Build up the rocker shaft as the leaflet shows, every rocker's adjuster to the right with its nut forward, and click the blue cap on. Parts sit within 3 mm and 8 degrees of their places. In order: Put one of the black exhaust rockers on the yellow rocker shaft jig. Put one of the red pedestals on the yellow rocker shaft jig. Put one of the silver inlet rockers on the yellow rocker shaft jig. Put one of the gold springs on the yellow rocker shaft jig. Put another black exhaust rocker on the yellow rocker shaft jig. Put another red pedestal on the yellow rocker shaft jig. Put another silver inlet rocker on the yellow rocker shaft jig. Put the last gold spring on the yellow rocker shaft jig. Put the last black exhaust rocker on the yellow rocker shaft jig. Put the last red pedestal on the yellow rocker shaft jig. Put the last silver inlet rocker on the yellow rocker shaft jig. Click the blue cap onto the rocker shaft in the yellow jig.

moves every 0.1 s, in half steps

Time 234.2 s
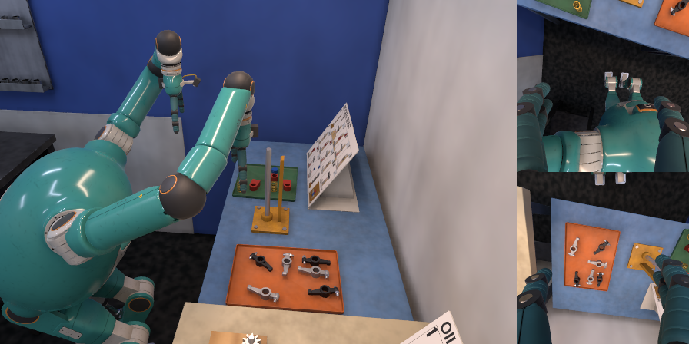C533 R491638465499600500487500599126t500425646i512574647m488574647e465613404 L438629530500600500514500401126t500575645i512426647m488426647e414607590

hold
R500496500 L500496500
R500486500e497486500 L500488500e503492500
R497474500e494472500 L497476500e500478500
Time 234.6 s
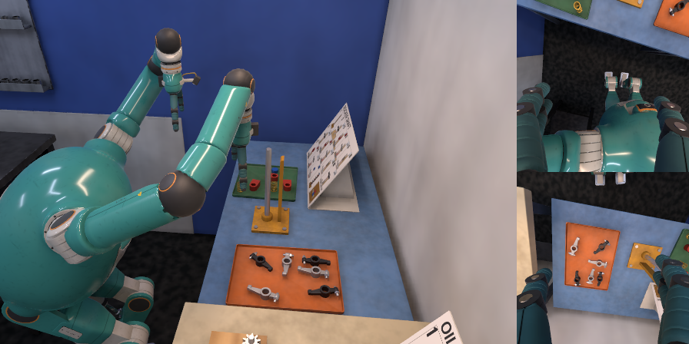C533 R491635465500600500487500599126t500425646i512574647m488574647e465612404 L438627530500600500514500401126t500575645i512426647m488426647e414607590

R497462500e493462499 L497464500e494464498
R497454500501500498500e492458504 L498454499501500498500e493458496
R500448500e492456506 L498448499e492454494
R500446500e491454508 L498448499e488450495
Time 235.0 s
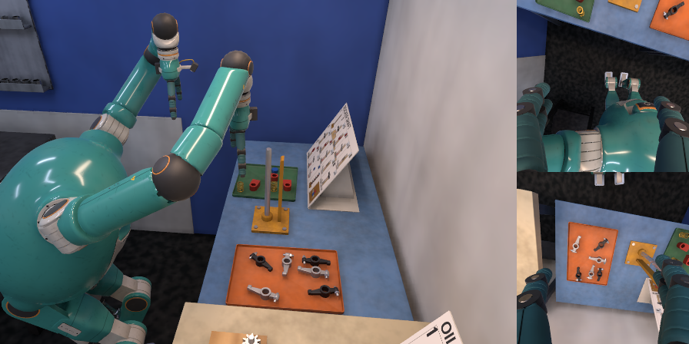C533 R491624465500600500487500599126t500425646i512574647m488574647e463603405 L437616530501600500514500401126t500575645i512426647m488426647e413597589

R498452499498500499500e490454505 L497454500498500499500e488454498
R498458499e492456504 L497458500e493458499
R497458500e490456502 L500458500e494458498
R497454500501500498500e489456504 L500456500e493456496
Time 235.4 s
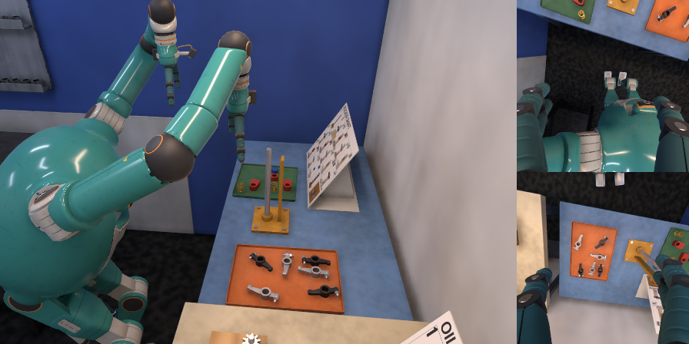C533 R490614465501600500487500599126t500425646i512574647m488574647e461592406 L437607530502600500514500401126t500575645i512426647m488426647e411587589

R498458499e490460502 L497460500501500498500e493458496
R498458499e489458504 L497460500e491458498
R499458502e488456505 L498458499e491456498
R499456502e484454507 L498456499e490456497
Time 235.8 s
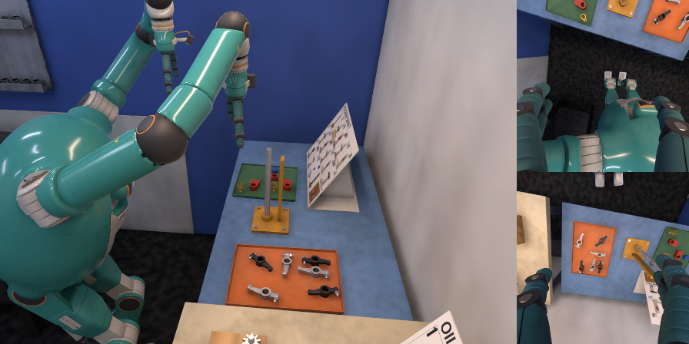C533 R490604465501600500487500599126t500425646i512574647m488574647e458583407 L436597529502600500514500401126t500575645i512426647m488426647e409578588

R498456499e481454507 L498456499e487456497
R498456499e479456509 L499458502e485456496
R500458500e476456513 L500458500e484458494
R502466501e473460516 L503464500e482462493
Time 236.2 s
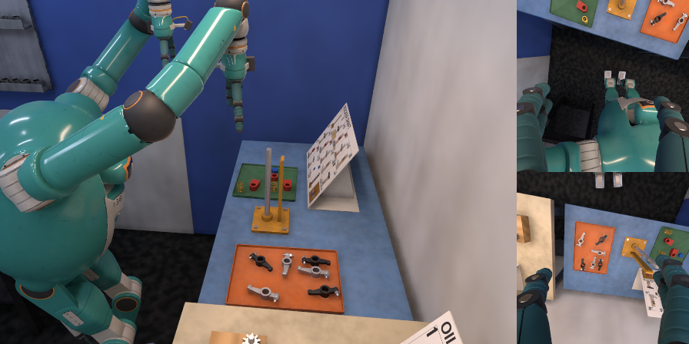C533 R489594465501600500487500599126t500425646i512574647m488574647e453573409 L436587529502600500514500401126t500575645i512426647m488426647e406568587

R504478501e470466520 L504474501499500502500e481468492
R509492502499500502500e475478521 L509488502e482478493
R512506502500500503500e489492517 L512500502500500503500e494490495
R510514501 L509508502
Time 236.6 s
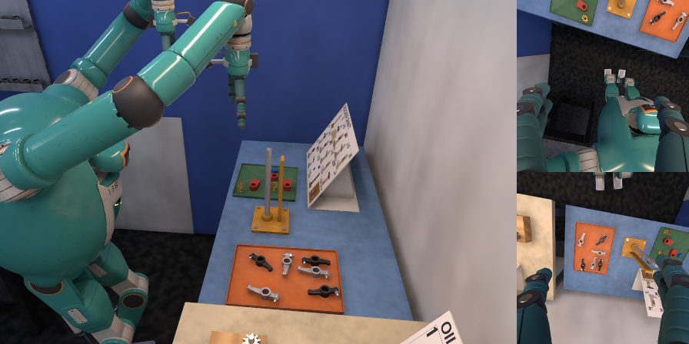C533 R491594465499600500487500599126t500425646i512574647m488574647e448568414 L437586530500600500514500401126t500575645i512426647m488426647e402563585

R503502500500500500500
hold
hold
hold
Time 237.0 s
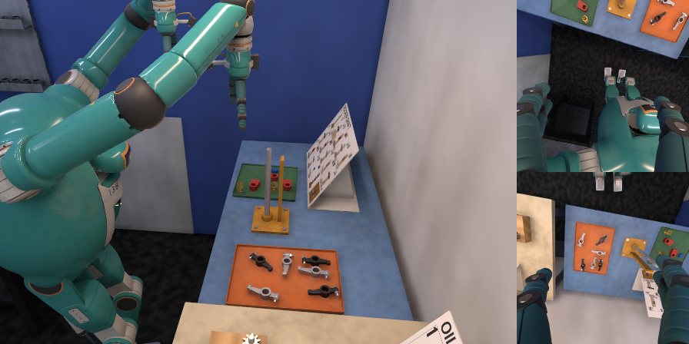C533 R491594465499600500487500599126t500425646i512574647m488574647e449568413 L437585530500600500514500401126t500575645i512426647m488426647e403563585

R500496500 B505501493
B517505477
L506500500 B531508460
B540509448
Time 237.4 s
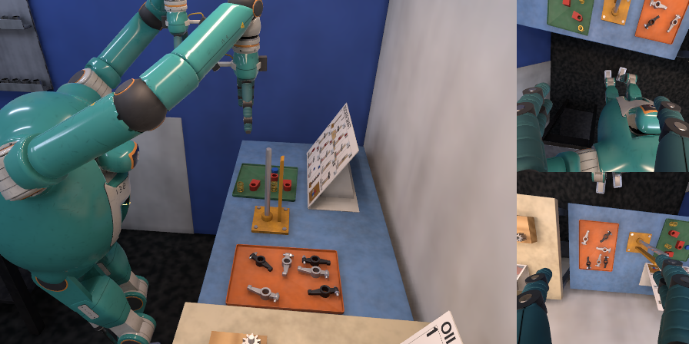C533 R498594458500600500496500600126t500425646i512574647m488574647e451568411 L450585527501600500505500400126t500575645i512426647m488426647e417563585

B543510445
B537509451
B526506465
B511503484
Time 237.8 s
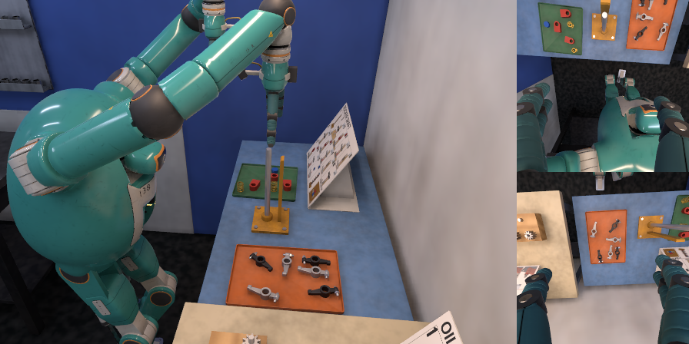C533 R511594445499600500509500600126t500425646i512574647m488574647e457568404 L473586520500600500492500400126t500575645i512426647m488426647e449563581

hold
hold
hold
hold
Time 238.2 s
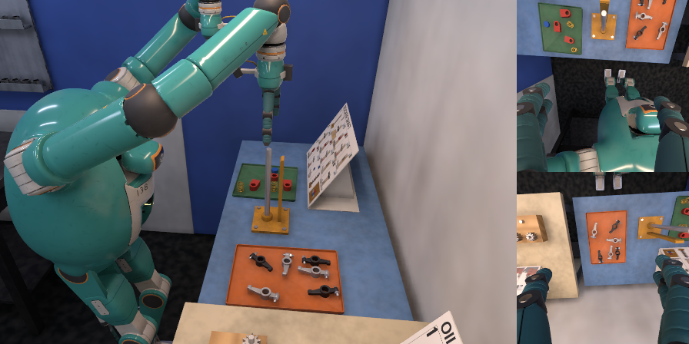C533 R509594445500600500509500600126t500425646i512574647m488574647e457568404 L470585520501600500492500400126t500575645i512426647m488426647e449563581

hold
hold
hold
hold
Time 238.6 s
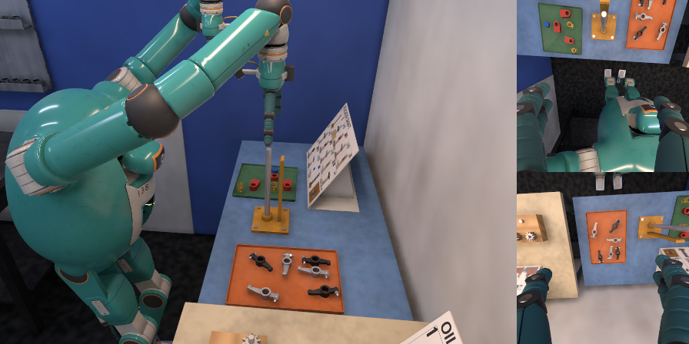C533 R509594445500600500509500600126t500425646i512574647m488574647e457568404 L471585520501600500492500400126t500575645i512426647m488426647e449563581

hold
R498530509500508497500t500503500i500497500m500497500e496500483 L493522520500508500500t500497500i500503500m500503500e478504526
R494560516500516494500t500507503i500495502m500495502e493502468 L484548544500518500500t500496501i500503501m500503501e458510553
R491584524500524494500t500503500i500497500m500497500e498514465 L474566562500526500500t500485505i500512504m500512504e449528570
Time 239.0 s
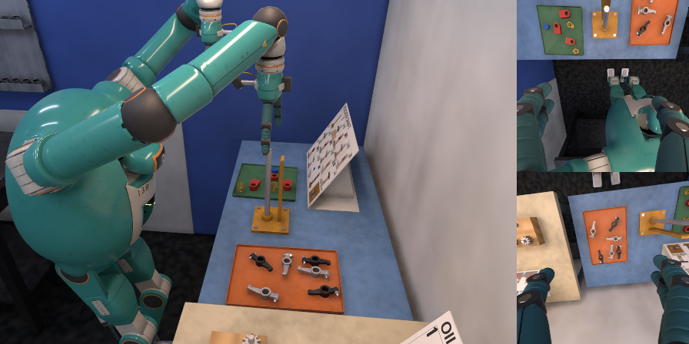C533 R509603448502600499517500599124t500429647i512570648m488570648e456568401 L469592526501600500483500401126t500572646i512429647m488429647e444564587

R490602528498528493500t500507499i500492499m500492499e507530470 L472578571500530500500t500494500i500506500m500506500e447544575
R491608529498530493500t500506500i500498500m500498500e509534476 L474584575500530500500t500492499i500509499m500509499
R491606529499530492500t500512503i500491502m500491502 L474584575500532500500t500496497i500506498m500506498
R490608528499530492500t500502499i500496499m500496499 L472586576500532500500t500494498i500508498m500508498
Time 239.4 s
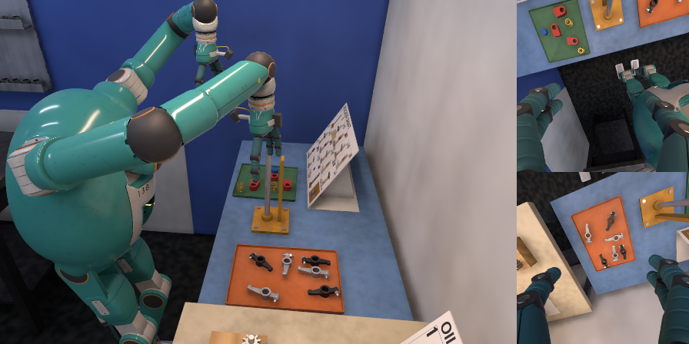C533 R507627454508600496539500592108t500438648i512564648m488564648e458575396 L463611543500600500460500409104t500561646i512440647m488440647e431574603

R490606528496528492500t500506498i500491499m500491499 L472584576500532500500t500494499i500510499m500510499
R491608529496528492500t500504497i500493498m500493498e518534515 L470584576500532500500t500493500i500511500m500511500
R490610531498530493500t500507499i500490499m500490499e519536524 L472582573502530501500t500493500i500512500m500512500
R491608529497530495500t500507500i500489500m500489500e521540531 L477570562502526501500t500493500i500512500m500512500
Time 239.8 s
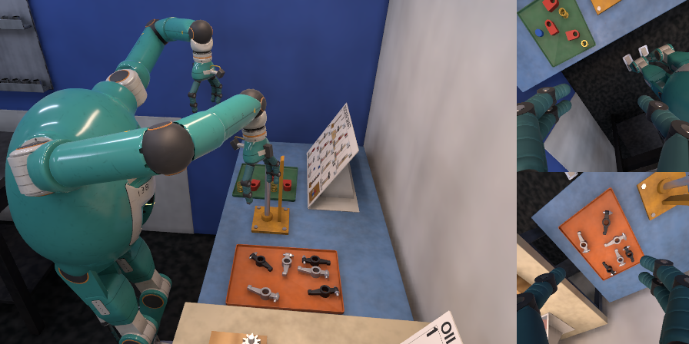C533 R504651461512599491559500581091t500444645i512553646m488553646e462583399 L456630559500600500439500420083t500553646i512453647m488453647e410582613

R491610529495530493500t500507500i500492500m500492500 L482556550500522500500t500493500i500512500m500512500
R491610529495530493500t500507500i500495500m500495500 L490530528500512500500t500492500i500505500m500505500
R491606529495528493500t500507500i500492500m500492500 L498508509t500492500i500505500m500505500
R491608529495528493500t500507500i500489500m500489500 Lt500491500
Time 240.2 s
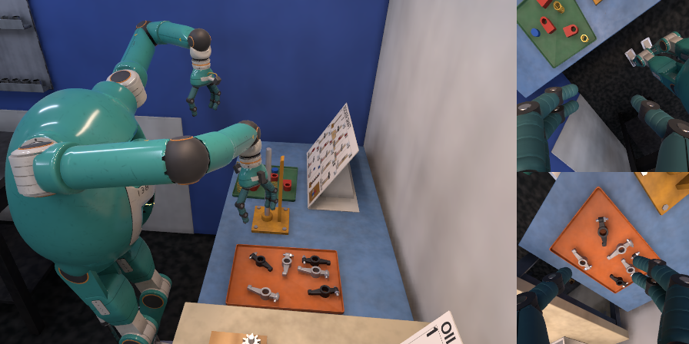C533 R502675467514598484575500566074t500453646i512544647m488544647e467595408 L454636564500600500433500425065t500544646i512462647m488462647e400584615

R492608528494528495500t500508500i500492500m500492500e513556556 Lt500495500i500501500m500501500
R496606520494524495500t500508500i500495500m500495500e510558553 Lt500492499i500509499m500509499
R500598513495520496500t500509500i500495500m500495500e505560541 Lt500497500i500501500m500501500
R503580503t500504500e500552521 Lt500491499i500507499m500507499
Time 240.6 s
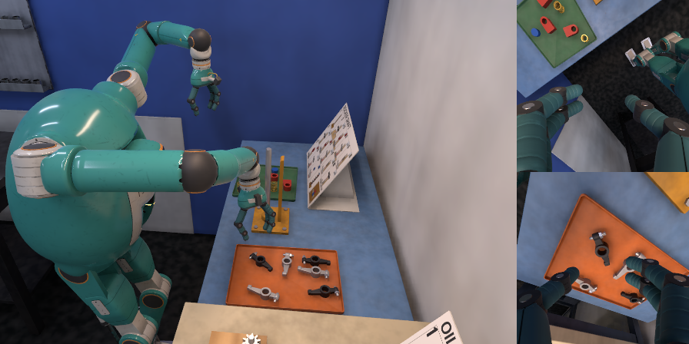C533 R501698471513597478585501552056t500462646i512536647m488536647e470609419 L454636564500600500434500425053t500537645i512466646m488466646e400584615

R505560494500504497500t500514498i500487498m500487498e498538509 Lt500500501i500497500m500497500
R504532493t500502500i500498500m500498500 Lt500501500
R501510496t500514497i500490498m500490498
R500500500t500497501i500504501m500504501
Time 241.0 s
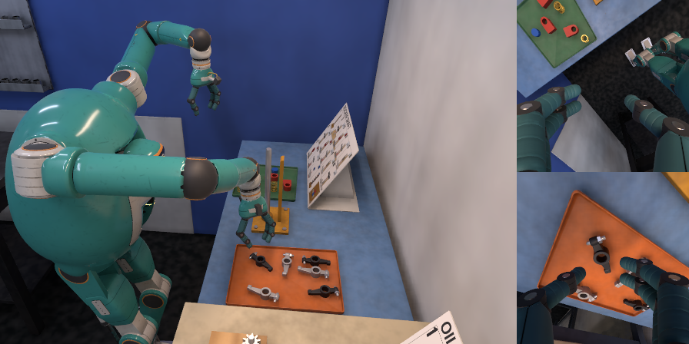C533 R502704470514596477586500551038t500472644i512527645m488527645e469614421 L454636564500600500434500425055t500537645i512464646m488464646e400584615

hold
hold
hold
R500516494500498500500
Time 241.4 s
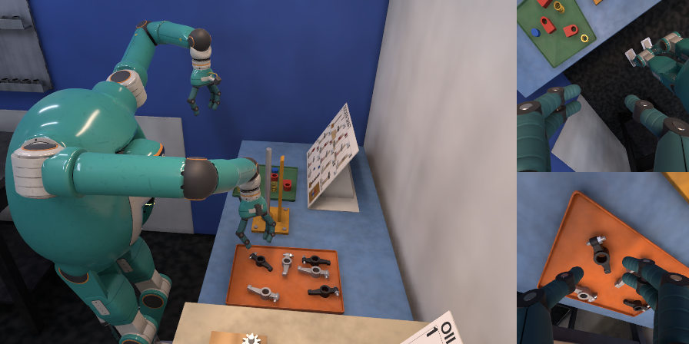C533 R502705470514597478586500552049t500467646i512532647m488532647e469614421 L454636564500600500434500425056t500537645i512464646m488464646e400584615

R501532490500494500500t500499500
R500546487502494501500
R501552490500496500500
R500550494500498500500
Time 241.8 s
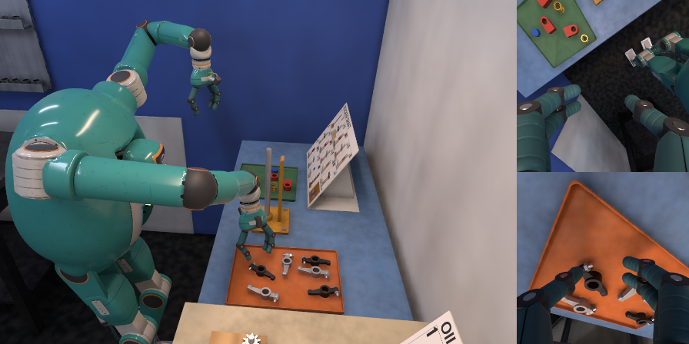C533 R502715467514597478584500555049t500466646i512533647m488533647e469620420 L454636564500600500434500425056t500537645i512464646m488464646e400584615

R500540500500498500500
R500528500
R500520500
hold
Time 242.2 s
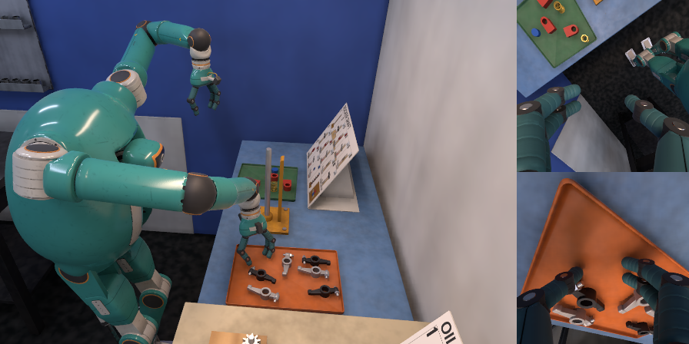C533 R502720468515597479584499555049t500466646i512531646m488533647e468624421 L454635564500600500434500425056t500537645i512464646m488464646e400584615

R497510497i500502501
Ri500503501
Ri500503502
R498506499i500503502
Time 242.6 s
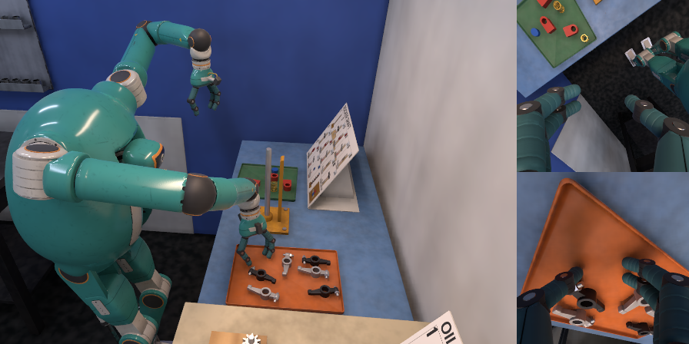C533 R502720467515597479584499555049t500466646i512531645m488533647e468624421 L454636564500600500434500425056t500537645i512464646m488464646e400584615

R498492499
R498474499i500504502e504476501
R497450503i500502501
R492438509i500499500
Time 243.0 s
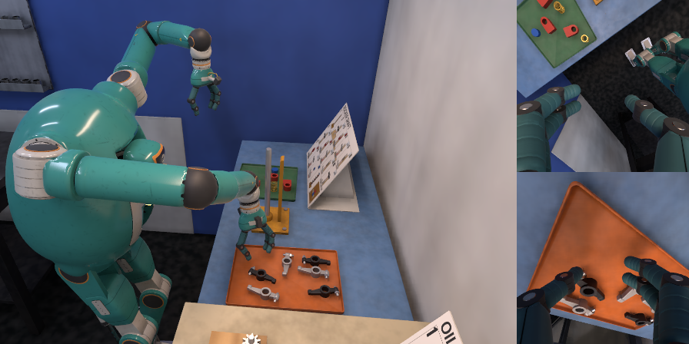C533 R502712468515597479583500555051t500466646i512535647m488533647e469620420 L454635564500600500434500425056t500537645i512464646m488464646e400584615

R487440515
R487448518i500498499
R492470512
R497492503
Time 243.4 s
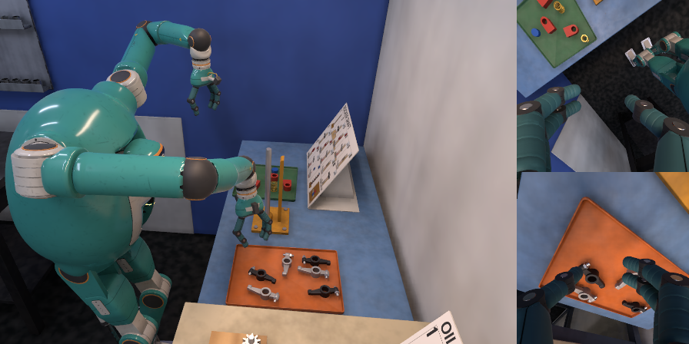C533 R499703471514597478583500555050t500466646i512533647m488533647e469613420 L454636564500600500434500425056t500537645i512464646m488464646e400584615

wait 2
R500500500
R500502497
R503506484500494500500
R506512468500486500500
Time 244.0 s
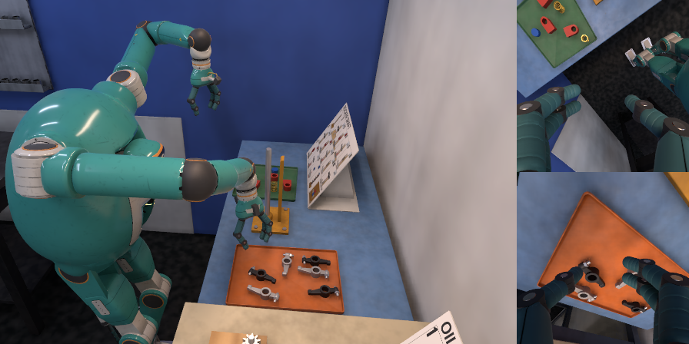C533 R500704468515597479582500558050t500466646i512533646m488533647e469613418 L454636564500600500434500425056t500537645i512464646m488464646e400584615

R506518455500480500500e498496462
R508522447500478500500e496496455
R508524444500476500500e494500451
R508528447500478500500
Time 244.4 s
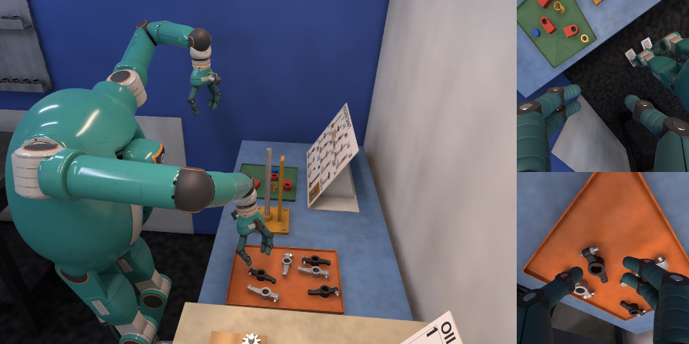C533 R502709457518597482571500571050t500466646i512533646m488533647e468613409 L454636564500600500434500425056t500537645i512464646m488464646e400584615

R506532458500482500500
R505538470500488500500
R503540484500494500500
R501538496
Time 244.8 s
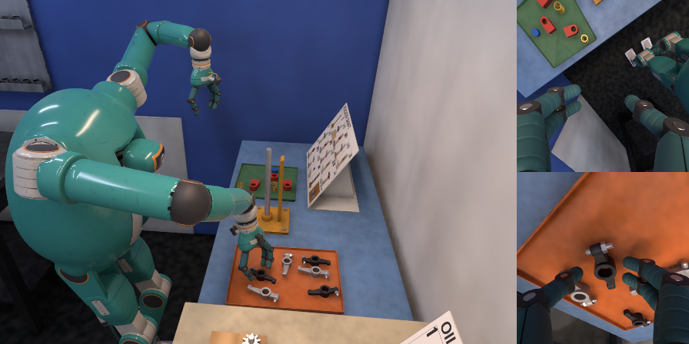C533 R503718451520597483565500576050t500466646i512533646m488533647e467617404 L454636564500600500434500425056t500537645i512464646m488464646e400584615

R502530501
R500520500
hold
R497512497i500503502
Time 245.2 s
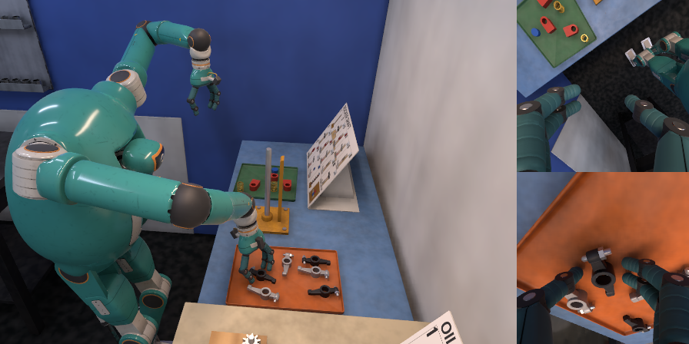C533 R503720452521597484565499576049t500466646i512531645m488533647e467620405 L454636564500600500434500425056t500537645i512464646m488464646e400584615

hold
hold
R496504499i500504503
R494498500t500504500i500499502m500496500
Rt500505500i500497501m500495500
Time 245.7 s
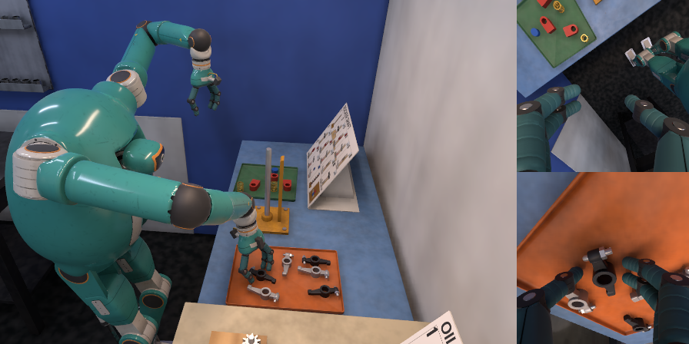C533 R503719452520597484565499576048t500466646i512532647m488532647e467620404 L454636564500600500434500425056t500537645i512464646m488464646e400584615

Rt500505500i500495500m500495500
Rt500505500i500495500m500495500
Rt500505500i500495500m500495500
Rt500506500i500495500m500495500
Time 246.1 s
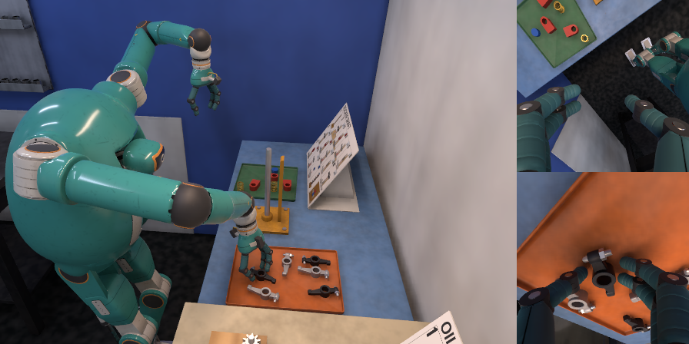C533 R502719452520597484565499576037t500473646i512528647m488526647e467620405 L454636564500600500434500425056t500537645i512464646m488464646e400584615

Rt500505500i500495500m500495500
Rt500506500i500495500m500495500
Rt500505500i500495500m500498500
Rt500505500i500495500m500501500
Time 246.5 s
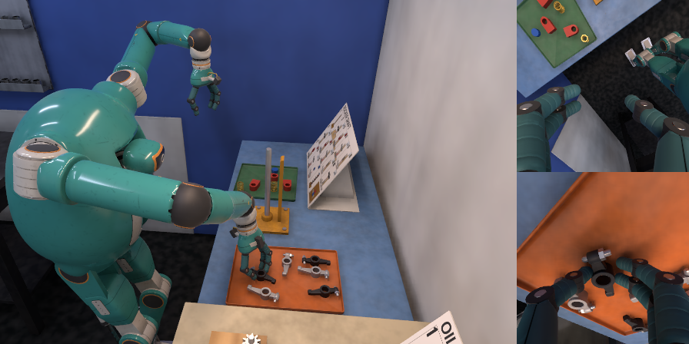C533 R502719452520597484565499576027t500479646i512524646m488522647e467620405 L454636564500600500434500425056t500537645i512464646m488464646e400584615

Rt500500499i500495500m500501500
Ri500495500
Ri500495500
Ri500495500
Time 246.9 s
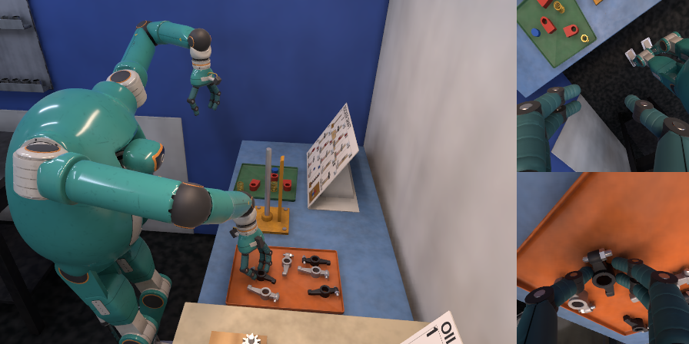C533 R502719452520597484565499576025t500479645i512519646m488523647e467620405 L454636564500600500434500425056t500537645i512464646m488464646e400584615

Rt500499500i500495500
Ri500496500
Ri500496500
Ri500496500
Ri500496500
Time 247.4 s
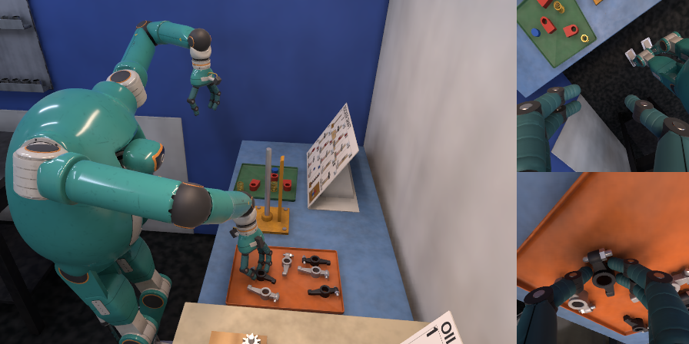C533 R502719452520597484565499576023t500478645i512514646m488523647e467620405 L454636564500600500434500425056t500537645i512464646m488464646e400584615

Rt500499500i500496500
Ri500496500
Ri500496500
Ri500496500
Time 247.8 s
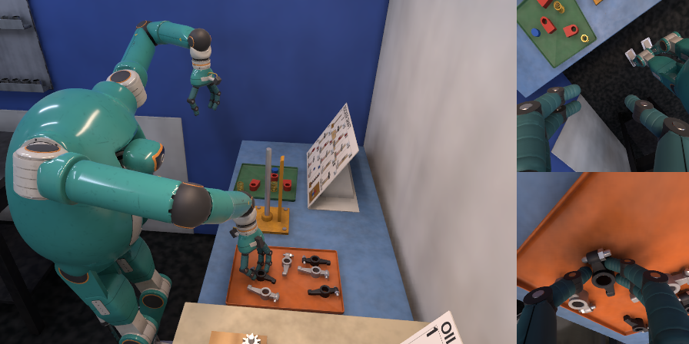C533 R502719452520597484565500576022t500477645i512510646m488523647e467620405 L454636564500600500434500425056t500537645i512464646m488464646e400584615

Ri500496500
Rt500499500i500496500
Rt500500501i500500499m500498499
Rt500513496i500492496m500489497
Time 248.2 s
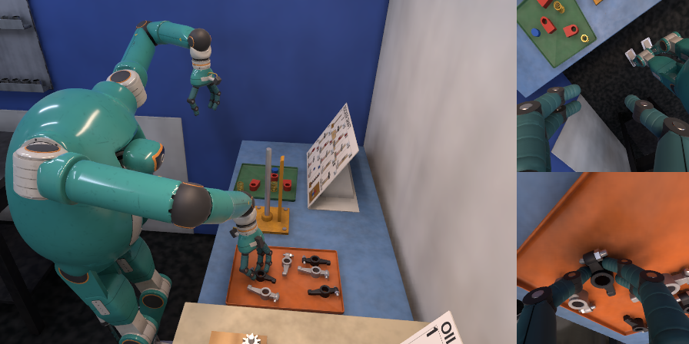C533 R502719452520597484565500576021t500477645i512507646m488523647e467620405 L454636564500600500434500425056t500537645i512464646m488464646e400584615

Rt500524490i500484491m500480493
Rt500526487i500481490m500479492
Rt500519492i500485493m500484494
Rt500519492i500484493m500484494
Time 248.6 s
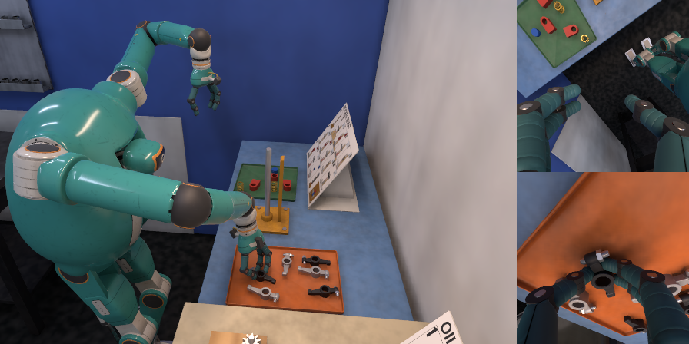C533 R502720452520597483565500576015t500481644i512506645m488520646e467620405 L454636564500600500434500425056t500537645i512464646m488464646e400584615

Rm500483494
hold
hold
R500496500
R500492500
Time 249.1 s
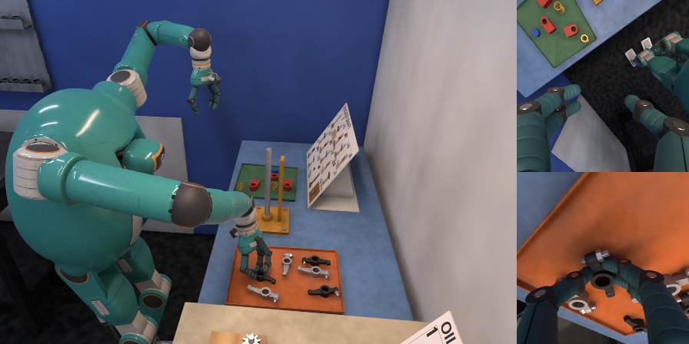C533 R502719452520597483565500576015t500481644i512506645m488520646e467620405 L454636564500600500434500425056t500537645i512464646m488464646e400584615

R502482501
R500470500e503474497
R499446502e501458493
R499430502t500522490i500482491m500481493e500450487
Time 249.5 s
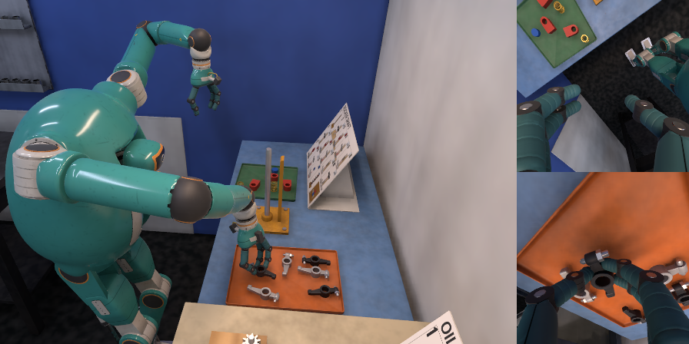C533 R502712452520597483565500576015t500481644i512506646m488520646e468614404 L454636564500600500434500425056t500537645i512464646m488464646e400584615

R500426500t500525488i500480489m500479491e499450486
R497442500t500528486i500478488m500477490e496462489
R500462500
hold
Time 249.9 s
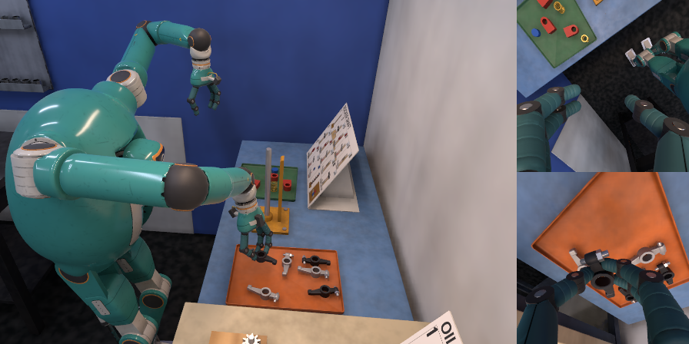C533 R503699452520597484565499576015t500481644i512506645m488519646e467605401 L454635564500600500434500425056t500537645i512464646m488464646e400584615

hold
hold
hold
hold
hold
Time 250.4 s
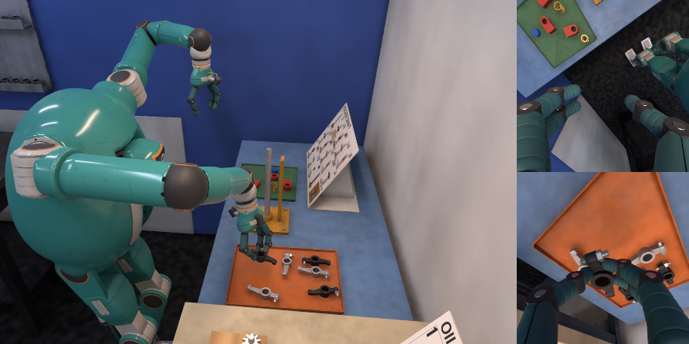C533 R502699452520597483565500576014t500481644i512506645m488519646e467606401 L454636564500600500434500425056t500537645i512464646m488464646e400584615

hold
hold
R500472516500486500500
R503440534500472500500
R507412545500462500500
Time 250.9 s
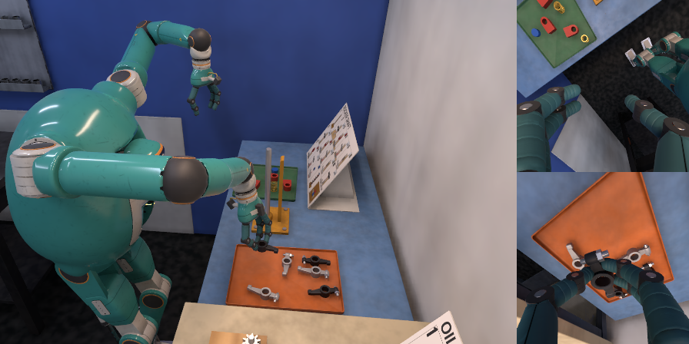C533 R503691457522597487554500584014t500481644i512506645m488519646e467602402 L454635564500600500434500425056t500537645i512464646m488464646e400584615

R506400552500454500500
R506392558501452498500e493438515
R506392558500452500500e493440518
R508392556498452499500e491448516
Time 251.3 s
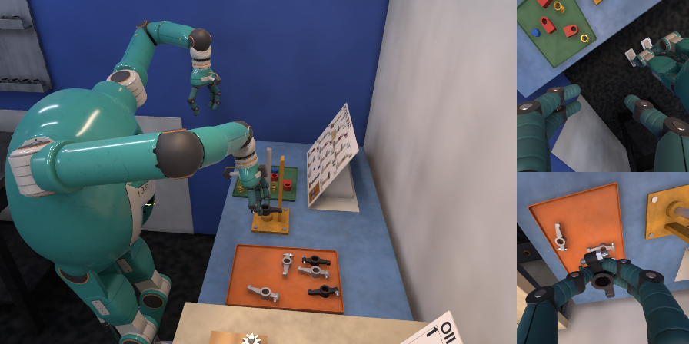C533 R505667469526597496520499598014t500481644i512506645m488519646e465589404 L454636564500600500434500425056t500537645i512464646m488464646e400584615

R508392556501450498500e490454518
R509390557501450498500
R508392556500452500500
R508396559500450500500
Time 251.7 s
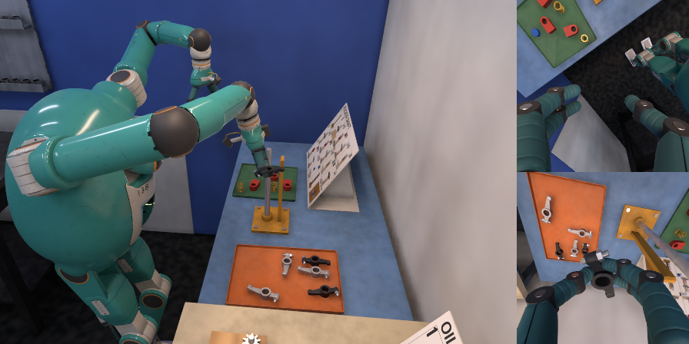C533 R507643482526596506482498598014t500481644i512506645m488519646e463580409 L454636564500600500434500425056t500537645i512464646m488464646e400584615

R508402562501446498500 L500500500
R510424569501438498500
R512450578501430498500e505502559
R515476588501422498500e508518575
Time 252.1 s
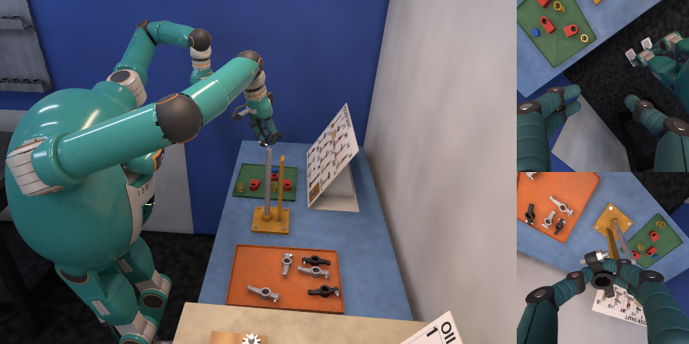C533 R509629499520596519437497578014t500481644i512506645m488519646e463578419 L454636564500600500434500425056t500537645i512464646m488464646e400584615

R515490594501416498500e507532587
R514500583500426500500e502532591
R511502564501442498500e494524581
R507498535501466498500e493512546
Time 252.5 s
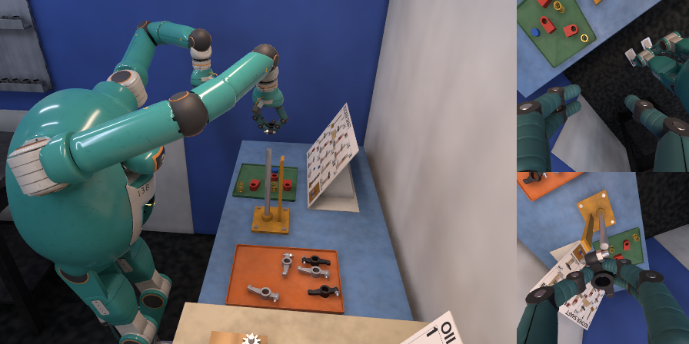C533 R511628516507596527407496538014t500481644i512506645m488519646e464585439 L454635564500600500434500425056t500537645i512464646m488464646e400584615

Re497502513
R501502498
hold
R500502500
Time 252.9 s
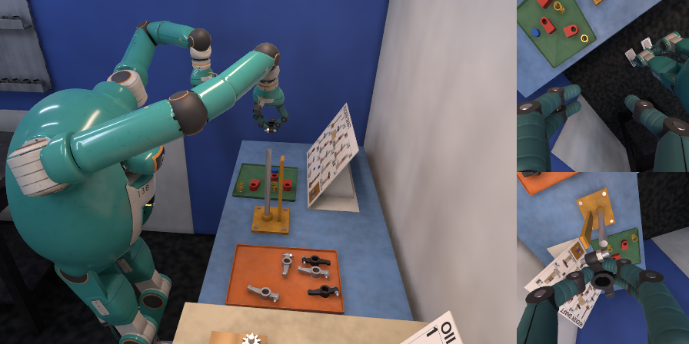C533 R511628516507596527407497536014t500481644i512506645m488519646e463585441 L454635564500600500434500425056t500537645i512464646m488464646e400584615

R497522500500502500500t500527487i500477487m500477490
R494544498
R494558495499504502500
R495560496
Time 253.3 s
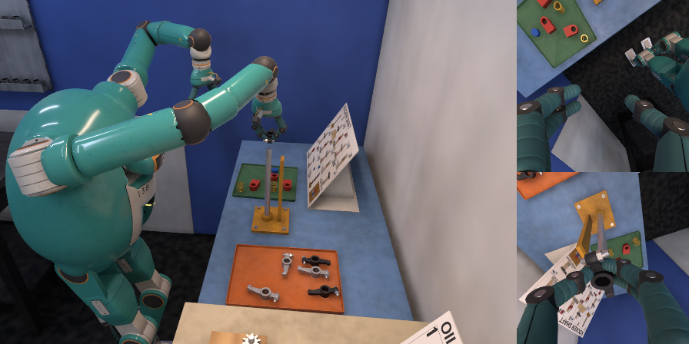C533 R510639515507596526408496538014t500481644i512506645m488519646e465589438 L454636564500600500434500425056t500537645i512464646m488464646e400584615

R496552499499502502500
R497540500e501514498
R497528500
R500516500
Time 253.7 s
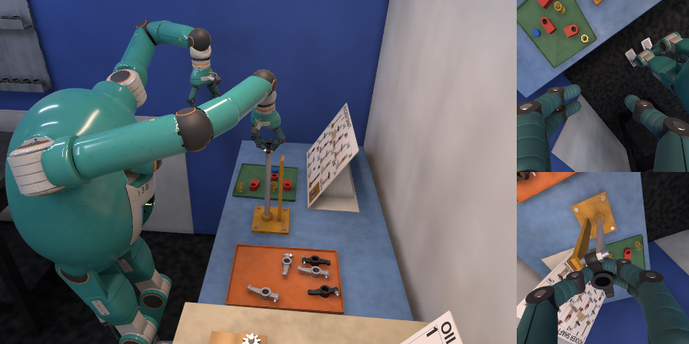C533 R509647515507596526408496538014t500481644i512506645m488519646e466593437 L454635564500600500434500425056t500537645i512464646m488464646e400584615

R501512498
hold
hold
hold
R502506501
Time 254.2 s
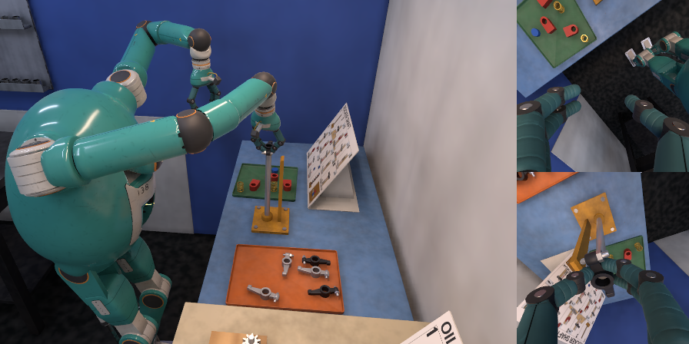C533 R509648515506596526408496538014t500481644i512506645m488519646e466594437 L454635564500600500434500425056t500537645i512464646m488464646e400584615

R502514501501502498500
R502520501510504495500
R501520498516504493500
R503522497522502490500
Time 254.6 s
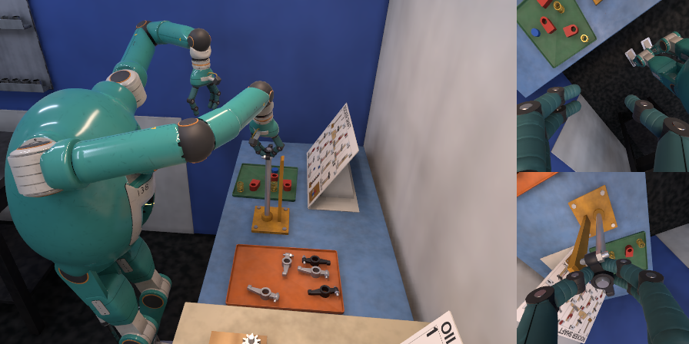C533 R509652515511594533408496540014t500481644i512505645m488519646e468597431 L454635564500600500434500425056t500537645i512464646m488464646e400584615

R501522498523500488500
R503534500518500491500
R504556501510500498500
R506574502502500501500e504534501
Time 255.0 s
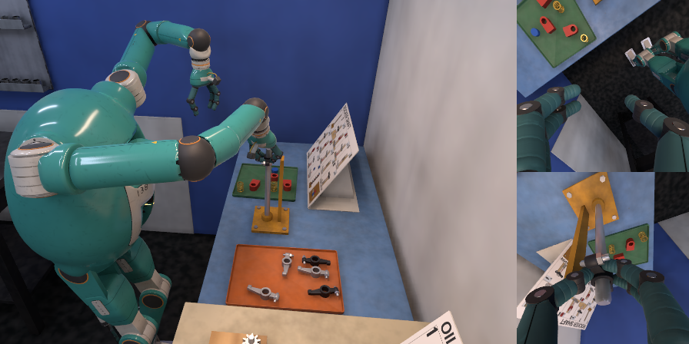C533 R509659515515589543408496539014t500481644i512505645m488519646e469602422 L454636564500600500434500425056t500537645i512464646m488464646e400584615

R506584502495502503500
R506590502
R506592502497500500500
R506588502
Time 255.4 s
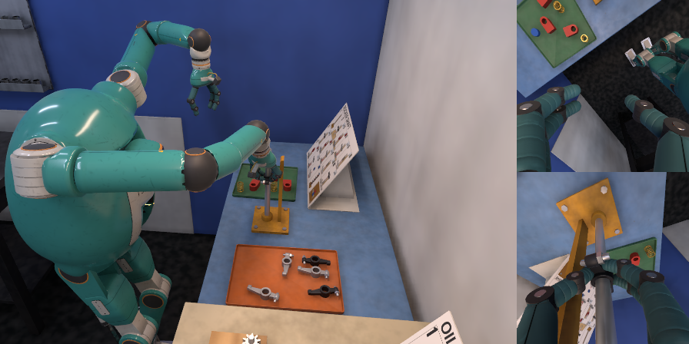C533 R509678515513591540408496539014t500481644i512506645m488519646e469611425 L454635564500600500434500425056t500537645i512464646m488464646e400584615

R506588502
R506588502e495548512
R506590502e493548515
R507588504e490550518
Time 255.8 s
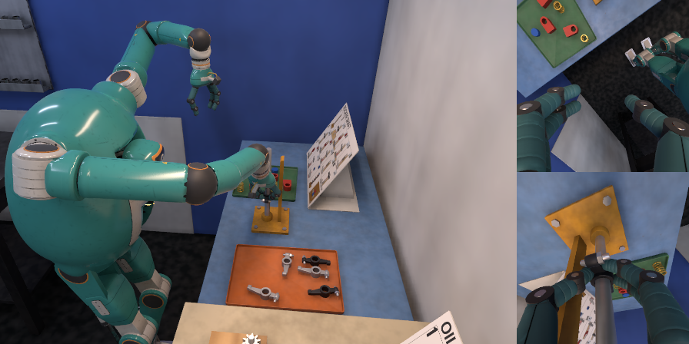C533 R509697515513591540408496539014t500481644i512506645m488519646e468622427 L454635564500600500434500425056t500537645i512464646m488464646e400584615

R507584504
R509574502
R509560502
R507542504
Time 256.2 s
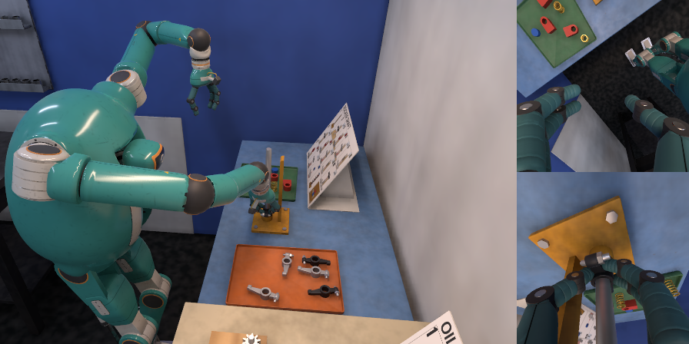C533 R509711515513591540408496539014t500481644i512506645m488519646e466632431 L454635564500600500434500425056t500537645i512464646m488464646e400584615

R507526504
R509514502
hold
hold
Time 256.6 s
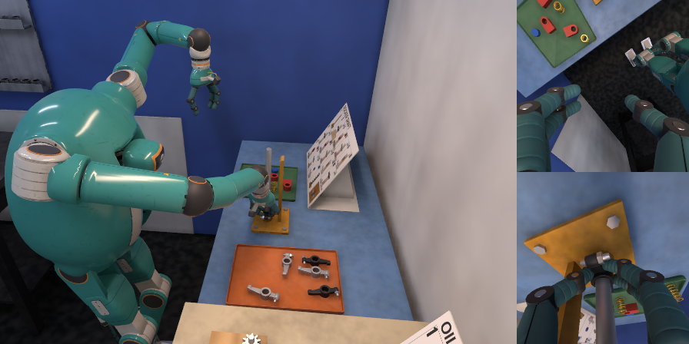C533 R509713515513591540408496539014t500481644i512506645m488519646e465634432 L454635564500600500434500425056t500537645i512464646m488464646e400584615

R507504504t500520491i500483491m500482493 L503502490493494502500
Rt500507498i500494498m500494498 L508500475485488503500
R506502502t500499500i500501500m500501500 L514498452472476508500
R506500502 L520494433461464512500
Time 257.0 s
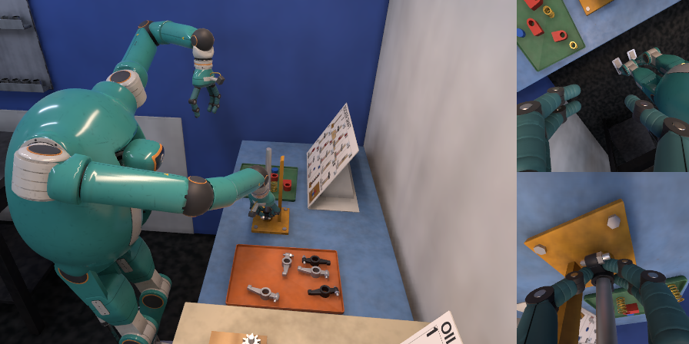C533 R509713515513591540408496540018t500479645i512507645m488521646e465634431 L456635555497599484445485418056t500537645i512464646m488464646e402584615

R503498503t500498500i500501500m500501500 L526484420453454515500
R502494501t500500499m500499500 L531474411448448521500
R500486497t500495500i500506500m500504500 L535466415447446526500
R496476489t500485500i500523500m500513500 L543458421449444530500
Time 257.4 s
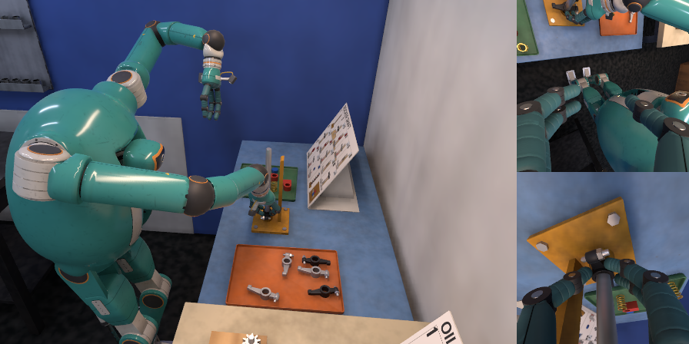C533 R509711515514590540408496540024t500476644i512511645m488523646e465633430 L463628536495585447485447417056t500537645i512464646m488464646e408584614

R490462471499502502500t500487501i500524501m500513500 L548452431452444532500
R482450456499506502500t500494501i500517501m500506500e515452442 L554450439452444535500
R474440441496518502500e514436431 L559450448452446538500
R466436429493528505500e508430428 L565448458454446539500
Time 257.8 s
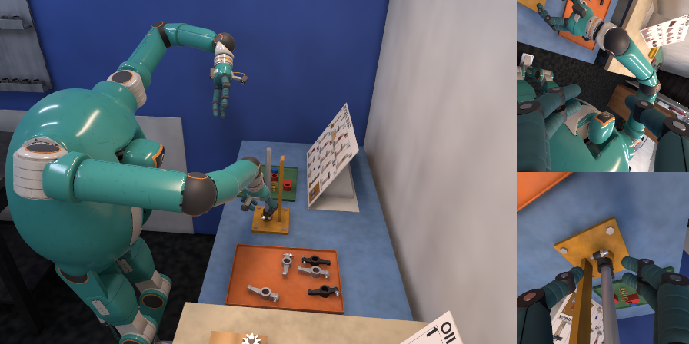C533 R504699504517591537413497549048t500467645i512531646m488532647e468623418 L476617522503559420535424445056t500537645i512464646m488464646e413584613

R462434424491538508500 L571448468457448542500
R458430420489546509500 L575450479455450544500
R456430419489550509500 L578456488456450546500
R458428420489550509500t500499500 L582458496457450548500
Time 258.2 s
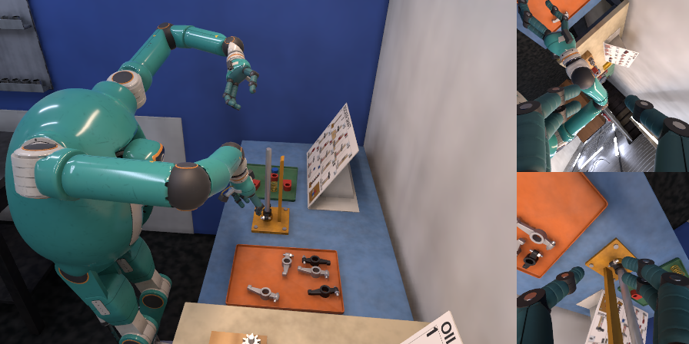C533 R495684486522595523435497576047t500468646i512532646m488532647e468607404 L493605518520534408574433491056t500537645i512464646m488464646e418585612

R459428418490550512500 L587464505457452548500e516500493
R459428418491550514500 L589470515457452548500e516498493
R461430420493550515500 L588476522457454548500
R461428420493550515500i500501500m500501500e469440450 L588484529456454549500
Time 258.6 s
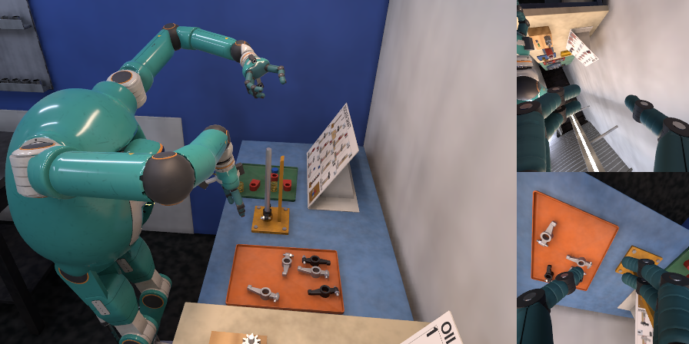C533 R486668467520598510468497595048t500467646i512532646m488532647e463594391 L514599522544516412587470538056t500537645i512464646m488464646e423585611

R461430420493550515500e463442448 L588494538456454549500
R459428418496550515500e456448444 L586500544454456548500
R459428418497550516500e448454441 L584510550454456548500
R459430418499550517500t500499500e444460439 L581520556456456549500
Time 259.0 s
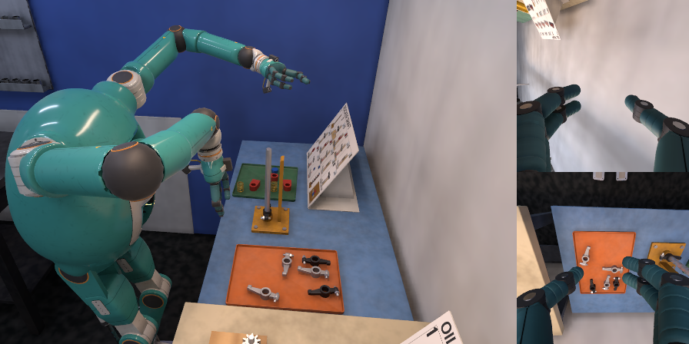C533 R477652449512599501506498600049t500467646i512532646m488533646e453583379 L534600533568510427571520568056t500537645i512464646m488464646e428587610

R460428417500550516500 L577526560454454548500
R461430420501548514500 L571536562454454548500
R466438432502542513500 L562542566453456547500
R473452446502532513500 L557550566453454547500
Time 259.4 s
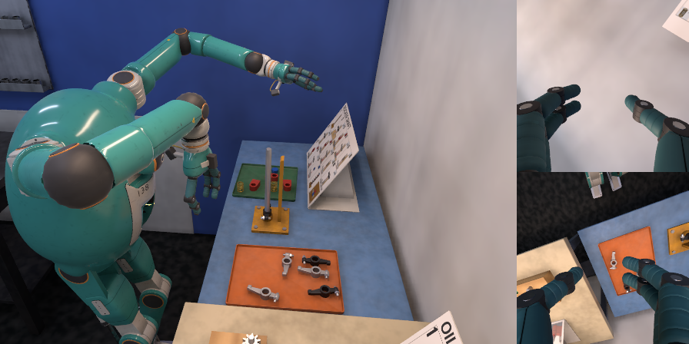C533 R469638432503600500538499592049t500466645i512532646m488533646e438576365 L549609547585516449530565570056t500537645i512464646m488464646e432589609

R486474470501518508500 L550560568454454545500
L541566569454454545500
L533574570454452545500
L524576565454450545500
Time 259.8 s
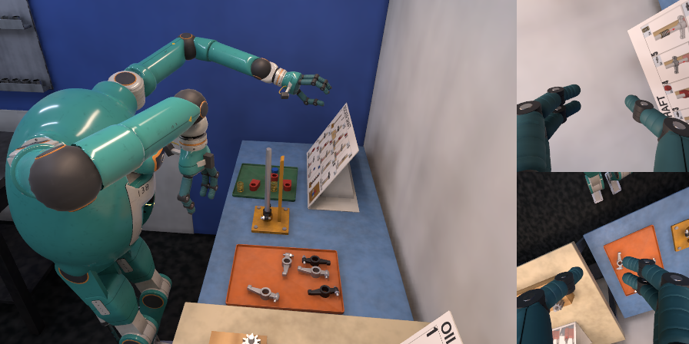C533 R468636430500600500543500590049t500466645i512532646m488533646e435576363 L558625563590533473481588543056t500537645i512464646m488464646e436593607

L512582563455450544500
L505584559457448542500e518510491
L495588556457446542500e519508490
L486588548458446540500
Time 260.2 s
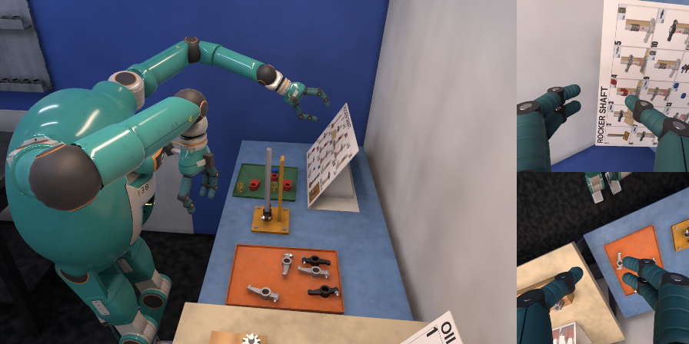C533 R468636430500600500543500590049t500466645i512532646m488533646e435575363 L557644576582556494443582497056t500537645i512464646m488464646e440596606

L475592545460444542500
L466592540461444543500
L459588533464442543500
L450586526465442541500
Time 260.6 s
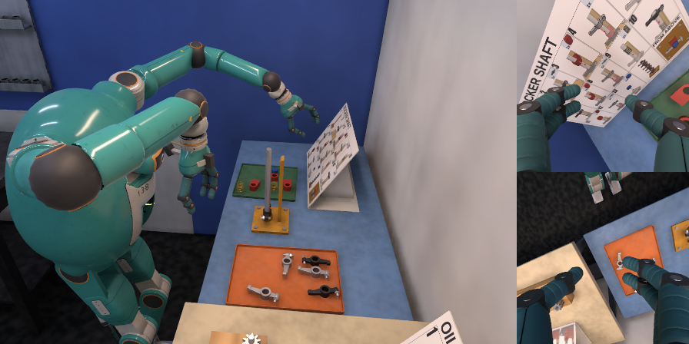C533 R468636430500600500543500590049t500466645i512532646m488533646e435575363 L548665585560580506433554448056t500537645i512464646m488464646e444600604

L443580518467440543500e517510489
L436578511468440544500
L431570504473440545500
L426566498475440545500
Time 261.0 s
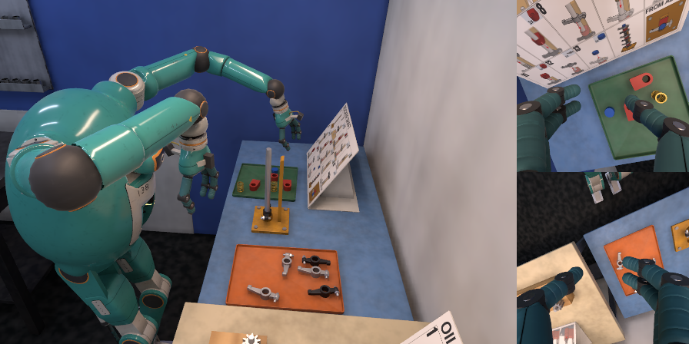C533 R468636430500600500543500590049t500466645i512532646m488533646e435575363 L533682587527596506455518412056t500537645i512464646m488464646e448603602

L431552492481446541500
L439540488485454537500
L457526489488468527500
L474520491493482518500
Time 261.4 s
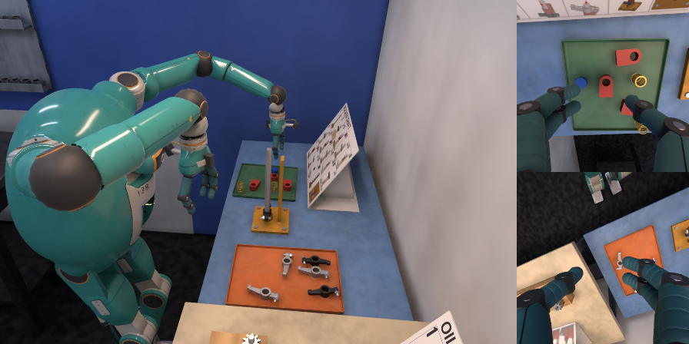C533 R468636430500600500543500590049t500466645i512532646m488533646e435575363 L520690585502600500482501402056t500537645i512464646m488464646e450607600

L488532495498492509500
L496552499
L500560500500500500500e511524491
L500556500e511522491
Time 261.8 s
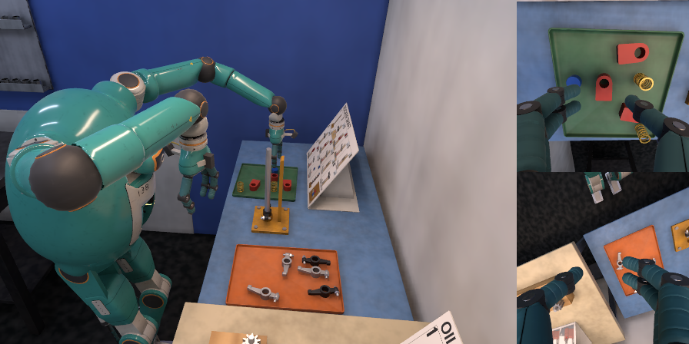C533 R468636430500600500543500590049t500466645i512532646m488533646e435576363 L519700584500600500484500401056t500537645i512464646m488464646e452611598

L500534500
hold
hold
L500500500
hold
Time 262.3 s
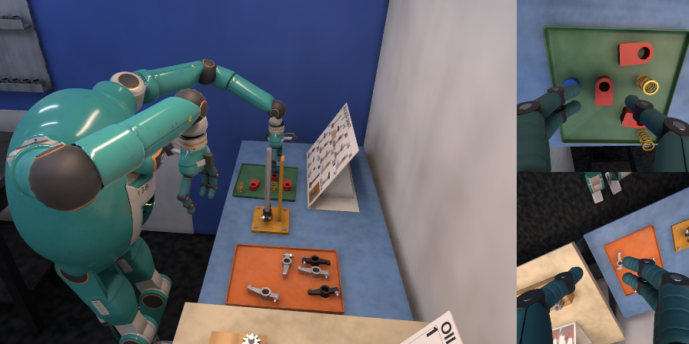C533 R468636430500600500543500590049t500466645i512532646m488533646e435576363 L519703584500600500484500401056t500537645i512464646m488464646e453613598

hold
hold
L500502500
hold
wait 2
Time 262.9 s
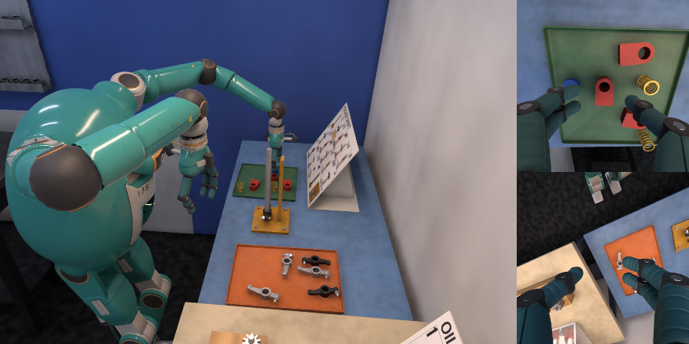C533 R468636430500600500543500590049t500466645i512532646m488533646e435576363 L519704584500600500484500401056t500537645i512464646m488464646e453614598

L494512500500498500500
L492526501500496500500
L490536502500496500500
L493538502500496500500
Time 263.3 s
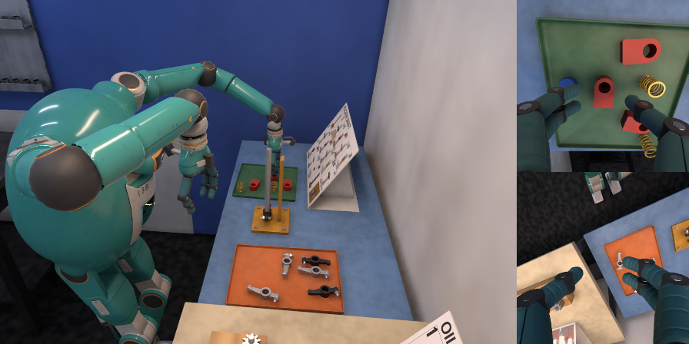C533 R468636430500600500543500590049t500466645i512532646m488533646e435576363 L518709585500600500486500401056t500537645i512464646m488464646e453616598

L496536502
L497534500
L498530499
L500524500
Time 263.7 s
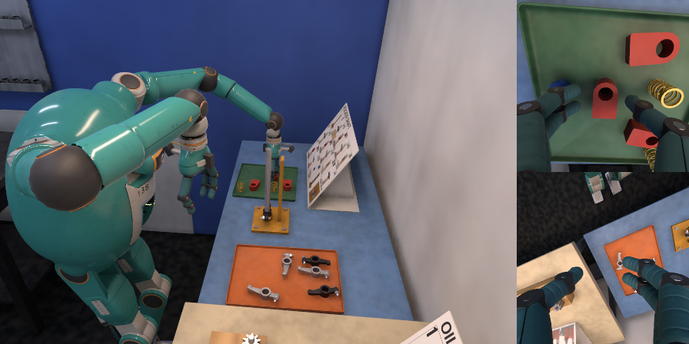C533 R468636430500600500543500590049t500466645i512532646m488533646e435576363 L517716585500600500487500401056t500537645i512464646m488464646e454621596

hold
hold
L500500500
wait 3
L501500498t500496500i500504500m500504500
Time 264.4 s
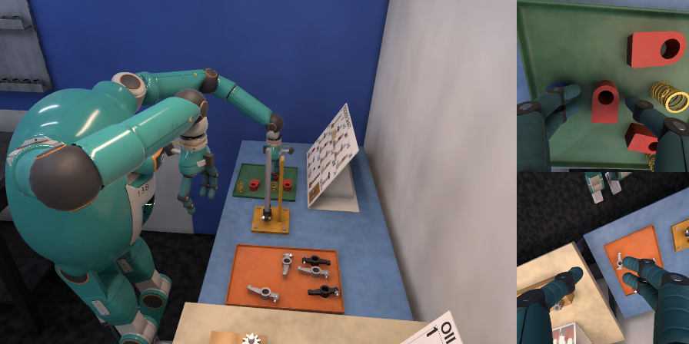C533 R468636430500600500543500590049t500466645i512532646m488533646e435576363 L517718585500600500487500401056t500537645i512464646m488464646e454622596

Lt500495500i500505500m500505500
Lt500495500
Lt500495500i500504500m500504500
Lt500495500i500504500m500504500
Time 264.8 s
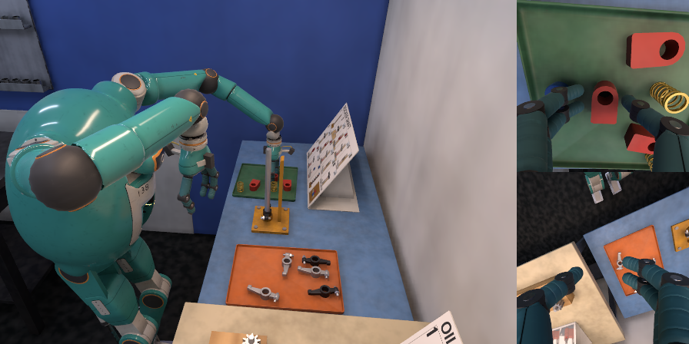C533 R468636430500600500543500590049t500466645i512532646m488533646e435576363 L517718584500600500487500401046t500532645i512469646m488469646e454622596

Lt500495500i500504500m500504500
Lt500495500i500504500m500504500
Lt500495500i500504500m500504500
Lt500495500i500504500m500504500
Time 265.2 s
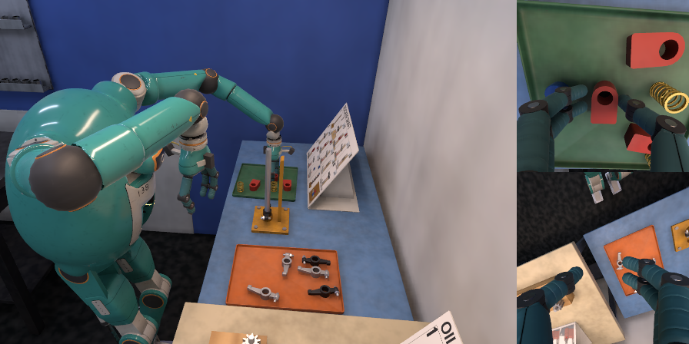C533 R468636430500600500543500590049t500466645i512532646m488533646e435576363 L517718584500600500487500401036t500526646i512473646m488473646e454622596

Lt500501500i500504500m500504500
Li500504500m500504500
Li500504500m500504500
Li500504500m500504500
Li500504500m500499500
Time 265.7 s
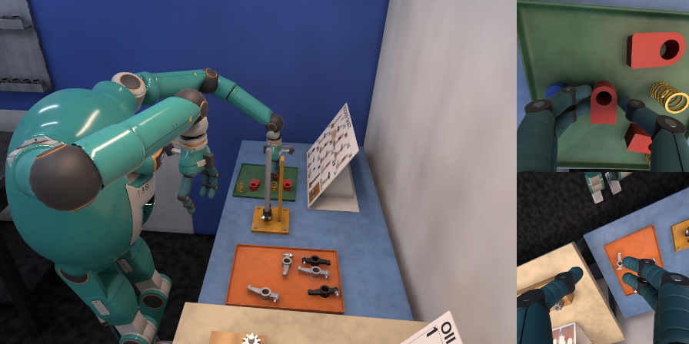C533 R468636430500600500543500590049t500466645i512532646m488533646e435576363 L517718585500600500487500401031t500527646i512479646m488478646e454622596

Li500504500
Lt500499500i500499500m500500501
Lt500488496i500508497m500510497
L498498499t500478492i500515494m500517494
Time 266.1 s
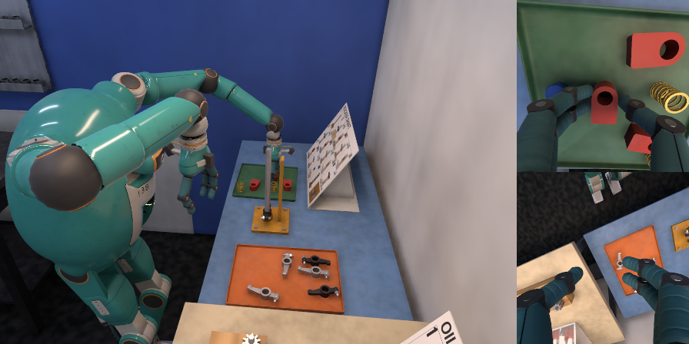C533 R468636430500600500543500590049t500466645i512532646m488533646e435576363 L517718584500600500487500401029t500526645i512480646m488479647e454622596

L500494500t500485495i500511496m500511496
L502482501t500484495i500512496m500512496
L500466500t500481493i500515495m500515495
L500446500t500478491i500517494m500517494
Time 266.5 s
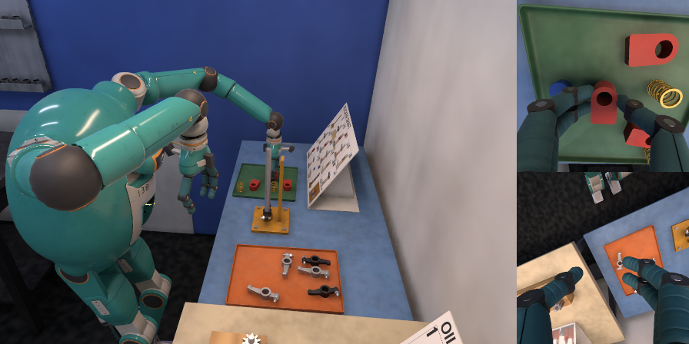C533 R468636430500600500543500590049t500466645i512532646m488533646e435576363 L517714584500600500487500401026t500524645i512481646m488480646e453619597

L501428498t500475490i500519493m500520493e488454514
L501426498t500473487i500521491m500522491e490454512
L500436500500502500500t500471487i500522491m500523491e489464509
L499464502
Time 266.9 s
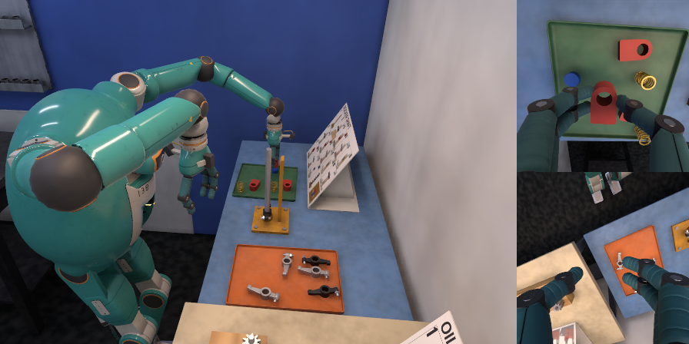C533 R468636430500600500543500590049t500466645i512532646m488533646e435576363 L517699584500600500487500401025t500523644i512481646m488480646e451610600

L500484500t500472487i500523491
hold
hold
hold
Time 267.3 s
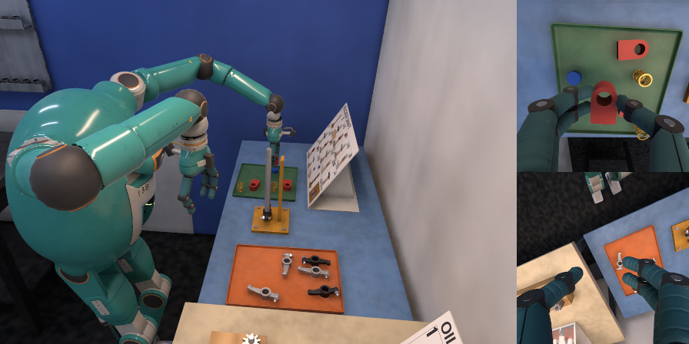C533 R468636430500600500543500590049t500466645i512532646m488533646e435576363 L517698584500600500487500401025t500523644i512482646m488480646e451610600

hold
L499476486500522500500
L497450469500548500500
L496430458500568500500
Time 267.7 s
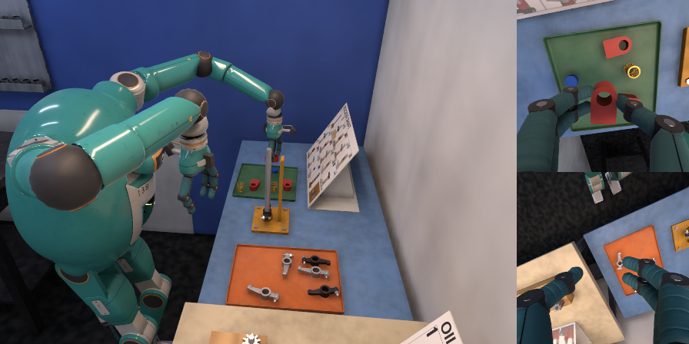C533 R468636430500600500543500590049t500466645i512532646m488533646e435575363 L517691580500600500463500407025t500523644i512482646m488480646e450607600

L496420452502582501500
L495414446502586501500
L497412445502586501500e505464491
L495412446500586500500e506462490
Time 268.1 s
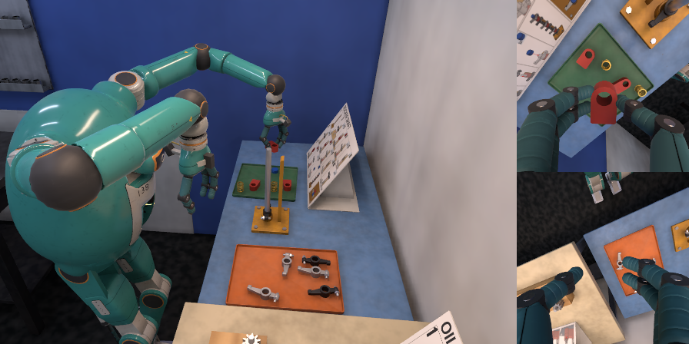C533 R468636430500600500543500590049t500466645i512532646m488533646e435576363 L516672568500600501414500449025t500523644i512482646m488480646e450600600

L495414446500586500500e508468488
L495414446503588500500e510472485
L495416446503586500500e513474482
L495414446500586500500e515474479
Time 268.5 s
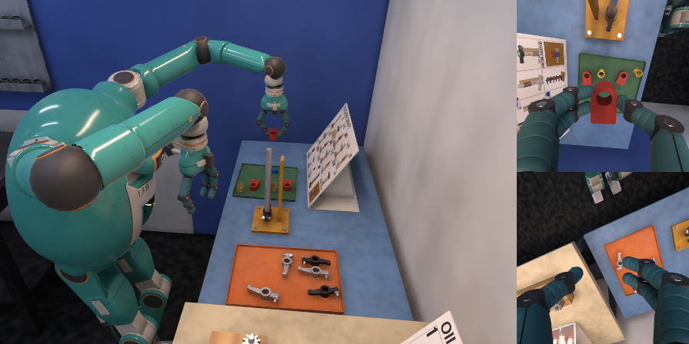C533 R468636430500600500543500590049t500466645i512532646m488533646e435576363 L515653557501600501401500514025t500523644i512482646m488480646e452593597

L495414446500588500500e515472476
L495418446501586498500
L495424441501586498500
L494446430503586500500
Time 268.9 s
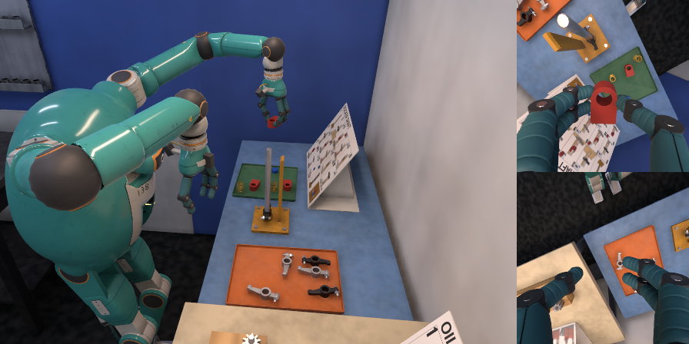C533 R468636430500600500543500590049t500466645i512532646m488533646e435575363 L514636544502600501431500572025t500523644i512482646m488480646e455588591

L493466418501588498500
L494484408501586498500e535494456
L493494405501584498500e536496452
L493498415500574500500e532500453
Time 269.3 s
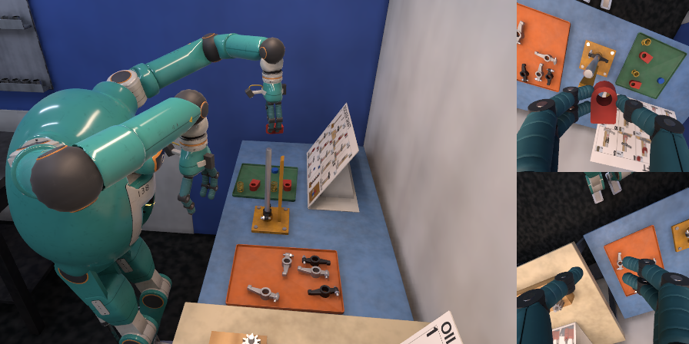C533 R468636430500600500543500590049t500466645i512532646m488533646e435576363 L513633524502600501489500599025t500523644i512482646m488480646e463587581

L493496434498556499500
L496500465498530499500
L498502490500510500500
hold
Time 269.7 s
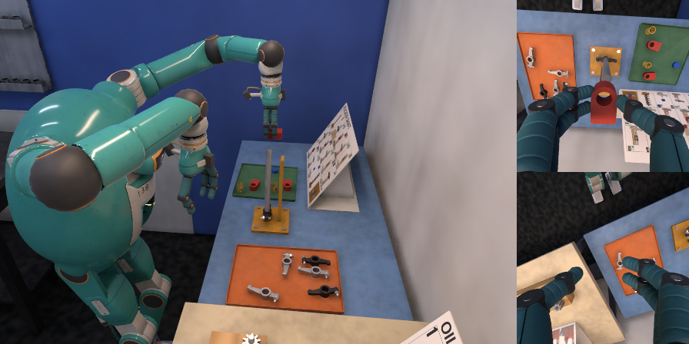C533 R468636430500600500543500590049t500466645i512532646m488533646e435576363 L512633517502600500509500600025t500523644i512482646m488480646e466587576

hold
L500516503
L500534506499500502500
L499542507499502502500
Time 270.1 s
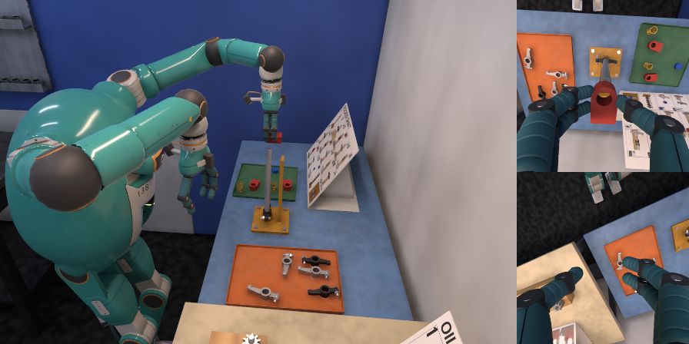C533 R468636430500600500543500590049t500466645i512532646m488533646e435576363 L512638518502600499509501600025t500523644i512482646m488480646e466589577

L500540506
L500534503
L500526500
L500518500502500501500
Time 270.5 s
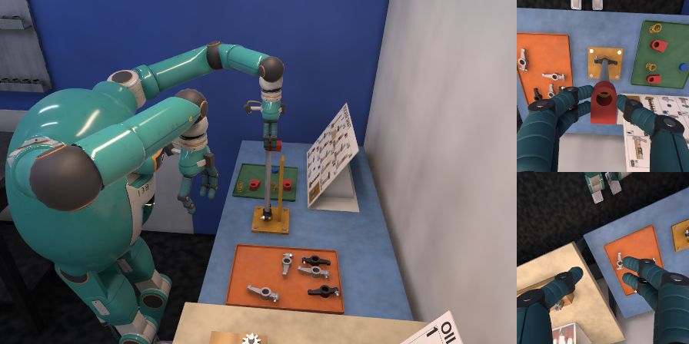C533 R468636430500600500543500590049t500466645i512532646m488533646e435576363 L512645519502600499510501600025t500523644i512481646m488480646e466593578

L500514500
L500508500500500500500
hold
hold
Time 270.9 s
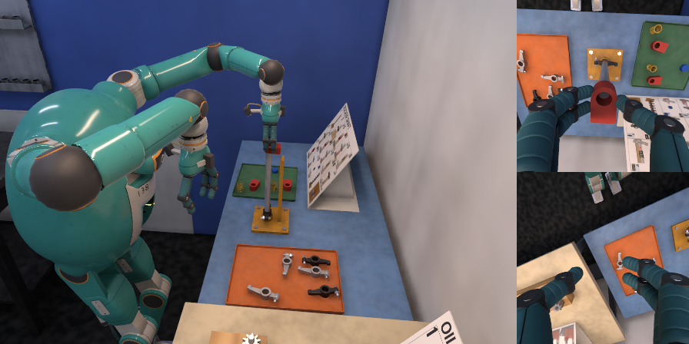C533 R468636430500600500543500590049t500466645i512532646m488533646e435576363 L512646518501600499510500599025t500523644i512481646m488480646e467594578

L502508501
L502516501
L503522500
L503526500
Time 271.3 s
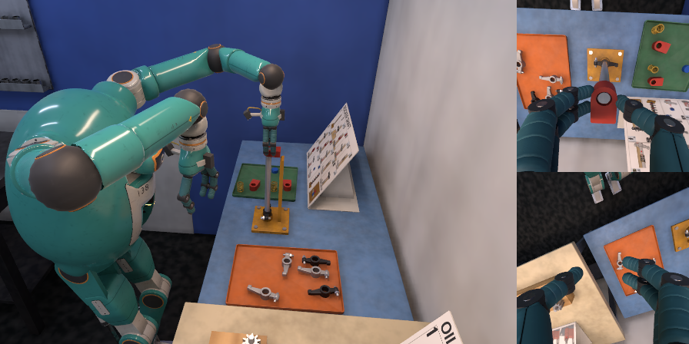C533 R468636430500600500543500590049t500466645i512532646m488533646e435576363 L512650518501600499510501599025t500523644i512481646m488480646e467595579

L503526500
L503522500
L503516500e500500500
L503512500
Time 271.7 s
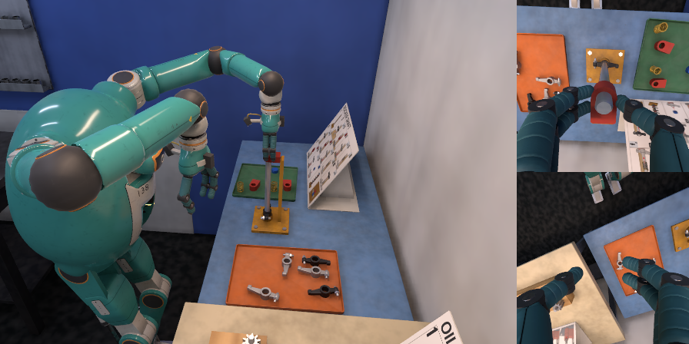C533 R468636430500600500543500590049t500466645i512532646m488533646e435576363 L512655518501600500510500599025t500523644i512481646m488480646e467597579

hold
L503502500
Lt500473488i500523490m500524490
hold
L503500500
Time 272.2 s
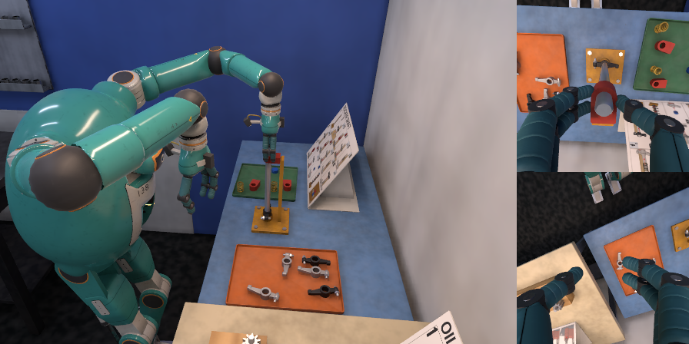C533 R468636430500600500543500590049t500466645i512532646m488533646e435576363 L512655518501600499510500599025t500523644i512481646m488480646e467597579

L503506500500500497500
L501512498499500492500
L500512500499500483500
L499508502496500473500
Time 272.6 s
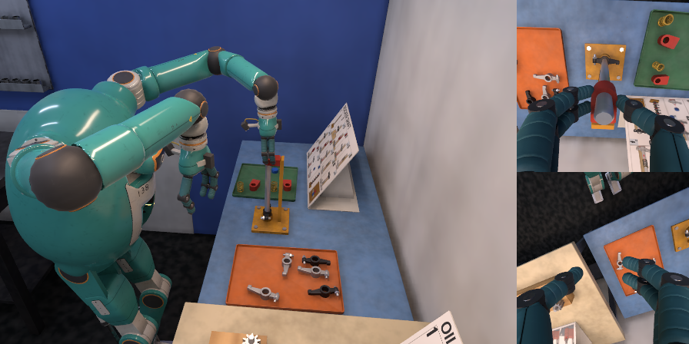C533 R468636430500600500543500590049t500466645i512532646m488533646e435576363 L511658518510600499511500599025t500523644i512482646m488480646e466598581

L497504500497498466500
L497502500495498462500
L499502502495500459500
L499504502497500461500
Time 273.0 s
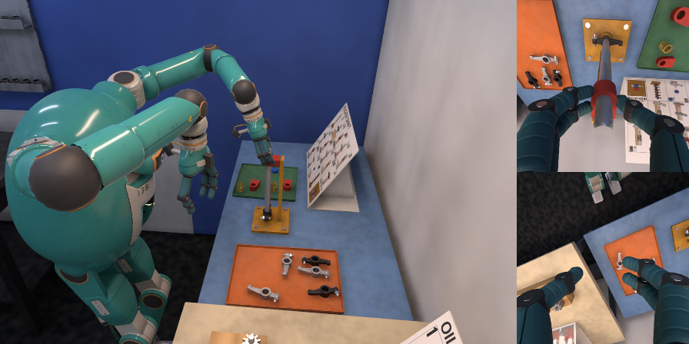C533 R468636430500600500543500590049t500466645i512532646m488533646e435576363 L511658518537593496510500599025t500523644i512482645m488480646e461598588

L499506502497500463500
L499512502496500468500
L499526502497500479500
L502542501
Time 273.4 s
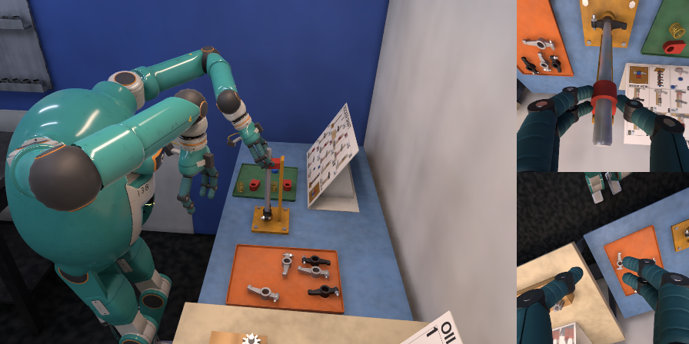C533 R468636430500600500543500590049t500466645i512532646m488533646e435576363 L511662518554584494511501599025t500523644i512482645m488480646e458601592

L503560500500500500500
L504574501500500503500e509534492
L504580501e511538491
L503582500e508546491
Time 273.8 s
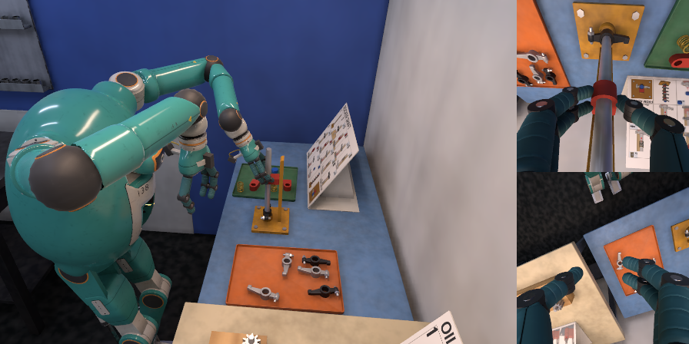C533 R468636430500600500543500590049t500466645i512532646m488533646e435576363 L511679518552585494511501599025t500523644i512482645m488480646e459609591

L503584500e508550491
L503584503e505550491
L503584503e503552490
L503576500
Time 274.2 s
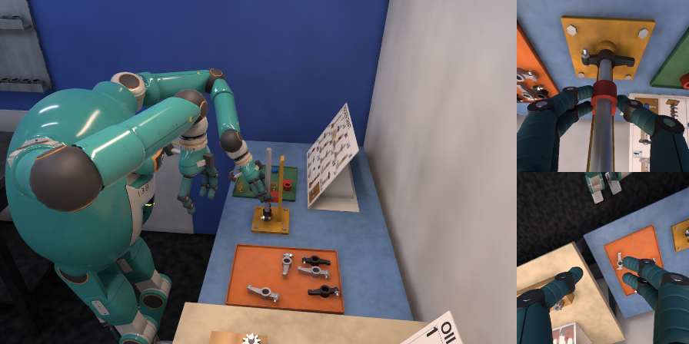C533 R468636430500600500543500590049t500466645i512532646m488533646e435576363 L511697518552585494511501599025t500523644i512482645m488480646e461620589

L503564500
L504552501
L504534501
L503520503501498498500
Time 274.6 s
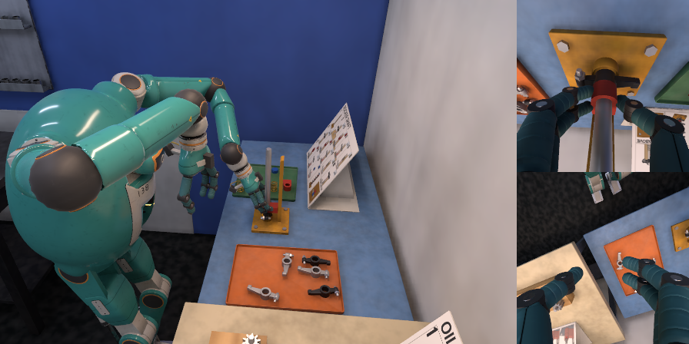C533 R468636430500600500543500590049t500466645i512532646m488533646e435576363 L511707518553585494511501599025t500523644i512482645m488480646e461627587

hold
L502508501
L502508501500500500500
hold
Lt500479492i500517494m500518492
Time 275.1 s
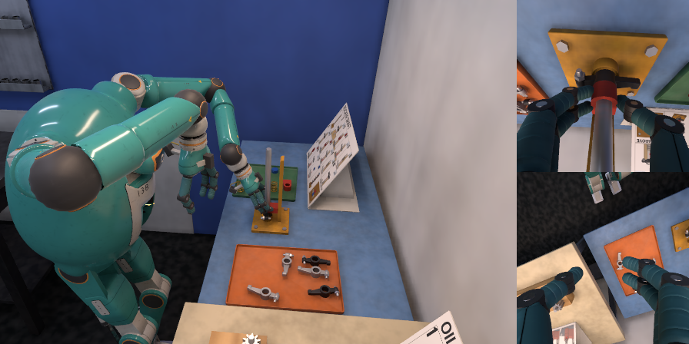C533 R468636430500600500543500590049t500466645i512532646m488533646e435576363 L511707518553585494511501599025t500523644i512482645m488480646e461628587

Lt500493498i500506498m500507498
L503506500t500501500i500499500m500499500
L503504500t500502500i500498500m500498500
L500498500t500500499i500499500m500499500
L496490499t500501500i500499500m500499500
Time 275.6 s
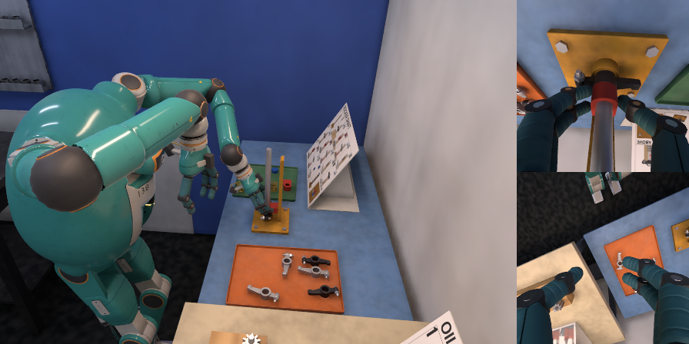C533 R468636430500600500543500590049t500466645i512532646m488533646e435576363 L511707518553585494510500599031t500526644i512479646m488478646e461628587

L489482501t500506500i500492500m500491500
L475470502t500513501i500487501m500487500
L462458502500498500500t500510501m500489500
L453438500500492506500t500504501
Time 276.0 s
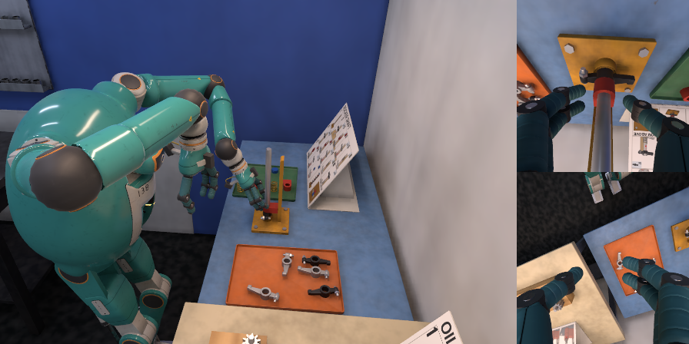C533 R468636430500600500543500590049t500466645i512532646m488533646e435576363 L506701518553584494510501600051t500536645i512469646m488468647e459625590

L449422499501488514500m500498500e503446505
L453408494500482521500e510434495
L455398491500476528500i500501500m500501500e513432488
L454392490498474530500t500499500i500499500e512432486
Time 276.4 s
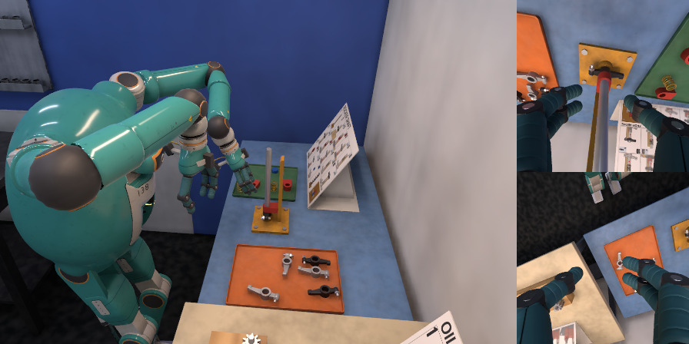C533 R468636430500600500543500590049t500466645i512532646m488533646e435575363 L495681518541591501496501600052t500536646i512466647m488466647e461611589

L455390491498472530500i500499500
L457390492495472530500i500499500
L457390489494472532500t500499500i500501500
L457390489493474530500i500501500
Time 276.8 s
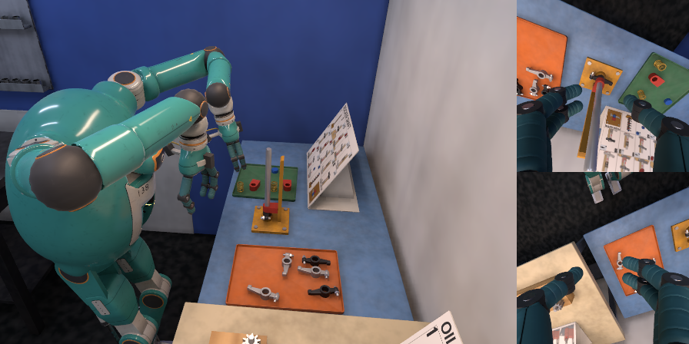C533 R468636430500600500543500590049t500466645i512532646m488533646e435576363 L485657516520598504475501597052t500535646i512466646m488467647e461598587

L455392491491474529500
L461408493492478525500
L471428494493482520500e491464498
L485458496495490512500
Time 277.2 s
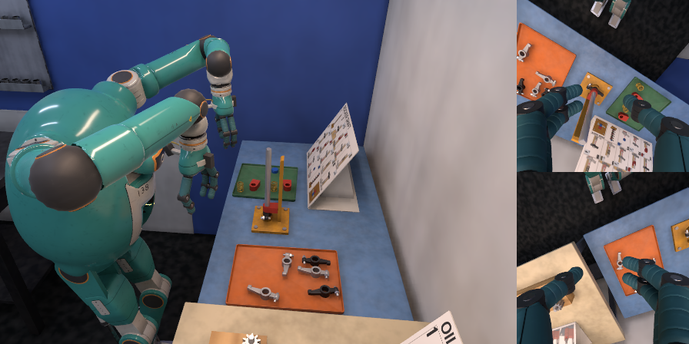C533 R468636430500600500543500590049t500466645i512532646m488533646e435576363 L476637515502600500459501591051t500535646i512467647m488467647e459589587

L496486499499496504500
hold
hold
B500500499
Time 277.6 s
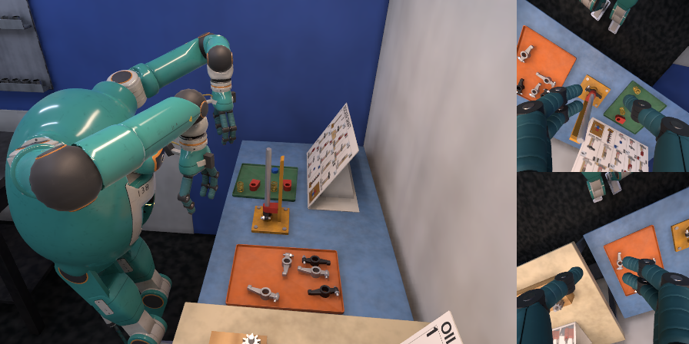C533 R468636430500600500543500590049t500466645i512532646m488533646e435576363 L475636515500600500457500591051t500535646i512467647m488467647e459588587

B499498492
B499496480
B498494466
B498491452
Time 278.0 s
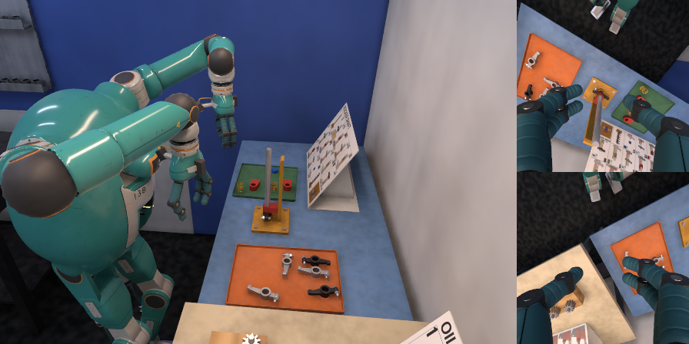C533 R463636422500600500550500587049t500466645i512532646m488533646e427576359 L477636506500600500465500594051t500535646i512467647m488467647e465588581

B497489442
B496488435
B496487430
B496486429
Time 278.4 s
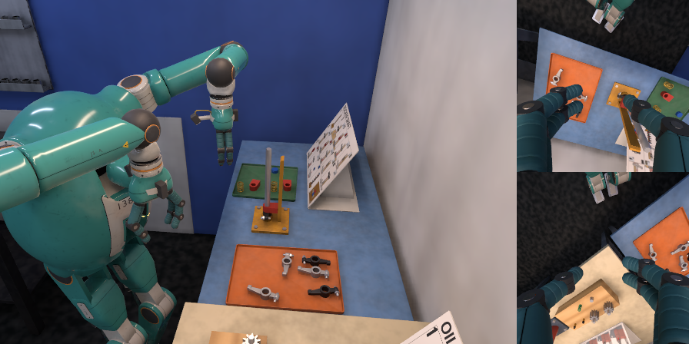C533 R447636402500600500567500575049t500466645i512532646m488533646e400576348 L478636481500600500485500599051t500535646i512467647m488467647e481588558

B496487432
B497488437
B497490444
B497492454
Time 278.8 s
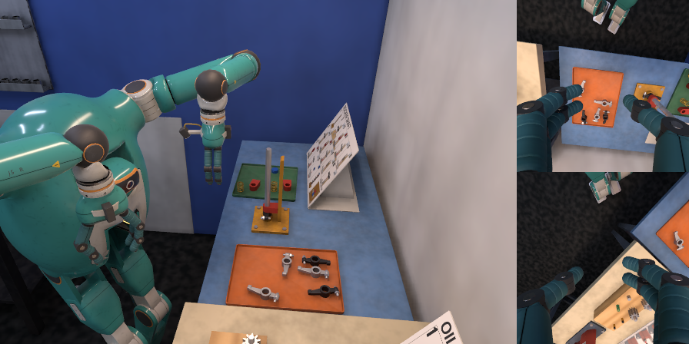C533 R430636387501600500579499561049t500466645i512532646m488533646e372576343 L475636459500600500503500600051t500535646i512467647m488467647e492588533

B498494467
B499496481
hold
hold
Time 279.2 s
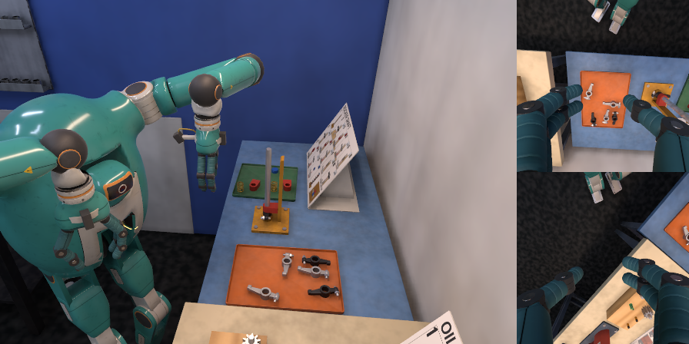C533 R424636384500600500582499557049t500466645i512532646m488533646e362576342 L473636454500600500508500600051t500535646i512467647m488467647e495588524

hold
hold
hold
L511526491500500497500
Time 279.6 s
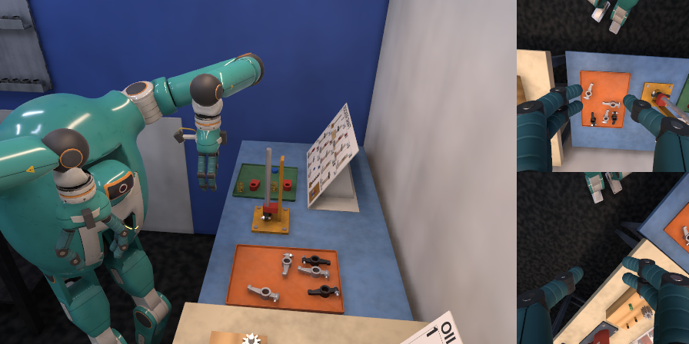C533 R425636384500600500582500557049t500466645i512532646m488533646e362576343 L473636454501600500508500600051t500535646i512467647m488467647e495588525

L525558482499500492500
L538582474501502490500
L543594468499502489500
L544600466498502487500
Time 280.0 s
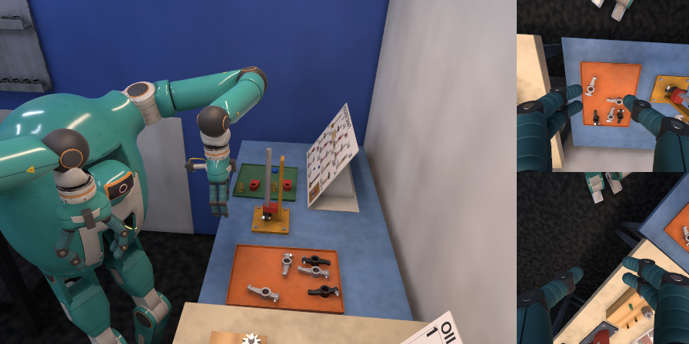C533 R425636384500600500582500557049t500466645i512532646m488533646e362576343 L482655448508600500509500600051t500535646i512467647m488467647e497596520

L544600466498502487500
L543600468499502486500
L544602469497502485500e503548471
L546600468496502486500e500548472
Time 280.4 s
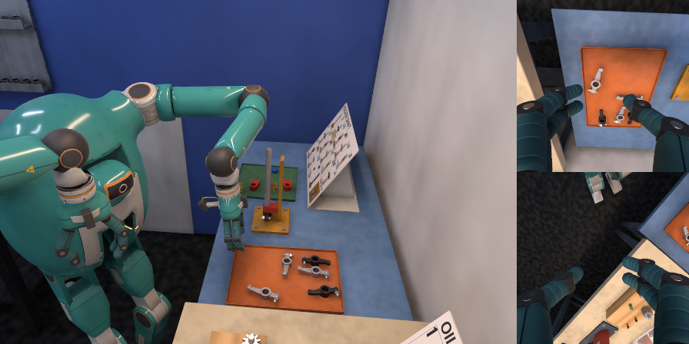C533 R425636384500600500582500557049t500466645i512532646m488533646e362576343 L492677440518598498511500599051t500535646i512467647m488467647e499608514

L546600468498502487500e499552470
L540598474499502489500
L536596478498502490500
L529580485498500493500
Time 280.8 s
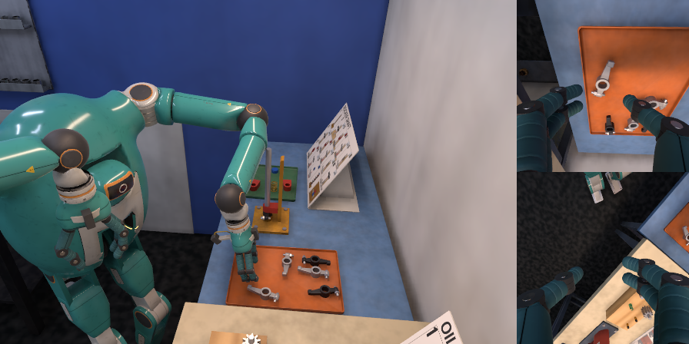C533 R425636384500600500582500557049t500466645i512532646m488533646e362576343 L500698435525597497512499599051t500535646i512467647m488467647e498620508

L519562493
L510534498
hold
hold
hold
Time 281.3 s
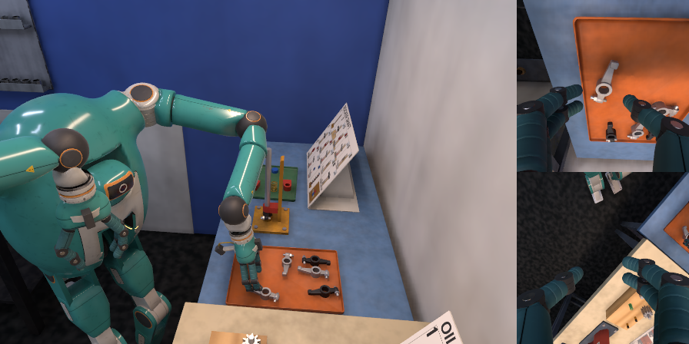C533 R425636384500600500582500557049t500466645i512532646m488533646e362575343 L502704434526597497512500599051t500535646i512467647m488467647e497624506

hold
hold
hold
L500498500
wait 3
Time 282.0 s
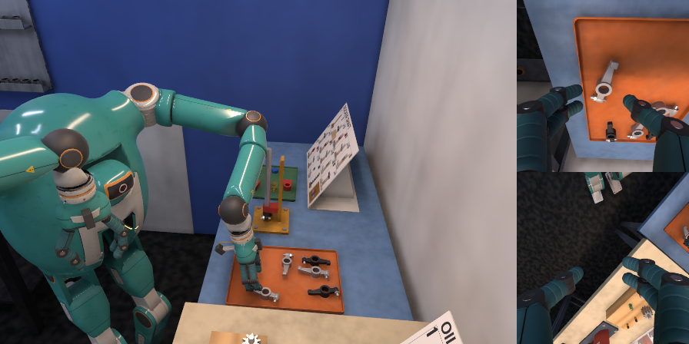C533 R425636384500600500582500557049t500466645i512532646m488533646e362576343 L502704434526597497512500599051t500535646i512467647m488467647e497624506

L510514503500496500500
L519528505500492500500
L517542504500494500500
L514548502498494499500
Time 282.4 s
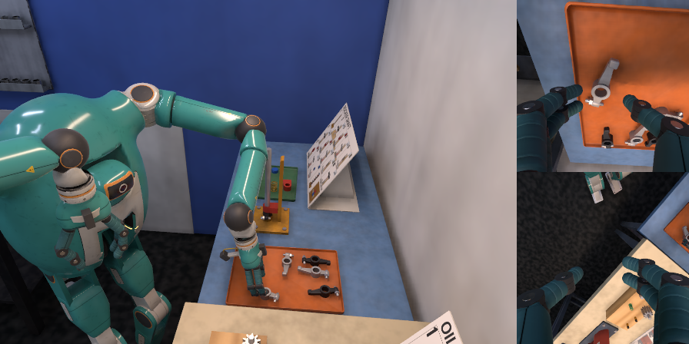C533 R425636384500600500582500557049t500466645i512532646m488533646e362576343 L505711435526597498508500600051t500535646i512467647m488467647e497628506

L509546502
L503538500
L500528500
L499518502
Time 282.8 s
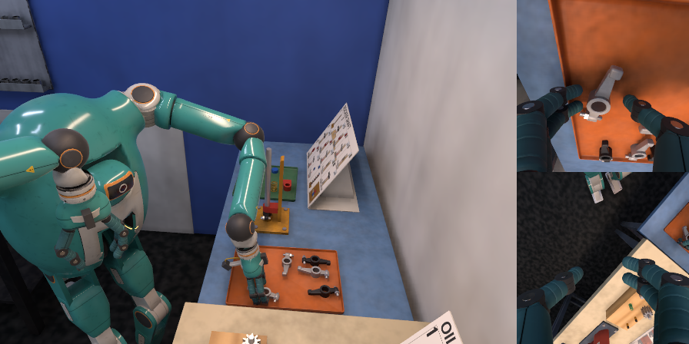C533 R425636384500600500582500557049t500466645i512532646m488533646e362576343 L506719435526597498506500600051t500535646i512467646m488467647e495633505

L500508500
L499506502e501496496
hold
Li500499501
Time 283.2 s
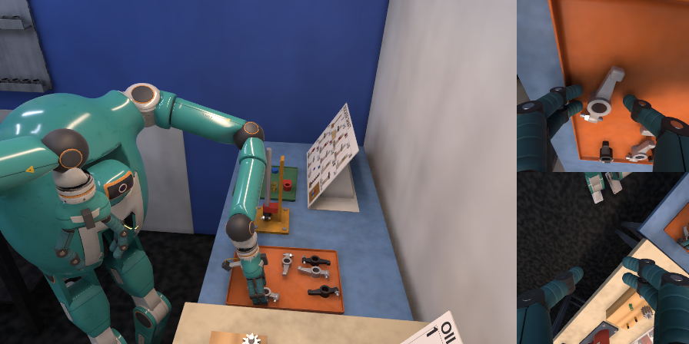C533 R425636384500600500582500557049t500466645i512532646m488533646e362576343 L506719435526596497506501600050t500535646i512467646m488467647e495632505

L499504502
L500502500t500493499i500504500m500505499
L500498497t500485497i500510499m500511498
L501498496t500476493i500518496m500518496
L501498496t500473490i500523494m500522494
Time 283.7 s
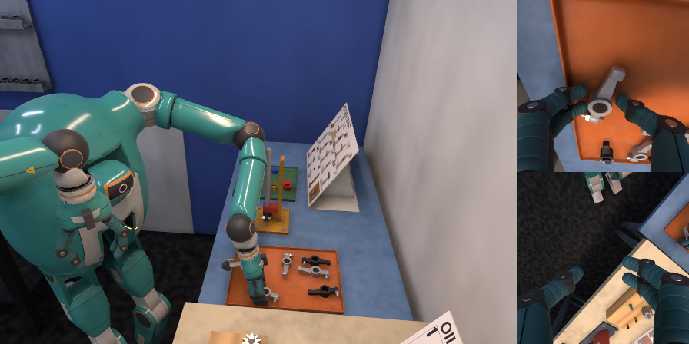C533 R425636384500600500582500557049t500466645i512532646m488533646e362576343 L506719435526597498507501600027t500521643i512476645m488476645e496632504

L500498497t500510503i500495502m500495502
Lt500516504m500493502
Lt500519504i500485504m500492502
Lt500503501i500503501m500499500
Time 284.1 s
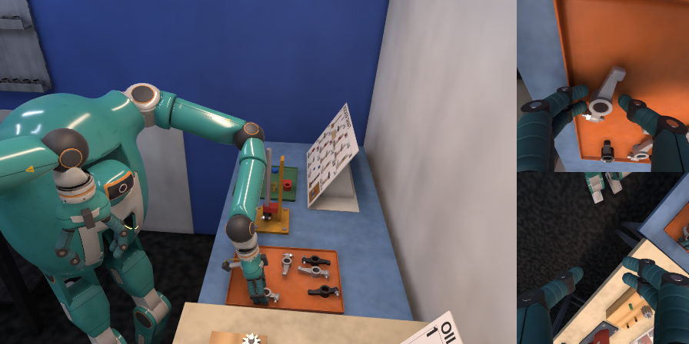C533 R425636384500600500582500557049t500466645i512532646m488533646e362575343 L506718434526597498507500600041t500531646i512473647m488471647e495632504

Lt500501500i500505500m500501500
Lm500501500
Li500506500
hold
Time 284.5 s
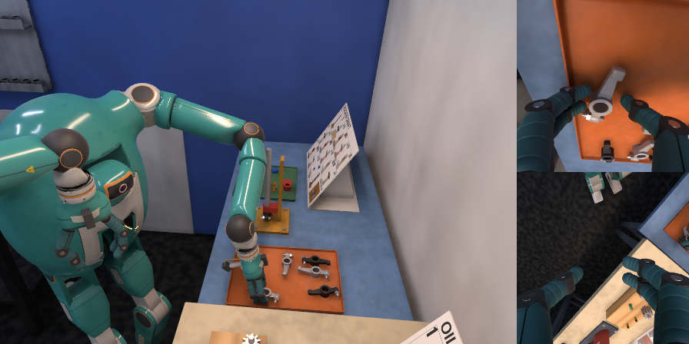C533 R425636384500600500582500557049t500466645i512532646m488533646e362576343 L506718434526597498507500600039t500531646i512478647m488471647e495632504

Li500505500
Li500506500
Li500505500
Li500505500
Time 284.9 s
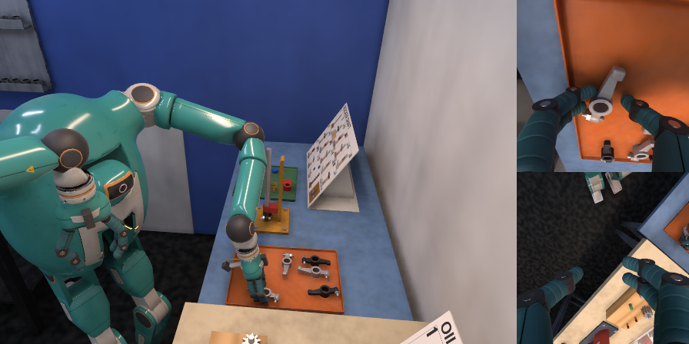C533 R425636384500600500582500557049t500466645i512532646m488533646e362576343 L506718434526597498507500600036t500531646i512485647m488471647e495632504

Li500506500
Li500506500
Lt500494499i500504498m500505499
Lt500482495i500511494m500514496
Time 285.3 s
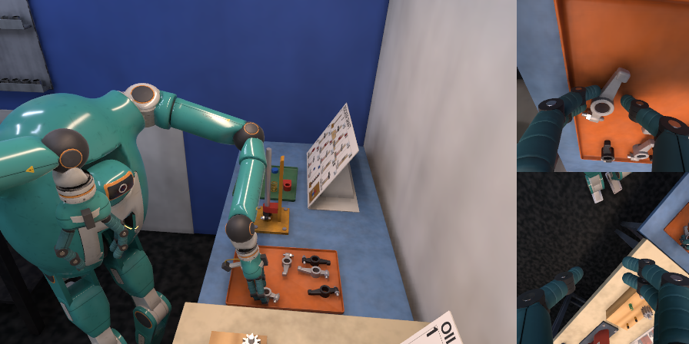C533 R425636384500600500582500557049t500466645i512532646m488533646e362576343 L506718434526597498507500600032t500530645i512490647m488472647e495632504

Lt500471489i500518490m500522493
Lt500474488i500519490m500521492
Lt500479492i500518492m500517495
Li500519492
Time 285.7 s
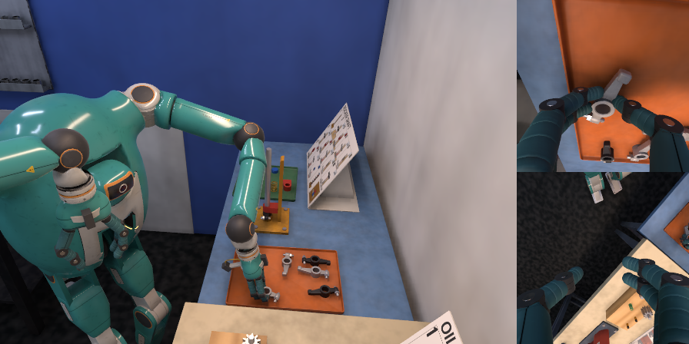C533 R425636384500600500582500557049t500466645i512532646m488533646e362576343 L506719434526597498506500600016t500520643i512494644m488480645e495632504

Lt500479492
Lt500478491i500519491m500517494
hold
Lt500477489i500520489m500518493
Lt500476489
Li500521489m500519493
Lt500475488i500521488
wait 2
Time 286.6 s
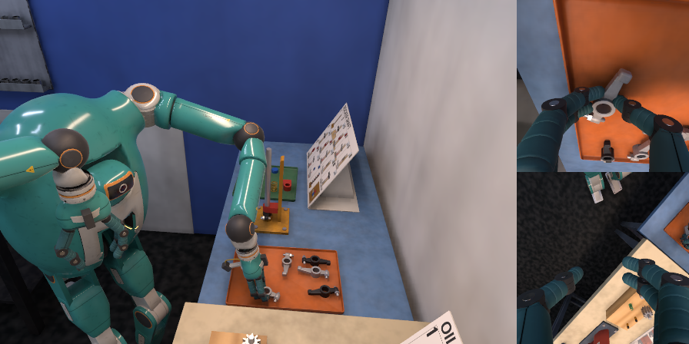C533 R425636384500600500582500557049t500466645i512532646m488533646e362576343 L506718434526597498507500600016t500521644i512494645m488481645e495632504

L500498500
L500494500
L500482500
L500468500
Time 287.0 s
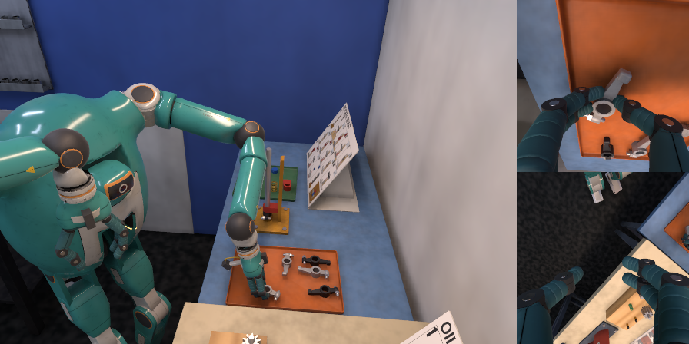C533 R425636384500600500582500557049t500466645i512532646m488533646e362576343 L506716434526597498506500600016t500521644i512494645m488481645e496631504

L498446499
L500428500
L500426500
L500438500
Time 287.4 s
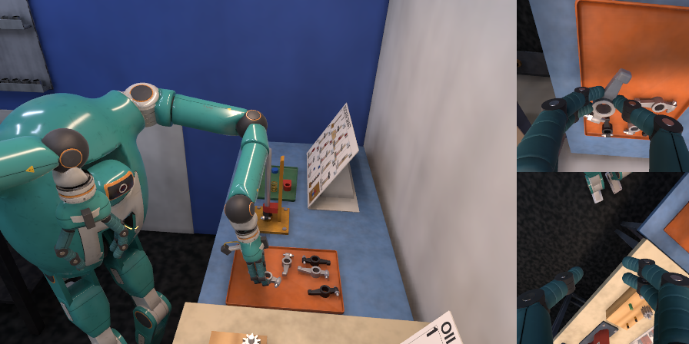C533 R425636384500600500582500557049t500466645i512532646m488533646e362575343 L506701434526596498506501600016t500521644i512494645m488481645e497624506

L500466500502502501500
L501488498
hold
hold
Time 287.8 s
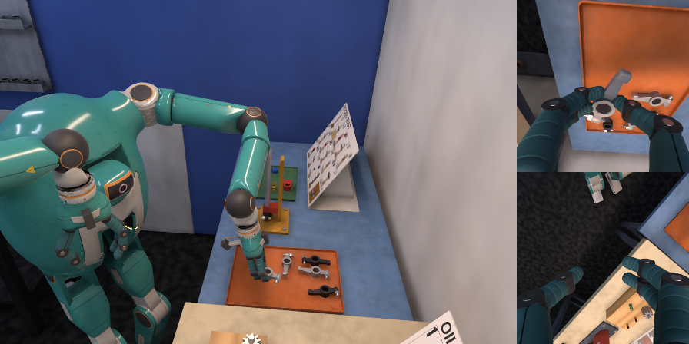C533 R425636384500600500582500557049t500466645i512532646m488533646e362576343 L506699434526597498507500600016t500521644i512494645m488481645e498622507

L500472521498514499500
L501444543498528499500
L503424558498540499500e503436583
L504412569498548499500
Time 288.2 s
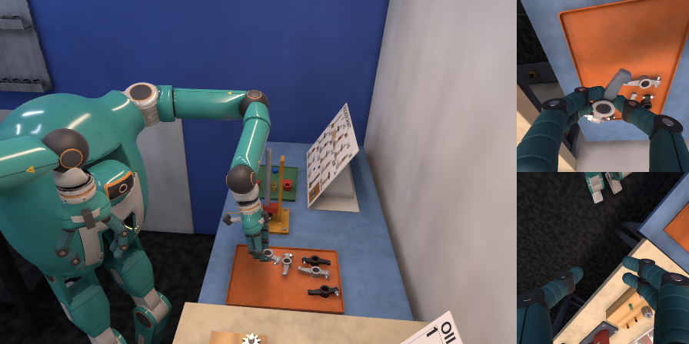C533 R425636384500600500582500557049t500466645i512532646m488533646e362576343 L507686444525596491531501595016t500521643i512494645m488481645e499613518

L506404573498550499500
L505404572498552499500
L505404575500552500500
L505404575500552500500
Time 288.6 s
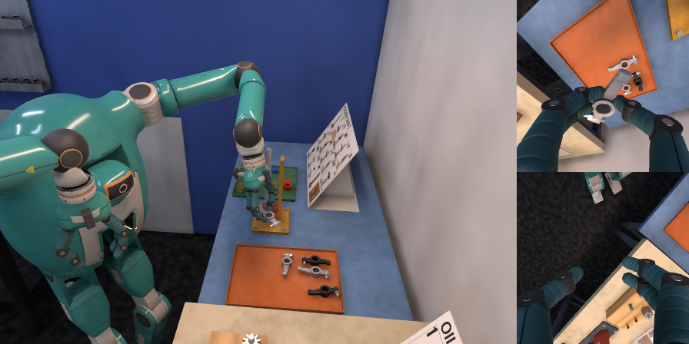C533 R425636384500600500582500557049t500466645i512532646m488533646e362576342 L507665460520596481565502576016t500521643i512494645m488481645e493599542

L506402573498552499500
L506404573498552499500
L506402573500552500500
L506404573500550500500
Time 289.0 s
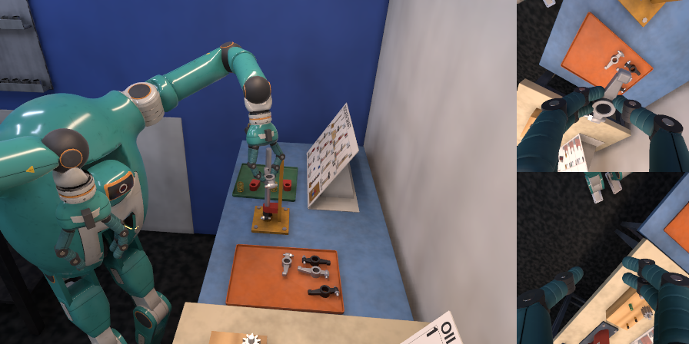C533 R425636384500600500582500557049t500466645i512532646m488533646e362576342 L508643477511596474589502545016t500521643i512494645m488481645e480589561

L506412576500546500500
L507424582500540500500
L508448596500528500500
L506474607500514500500
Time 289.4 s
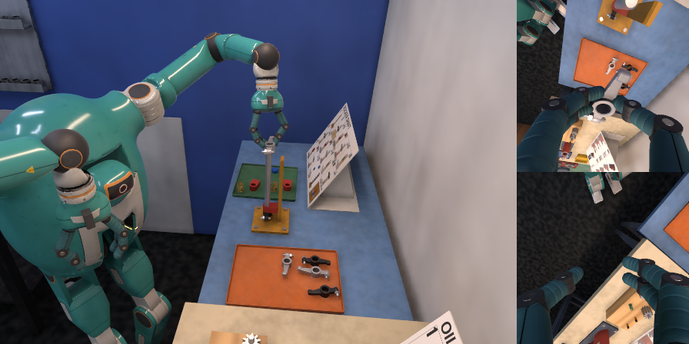C533 R425636384500600500582500557049t500466645i512532646m488533646e362576342 L509630496503596472598503521016t500521643i512494645m488481645e467584572

L507490613500506500500
L507496616e428492542
L506498602e442498532
L504500579
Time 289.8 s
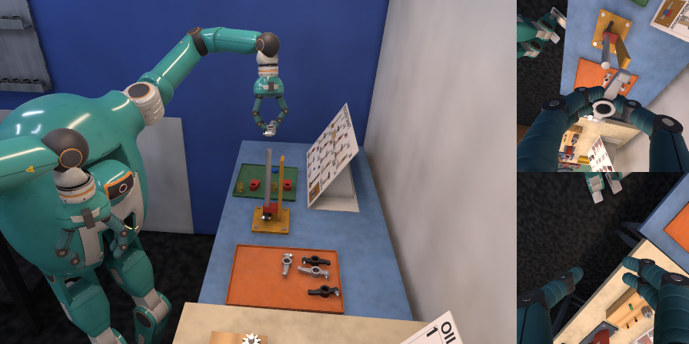C533 R425636385500600500582500557049t500466645i512532646m488533646e362576343 L510629519503596471598503519016t500521643i512494645m488481645e451582581

L502502544
hold
L500498500
hold
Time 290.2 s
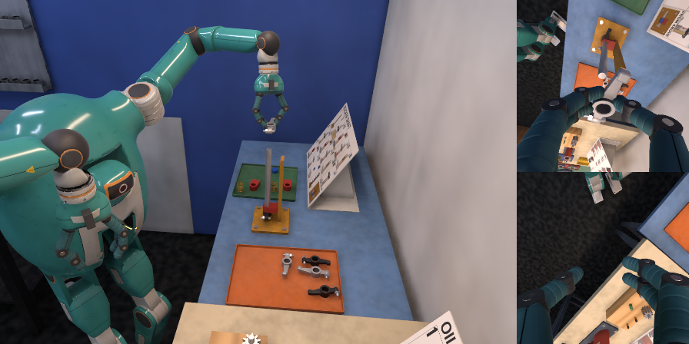C533 R425636384500600500582500557049t500466645i512532646m488533646e362576343 L510629523502596471598503519016t500521643i512494645m488481645e448582582

L500502500
L497520497502498501500t500476489i500522487m500519492
L494542495503496503500
L495556493505496504500
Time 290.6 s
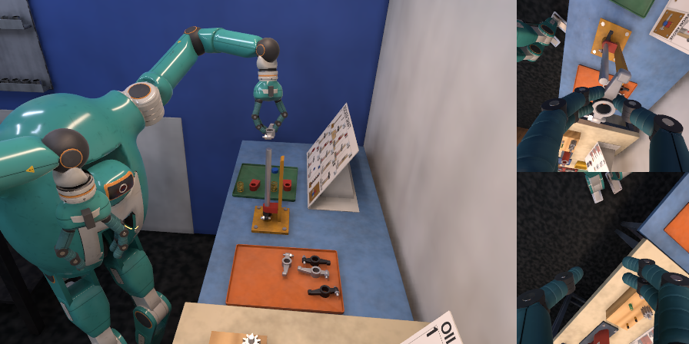C533 R425636384500600500582500557049t500466645i512532646m488533646e362576343 L509636522501596473598504521016t500521644i512495645m488481645e449582582

L495558493505496504500
L495548496
L498538499
L500526500
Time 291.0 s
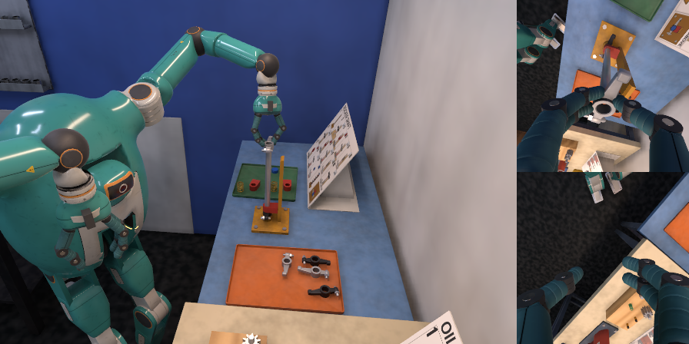C533 R425636384500600500582500557049t500466645i512532646m488533646e362576343 L509646521500597474597505522016t500521644i512495645m488481645e450582582

L498518499
hold
L500502500
hold
hold
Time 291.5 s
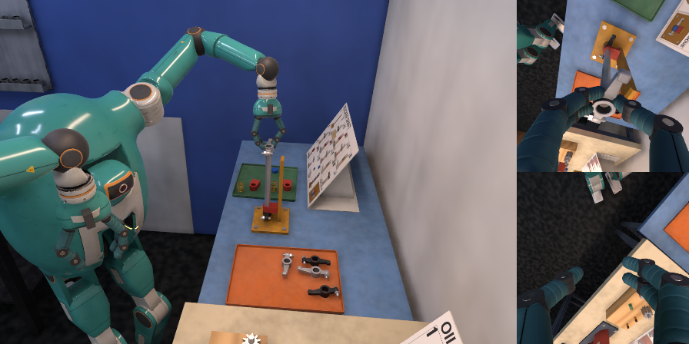C533 R425636384500600500582500557049t500466645i512532646m488533646e362576343 L509648521501597474597505522016t500521644i512495645m488481645e450582582

L500506500500498500500
L500514500498496499500
L500518503491496498500
L500520503483498496500
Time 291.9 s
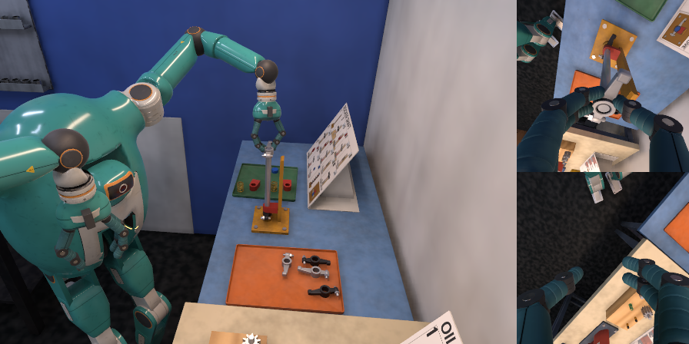C533 R425636384500600500582500557049t500466645i512532646m488533646e362576343 L509650521502596472597505524016t500521644i512495645m488481645e449582582

L500520503477498493500
L500520506475500492500
L502532504481500495500
L502550504490498497500
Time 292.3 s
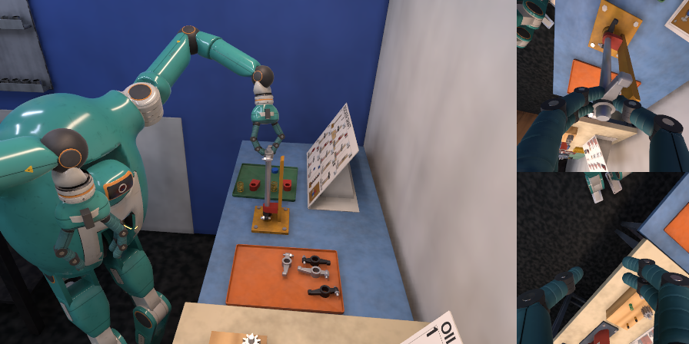C533 R424636384500600500582499557049t500466645i512532646m488533646e362576343 L508655521506590456597505524015t500521644i512495644m488482645e444582584

L503566503500500500500
L503578500506500502500
L503586500
L504586501503500500500
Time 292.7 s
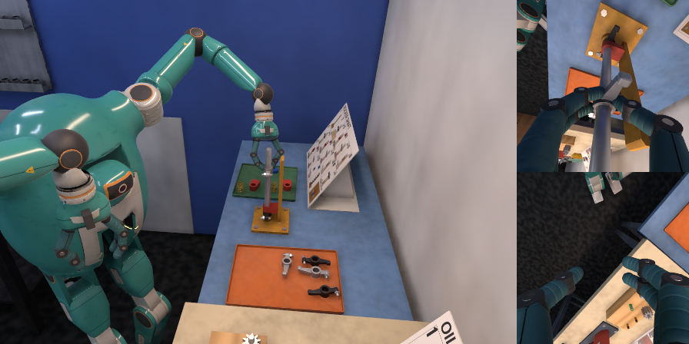C533 R425636384500600500582500557049t500466645i512532646m488533646e362576343 L508670521505590457597505524015t500521644i512495644m488481645e450583582

L504586501
L503586503
L504586501
L504582501
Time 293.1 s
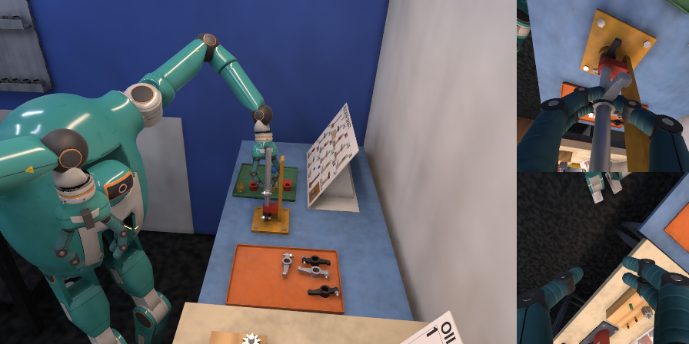C533 R425636384500600500582500557049t500466645i512532646m488533646e362576343 L508689521505590458597505523015t500521643i512494644m488481645e459587578

L504570501
L504556501
L504540501
L504524501
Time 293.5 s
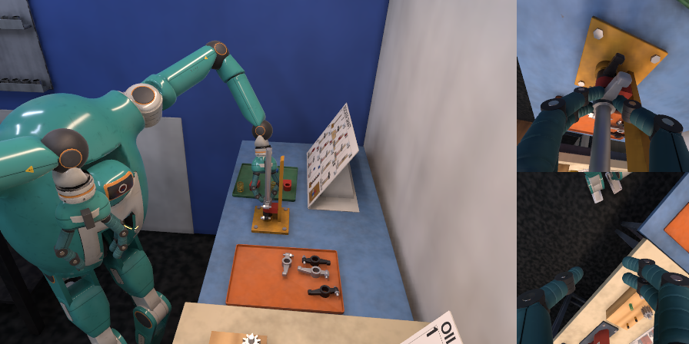C533 R425636384500600500582500557049t500466645i512532646m488533646e362576343 L508701521505590458597505523015t500521643i512495644m488481645e466592575

L504512501
hold
hold
hold
Lt500482493i500516492m500515494
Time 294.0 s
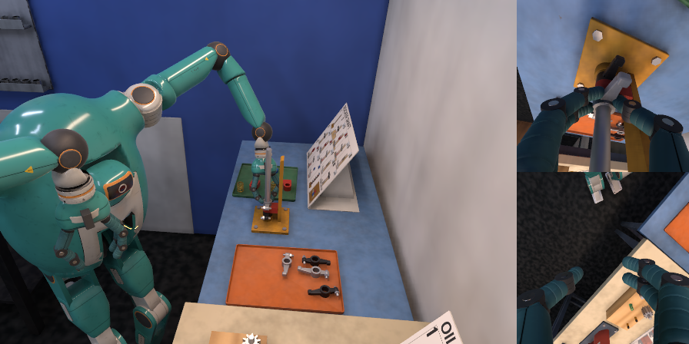C533 R424636384500600500582500557049t500466645i512532646m488533646e362576343 L508702521506590458597505523015t500521643i512494644m488481645e467592575

Lt500494498i500506498m500505498
L503504500t500501500i500499500m500499500
L502502501
Lt500502500i500499500m500499500
L500496500t500501500i500501500
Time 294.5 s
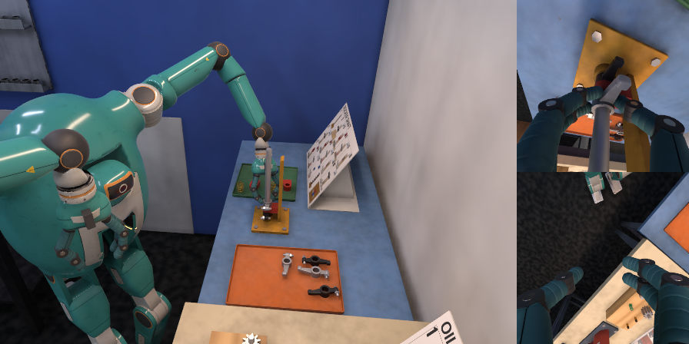C533 R425636384500600500582500557049t500466645i512532646m488533646e362576343 L508702522506590458597505524020t500523644i512492645m488479646e467592575

L500490500t500506500i500493500m500495500
L499484504t500512501i500477500m500488500
L497472516t500510501i500476501m500489501
L495462527500502500500t500505501i500484501m500494500
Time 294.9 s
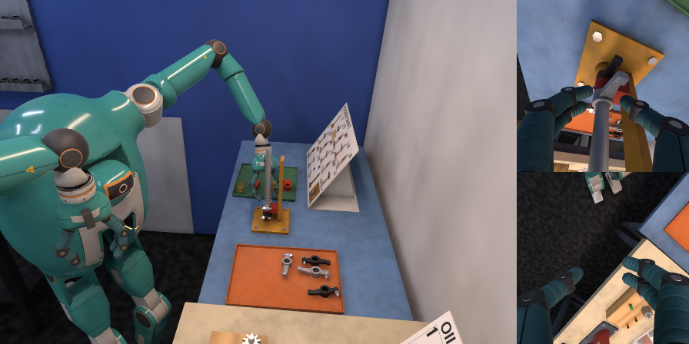C533 R425636384500600500582500557049t500466645i512532646m488533646e362576343 L508699523506590458597505524042t500532644i512475645m488470646e464590576

L494462535t500500501m500499501
L496468533i500498501
L498482521
L499494507
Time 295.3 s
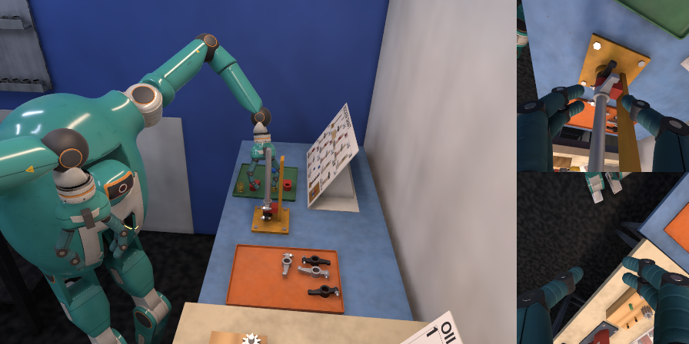C533 R425636384500600500582500557049t500466645i512532646m488533646e362576343 L507692530506590457597505523047t500532645i512469647m488469647e457586579

hold
hold
L508498531503496500500t500501500m500499500
L518496562507490501500t500502500i500499500
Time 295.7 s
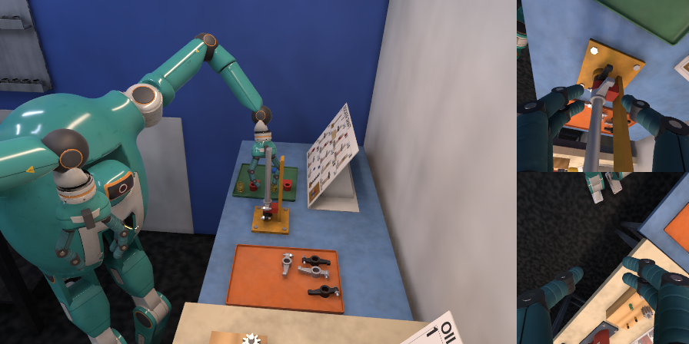C533 R425636384500600500582500557049t500466645i512532646m488533646e362576343 L509691534507591459597504525047t500533645i512468647m488468647e457586580

L523496582515474504500e482496509
L525498589525456508500t500501500
L526498587532440514500
L526502584537432521500m500499500
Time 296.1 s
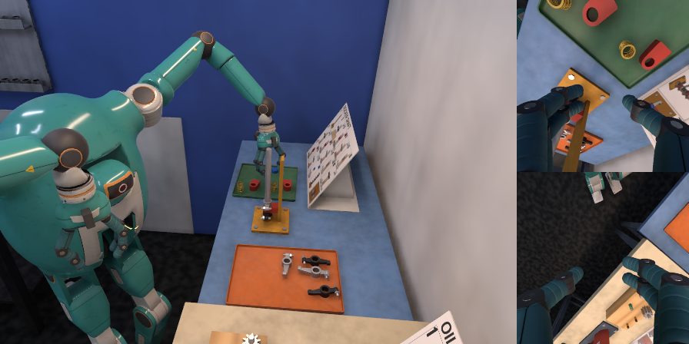C533 R425636384500600500582500557049t500466645i512532646m488533646e362575343 L514691554509598482581504559049t500534645i512468647m488468647e454585580

L524516570533438520500
L522532555526450519500
L513544534515470513500
L504548514506486505500
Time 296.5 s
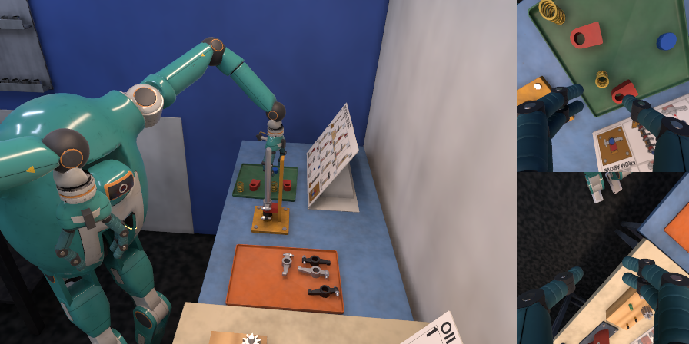C533 R425636384500600500582500557049t500466645i512532646m488533646e362576343 L518698565500600500558500581049t500534645i512468647m488467647e463589577

L500532503
L500510500
hold
hold
L500518497
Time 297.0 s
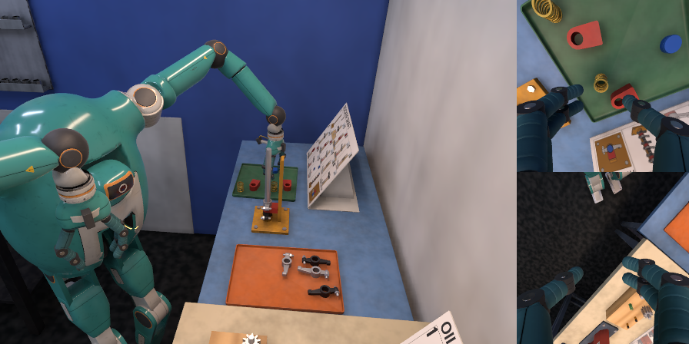C533 R425636384500600500582500557049t500466645i512532646m488533646e362575343 L517701565500600500557500582049t500534645i512468647m488467647e465591576

L498536496
L498548496
L500550497
L498544499
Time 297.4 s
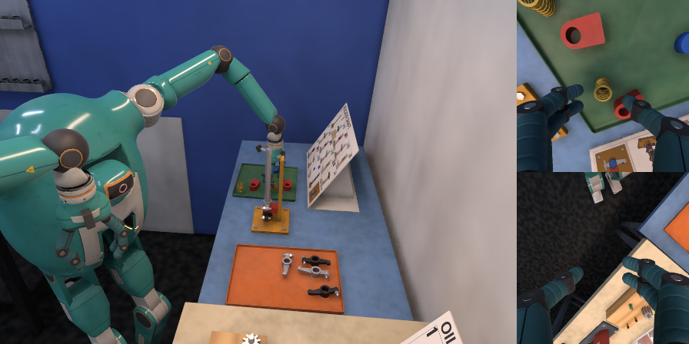C533 R425636384500600500582500557049t500466645i512532646m488533646e362576343 L517711564500600500557500582049t500534645i512468647m488467647e469596574

L498532499
L498516499
L500504500
hold
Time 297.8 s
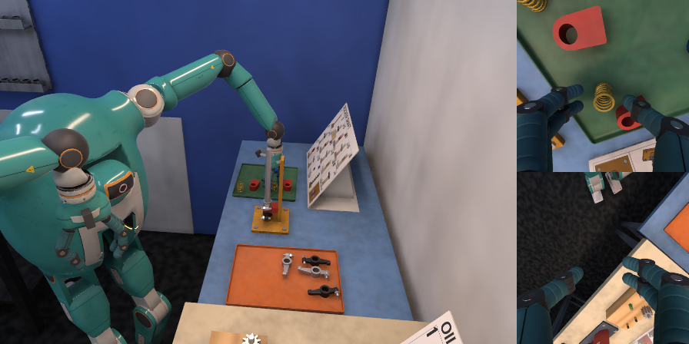C533 R425636384500600500582500557049t500466645i512532646m488533646e362576343 L517715564500600500558500582049t500534645i512468647m488467647e471598573

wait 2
L503500500t500496500i500504500m500505500
Lt500488500i500512500m500512500
Lt500488500i500512500m500513500
Lt500488500i500512500m500513500
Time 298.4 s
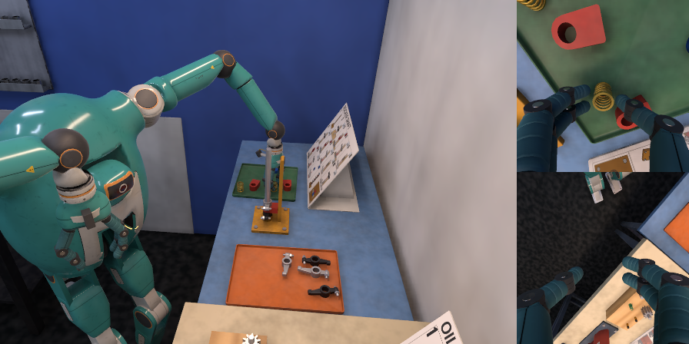C533 R425636384500600500582500557049t500466645i512532646m488533646e362576343 L517715564500600500558500582028t500523645i512478647m488478647e471598573

Lt500496499i500503499m500504499
Lt500487495i500511496m500511496
Lt500498499i500502499m500502499
Lt500488496i500510497m500510497
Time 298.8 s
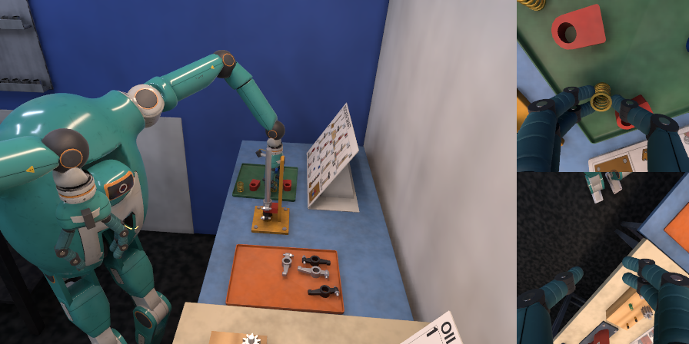C533 R425636384500600500582500557049t500466645i512532646m488533646e362576343 L517715564500600500558500582018t500518644i512482646m488484646e471598573

Lt500478490i500519493m500518493
Lt500472485i500523490m500522490
Li500523490m500520491
Li500523490
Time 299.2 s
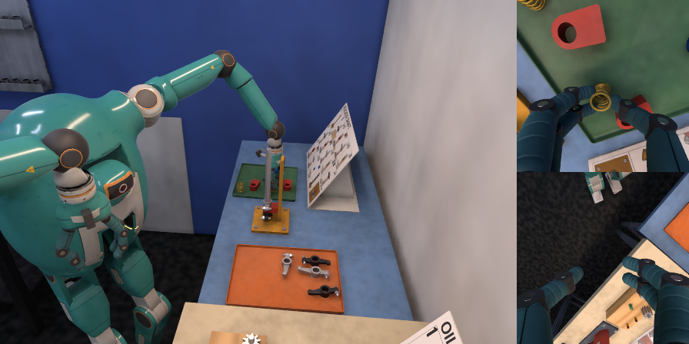C533 R425636384500600500582500557049t500466645i512532646m488533646e362576343 L517715564500600500558500582013t500515643i512483646m488486645e471598573

Lt500474486i500524490
hold
hold
L500498500
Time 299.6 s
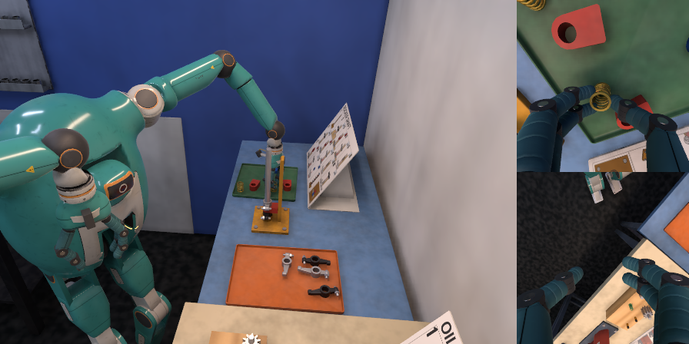C533 R425636384500600500582500557049t500466645i512532646m488533646e362576343 L517715564500600500558500582013t500515643i512483646m488486645e471598573

L500494500
L500482500
L500468500
L500448500
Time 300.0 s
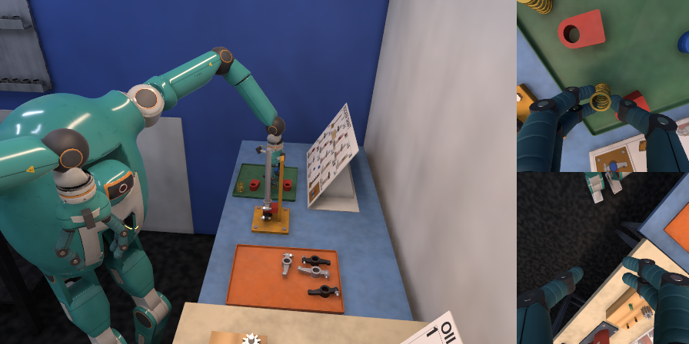C533 R425636384500600500582500557049t500466645i512532646m488533646e362576343 L517710564500600500558500582013t500515643i512483646m488486645e470596574

L499432502
L498428499
L500438500
L500464500
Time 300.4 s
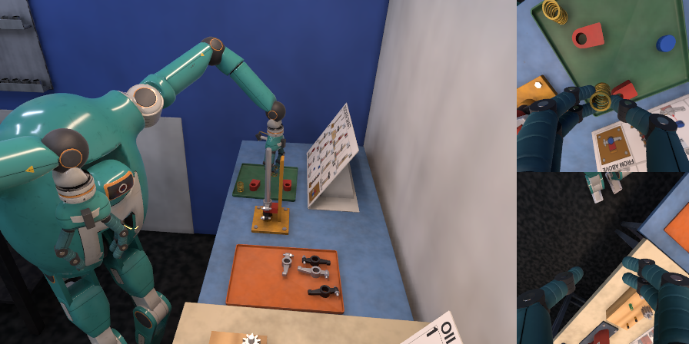C533 R425636384500600500582500557049t500466645i512532646m488533646e362575343 L517695564501600500557499582013t500515643i512483646m488486645e463589577

hold
hold
hold
L498468487500486500500
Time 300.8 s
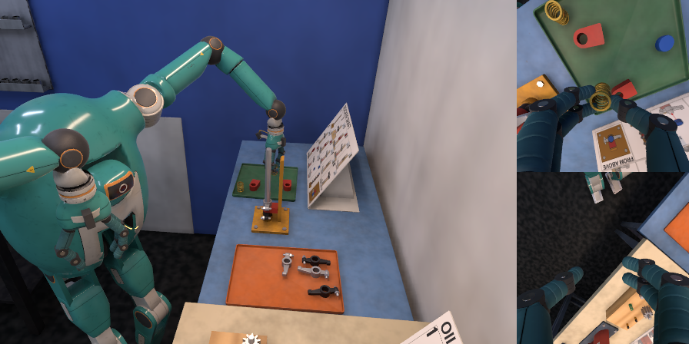C533 R425636384500600500582500557049t500466645i512532646m488533646e362576343 L517694564500600500556500583013t500515643i512483646m488487645e462588577

L496434473499470502500
L494406461499456502500
L493392452499450502500
L493384452499446502500
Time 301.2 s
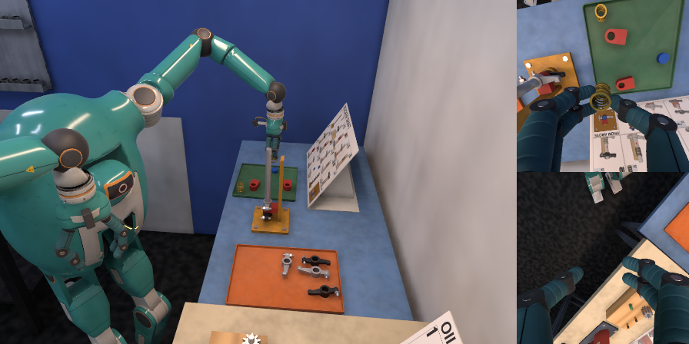C533 R425636384500600500582500557049t500466645i512532646m488533646e362575343 L516673555500600500525500597013t500515643i512483646m488487645e455582579

L492384451499446502500
L492386451499446502500
L493386450499446502500
L493390447499446502500t500475487i500525489
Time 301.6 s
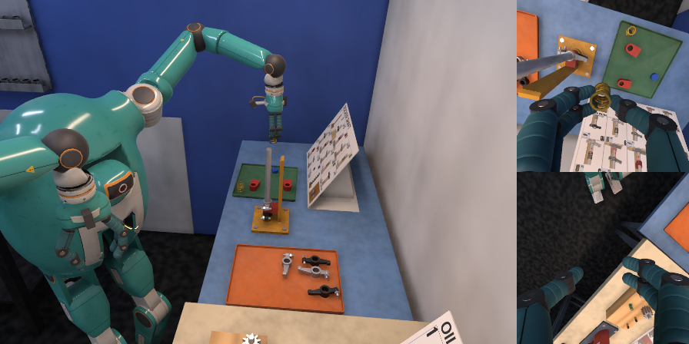C533 R425636384500600500582500557049t500466645i512532646m488533646e362576343 L514647544501600500484500599013t500515643i512483646m488487645e450578580

L491396443499444502500e515510497
L490420428497446503500e532514490
L488448414497448503500
L487476413500454503500
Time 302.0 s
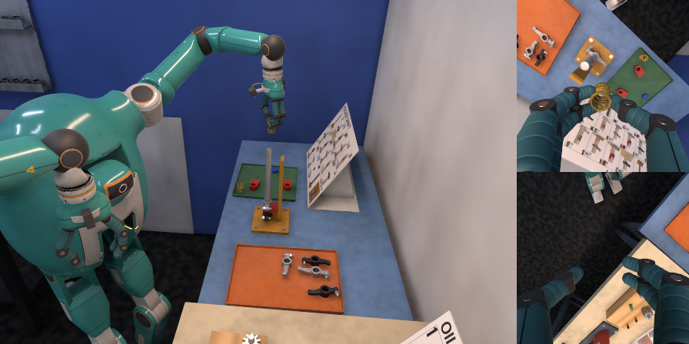C533 R425636384500600500582500557049t500466645i512532646m488533646e362576343 L512631528500600500447500585013t500515643i512483646m488487645e456581578

L488492424499464502500
L493500455499480502500
hold
L500500500498498499500
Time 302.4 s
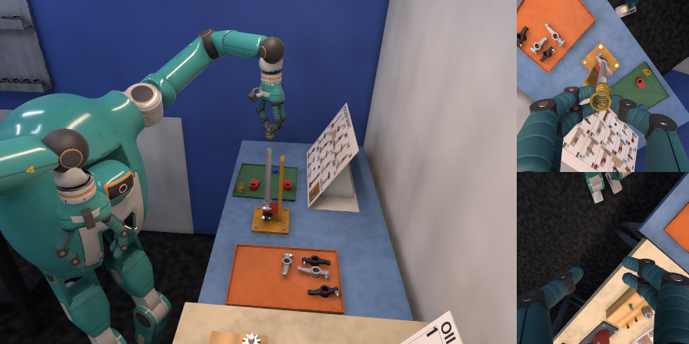C533 R425636384500600500582500557049t500466645i512532646m488533646e362576343 L511631520500600501436500577013t500515643i512483646m488487645e462583575

hold
hold
L500518500
L499534502503500497500
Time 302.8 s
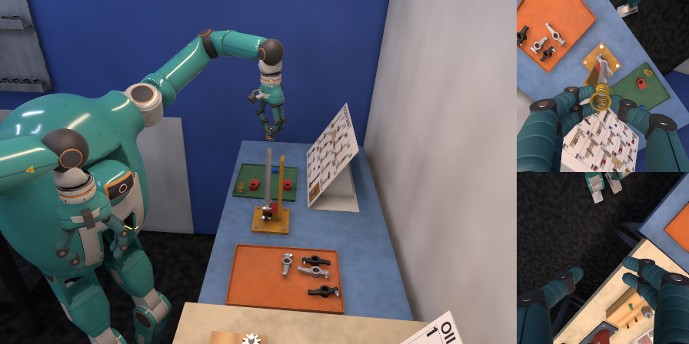C533 R425636384500600500582500557049t500466645i512532646m488533646e362576343 L511634520501600500436500577013t500515643i512483646m488487645e462583575

L499540502
L499538502503500497500
L500534500
L500526500
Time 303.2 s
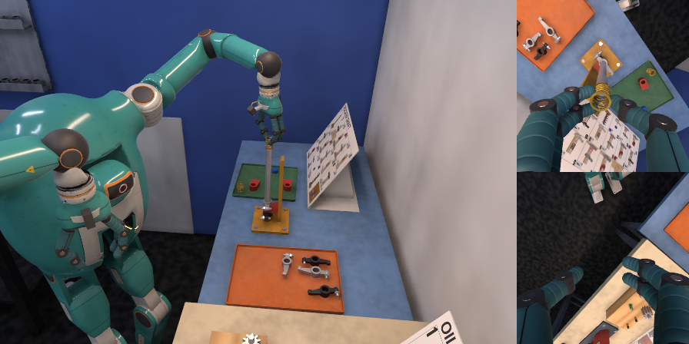C533 R425636384500600500582500557049t500466645i512532646m488533646e362576343 L511641520502600502436500577013t500515643i512483646m488487645e461583575

L500520500
L500514500
L502510501i500526488m500518492
hold
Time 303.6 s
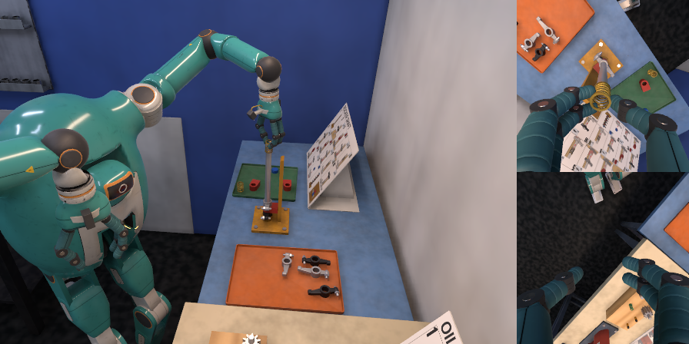C533 R425636384500600500582500557049t500466645i512532646m488533646e362576343 L510644520502600502436500577013t500515643i512483646m488487645e461583575

hold
hold
L502508501
L500520500
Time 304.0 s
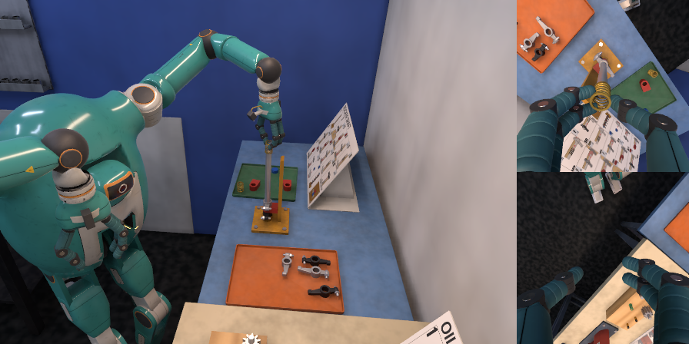C533 R425636384500600500582500557049t500466645i512532646m488533646e362576343 L510645520502600502436500577013t500515643i512483646m488487645e461583575

L500528500501500498500
L500532500504500495500
L500528497509500489500
L500522497514500483500
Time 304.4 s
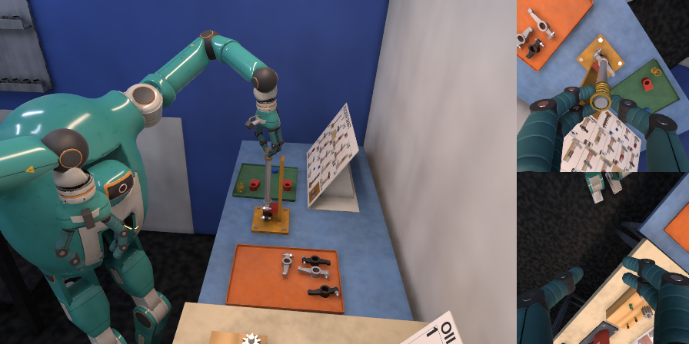C533 R425636384500600500582500557049t500466645i512532646m488533646e362576343 L510651519508599507436500577013t500515644i512483646m488487645e462583575

L497518497518500479500
L497518497522500474500
L497520497525500471500
L497520497526500472500
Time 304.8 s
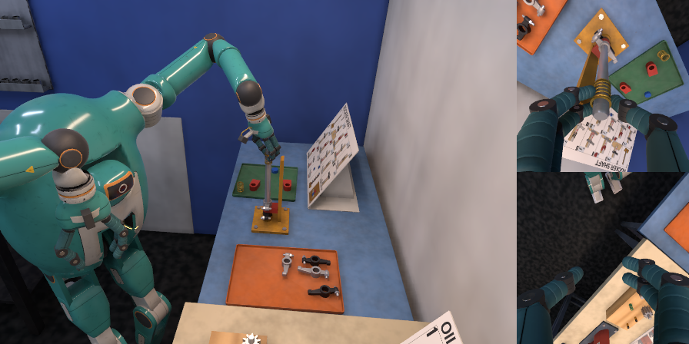C533 R425636384500600500582500557049t500466645i512532646m488533646e362576343 L510655519528593523436500577013t500516644i512483645m488487646e465585574

L497520497525498474500
L497522497521498476500
L496530499514500483500
L497542500509500492500
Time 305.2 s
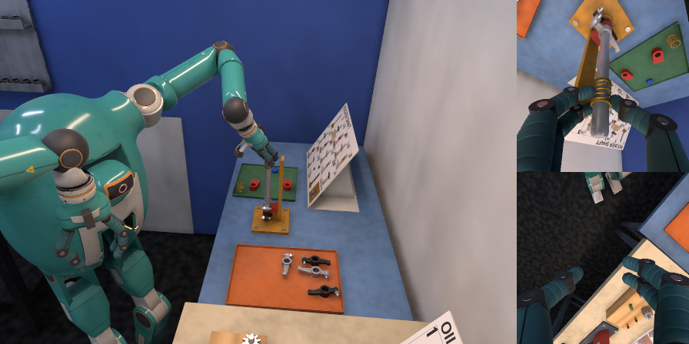C533 R425636384500600500582500557049t500466645i512532646m488533646e362576343 L510660519542584534436501577014t500516644i512483645m488486646e472591570

L499558502503500500500t500475488i500524490m500519491
L499570502500500503500
L499578502500500503500
L499584502e523536485
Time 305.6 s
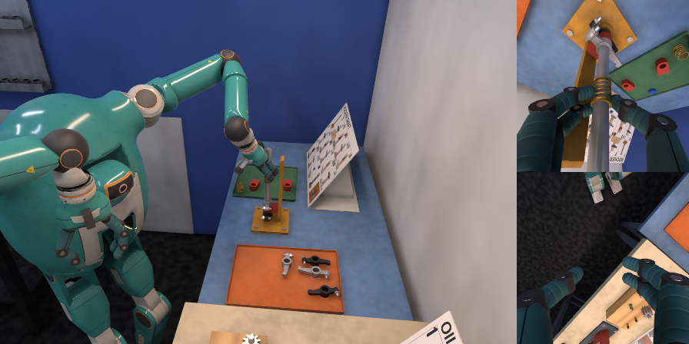C533 R425636384500600500582500557049t500466645i512532646m488533646e362576343 L510676519540585534436500577014t500516644i512483645m488487646e476597568

L499582502t500476488i500523490m500518491
L499576502t500477489i500523491m500517492
L499566502i500522491
L499552502
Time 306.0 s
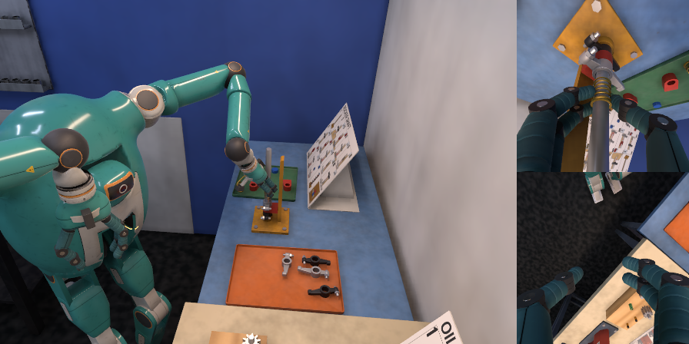C533 R425636384500600500582500557049t500466645i512532646m488533646e362576342 L510691519540585534436500577014t500516644i512483645m488487646e480606565

L499536502t500478489m500516492
L497522500
L496514502
hold
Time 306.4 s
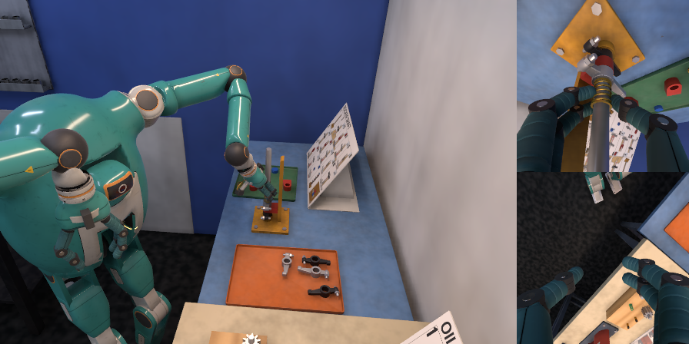C533 R424636384500600500582500557049t500466645i512532646m488533646e362576342 L510693519541585534436501577014t500517644i512483644m488487646e481609564

Lt500476488m500518491
hold
Lt500480491i500517494m500514494
L499510502t500493497i500506498m500505498
L499508502t500501500i500499500m500499500
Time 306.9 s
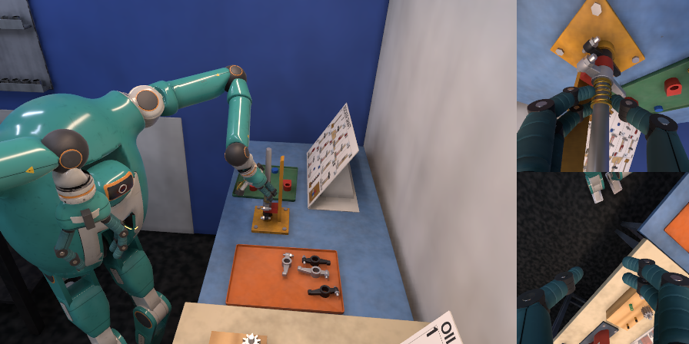C533 R425636384500600500582500557049t500466645i512532646m488533646e363576342 L510694519541585534436500577016t500517644i512483644m488486646e481609564

L499506502t500502500i500499500m500498500
L498502499500500500500m500499500
L495492496t500501500i500499500m500499500
L492484494t500504500i500496500m500496499
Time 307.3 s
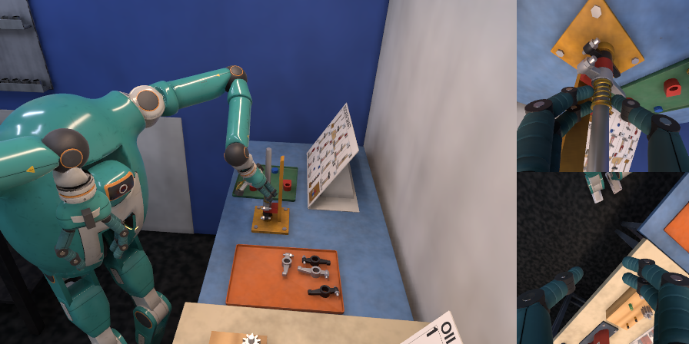C533 R425636384500600500582500557049t500466645i512532646m488533646e362576342 L509693518541585534436500577021t500520645i512481645m488482647e481609564

L483474486t500514500i500487501m500484499
L474466478t500513501i500489502m500483499
L471462475t500508501m500487500
L474466478m500496501
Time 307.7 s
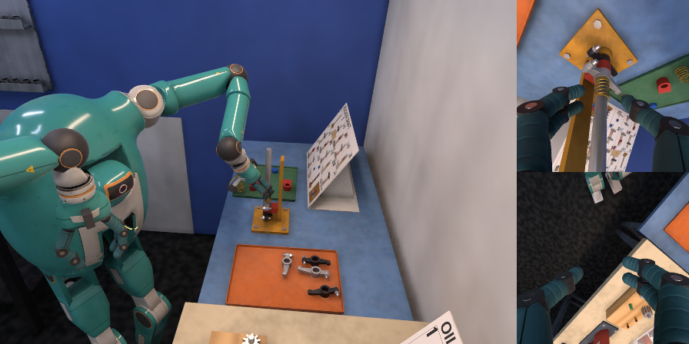C533 R425636384500600500582500557049t500466645i512532646m488533646e362576342 L504686514541585534436501577047t500532645i512470646m488467646e482607563

L485480487t500501500m500501500
Li500499500m500502500
hold
hold
L513488472499504502500
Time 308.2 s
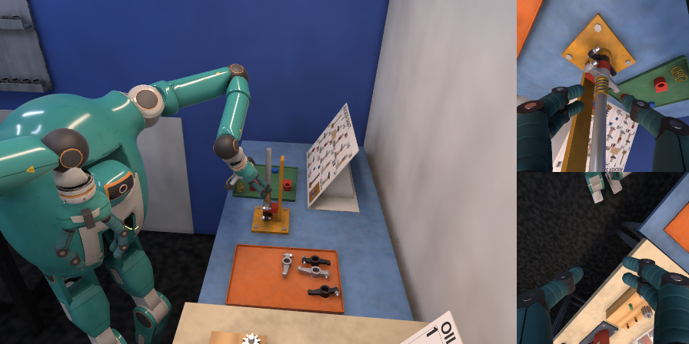C533 R425636384500600500582500557049t500466645i512532646m488533646e362576342 L503684513541585534436500577047t500533645i512469647m488468646e482607562

L529474441496506505500t500501500i500499500
L541464420495506506500
L547460407495508509500m500499500e536506439
L551466399494510510500e537508429
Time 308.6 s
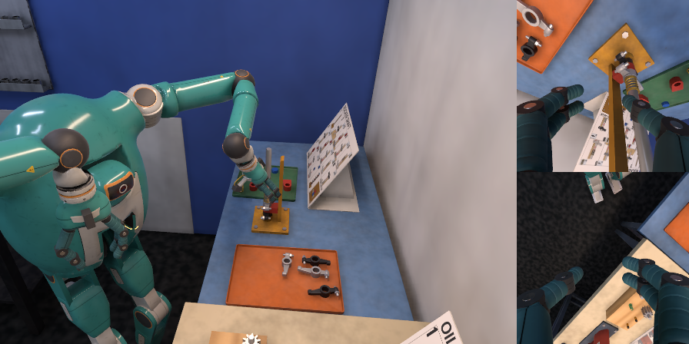C533 R425636384500600500582500557049t500466645i512532646m488533646e362576343 L511677496538588529440500580048t500533645i512468647m488468646e489609552

L551474396494510508500e536514423
L552488395494510508500
L555494392494510508500i500499500
L555500395494510508500
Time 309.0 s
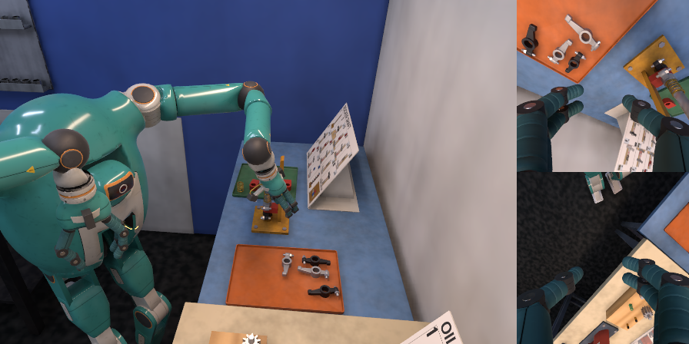C533 R425636384500600500582500557049t500466645i512532646m488533646e362576342 L523673472534591522446500584049t500534645i512468647m488467646e496613533

L552512398494510508500
L550530401494510508500
L548548409494510508500
L547564414494510508500
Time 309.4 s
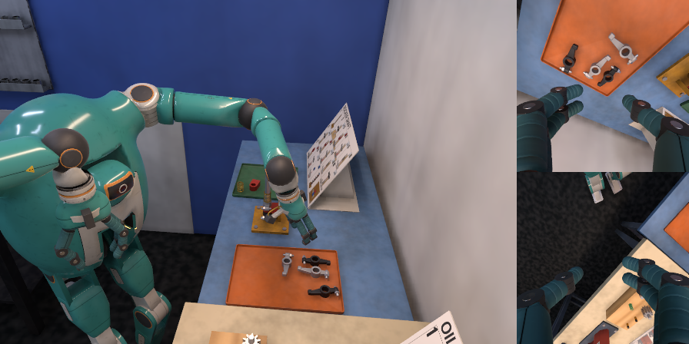C533 R425636384500600500582500557049t500466645i512532646m488533646e362576343 L534679450528595516452499588049t500534645i512467647m488467646e498620513

L543576418494508508500
L538582433495508506500
L536582452497506503500
L529576475497504500500
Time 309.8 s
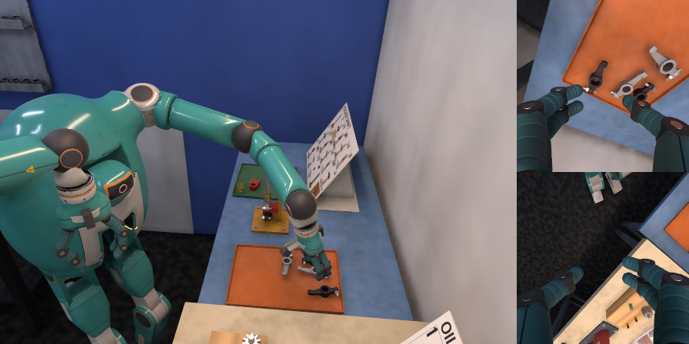C533 R425636384500600500582500557049t500466645i512532646m488533646e362576342 L542696435523597512457499590049t500534645i512467647m488467646e494629493

L519564493
L512538502
hold
L500502500500500500500
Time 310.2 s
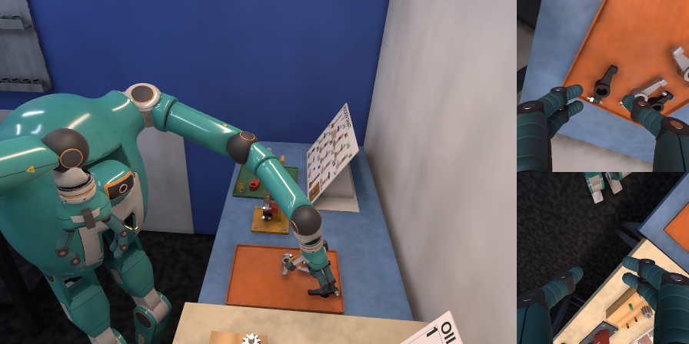C533 R425636384500600500582500557049t500466645i512532646m488533646e362576343 L545704433524597511458500591049t500534645i512467647m488467646e492633489

L499502502
hold
hold
hold
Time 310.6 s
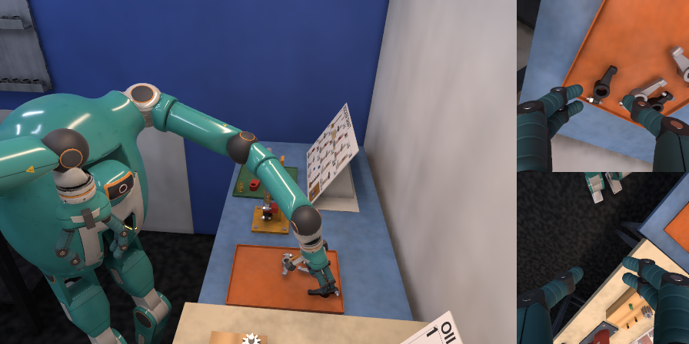C533 R425636384500600500582500557049t500466645i512532646m488533646e362576342 L545705434523597511458500591049t500534645i512467647m488467646e492633489

L512514505500506500500
L521528510500510500500
L518540510500508500500
L515546507498506499500
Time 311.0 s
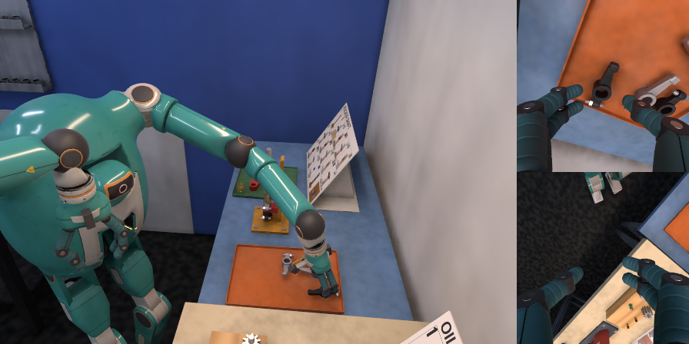C533 R425636384500600500582500557049t500466645i512532646m488533646e362576342 L549711435523597510463500593049t500534645i512467647m488467646e491635487

L509546505
L504540501501502498500
L500530500
L500520500
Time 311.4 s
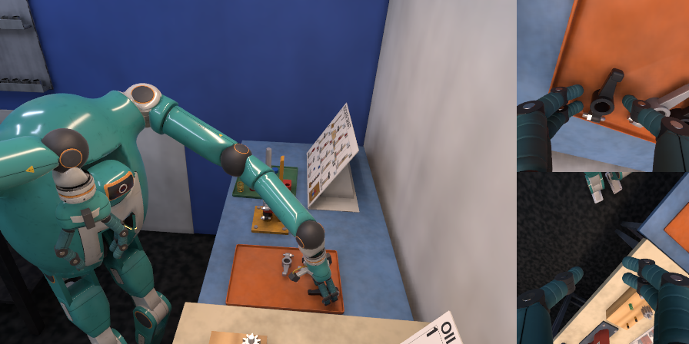C533 R425636384500600500582500557049t500466645i512532646m488533646e362576343 L550718435524597509465500594049t500534645i512468646m488467646e487639483

L500514503
hold
Li500497502
hold
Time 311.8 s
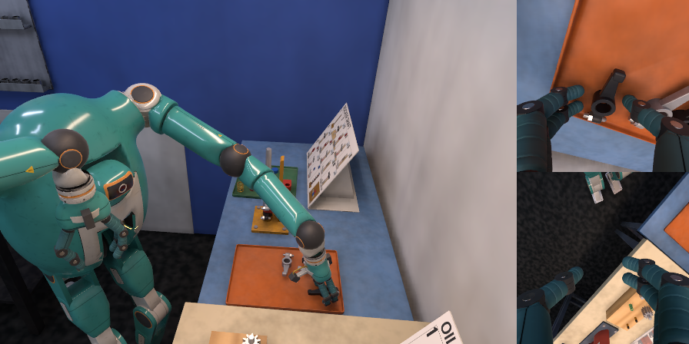C533 R425636384500600500582500557049t500466645i512532646m488533646e362576343 L550718435525597508465501594048t500534645i512469645m488467646e487640482

hold
L497504503i500496503
L497498503t500496500i500501502m500504500
Lt500495500i500504501m500505500
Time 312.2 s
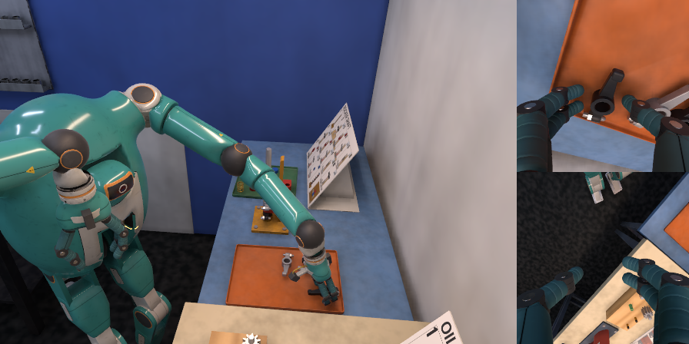C533 R425636384500600500582500557049t500466645i512532646m488533646e363576342 L550718435524597508465501594046t500532645i512469647m488469646e488639483

Lt500495500i500505500
Lt500495500i500505500m500505500
Lt500495500i500505500m500505500
Lt500495500i500505500
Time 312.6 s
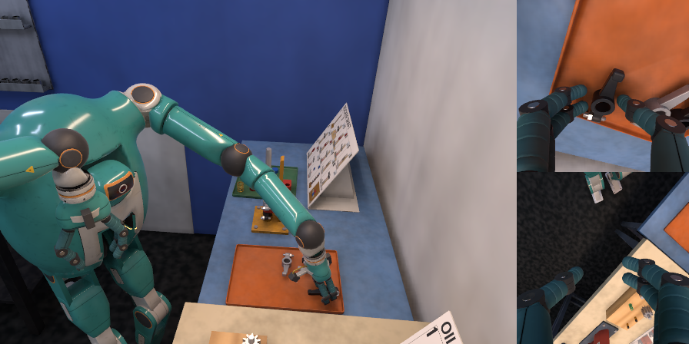C533 R425636384500600500582500557049t500466645i512532646m488533646e362576342 L550718435525597509465500593035t500526645i512473647m488475646e488639483

Lt500495500i500505500m500504500
Lt500495500i500505500m500504500
Lt500495500i500505500m500504500
Lt500501500i500505500m500504500
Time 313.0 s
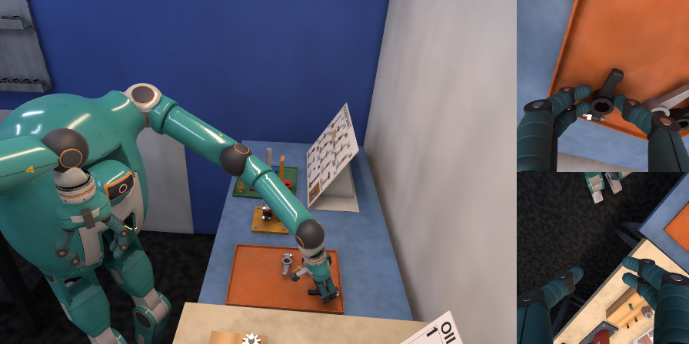C533 R425636384500600500582500557049t500466645i512532646m488533646e362576342 L550718435524597509464500593027t500521646i512478646m488477647e488639483

Lt500501500i500505500m500499500
Li500505500
Li500505500m500499500
Li500505500
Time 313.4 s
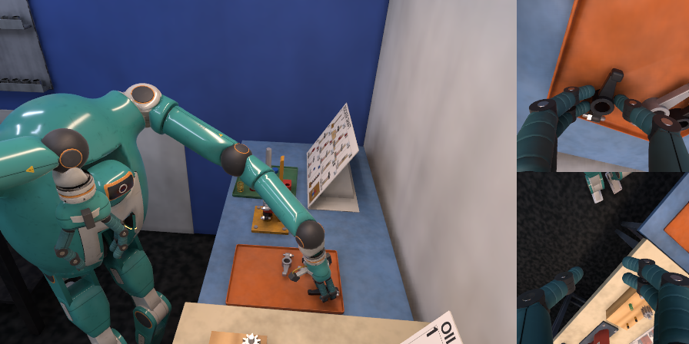C533 R425636384500600500582500557049t500466645i512532646m488533646e362576342 L549718435524597509464500593026t500523646i512483646m488477647e488639483

Li500505500
Li500505500
Li500505500
Li500505500
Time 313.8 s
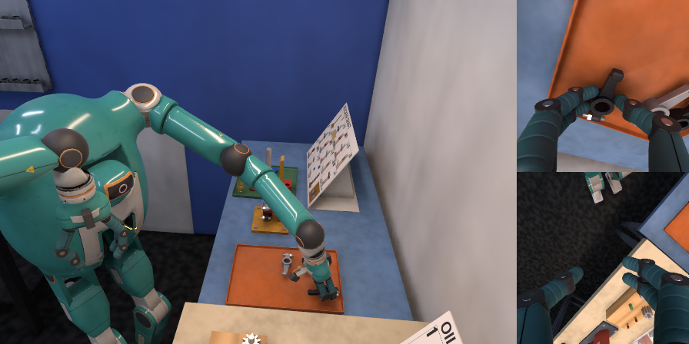C533 R425636384500600500582500557049t500466645i512532646m488533646e362576342 L549718435524597509464500593024t500523646i512487647m488477647e488639483

Lt500499500i500501500m500501500
Lt500487495i500508496m500510497
Lt500475489i500516492m500519493
Lt500474488i500519491m500521492
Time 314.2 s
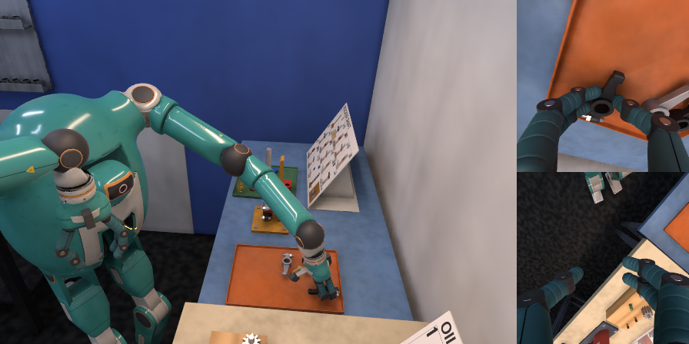C533 R425636384500600500582500557049t500466645i512532646m488533646e362576342 L549718435524597510464500593016t500518644i512491645m488479646e488639483

Lt500481492i500514494m500517494
hold
L500496500
L500492500
L501482498
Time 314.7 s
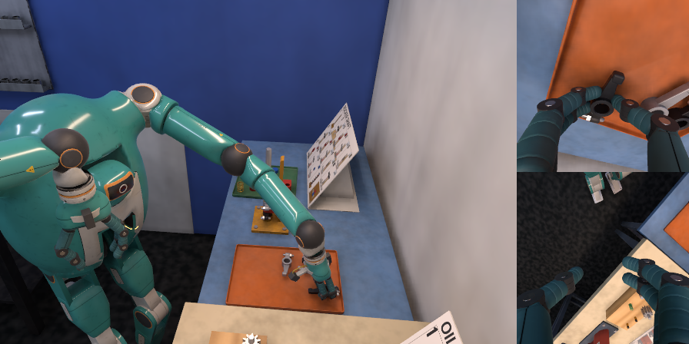C533 R425636384500600500582500557049t500466645i512532646m488533646e362576342 L550718436524597510464500593016t500518644i512491645m488479646e488639483

L500468497e512478513
L498446499e519466524
L500430500t500478490i500516493m500520493
L500428500499500502500t500476488i500518491m500522491
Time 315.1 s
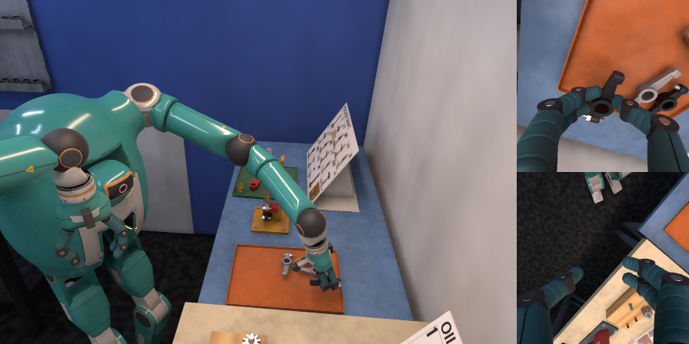C533 R425635384500600500582500557049t500466645i512532646m488533646e362575343 L550706435525596510464500593016t500518644i512491645m488479646e492633488

L500440500t500473486i500520490m500525490
L500462500m500524490
hold
L500500500
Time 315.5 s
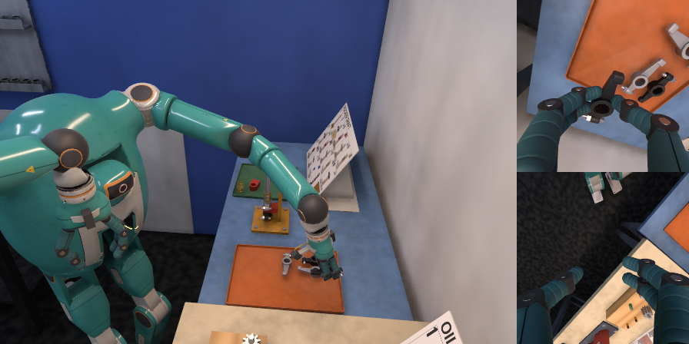C533 R425636384500600500582500557049t500466645i512532646m488533646e362576343 L549698435524597509464500593016t500518644i512491645m488479646e494629491

hold
L499494502500502500500
L492472519500514500500
L484446541498526499500
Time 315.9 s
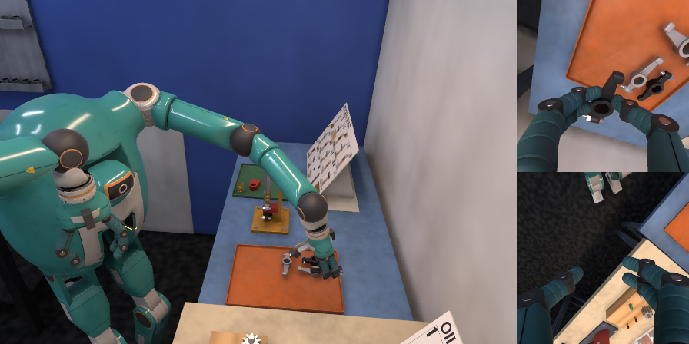C533 R425636384500600500582500557049t500466645i512532646m488533646e362576343 L549696437524597508469500595016t500518644i512491645m488479646e495628494

L477424559498538499500
L469410568500546500500e516444621
L468402572498548499500e504436619
L467402574498550499500
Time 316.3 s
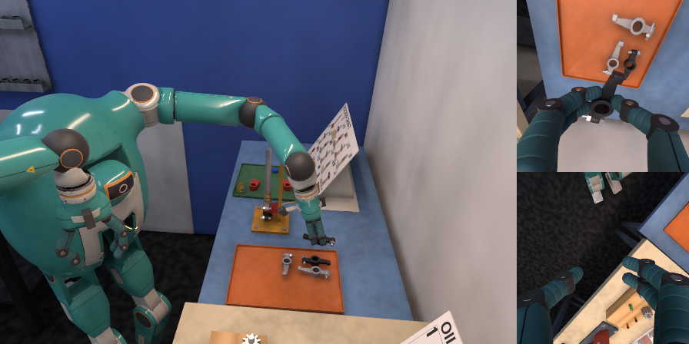C533 R425636384500600500582500557049t500466645i512532646m488533646e362576343 L542677451527596499500501600015t500518644i512491645m488479646e498617520

L468402572500550500500
L467404574500550500500
L468402575500550500500
L468400575500550500500
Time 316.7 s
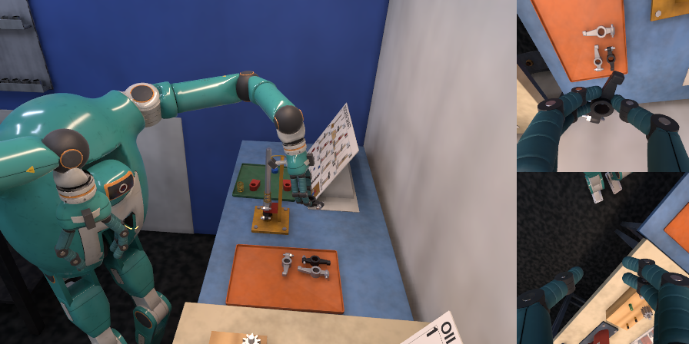C533 R425636384500600500582500557049t500466645i512532646m488533646e362576343 L535656467525596489537501593015t500518644i512491645m488479646e493604543

L469400574500550500500
L468404575500550500500
L465414578500550500500
L463428584500550500500
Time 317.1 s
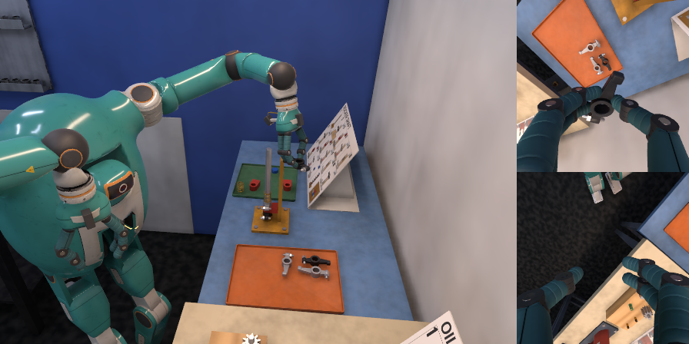C533 R425636384500600500582500557049t500466645i512532646m488533646e362576343 L528636483519596480569501573015t500518644i512491645m488479646e482594560

L460450594499550502500
L456474604499550502500
L453488612498550499500
L451496611498548499500e395450550
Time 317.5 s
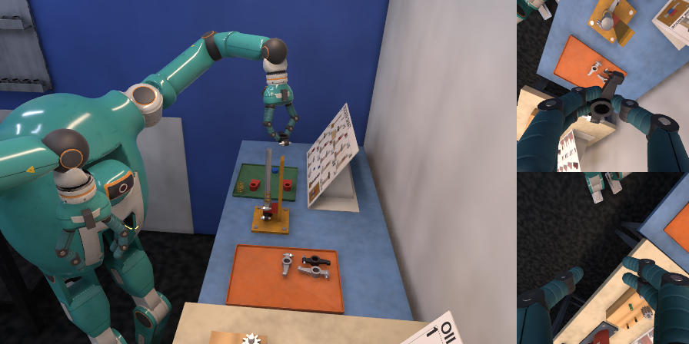C533 R425636384500600500582500557049t500466645i512532646m488533646e362576343 L517629506509596474591503542015t500518644i512491645m488479646e461582575

L458498593500540500500
L469498571500532500500
L484500541501520498500
hold
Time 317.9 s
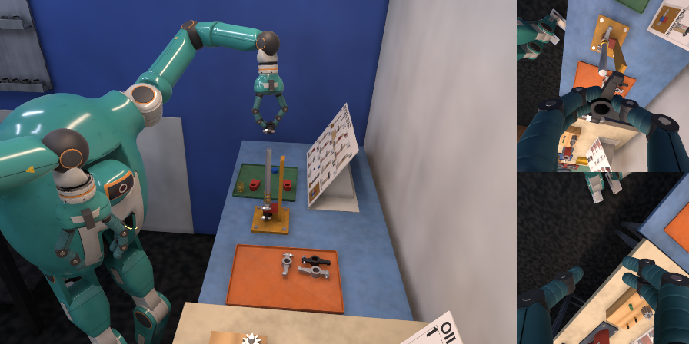C533 R425636384500600500582500557049t500466645i512532646m488533646e362576343 L510629522503596471598503519015t500518644i512491645m488479646e447577580

L500500500502500501500
hold
L502502501
L499520502503500500500
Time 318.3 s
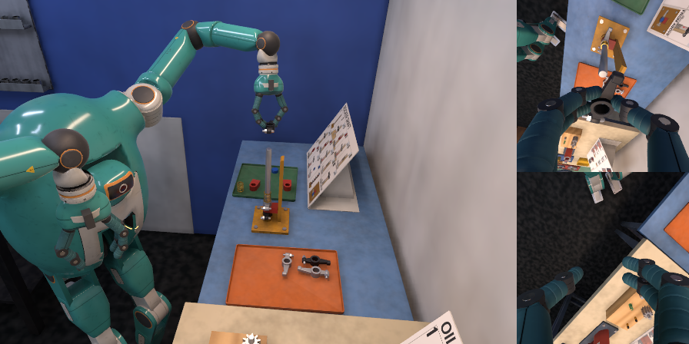C533 R425636384500600500582500557049t500466645i512532646m488533646e362576343 L510629522502596472598503519015t500518644i512491645m488479646e447577580

L498542499504498501500t500474487i500519491m500525490
L498556499506498502500
L498562499506498502500
L498552499
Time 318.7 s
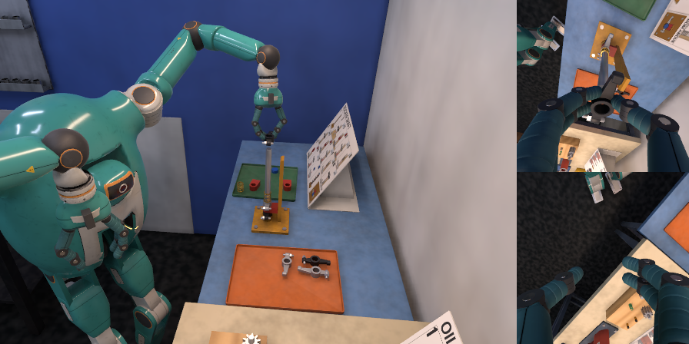C533 R425636384500600500582500557049t500466645i512532646m488533646e362576343 L510641522501597476598504520015t500518644i512491645m488479646e449577580

L497538500501498498500
L499526502
L500518500
hold
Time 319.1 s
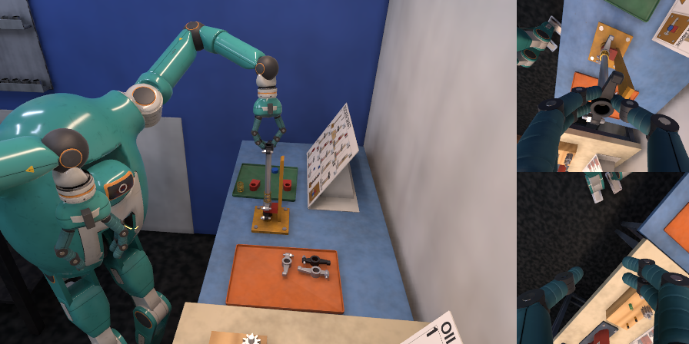C533 R425636384500600500582500557049t500466645i512532646m488533646e362575343 L509647521502597476598503521015t500518644i512491645m488479646e450577579

hold
hold
hold
L500506503
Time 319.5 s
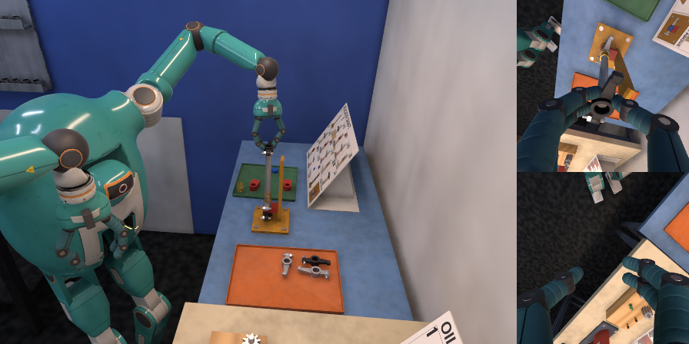C533 R425636384500600500582500557049t500466645i512532646m488533646e362576343 L509648521502597476598503521015t500518644i512491645m488479646e450577579

L500514503497498500500
L500520503493498499500
L500520503485498496500
L500518506478498495500
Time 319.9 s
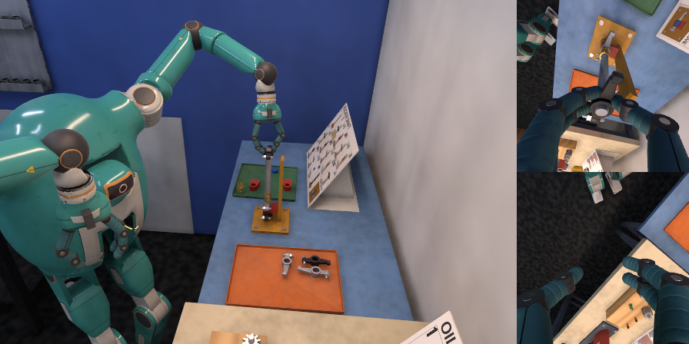C533 R425636384500600500582500557049t500466645i512532646m488533646e362576343 L509652521504595468598503522015t500518644i512491645m488479646e448577580

L499518507474500494500
L502528507478500495500
L502542507487498497500
L502556504
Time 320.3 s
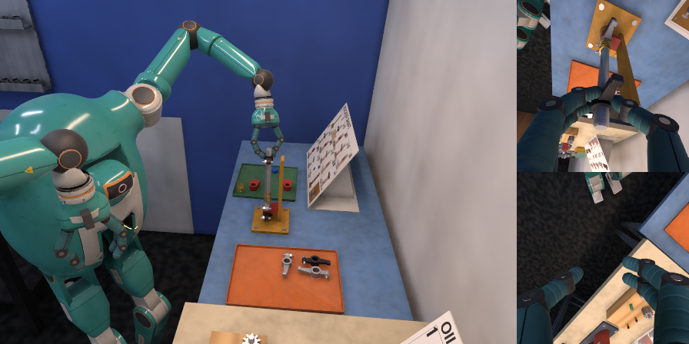C533 R424636384500600500582500557049t500466645i512532646m488533646e362576343 L509658522507589456598503522015t500518644i512491645m488480646e445577581

L503570503503500500500m500525488
L503578503506500502500
L503582503
L503582503
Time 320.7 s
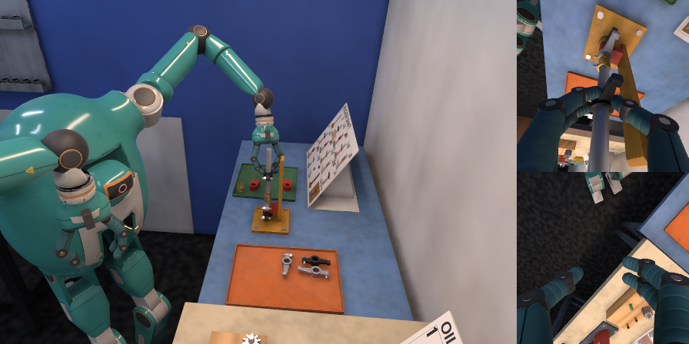C533 R425636384500600500582500557049t500466645i512532646m488533646e362576343 L509674521506590458598504522015t500518644i512491645m488480646e452580580

L503578503501498498500
L502566504
L502554504
L503538503
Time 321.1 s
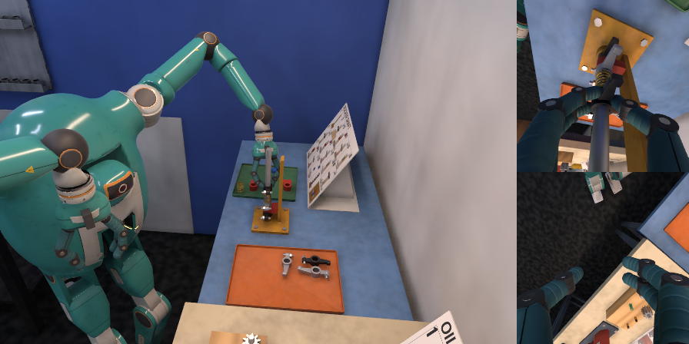C533 R425636384500600500582500557049t500466645i512532646m488533646e362576343 L509687521506591458598503522015t500518644i512491645m488480646e458585578

L503524503
hold
L503504503500500500500
hold
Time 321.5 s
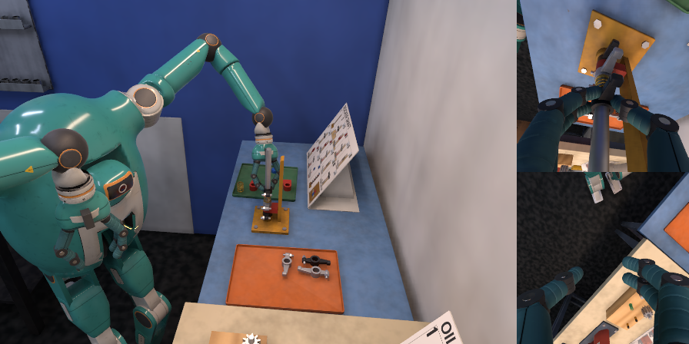C533 R425636384500600500582500557049t500466645i512532646m488533646e362575343 L509688521506591458598503522015t500518644i512491645m488480646e460586578

hold
Lt500487495i500510496m500513495
Lt500501500i500501500m500501500
Lt500502500i500499500m500499500
L500502503t500501500
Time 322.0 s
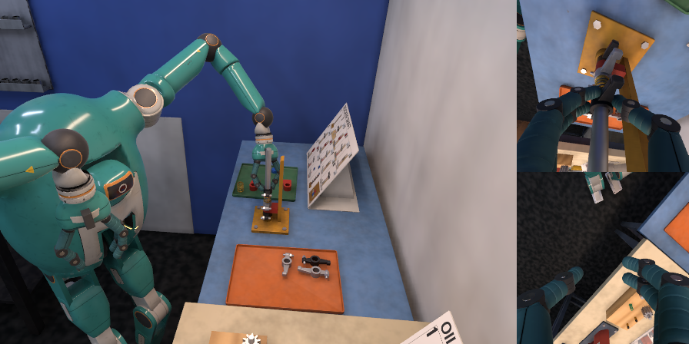C533 R425636384500600500582500557049t500466645i512532646m488533646e362576343 L509689522506591458598503522019t500520644i512489646m488477646e460586578

L500500500t500501500i500499500m500499500
L500496500m500501500
L499488504t500510500i500484500m500491500
L497476510t500513501i500480501m500487500
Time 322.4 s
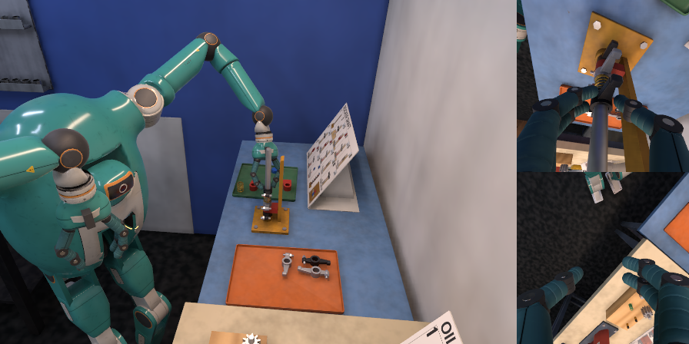C533 R425636384500600500582500557049t500466645i512532646m488533646e362576343 L509687523506591458598503522030t500525645i512482646m488473647e459585578

L495462522502498501500t500510501
L493446530502492501500t500503501i500493501m500498500
L487426525506476502500t500502500i500496500m500501500
L481412513510458503500t500502500i500496500
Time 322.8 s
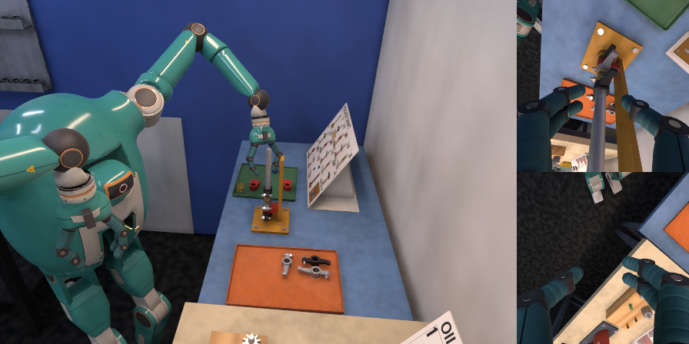C533 R425636385500600500582500557049t500466645i512532646m488533646e362576343 L507673528511592463594503535046t500532645i512470647m488467647e449578580

L479408498513446506500t500503500
L479406485515438510500t500501500i500498500
L480402480514432514500t500502500i500498500m500499500
L480396478513426516500t500501500i500499500
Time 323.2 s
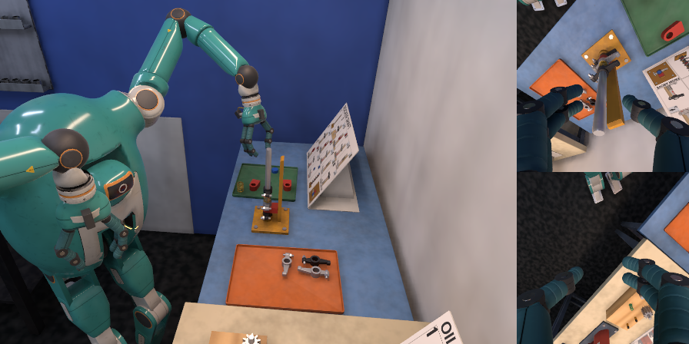C533 R425636384500600500582500557049t500466645i512532646m488533646e362576343 L502651526518597482566502575050t500534645i512467647m488467647e438567578

L469402471511422517500t500502500i500498500m500498500e489476485
L460420464509422521500t500501500i500499500m500499500e508496494
L446446452506422521500t500502500i500498500m500498500e522498490
L428474439502422523500t500501500i500499500m500499500
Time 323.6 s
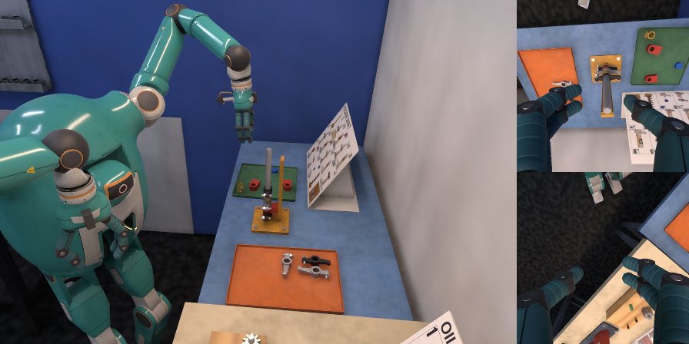C533 R425636384500600500582500557049t500466645i512532646m488533646e363576342 L492636517511599499512500599053t500536645i512465647m488465646e438563574

L424492438500432521500t500502500i500498500m500498500
L435498447497442519500
L457500464497460513500
L482502485
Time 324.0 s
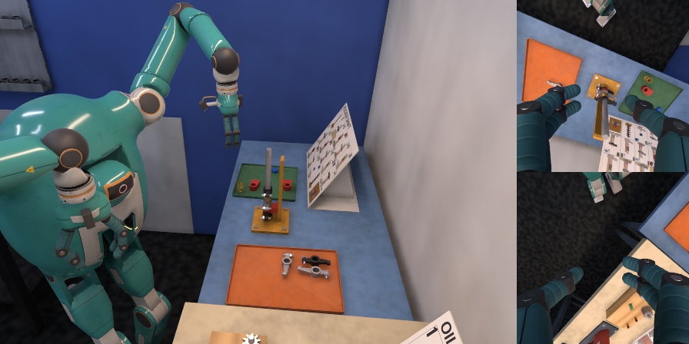C533 R425636384500600500582500557049t500466645i512532646m488533646e362576342 L480635508501600501475499597056t500537645i512464647m488464646e443561571

hold
L500500500499500502500
L501500498
B500502503
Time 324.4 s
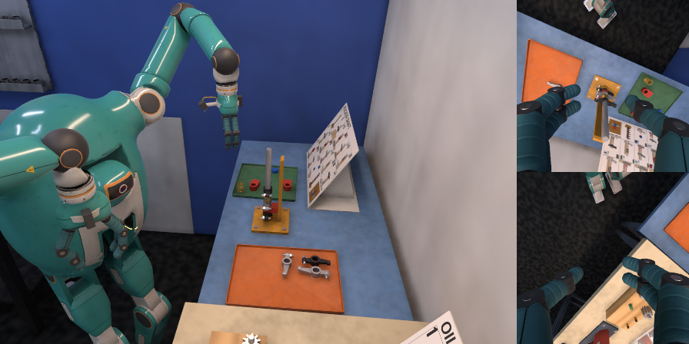C533 R425636384500600500582500557049t500466645i512532646m488533646e362576342 L480635508500600501475499597056t500537645i512464647m488464646e443562571

B501506512
B503511523
B505516534
L503502503 B505521544
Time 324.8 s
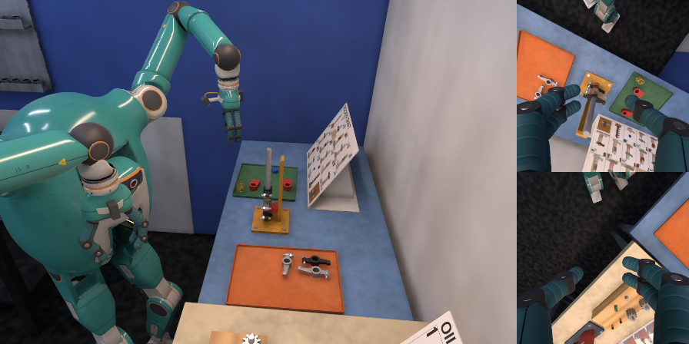C533 R436636392500600500577499563049t500466645i512532646m488533646e374576345 L480635520500600501467499594056t500537645i512464647m488464646e440562578

B506525553
B507528560
B507531566
B507534571
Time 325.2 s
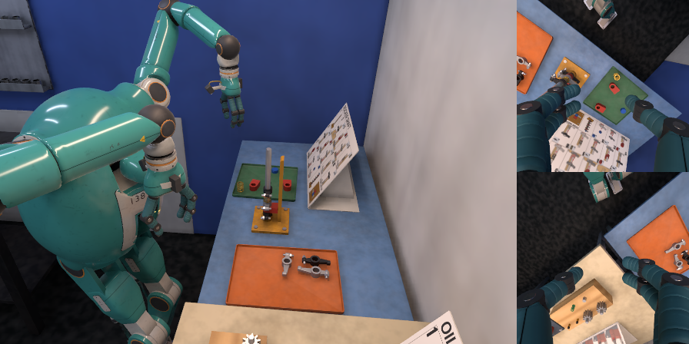C533 R459636413500600500564500577049t500466645i512532646m488533646e405576354 L478635547500600500450500587056t500537645i512464647m488464646e428562596

B507536576
B508537577
B508536575
B507535574
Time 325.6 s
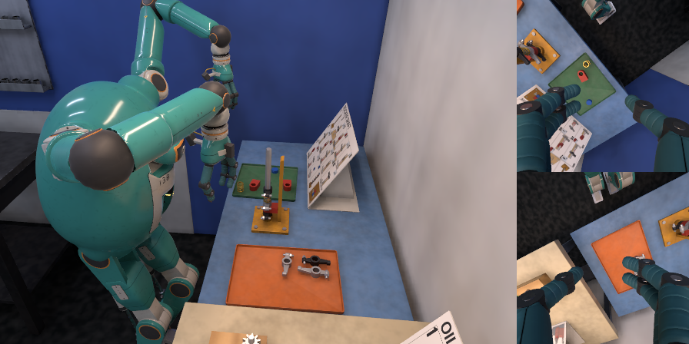C533 R481636446500600500544500590049t500466645i512532646m488533646e442576376 L468636581500600500431500572056t500537645i512464647m488464646e408562616

B507533570
B507530564
B506527558
B505524550
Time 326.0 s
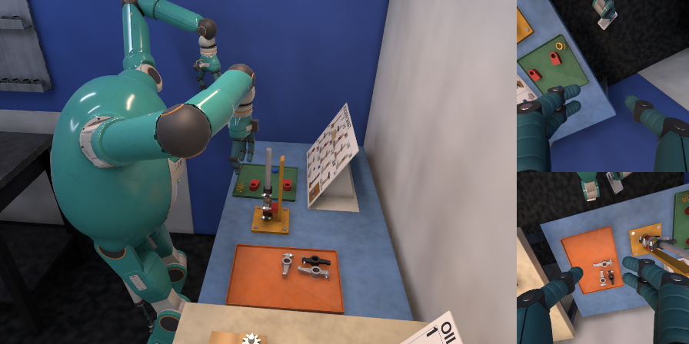C533 R492636475500600500526500597049t500466645i512532646m488533646e470576400 L454636605500600500418500558056t500537645i512464647m488464646e387562628

B505519540
B504514530
B502509519
B501504508
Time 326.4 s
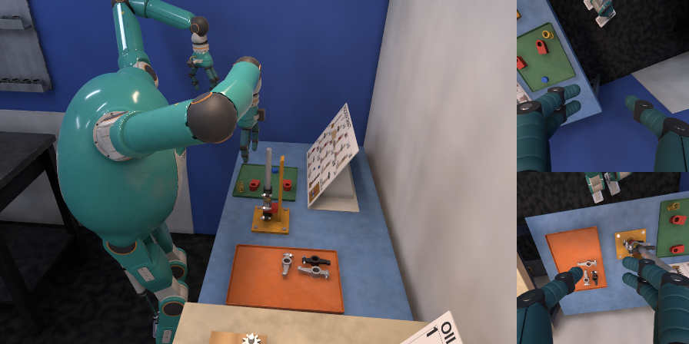C533 R495636488500600500518500598049t500466645i512532646m488533646e481576414 L447636615500600500414500551056t500537645i512464647m488464646e377562633

hold
hold
hold
hold
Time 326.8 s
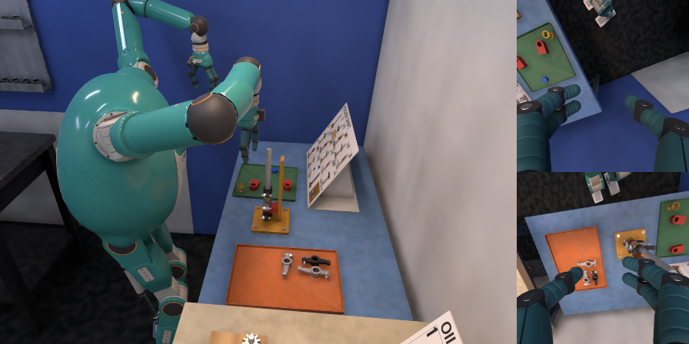C533 R495636488500600500518500598049t500466645i512532646m488533646e481576414 L447635614500600500414499551056t500537645i512464647m488464646e377562633

hold
R494500476500522500500
R484500450500544500500
R478500429500562500500
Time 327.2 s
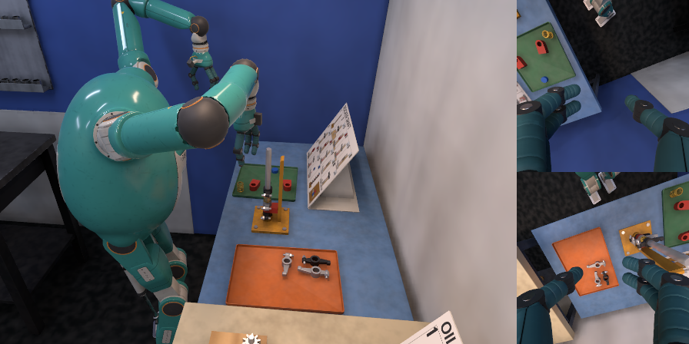C533 R493636481500600500540500592049t500466645i512532646m488533646e477576409 L447635614500600500414500551056t500537645i512464647m488464646e376562633

R475500418500574500500
R474500416500578500500
R476500414500578500500
R474500413500578503500
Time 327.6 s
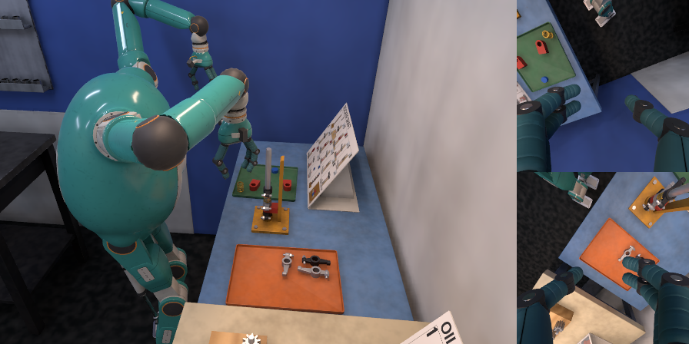C533 R487636462501600500585499553049t500466645i512532646m488533646e461578394 L447635614500600500414500551056t500537645i512464647m488464646e376562633

R473500414500578503500
R473500414500578500500
R476500417500576500500
R478500429499566502500
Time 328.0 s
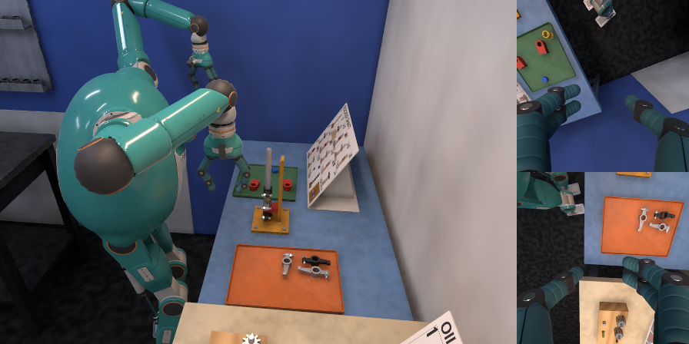C533 R482636443500600501600500497049t500466645i512532646m488533646e440583383 L447635614500600500414500551056t500537645i512464647m488464646e376562633

R482500443499552502500
R492500469499528502500
R498500490
hold
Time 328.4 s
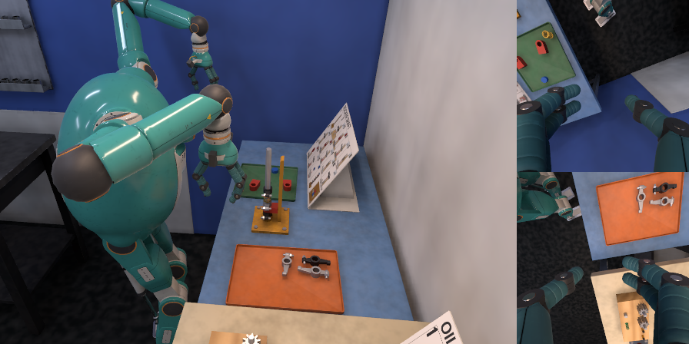C533 R480636437500600500598500479049t500466645i512532646m488533646e431585381 L447635614500600500414500551056t500537645i512464647m488464646e376562633

hold
hold
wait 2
R502498501 L501500498
hold
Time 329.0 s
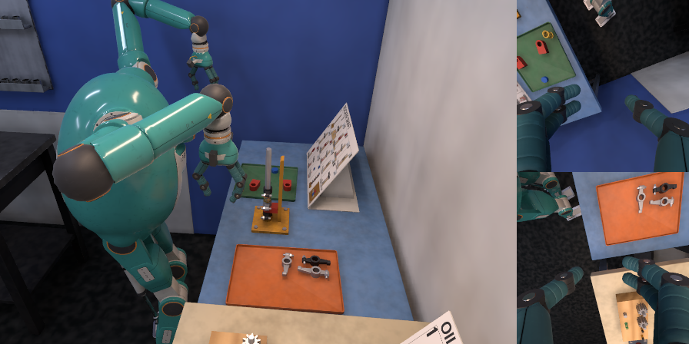C533 R480635437500600500598500480049t500466645i512532646m488533646e432585381 L447635614500600500414500551056t500537645i512464647m488464646e377562633

R501500498
hold
hold
Le499510507
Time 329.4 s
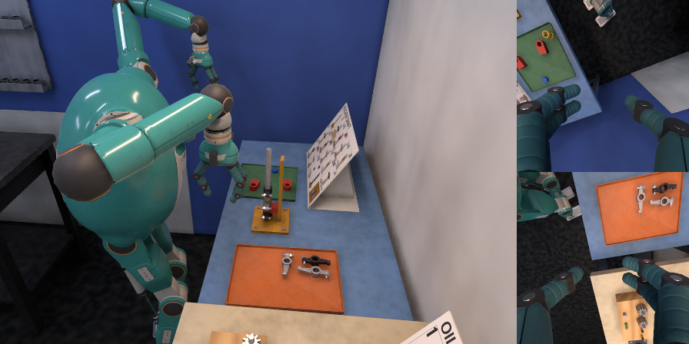C533 R480635437500600500598500480049t500466645i512532646m488533646e431585381 L447635614500600500414499551056t500537645i512464647m488464646e377562633

Le501528524
L498500499e501538533
R499498502 Le503538531
Le507536529
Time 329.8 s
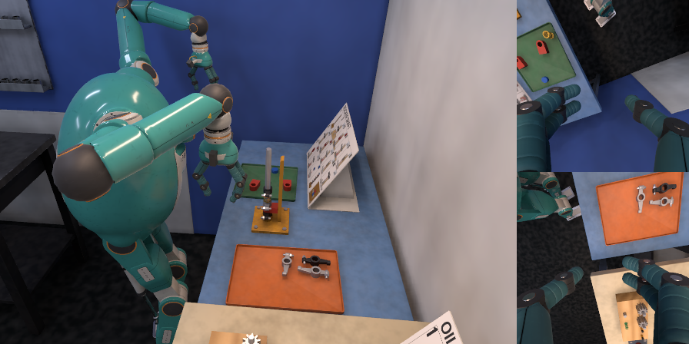C533 R480635437500600500598500480049t500466645i512532646m488533646e431585381 L447635614500600500414500551056t500537645i512464647m488464646e377569639

L500500500e508534525
Le506530521
Le507526516
hold
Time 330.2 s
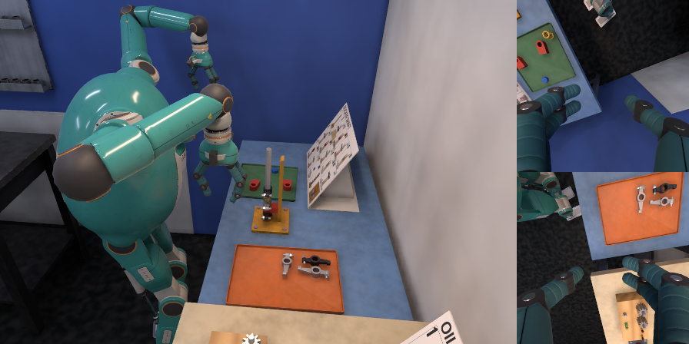C533 R480635437500600500598500480049t500466645i512532646m488533646e431585381 L447635614500600500414500551056t500537645i512464647m488464646e378575643

hold
L513508488500496500500
L528522474499494502500
L543544458499494502500
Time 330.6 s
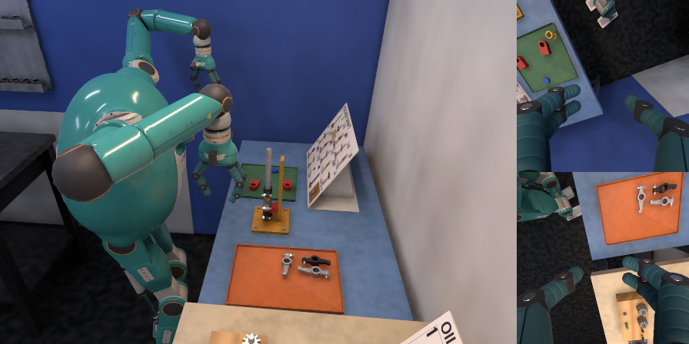C533 R480635437500600500598500480049t500466645i512532646m488533646e431585381 L451639610499600500413499548056t500537645i512464647m488464646e385579647

L555562447500492500500
L562572442500490500500
L563576441500490500500e626592512
L562576439498490499500
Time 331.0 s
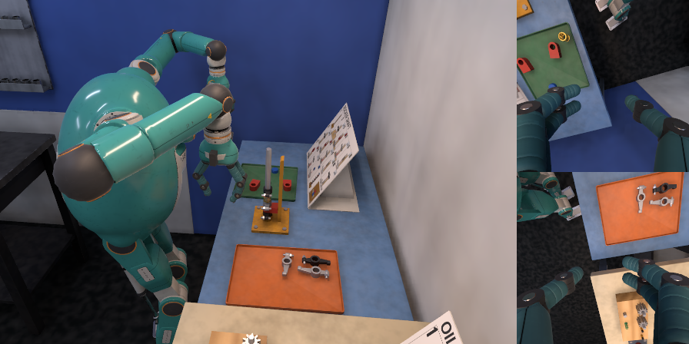C533 R480635437500600500598500480049t500466645i512532646m488533646e432585381 L465655598499600500409499542056t500537645i512464647m488464646e413600653

L562574439498490499500
L562576439500490500500
L563576441500490500500
L562576442498492499500
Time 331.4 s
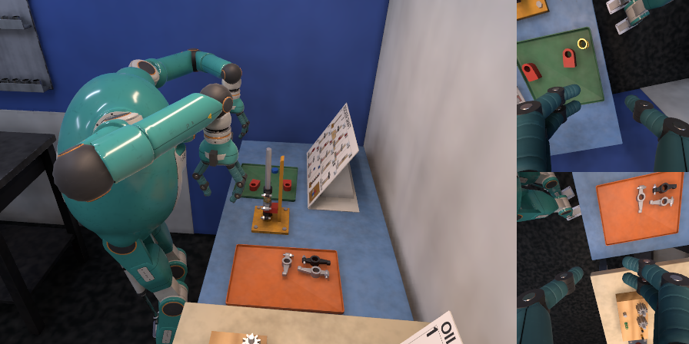C533 R480635437500600500598500480049t500466645i512532646m488533646e431585381 L479672584499600500406499535056t500537645i512464647m488464646e435617647

L563578441498492499500
L562576442500490497500
L559576442500490497500
L551578452500492500500
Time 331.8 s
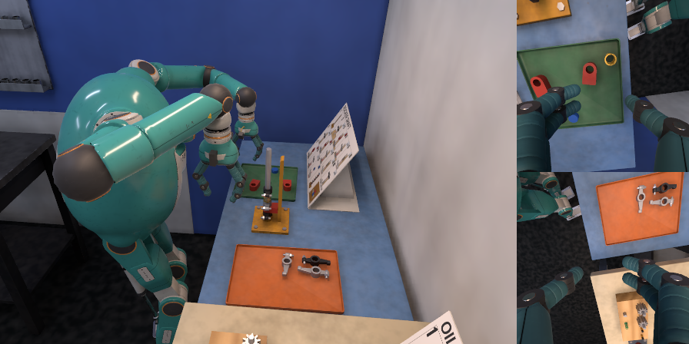C533 R480635437500600500598500480049t500466645i512532646m488533646e431585381 L492689571499600500404499529056t500537645i512464647m488464646e450631635

L541580464500494500500
L522572480
L509560492
L503534500
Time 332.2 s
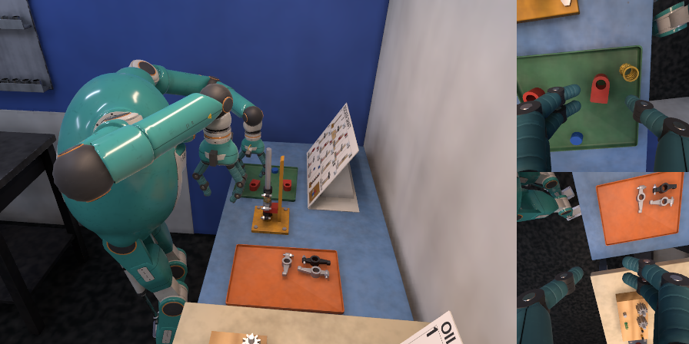C533 R480635437500600500598500480049t500466645i512532646m488533646e432585381 L496703567499600500404499527056t500537645i512464647m488464646e454640628

hold
hold
hold
L504518501500506500500
L509536502500512500500
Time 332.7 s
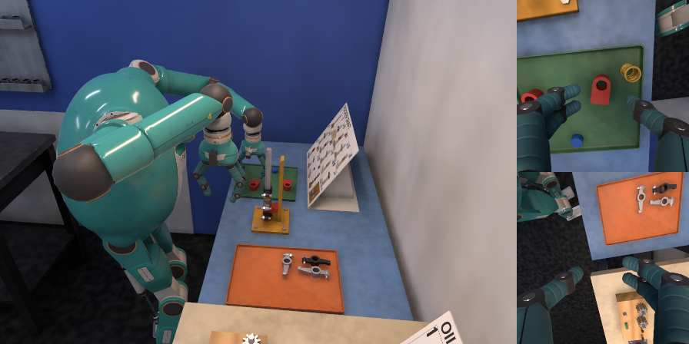C533 R480635437500600500598500480049t500466645i512532646m488533646e431585381 L497705567500600500404500529056t500537645i512464647m488464646e453641627

L507546501500510500500
L507548501500506497500
L504544501501504498500
L500534500500502500500
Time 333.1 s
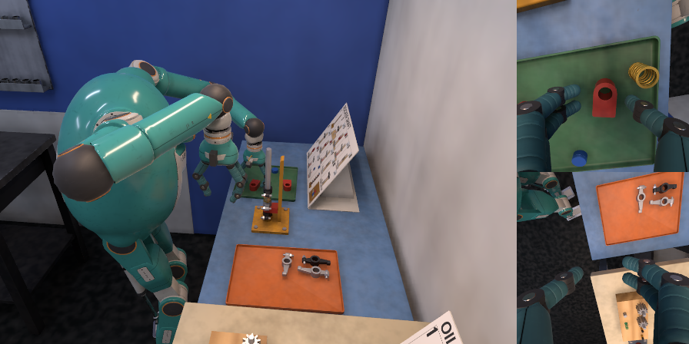C533 R480635437500600500598500480049t500466645i512532646m488533646e432585381 L498715568500600500406500534056t500537645i512464647m488464646e453646625

L500518500
L500506500
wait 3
Lt500496500i500504500m500504500
Lt500495500i500505500m500505500
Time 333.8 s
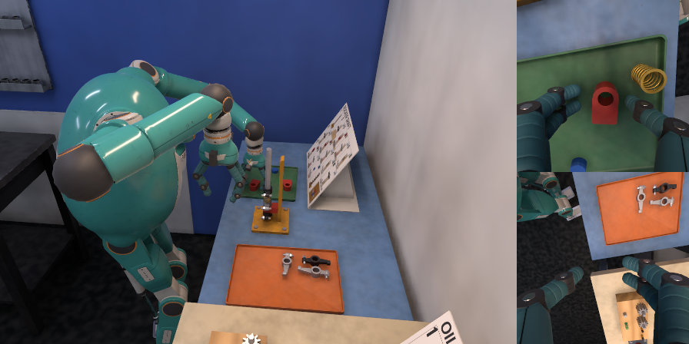C533 R480635437500600500598500480049t500466645i512532646m488533646e431585381 L498717568500600500406500535055t500537645i512464647m488464646e452647625

Li500505500m500505500
Lt500495500i500505500m500505500
Lt500495500i500505500m500505500
Lt500495500i500505500m500505500
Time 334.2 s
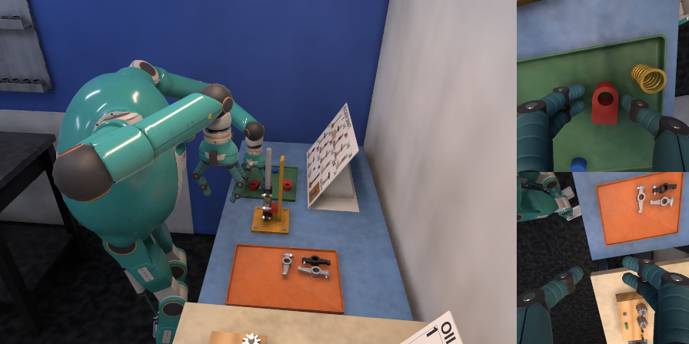C533 R480635437500600500598500480049t500466645i512532646m488533646e431585381 L498717568500600500406500535043t500530645i512471647m488471647e452647625

Lt500495500i500505500m500505500
Lt500495500i500505500m500505500
Lt500500501i500505500m500505500
Lt500501500i500505500m500505500
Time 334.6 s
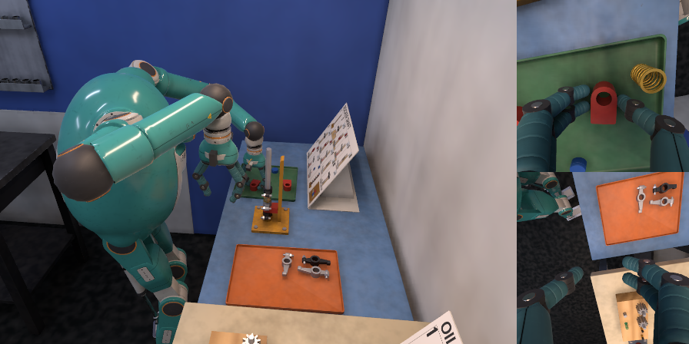C533 R480635437500600500598500480049t500466645i512532646m488533646e431585381 L498717568500600500406500535032t500526646i512476647m488476647e452647625

Li500505500m500505500
Li500505500m500505500
Li500505500m500499500
L498500499i500505500m500499500
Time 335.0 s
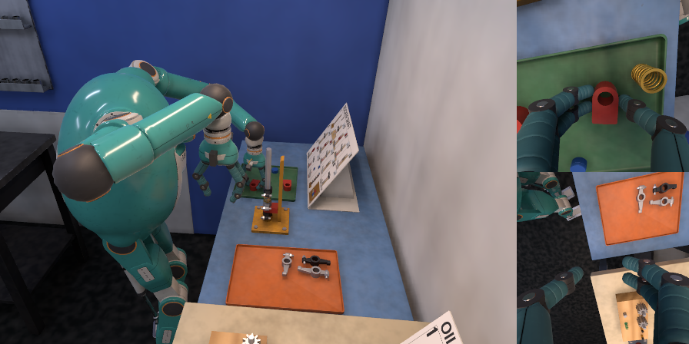C533 R480635437500600500598500480049t500466645i512532646m488533646e431585381 L498717568500600500406500535030t500528646i512481647m488480647e452647625

Lt500494499i500504499m500505499
Lt500482494i500512495m500514495
Lt500476491i500516493m500519493
Li500516493
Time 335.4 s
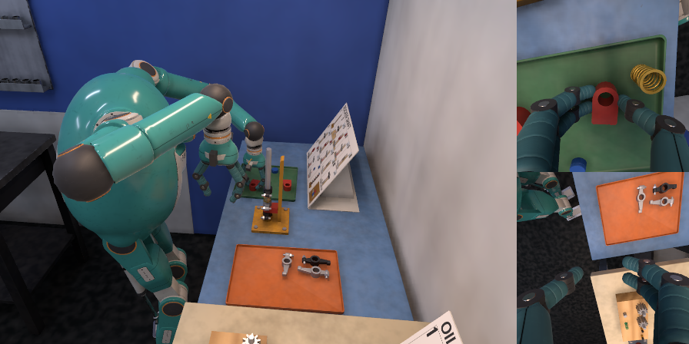C533 R480635437500600500598500480049t500466645i512532646m488533646e431585381 L498718567500600500406500535026t500525645i512483646m488481646e452647625

Lt500477491i500517493m500518494
L500496500t500476491m500518493
L500492500i500518493m500519493
L500482500t500475490
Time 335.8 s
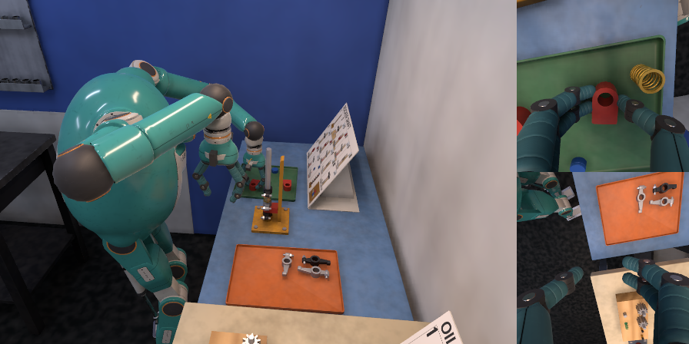C533 R480635437500600500598500480049t500466645i512532646m488533646e431585381 L498717567500600500406500535025t500525645i512483646m488482646e452647625

L500468500i500519492m500520492
L500446500t500474489
L502428501t500473488i500521491m500522491
L500426500t500470487i500523490m500524490e509458511
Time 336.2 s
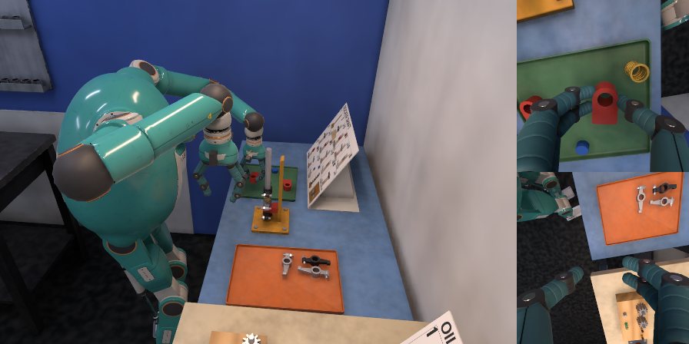C533 R480635437500600500598500480049t500466645i512532646m488533646e431585381 L498706568500600500406500535025t500525645i512483646m488482646e453642627

L500436500t500470486
L501462498
hold
hold
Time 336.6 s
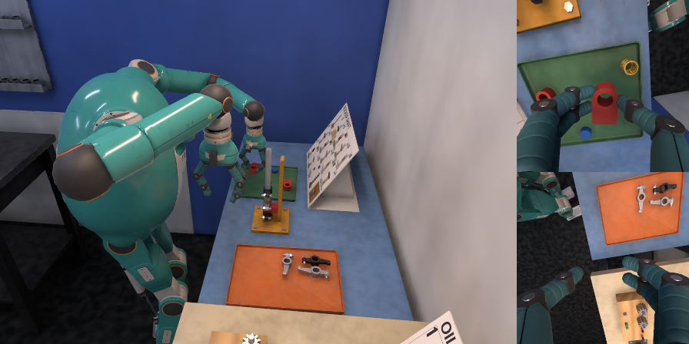C533 R480635437499600500598501480049t500466645i512532646m488533646e431585381 L498697567500600500406500535025t500524645i512483646m488482646e455637628

hold
L503470487500516500500
L508440472501534498500
L509416461501548498500
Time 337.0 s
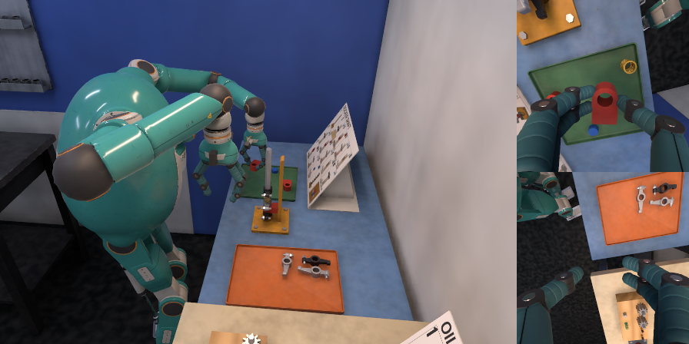C533 R480635437500600500598500480049t500466645i512532646m488533646e431585381 L499691565501600500411500546025t500524644i512483646m488482646e457633626

L509404455500556500500
L512396452501560498500
L513396451501562498500
L513396451501562498500
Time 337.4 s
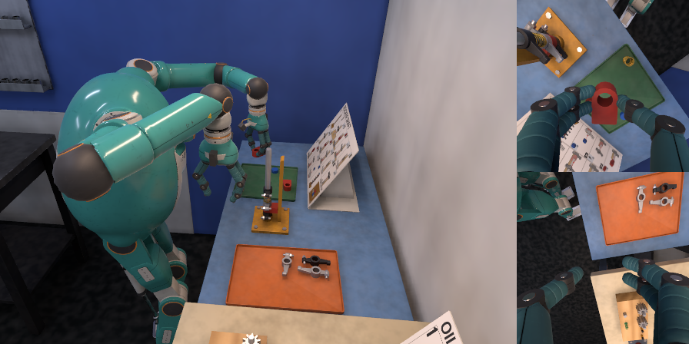C533 R480635437500600500598500480049t500466645i512532646m488533646e431585381 L502669554501600500440500580025t500524644i512483646m488482646e466622619

L512396452501560498500e532416462
L512398452501560498500e528410461
L513396451500560497500e520408457
L513406448498554499500e517424449
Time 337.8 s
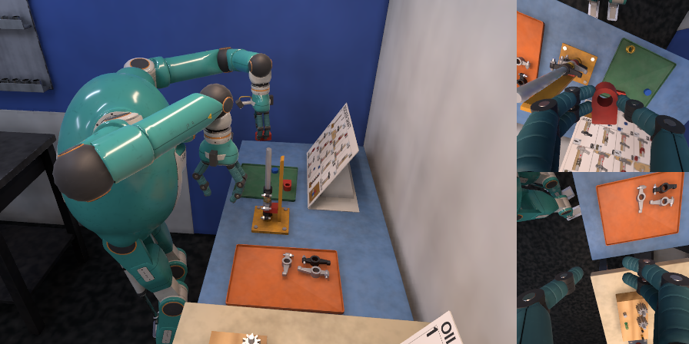C533 R480635437499600500598500480049t500466645i512532646m488533646e432585381 L505646544502600500483500599025t500524644i512483646m488482646e472603610

L516416440498548499500e515430442
L520446423500534500500e518442426
L524470410501518498500e521464413
L523486414e517484418
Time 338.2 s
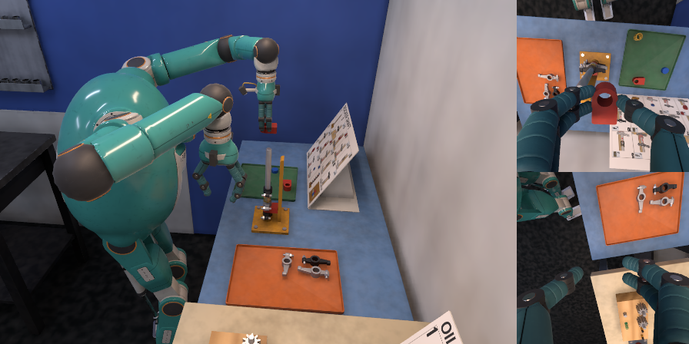C533 R480635437500600500598500480049t500466645i512532646m488533646e432585381 L509633527502600500509500600025t500524644i512483646m488482646e477591593

L518496432e511494434
L510498464498500499500e505498463
L503500490e501500490
L500500500t500471487i500524489m500525489
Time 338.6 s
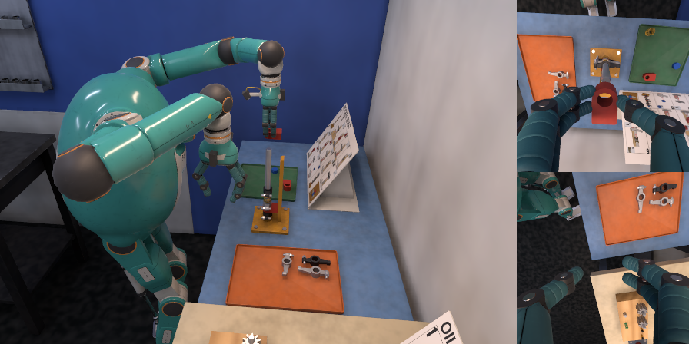C533 R480635437500600500598500480049t500466645i512532646m488533646e431585381 L512633518502600500510500600025t500524644i512483646m488482646e478590583

hold
L500502500
L500514503498502499500
R500500500 L500530506497504500500
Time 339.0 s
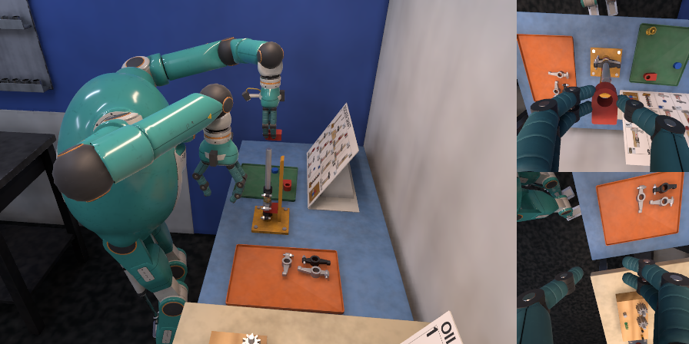C533 R480635437500600500598500480049t500466645i512532646m488533646e431585381 L512635518503600499510501599025t500524644i512483646m488482646e478591584

L502540504
L500540503499504502500
L500532500
L500524500
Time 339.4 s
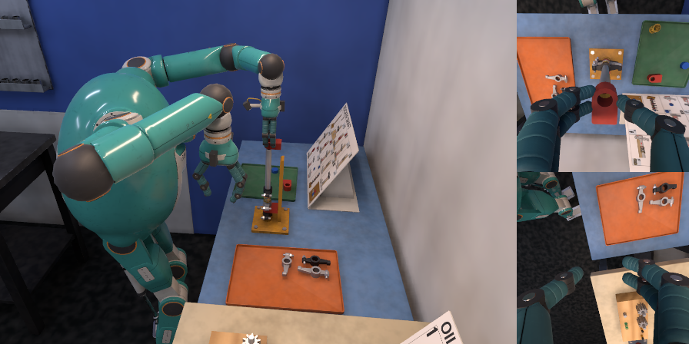C533 R480635437500600500598500480049t500466645i512532646m488533646e431585381 L512643519502600498513502599025t500524644i512483646m488482646e479597586

L497518500
L499514502
L502508501
hold
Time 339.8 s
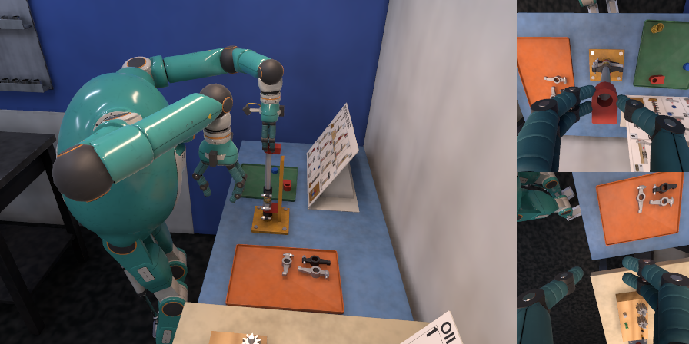C533 R480635437500600500598500479049t500466645i512532646m488533646e431585381 L511646518502600498513502599025t500524644i512483646m488482646e479599587

hold
L502506501
L502516501
L500524500
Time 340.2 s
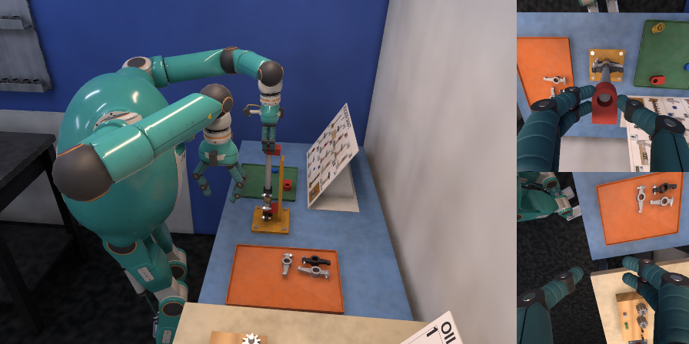C533 R480635437500600500598500480049t500466645i512532646m488533646e431585381 L511648518502600498513502599025t500524644i512483646m488482646e479600587

L500526500
L500524503
L502520501
L502516501
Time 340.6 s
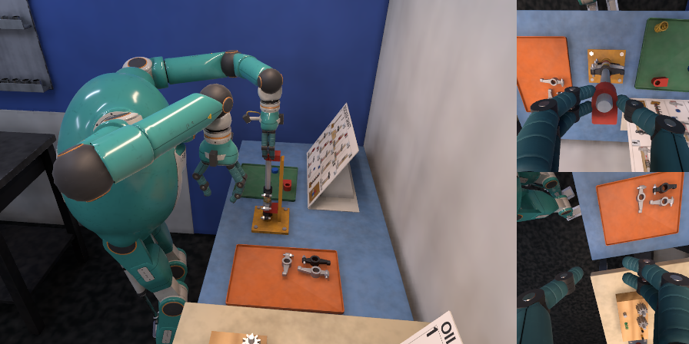C533 R480635437500600500598500480049t500466645i512532646m488533646e431585381 L511653518502600498513502599025t500524644i512483646m488482646e480603587

L502512501
L502506501
hold
hold
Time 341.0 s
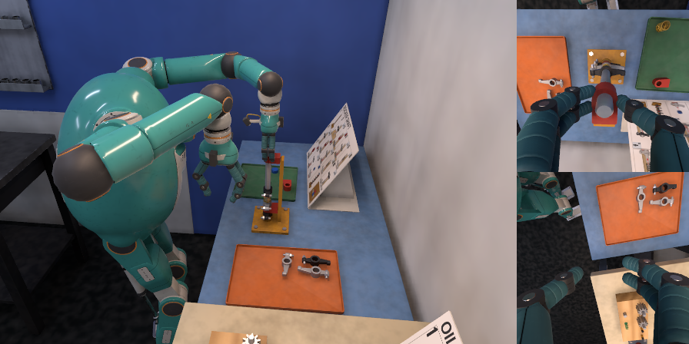C533 R480635437500600500598500480049t500466645i512532646m488533646e431585381 L511655518502600498513502599025t500524644i512483646m488482646e480604587

L499506502501500496500
L499514502499500492500e498498512
L499514502497498482500
L497508500496498473500
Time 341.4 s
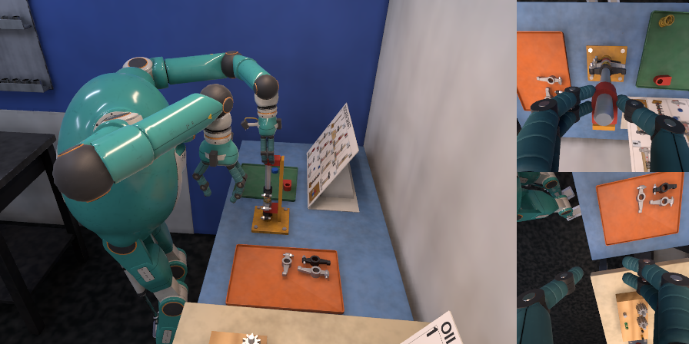C533 R480635437500600500598500480049t500466645i512532646m488533646e431585381 L511658518509600497513502599025t500524644i512483646m488482646e479604590

L496504502497500466500
L496504502495500462500
L496504502494500461500
L496504502494498461500
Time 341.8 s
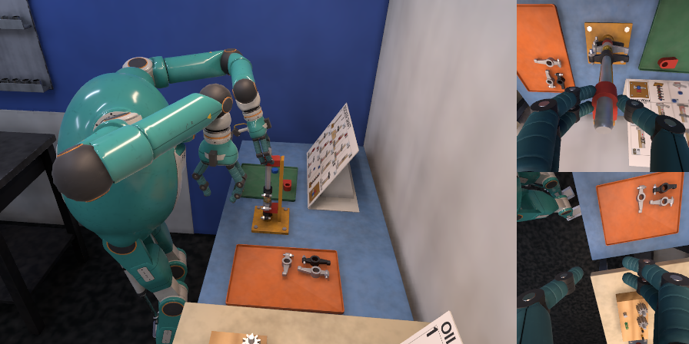C533 R480635437500600500598500480049t500466645i512532646m488533646e431585381 L510658518536593493513502599024t500524644i512484645m488482646e478603596

L499510502496498465500
L499520502498500472500
L502538501t500471488i500522491m500525488
L504556501
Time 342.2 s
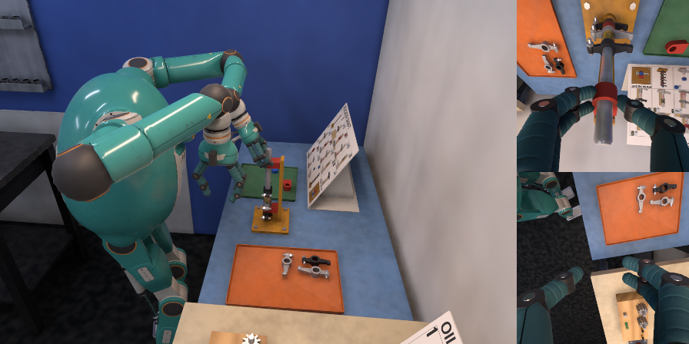C533 R480635437500600500598500480049t500466645i512532646m488533646e431585381 L510662518553584491514502599024t500524645i512484645m488482646e477606598

L504570501500498500500
L504576501500498500500
L504570501
L504558501
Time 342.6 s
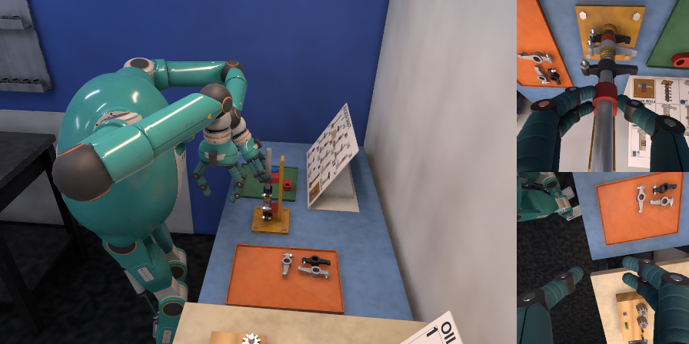C533 R480635437500600500598500480049t500466645i512532646m488533646e431585381 L510677518553585491514502599024t500525645i512485645m488482646e477616597

L504542501
L504528501
hold
hold
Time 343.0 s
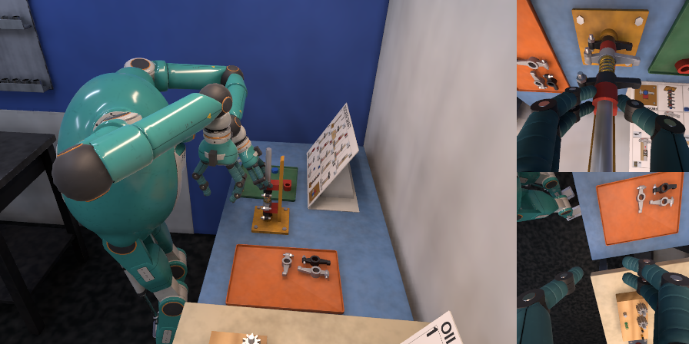C533 R480635437500600500598500480049t500466645i512532646m488533646e431585381 L510682518553584491514502599024t500525645i512485645m488482646e477619597

hold
R521524512497504500500 Lt500484495i500511496m500513495
R542548528494506500500 Lt500500501i500501500m500501500
R559564539492508501500 L502504501t500501500i500499500m500499500
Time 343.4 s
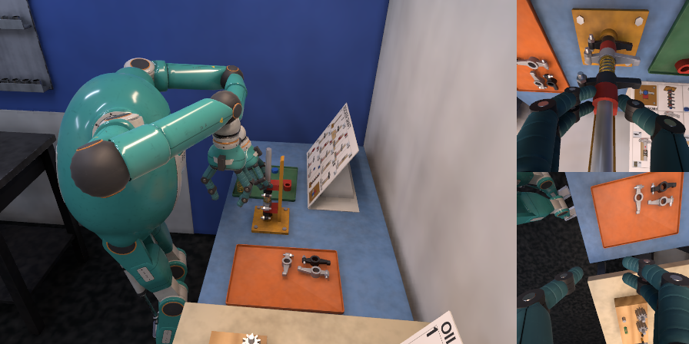C533 R486642441499600497597500476050t500466645i512532646m488533646e438584383 L510682518553584491513502599027t500526646i512484645m488481647e477619597

R568576547490510502500e610494540 L500500500
R572582551490510502500e618498552 L496494502500500500500t500501499i500499500m500499500
R572582551489508501500 L487486502t500502500i500498500m500498500
R570582551490508502500 L474474506t500512500i500483501m500485500e501478508
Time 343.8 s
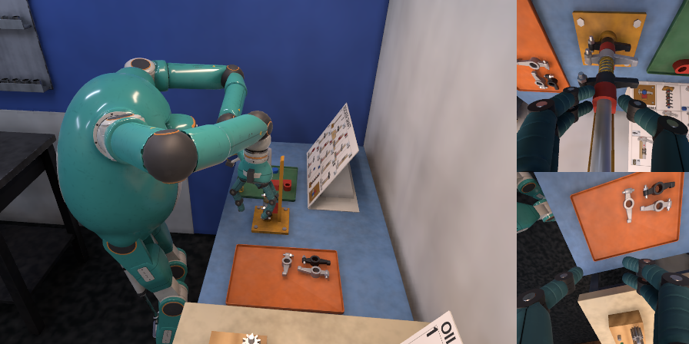C533 R501661452495599489595501470050t500466645i512532646m488533646e464584394 L508680519553584491513502599031t500528645i512481645m488479647e477618597

R570582551492510501500 L463458510t500510500m500486500
R572584551492510501500 L457448526502500507500t500505500i500487501
R572584551490510502500 L456442546501500514500
R572582551490510502500e576546587 L460436566503500521500
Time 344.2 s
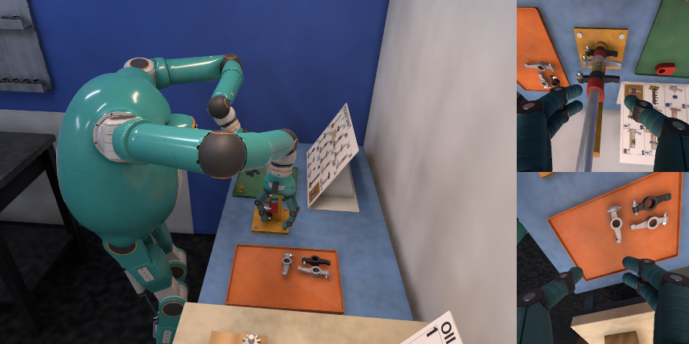C533 R517679463492598482593501462050t500466645i512532646m488533646e485593411 L498668526547588492513502599053t500536645i512466647m488466647e475610603

R569584548490510502500e564550588 L464434582505500525500i500501500m500501500
R560584538492508501500e549556578 L468434591505502528500t500499500i500499500m500501500
R545582525494506500500e532556561 L468436591504502529500i500499500m500501500
R525574508e519548537 L468434591505500531500i500499500m500499500
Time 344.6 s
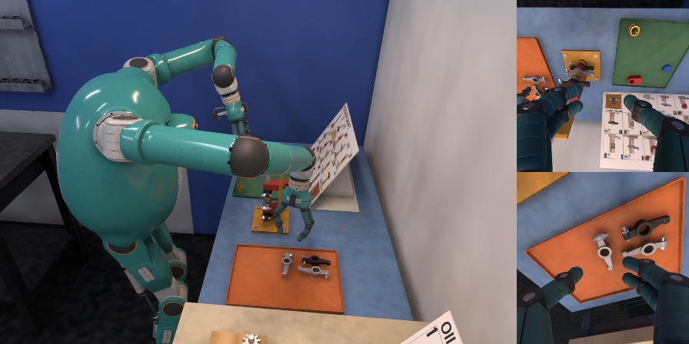C533 R528698470488597477590501457050t500466645i512532646m488533646e497605428 L491654546528596495513501599052t500535645i512466647m488467647e465598621

R510560495498502499500 L468432591505500531500i500501500m500501500
R501534493 L468434591504500529500t500499500m500501500
L469436589505500528500m500501500
L473444579505500525500
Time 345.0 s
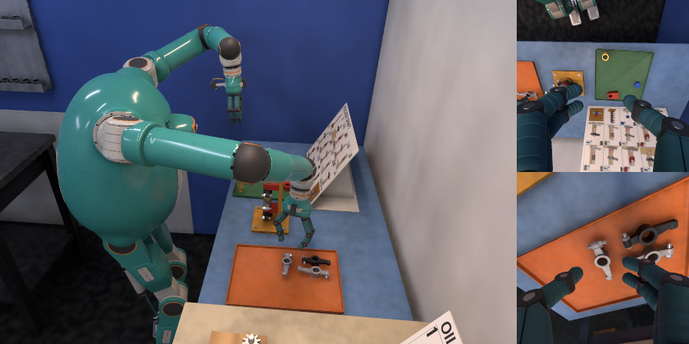C533 R528704470489597476590500457050t500466645i512532646m488533646e498610430 L483640566508600499513500599050t500535645i512467647m488467647e451590634

L480456561503500521500
L490476533
L497492510502500504500
L500500500
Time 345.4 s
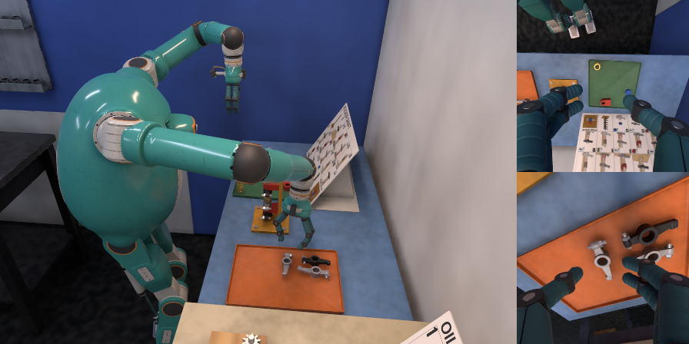C533 R528704469489597477590500457050t500466645i512532646m488533646e497610430 L481636572500600500513500599050t500534645i512467647m488467647e445588637

hold
hold
hold
R494514495500498500500
R486530488
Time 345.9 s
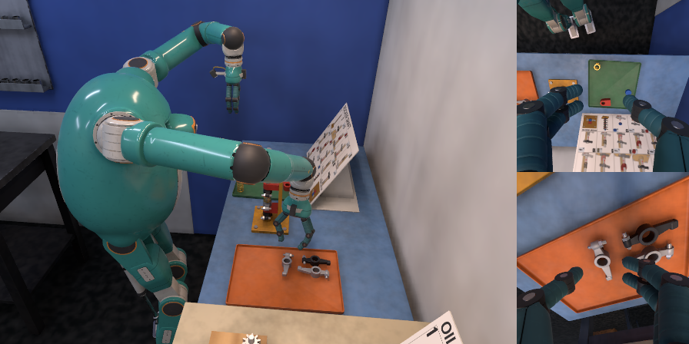C533 R528705469489597476590500457050t500466645i512532646m488533646e497610430 L481636572500600500513500599050t500534645i512467647m488467647e446588637

R483544486500498500500
R486548488
R491548495500498500500
R498542499
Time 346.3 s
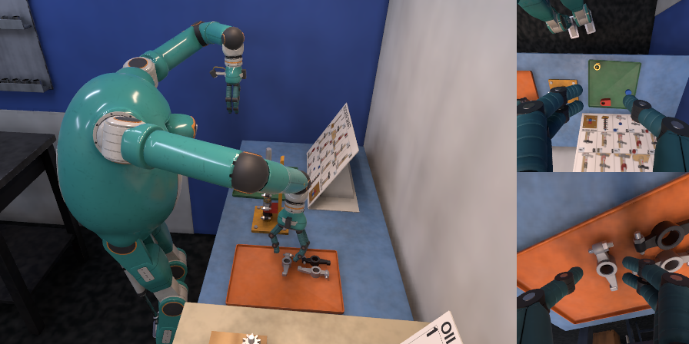C533 R525715467489597476591500458050t500466645i512532646m488533646e497616429 L481636572500600500513500599050t500534645i512467647m488467647e446588637

R500530500
R500520500
R501510498
hold
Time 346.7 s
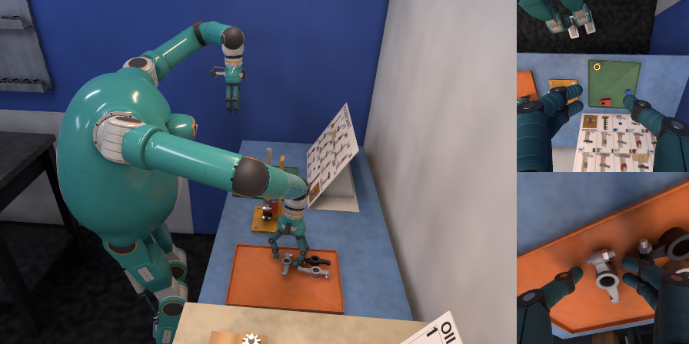C533 R525719467490597476591500458049t500466645i512532646m488533646e497619430 L481636572500600500513500599050t500534645i512467647m488467647e446588637

Ri500502501
hold
Ri500501501
R500502500t500505499i500497500m500496499
R501500498t500512497i500492499m500491498
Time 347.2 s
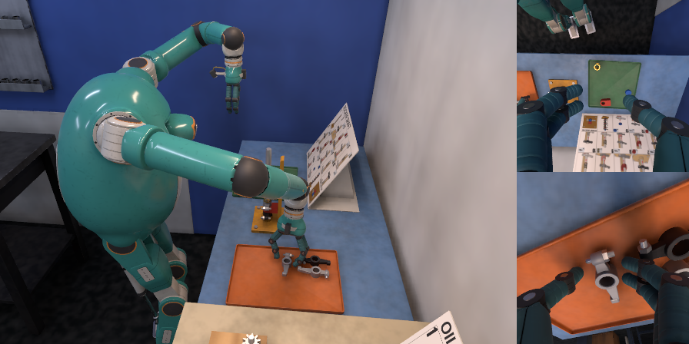C533 R525719466490597476591499458046t500468645i512531646m488531646e497619430 L481636572500600500513500599050t500534645i512467647m488467647e446588637

R503500497t500522494i500484497m500484497
R503500497t500528490i500477494m500478494
Rt500492503i500504502m500504502
Rt500484504m500508502
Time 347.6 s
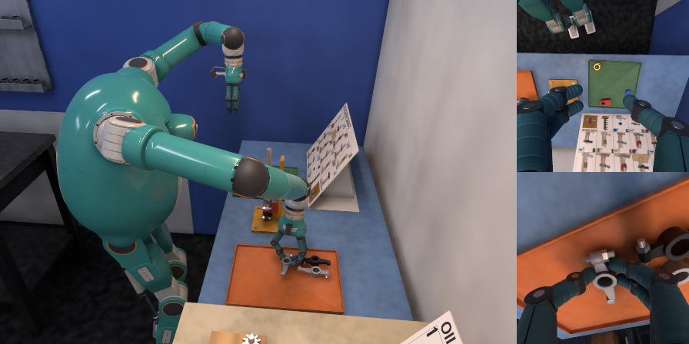C533 R526720466489597476591500458025t500480643i512519645m488524646e497619430 L481636572500600500513500599050t500534645i512467647m488467647e446588637

Rt500495503i500504503m500501501
Rt500515497i500488498m500489498
Rt500529490i500478493m500479494
Rt500529486i500477491m500477492
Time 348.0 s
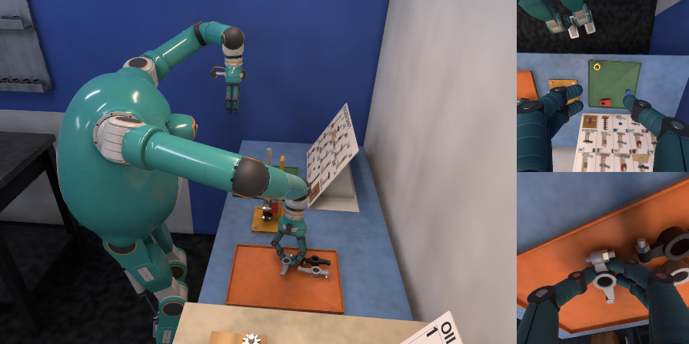C533 R526720466489597476591500458016t500484643i512512644m488523646e497619430 L481636572500600500513500599050t500534645i512467647m488467647e446588637

Rt500520490i500487495
Rt500520491m500477492
hold
hold
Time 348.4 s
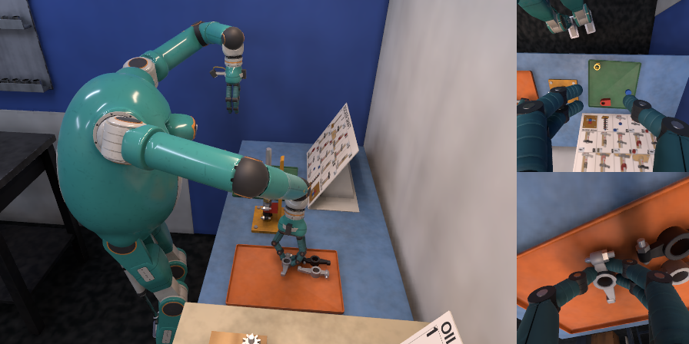C533 R526719466489597476591500458015t500485643i512511644m488522646e497619430 L481636572500600500513500599050t500534645i512467647m488467647e446588637

Rt500521490i500488496
hold
Rt500522489i500487495m500476491
Rt500523488i500487494
Rm500475490
Rt500524488i500486494
Rm500474490
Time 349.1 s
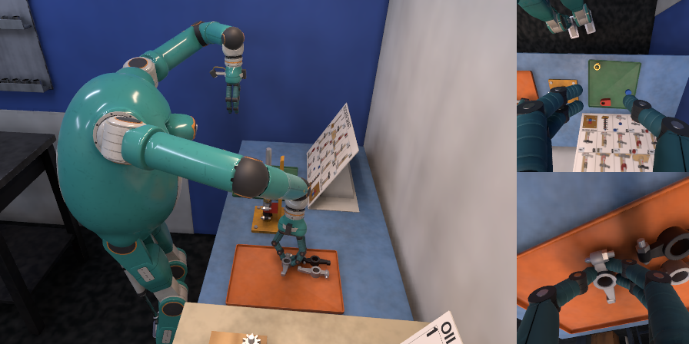C533 R526719466489597476591500459014t500485643i512511644m488522646e497619430 L481636572500600500513500599050t500534645i512467647m488467647e446588637

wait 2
R500498500
R500494500
R500482500
R500468500e500474494
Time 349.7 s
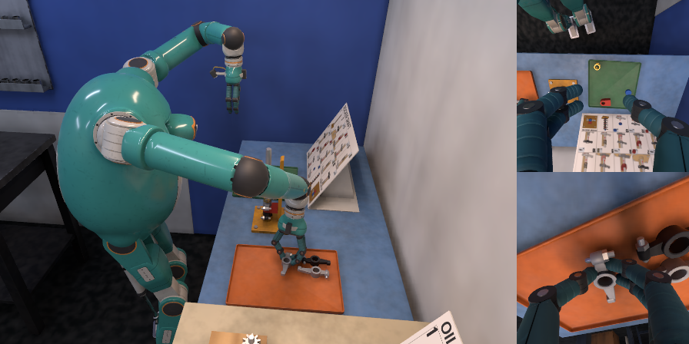C533 R525718466489597476591500459014t500485643i512511644m488522646e497618429 L481636572500600500513500599050t500534645i512467647m488467647e446588637

R500448500e498460490
R499430502e494454485
R500426500e493456484
R500438500e495464488
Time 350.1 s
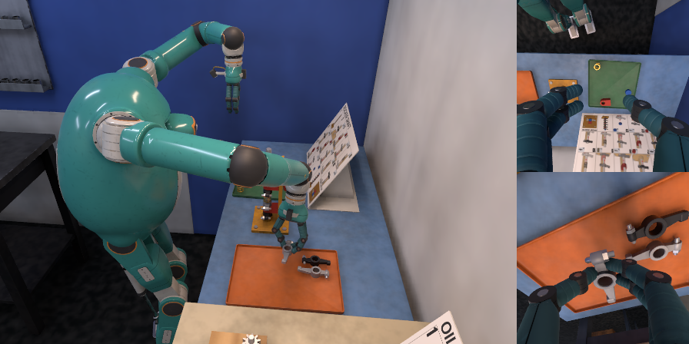C533 R526704466490597476591499459014t500485643i512511644m488522646e496609426 L481636572500600500513500599050t500534645i512467647m488467647e446588637

R500464500
hold
hold
hold
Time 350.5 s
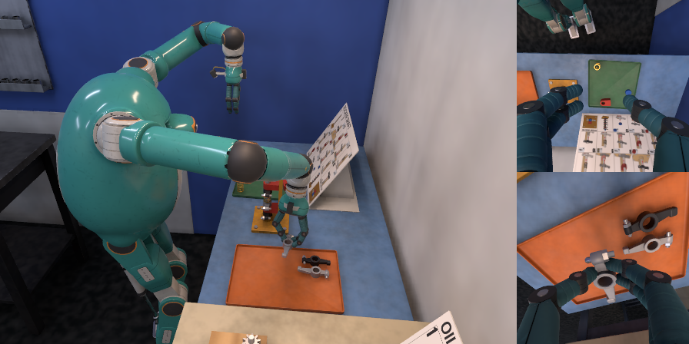C533 R526699466489597476591500459014t500485643i512511644m488522646e496606425 L481636572500600500513500599050t500534645i512467647m488467647e446588637

R494470513500474500500
R490438528500448500500
R487414537498430499500
R484402541497418500500e492438504
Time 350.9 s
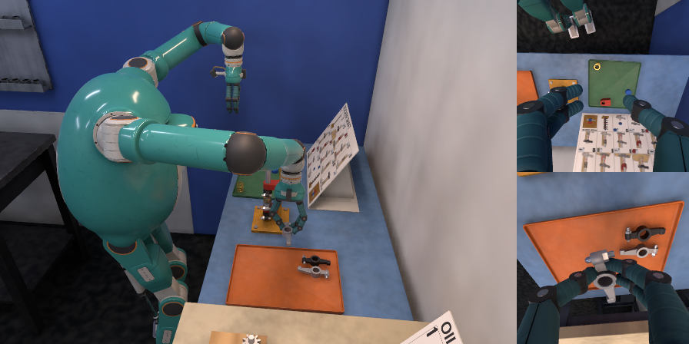C533 R524688471498597474600499491014t500485643i512511644m488522646e495599425 L481636572500600500513500599050t500534645i512467647m488467647e446588637

R484394544498412499500e489434501
R484394544498410499500e483438496
R484396541497412500500m500473489e481446495
R485392542500412500500e476446491
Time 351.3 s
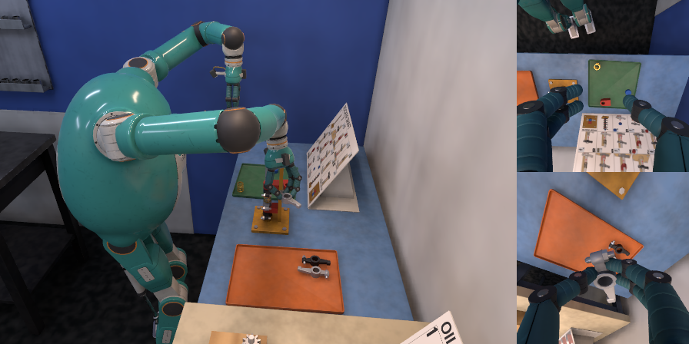C533 R521664481517596479582498557014t500485643i512511644m488522646e491585425 L481635572500600500513500599050t500534645i512467647m488467647e446588637

R482398543499412502500e476454488
R485394542500410500500e475458487
R485396542500410500500e475462487
R485406542500410500500e479472488
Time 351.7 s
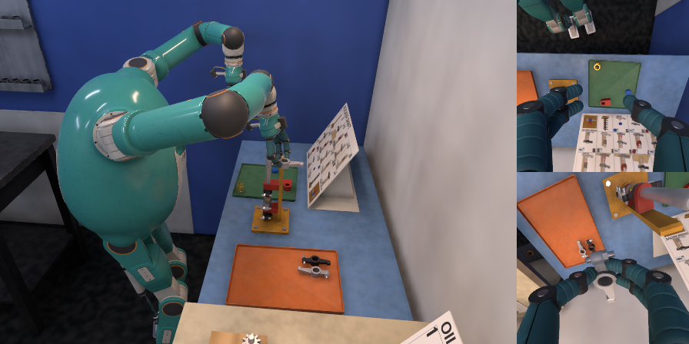C533 R518641490526596494528498596014t500485643i512511644m488522646e486576421 L481636572500600500513500599050t500534645i512467647m488467647e446588637

R485426545498410499500e486482491
R485452545500410500500e495496496
R486476548500410500500e506508500
R487492549501410498500e512516505
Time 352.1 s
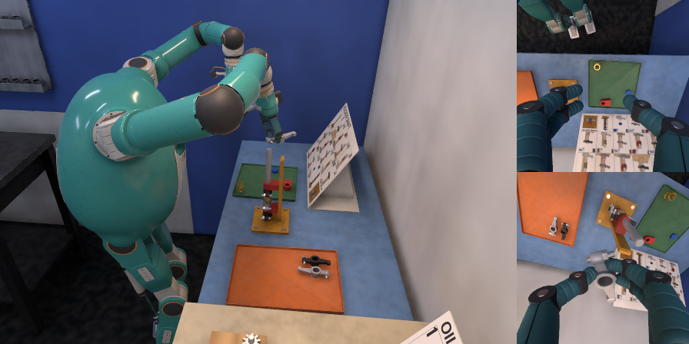C533 R515629501524596513461498592014t500485643i512511644m488522646e484574421 L481636572500600500513500599050t500534645i512467647m488467647e446588637

R486500551500410500500e517520511
R487498549501414498500e517520517
R488500542501426498500e519518521
R491502532500442500500e517516520
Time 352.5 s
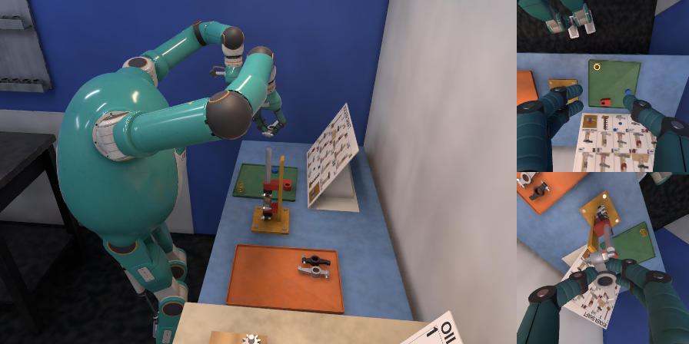C533 R511629512512596526414497550014t500485643i512511644m488522646e488579424 L481636572500600500513500599050t500534645i512467647m488467647e446588637

R496500520500466500500
hold
hold
R498500499502500501500
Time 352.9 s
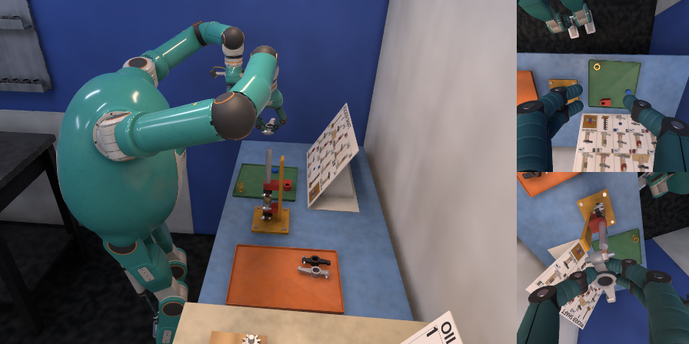C533 R511629515508596527407497537014t500485643i512511644m488522646e490580426 L481636572500600500513500599050t500534645i512467647m488467647e446588637

hold
hold
R500520500498498499500
R500544500497496500500
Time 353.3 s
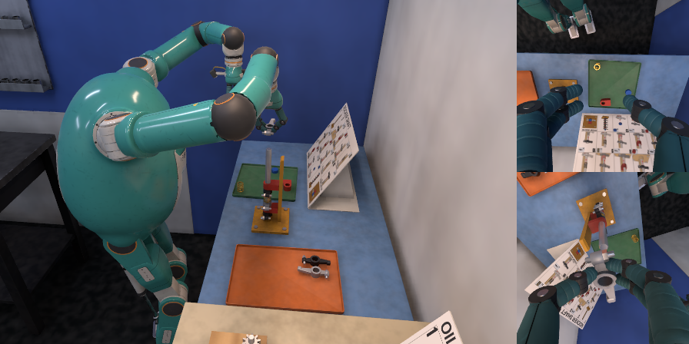C533 R511631515508596527407497536014t500485643i512511644m488522646e490581426 L481636572500600500513500599050t500534645i512467647m488467647e446588637

R500558500496494502500
R500558500
R500548500499496502500
R498536499e504510501
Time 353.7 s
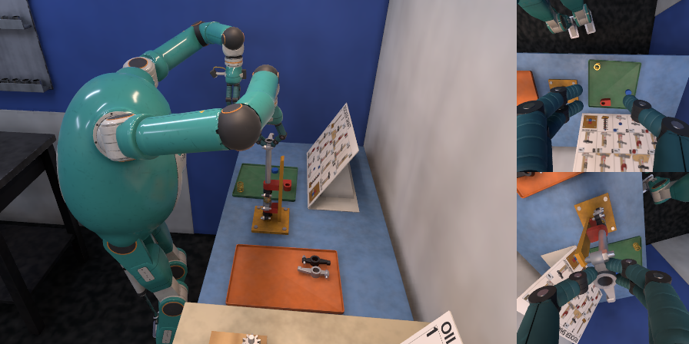C533 R511644515505597525406497533014t500485643i512511644m488522646e492587426 L481636572500600500513500599050t500534645i512467647m488467647e446588637

R500526500500500500500
R500518500t500523488i500487494m500472488
hold
hold
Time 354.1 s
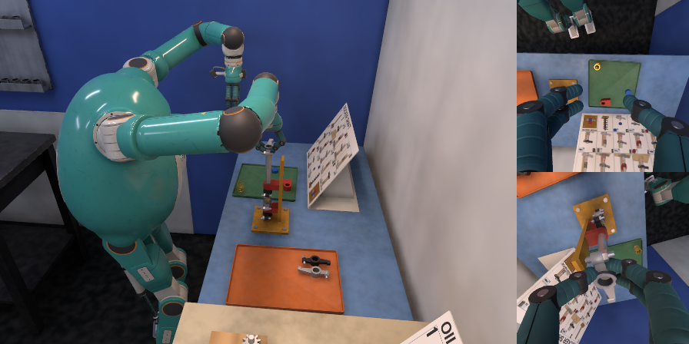C533 R510648515505597525405497532014t500485643i512511644m488522646e493588426 L481636572500600500513500599050t500534645i512467647m488467647e446588637

hold
R501508498501502498500
R501516498504502498500
R501520498510502498500
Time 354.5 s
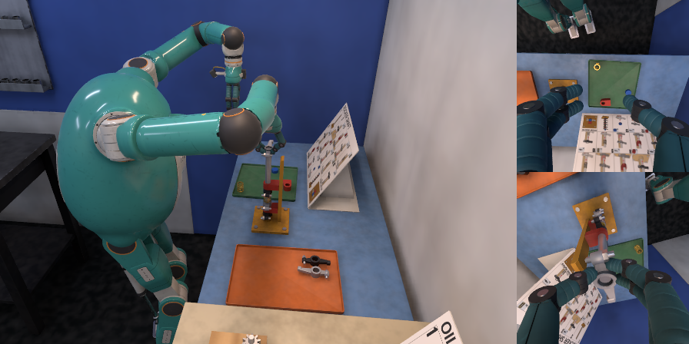C533 R510650515506596527406497533014t500485643i512511644m488522646e493589426 L481636572500600500513500599050t500534645i512467647m488467647e446588637

R500520497516502493500
R500522497523502491500
R501526496523500491500
R503538497516500493500
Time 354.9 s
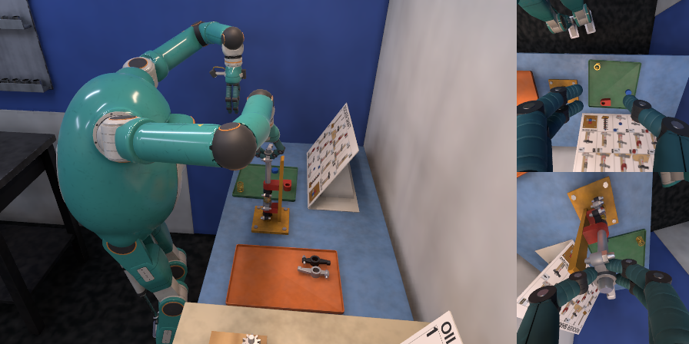C533 R510654514512591541406497533014t500485643i512510644m488522646e490594418 L480636572500600500513500599050t500534645i512467647m488467647e446588637

R501556498
R503572500499500502500
R503578500495500503500
R503572500e511530515
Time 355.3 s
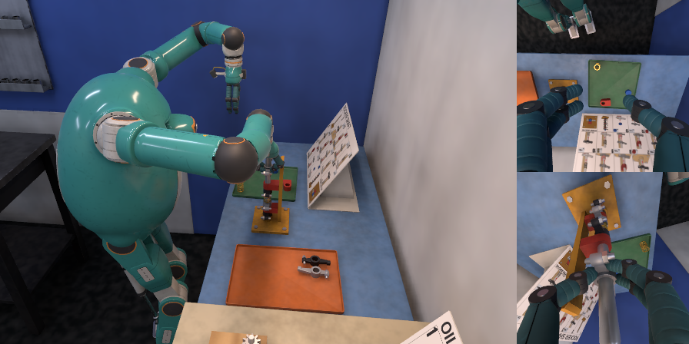C533 R510669514511590541406497533014t500485643i512511644m488522646e491601418 L481636572500600500513500599050t500534645i512467647m488467647e446589637

R503560500
R503540500
R503526500
R503512500
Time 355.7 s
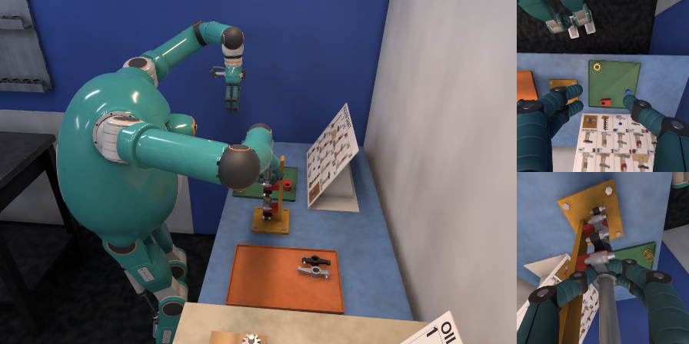C533 R510678514511591541406497533014t500485643i512511644m488522646e492606419 L480636572500600500513500599050t500534645i512467647m488467647e446588637

hold
hold
R503504500t500512495i500494498m500485495 L505532497
Rt500499500i500499500m500499500 L506564492e510524501
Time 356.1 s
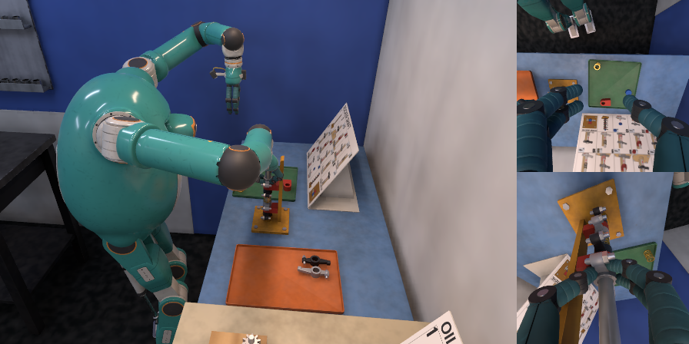C533 R510678514512590541406497533015t500485643i512511644m488523646e492606419 L481638572500600500513500599050t500534645i512467647m488467647e446590637

Rt500498500i500501500m500501500 L506590490500498500500e514536499
R501500498t500499500 L509604486e519548496
Rt500499500i500501500m500501500 L507612485500498500500
R500496500m500499500 L507612485
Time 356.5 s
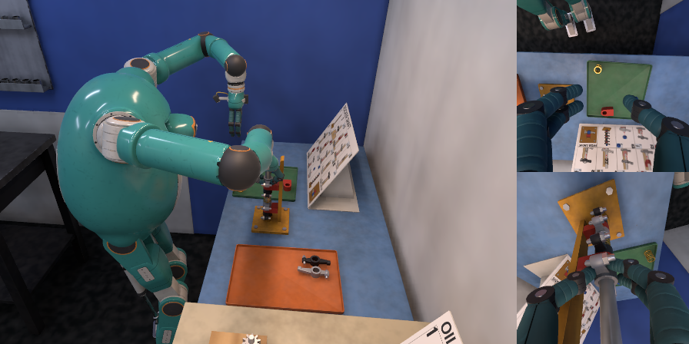C533 R510678514512590541406497534019t500483643i512513644m488526647e492606419 L482660569500600500511500599050t500534645i512467647m488467647e451600636

R498488496t500488501i500514501m500508500 L507612485
R496480489t500487501i500520501m500512499 L507610485498498499500
R492468478t500488502i500517502m500510500 L507610485
R488456464499506502500i500508501m500502500 L506608487501498498500
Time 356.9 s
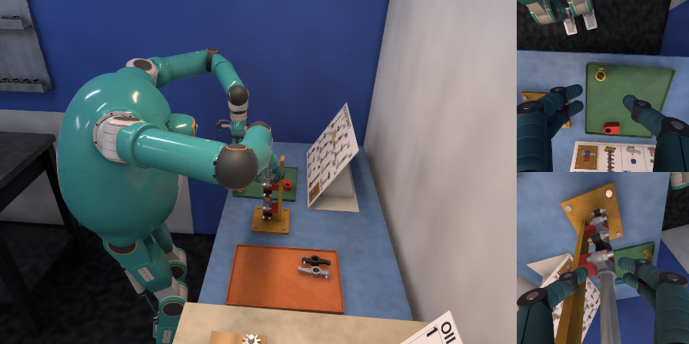C533 R509674512512590541406497534044t500471645i512529646m488535646e490603416 L484685566499600500511500599050t500534645i512467647m488467647e455615633

R484448447495522503500t500497501m500497500 L505594488501498498500e513552482
R480444436489540504500t500498500 L503574490e509538486
R478444429485558508500t500498500m500498500 L501540496
R478446427484572513500i500501500 L500512500
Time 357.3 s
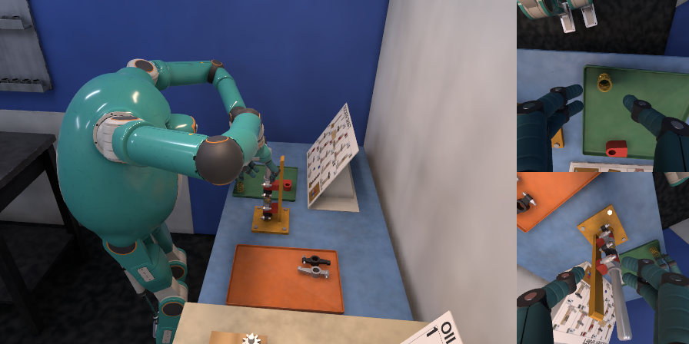C533 R506662498519594530420497560047t500468645i512531646m488533646e483594408 L485701564500600500510500600050t500534645i512467647m488467647e457624630

R479446425484578516500
R481446424486578517500t500499500e467454483
R481444424489580519500 L500500500
R481444424492580522500t500499500m500501500
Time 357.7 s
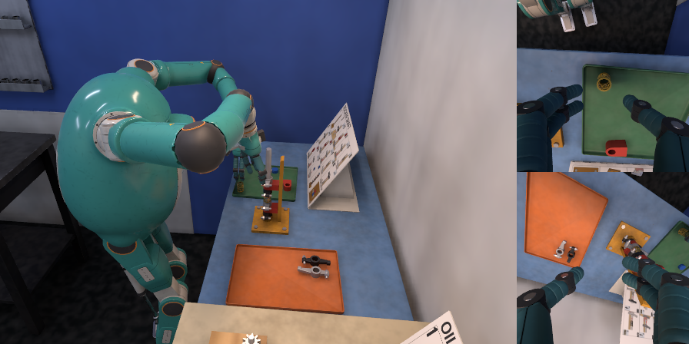C533 R501650481519598509467498594048t500467645i512532646m488532646e475584403 L485701564500600500510500600050t500534645i512467647m488467647e457624630

R482446422495580525500
R484446423498578524500
R485452435499566520500
R487464447500552516500
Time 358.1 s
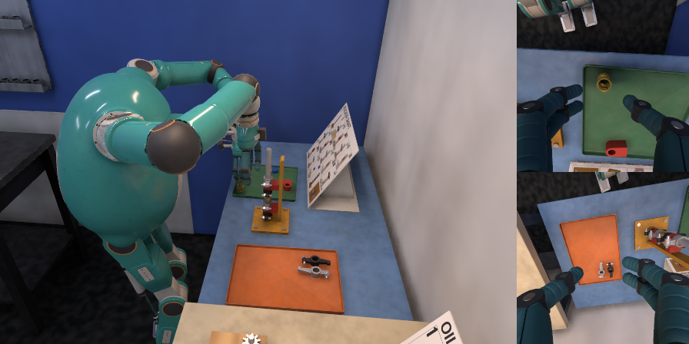C533 R497638464504600500523499597049t500466645i512532646m488533646e465581395 L485701564500600500510500600050t500534645i512467647m488467647e457624630

R493480471501530508500
hold
hold
hold
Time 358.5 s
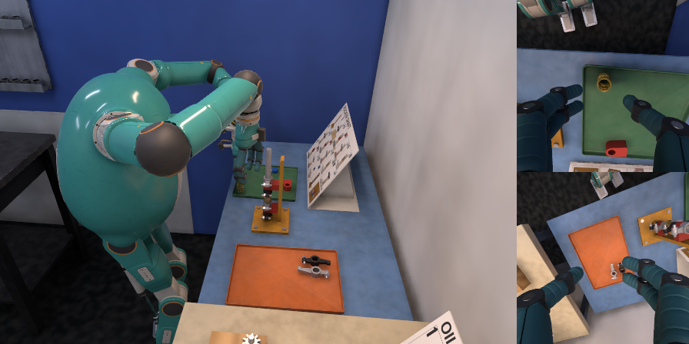C533 R496636460501600500536500593049t500466645i512532646m488533646e462581394 L485701564500600500510500600050t500534645i512467647m488467647e457624630

L497516500
L496534502500498500500
L496546502
L496548502
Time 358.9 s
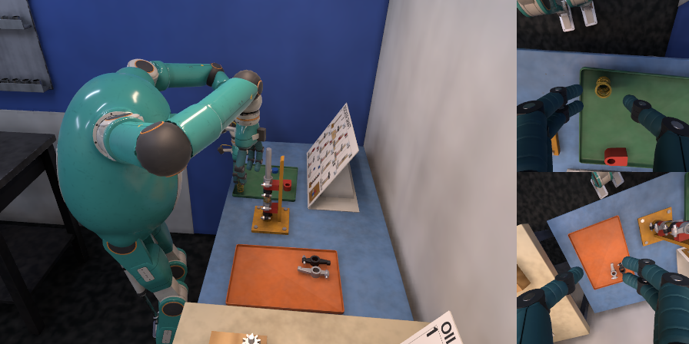C533 R496636460501600500536500593049t500466645i512532646m488533646e462581394 L484708564500600500509500600050t500534645i512467647m488467647e456628630

L499542502
L500532500
L498518499
L500506500
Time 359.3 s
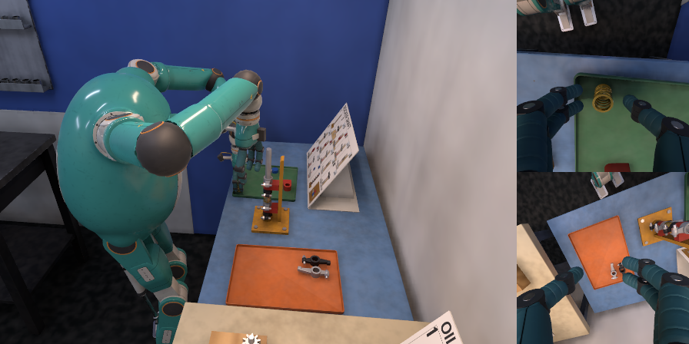C533 R496636460501600500536500593049t500466645i512532646m488533646e462581394 L484715564500600500509500600050t500534645i512467647m488467647e456632629

hold
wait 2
L501500498t500496500i500504500m500505500
Lt500488500i500512500m500512500
Li500512500m500512500
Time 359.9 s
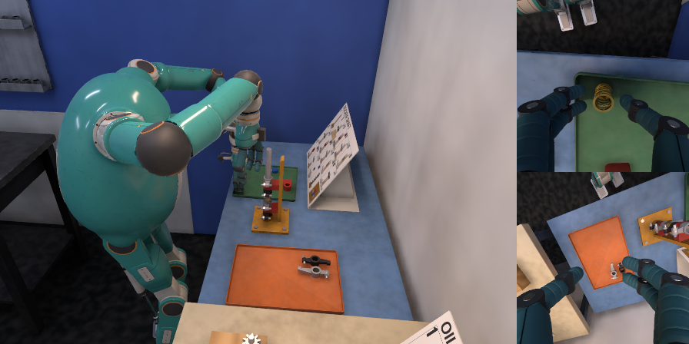C533 R496636460501600500536500593049t500466645i512532646m488533646e462581394 L484715564500600500509500600037t500528645i512473647m488474647e456632628

Lt500488500i500512500m500513500
Lt500497499i500503499m500503499
Lt500487496i500510497m500510497
Lt500496500i500505500m500504500
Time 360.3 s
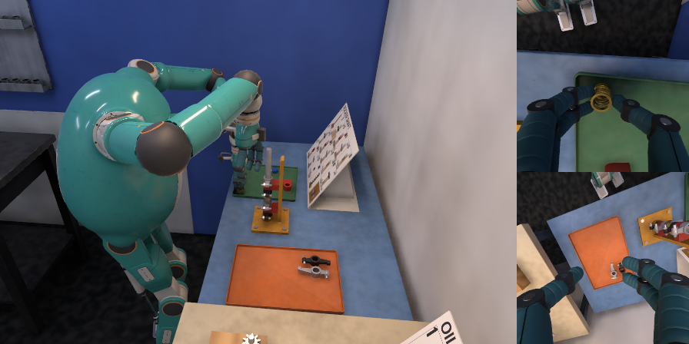C533 R496636460501600500536500593049t500466645i512532646m488533646e462581394 L484715564500600500509500600018t500518644i512482646m488483646e456632628

Lt500501501i500503501
Lt500493498i500506498m500506498
Lt500480491i500514494m500514494
Lt500472486i500519491m500519491
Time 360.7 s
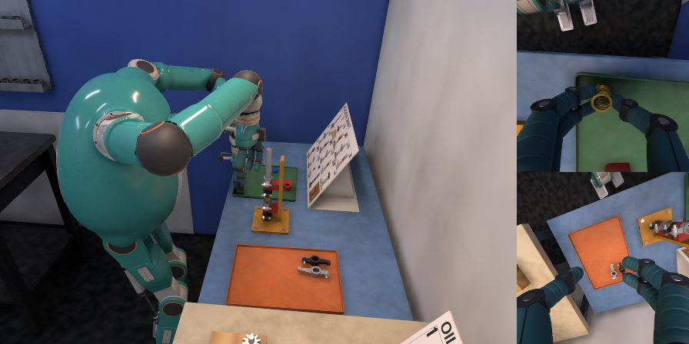C533 R496636460501600500536500593049t500466645i512532646m488533646e462581394 L484715564500600500509500600015t500517644i512484646m488485646e456632628

Lt500475487
Lt500474487i500520492m500521491
Lt500475487
hold
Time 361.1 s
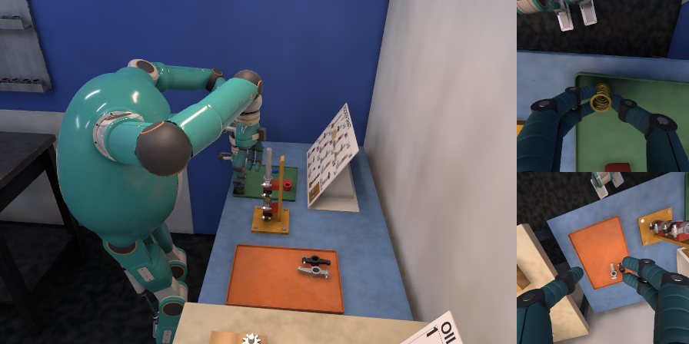C533 R496636460501600500536500593049t500466645i512532646m488533646e462581394 L484715564500600500509500600014t500516644i512484646m488485646e456632628

L500498500m500520491
L500494500
L500482500t500476488i500519492
L500468500
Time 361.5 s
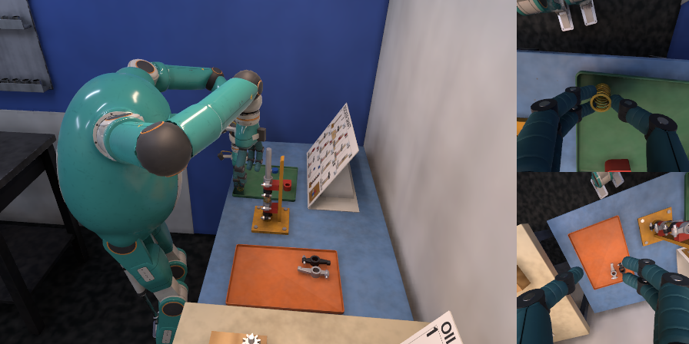C533 R496636460501600500536500593049t500466645i512532646m488533646e462581394 L484712564500600500509500600014t500516644i512484646m488485646e456631629

L500448500
L500432500
L500428500
L500438500
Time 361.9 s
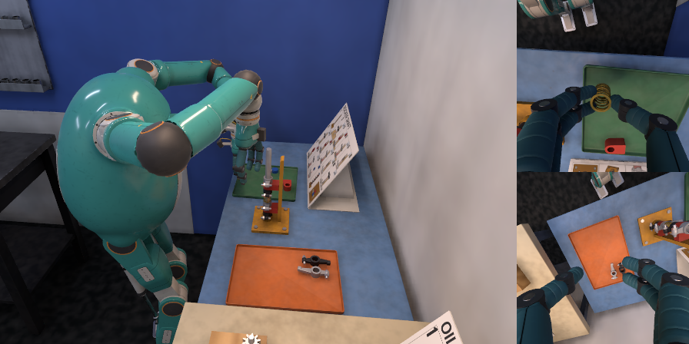C533 R496636460501600500536500593049t500466645i512532646m488533646e462581394 L484698564500600500509500600014t500516644i512484646m488485646e456623631

L500464500
L500488500
hold
hold
L508472488
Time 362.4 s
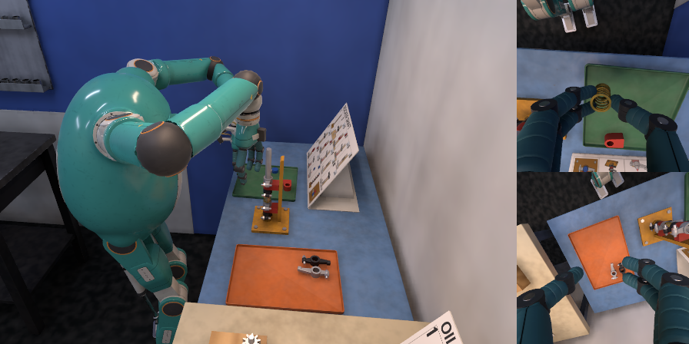C533 R496636460501600500536500593049t500466645i512532646m488533646e462581394 L484695564500600500509500600014t500516644i512484646m488485646e456621631

L515442476
L520418464e528452476
L522406458
L526398457
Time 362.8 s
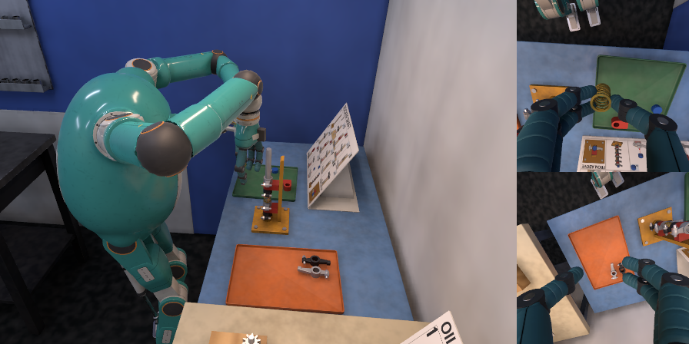C533 R496636460501600500536500593049t500466645i512532646m488533646e462581394 L488678557501600500509500600014t500516644i512484646m488485646e462612626

L525398458499500502500
L525398458
L526398457
L526398457
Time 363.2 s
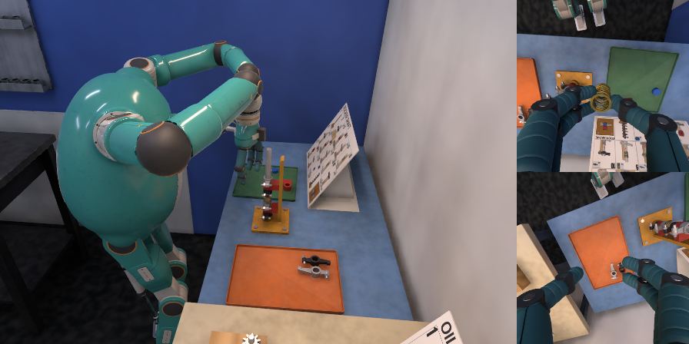C533 R496636460501600500536500593049t500466645i512532646m488533646e462581394 L494655548500600500509500600014t500516644i512484646m488485646e468600617

L525400458e518442450
L527406452500502500500e518444445
L532420446e520454436
L541446433t500477489i500518492m500519492
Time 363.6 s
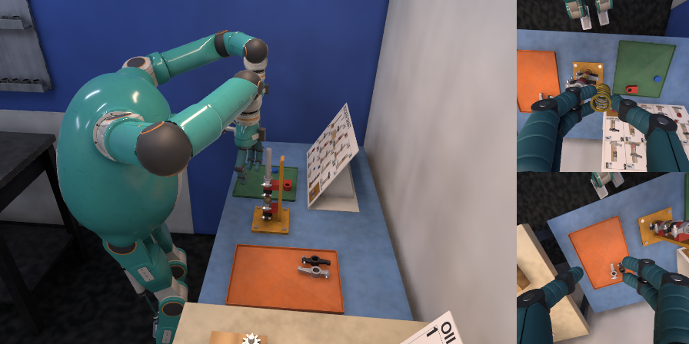C533 R496636460501600500536500593049t500466645i512532646m488533646e462581394 L500635537500600500509500600014t500516644i512484646m488485646e472589605

L547470422
L543490427
L536498439
L521502466
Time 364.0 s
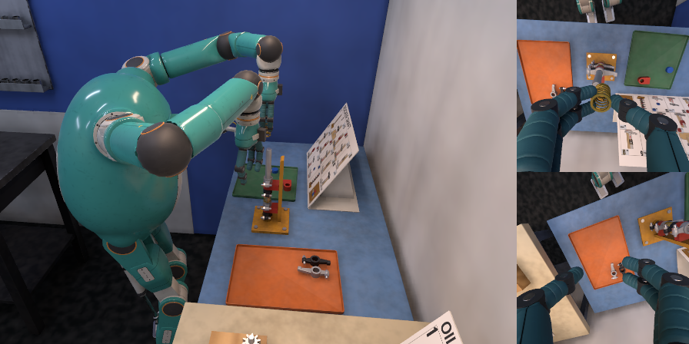C533 R496636460501600500536500593049t500466645i512532646m488533646e462581394 L510631521500600500509500600014t500516644i512485646m488485646e477587586

hold
L502500501
hold
L500502500
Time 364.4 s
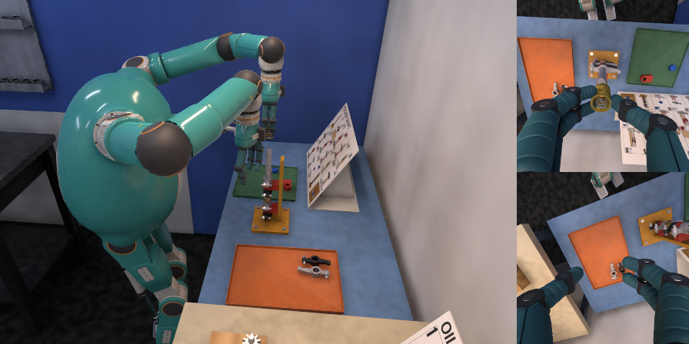C533 R496636461501600500536500593049t500466645i512532646m488533646e462581394 L511631520500600500510500600014t500516644i512485646m488485646e477587585

L500518500500500497500
L502532501498500496500
L500538503498500496500
L499538502
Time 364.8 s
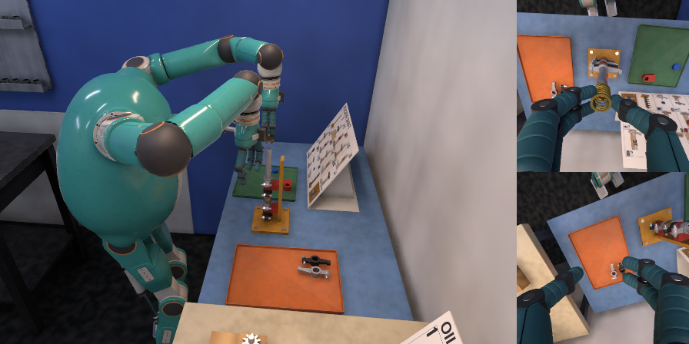C533 R496636460501600500536500593049t500466645i512532646m488533646e462581394 L511637520503600499510501600014t500516644i512485646m488485646e478590587

L500534500
L501526498e500506503
L500520500501500498500
L499514502
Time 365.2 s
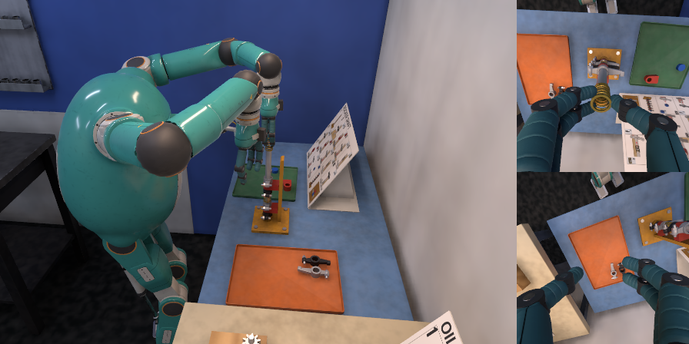C533 R496635460501600500536500593049t500466645i512532646m488533646e462581394 L511642520503600499510500600014t500516644i512485645m488485646e478592588

L500512503
L503504503
Lt500476488m500520491
hold
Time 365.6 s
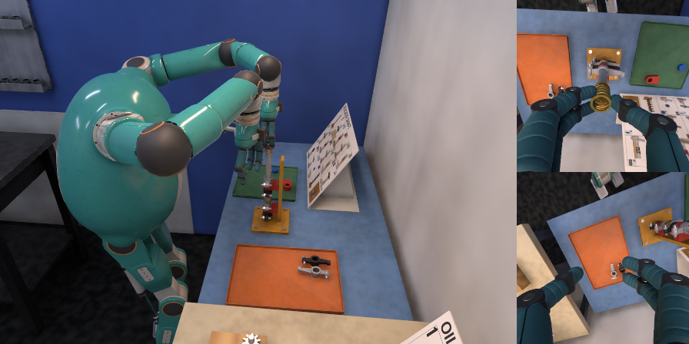C533 R496636460501600500536500593049t500466645i512532646m488533646e462581394 L511644520503600499510500600014t500516644i512485645m488485646e478593588

L502502504
L500510503
L502520501
L502528501500498497500
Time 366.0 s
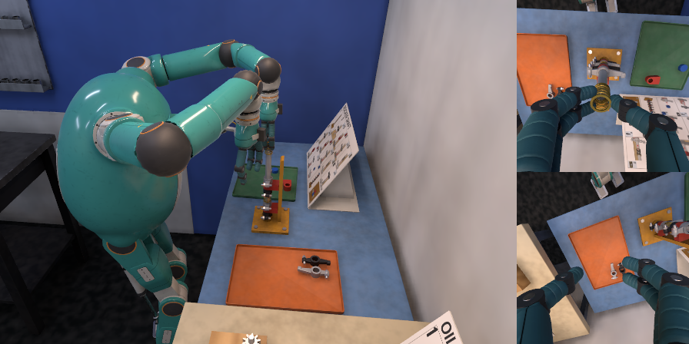C533 R496636460501600500536500593049t500466645i512532646m488533646e462581394 L511646520503600499510500600014t500516644i512485645m488485646e478594588

L502530501500498494500
L499528502500500484500
L499522502498500475500
L499518502497500469500
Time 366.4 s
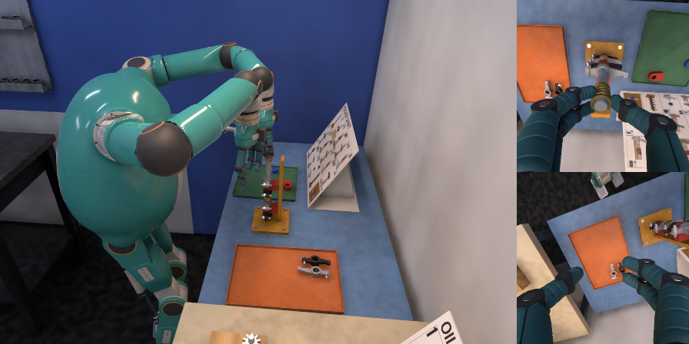C533 R496636460501600500536500593049t500466645i512532646m488533646e462581394 L511652520515599498509500600014t500516644i512485645m488485646e478596591

L496518502497498463500
L497518503497498461500
L499518502497500461500m500521490
L500520503498500465500
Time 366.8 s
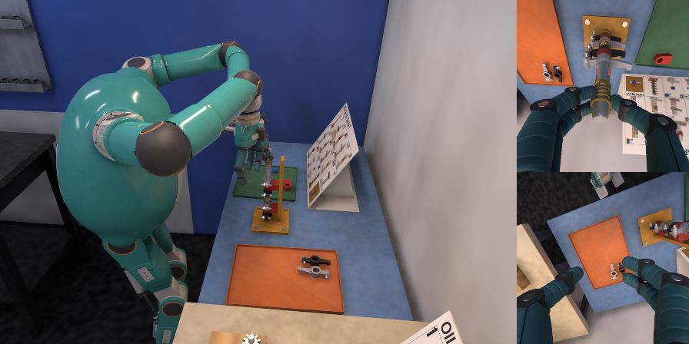C533 R496636460501600500536500593049t500466645i512532646m488533646e462581394 L510655520542591496510500600015t500516644i512485645m488484647e477597596

L500524503498498472500t500475487i500519493m500523489
L502536501499498483500
L503546503t500474487m500524488
L504548501
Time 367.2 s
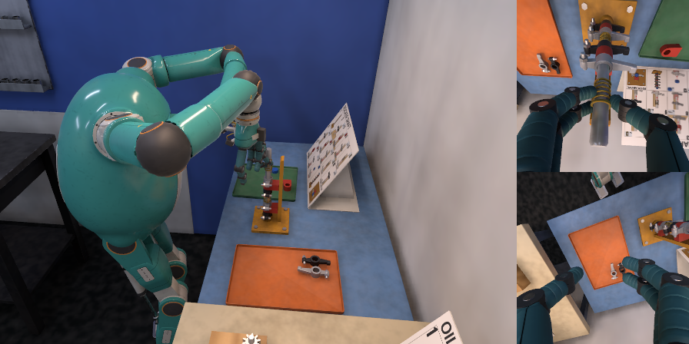C533 R496636460501600500536500593049t500466645i512532646m488533646e462581394 L510662520553585495509500600015t500516644i512484645m488484647e477601596

L504544501500500500500
L504532501500500500500
L504522501
L504512501
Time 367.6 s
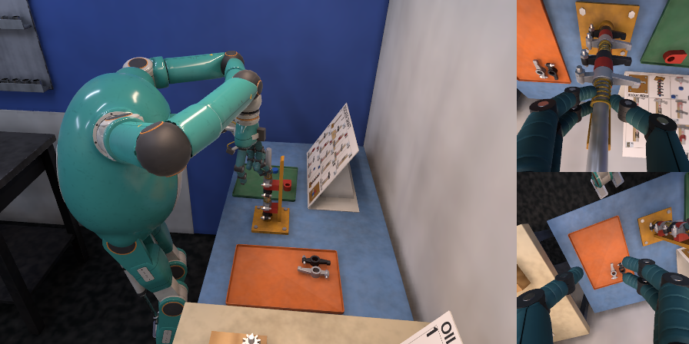C533 R496635460501600500536500593049t500466645i512532646m488533646e462581394 L510669520553585494509501600015t500516644i512484645m488484647e478605596

hold
hold
hold
R521526502498500499500 L503508503t500481491i500514496m500519492
R543556505497500495500e525512511 L503506503t500493498i500505499m500507498
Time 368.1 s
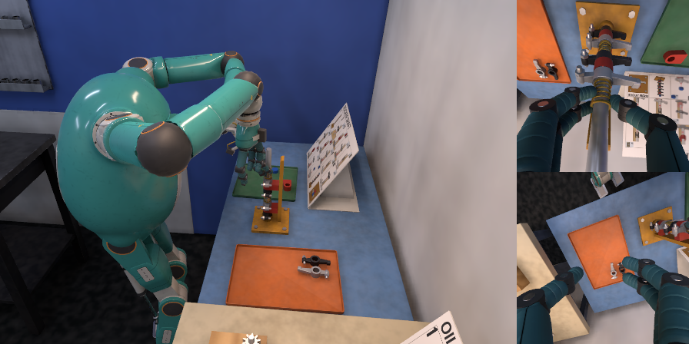C533 R498638461501600499536500593049t500466645i512532646m488533646e463582394 L510669520553585494509501600015t500516644i512484645m488484647e478606596

R559578508498500490500e534518518 L503504500t500501500i500499500m500499500
R569590511498498487500e542524522 L500500500500500500500
R571596512496498486500 L492492501t500501499i500498500m500499499e500488500
R571596512496498486500 L483482501t500502499i500498500m500498499e497480500
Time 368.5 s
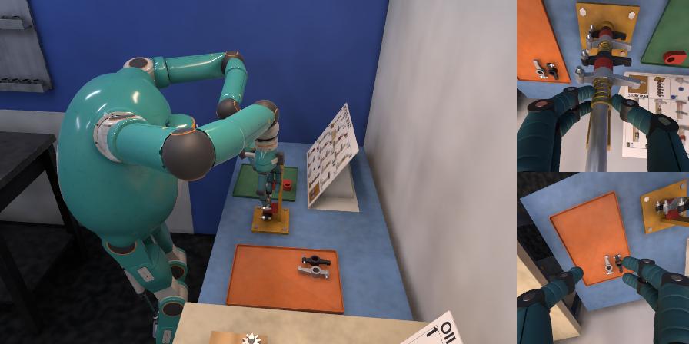C533 R512658463508600496535500594049t500466645i512532646m488533646e473587399 L509669520553585494509501600020t500519644i512482645m488481647e478605596

R572596511496498486500 L469466505500498500500t500508500i500492500m500491499
R572600511496500486500 L456454515499492504500t500506501i500494501m500494499
R570600510496500486500 L453450537500478513500t500512501i500487501m500488499
R572600511496498486500 L454448561502464520500t500506501i500494501m500496500
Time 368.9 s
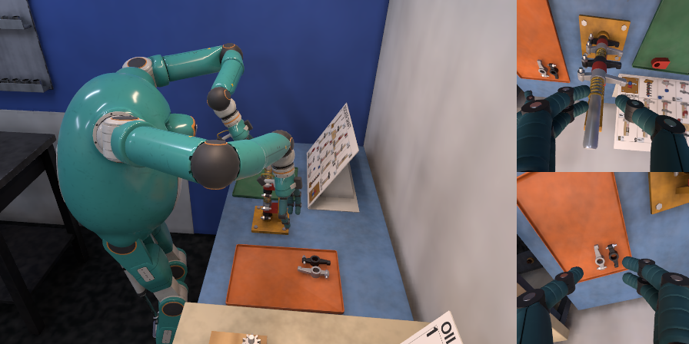C533 R528679465518598493534500594049t500466645i512532646m488533646e483597407 L500659524550587498501502600035t500526645i512475646m488473646e476598599

R566598509496498489500 L459448583498450527500t500508501i500492501m500494501
R556594505498498490500 L463448600494438532500
R541582501e521544528 L464448608490434533500t500505500i500495500m500496500e453470581
R525564498498500496500 L464450608487434534500t500504500e441474589
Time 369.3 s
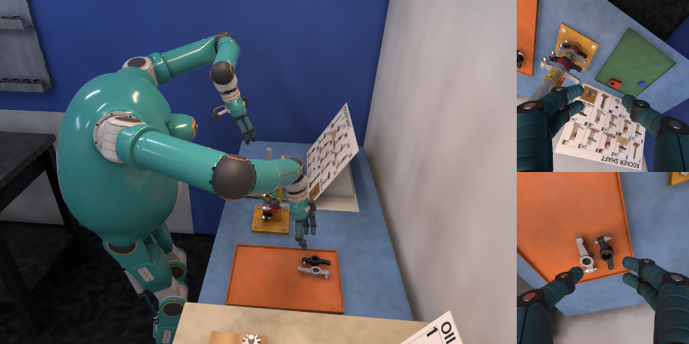C533 R540700466523597491533500594049t500466645i512532646m488533646e490609415 L491648545528595511459502591049t500534646i512467647m488467647e469592613

R511534499 L464450608483436533500i500497500m500497500e428482594
R503512500501500498500 L464452608481436529500t500502500e416486597
L469458592481444523500m500498500
L476466572483456517500i500499500
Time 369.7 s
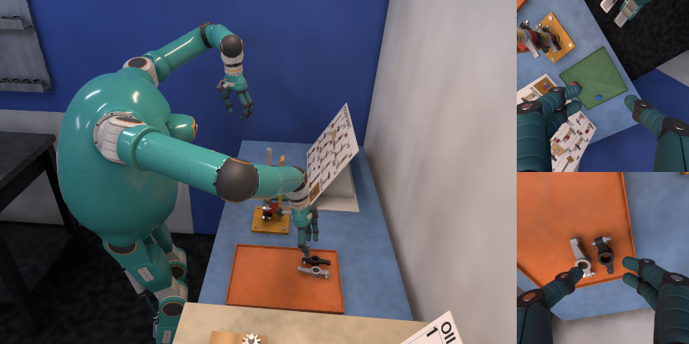C533 R541704466524597491533500594049t500466645i512532646m488533646e491612416 L483638567504600504422501563055t500536646i512465646m488465647e451588633

L486482541491476508500
L497496513497492503500
L500500500
hold
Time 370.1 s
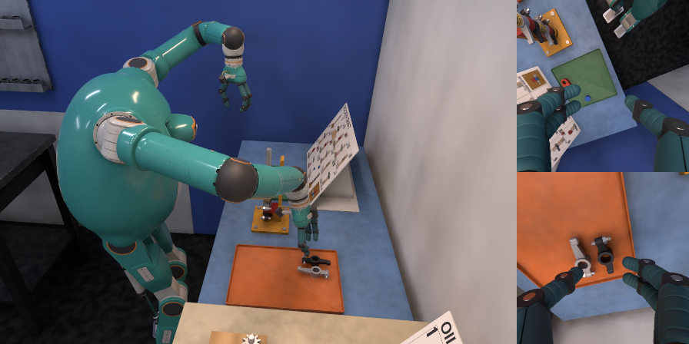C533 R541704466524597491533500594049t500466645i512532646m488533646e491612416 L481636572500600499416500554055t500537646i512464646m488464647e446588637

R502502501t500501500
R509514505m500499500 L500500500
R515530507500498500500m500500501
R516546509t500505499i500496500m500496500
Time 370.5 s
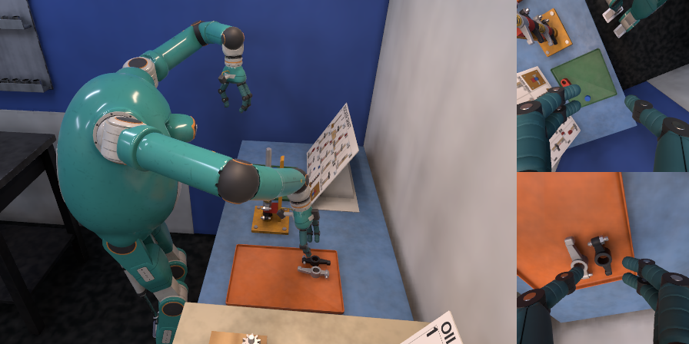C533 R543707467524597492533500594048t500467645i512532646m488533647e492614418 L481636572500600500416500554055t500537646i512464646m488464647e446588637

R515554507t500501500i500499500m500498500
R507548504t500505499i500496500m500495499
R502542501t500498500i500501500m500501500
R500530500m500501500
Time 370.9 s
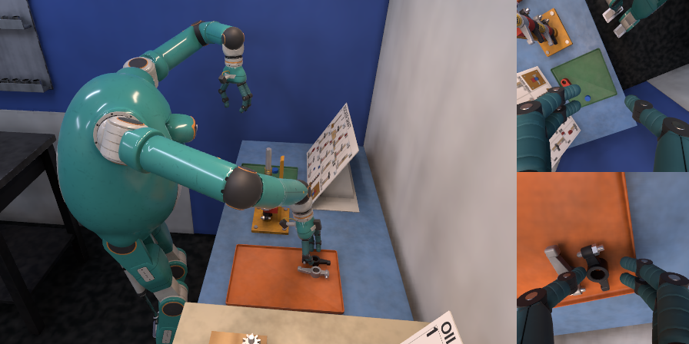C533 R545718468524597492533500595042t500470645i512529646m488529646e493621422 L481636572500600500416500554055t500537646i512464646m488464647e446588637

R500520500
R500510500
hold
Ri500503502
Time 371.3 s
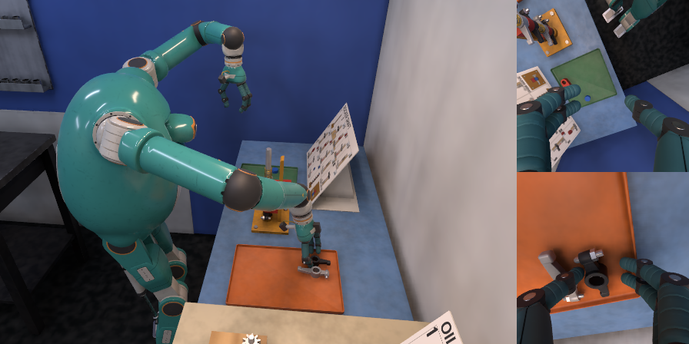C533 R545720468525597492532499595045t500468645i512529645m488531646e493623422 L480636572500600500416500554055t500537646i512464646m488464647e446588637

R500508497i500504502
Rt500503500i500499502m500496500
R498504493i500500501m500497500
R496498489497498500500t500512497i500493499m500491498
R496498486t500521494i500484497m500484496
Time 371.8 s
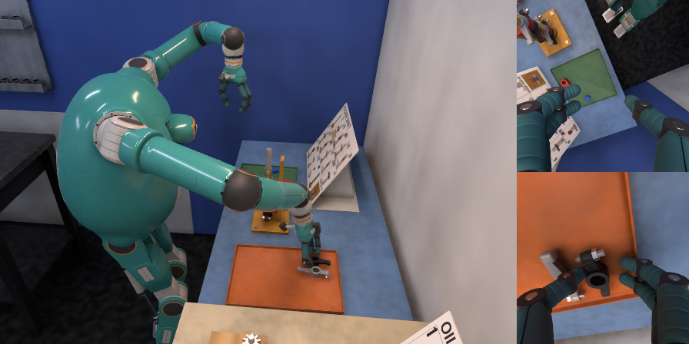C533 R545720467525597493532499595038t500472644i512528646m488527646e493622421 L481636572500600500416500554055t500537646i512464646m488464647e446588637

R496498489497500500500t500529488i500475492m500476492
R498498496t500523490
Rt500516494i500489497m500480494
Rt500512496i500496500m500480494
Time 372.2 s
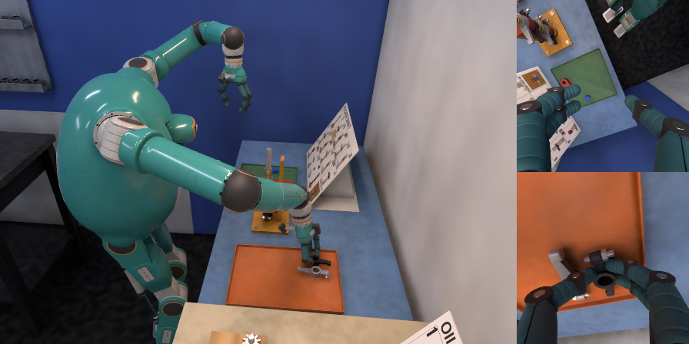C533 R545719466525597492532500595015t500484641i512511642m488522645e493622420 L481636572500600500416500554055t500537646i512464646m488464647e446588637

Rt500517493i500493498m500477492
Rt500519492i500491497m500476491
Rt500522490i500489496m500474490
hold
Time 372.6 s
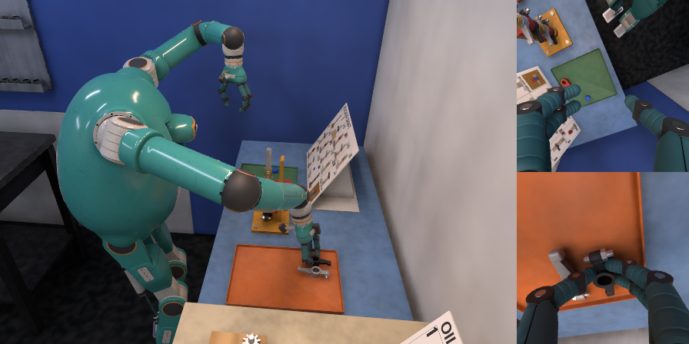C533 R545719466525597491532500595015t500484643i512510643m488522646e493622420 L481636572500600500416500554055t500537646i512464646m488464647e446588637

Rt500523489i500489495m500473489
Ri500488495m500472489
hold
Rt500524488
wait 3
R500498500
R500494500
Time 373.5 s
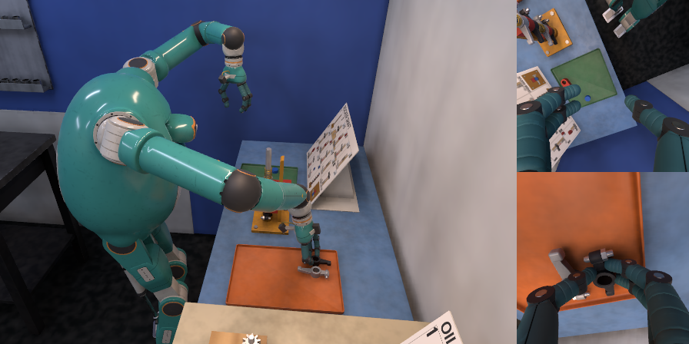C533 R544719466525597491532500595015t500484643i512510643m488522646e493622420 L481636572500600500416500554055t500537646i512464646m488464647e446588637

R500484500
R500468500
R500446500e498462490
R500428500
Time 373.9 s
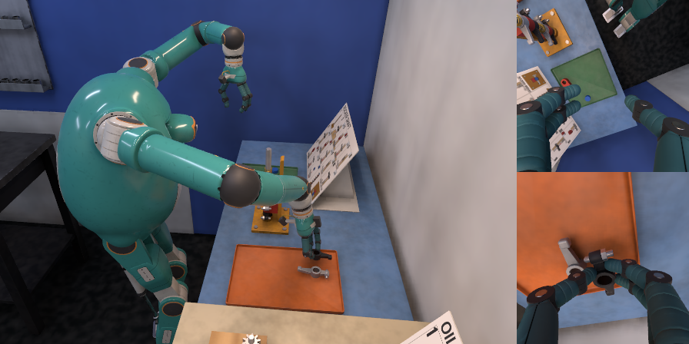C533 R545710466525596492532500595015t500484643i512510643m488522646e492617419 L481635572500600500416500554055t500537646i512464646m488464647e446588637

R499426502
R497440500
R500464500t500523489m500471488
R500488500
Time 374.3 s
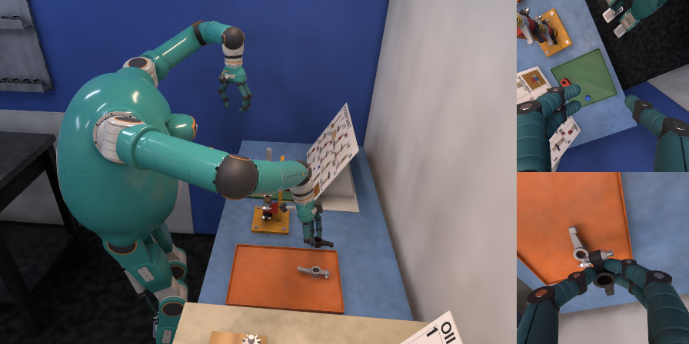C533 R544699466525597492532500595015t500484643i512510643m488521646e491610416 L481636572500600500416500554055t500537646i512464646m488464647e446588637

hold
hold
R492472512500488500500
R483442523500474500500
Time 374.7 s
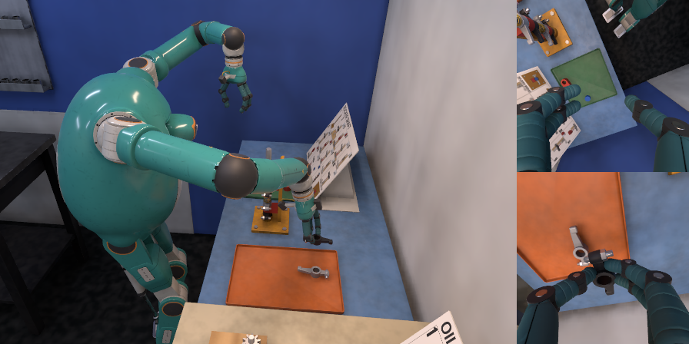C533 R543695468525597493525500597015t500484643i512510643m488521646e491609416 L481636572500600500416500554055t500537646i512464646m488464647e446588637

R476418532501462498500
R471408538501456498500e484448484
R471402541500452500500e485444490
R471402541500452500500
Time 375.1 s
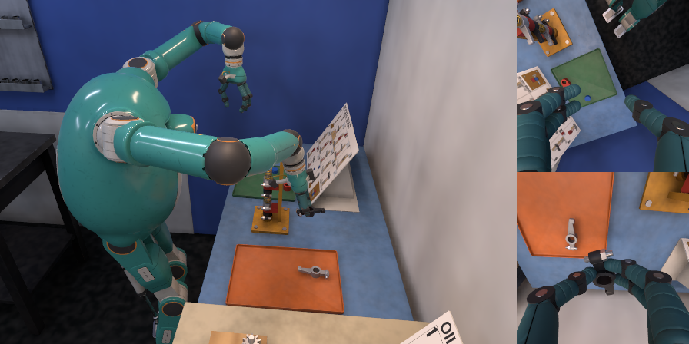C533 R537675476527596503492500600015t500484643i512510643m488521646e487598412 L481636572500600500416500554055t500537646i512464646m488464647e446588637

R471402541500454500500
R469400540502452501500
R471400541502452501500
R471402541500452500500
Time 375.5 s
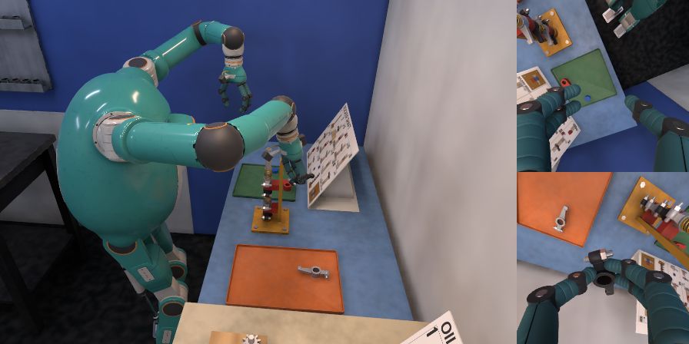C533 R531653485524596513456499590015t500484643i512510643m488521646e484589411 L481636572500600500416500554055t500537646i512464646m488464647e446588637

R471402541500454500500e492460509
R472404542502454501500e496462515
R467416548502452501500e503474518
R459436557502452501500e511480527
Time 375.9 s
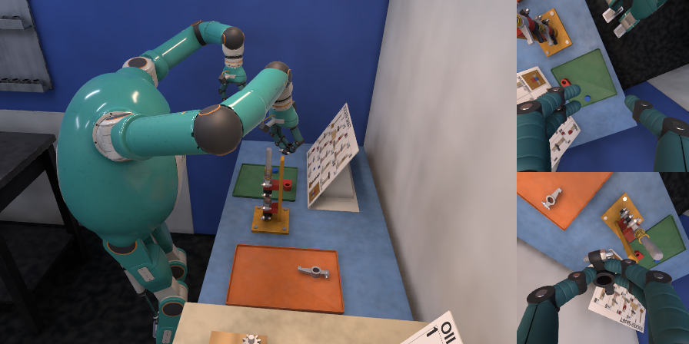C533 R523633496517596522427498568015t500484643i512510643m488521646e483582414 L481636572500600500416500554055t500537646i512464646m488464647e445588637

R452460572500452500500e519486537
R446482580500454500500e525492548
R448496574502460501500e524496543
R458500559502470501500i500489496m500471487
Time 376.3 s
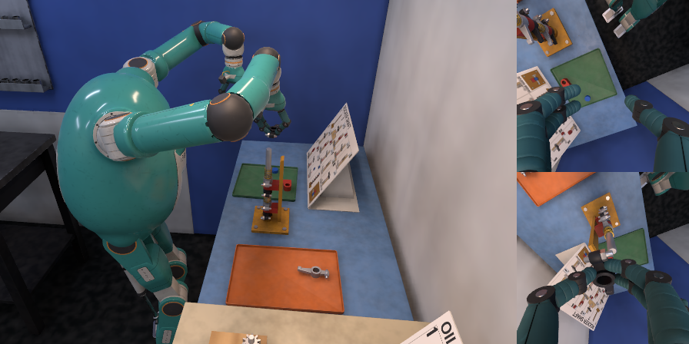C533 R512630512509596526409497541014t500484643i512510643m488521646e488579423 L481636572500600500416500554055t500537646i512464646m488464647e446588637

R477498533501484498500
R494498510501494498500
R500500500
hold
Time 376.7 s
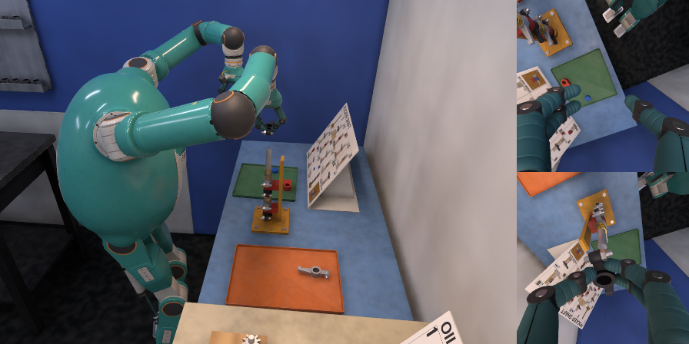C533 R510629515508596527407498536014t500484643i512510644m488521646e490579426 L481636572500600500416500554055t500537646i512464646m488464647e446588637

hold
hold
R498520499
R498542499502498501500
R500556500502496501500
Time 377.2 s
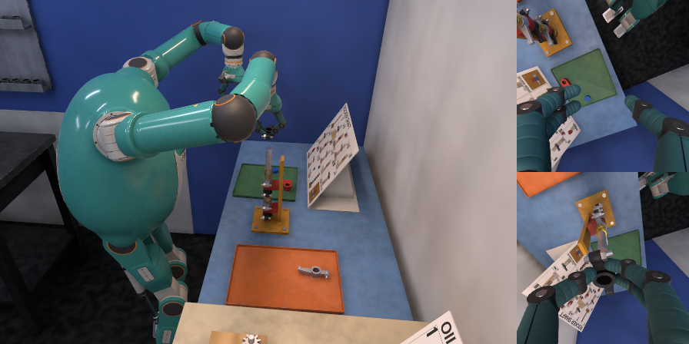C533 R510634515508596528407497536014t500484643i512510644m488521646e490582425 L481636572500600500416500554055t500537646i512464646m488464647e446588637

R500556500501496498500
R498548499
R498536499
R500524500e502504501
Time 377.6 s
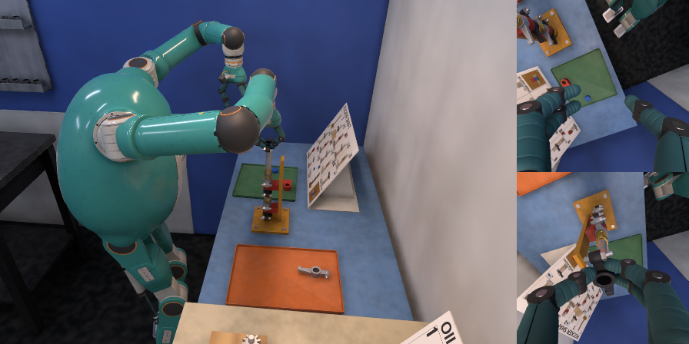C533 R510645515508596528406498534014t500484643i512509644m488521646e492587425 L481636572500600500416500554055t500537646i512464646m488464647e446588637

R500518500
R500508500
hold
hold
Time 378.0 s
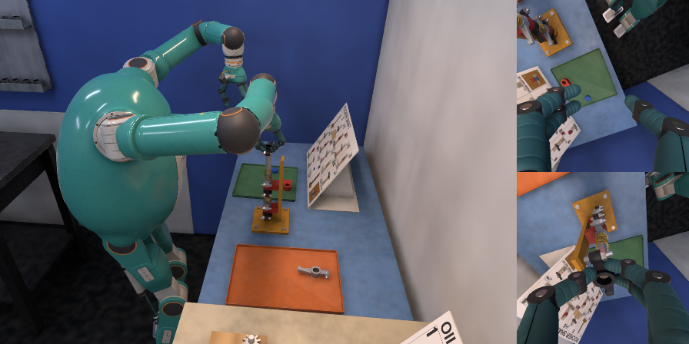C533 R510647515508596528406497534014t500484643i512509644m488521646e492587425 L481636572500600500416500554055t500537646i512464646m488464647e446588637

R500508500
R500522500
R500538500500502500500
R500550500
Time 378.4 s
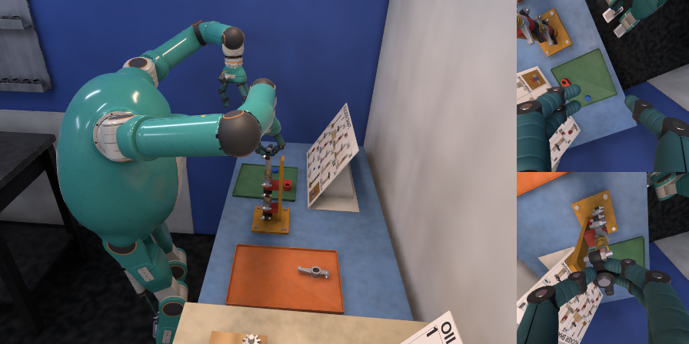C533 R510652515508596528406497535014t500484643i512509644m488521646e493590425 L481636572500600500416500554055t500537646i512464646m488464647e446588637

R500554500
R500548500
R500536500
R500522500
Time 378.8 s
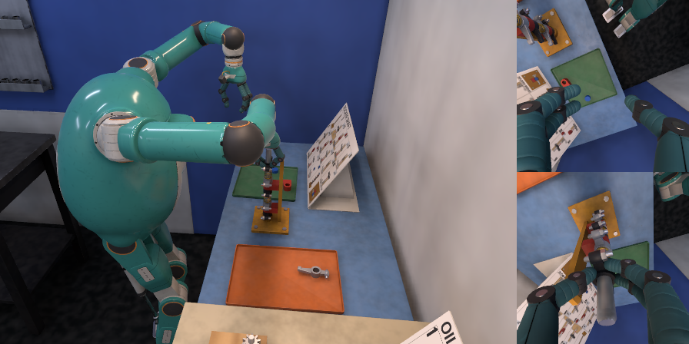C533 R510663515508596528406497535014t500484643i512510644m488521646e494595425 L481636572500600500416500554055t500537646i512464646m488464647e446588637

R500508500
hold
hold
R500502500t500512495i500494497m500484494 L520524498500494500500
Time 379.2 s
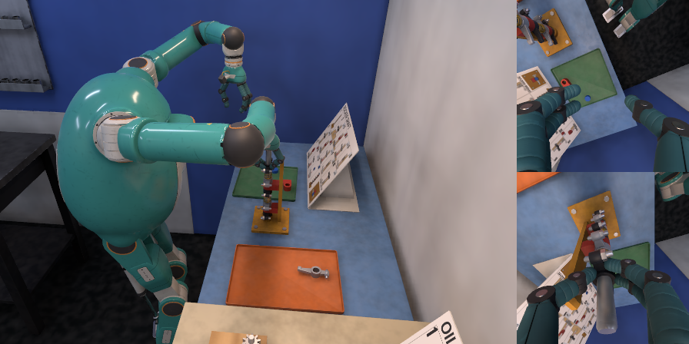C533 R510664515508596528406498535014t500484643i512510644m488521646e494596425 L481636572500600500416500554055t500537646i512464646m488464647e446588637

Rt500499500i500499500m500499500 L542548496500488500500
Rt500499500i500502500m500501500 L559566495500486500500
R501500498i500501500 L568578494500484500500
R501498498t500499500i500502500m500501500 L572584495500482500500
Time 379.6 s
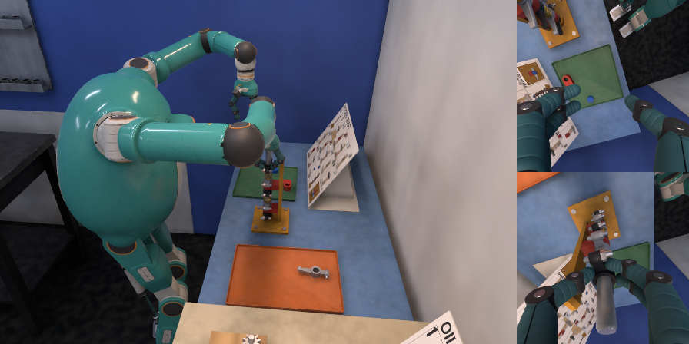C533 R510664515508596528406497535019t500482644i512511644m488523647e494596425 L492649571499600500411500545056t500537646i512464646m488464647e453596634

R500494497t500500499 L573584494500482500500
R498482493t500489501i500515502m500509500 L572582493501482498500
R494470485500502500500t500486501i500518502m500512499e489476485 L572582493500482497500e534540466
R490456468499510502500t500489502i500516502m500508500 L572584495500480497500
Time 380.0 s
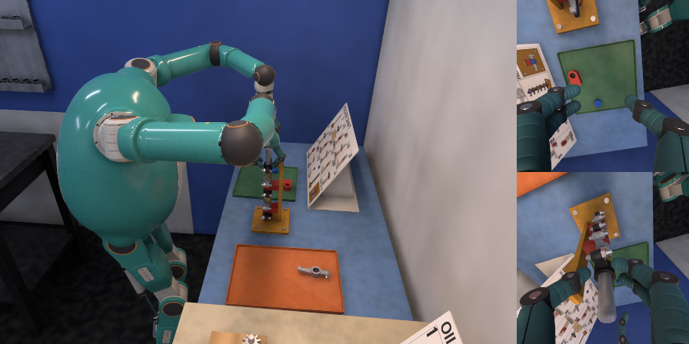C533 R509660513508596528407498536035t500473644i512522646m488530647e493593423 L508668569499600500405499532056t500537646i512464646m488464647e461606627

R486448449496520502500t500496501i500507501m500501500 L572584495500480497500
R480452434493542505500t500498501i500505501m500499500 L572584493501482498500
R479458422489564507500t500498500 L569584493501482498500
R477464415488578508500t500498500 L559584495500486497500
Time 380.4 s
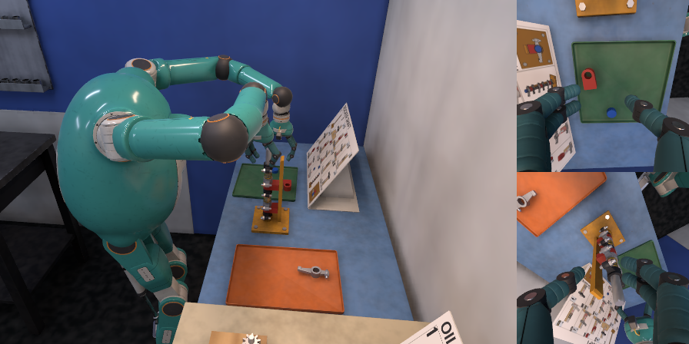C533 R506649499513597520422498563046t500468645i512531647m488532647e485585414 L524686568499600500402499518056t500537646i512464646m488464647e469617616

R477466413490586512500i500502500m500501500e454464461 L544584498498490499500
R477468413490588515500 L525572498498494499500
R478468411491588516500 L511556499500496497500
R480468409496588517500 L504532501
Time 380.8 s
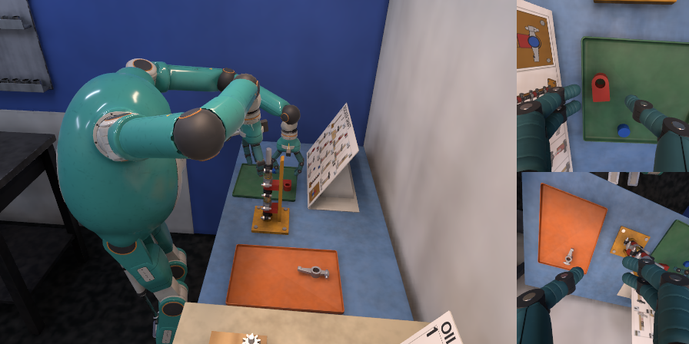C533 R501642479511599504478499598049t500467645i512532647m488532646e474580404 L531702568499600499401500513056t500537646i512464646m488464647e471626609

R480468412499586517500t500499500 L501510498
R481472424498574514500
R487480442500558513500
R493490468499532507500
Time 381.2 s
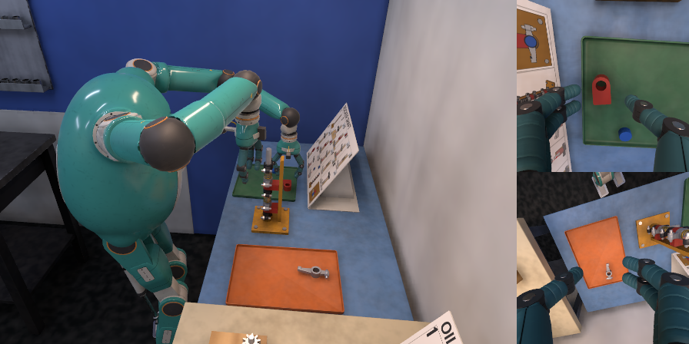C533 R496636462501600500534499594049t500466645i512533647m488533646e462579395 L531704567500600500401500513056t500537646i512464646m488464647e471627609

R498498490499510502500
R500500500
hold
L500502500t500496500i500504500m500504500
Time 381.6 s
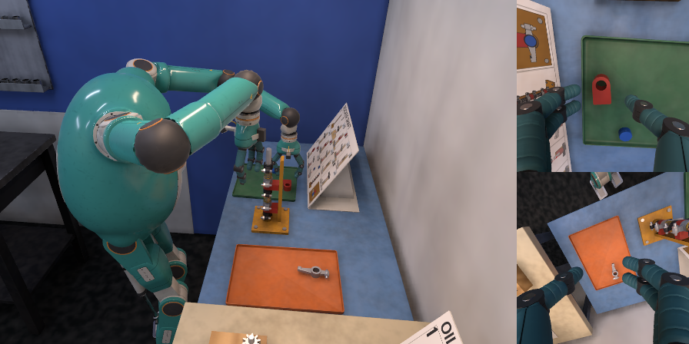C533 R496636460500600500539500592049t500466645i512533647m488533646e461580394 L531704568500600500401500513056t500537646i512464646m488464647e471627609

L500518503502492501500t500492499i500506499m500506499
L499534504502484501500t500497500i500503500m500503500e502512491
L500544503500486500500t500495499i500504499m500504499
L500548503500490500500t500486497i500511498m500512498
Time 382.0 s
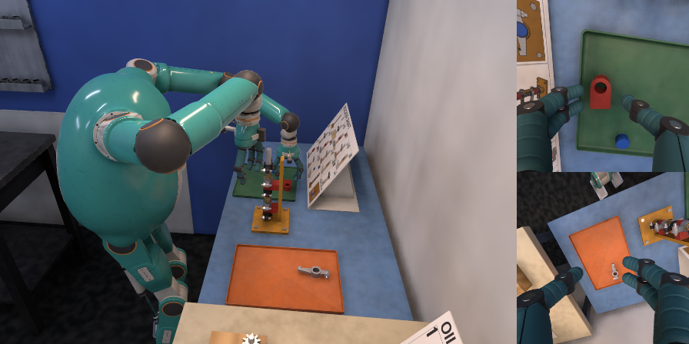C533 R496636460500600500538500592049t500466645i512533647m488533646e462580394 L531710568500600500400500504046t500531645i512469646m488468646e471630607

L499544502t500496500i500503500m500503500
L500532500t500504501i500499501m500499501
L501518498t500508502
Li500497501m500497501
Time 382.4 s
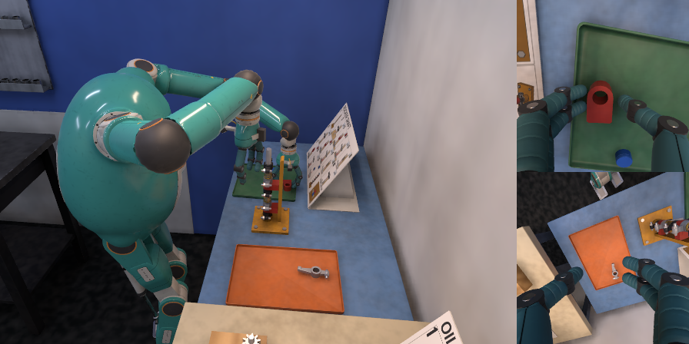C533 R496636460500600500538500592049t500466645i512533647m488533646e462580394 L531717568500600500400500502041t500529645i512471646m488471647e471634605

Lm500499500
hold
Lt500499500m500501500
L503500500t500493498i500505499m500506499
L504500498t500496500i500503500m500503500
L507498498t500496500i500505500m500504500
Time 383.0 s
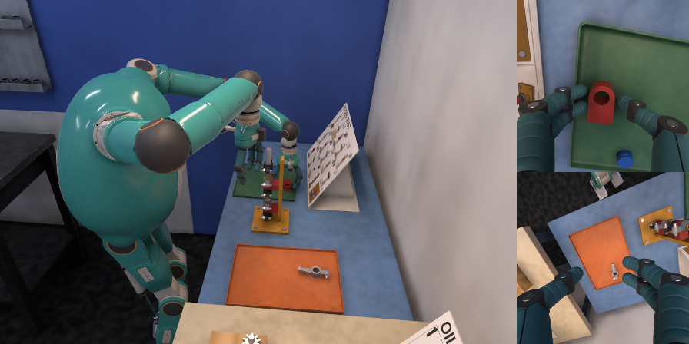C533 R496636460500600500538500592049t500466645i512533647m488533646e462580394 L531717568500600500400500502036t500527645i512473646m488474646e471634604

L506500500t500495499i500504499m500504499
L503500500t500484495i500513497m500513497
Lt500496499i500503499m500503499
Lt500489497i500508498m500509498
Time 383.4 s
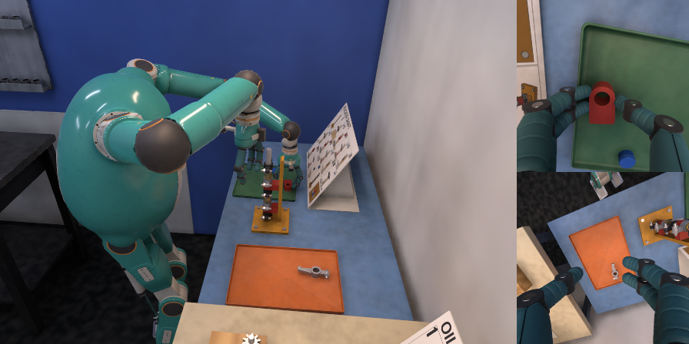C533 R496636460500600500538500592049t500466645i512533647m488533646e462580394 L532717568500600500400500502028t500522644i512478645m488477646e471635604

Lt500478491i500516495m500518494
Lt500472487i500521493m500522492
Lt500476489i500518494m500520493
Lt500480492i500516495m500518494
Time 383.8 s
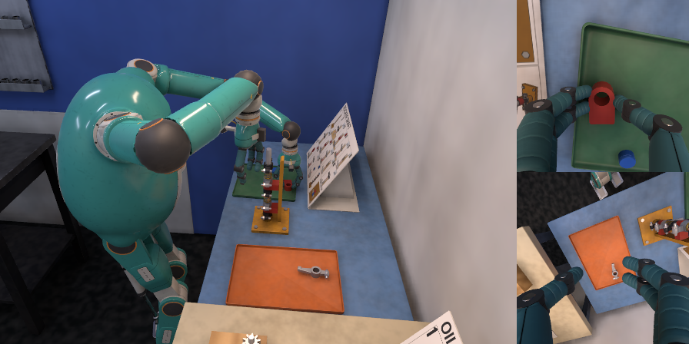C533 R496636460500600500538500592049t500466645i512533647m488533646e462580394 L532717568500600500400500502025t500521644i512479645m488478646e471634604

Lt500481492i500515495
Lm500517494
L500496500
L500492500
L501482498
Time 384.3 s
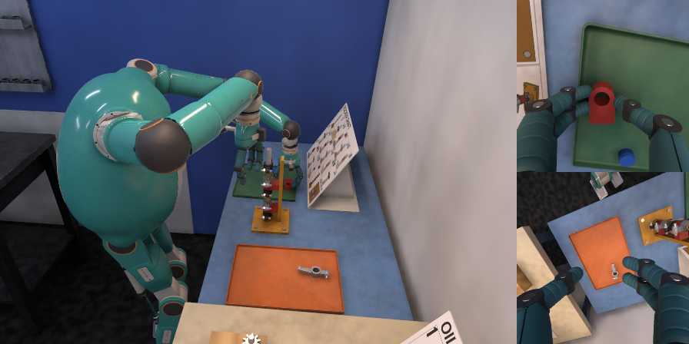C533 R496636460500600500538500592049t500466645i512533647m488533646e462580394 L532716568500600500400500502025t500521644i512479646m488478646e471634604

L501468498
L501446498t500479492i500517495m500518494
L500428500
L499426502t500476490i500519494m500521493e501454517
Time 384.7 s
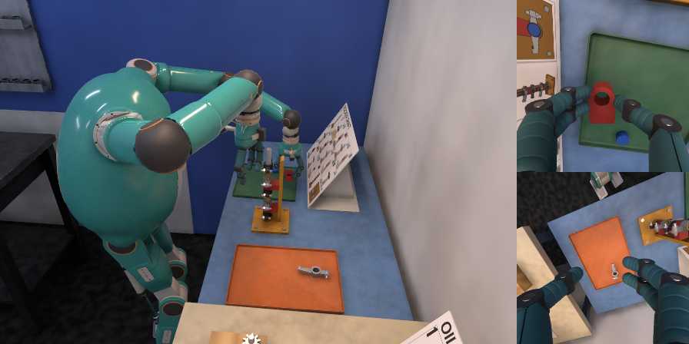C533 R496635460500600500538500592049t500466645i512533647m488533646e462580394 L532704568500600500400500502025t500521644i512479646m488478646e472628607

L500438500t500473488i500521492m500523492e502460513
L501462498t500472486i500522491m500524491
hold
L500496500
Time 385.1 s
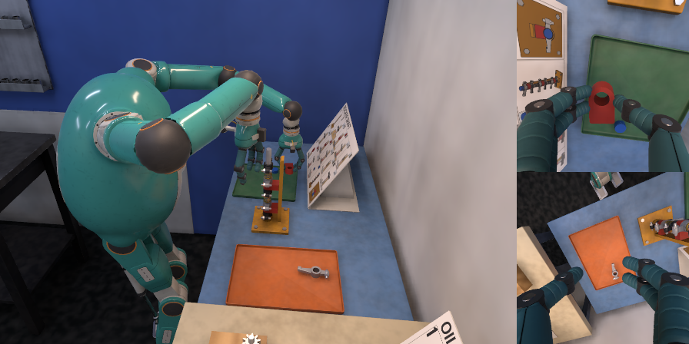C533 R496636460500600500538500592049t500466645i512533647m488533646e462580394 L532697568500600500400500502025t500520644i512479646m488478646e472623609

hold
L498494499500504500500
L496472486500516500500
L491442474500532500500
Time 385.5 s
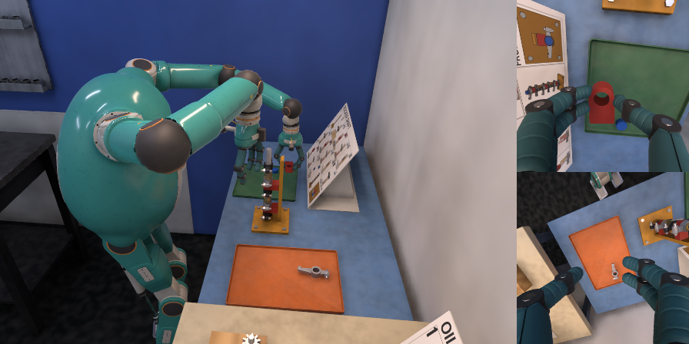C533 R496636461500600500538500592049t500466645i512533647m488533646e462580394 L532693566500600500401500511025t500520644i512479646m488478646e472622609

L484418463501546498500
L482402456501554498500
L480396452501558498500e508440488
L479396454502558501500
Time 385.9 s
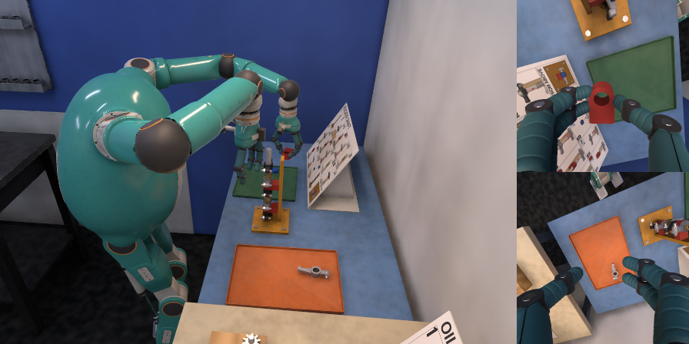C533 R496635460500600500538500592049t500466645i512533647m488533646e462580394 L527671557501600501413501550025t500520644i512479646m488478646e473611608

L479396454502558501500
L479396451500560500500
L480396452501558498500
L480398452501558498500
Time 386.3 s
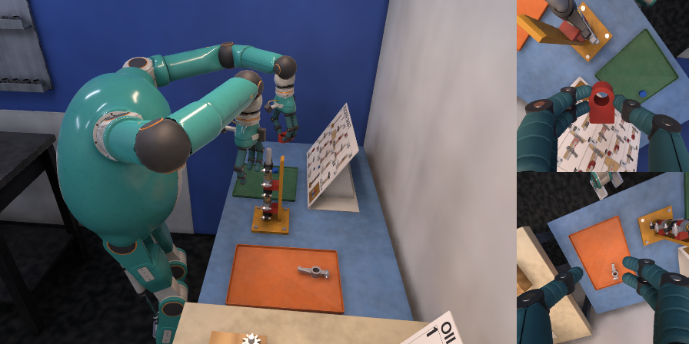C533 R496636460500600500538500592049t500466645i512533647m488533646e462580394 L523648546502600501444500583025t500520644i512479646m488478646e475599603

L479406448500558500500e504448467
L475418442500558500500e505452460
L470444427501558498500e507470451
L463468414500556497500e510482445
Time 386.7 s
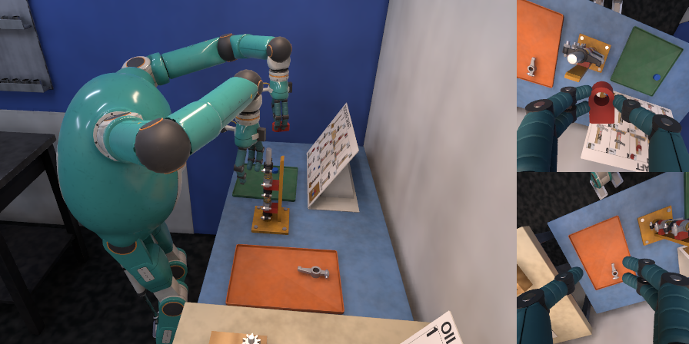C533 R496635460500600500538500592049t500466645i512533647m488533646e462580394 L517633532502600501486500599025t500520644i512479646m488478646e476590594

L465488418498550499500
L473496433500538500500
L485498461500520500500
hold
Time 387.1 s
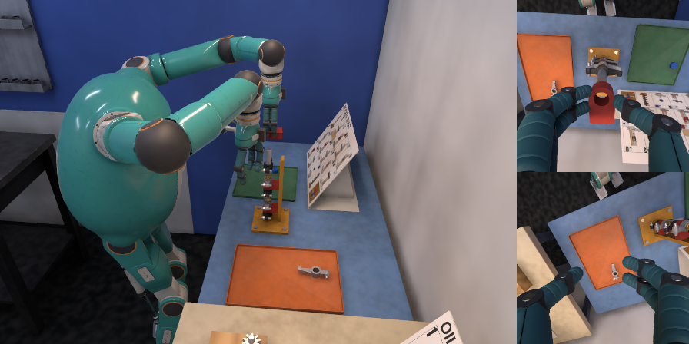C533 R496636460500600500538500592049t500466645i512533647m488533646e462580394 L512633520502600500510499600025t500520644i512479646m488478646e478589585

hold
L499498502498500499500
hold
hold
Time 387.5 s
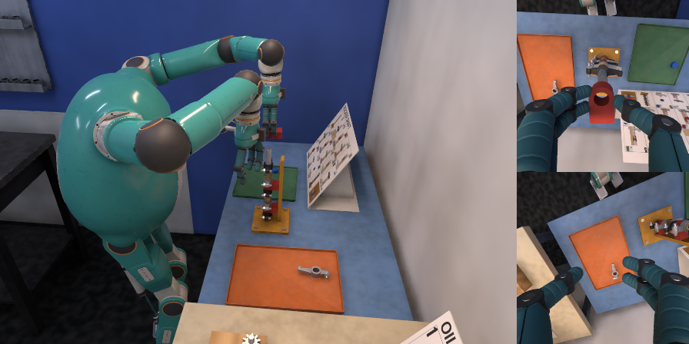C533 R496636460500600500538500592049t500466645i512533647m488533646e462580394 L512632520503600500510500600025t500520644i512479646m488478646e478589585

L500518500499504502500
L500534500500508503500
L500542500500508503500
L500538500500506500500
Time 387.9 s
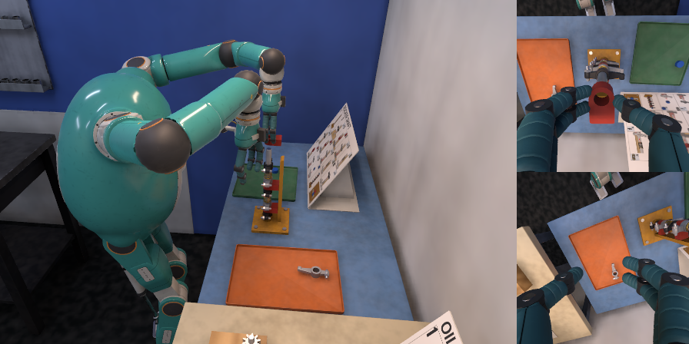C533 R496636460500600500538500592049t500466645i512533647m488533646e462580394 L512640520501600499515500599025t500520644i512479646m488478646e479593586

L498534499500504500500
L498526499
L500518500
L500512500
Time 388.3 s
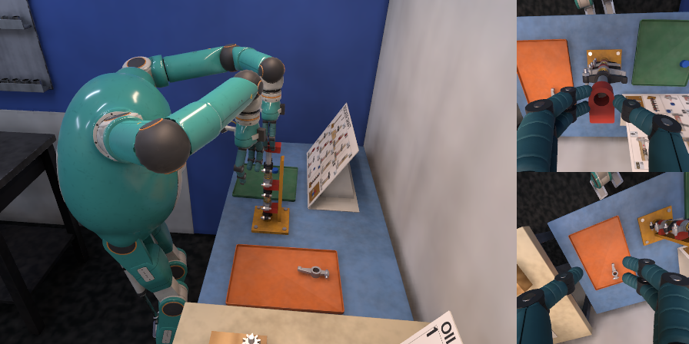C533 R496636460500600500538500592049t500466645i512533647m488533646e462580394 L512645519501600499516501599025t500520644i512479646m488478646e479597586

L500508503
hold
L502500501
hold
hold
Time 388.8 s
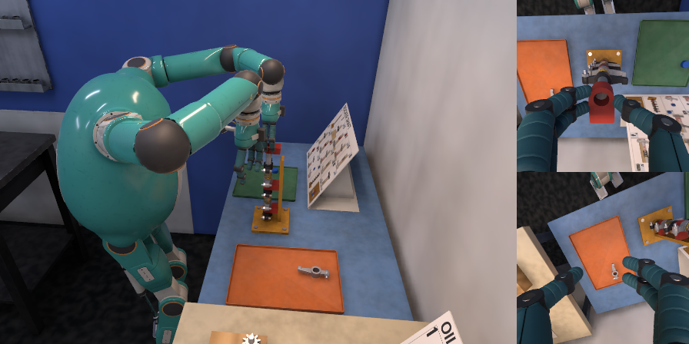C533 R496636460500600500538500592049t500466645i512533647m488533646e462580394 L512646519501600499516501599025t500520644i512479646m488478646e479598586

L502506501t500473487m500525490
L502516501
L502524501
L502526501
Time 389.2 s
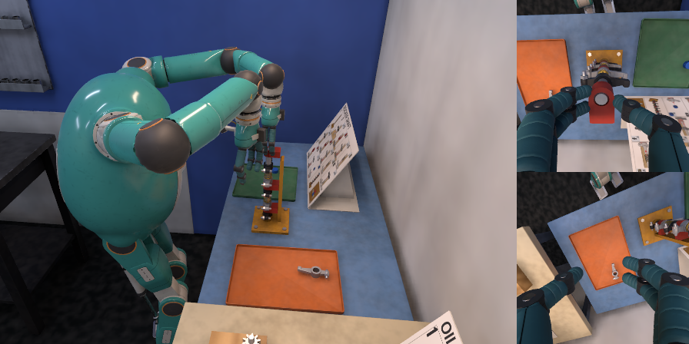C533 R496636460500600500538500592049t500466645i512533647m488533646e462580394 L512650519501600499516501599025t500520644i512479646m488478646e479599587

L502524501e500506500
L502522501e500504500
L502516501
L502512501
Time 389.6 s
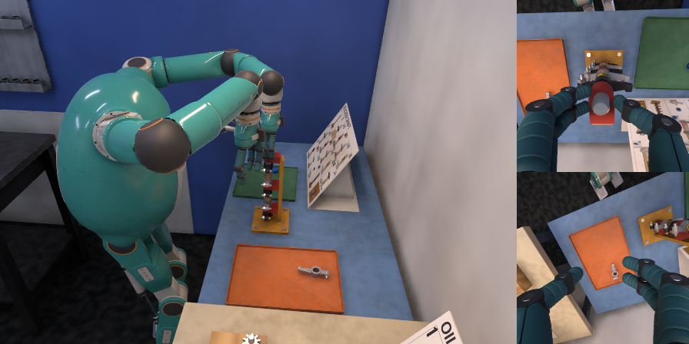C533 R496636460500600500538500592049t500466645i512533647m488533646e462580394 L512655519501600499516501599025t500520644i512479646m488478646e479601587

L502504501
hold
L502500501
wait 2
L502504501
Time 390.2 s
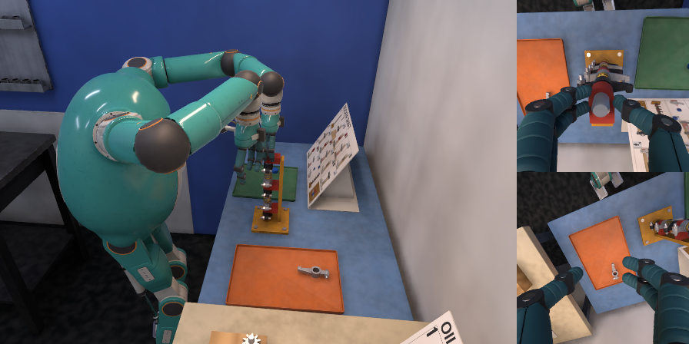C533 R496636460500600500538500592049t500466645i512533647m488533646e462580394 L512655519501600499516501599025t500520644i512479646m488478646e479602587

L502510501
L502514501
L501512498
hold
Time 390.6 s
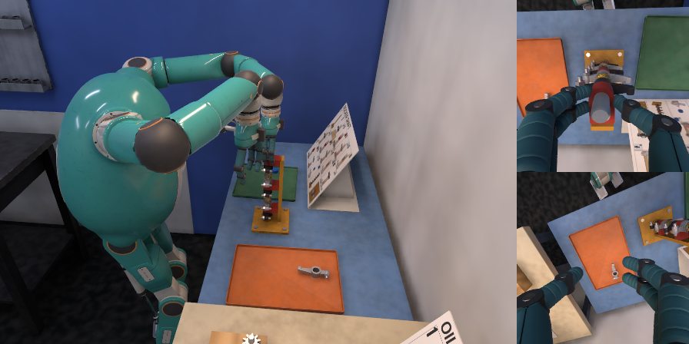C533 R496635460500600500538500592049t500466645i512533647m488533646e462579394 L512657519501600499516500599025t500520644i512479646m488478646e480603587

L500506500
hold
hold
R517516499500524500500 Lt500486495i500512496m500513496
R534532494500550497500 Lt500499500i500501500m500501500
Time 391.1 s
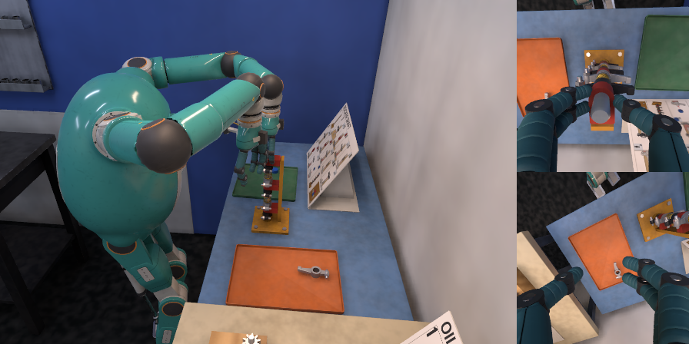C533 R498638460500600499550500587049t500466645i512533647m488533646e462580394 L512657519501600499516501599025t500521644i512479646m488478646e479603587

R546544492497568495500e518504510 L502504501t500501500i500499500m500499500
R553550493494580495500e528506516 L502500501
R558554494494588495500e536508523 L500492500t500501500i500499500m500499500
R558556494494588495500 L500480500t500502500i500498500m500498500
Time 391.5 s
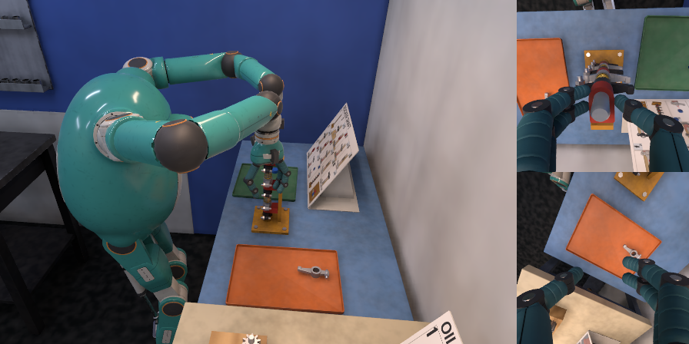C533 R510650458502600494591501541049t500466645i512533647m488533646e469582398 L512656519501600499516501599030t500523645i512476646m488475646e480603587

R559556492494588495500 L500458500t500512500i500489500m500489500
R557556491494588498500 L499440502t500507500i500494500m500495500
R559556492493588499500 L495430506t500509500i500492500m500493500
R558556494492586501500e545520540 L490428518i500497500m500497500e490456512
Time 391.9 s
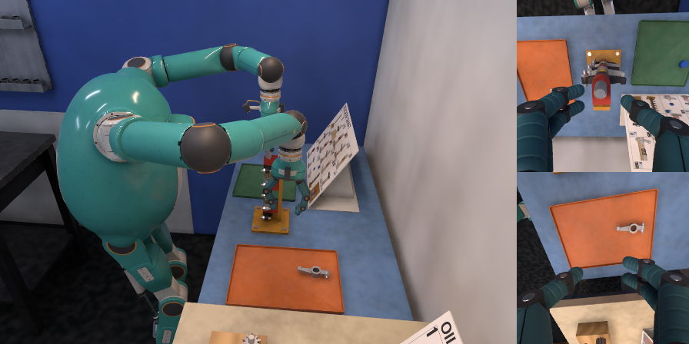C533 R523662456496599488597501476049t500466645i512533647m488533646e478586405 L511643520501600499516501599047t500533645i512468646m488468647e479597587

R558556494493586502500e542520540 L477442543t500503501m500498500
R559556492493588502500e540528542 L459462570
R557556491495588503500e539536541 L448486590
R559554492495588503500e535538542 L443492601
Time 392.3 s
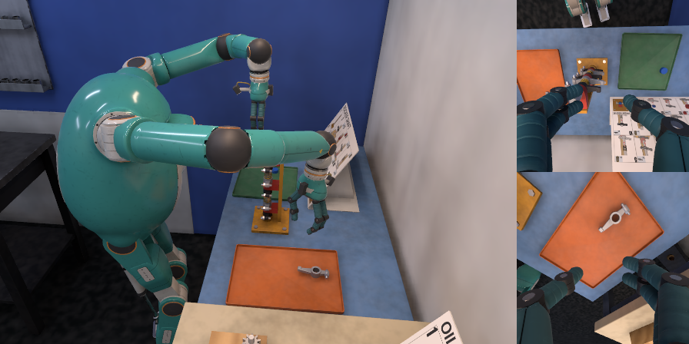C533 R536675454485598490560501420049t500466645i512533647m488533646e488592415 L502636537502600499516501599050t500535646i512467646m488467647e474591602

R557558491496586505500e535546542 L441502604
R559556489499588504500e532550543 L439500606
R559558489499588504500 L438502605502500504500
R556554490499584504500 L442500600
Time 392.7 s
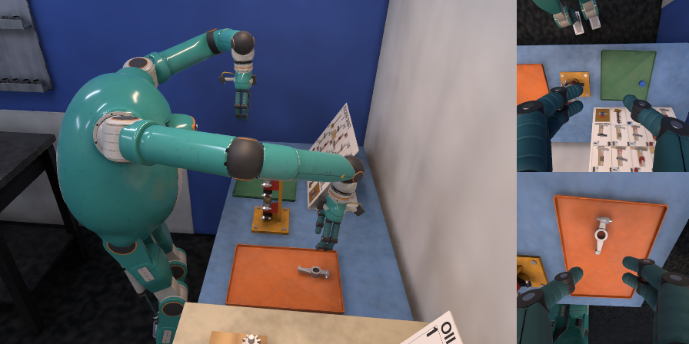C533 R548688453477597501497500400049t500466645i512533647m488533646e495604425 L488636560501600499516500599050t500535646i512467646m488467647e461593625

R545562491500574506500 L449500588
R534566494502558504500 L459500570502500501500
R515566497500534500500 L478502539
R502556501498514499500
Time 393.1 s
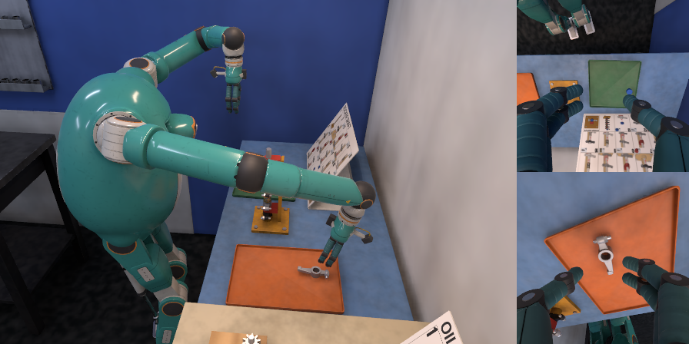C533 R553702452476596510461500408049t500466645i512533647m488533646e498619434 L481636572500600500516500599050t500535646i512467646m488467647e448593637

R497532500
hold
R500500500501500498500
hold
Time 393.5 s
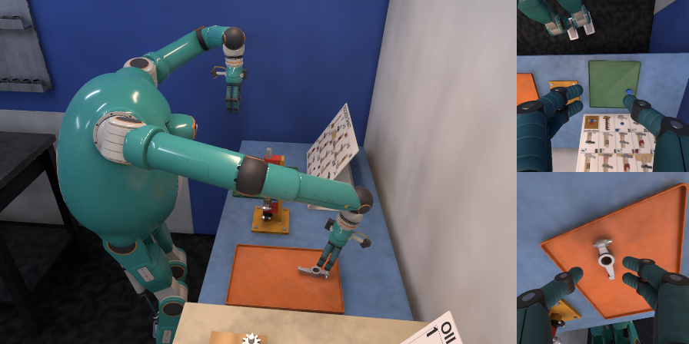C533 R553704452476597510460500408049t500466645i512533647m488533646e498621434 L481636572500600500516500599050t500535646i512467646m488467647e448593637

R500502500 L500500500
R493514502500502500500
R483530504
R482544503
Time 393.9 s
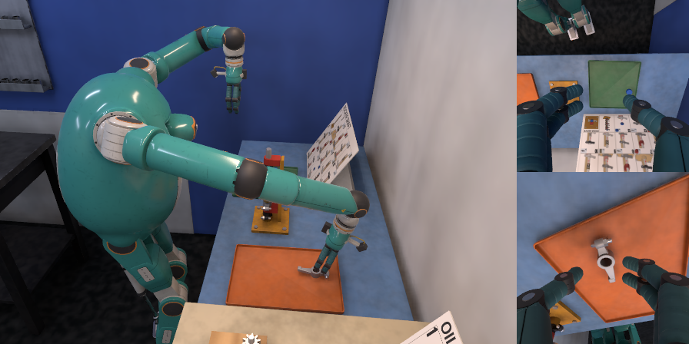C533 R551709453476597511459500409049t500466645i512533647m488533646e498622433 L481636572500600500516500599050t500535646i512467646m488467647e448593637

R486548504500502500500e499520504
R493548502
R498540499
R499530502
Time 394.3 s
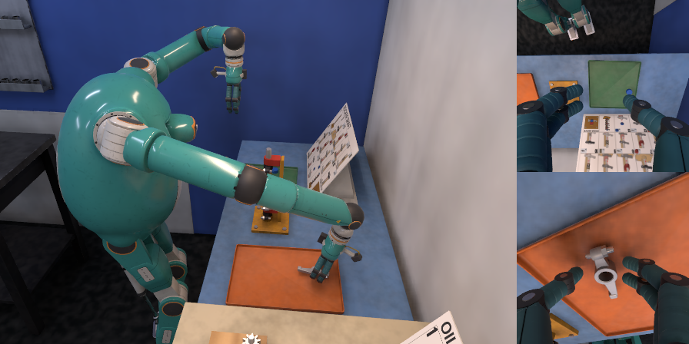C533 R549719453476596511458500409049t500466645i512533647m488533646e497628435 L481636572500600500516500599050t500535646i512467646m488467647e448593637

R500520500
hold
R500508500
hold
hold
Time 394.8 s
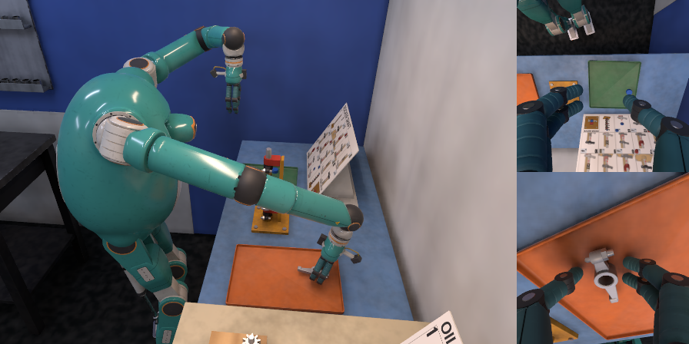C533 R549720453476597510458499409050t500466645i512533646m488533646e497630437 L481636572500600500516500599050t500535646i512467646m488467647e448593637

R500502500i500500501
R500498500t500504500i500497501m500496500
Ri500496500m500495500
Rt500505500i500495500m500495500
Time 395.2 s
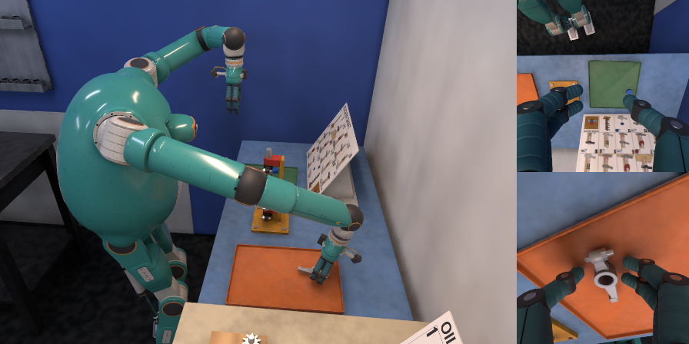C533 R549719453476597510458499409045t500468645i512532647m488530647e497629436 L481636572500600500516500599050t500535646i512467646m488467647e448593637

Rt500505500i500495500m500495500
Rt500505500i500495500m500495500
Rt500505500i500495500m500495500
Rt500504500i500495500m500495500
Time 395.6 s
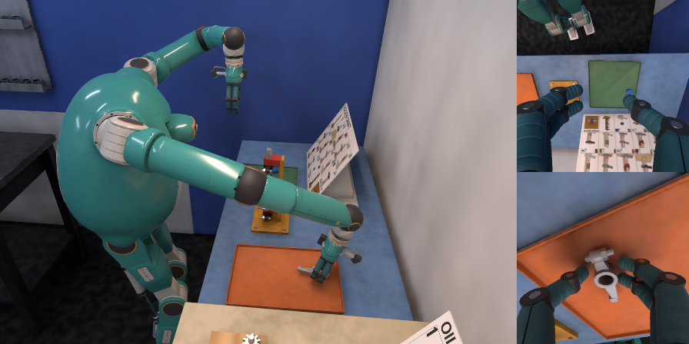C533 R549719453476597511458500409034t500474645i512526646m488525647e497629436 L481636572500600500516500599050t500535646i512467646m488467647e448593637

Rt500504500i500495500m500501500
Rt500504500i500495500
Rt500504500i500495500m500502500
Rt500504500i500495500
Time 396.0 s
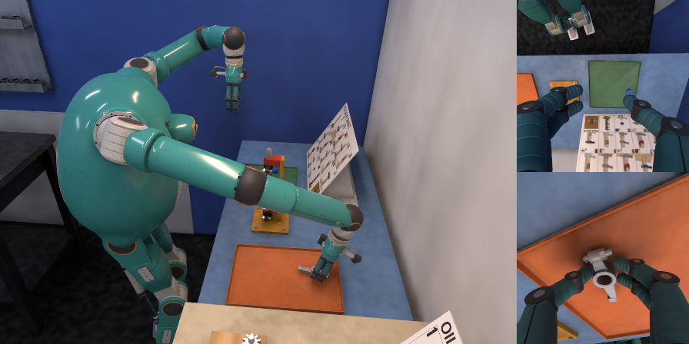C533 R549719453476597511459500409027t500479645i512520646m488526647e497629436 L481636572500600500516500599050t500535646i512467646m488467647e448593637

Rt500504500i500495500
Rt500504500i500495500
Rt500499500i500495500
Ri500495500
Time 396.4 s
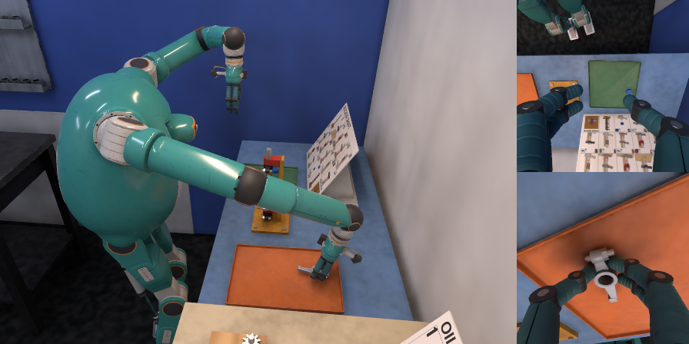C533 R549719453476597511458500409021t500482645i512514647m488526647e497629436 L481636572500600500516500599050t500535646i512467646m488467647e448593637

Ri500495500
Ri500495500
Rt500505499i500496499m500496499
Rt500515494i500490495m500488496
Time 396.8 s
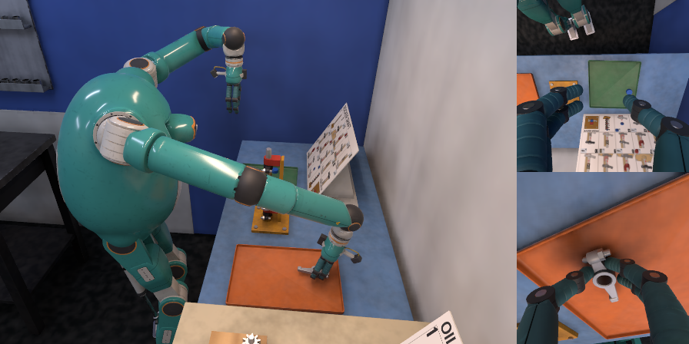C533 R549719453476597511458500409020t500480645i512510647m488525647e497629436 L481636572500600500516500599050t500535646i512467646m488467647e448593637

Rt500516494m500488497
Ri500490495m500489497
Rt500516493i500487494m500487496
Rt500519491i500485493m500484495
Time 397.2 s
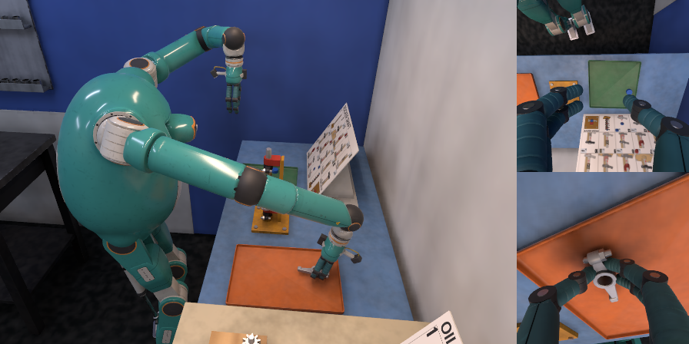C533 R549719453476597511459500409016t500483645i512510646m488523646e497629436 L481636572500600500516500599050t500535646i512467646m488467647e448593637

hold
Rt500520491i500484493m500484495
hold
hold
R500498500
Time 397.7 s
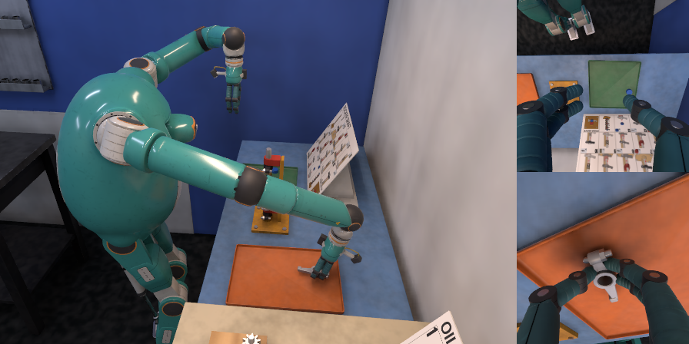C533 R549719453476597511459500409015t500484644i512509646m488523646e497629436 L481636572500600500516500599050t500535646i512467646m488467647e448593637

R500492500
R500482500
R500468500
R500446500
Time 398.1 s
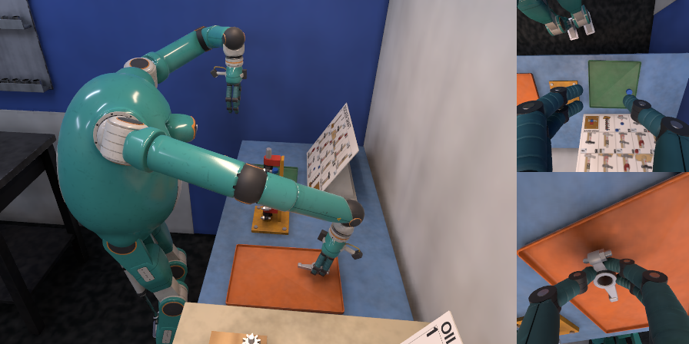C533 R549714453476597511459500409015t500484644i512509646m488523646e497626434 L481636572500600500516500599050t500535646i512467646m488467647e448593637

R498430499t500522489i500482491m500481493
R500426500t500525487i500480490m500479492
R499436502t500527485i500478488m500476491e497454485
R500464500e500470494
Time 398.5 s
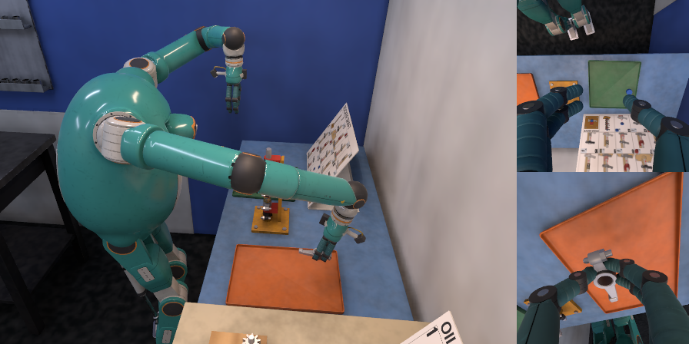C533 R549700453477597511459500409014t500484644i512509646m488522646e497615428 L481636572500600500516500599050t500535646i512467646m488467647e448593637

R500488500
Rt500527486
R500498500
R499494502500496500500
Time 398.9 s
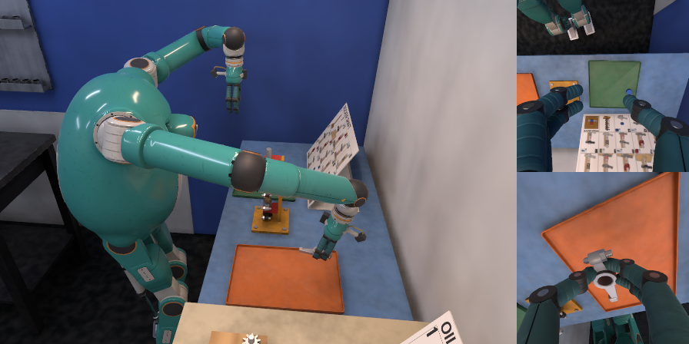C533 R549699453476597511459500409014t500484644i512509646m488522646e497614428 L481636572500600500516500599050t500535646i512467646m488467647e448593637

R492478512500476500500
R487456525500454500500
R480436536499434502500
R474424541499420502500
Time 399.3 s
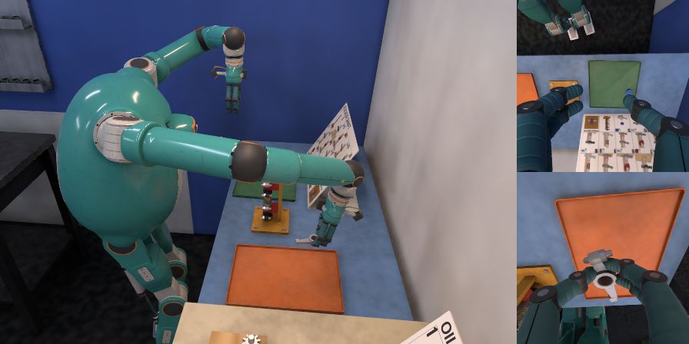C533 R546689459474597500497500400014t500484644i512509646m488522646e497608429 L481636572500600500516500599050t500535646i512467646m488467647e448593637

R471418544499414502500e500442513
R471420544499412502500e498442514
R471420544499412502500e497446513
R471420544499414502500e494450510
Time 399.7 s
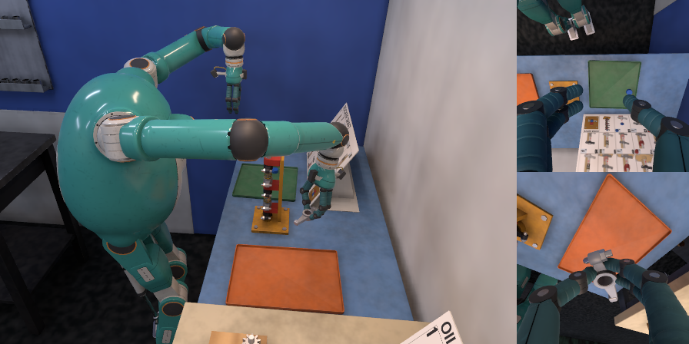C533 R540671468479596484561499420014t500484644i512509646m488522646e497596431 L481636572500600500516500599050t500535646i512467646m488467647e448593637

R473418545500414500500e491450511
R470420545500414500500e489450509
R468420544499414502500
R470420542497414500500
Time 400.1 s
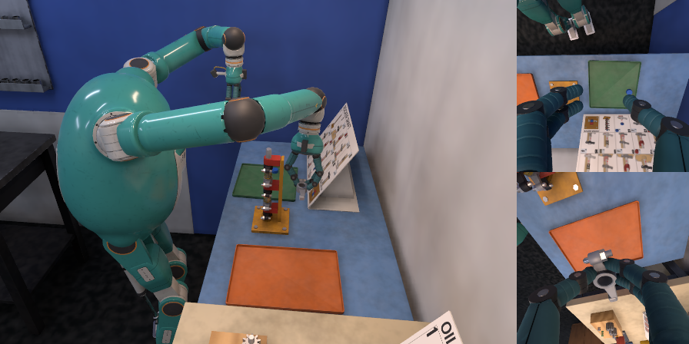C533 R533653478494596474597499475014t500484644i512509646m488522646e494585433 L481636572500600500516500599050t500535646i512467646m488467647e448593637

R472418542500414500500
R471420541500414500500e483456501
R469424540498414499500e482458500
R471426541498414499500e483466499
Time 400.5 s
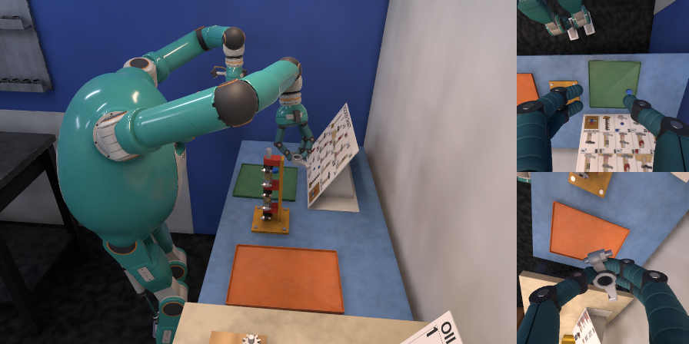C533 R528635487513596476591498541014t500484644i512509646m488522646e491575433 L481636572500600500516500599050t500535646i512467646m488467647e448593637

R472444539499414502500e487478494
R473466538499414502500e491488489
R476484535500414500500e493496484
R477492533500414500500e493502481
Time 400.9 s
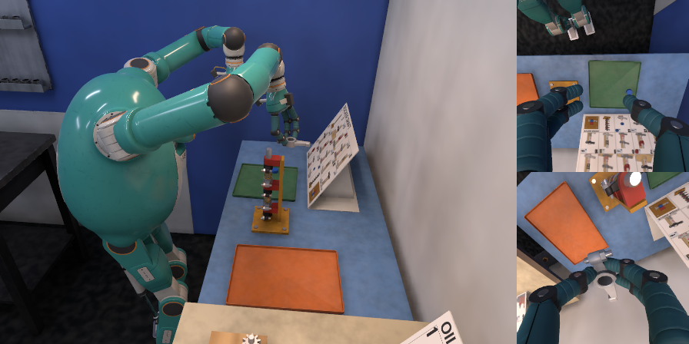C533 R522629496525596489547498588014t500484644i512509646m488522646e488572430 L481636572500600500516500599050t500535646i512467646m488467647e448593637

R476498532500414500500
R476498532500414500500
R479502532500414500500
R480500533500414500500
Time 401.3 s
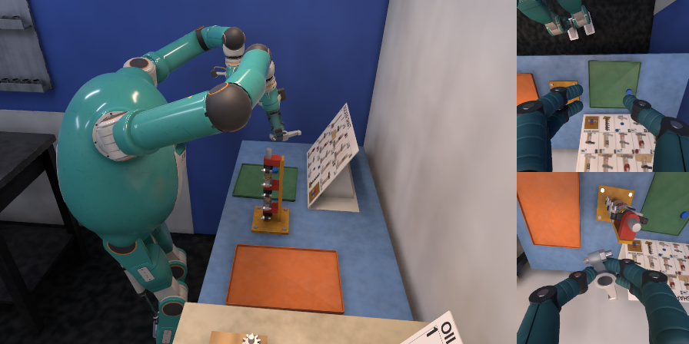C533 R517629503527596507483498598014t500484644i512509646m488522646e488575426 L481636572500600500516500599050t500535646i512467646m488467647e448593637

R479498532500412500500e500514487
R477498533501412498500e502512491
R479498534501414498500e507518495
R480500533500416500500e512522505
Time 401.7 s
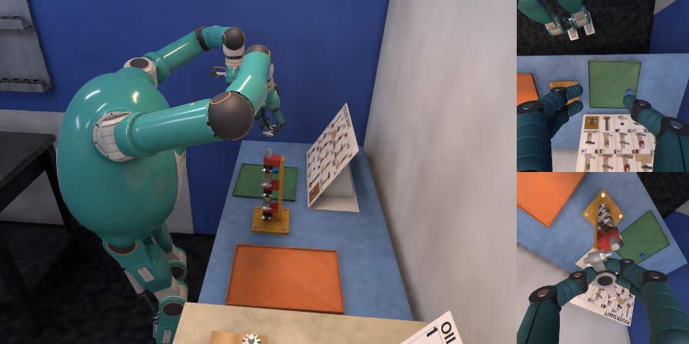C533 R512628511517596523426497567014t500484644i512509646m488522646e489579424 L481636572500600500516500599050t500535646i512467646m488467647e448593637

R484498528500426500500e511518509
R488502521502442501500e511516509
R492500512502468501500
R497500503500490500500
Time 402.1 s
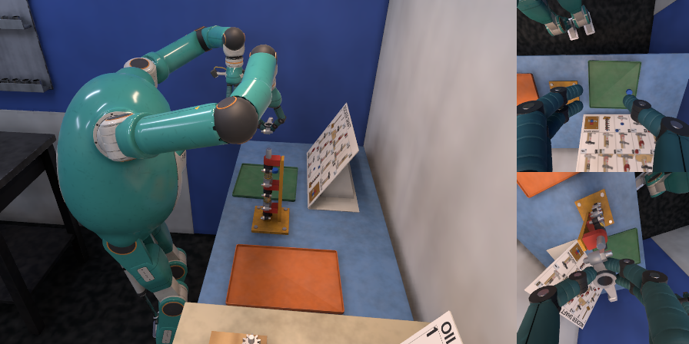C533 R510629515507596528407496537014t500484644i512509646m488522646e491582426 L481636572500600500516500599050t500535646i512467646m488467647e448593637

hold
hold
R500522500t500526486i500479489m500476490
R503544500499502502500
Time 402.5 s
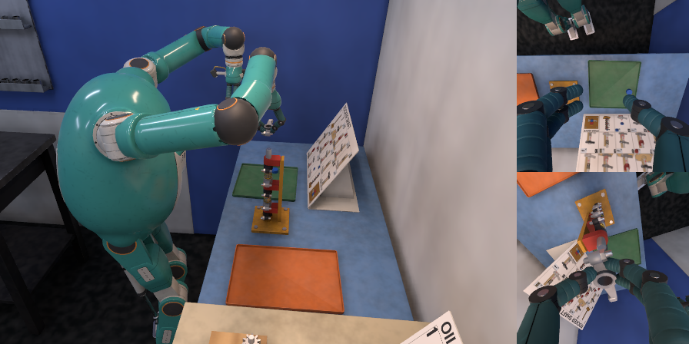C533 R510632515507596527407497537014t500484644i512509646m488522646e491583426 L481636572500600500516500599050t500535646i512467646m488467647e448593637

R503558500497502503500
R502560501
R500552500499502502500
R500538500
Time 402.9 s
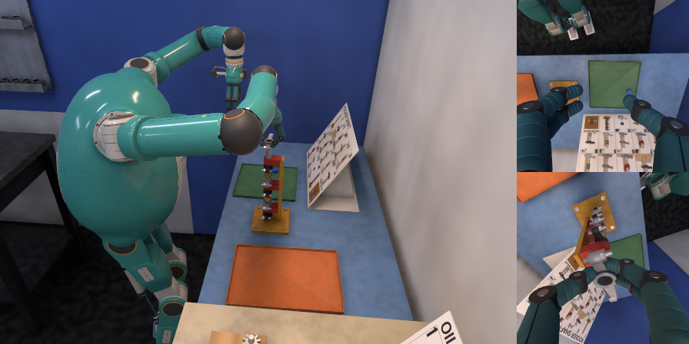C533 R510644515506596526408496539014t500484644i512509646m488522646e493589426 L481636572500600500516500599050t500535646i512467646m488467647e448593637

R500528500
R498518499
R500508500
R500502500
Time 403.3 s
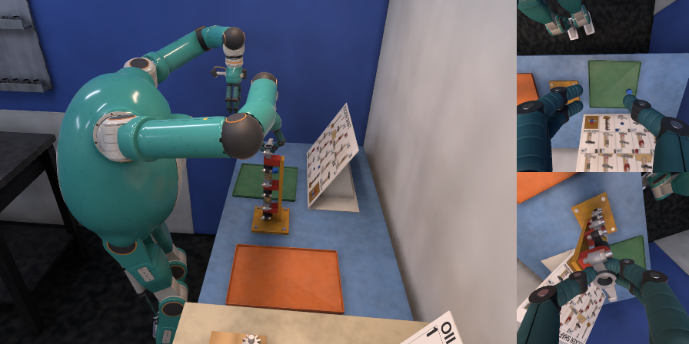C533 R510648515506596526408496539014t500484644i512509646m488522646e494591426 L481636572500600500516500599050t500535646i512467646m488467647e448593637

hold
hold
R500506500
R500514500
R500520500500502500500e500502500
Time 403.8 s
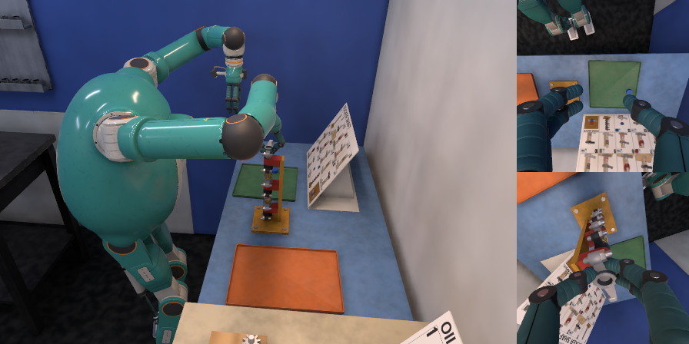C533 R510649515506596526408496539014t500484644i512509646m488522646e494592426 L481636572500600500516500599050t500535646i512467646m488467647e448593637

R500522500
R500518500
R500514500
R500508500
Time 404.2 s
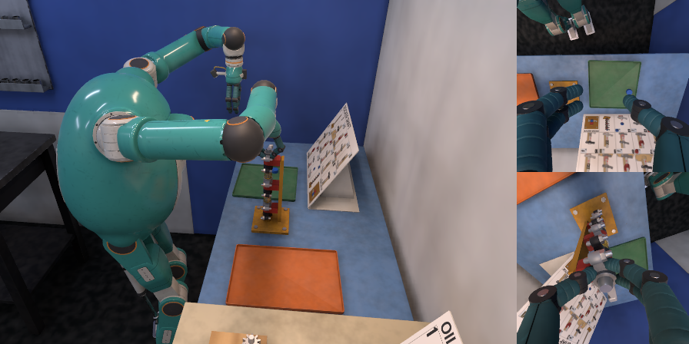C533 R510653515507596526408496539014t500484644i512509646m488522646e494593426 L481636572500600500516500599050t500535646i512467646m488467647e448593637

hold
hold
Rt500520491i500484493m500481493 L517524511500488500500
Rt500507497i500494498m500493498 L533548523500474500500
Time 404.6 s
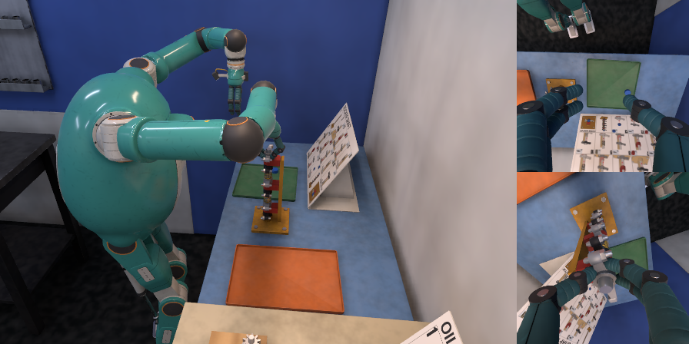C533 R510653515507596526408496539015t500484644i512509646m488522646e494593426 L483639574500600500509500600050t500535646i512467646m488467647e448594637

Rt500499500i500501500m500501500 L545568533500464500500
R500500500 L553578540500458500500
Rt500499500i500502500m500501500 L557582541500454500500e499534507
R500496500i500500499 L559584539501454498500e503532503
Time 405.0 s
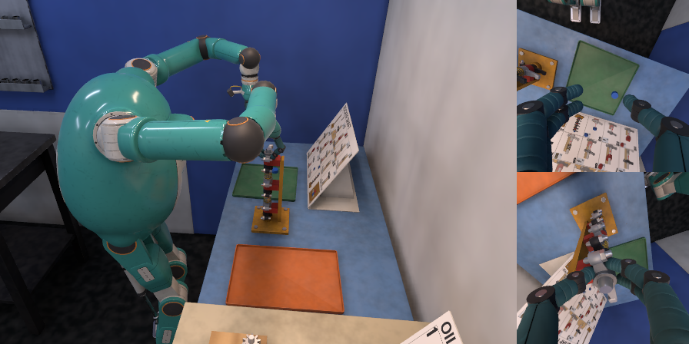C533 R510653515506596526408496539019t500482644i512512646m488524646e494593426 L495657582499600500477500597050t500535646i512467646m488467647e448602639

R498484493t500495500i500507500m500505500 L557584538501454498500
R494468485t500485500i500520500m500514500 L556584539498454499500
R489458467t500486501i500519501 L555584541498454499500
R484454447497500500500t500491501m500506501 L556586539501454498500
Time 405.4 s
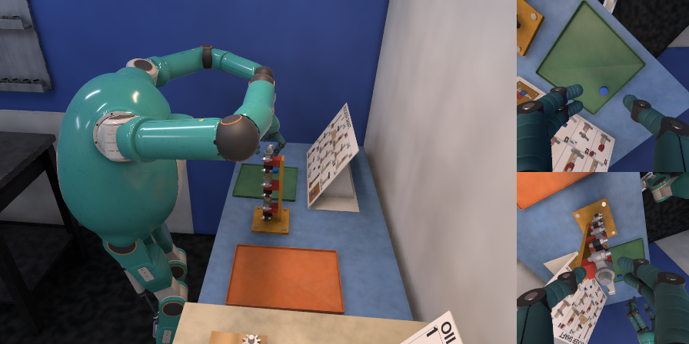C533 R508646509507596525408496539046t500469645i512528646m488536646e492590422 L507675591499600500444500583050t500535646i512467646m488467647e450611638

R474462423493500502500m500498500 L556584539501454498500
R463472404492500504500m500495500 L554586538501454498500
R458484394489500504500e434480420 L547586532501462498500
R455488389488500505500e424480423 L536584523500472500500
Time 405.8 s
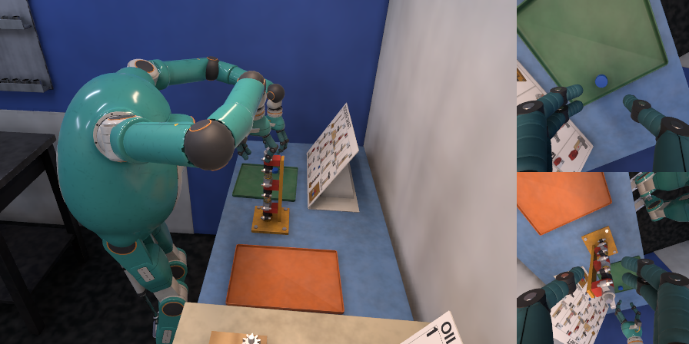C533 R500641488505598519408497540047t500467645i512531646m488532646e480586407 L518695598499600500422499562050t500535646i512467646m488467647e454621634

R455490389488500505500 L520572514498484499500
R455490389487500502500 L509556505500494497500
R454490388486500504500 L503532500
R454490388486500504500
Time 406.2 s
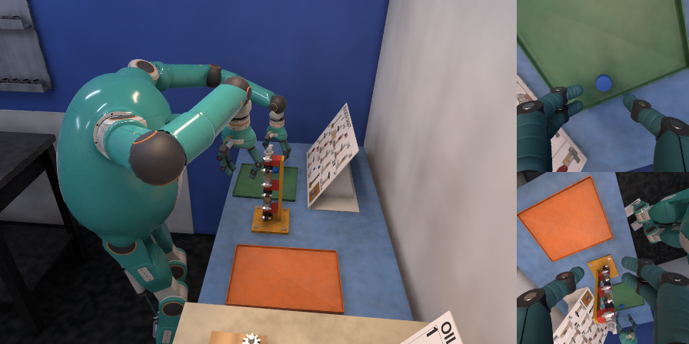C533 R490638463503599510408499540047t500467645i512531646m488532646e459584391 L520705600500600500419500558050t500535646i512467646m488467647e455628631

R455490389488500505500
R457490390488500505500
R462490405489500504500
R470492427490500502500 L500500500
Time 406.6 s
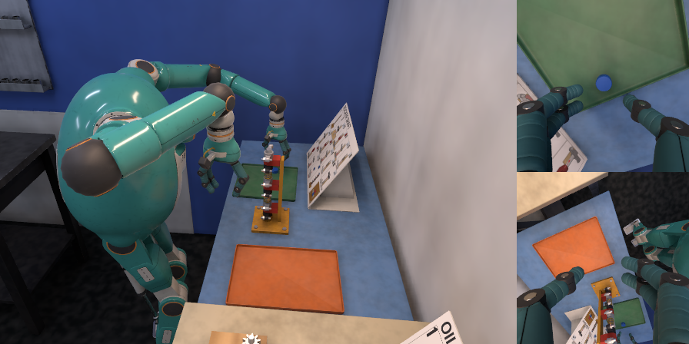C533 R481636440501600502408500540047t500467645i512531646m488532646e435583382 L520704600500600500419500558050t500535646i512467646m488467647e455628631

R484496460
hold
hold
L500500500
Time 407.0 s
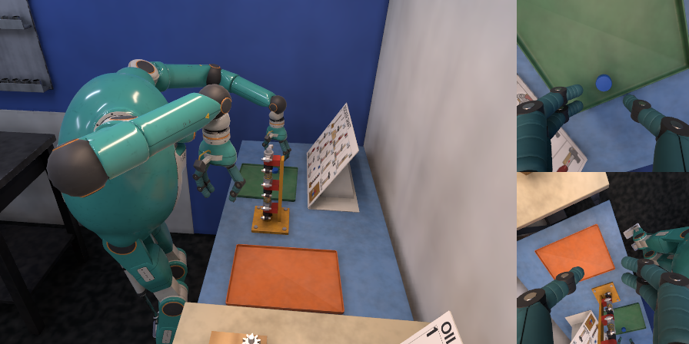C533 R480636437500600500408500540047t500467645i512531646m488532646e430583382 L520705600500600500419500558050t500535646i512467646m488467647e455628631

R500500500 L500502500
L497516500
L496532499e501508496
L496542499
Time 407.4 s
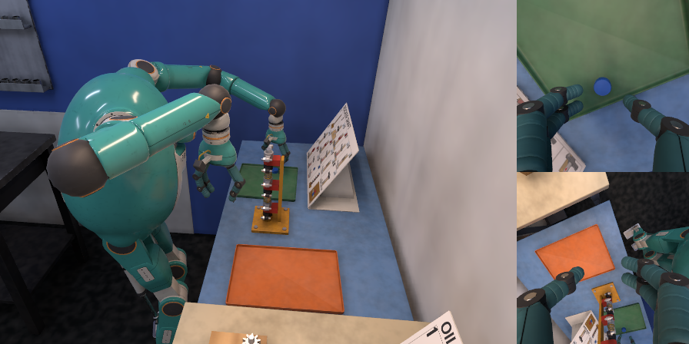C533 R480636437500600500408500540047t500467645i512531646m488532646e430583382 L520709600500600500419500558050t500535646i512467646m488467647e455629630

L498546499
L497546500
L499538502
L500528500501498498500
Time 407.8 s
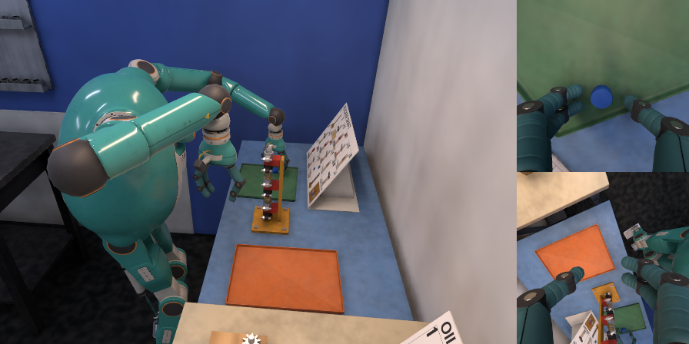C533 R480636437500600500408500540047t500467645i512531646m488532646e430583382 L519718600500600500419500558050t500535646i512467646m488467647e455634628

L500518500
L500508500500500500500
hold
L500506500
Lt500499500
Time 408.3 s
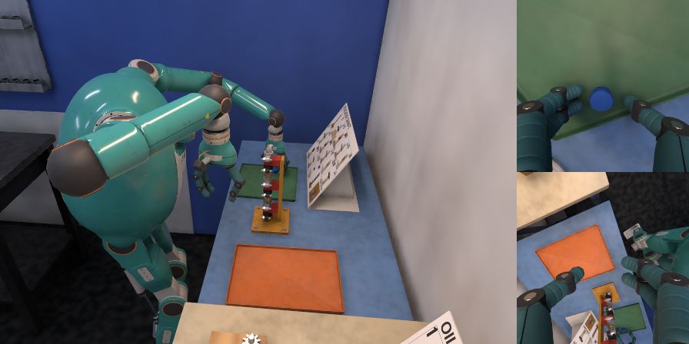C533 R480636437500600500408500540047t500467645i512531646m488532646e430583382 L520719600500600501418499558050t500535646i512467646m488467646e456635627

hold
L501504498t500490498i500507499m500507499
L503502497t500480495i500514497m500515497
L503500497t500470490i500522494m500523494
Lt500472489i500523493m500524493
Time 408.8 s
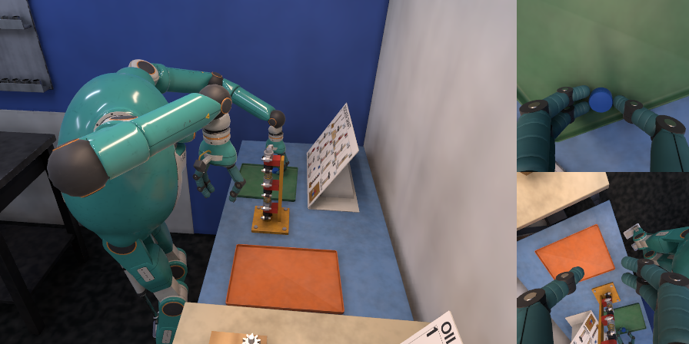C533 R480636437500600500408500540047t500467645i512531646m488532646e430583382 L520720599500600500418500558022t500518642i512479644m488479644e456636627

Lt500478490i500520494m500521493
hold
Lt500478490i500519494m500521493
hold
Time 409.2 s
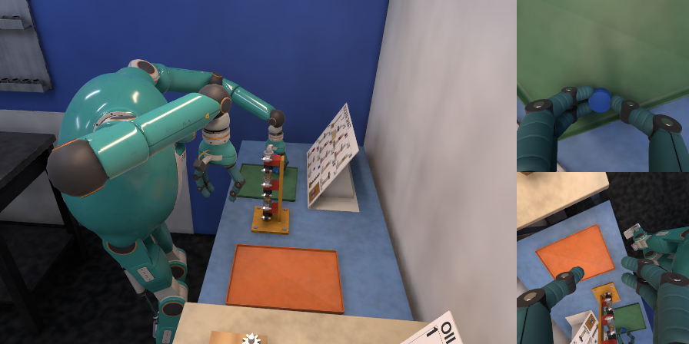C533 R480636437500600500408500540047t500467645i512531646m488532646e430583382 L520719599500600500418500558019t500517642i512481644m488480645e456635627

L500498500
L500494500
L500482500
L500470500
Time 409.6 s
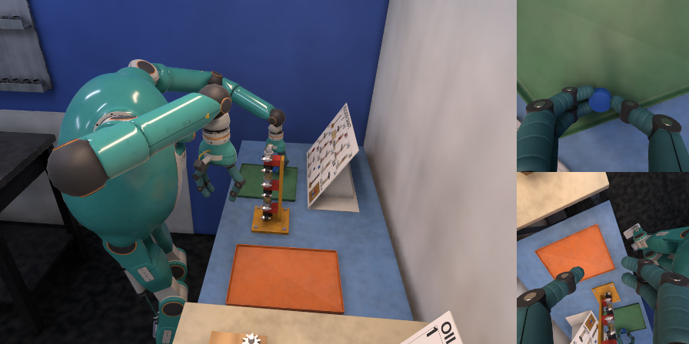C533 R480636437500600500408500540047t500467645i512531646m488532646e430583382 L520717599500600500418500558019t500517642i512481645m488480645e456634628

L500448500
L500430500
L500426500
L500440500
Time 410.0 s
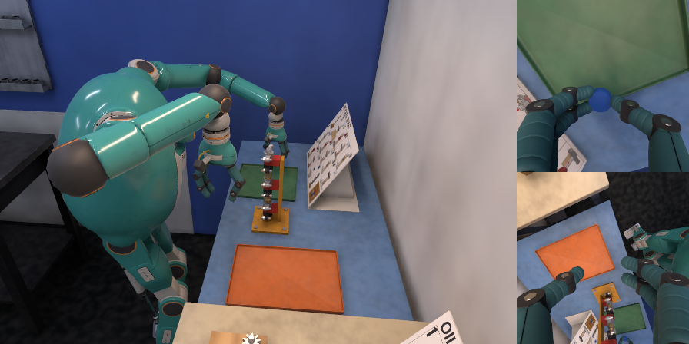C533 R480636437500600500408500540047t500467645i512531646m488532646e430583382 L520704599500600500418500558019t500517642i512481645m488480645e455628631

L500466500
hold
L500500500
hold
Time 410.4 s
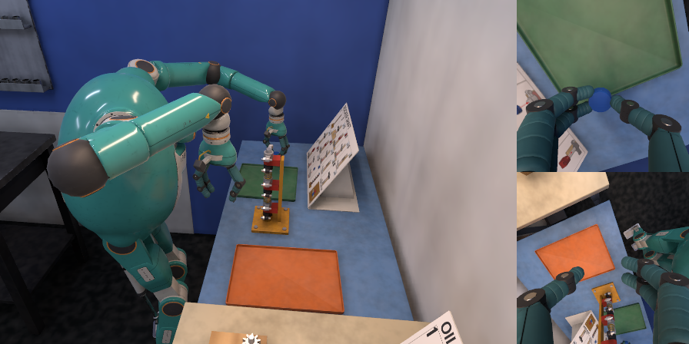C533 R480636437500600500408500540047t500467645i512531646m488532646e430583382 L520699599500600500418500558019t500517642i512481645m488480645e455626632

L501494496500502500500
L498474480500510500500e507480498
L495448459500518500500
L494424442500526500500
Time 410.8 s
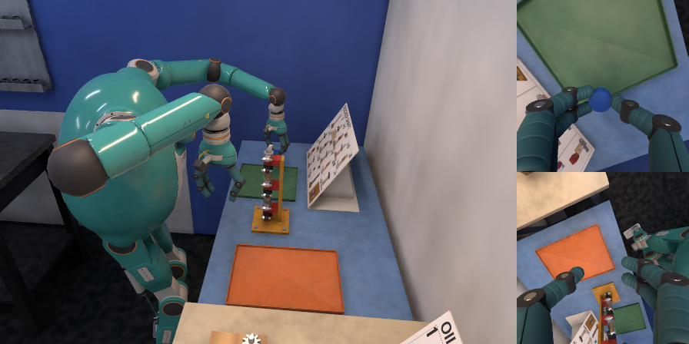C533 R480636437500600500408500540047t500467645i512531646m488532646e430583382 L519693595500600500423500563019t500517642i512481645m488480645e456622632

L491412430500530500500
L491404427500532500500
L491404427499534502500
L491404424499534502500
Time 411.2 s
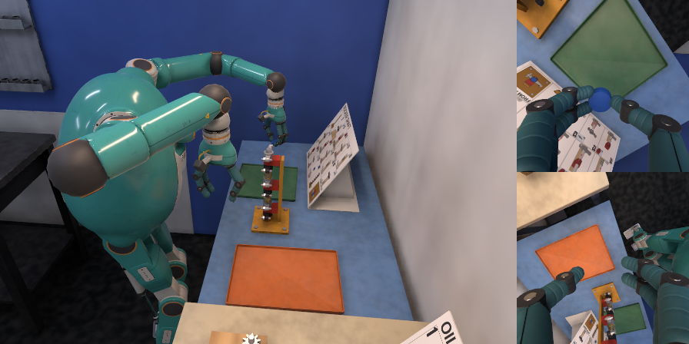C533 R480636437500600500408500540047t500467645i512531646m488532646e430583382 L518673579500600500441500580019t500517642i512481645m488480645e461613627

L491406427502532501500e528450464
L491404427500532500500
L491404424499532502500
L491410424499534502500
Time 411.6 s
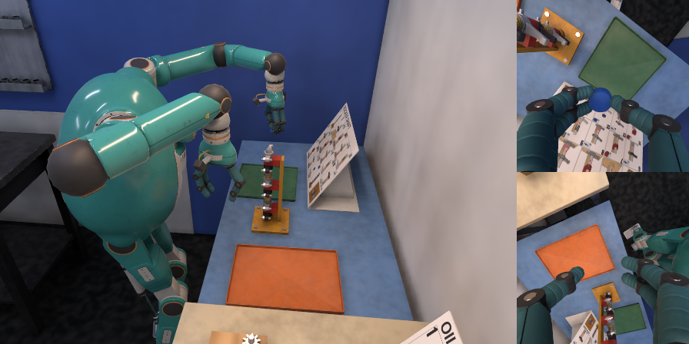C533 R480636437500600500408500540047t500467645i512531646m488532646e430583382 L515652563500600500462500593019t500517642i512481645m488480645e467603618

L492416423500534500500
L488436412500532500500
L486460399500532500500
L486482389500532500500e530482418
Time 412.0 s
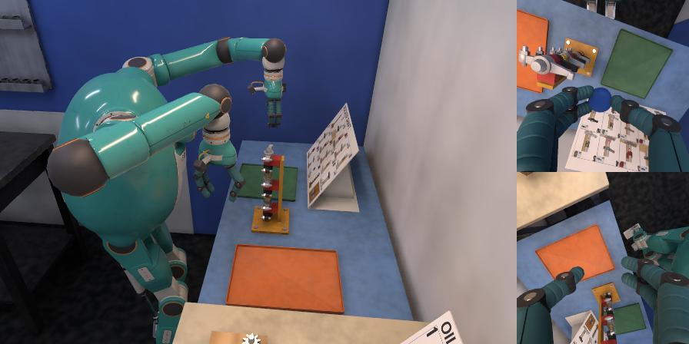C533 R480636437500600500408500540047t500467645i512531646m488532646e430583382 L513637543500600500487500599019t500517642i512481645m488480645e474596604

L486494386500532500500e527486413
L487500400500528500500
L490500421498520499500
R500500500 L495500456498512499500
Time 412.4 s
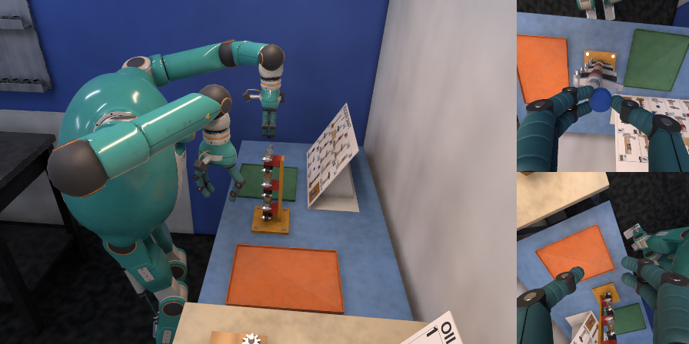C533 R480636437500600500408500540047t500467645i512531646m488532646e430583382 L511637521500600501508499600019t500517642i512481645m488480645e478594586

hold
L500500500
hold
L500504500
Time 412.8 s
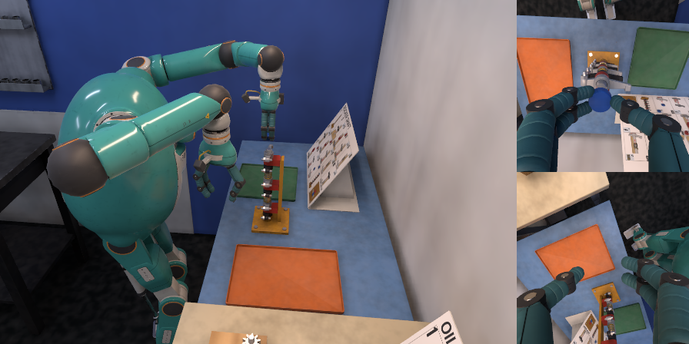C533 R480636437500600500408500540047t500467645i512531646m488532646e430583382 L510637520500600500510500600019t500517642i512481645m488480645e479594585

L500520500498500499500
L500536503498500496500
L502542504
L500538503500500497500
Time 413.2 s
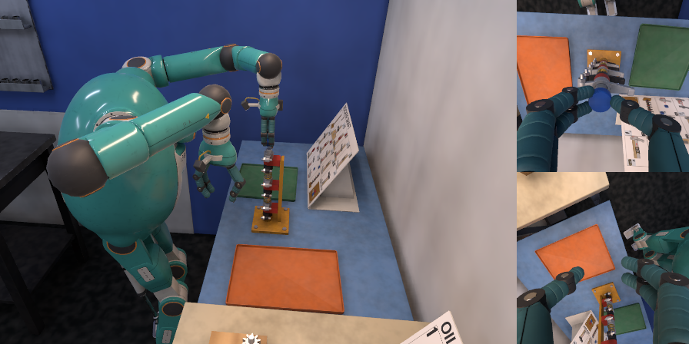C533 R480636437500600500408500540047t500467645i512531646m488532646e430583382 L511643520502600499510500600019t500517642i512481645m488480645e479597587

L500530500
L500520500
L500512500
hold
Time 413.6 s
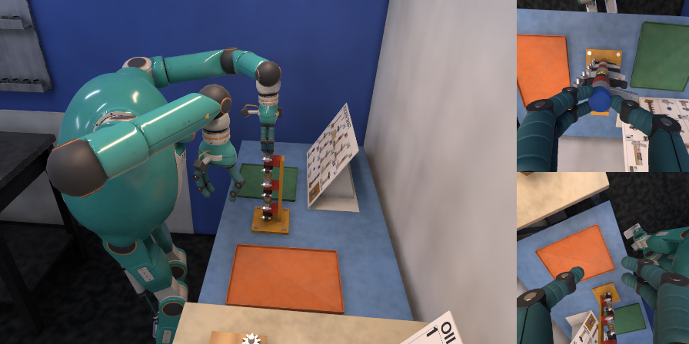C533 R480636437500600500408500540047t500467645i512531646m488532646e429583382 L510648520503600500510500600019t500517642i512481645m488480645e479600588

hold
hold
L502502501
L500508500t500478490m500522491
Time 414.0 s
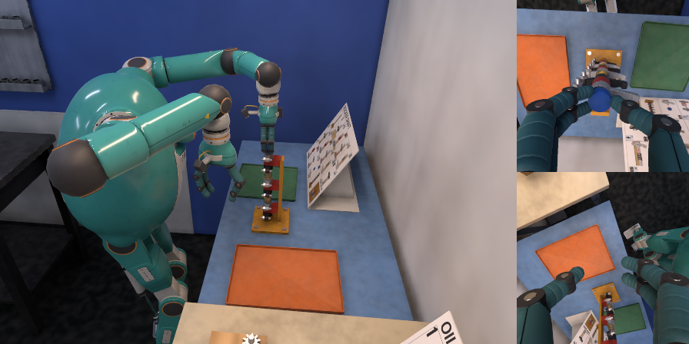C533 R480636437500600500408500540047t500467645i512531646m488532646e430583382 L511648520503600499510500600019t500517642i512481645m488480645e479600588

L500512500
L500516500
L500520500
L500520500
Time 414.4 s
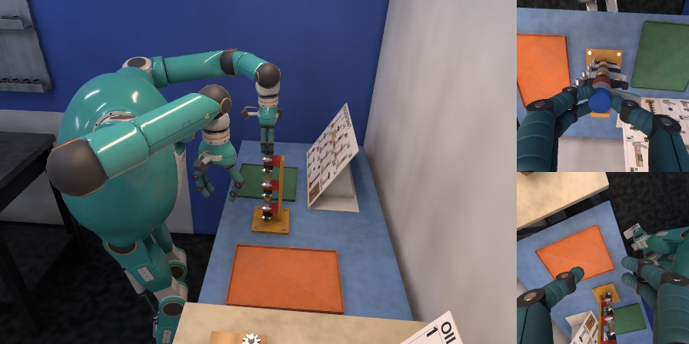C533 R479636437500600500408500540047t500467645i512531646m488532646e430583382 L510649520503600499510501600019t500517642i512482644m488480645e479601588

hold
hold
hold
L500510500
L500508500
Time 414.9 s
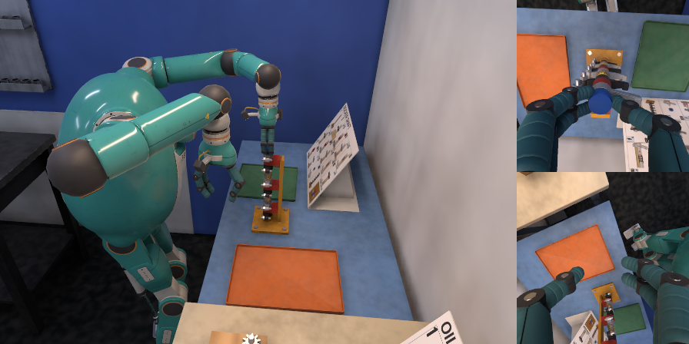C533 R480636437500600500408500540047t500467645i512531646m488532646e430583382 L511650520503600499510501599019t500517643i512482644m488481645e479601588

L500502500
L500498500
L500496500
L500494500
hold
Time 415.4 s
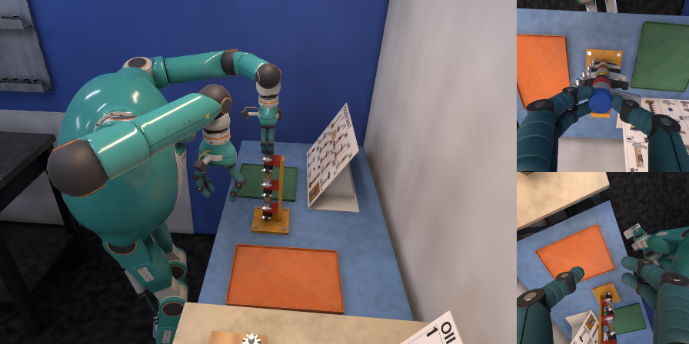C533 R480636437500600500408500540047t500467645i512531646m488532646e430583382 L511649520503600500510500600019t500518643i512482645m488481645e479601588

hold
Lt500482492i500514495m500516494
Lt500494498i500505499m500506499
L500498500t500501500i500499500m500499500
L500496500
L500488500t500501499i500499499m500499499
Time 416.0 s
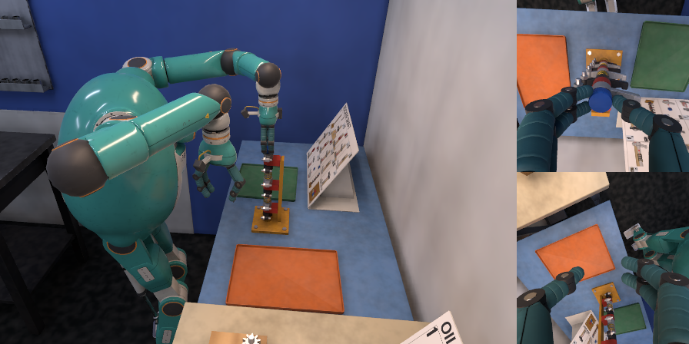C533 R480636437500600500408500540047t500467645i512531646m488532646e429583382 L510648520503600500510500600024t500520644i512480645m488478646e479601588

L500472500t500502500i500498500m500498500e498478499
L500448506t500508500i500492500m500492500e496464499
L500432516t500510502i500491501m500492501
L499436544t500509502i500492501m500493501
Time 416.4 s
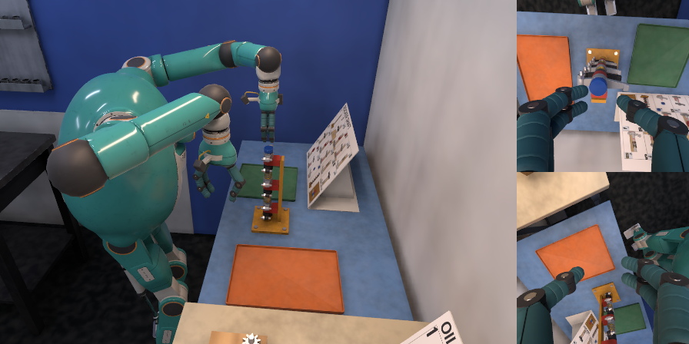C533 R480636437500600500408500540047t500467645i512531646m488532646e429583382 L510636522503600500510500600038t500528644i512473646m488472646e478594588

L498456574t500506501i500495501m500496501
L499478601t500503501e473486582
L497494612e463480594
L497500602e460488584
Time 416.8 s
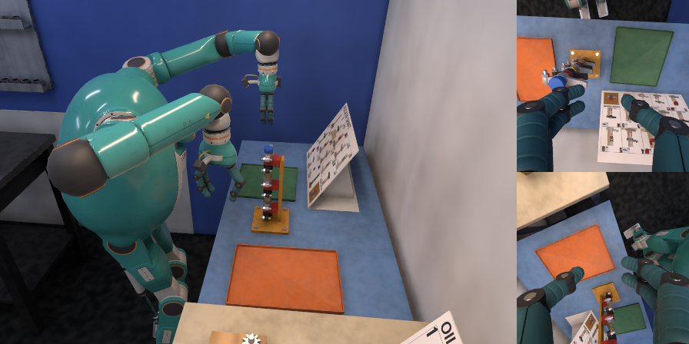C533 R480636437500600500408500540047t500467645i512531646m488532646e429583382 L510632545503600499510500600045t500532646i512469646m488469646e472590605

L497500581e470500561
L499498544
hold
L500500500
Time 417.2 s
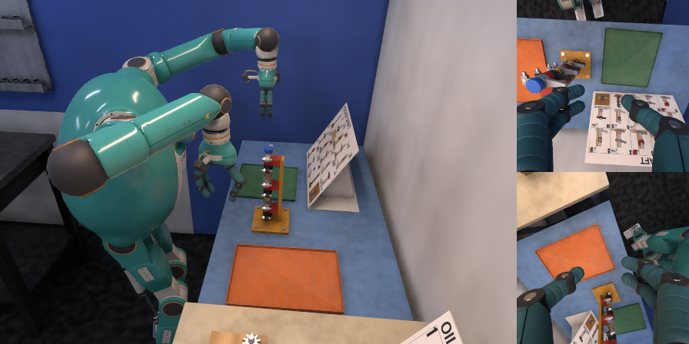C533 R480636437500600500408500540047t500467645i512531646m488532646e430583382 L510632553502600499510500600046t500532646i512469646m488469646e468590614

hold
Lt500501500
hold
hold
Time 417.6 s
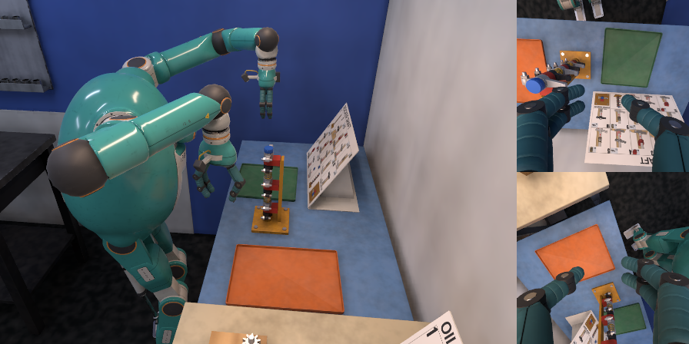C533 R480636437500600500408500540047t500467645i512531646m488532646e430583382 L509632553502600500510500600046t500533646i512469646m488469646e468590613

hold
hold
hold
hold
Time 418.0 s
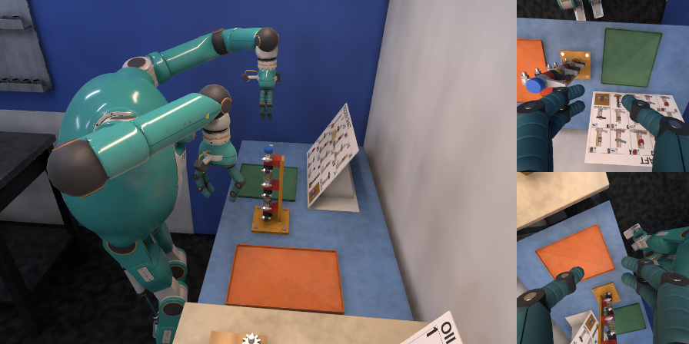C533 R480636437500600500408500540047t500467645i512531646m488532646e430583382 L509632553502600500510500600046t500533646i512469646m488469646e468590613

done
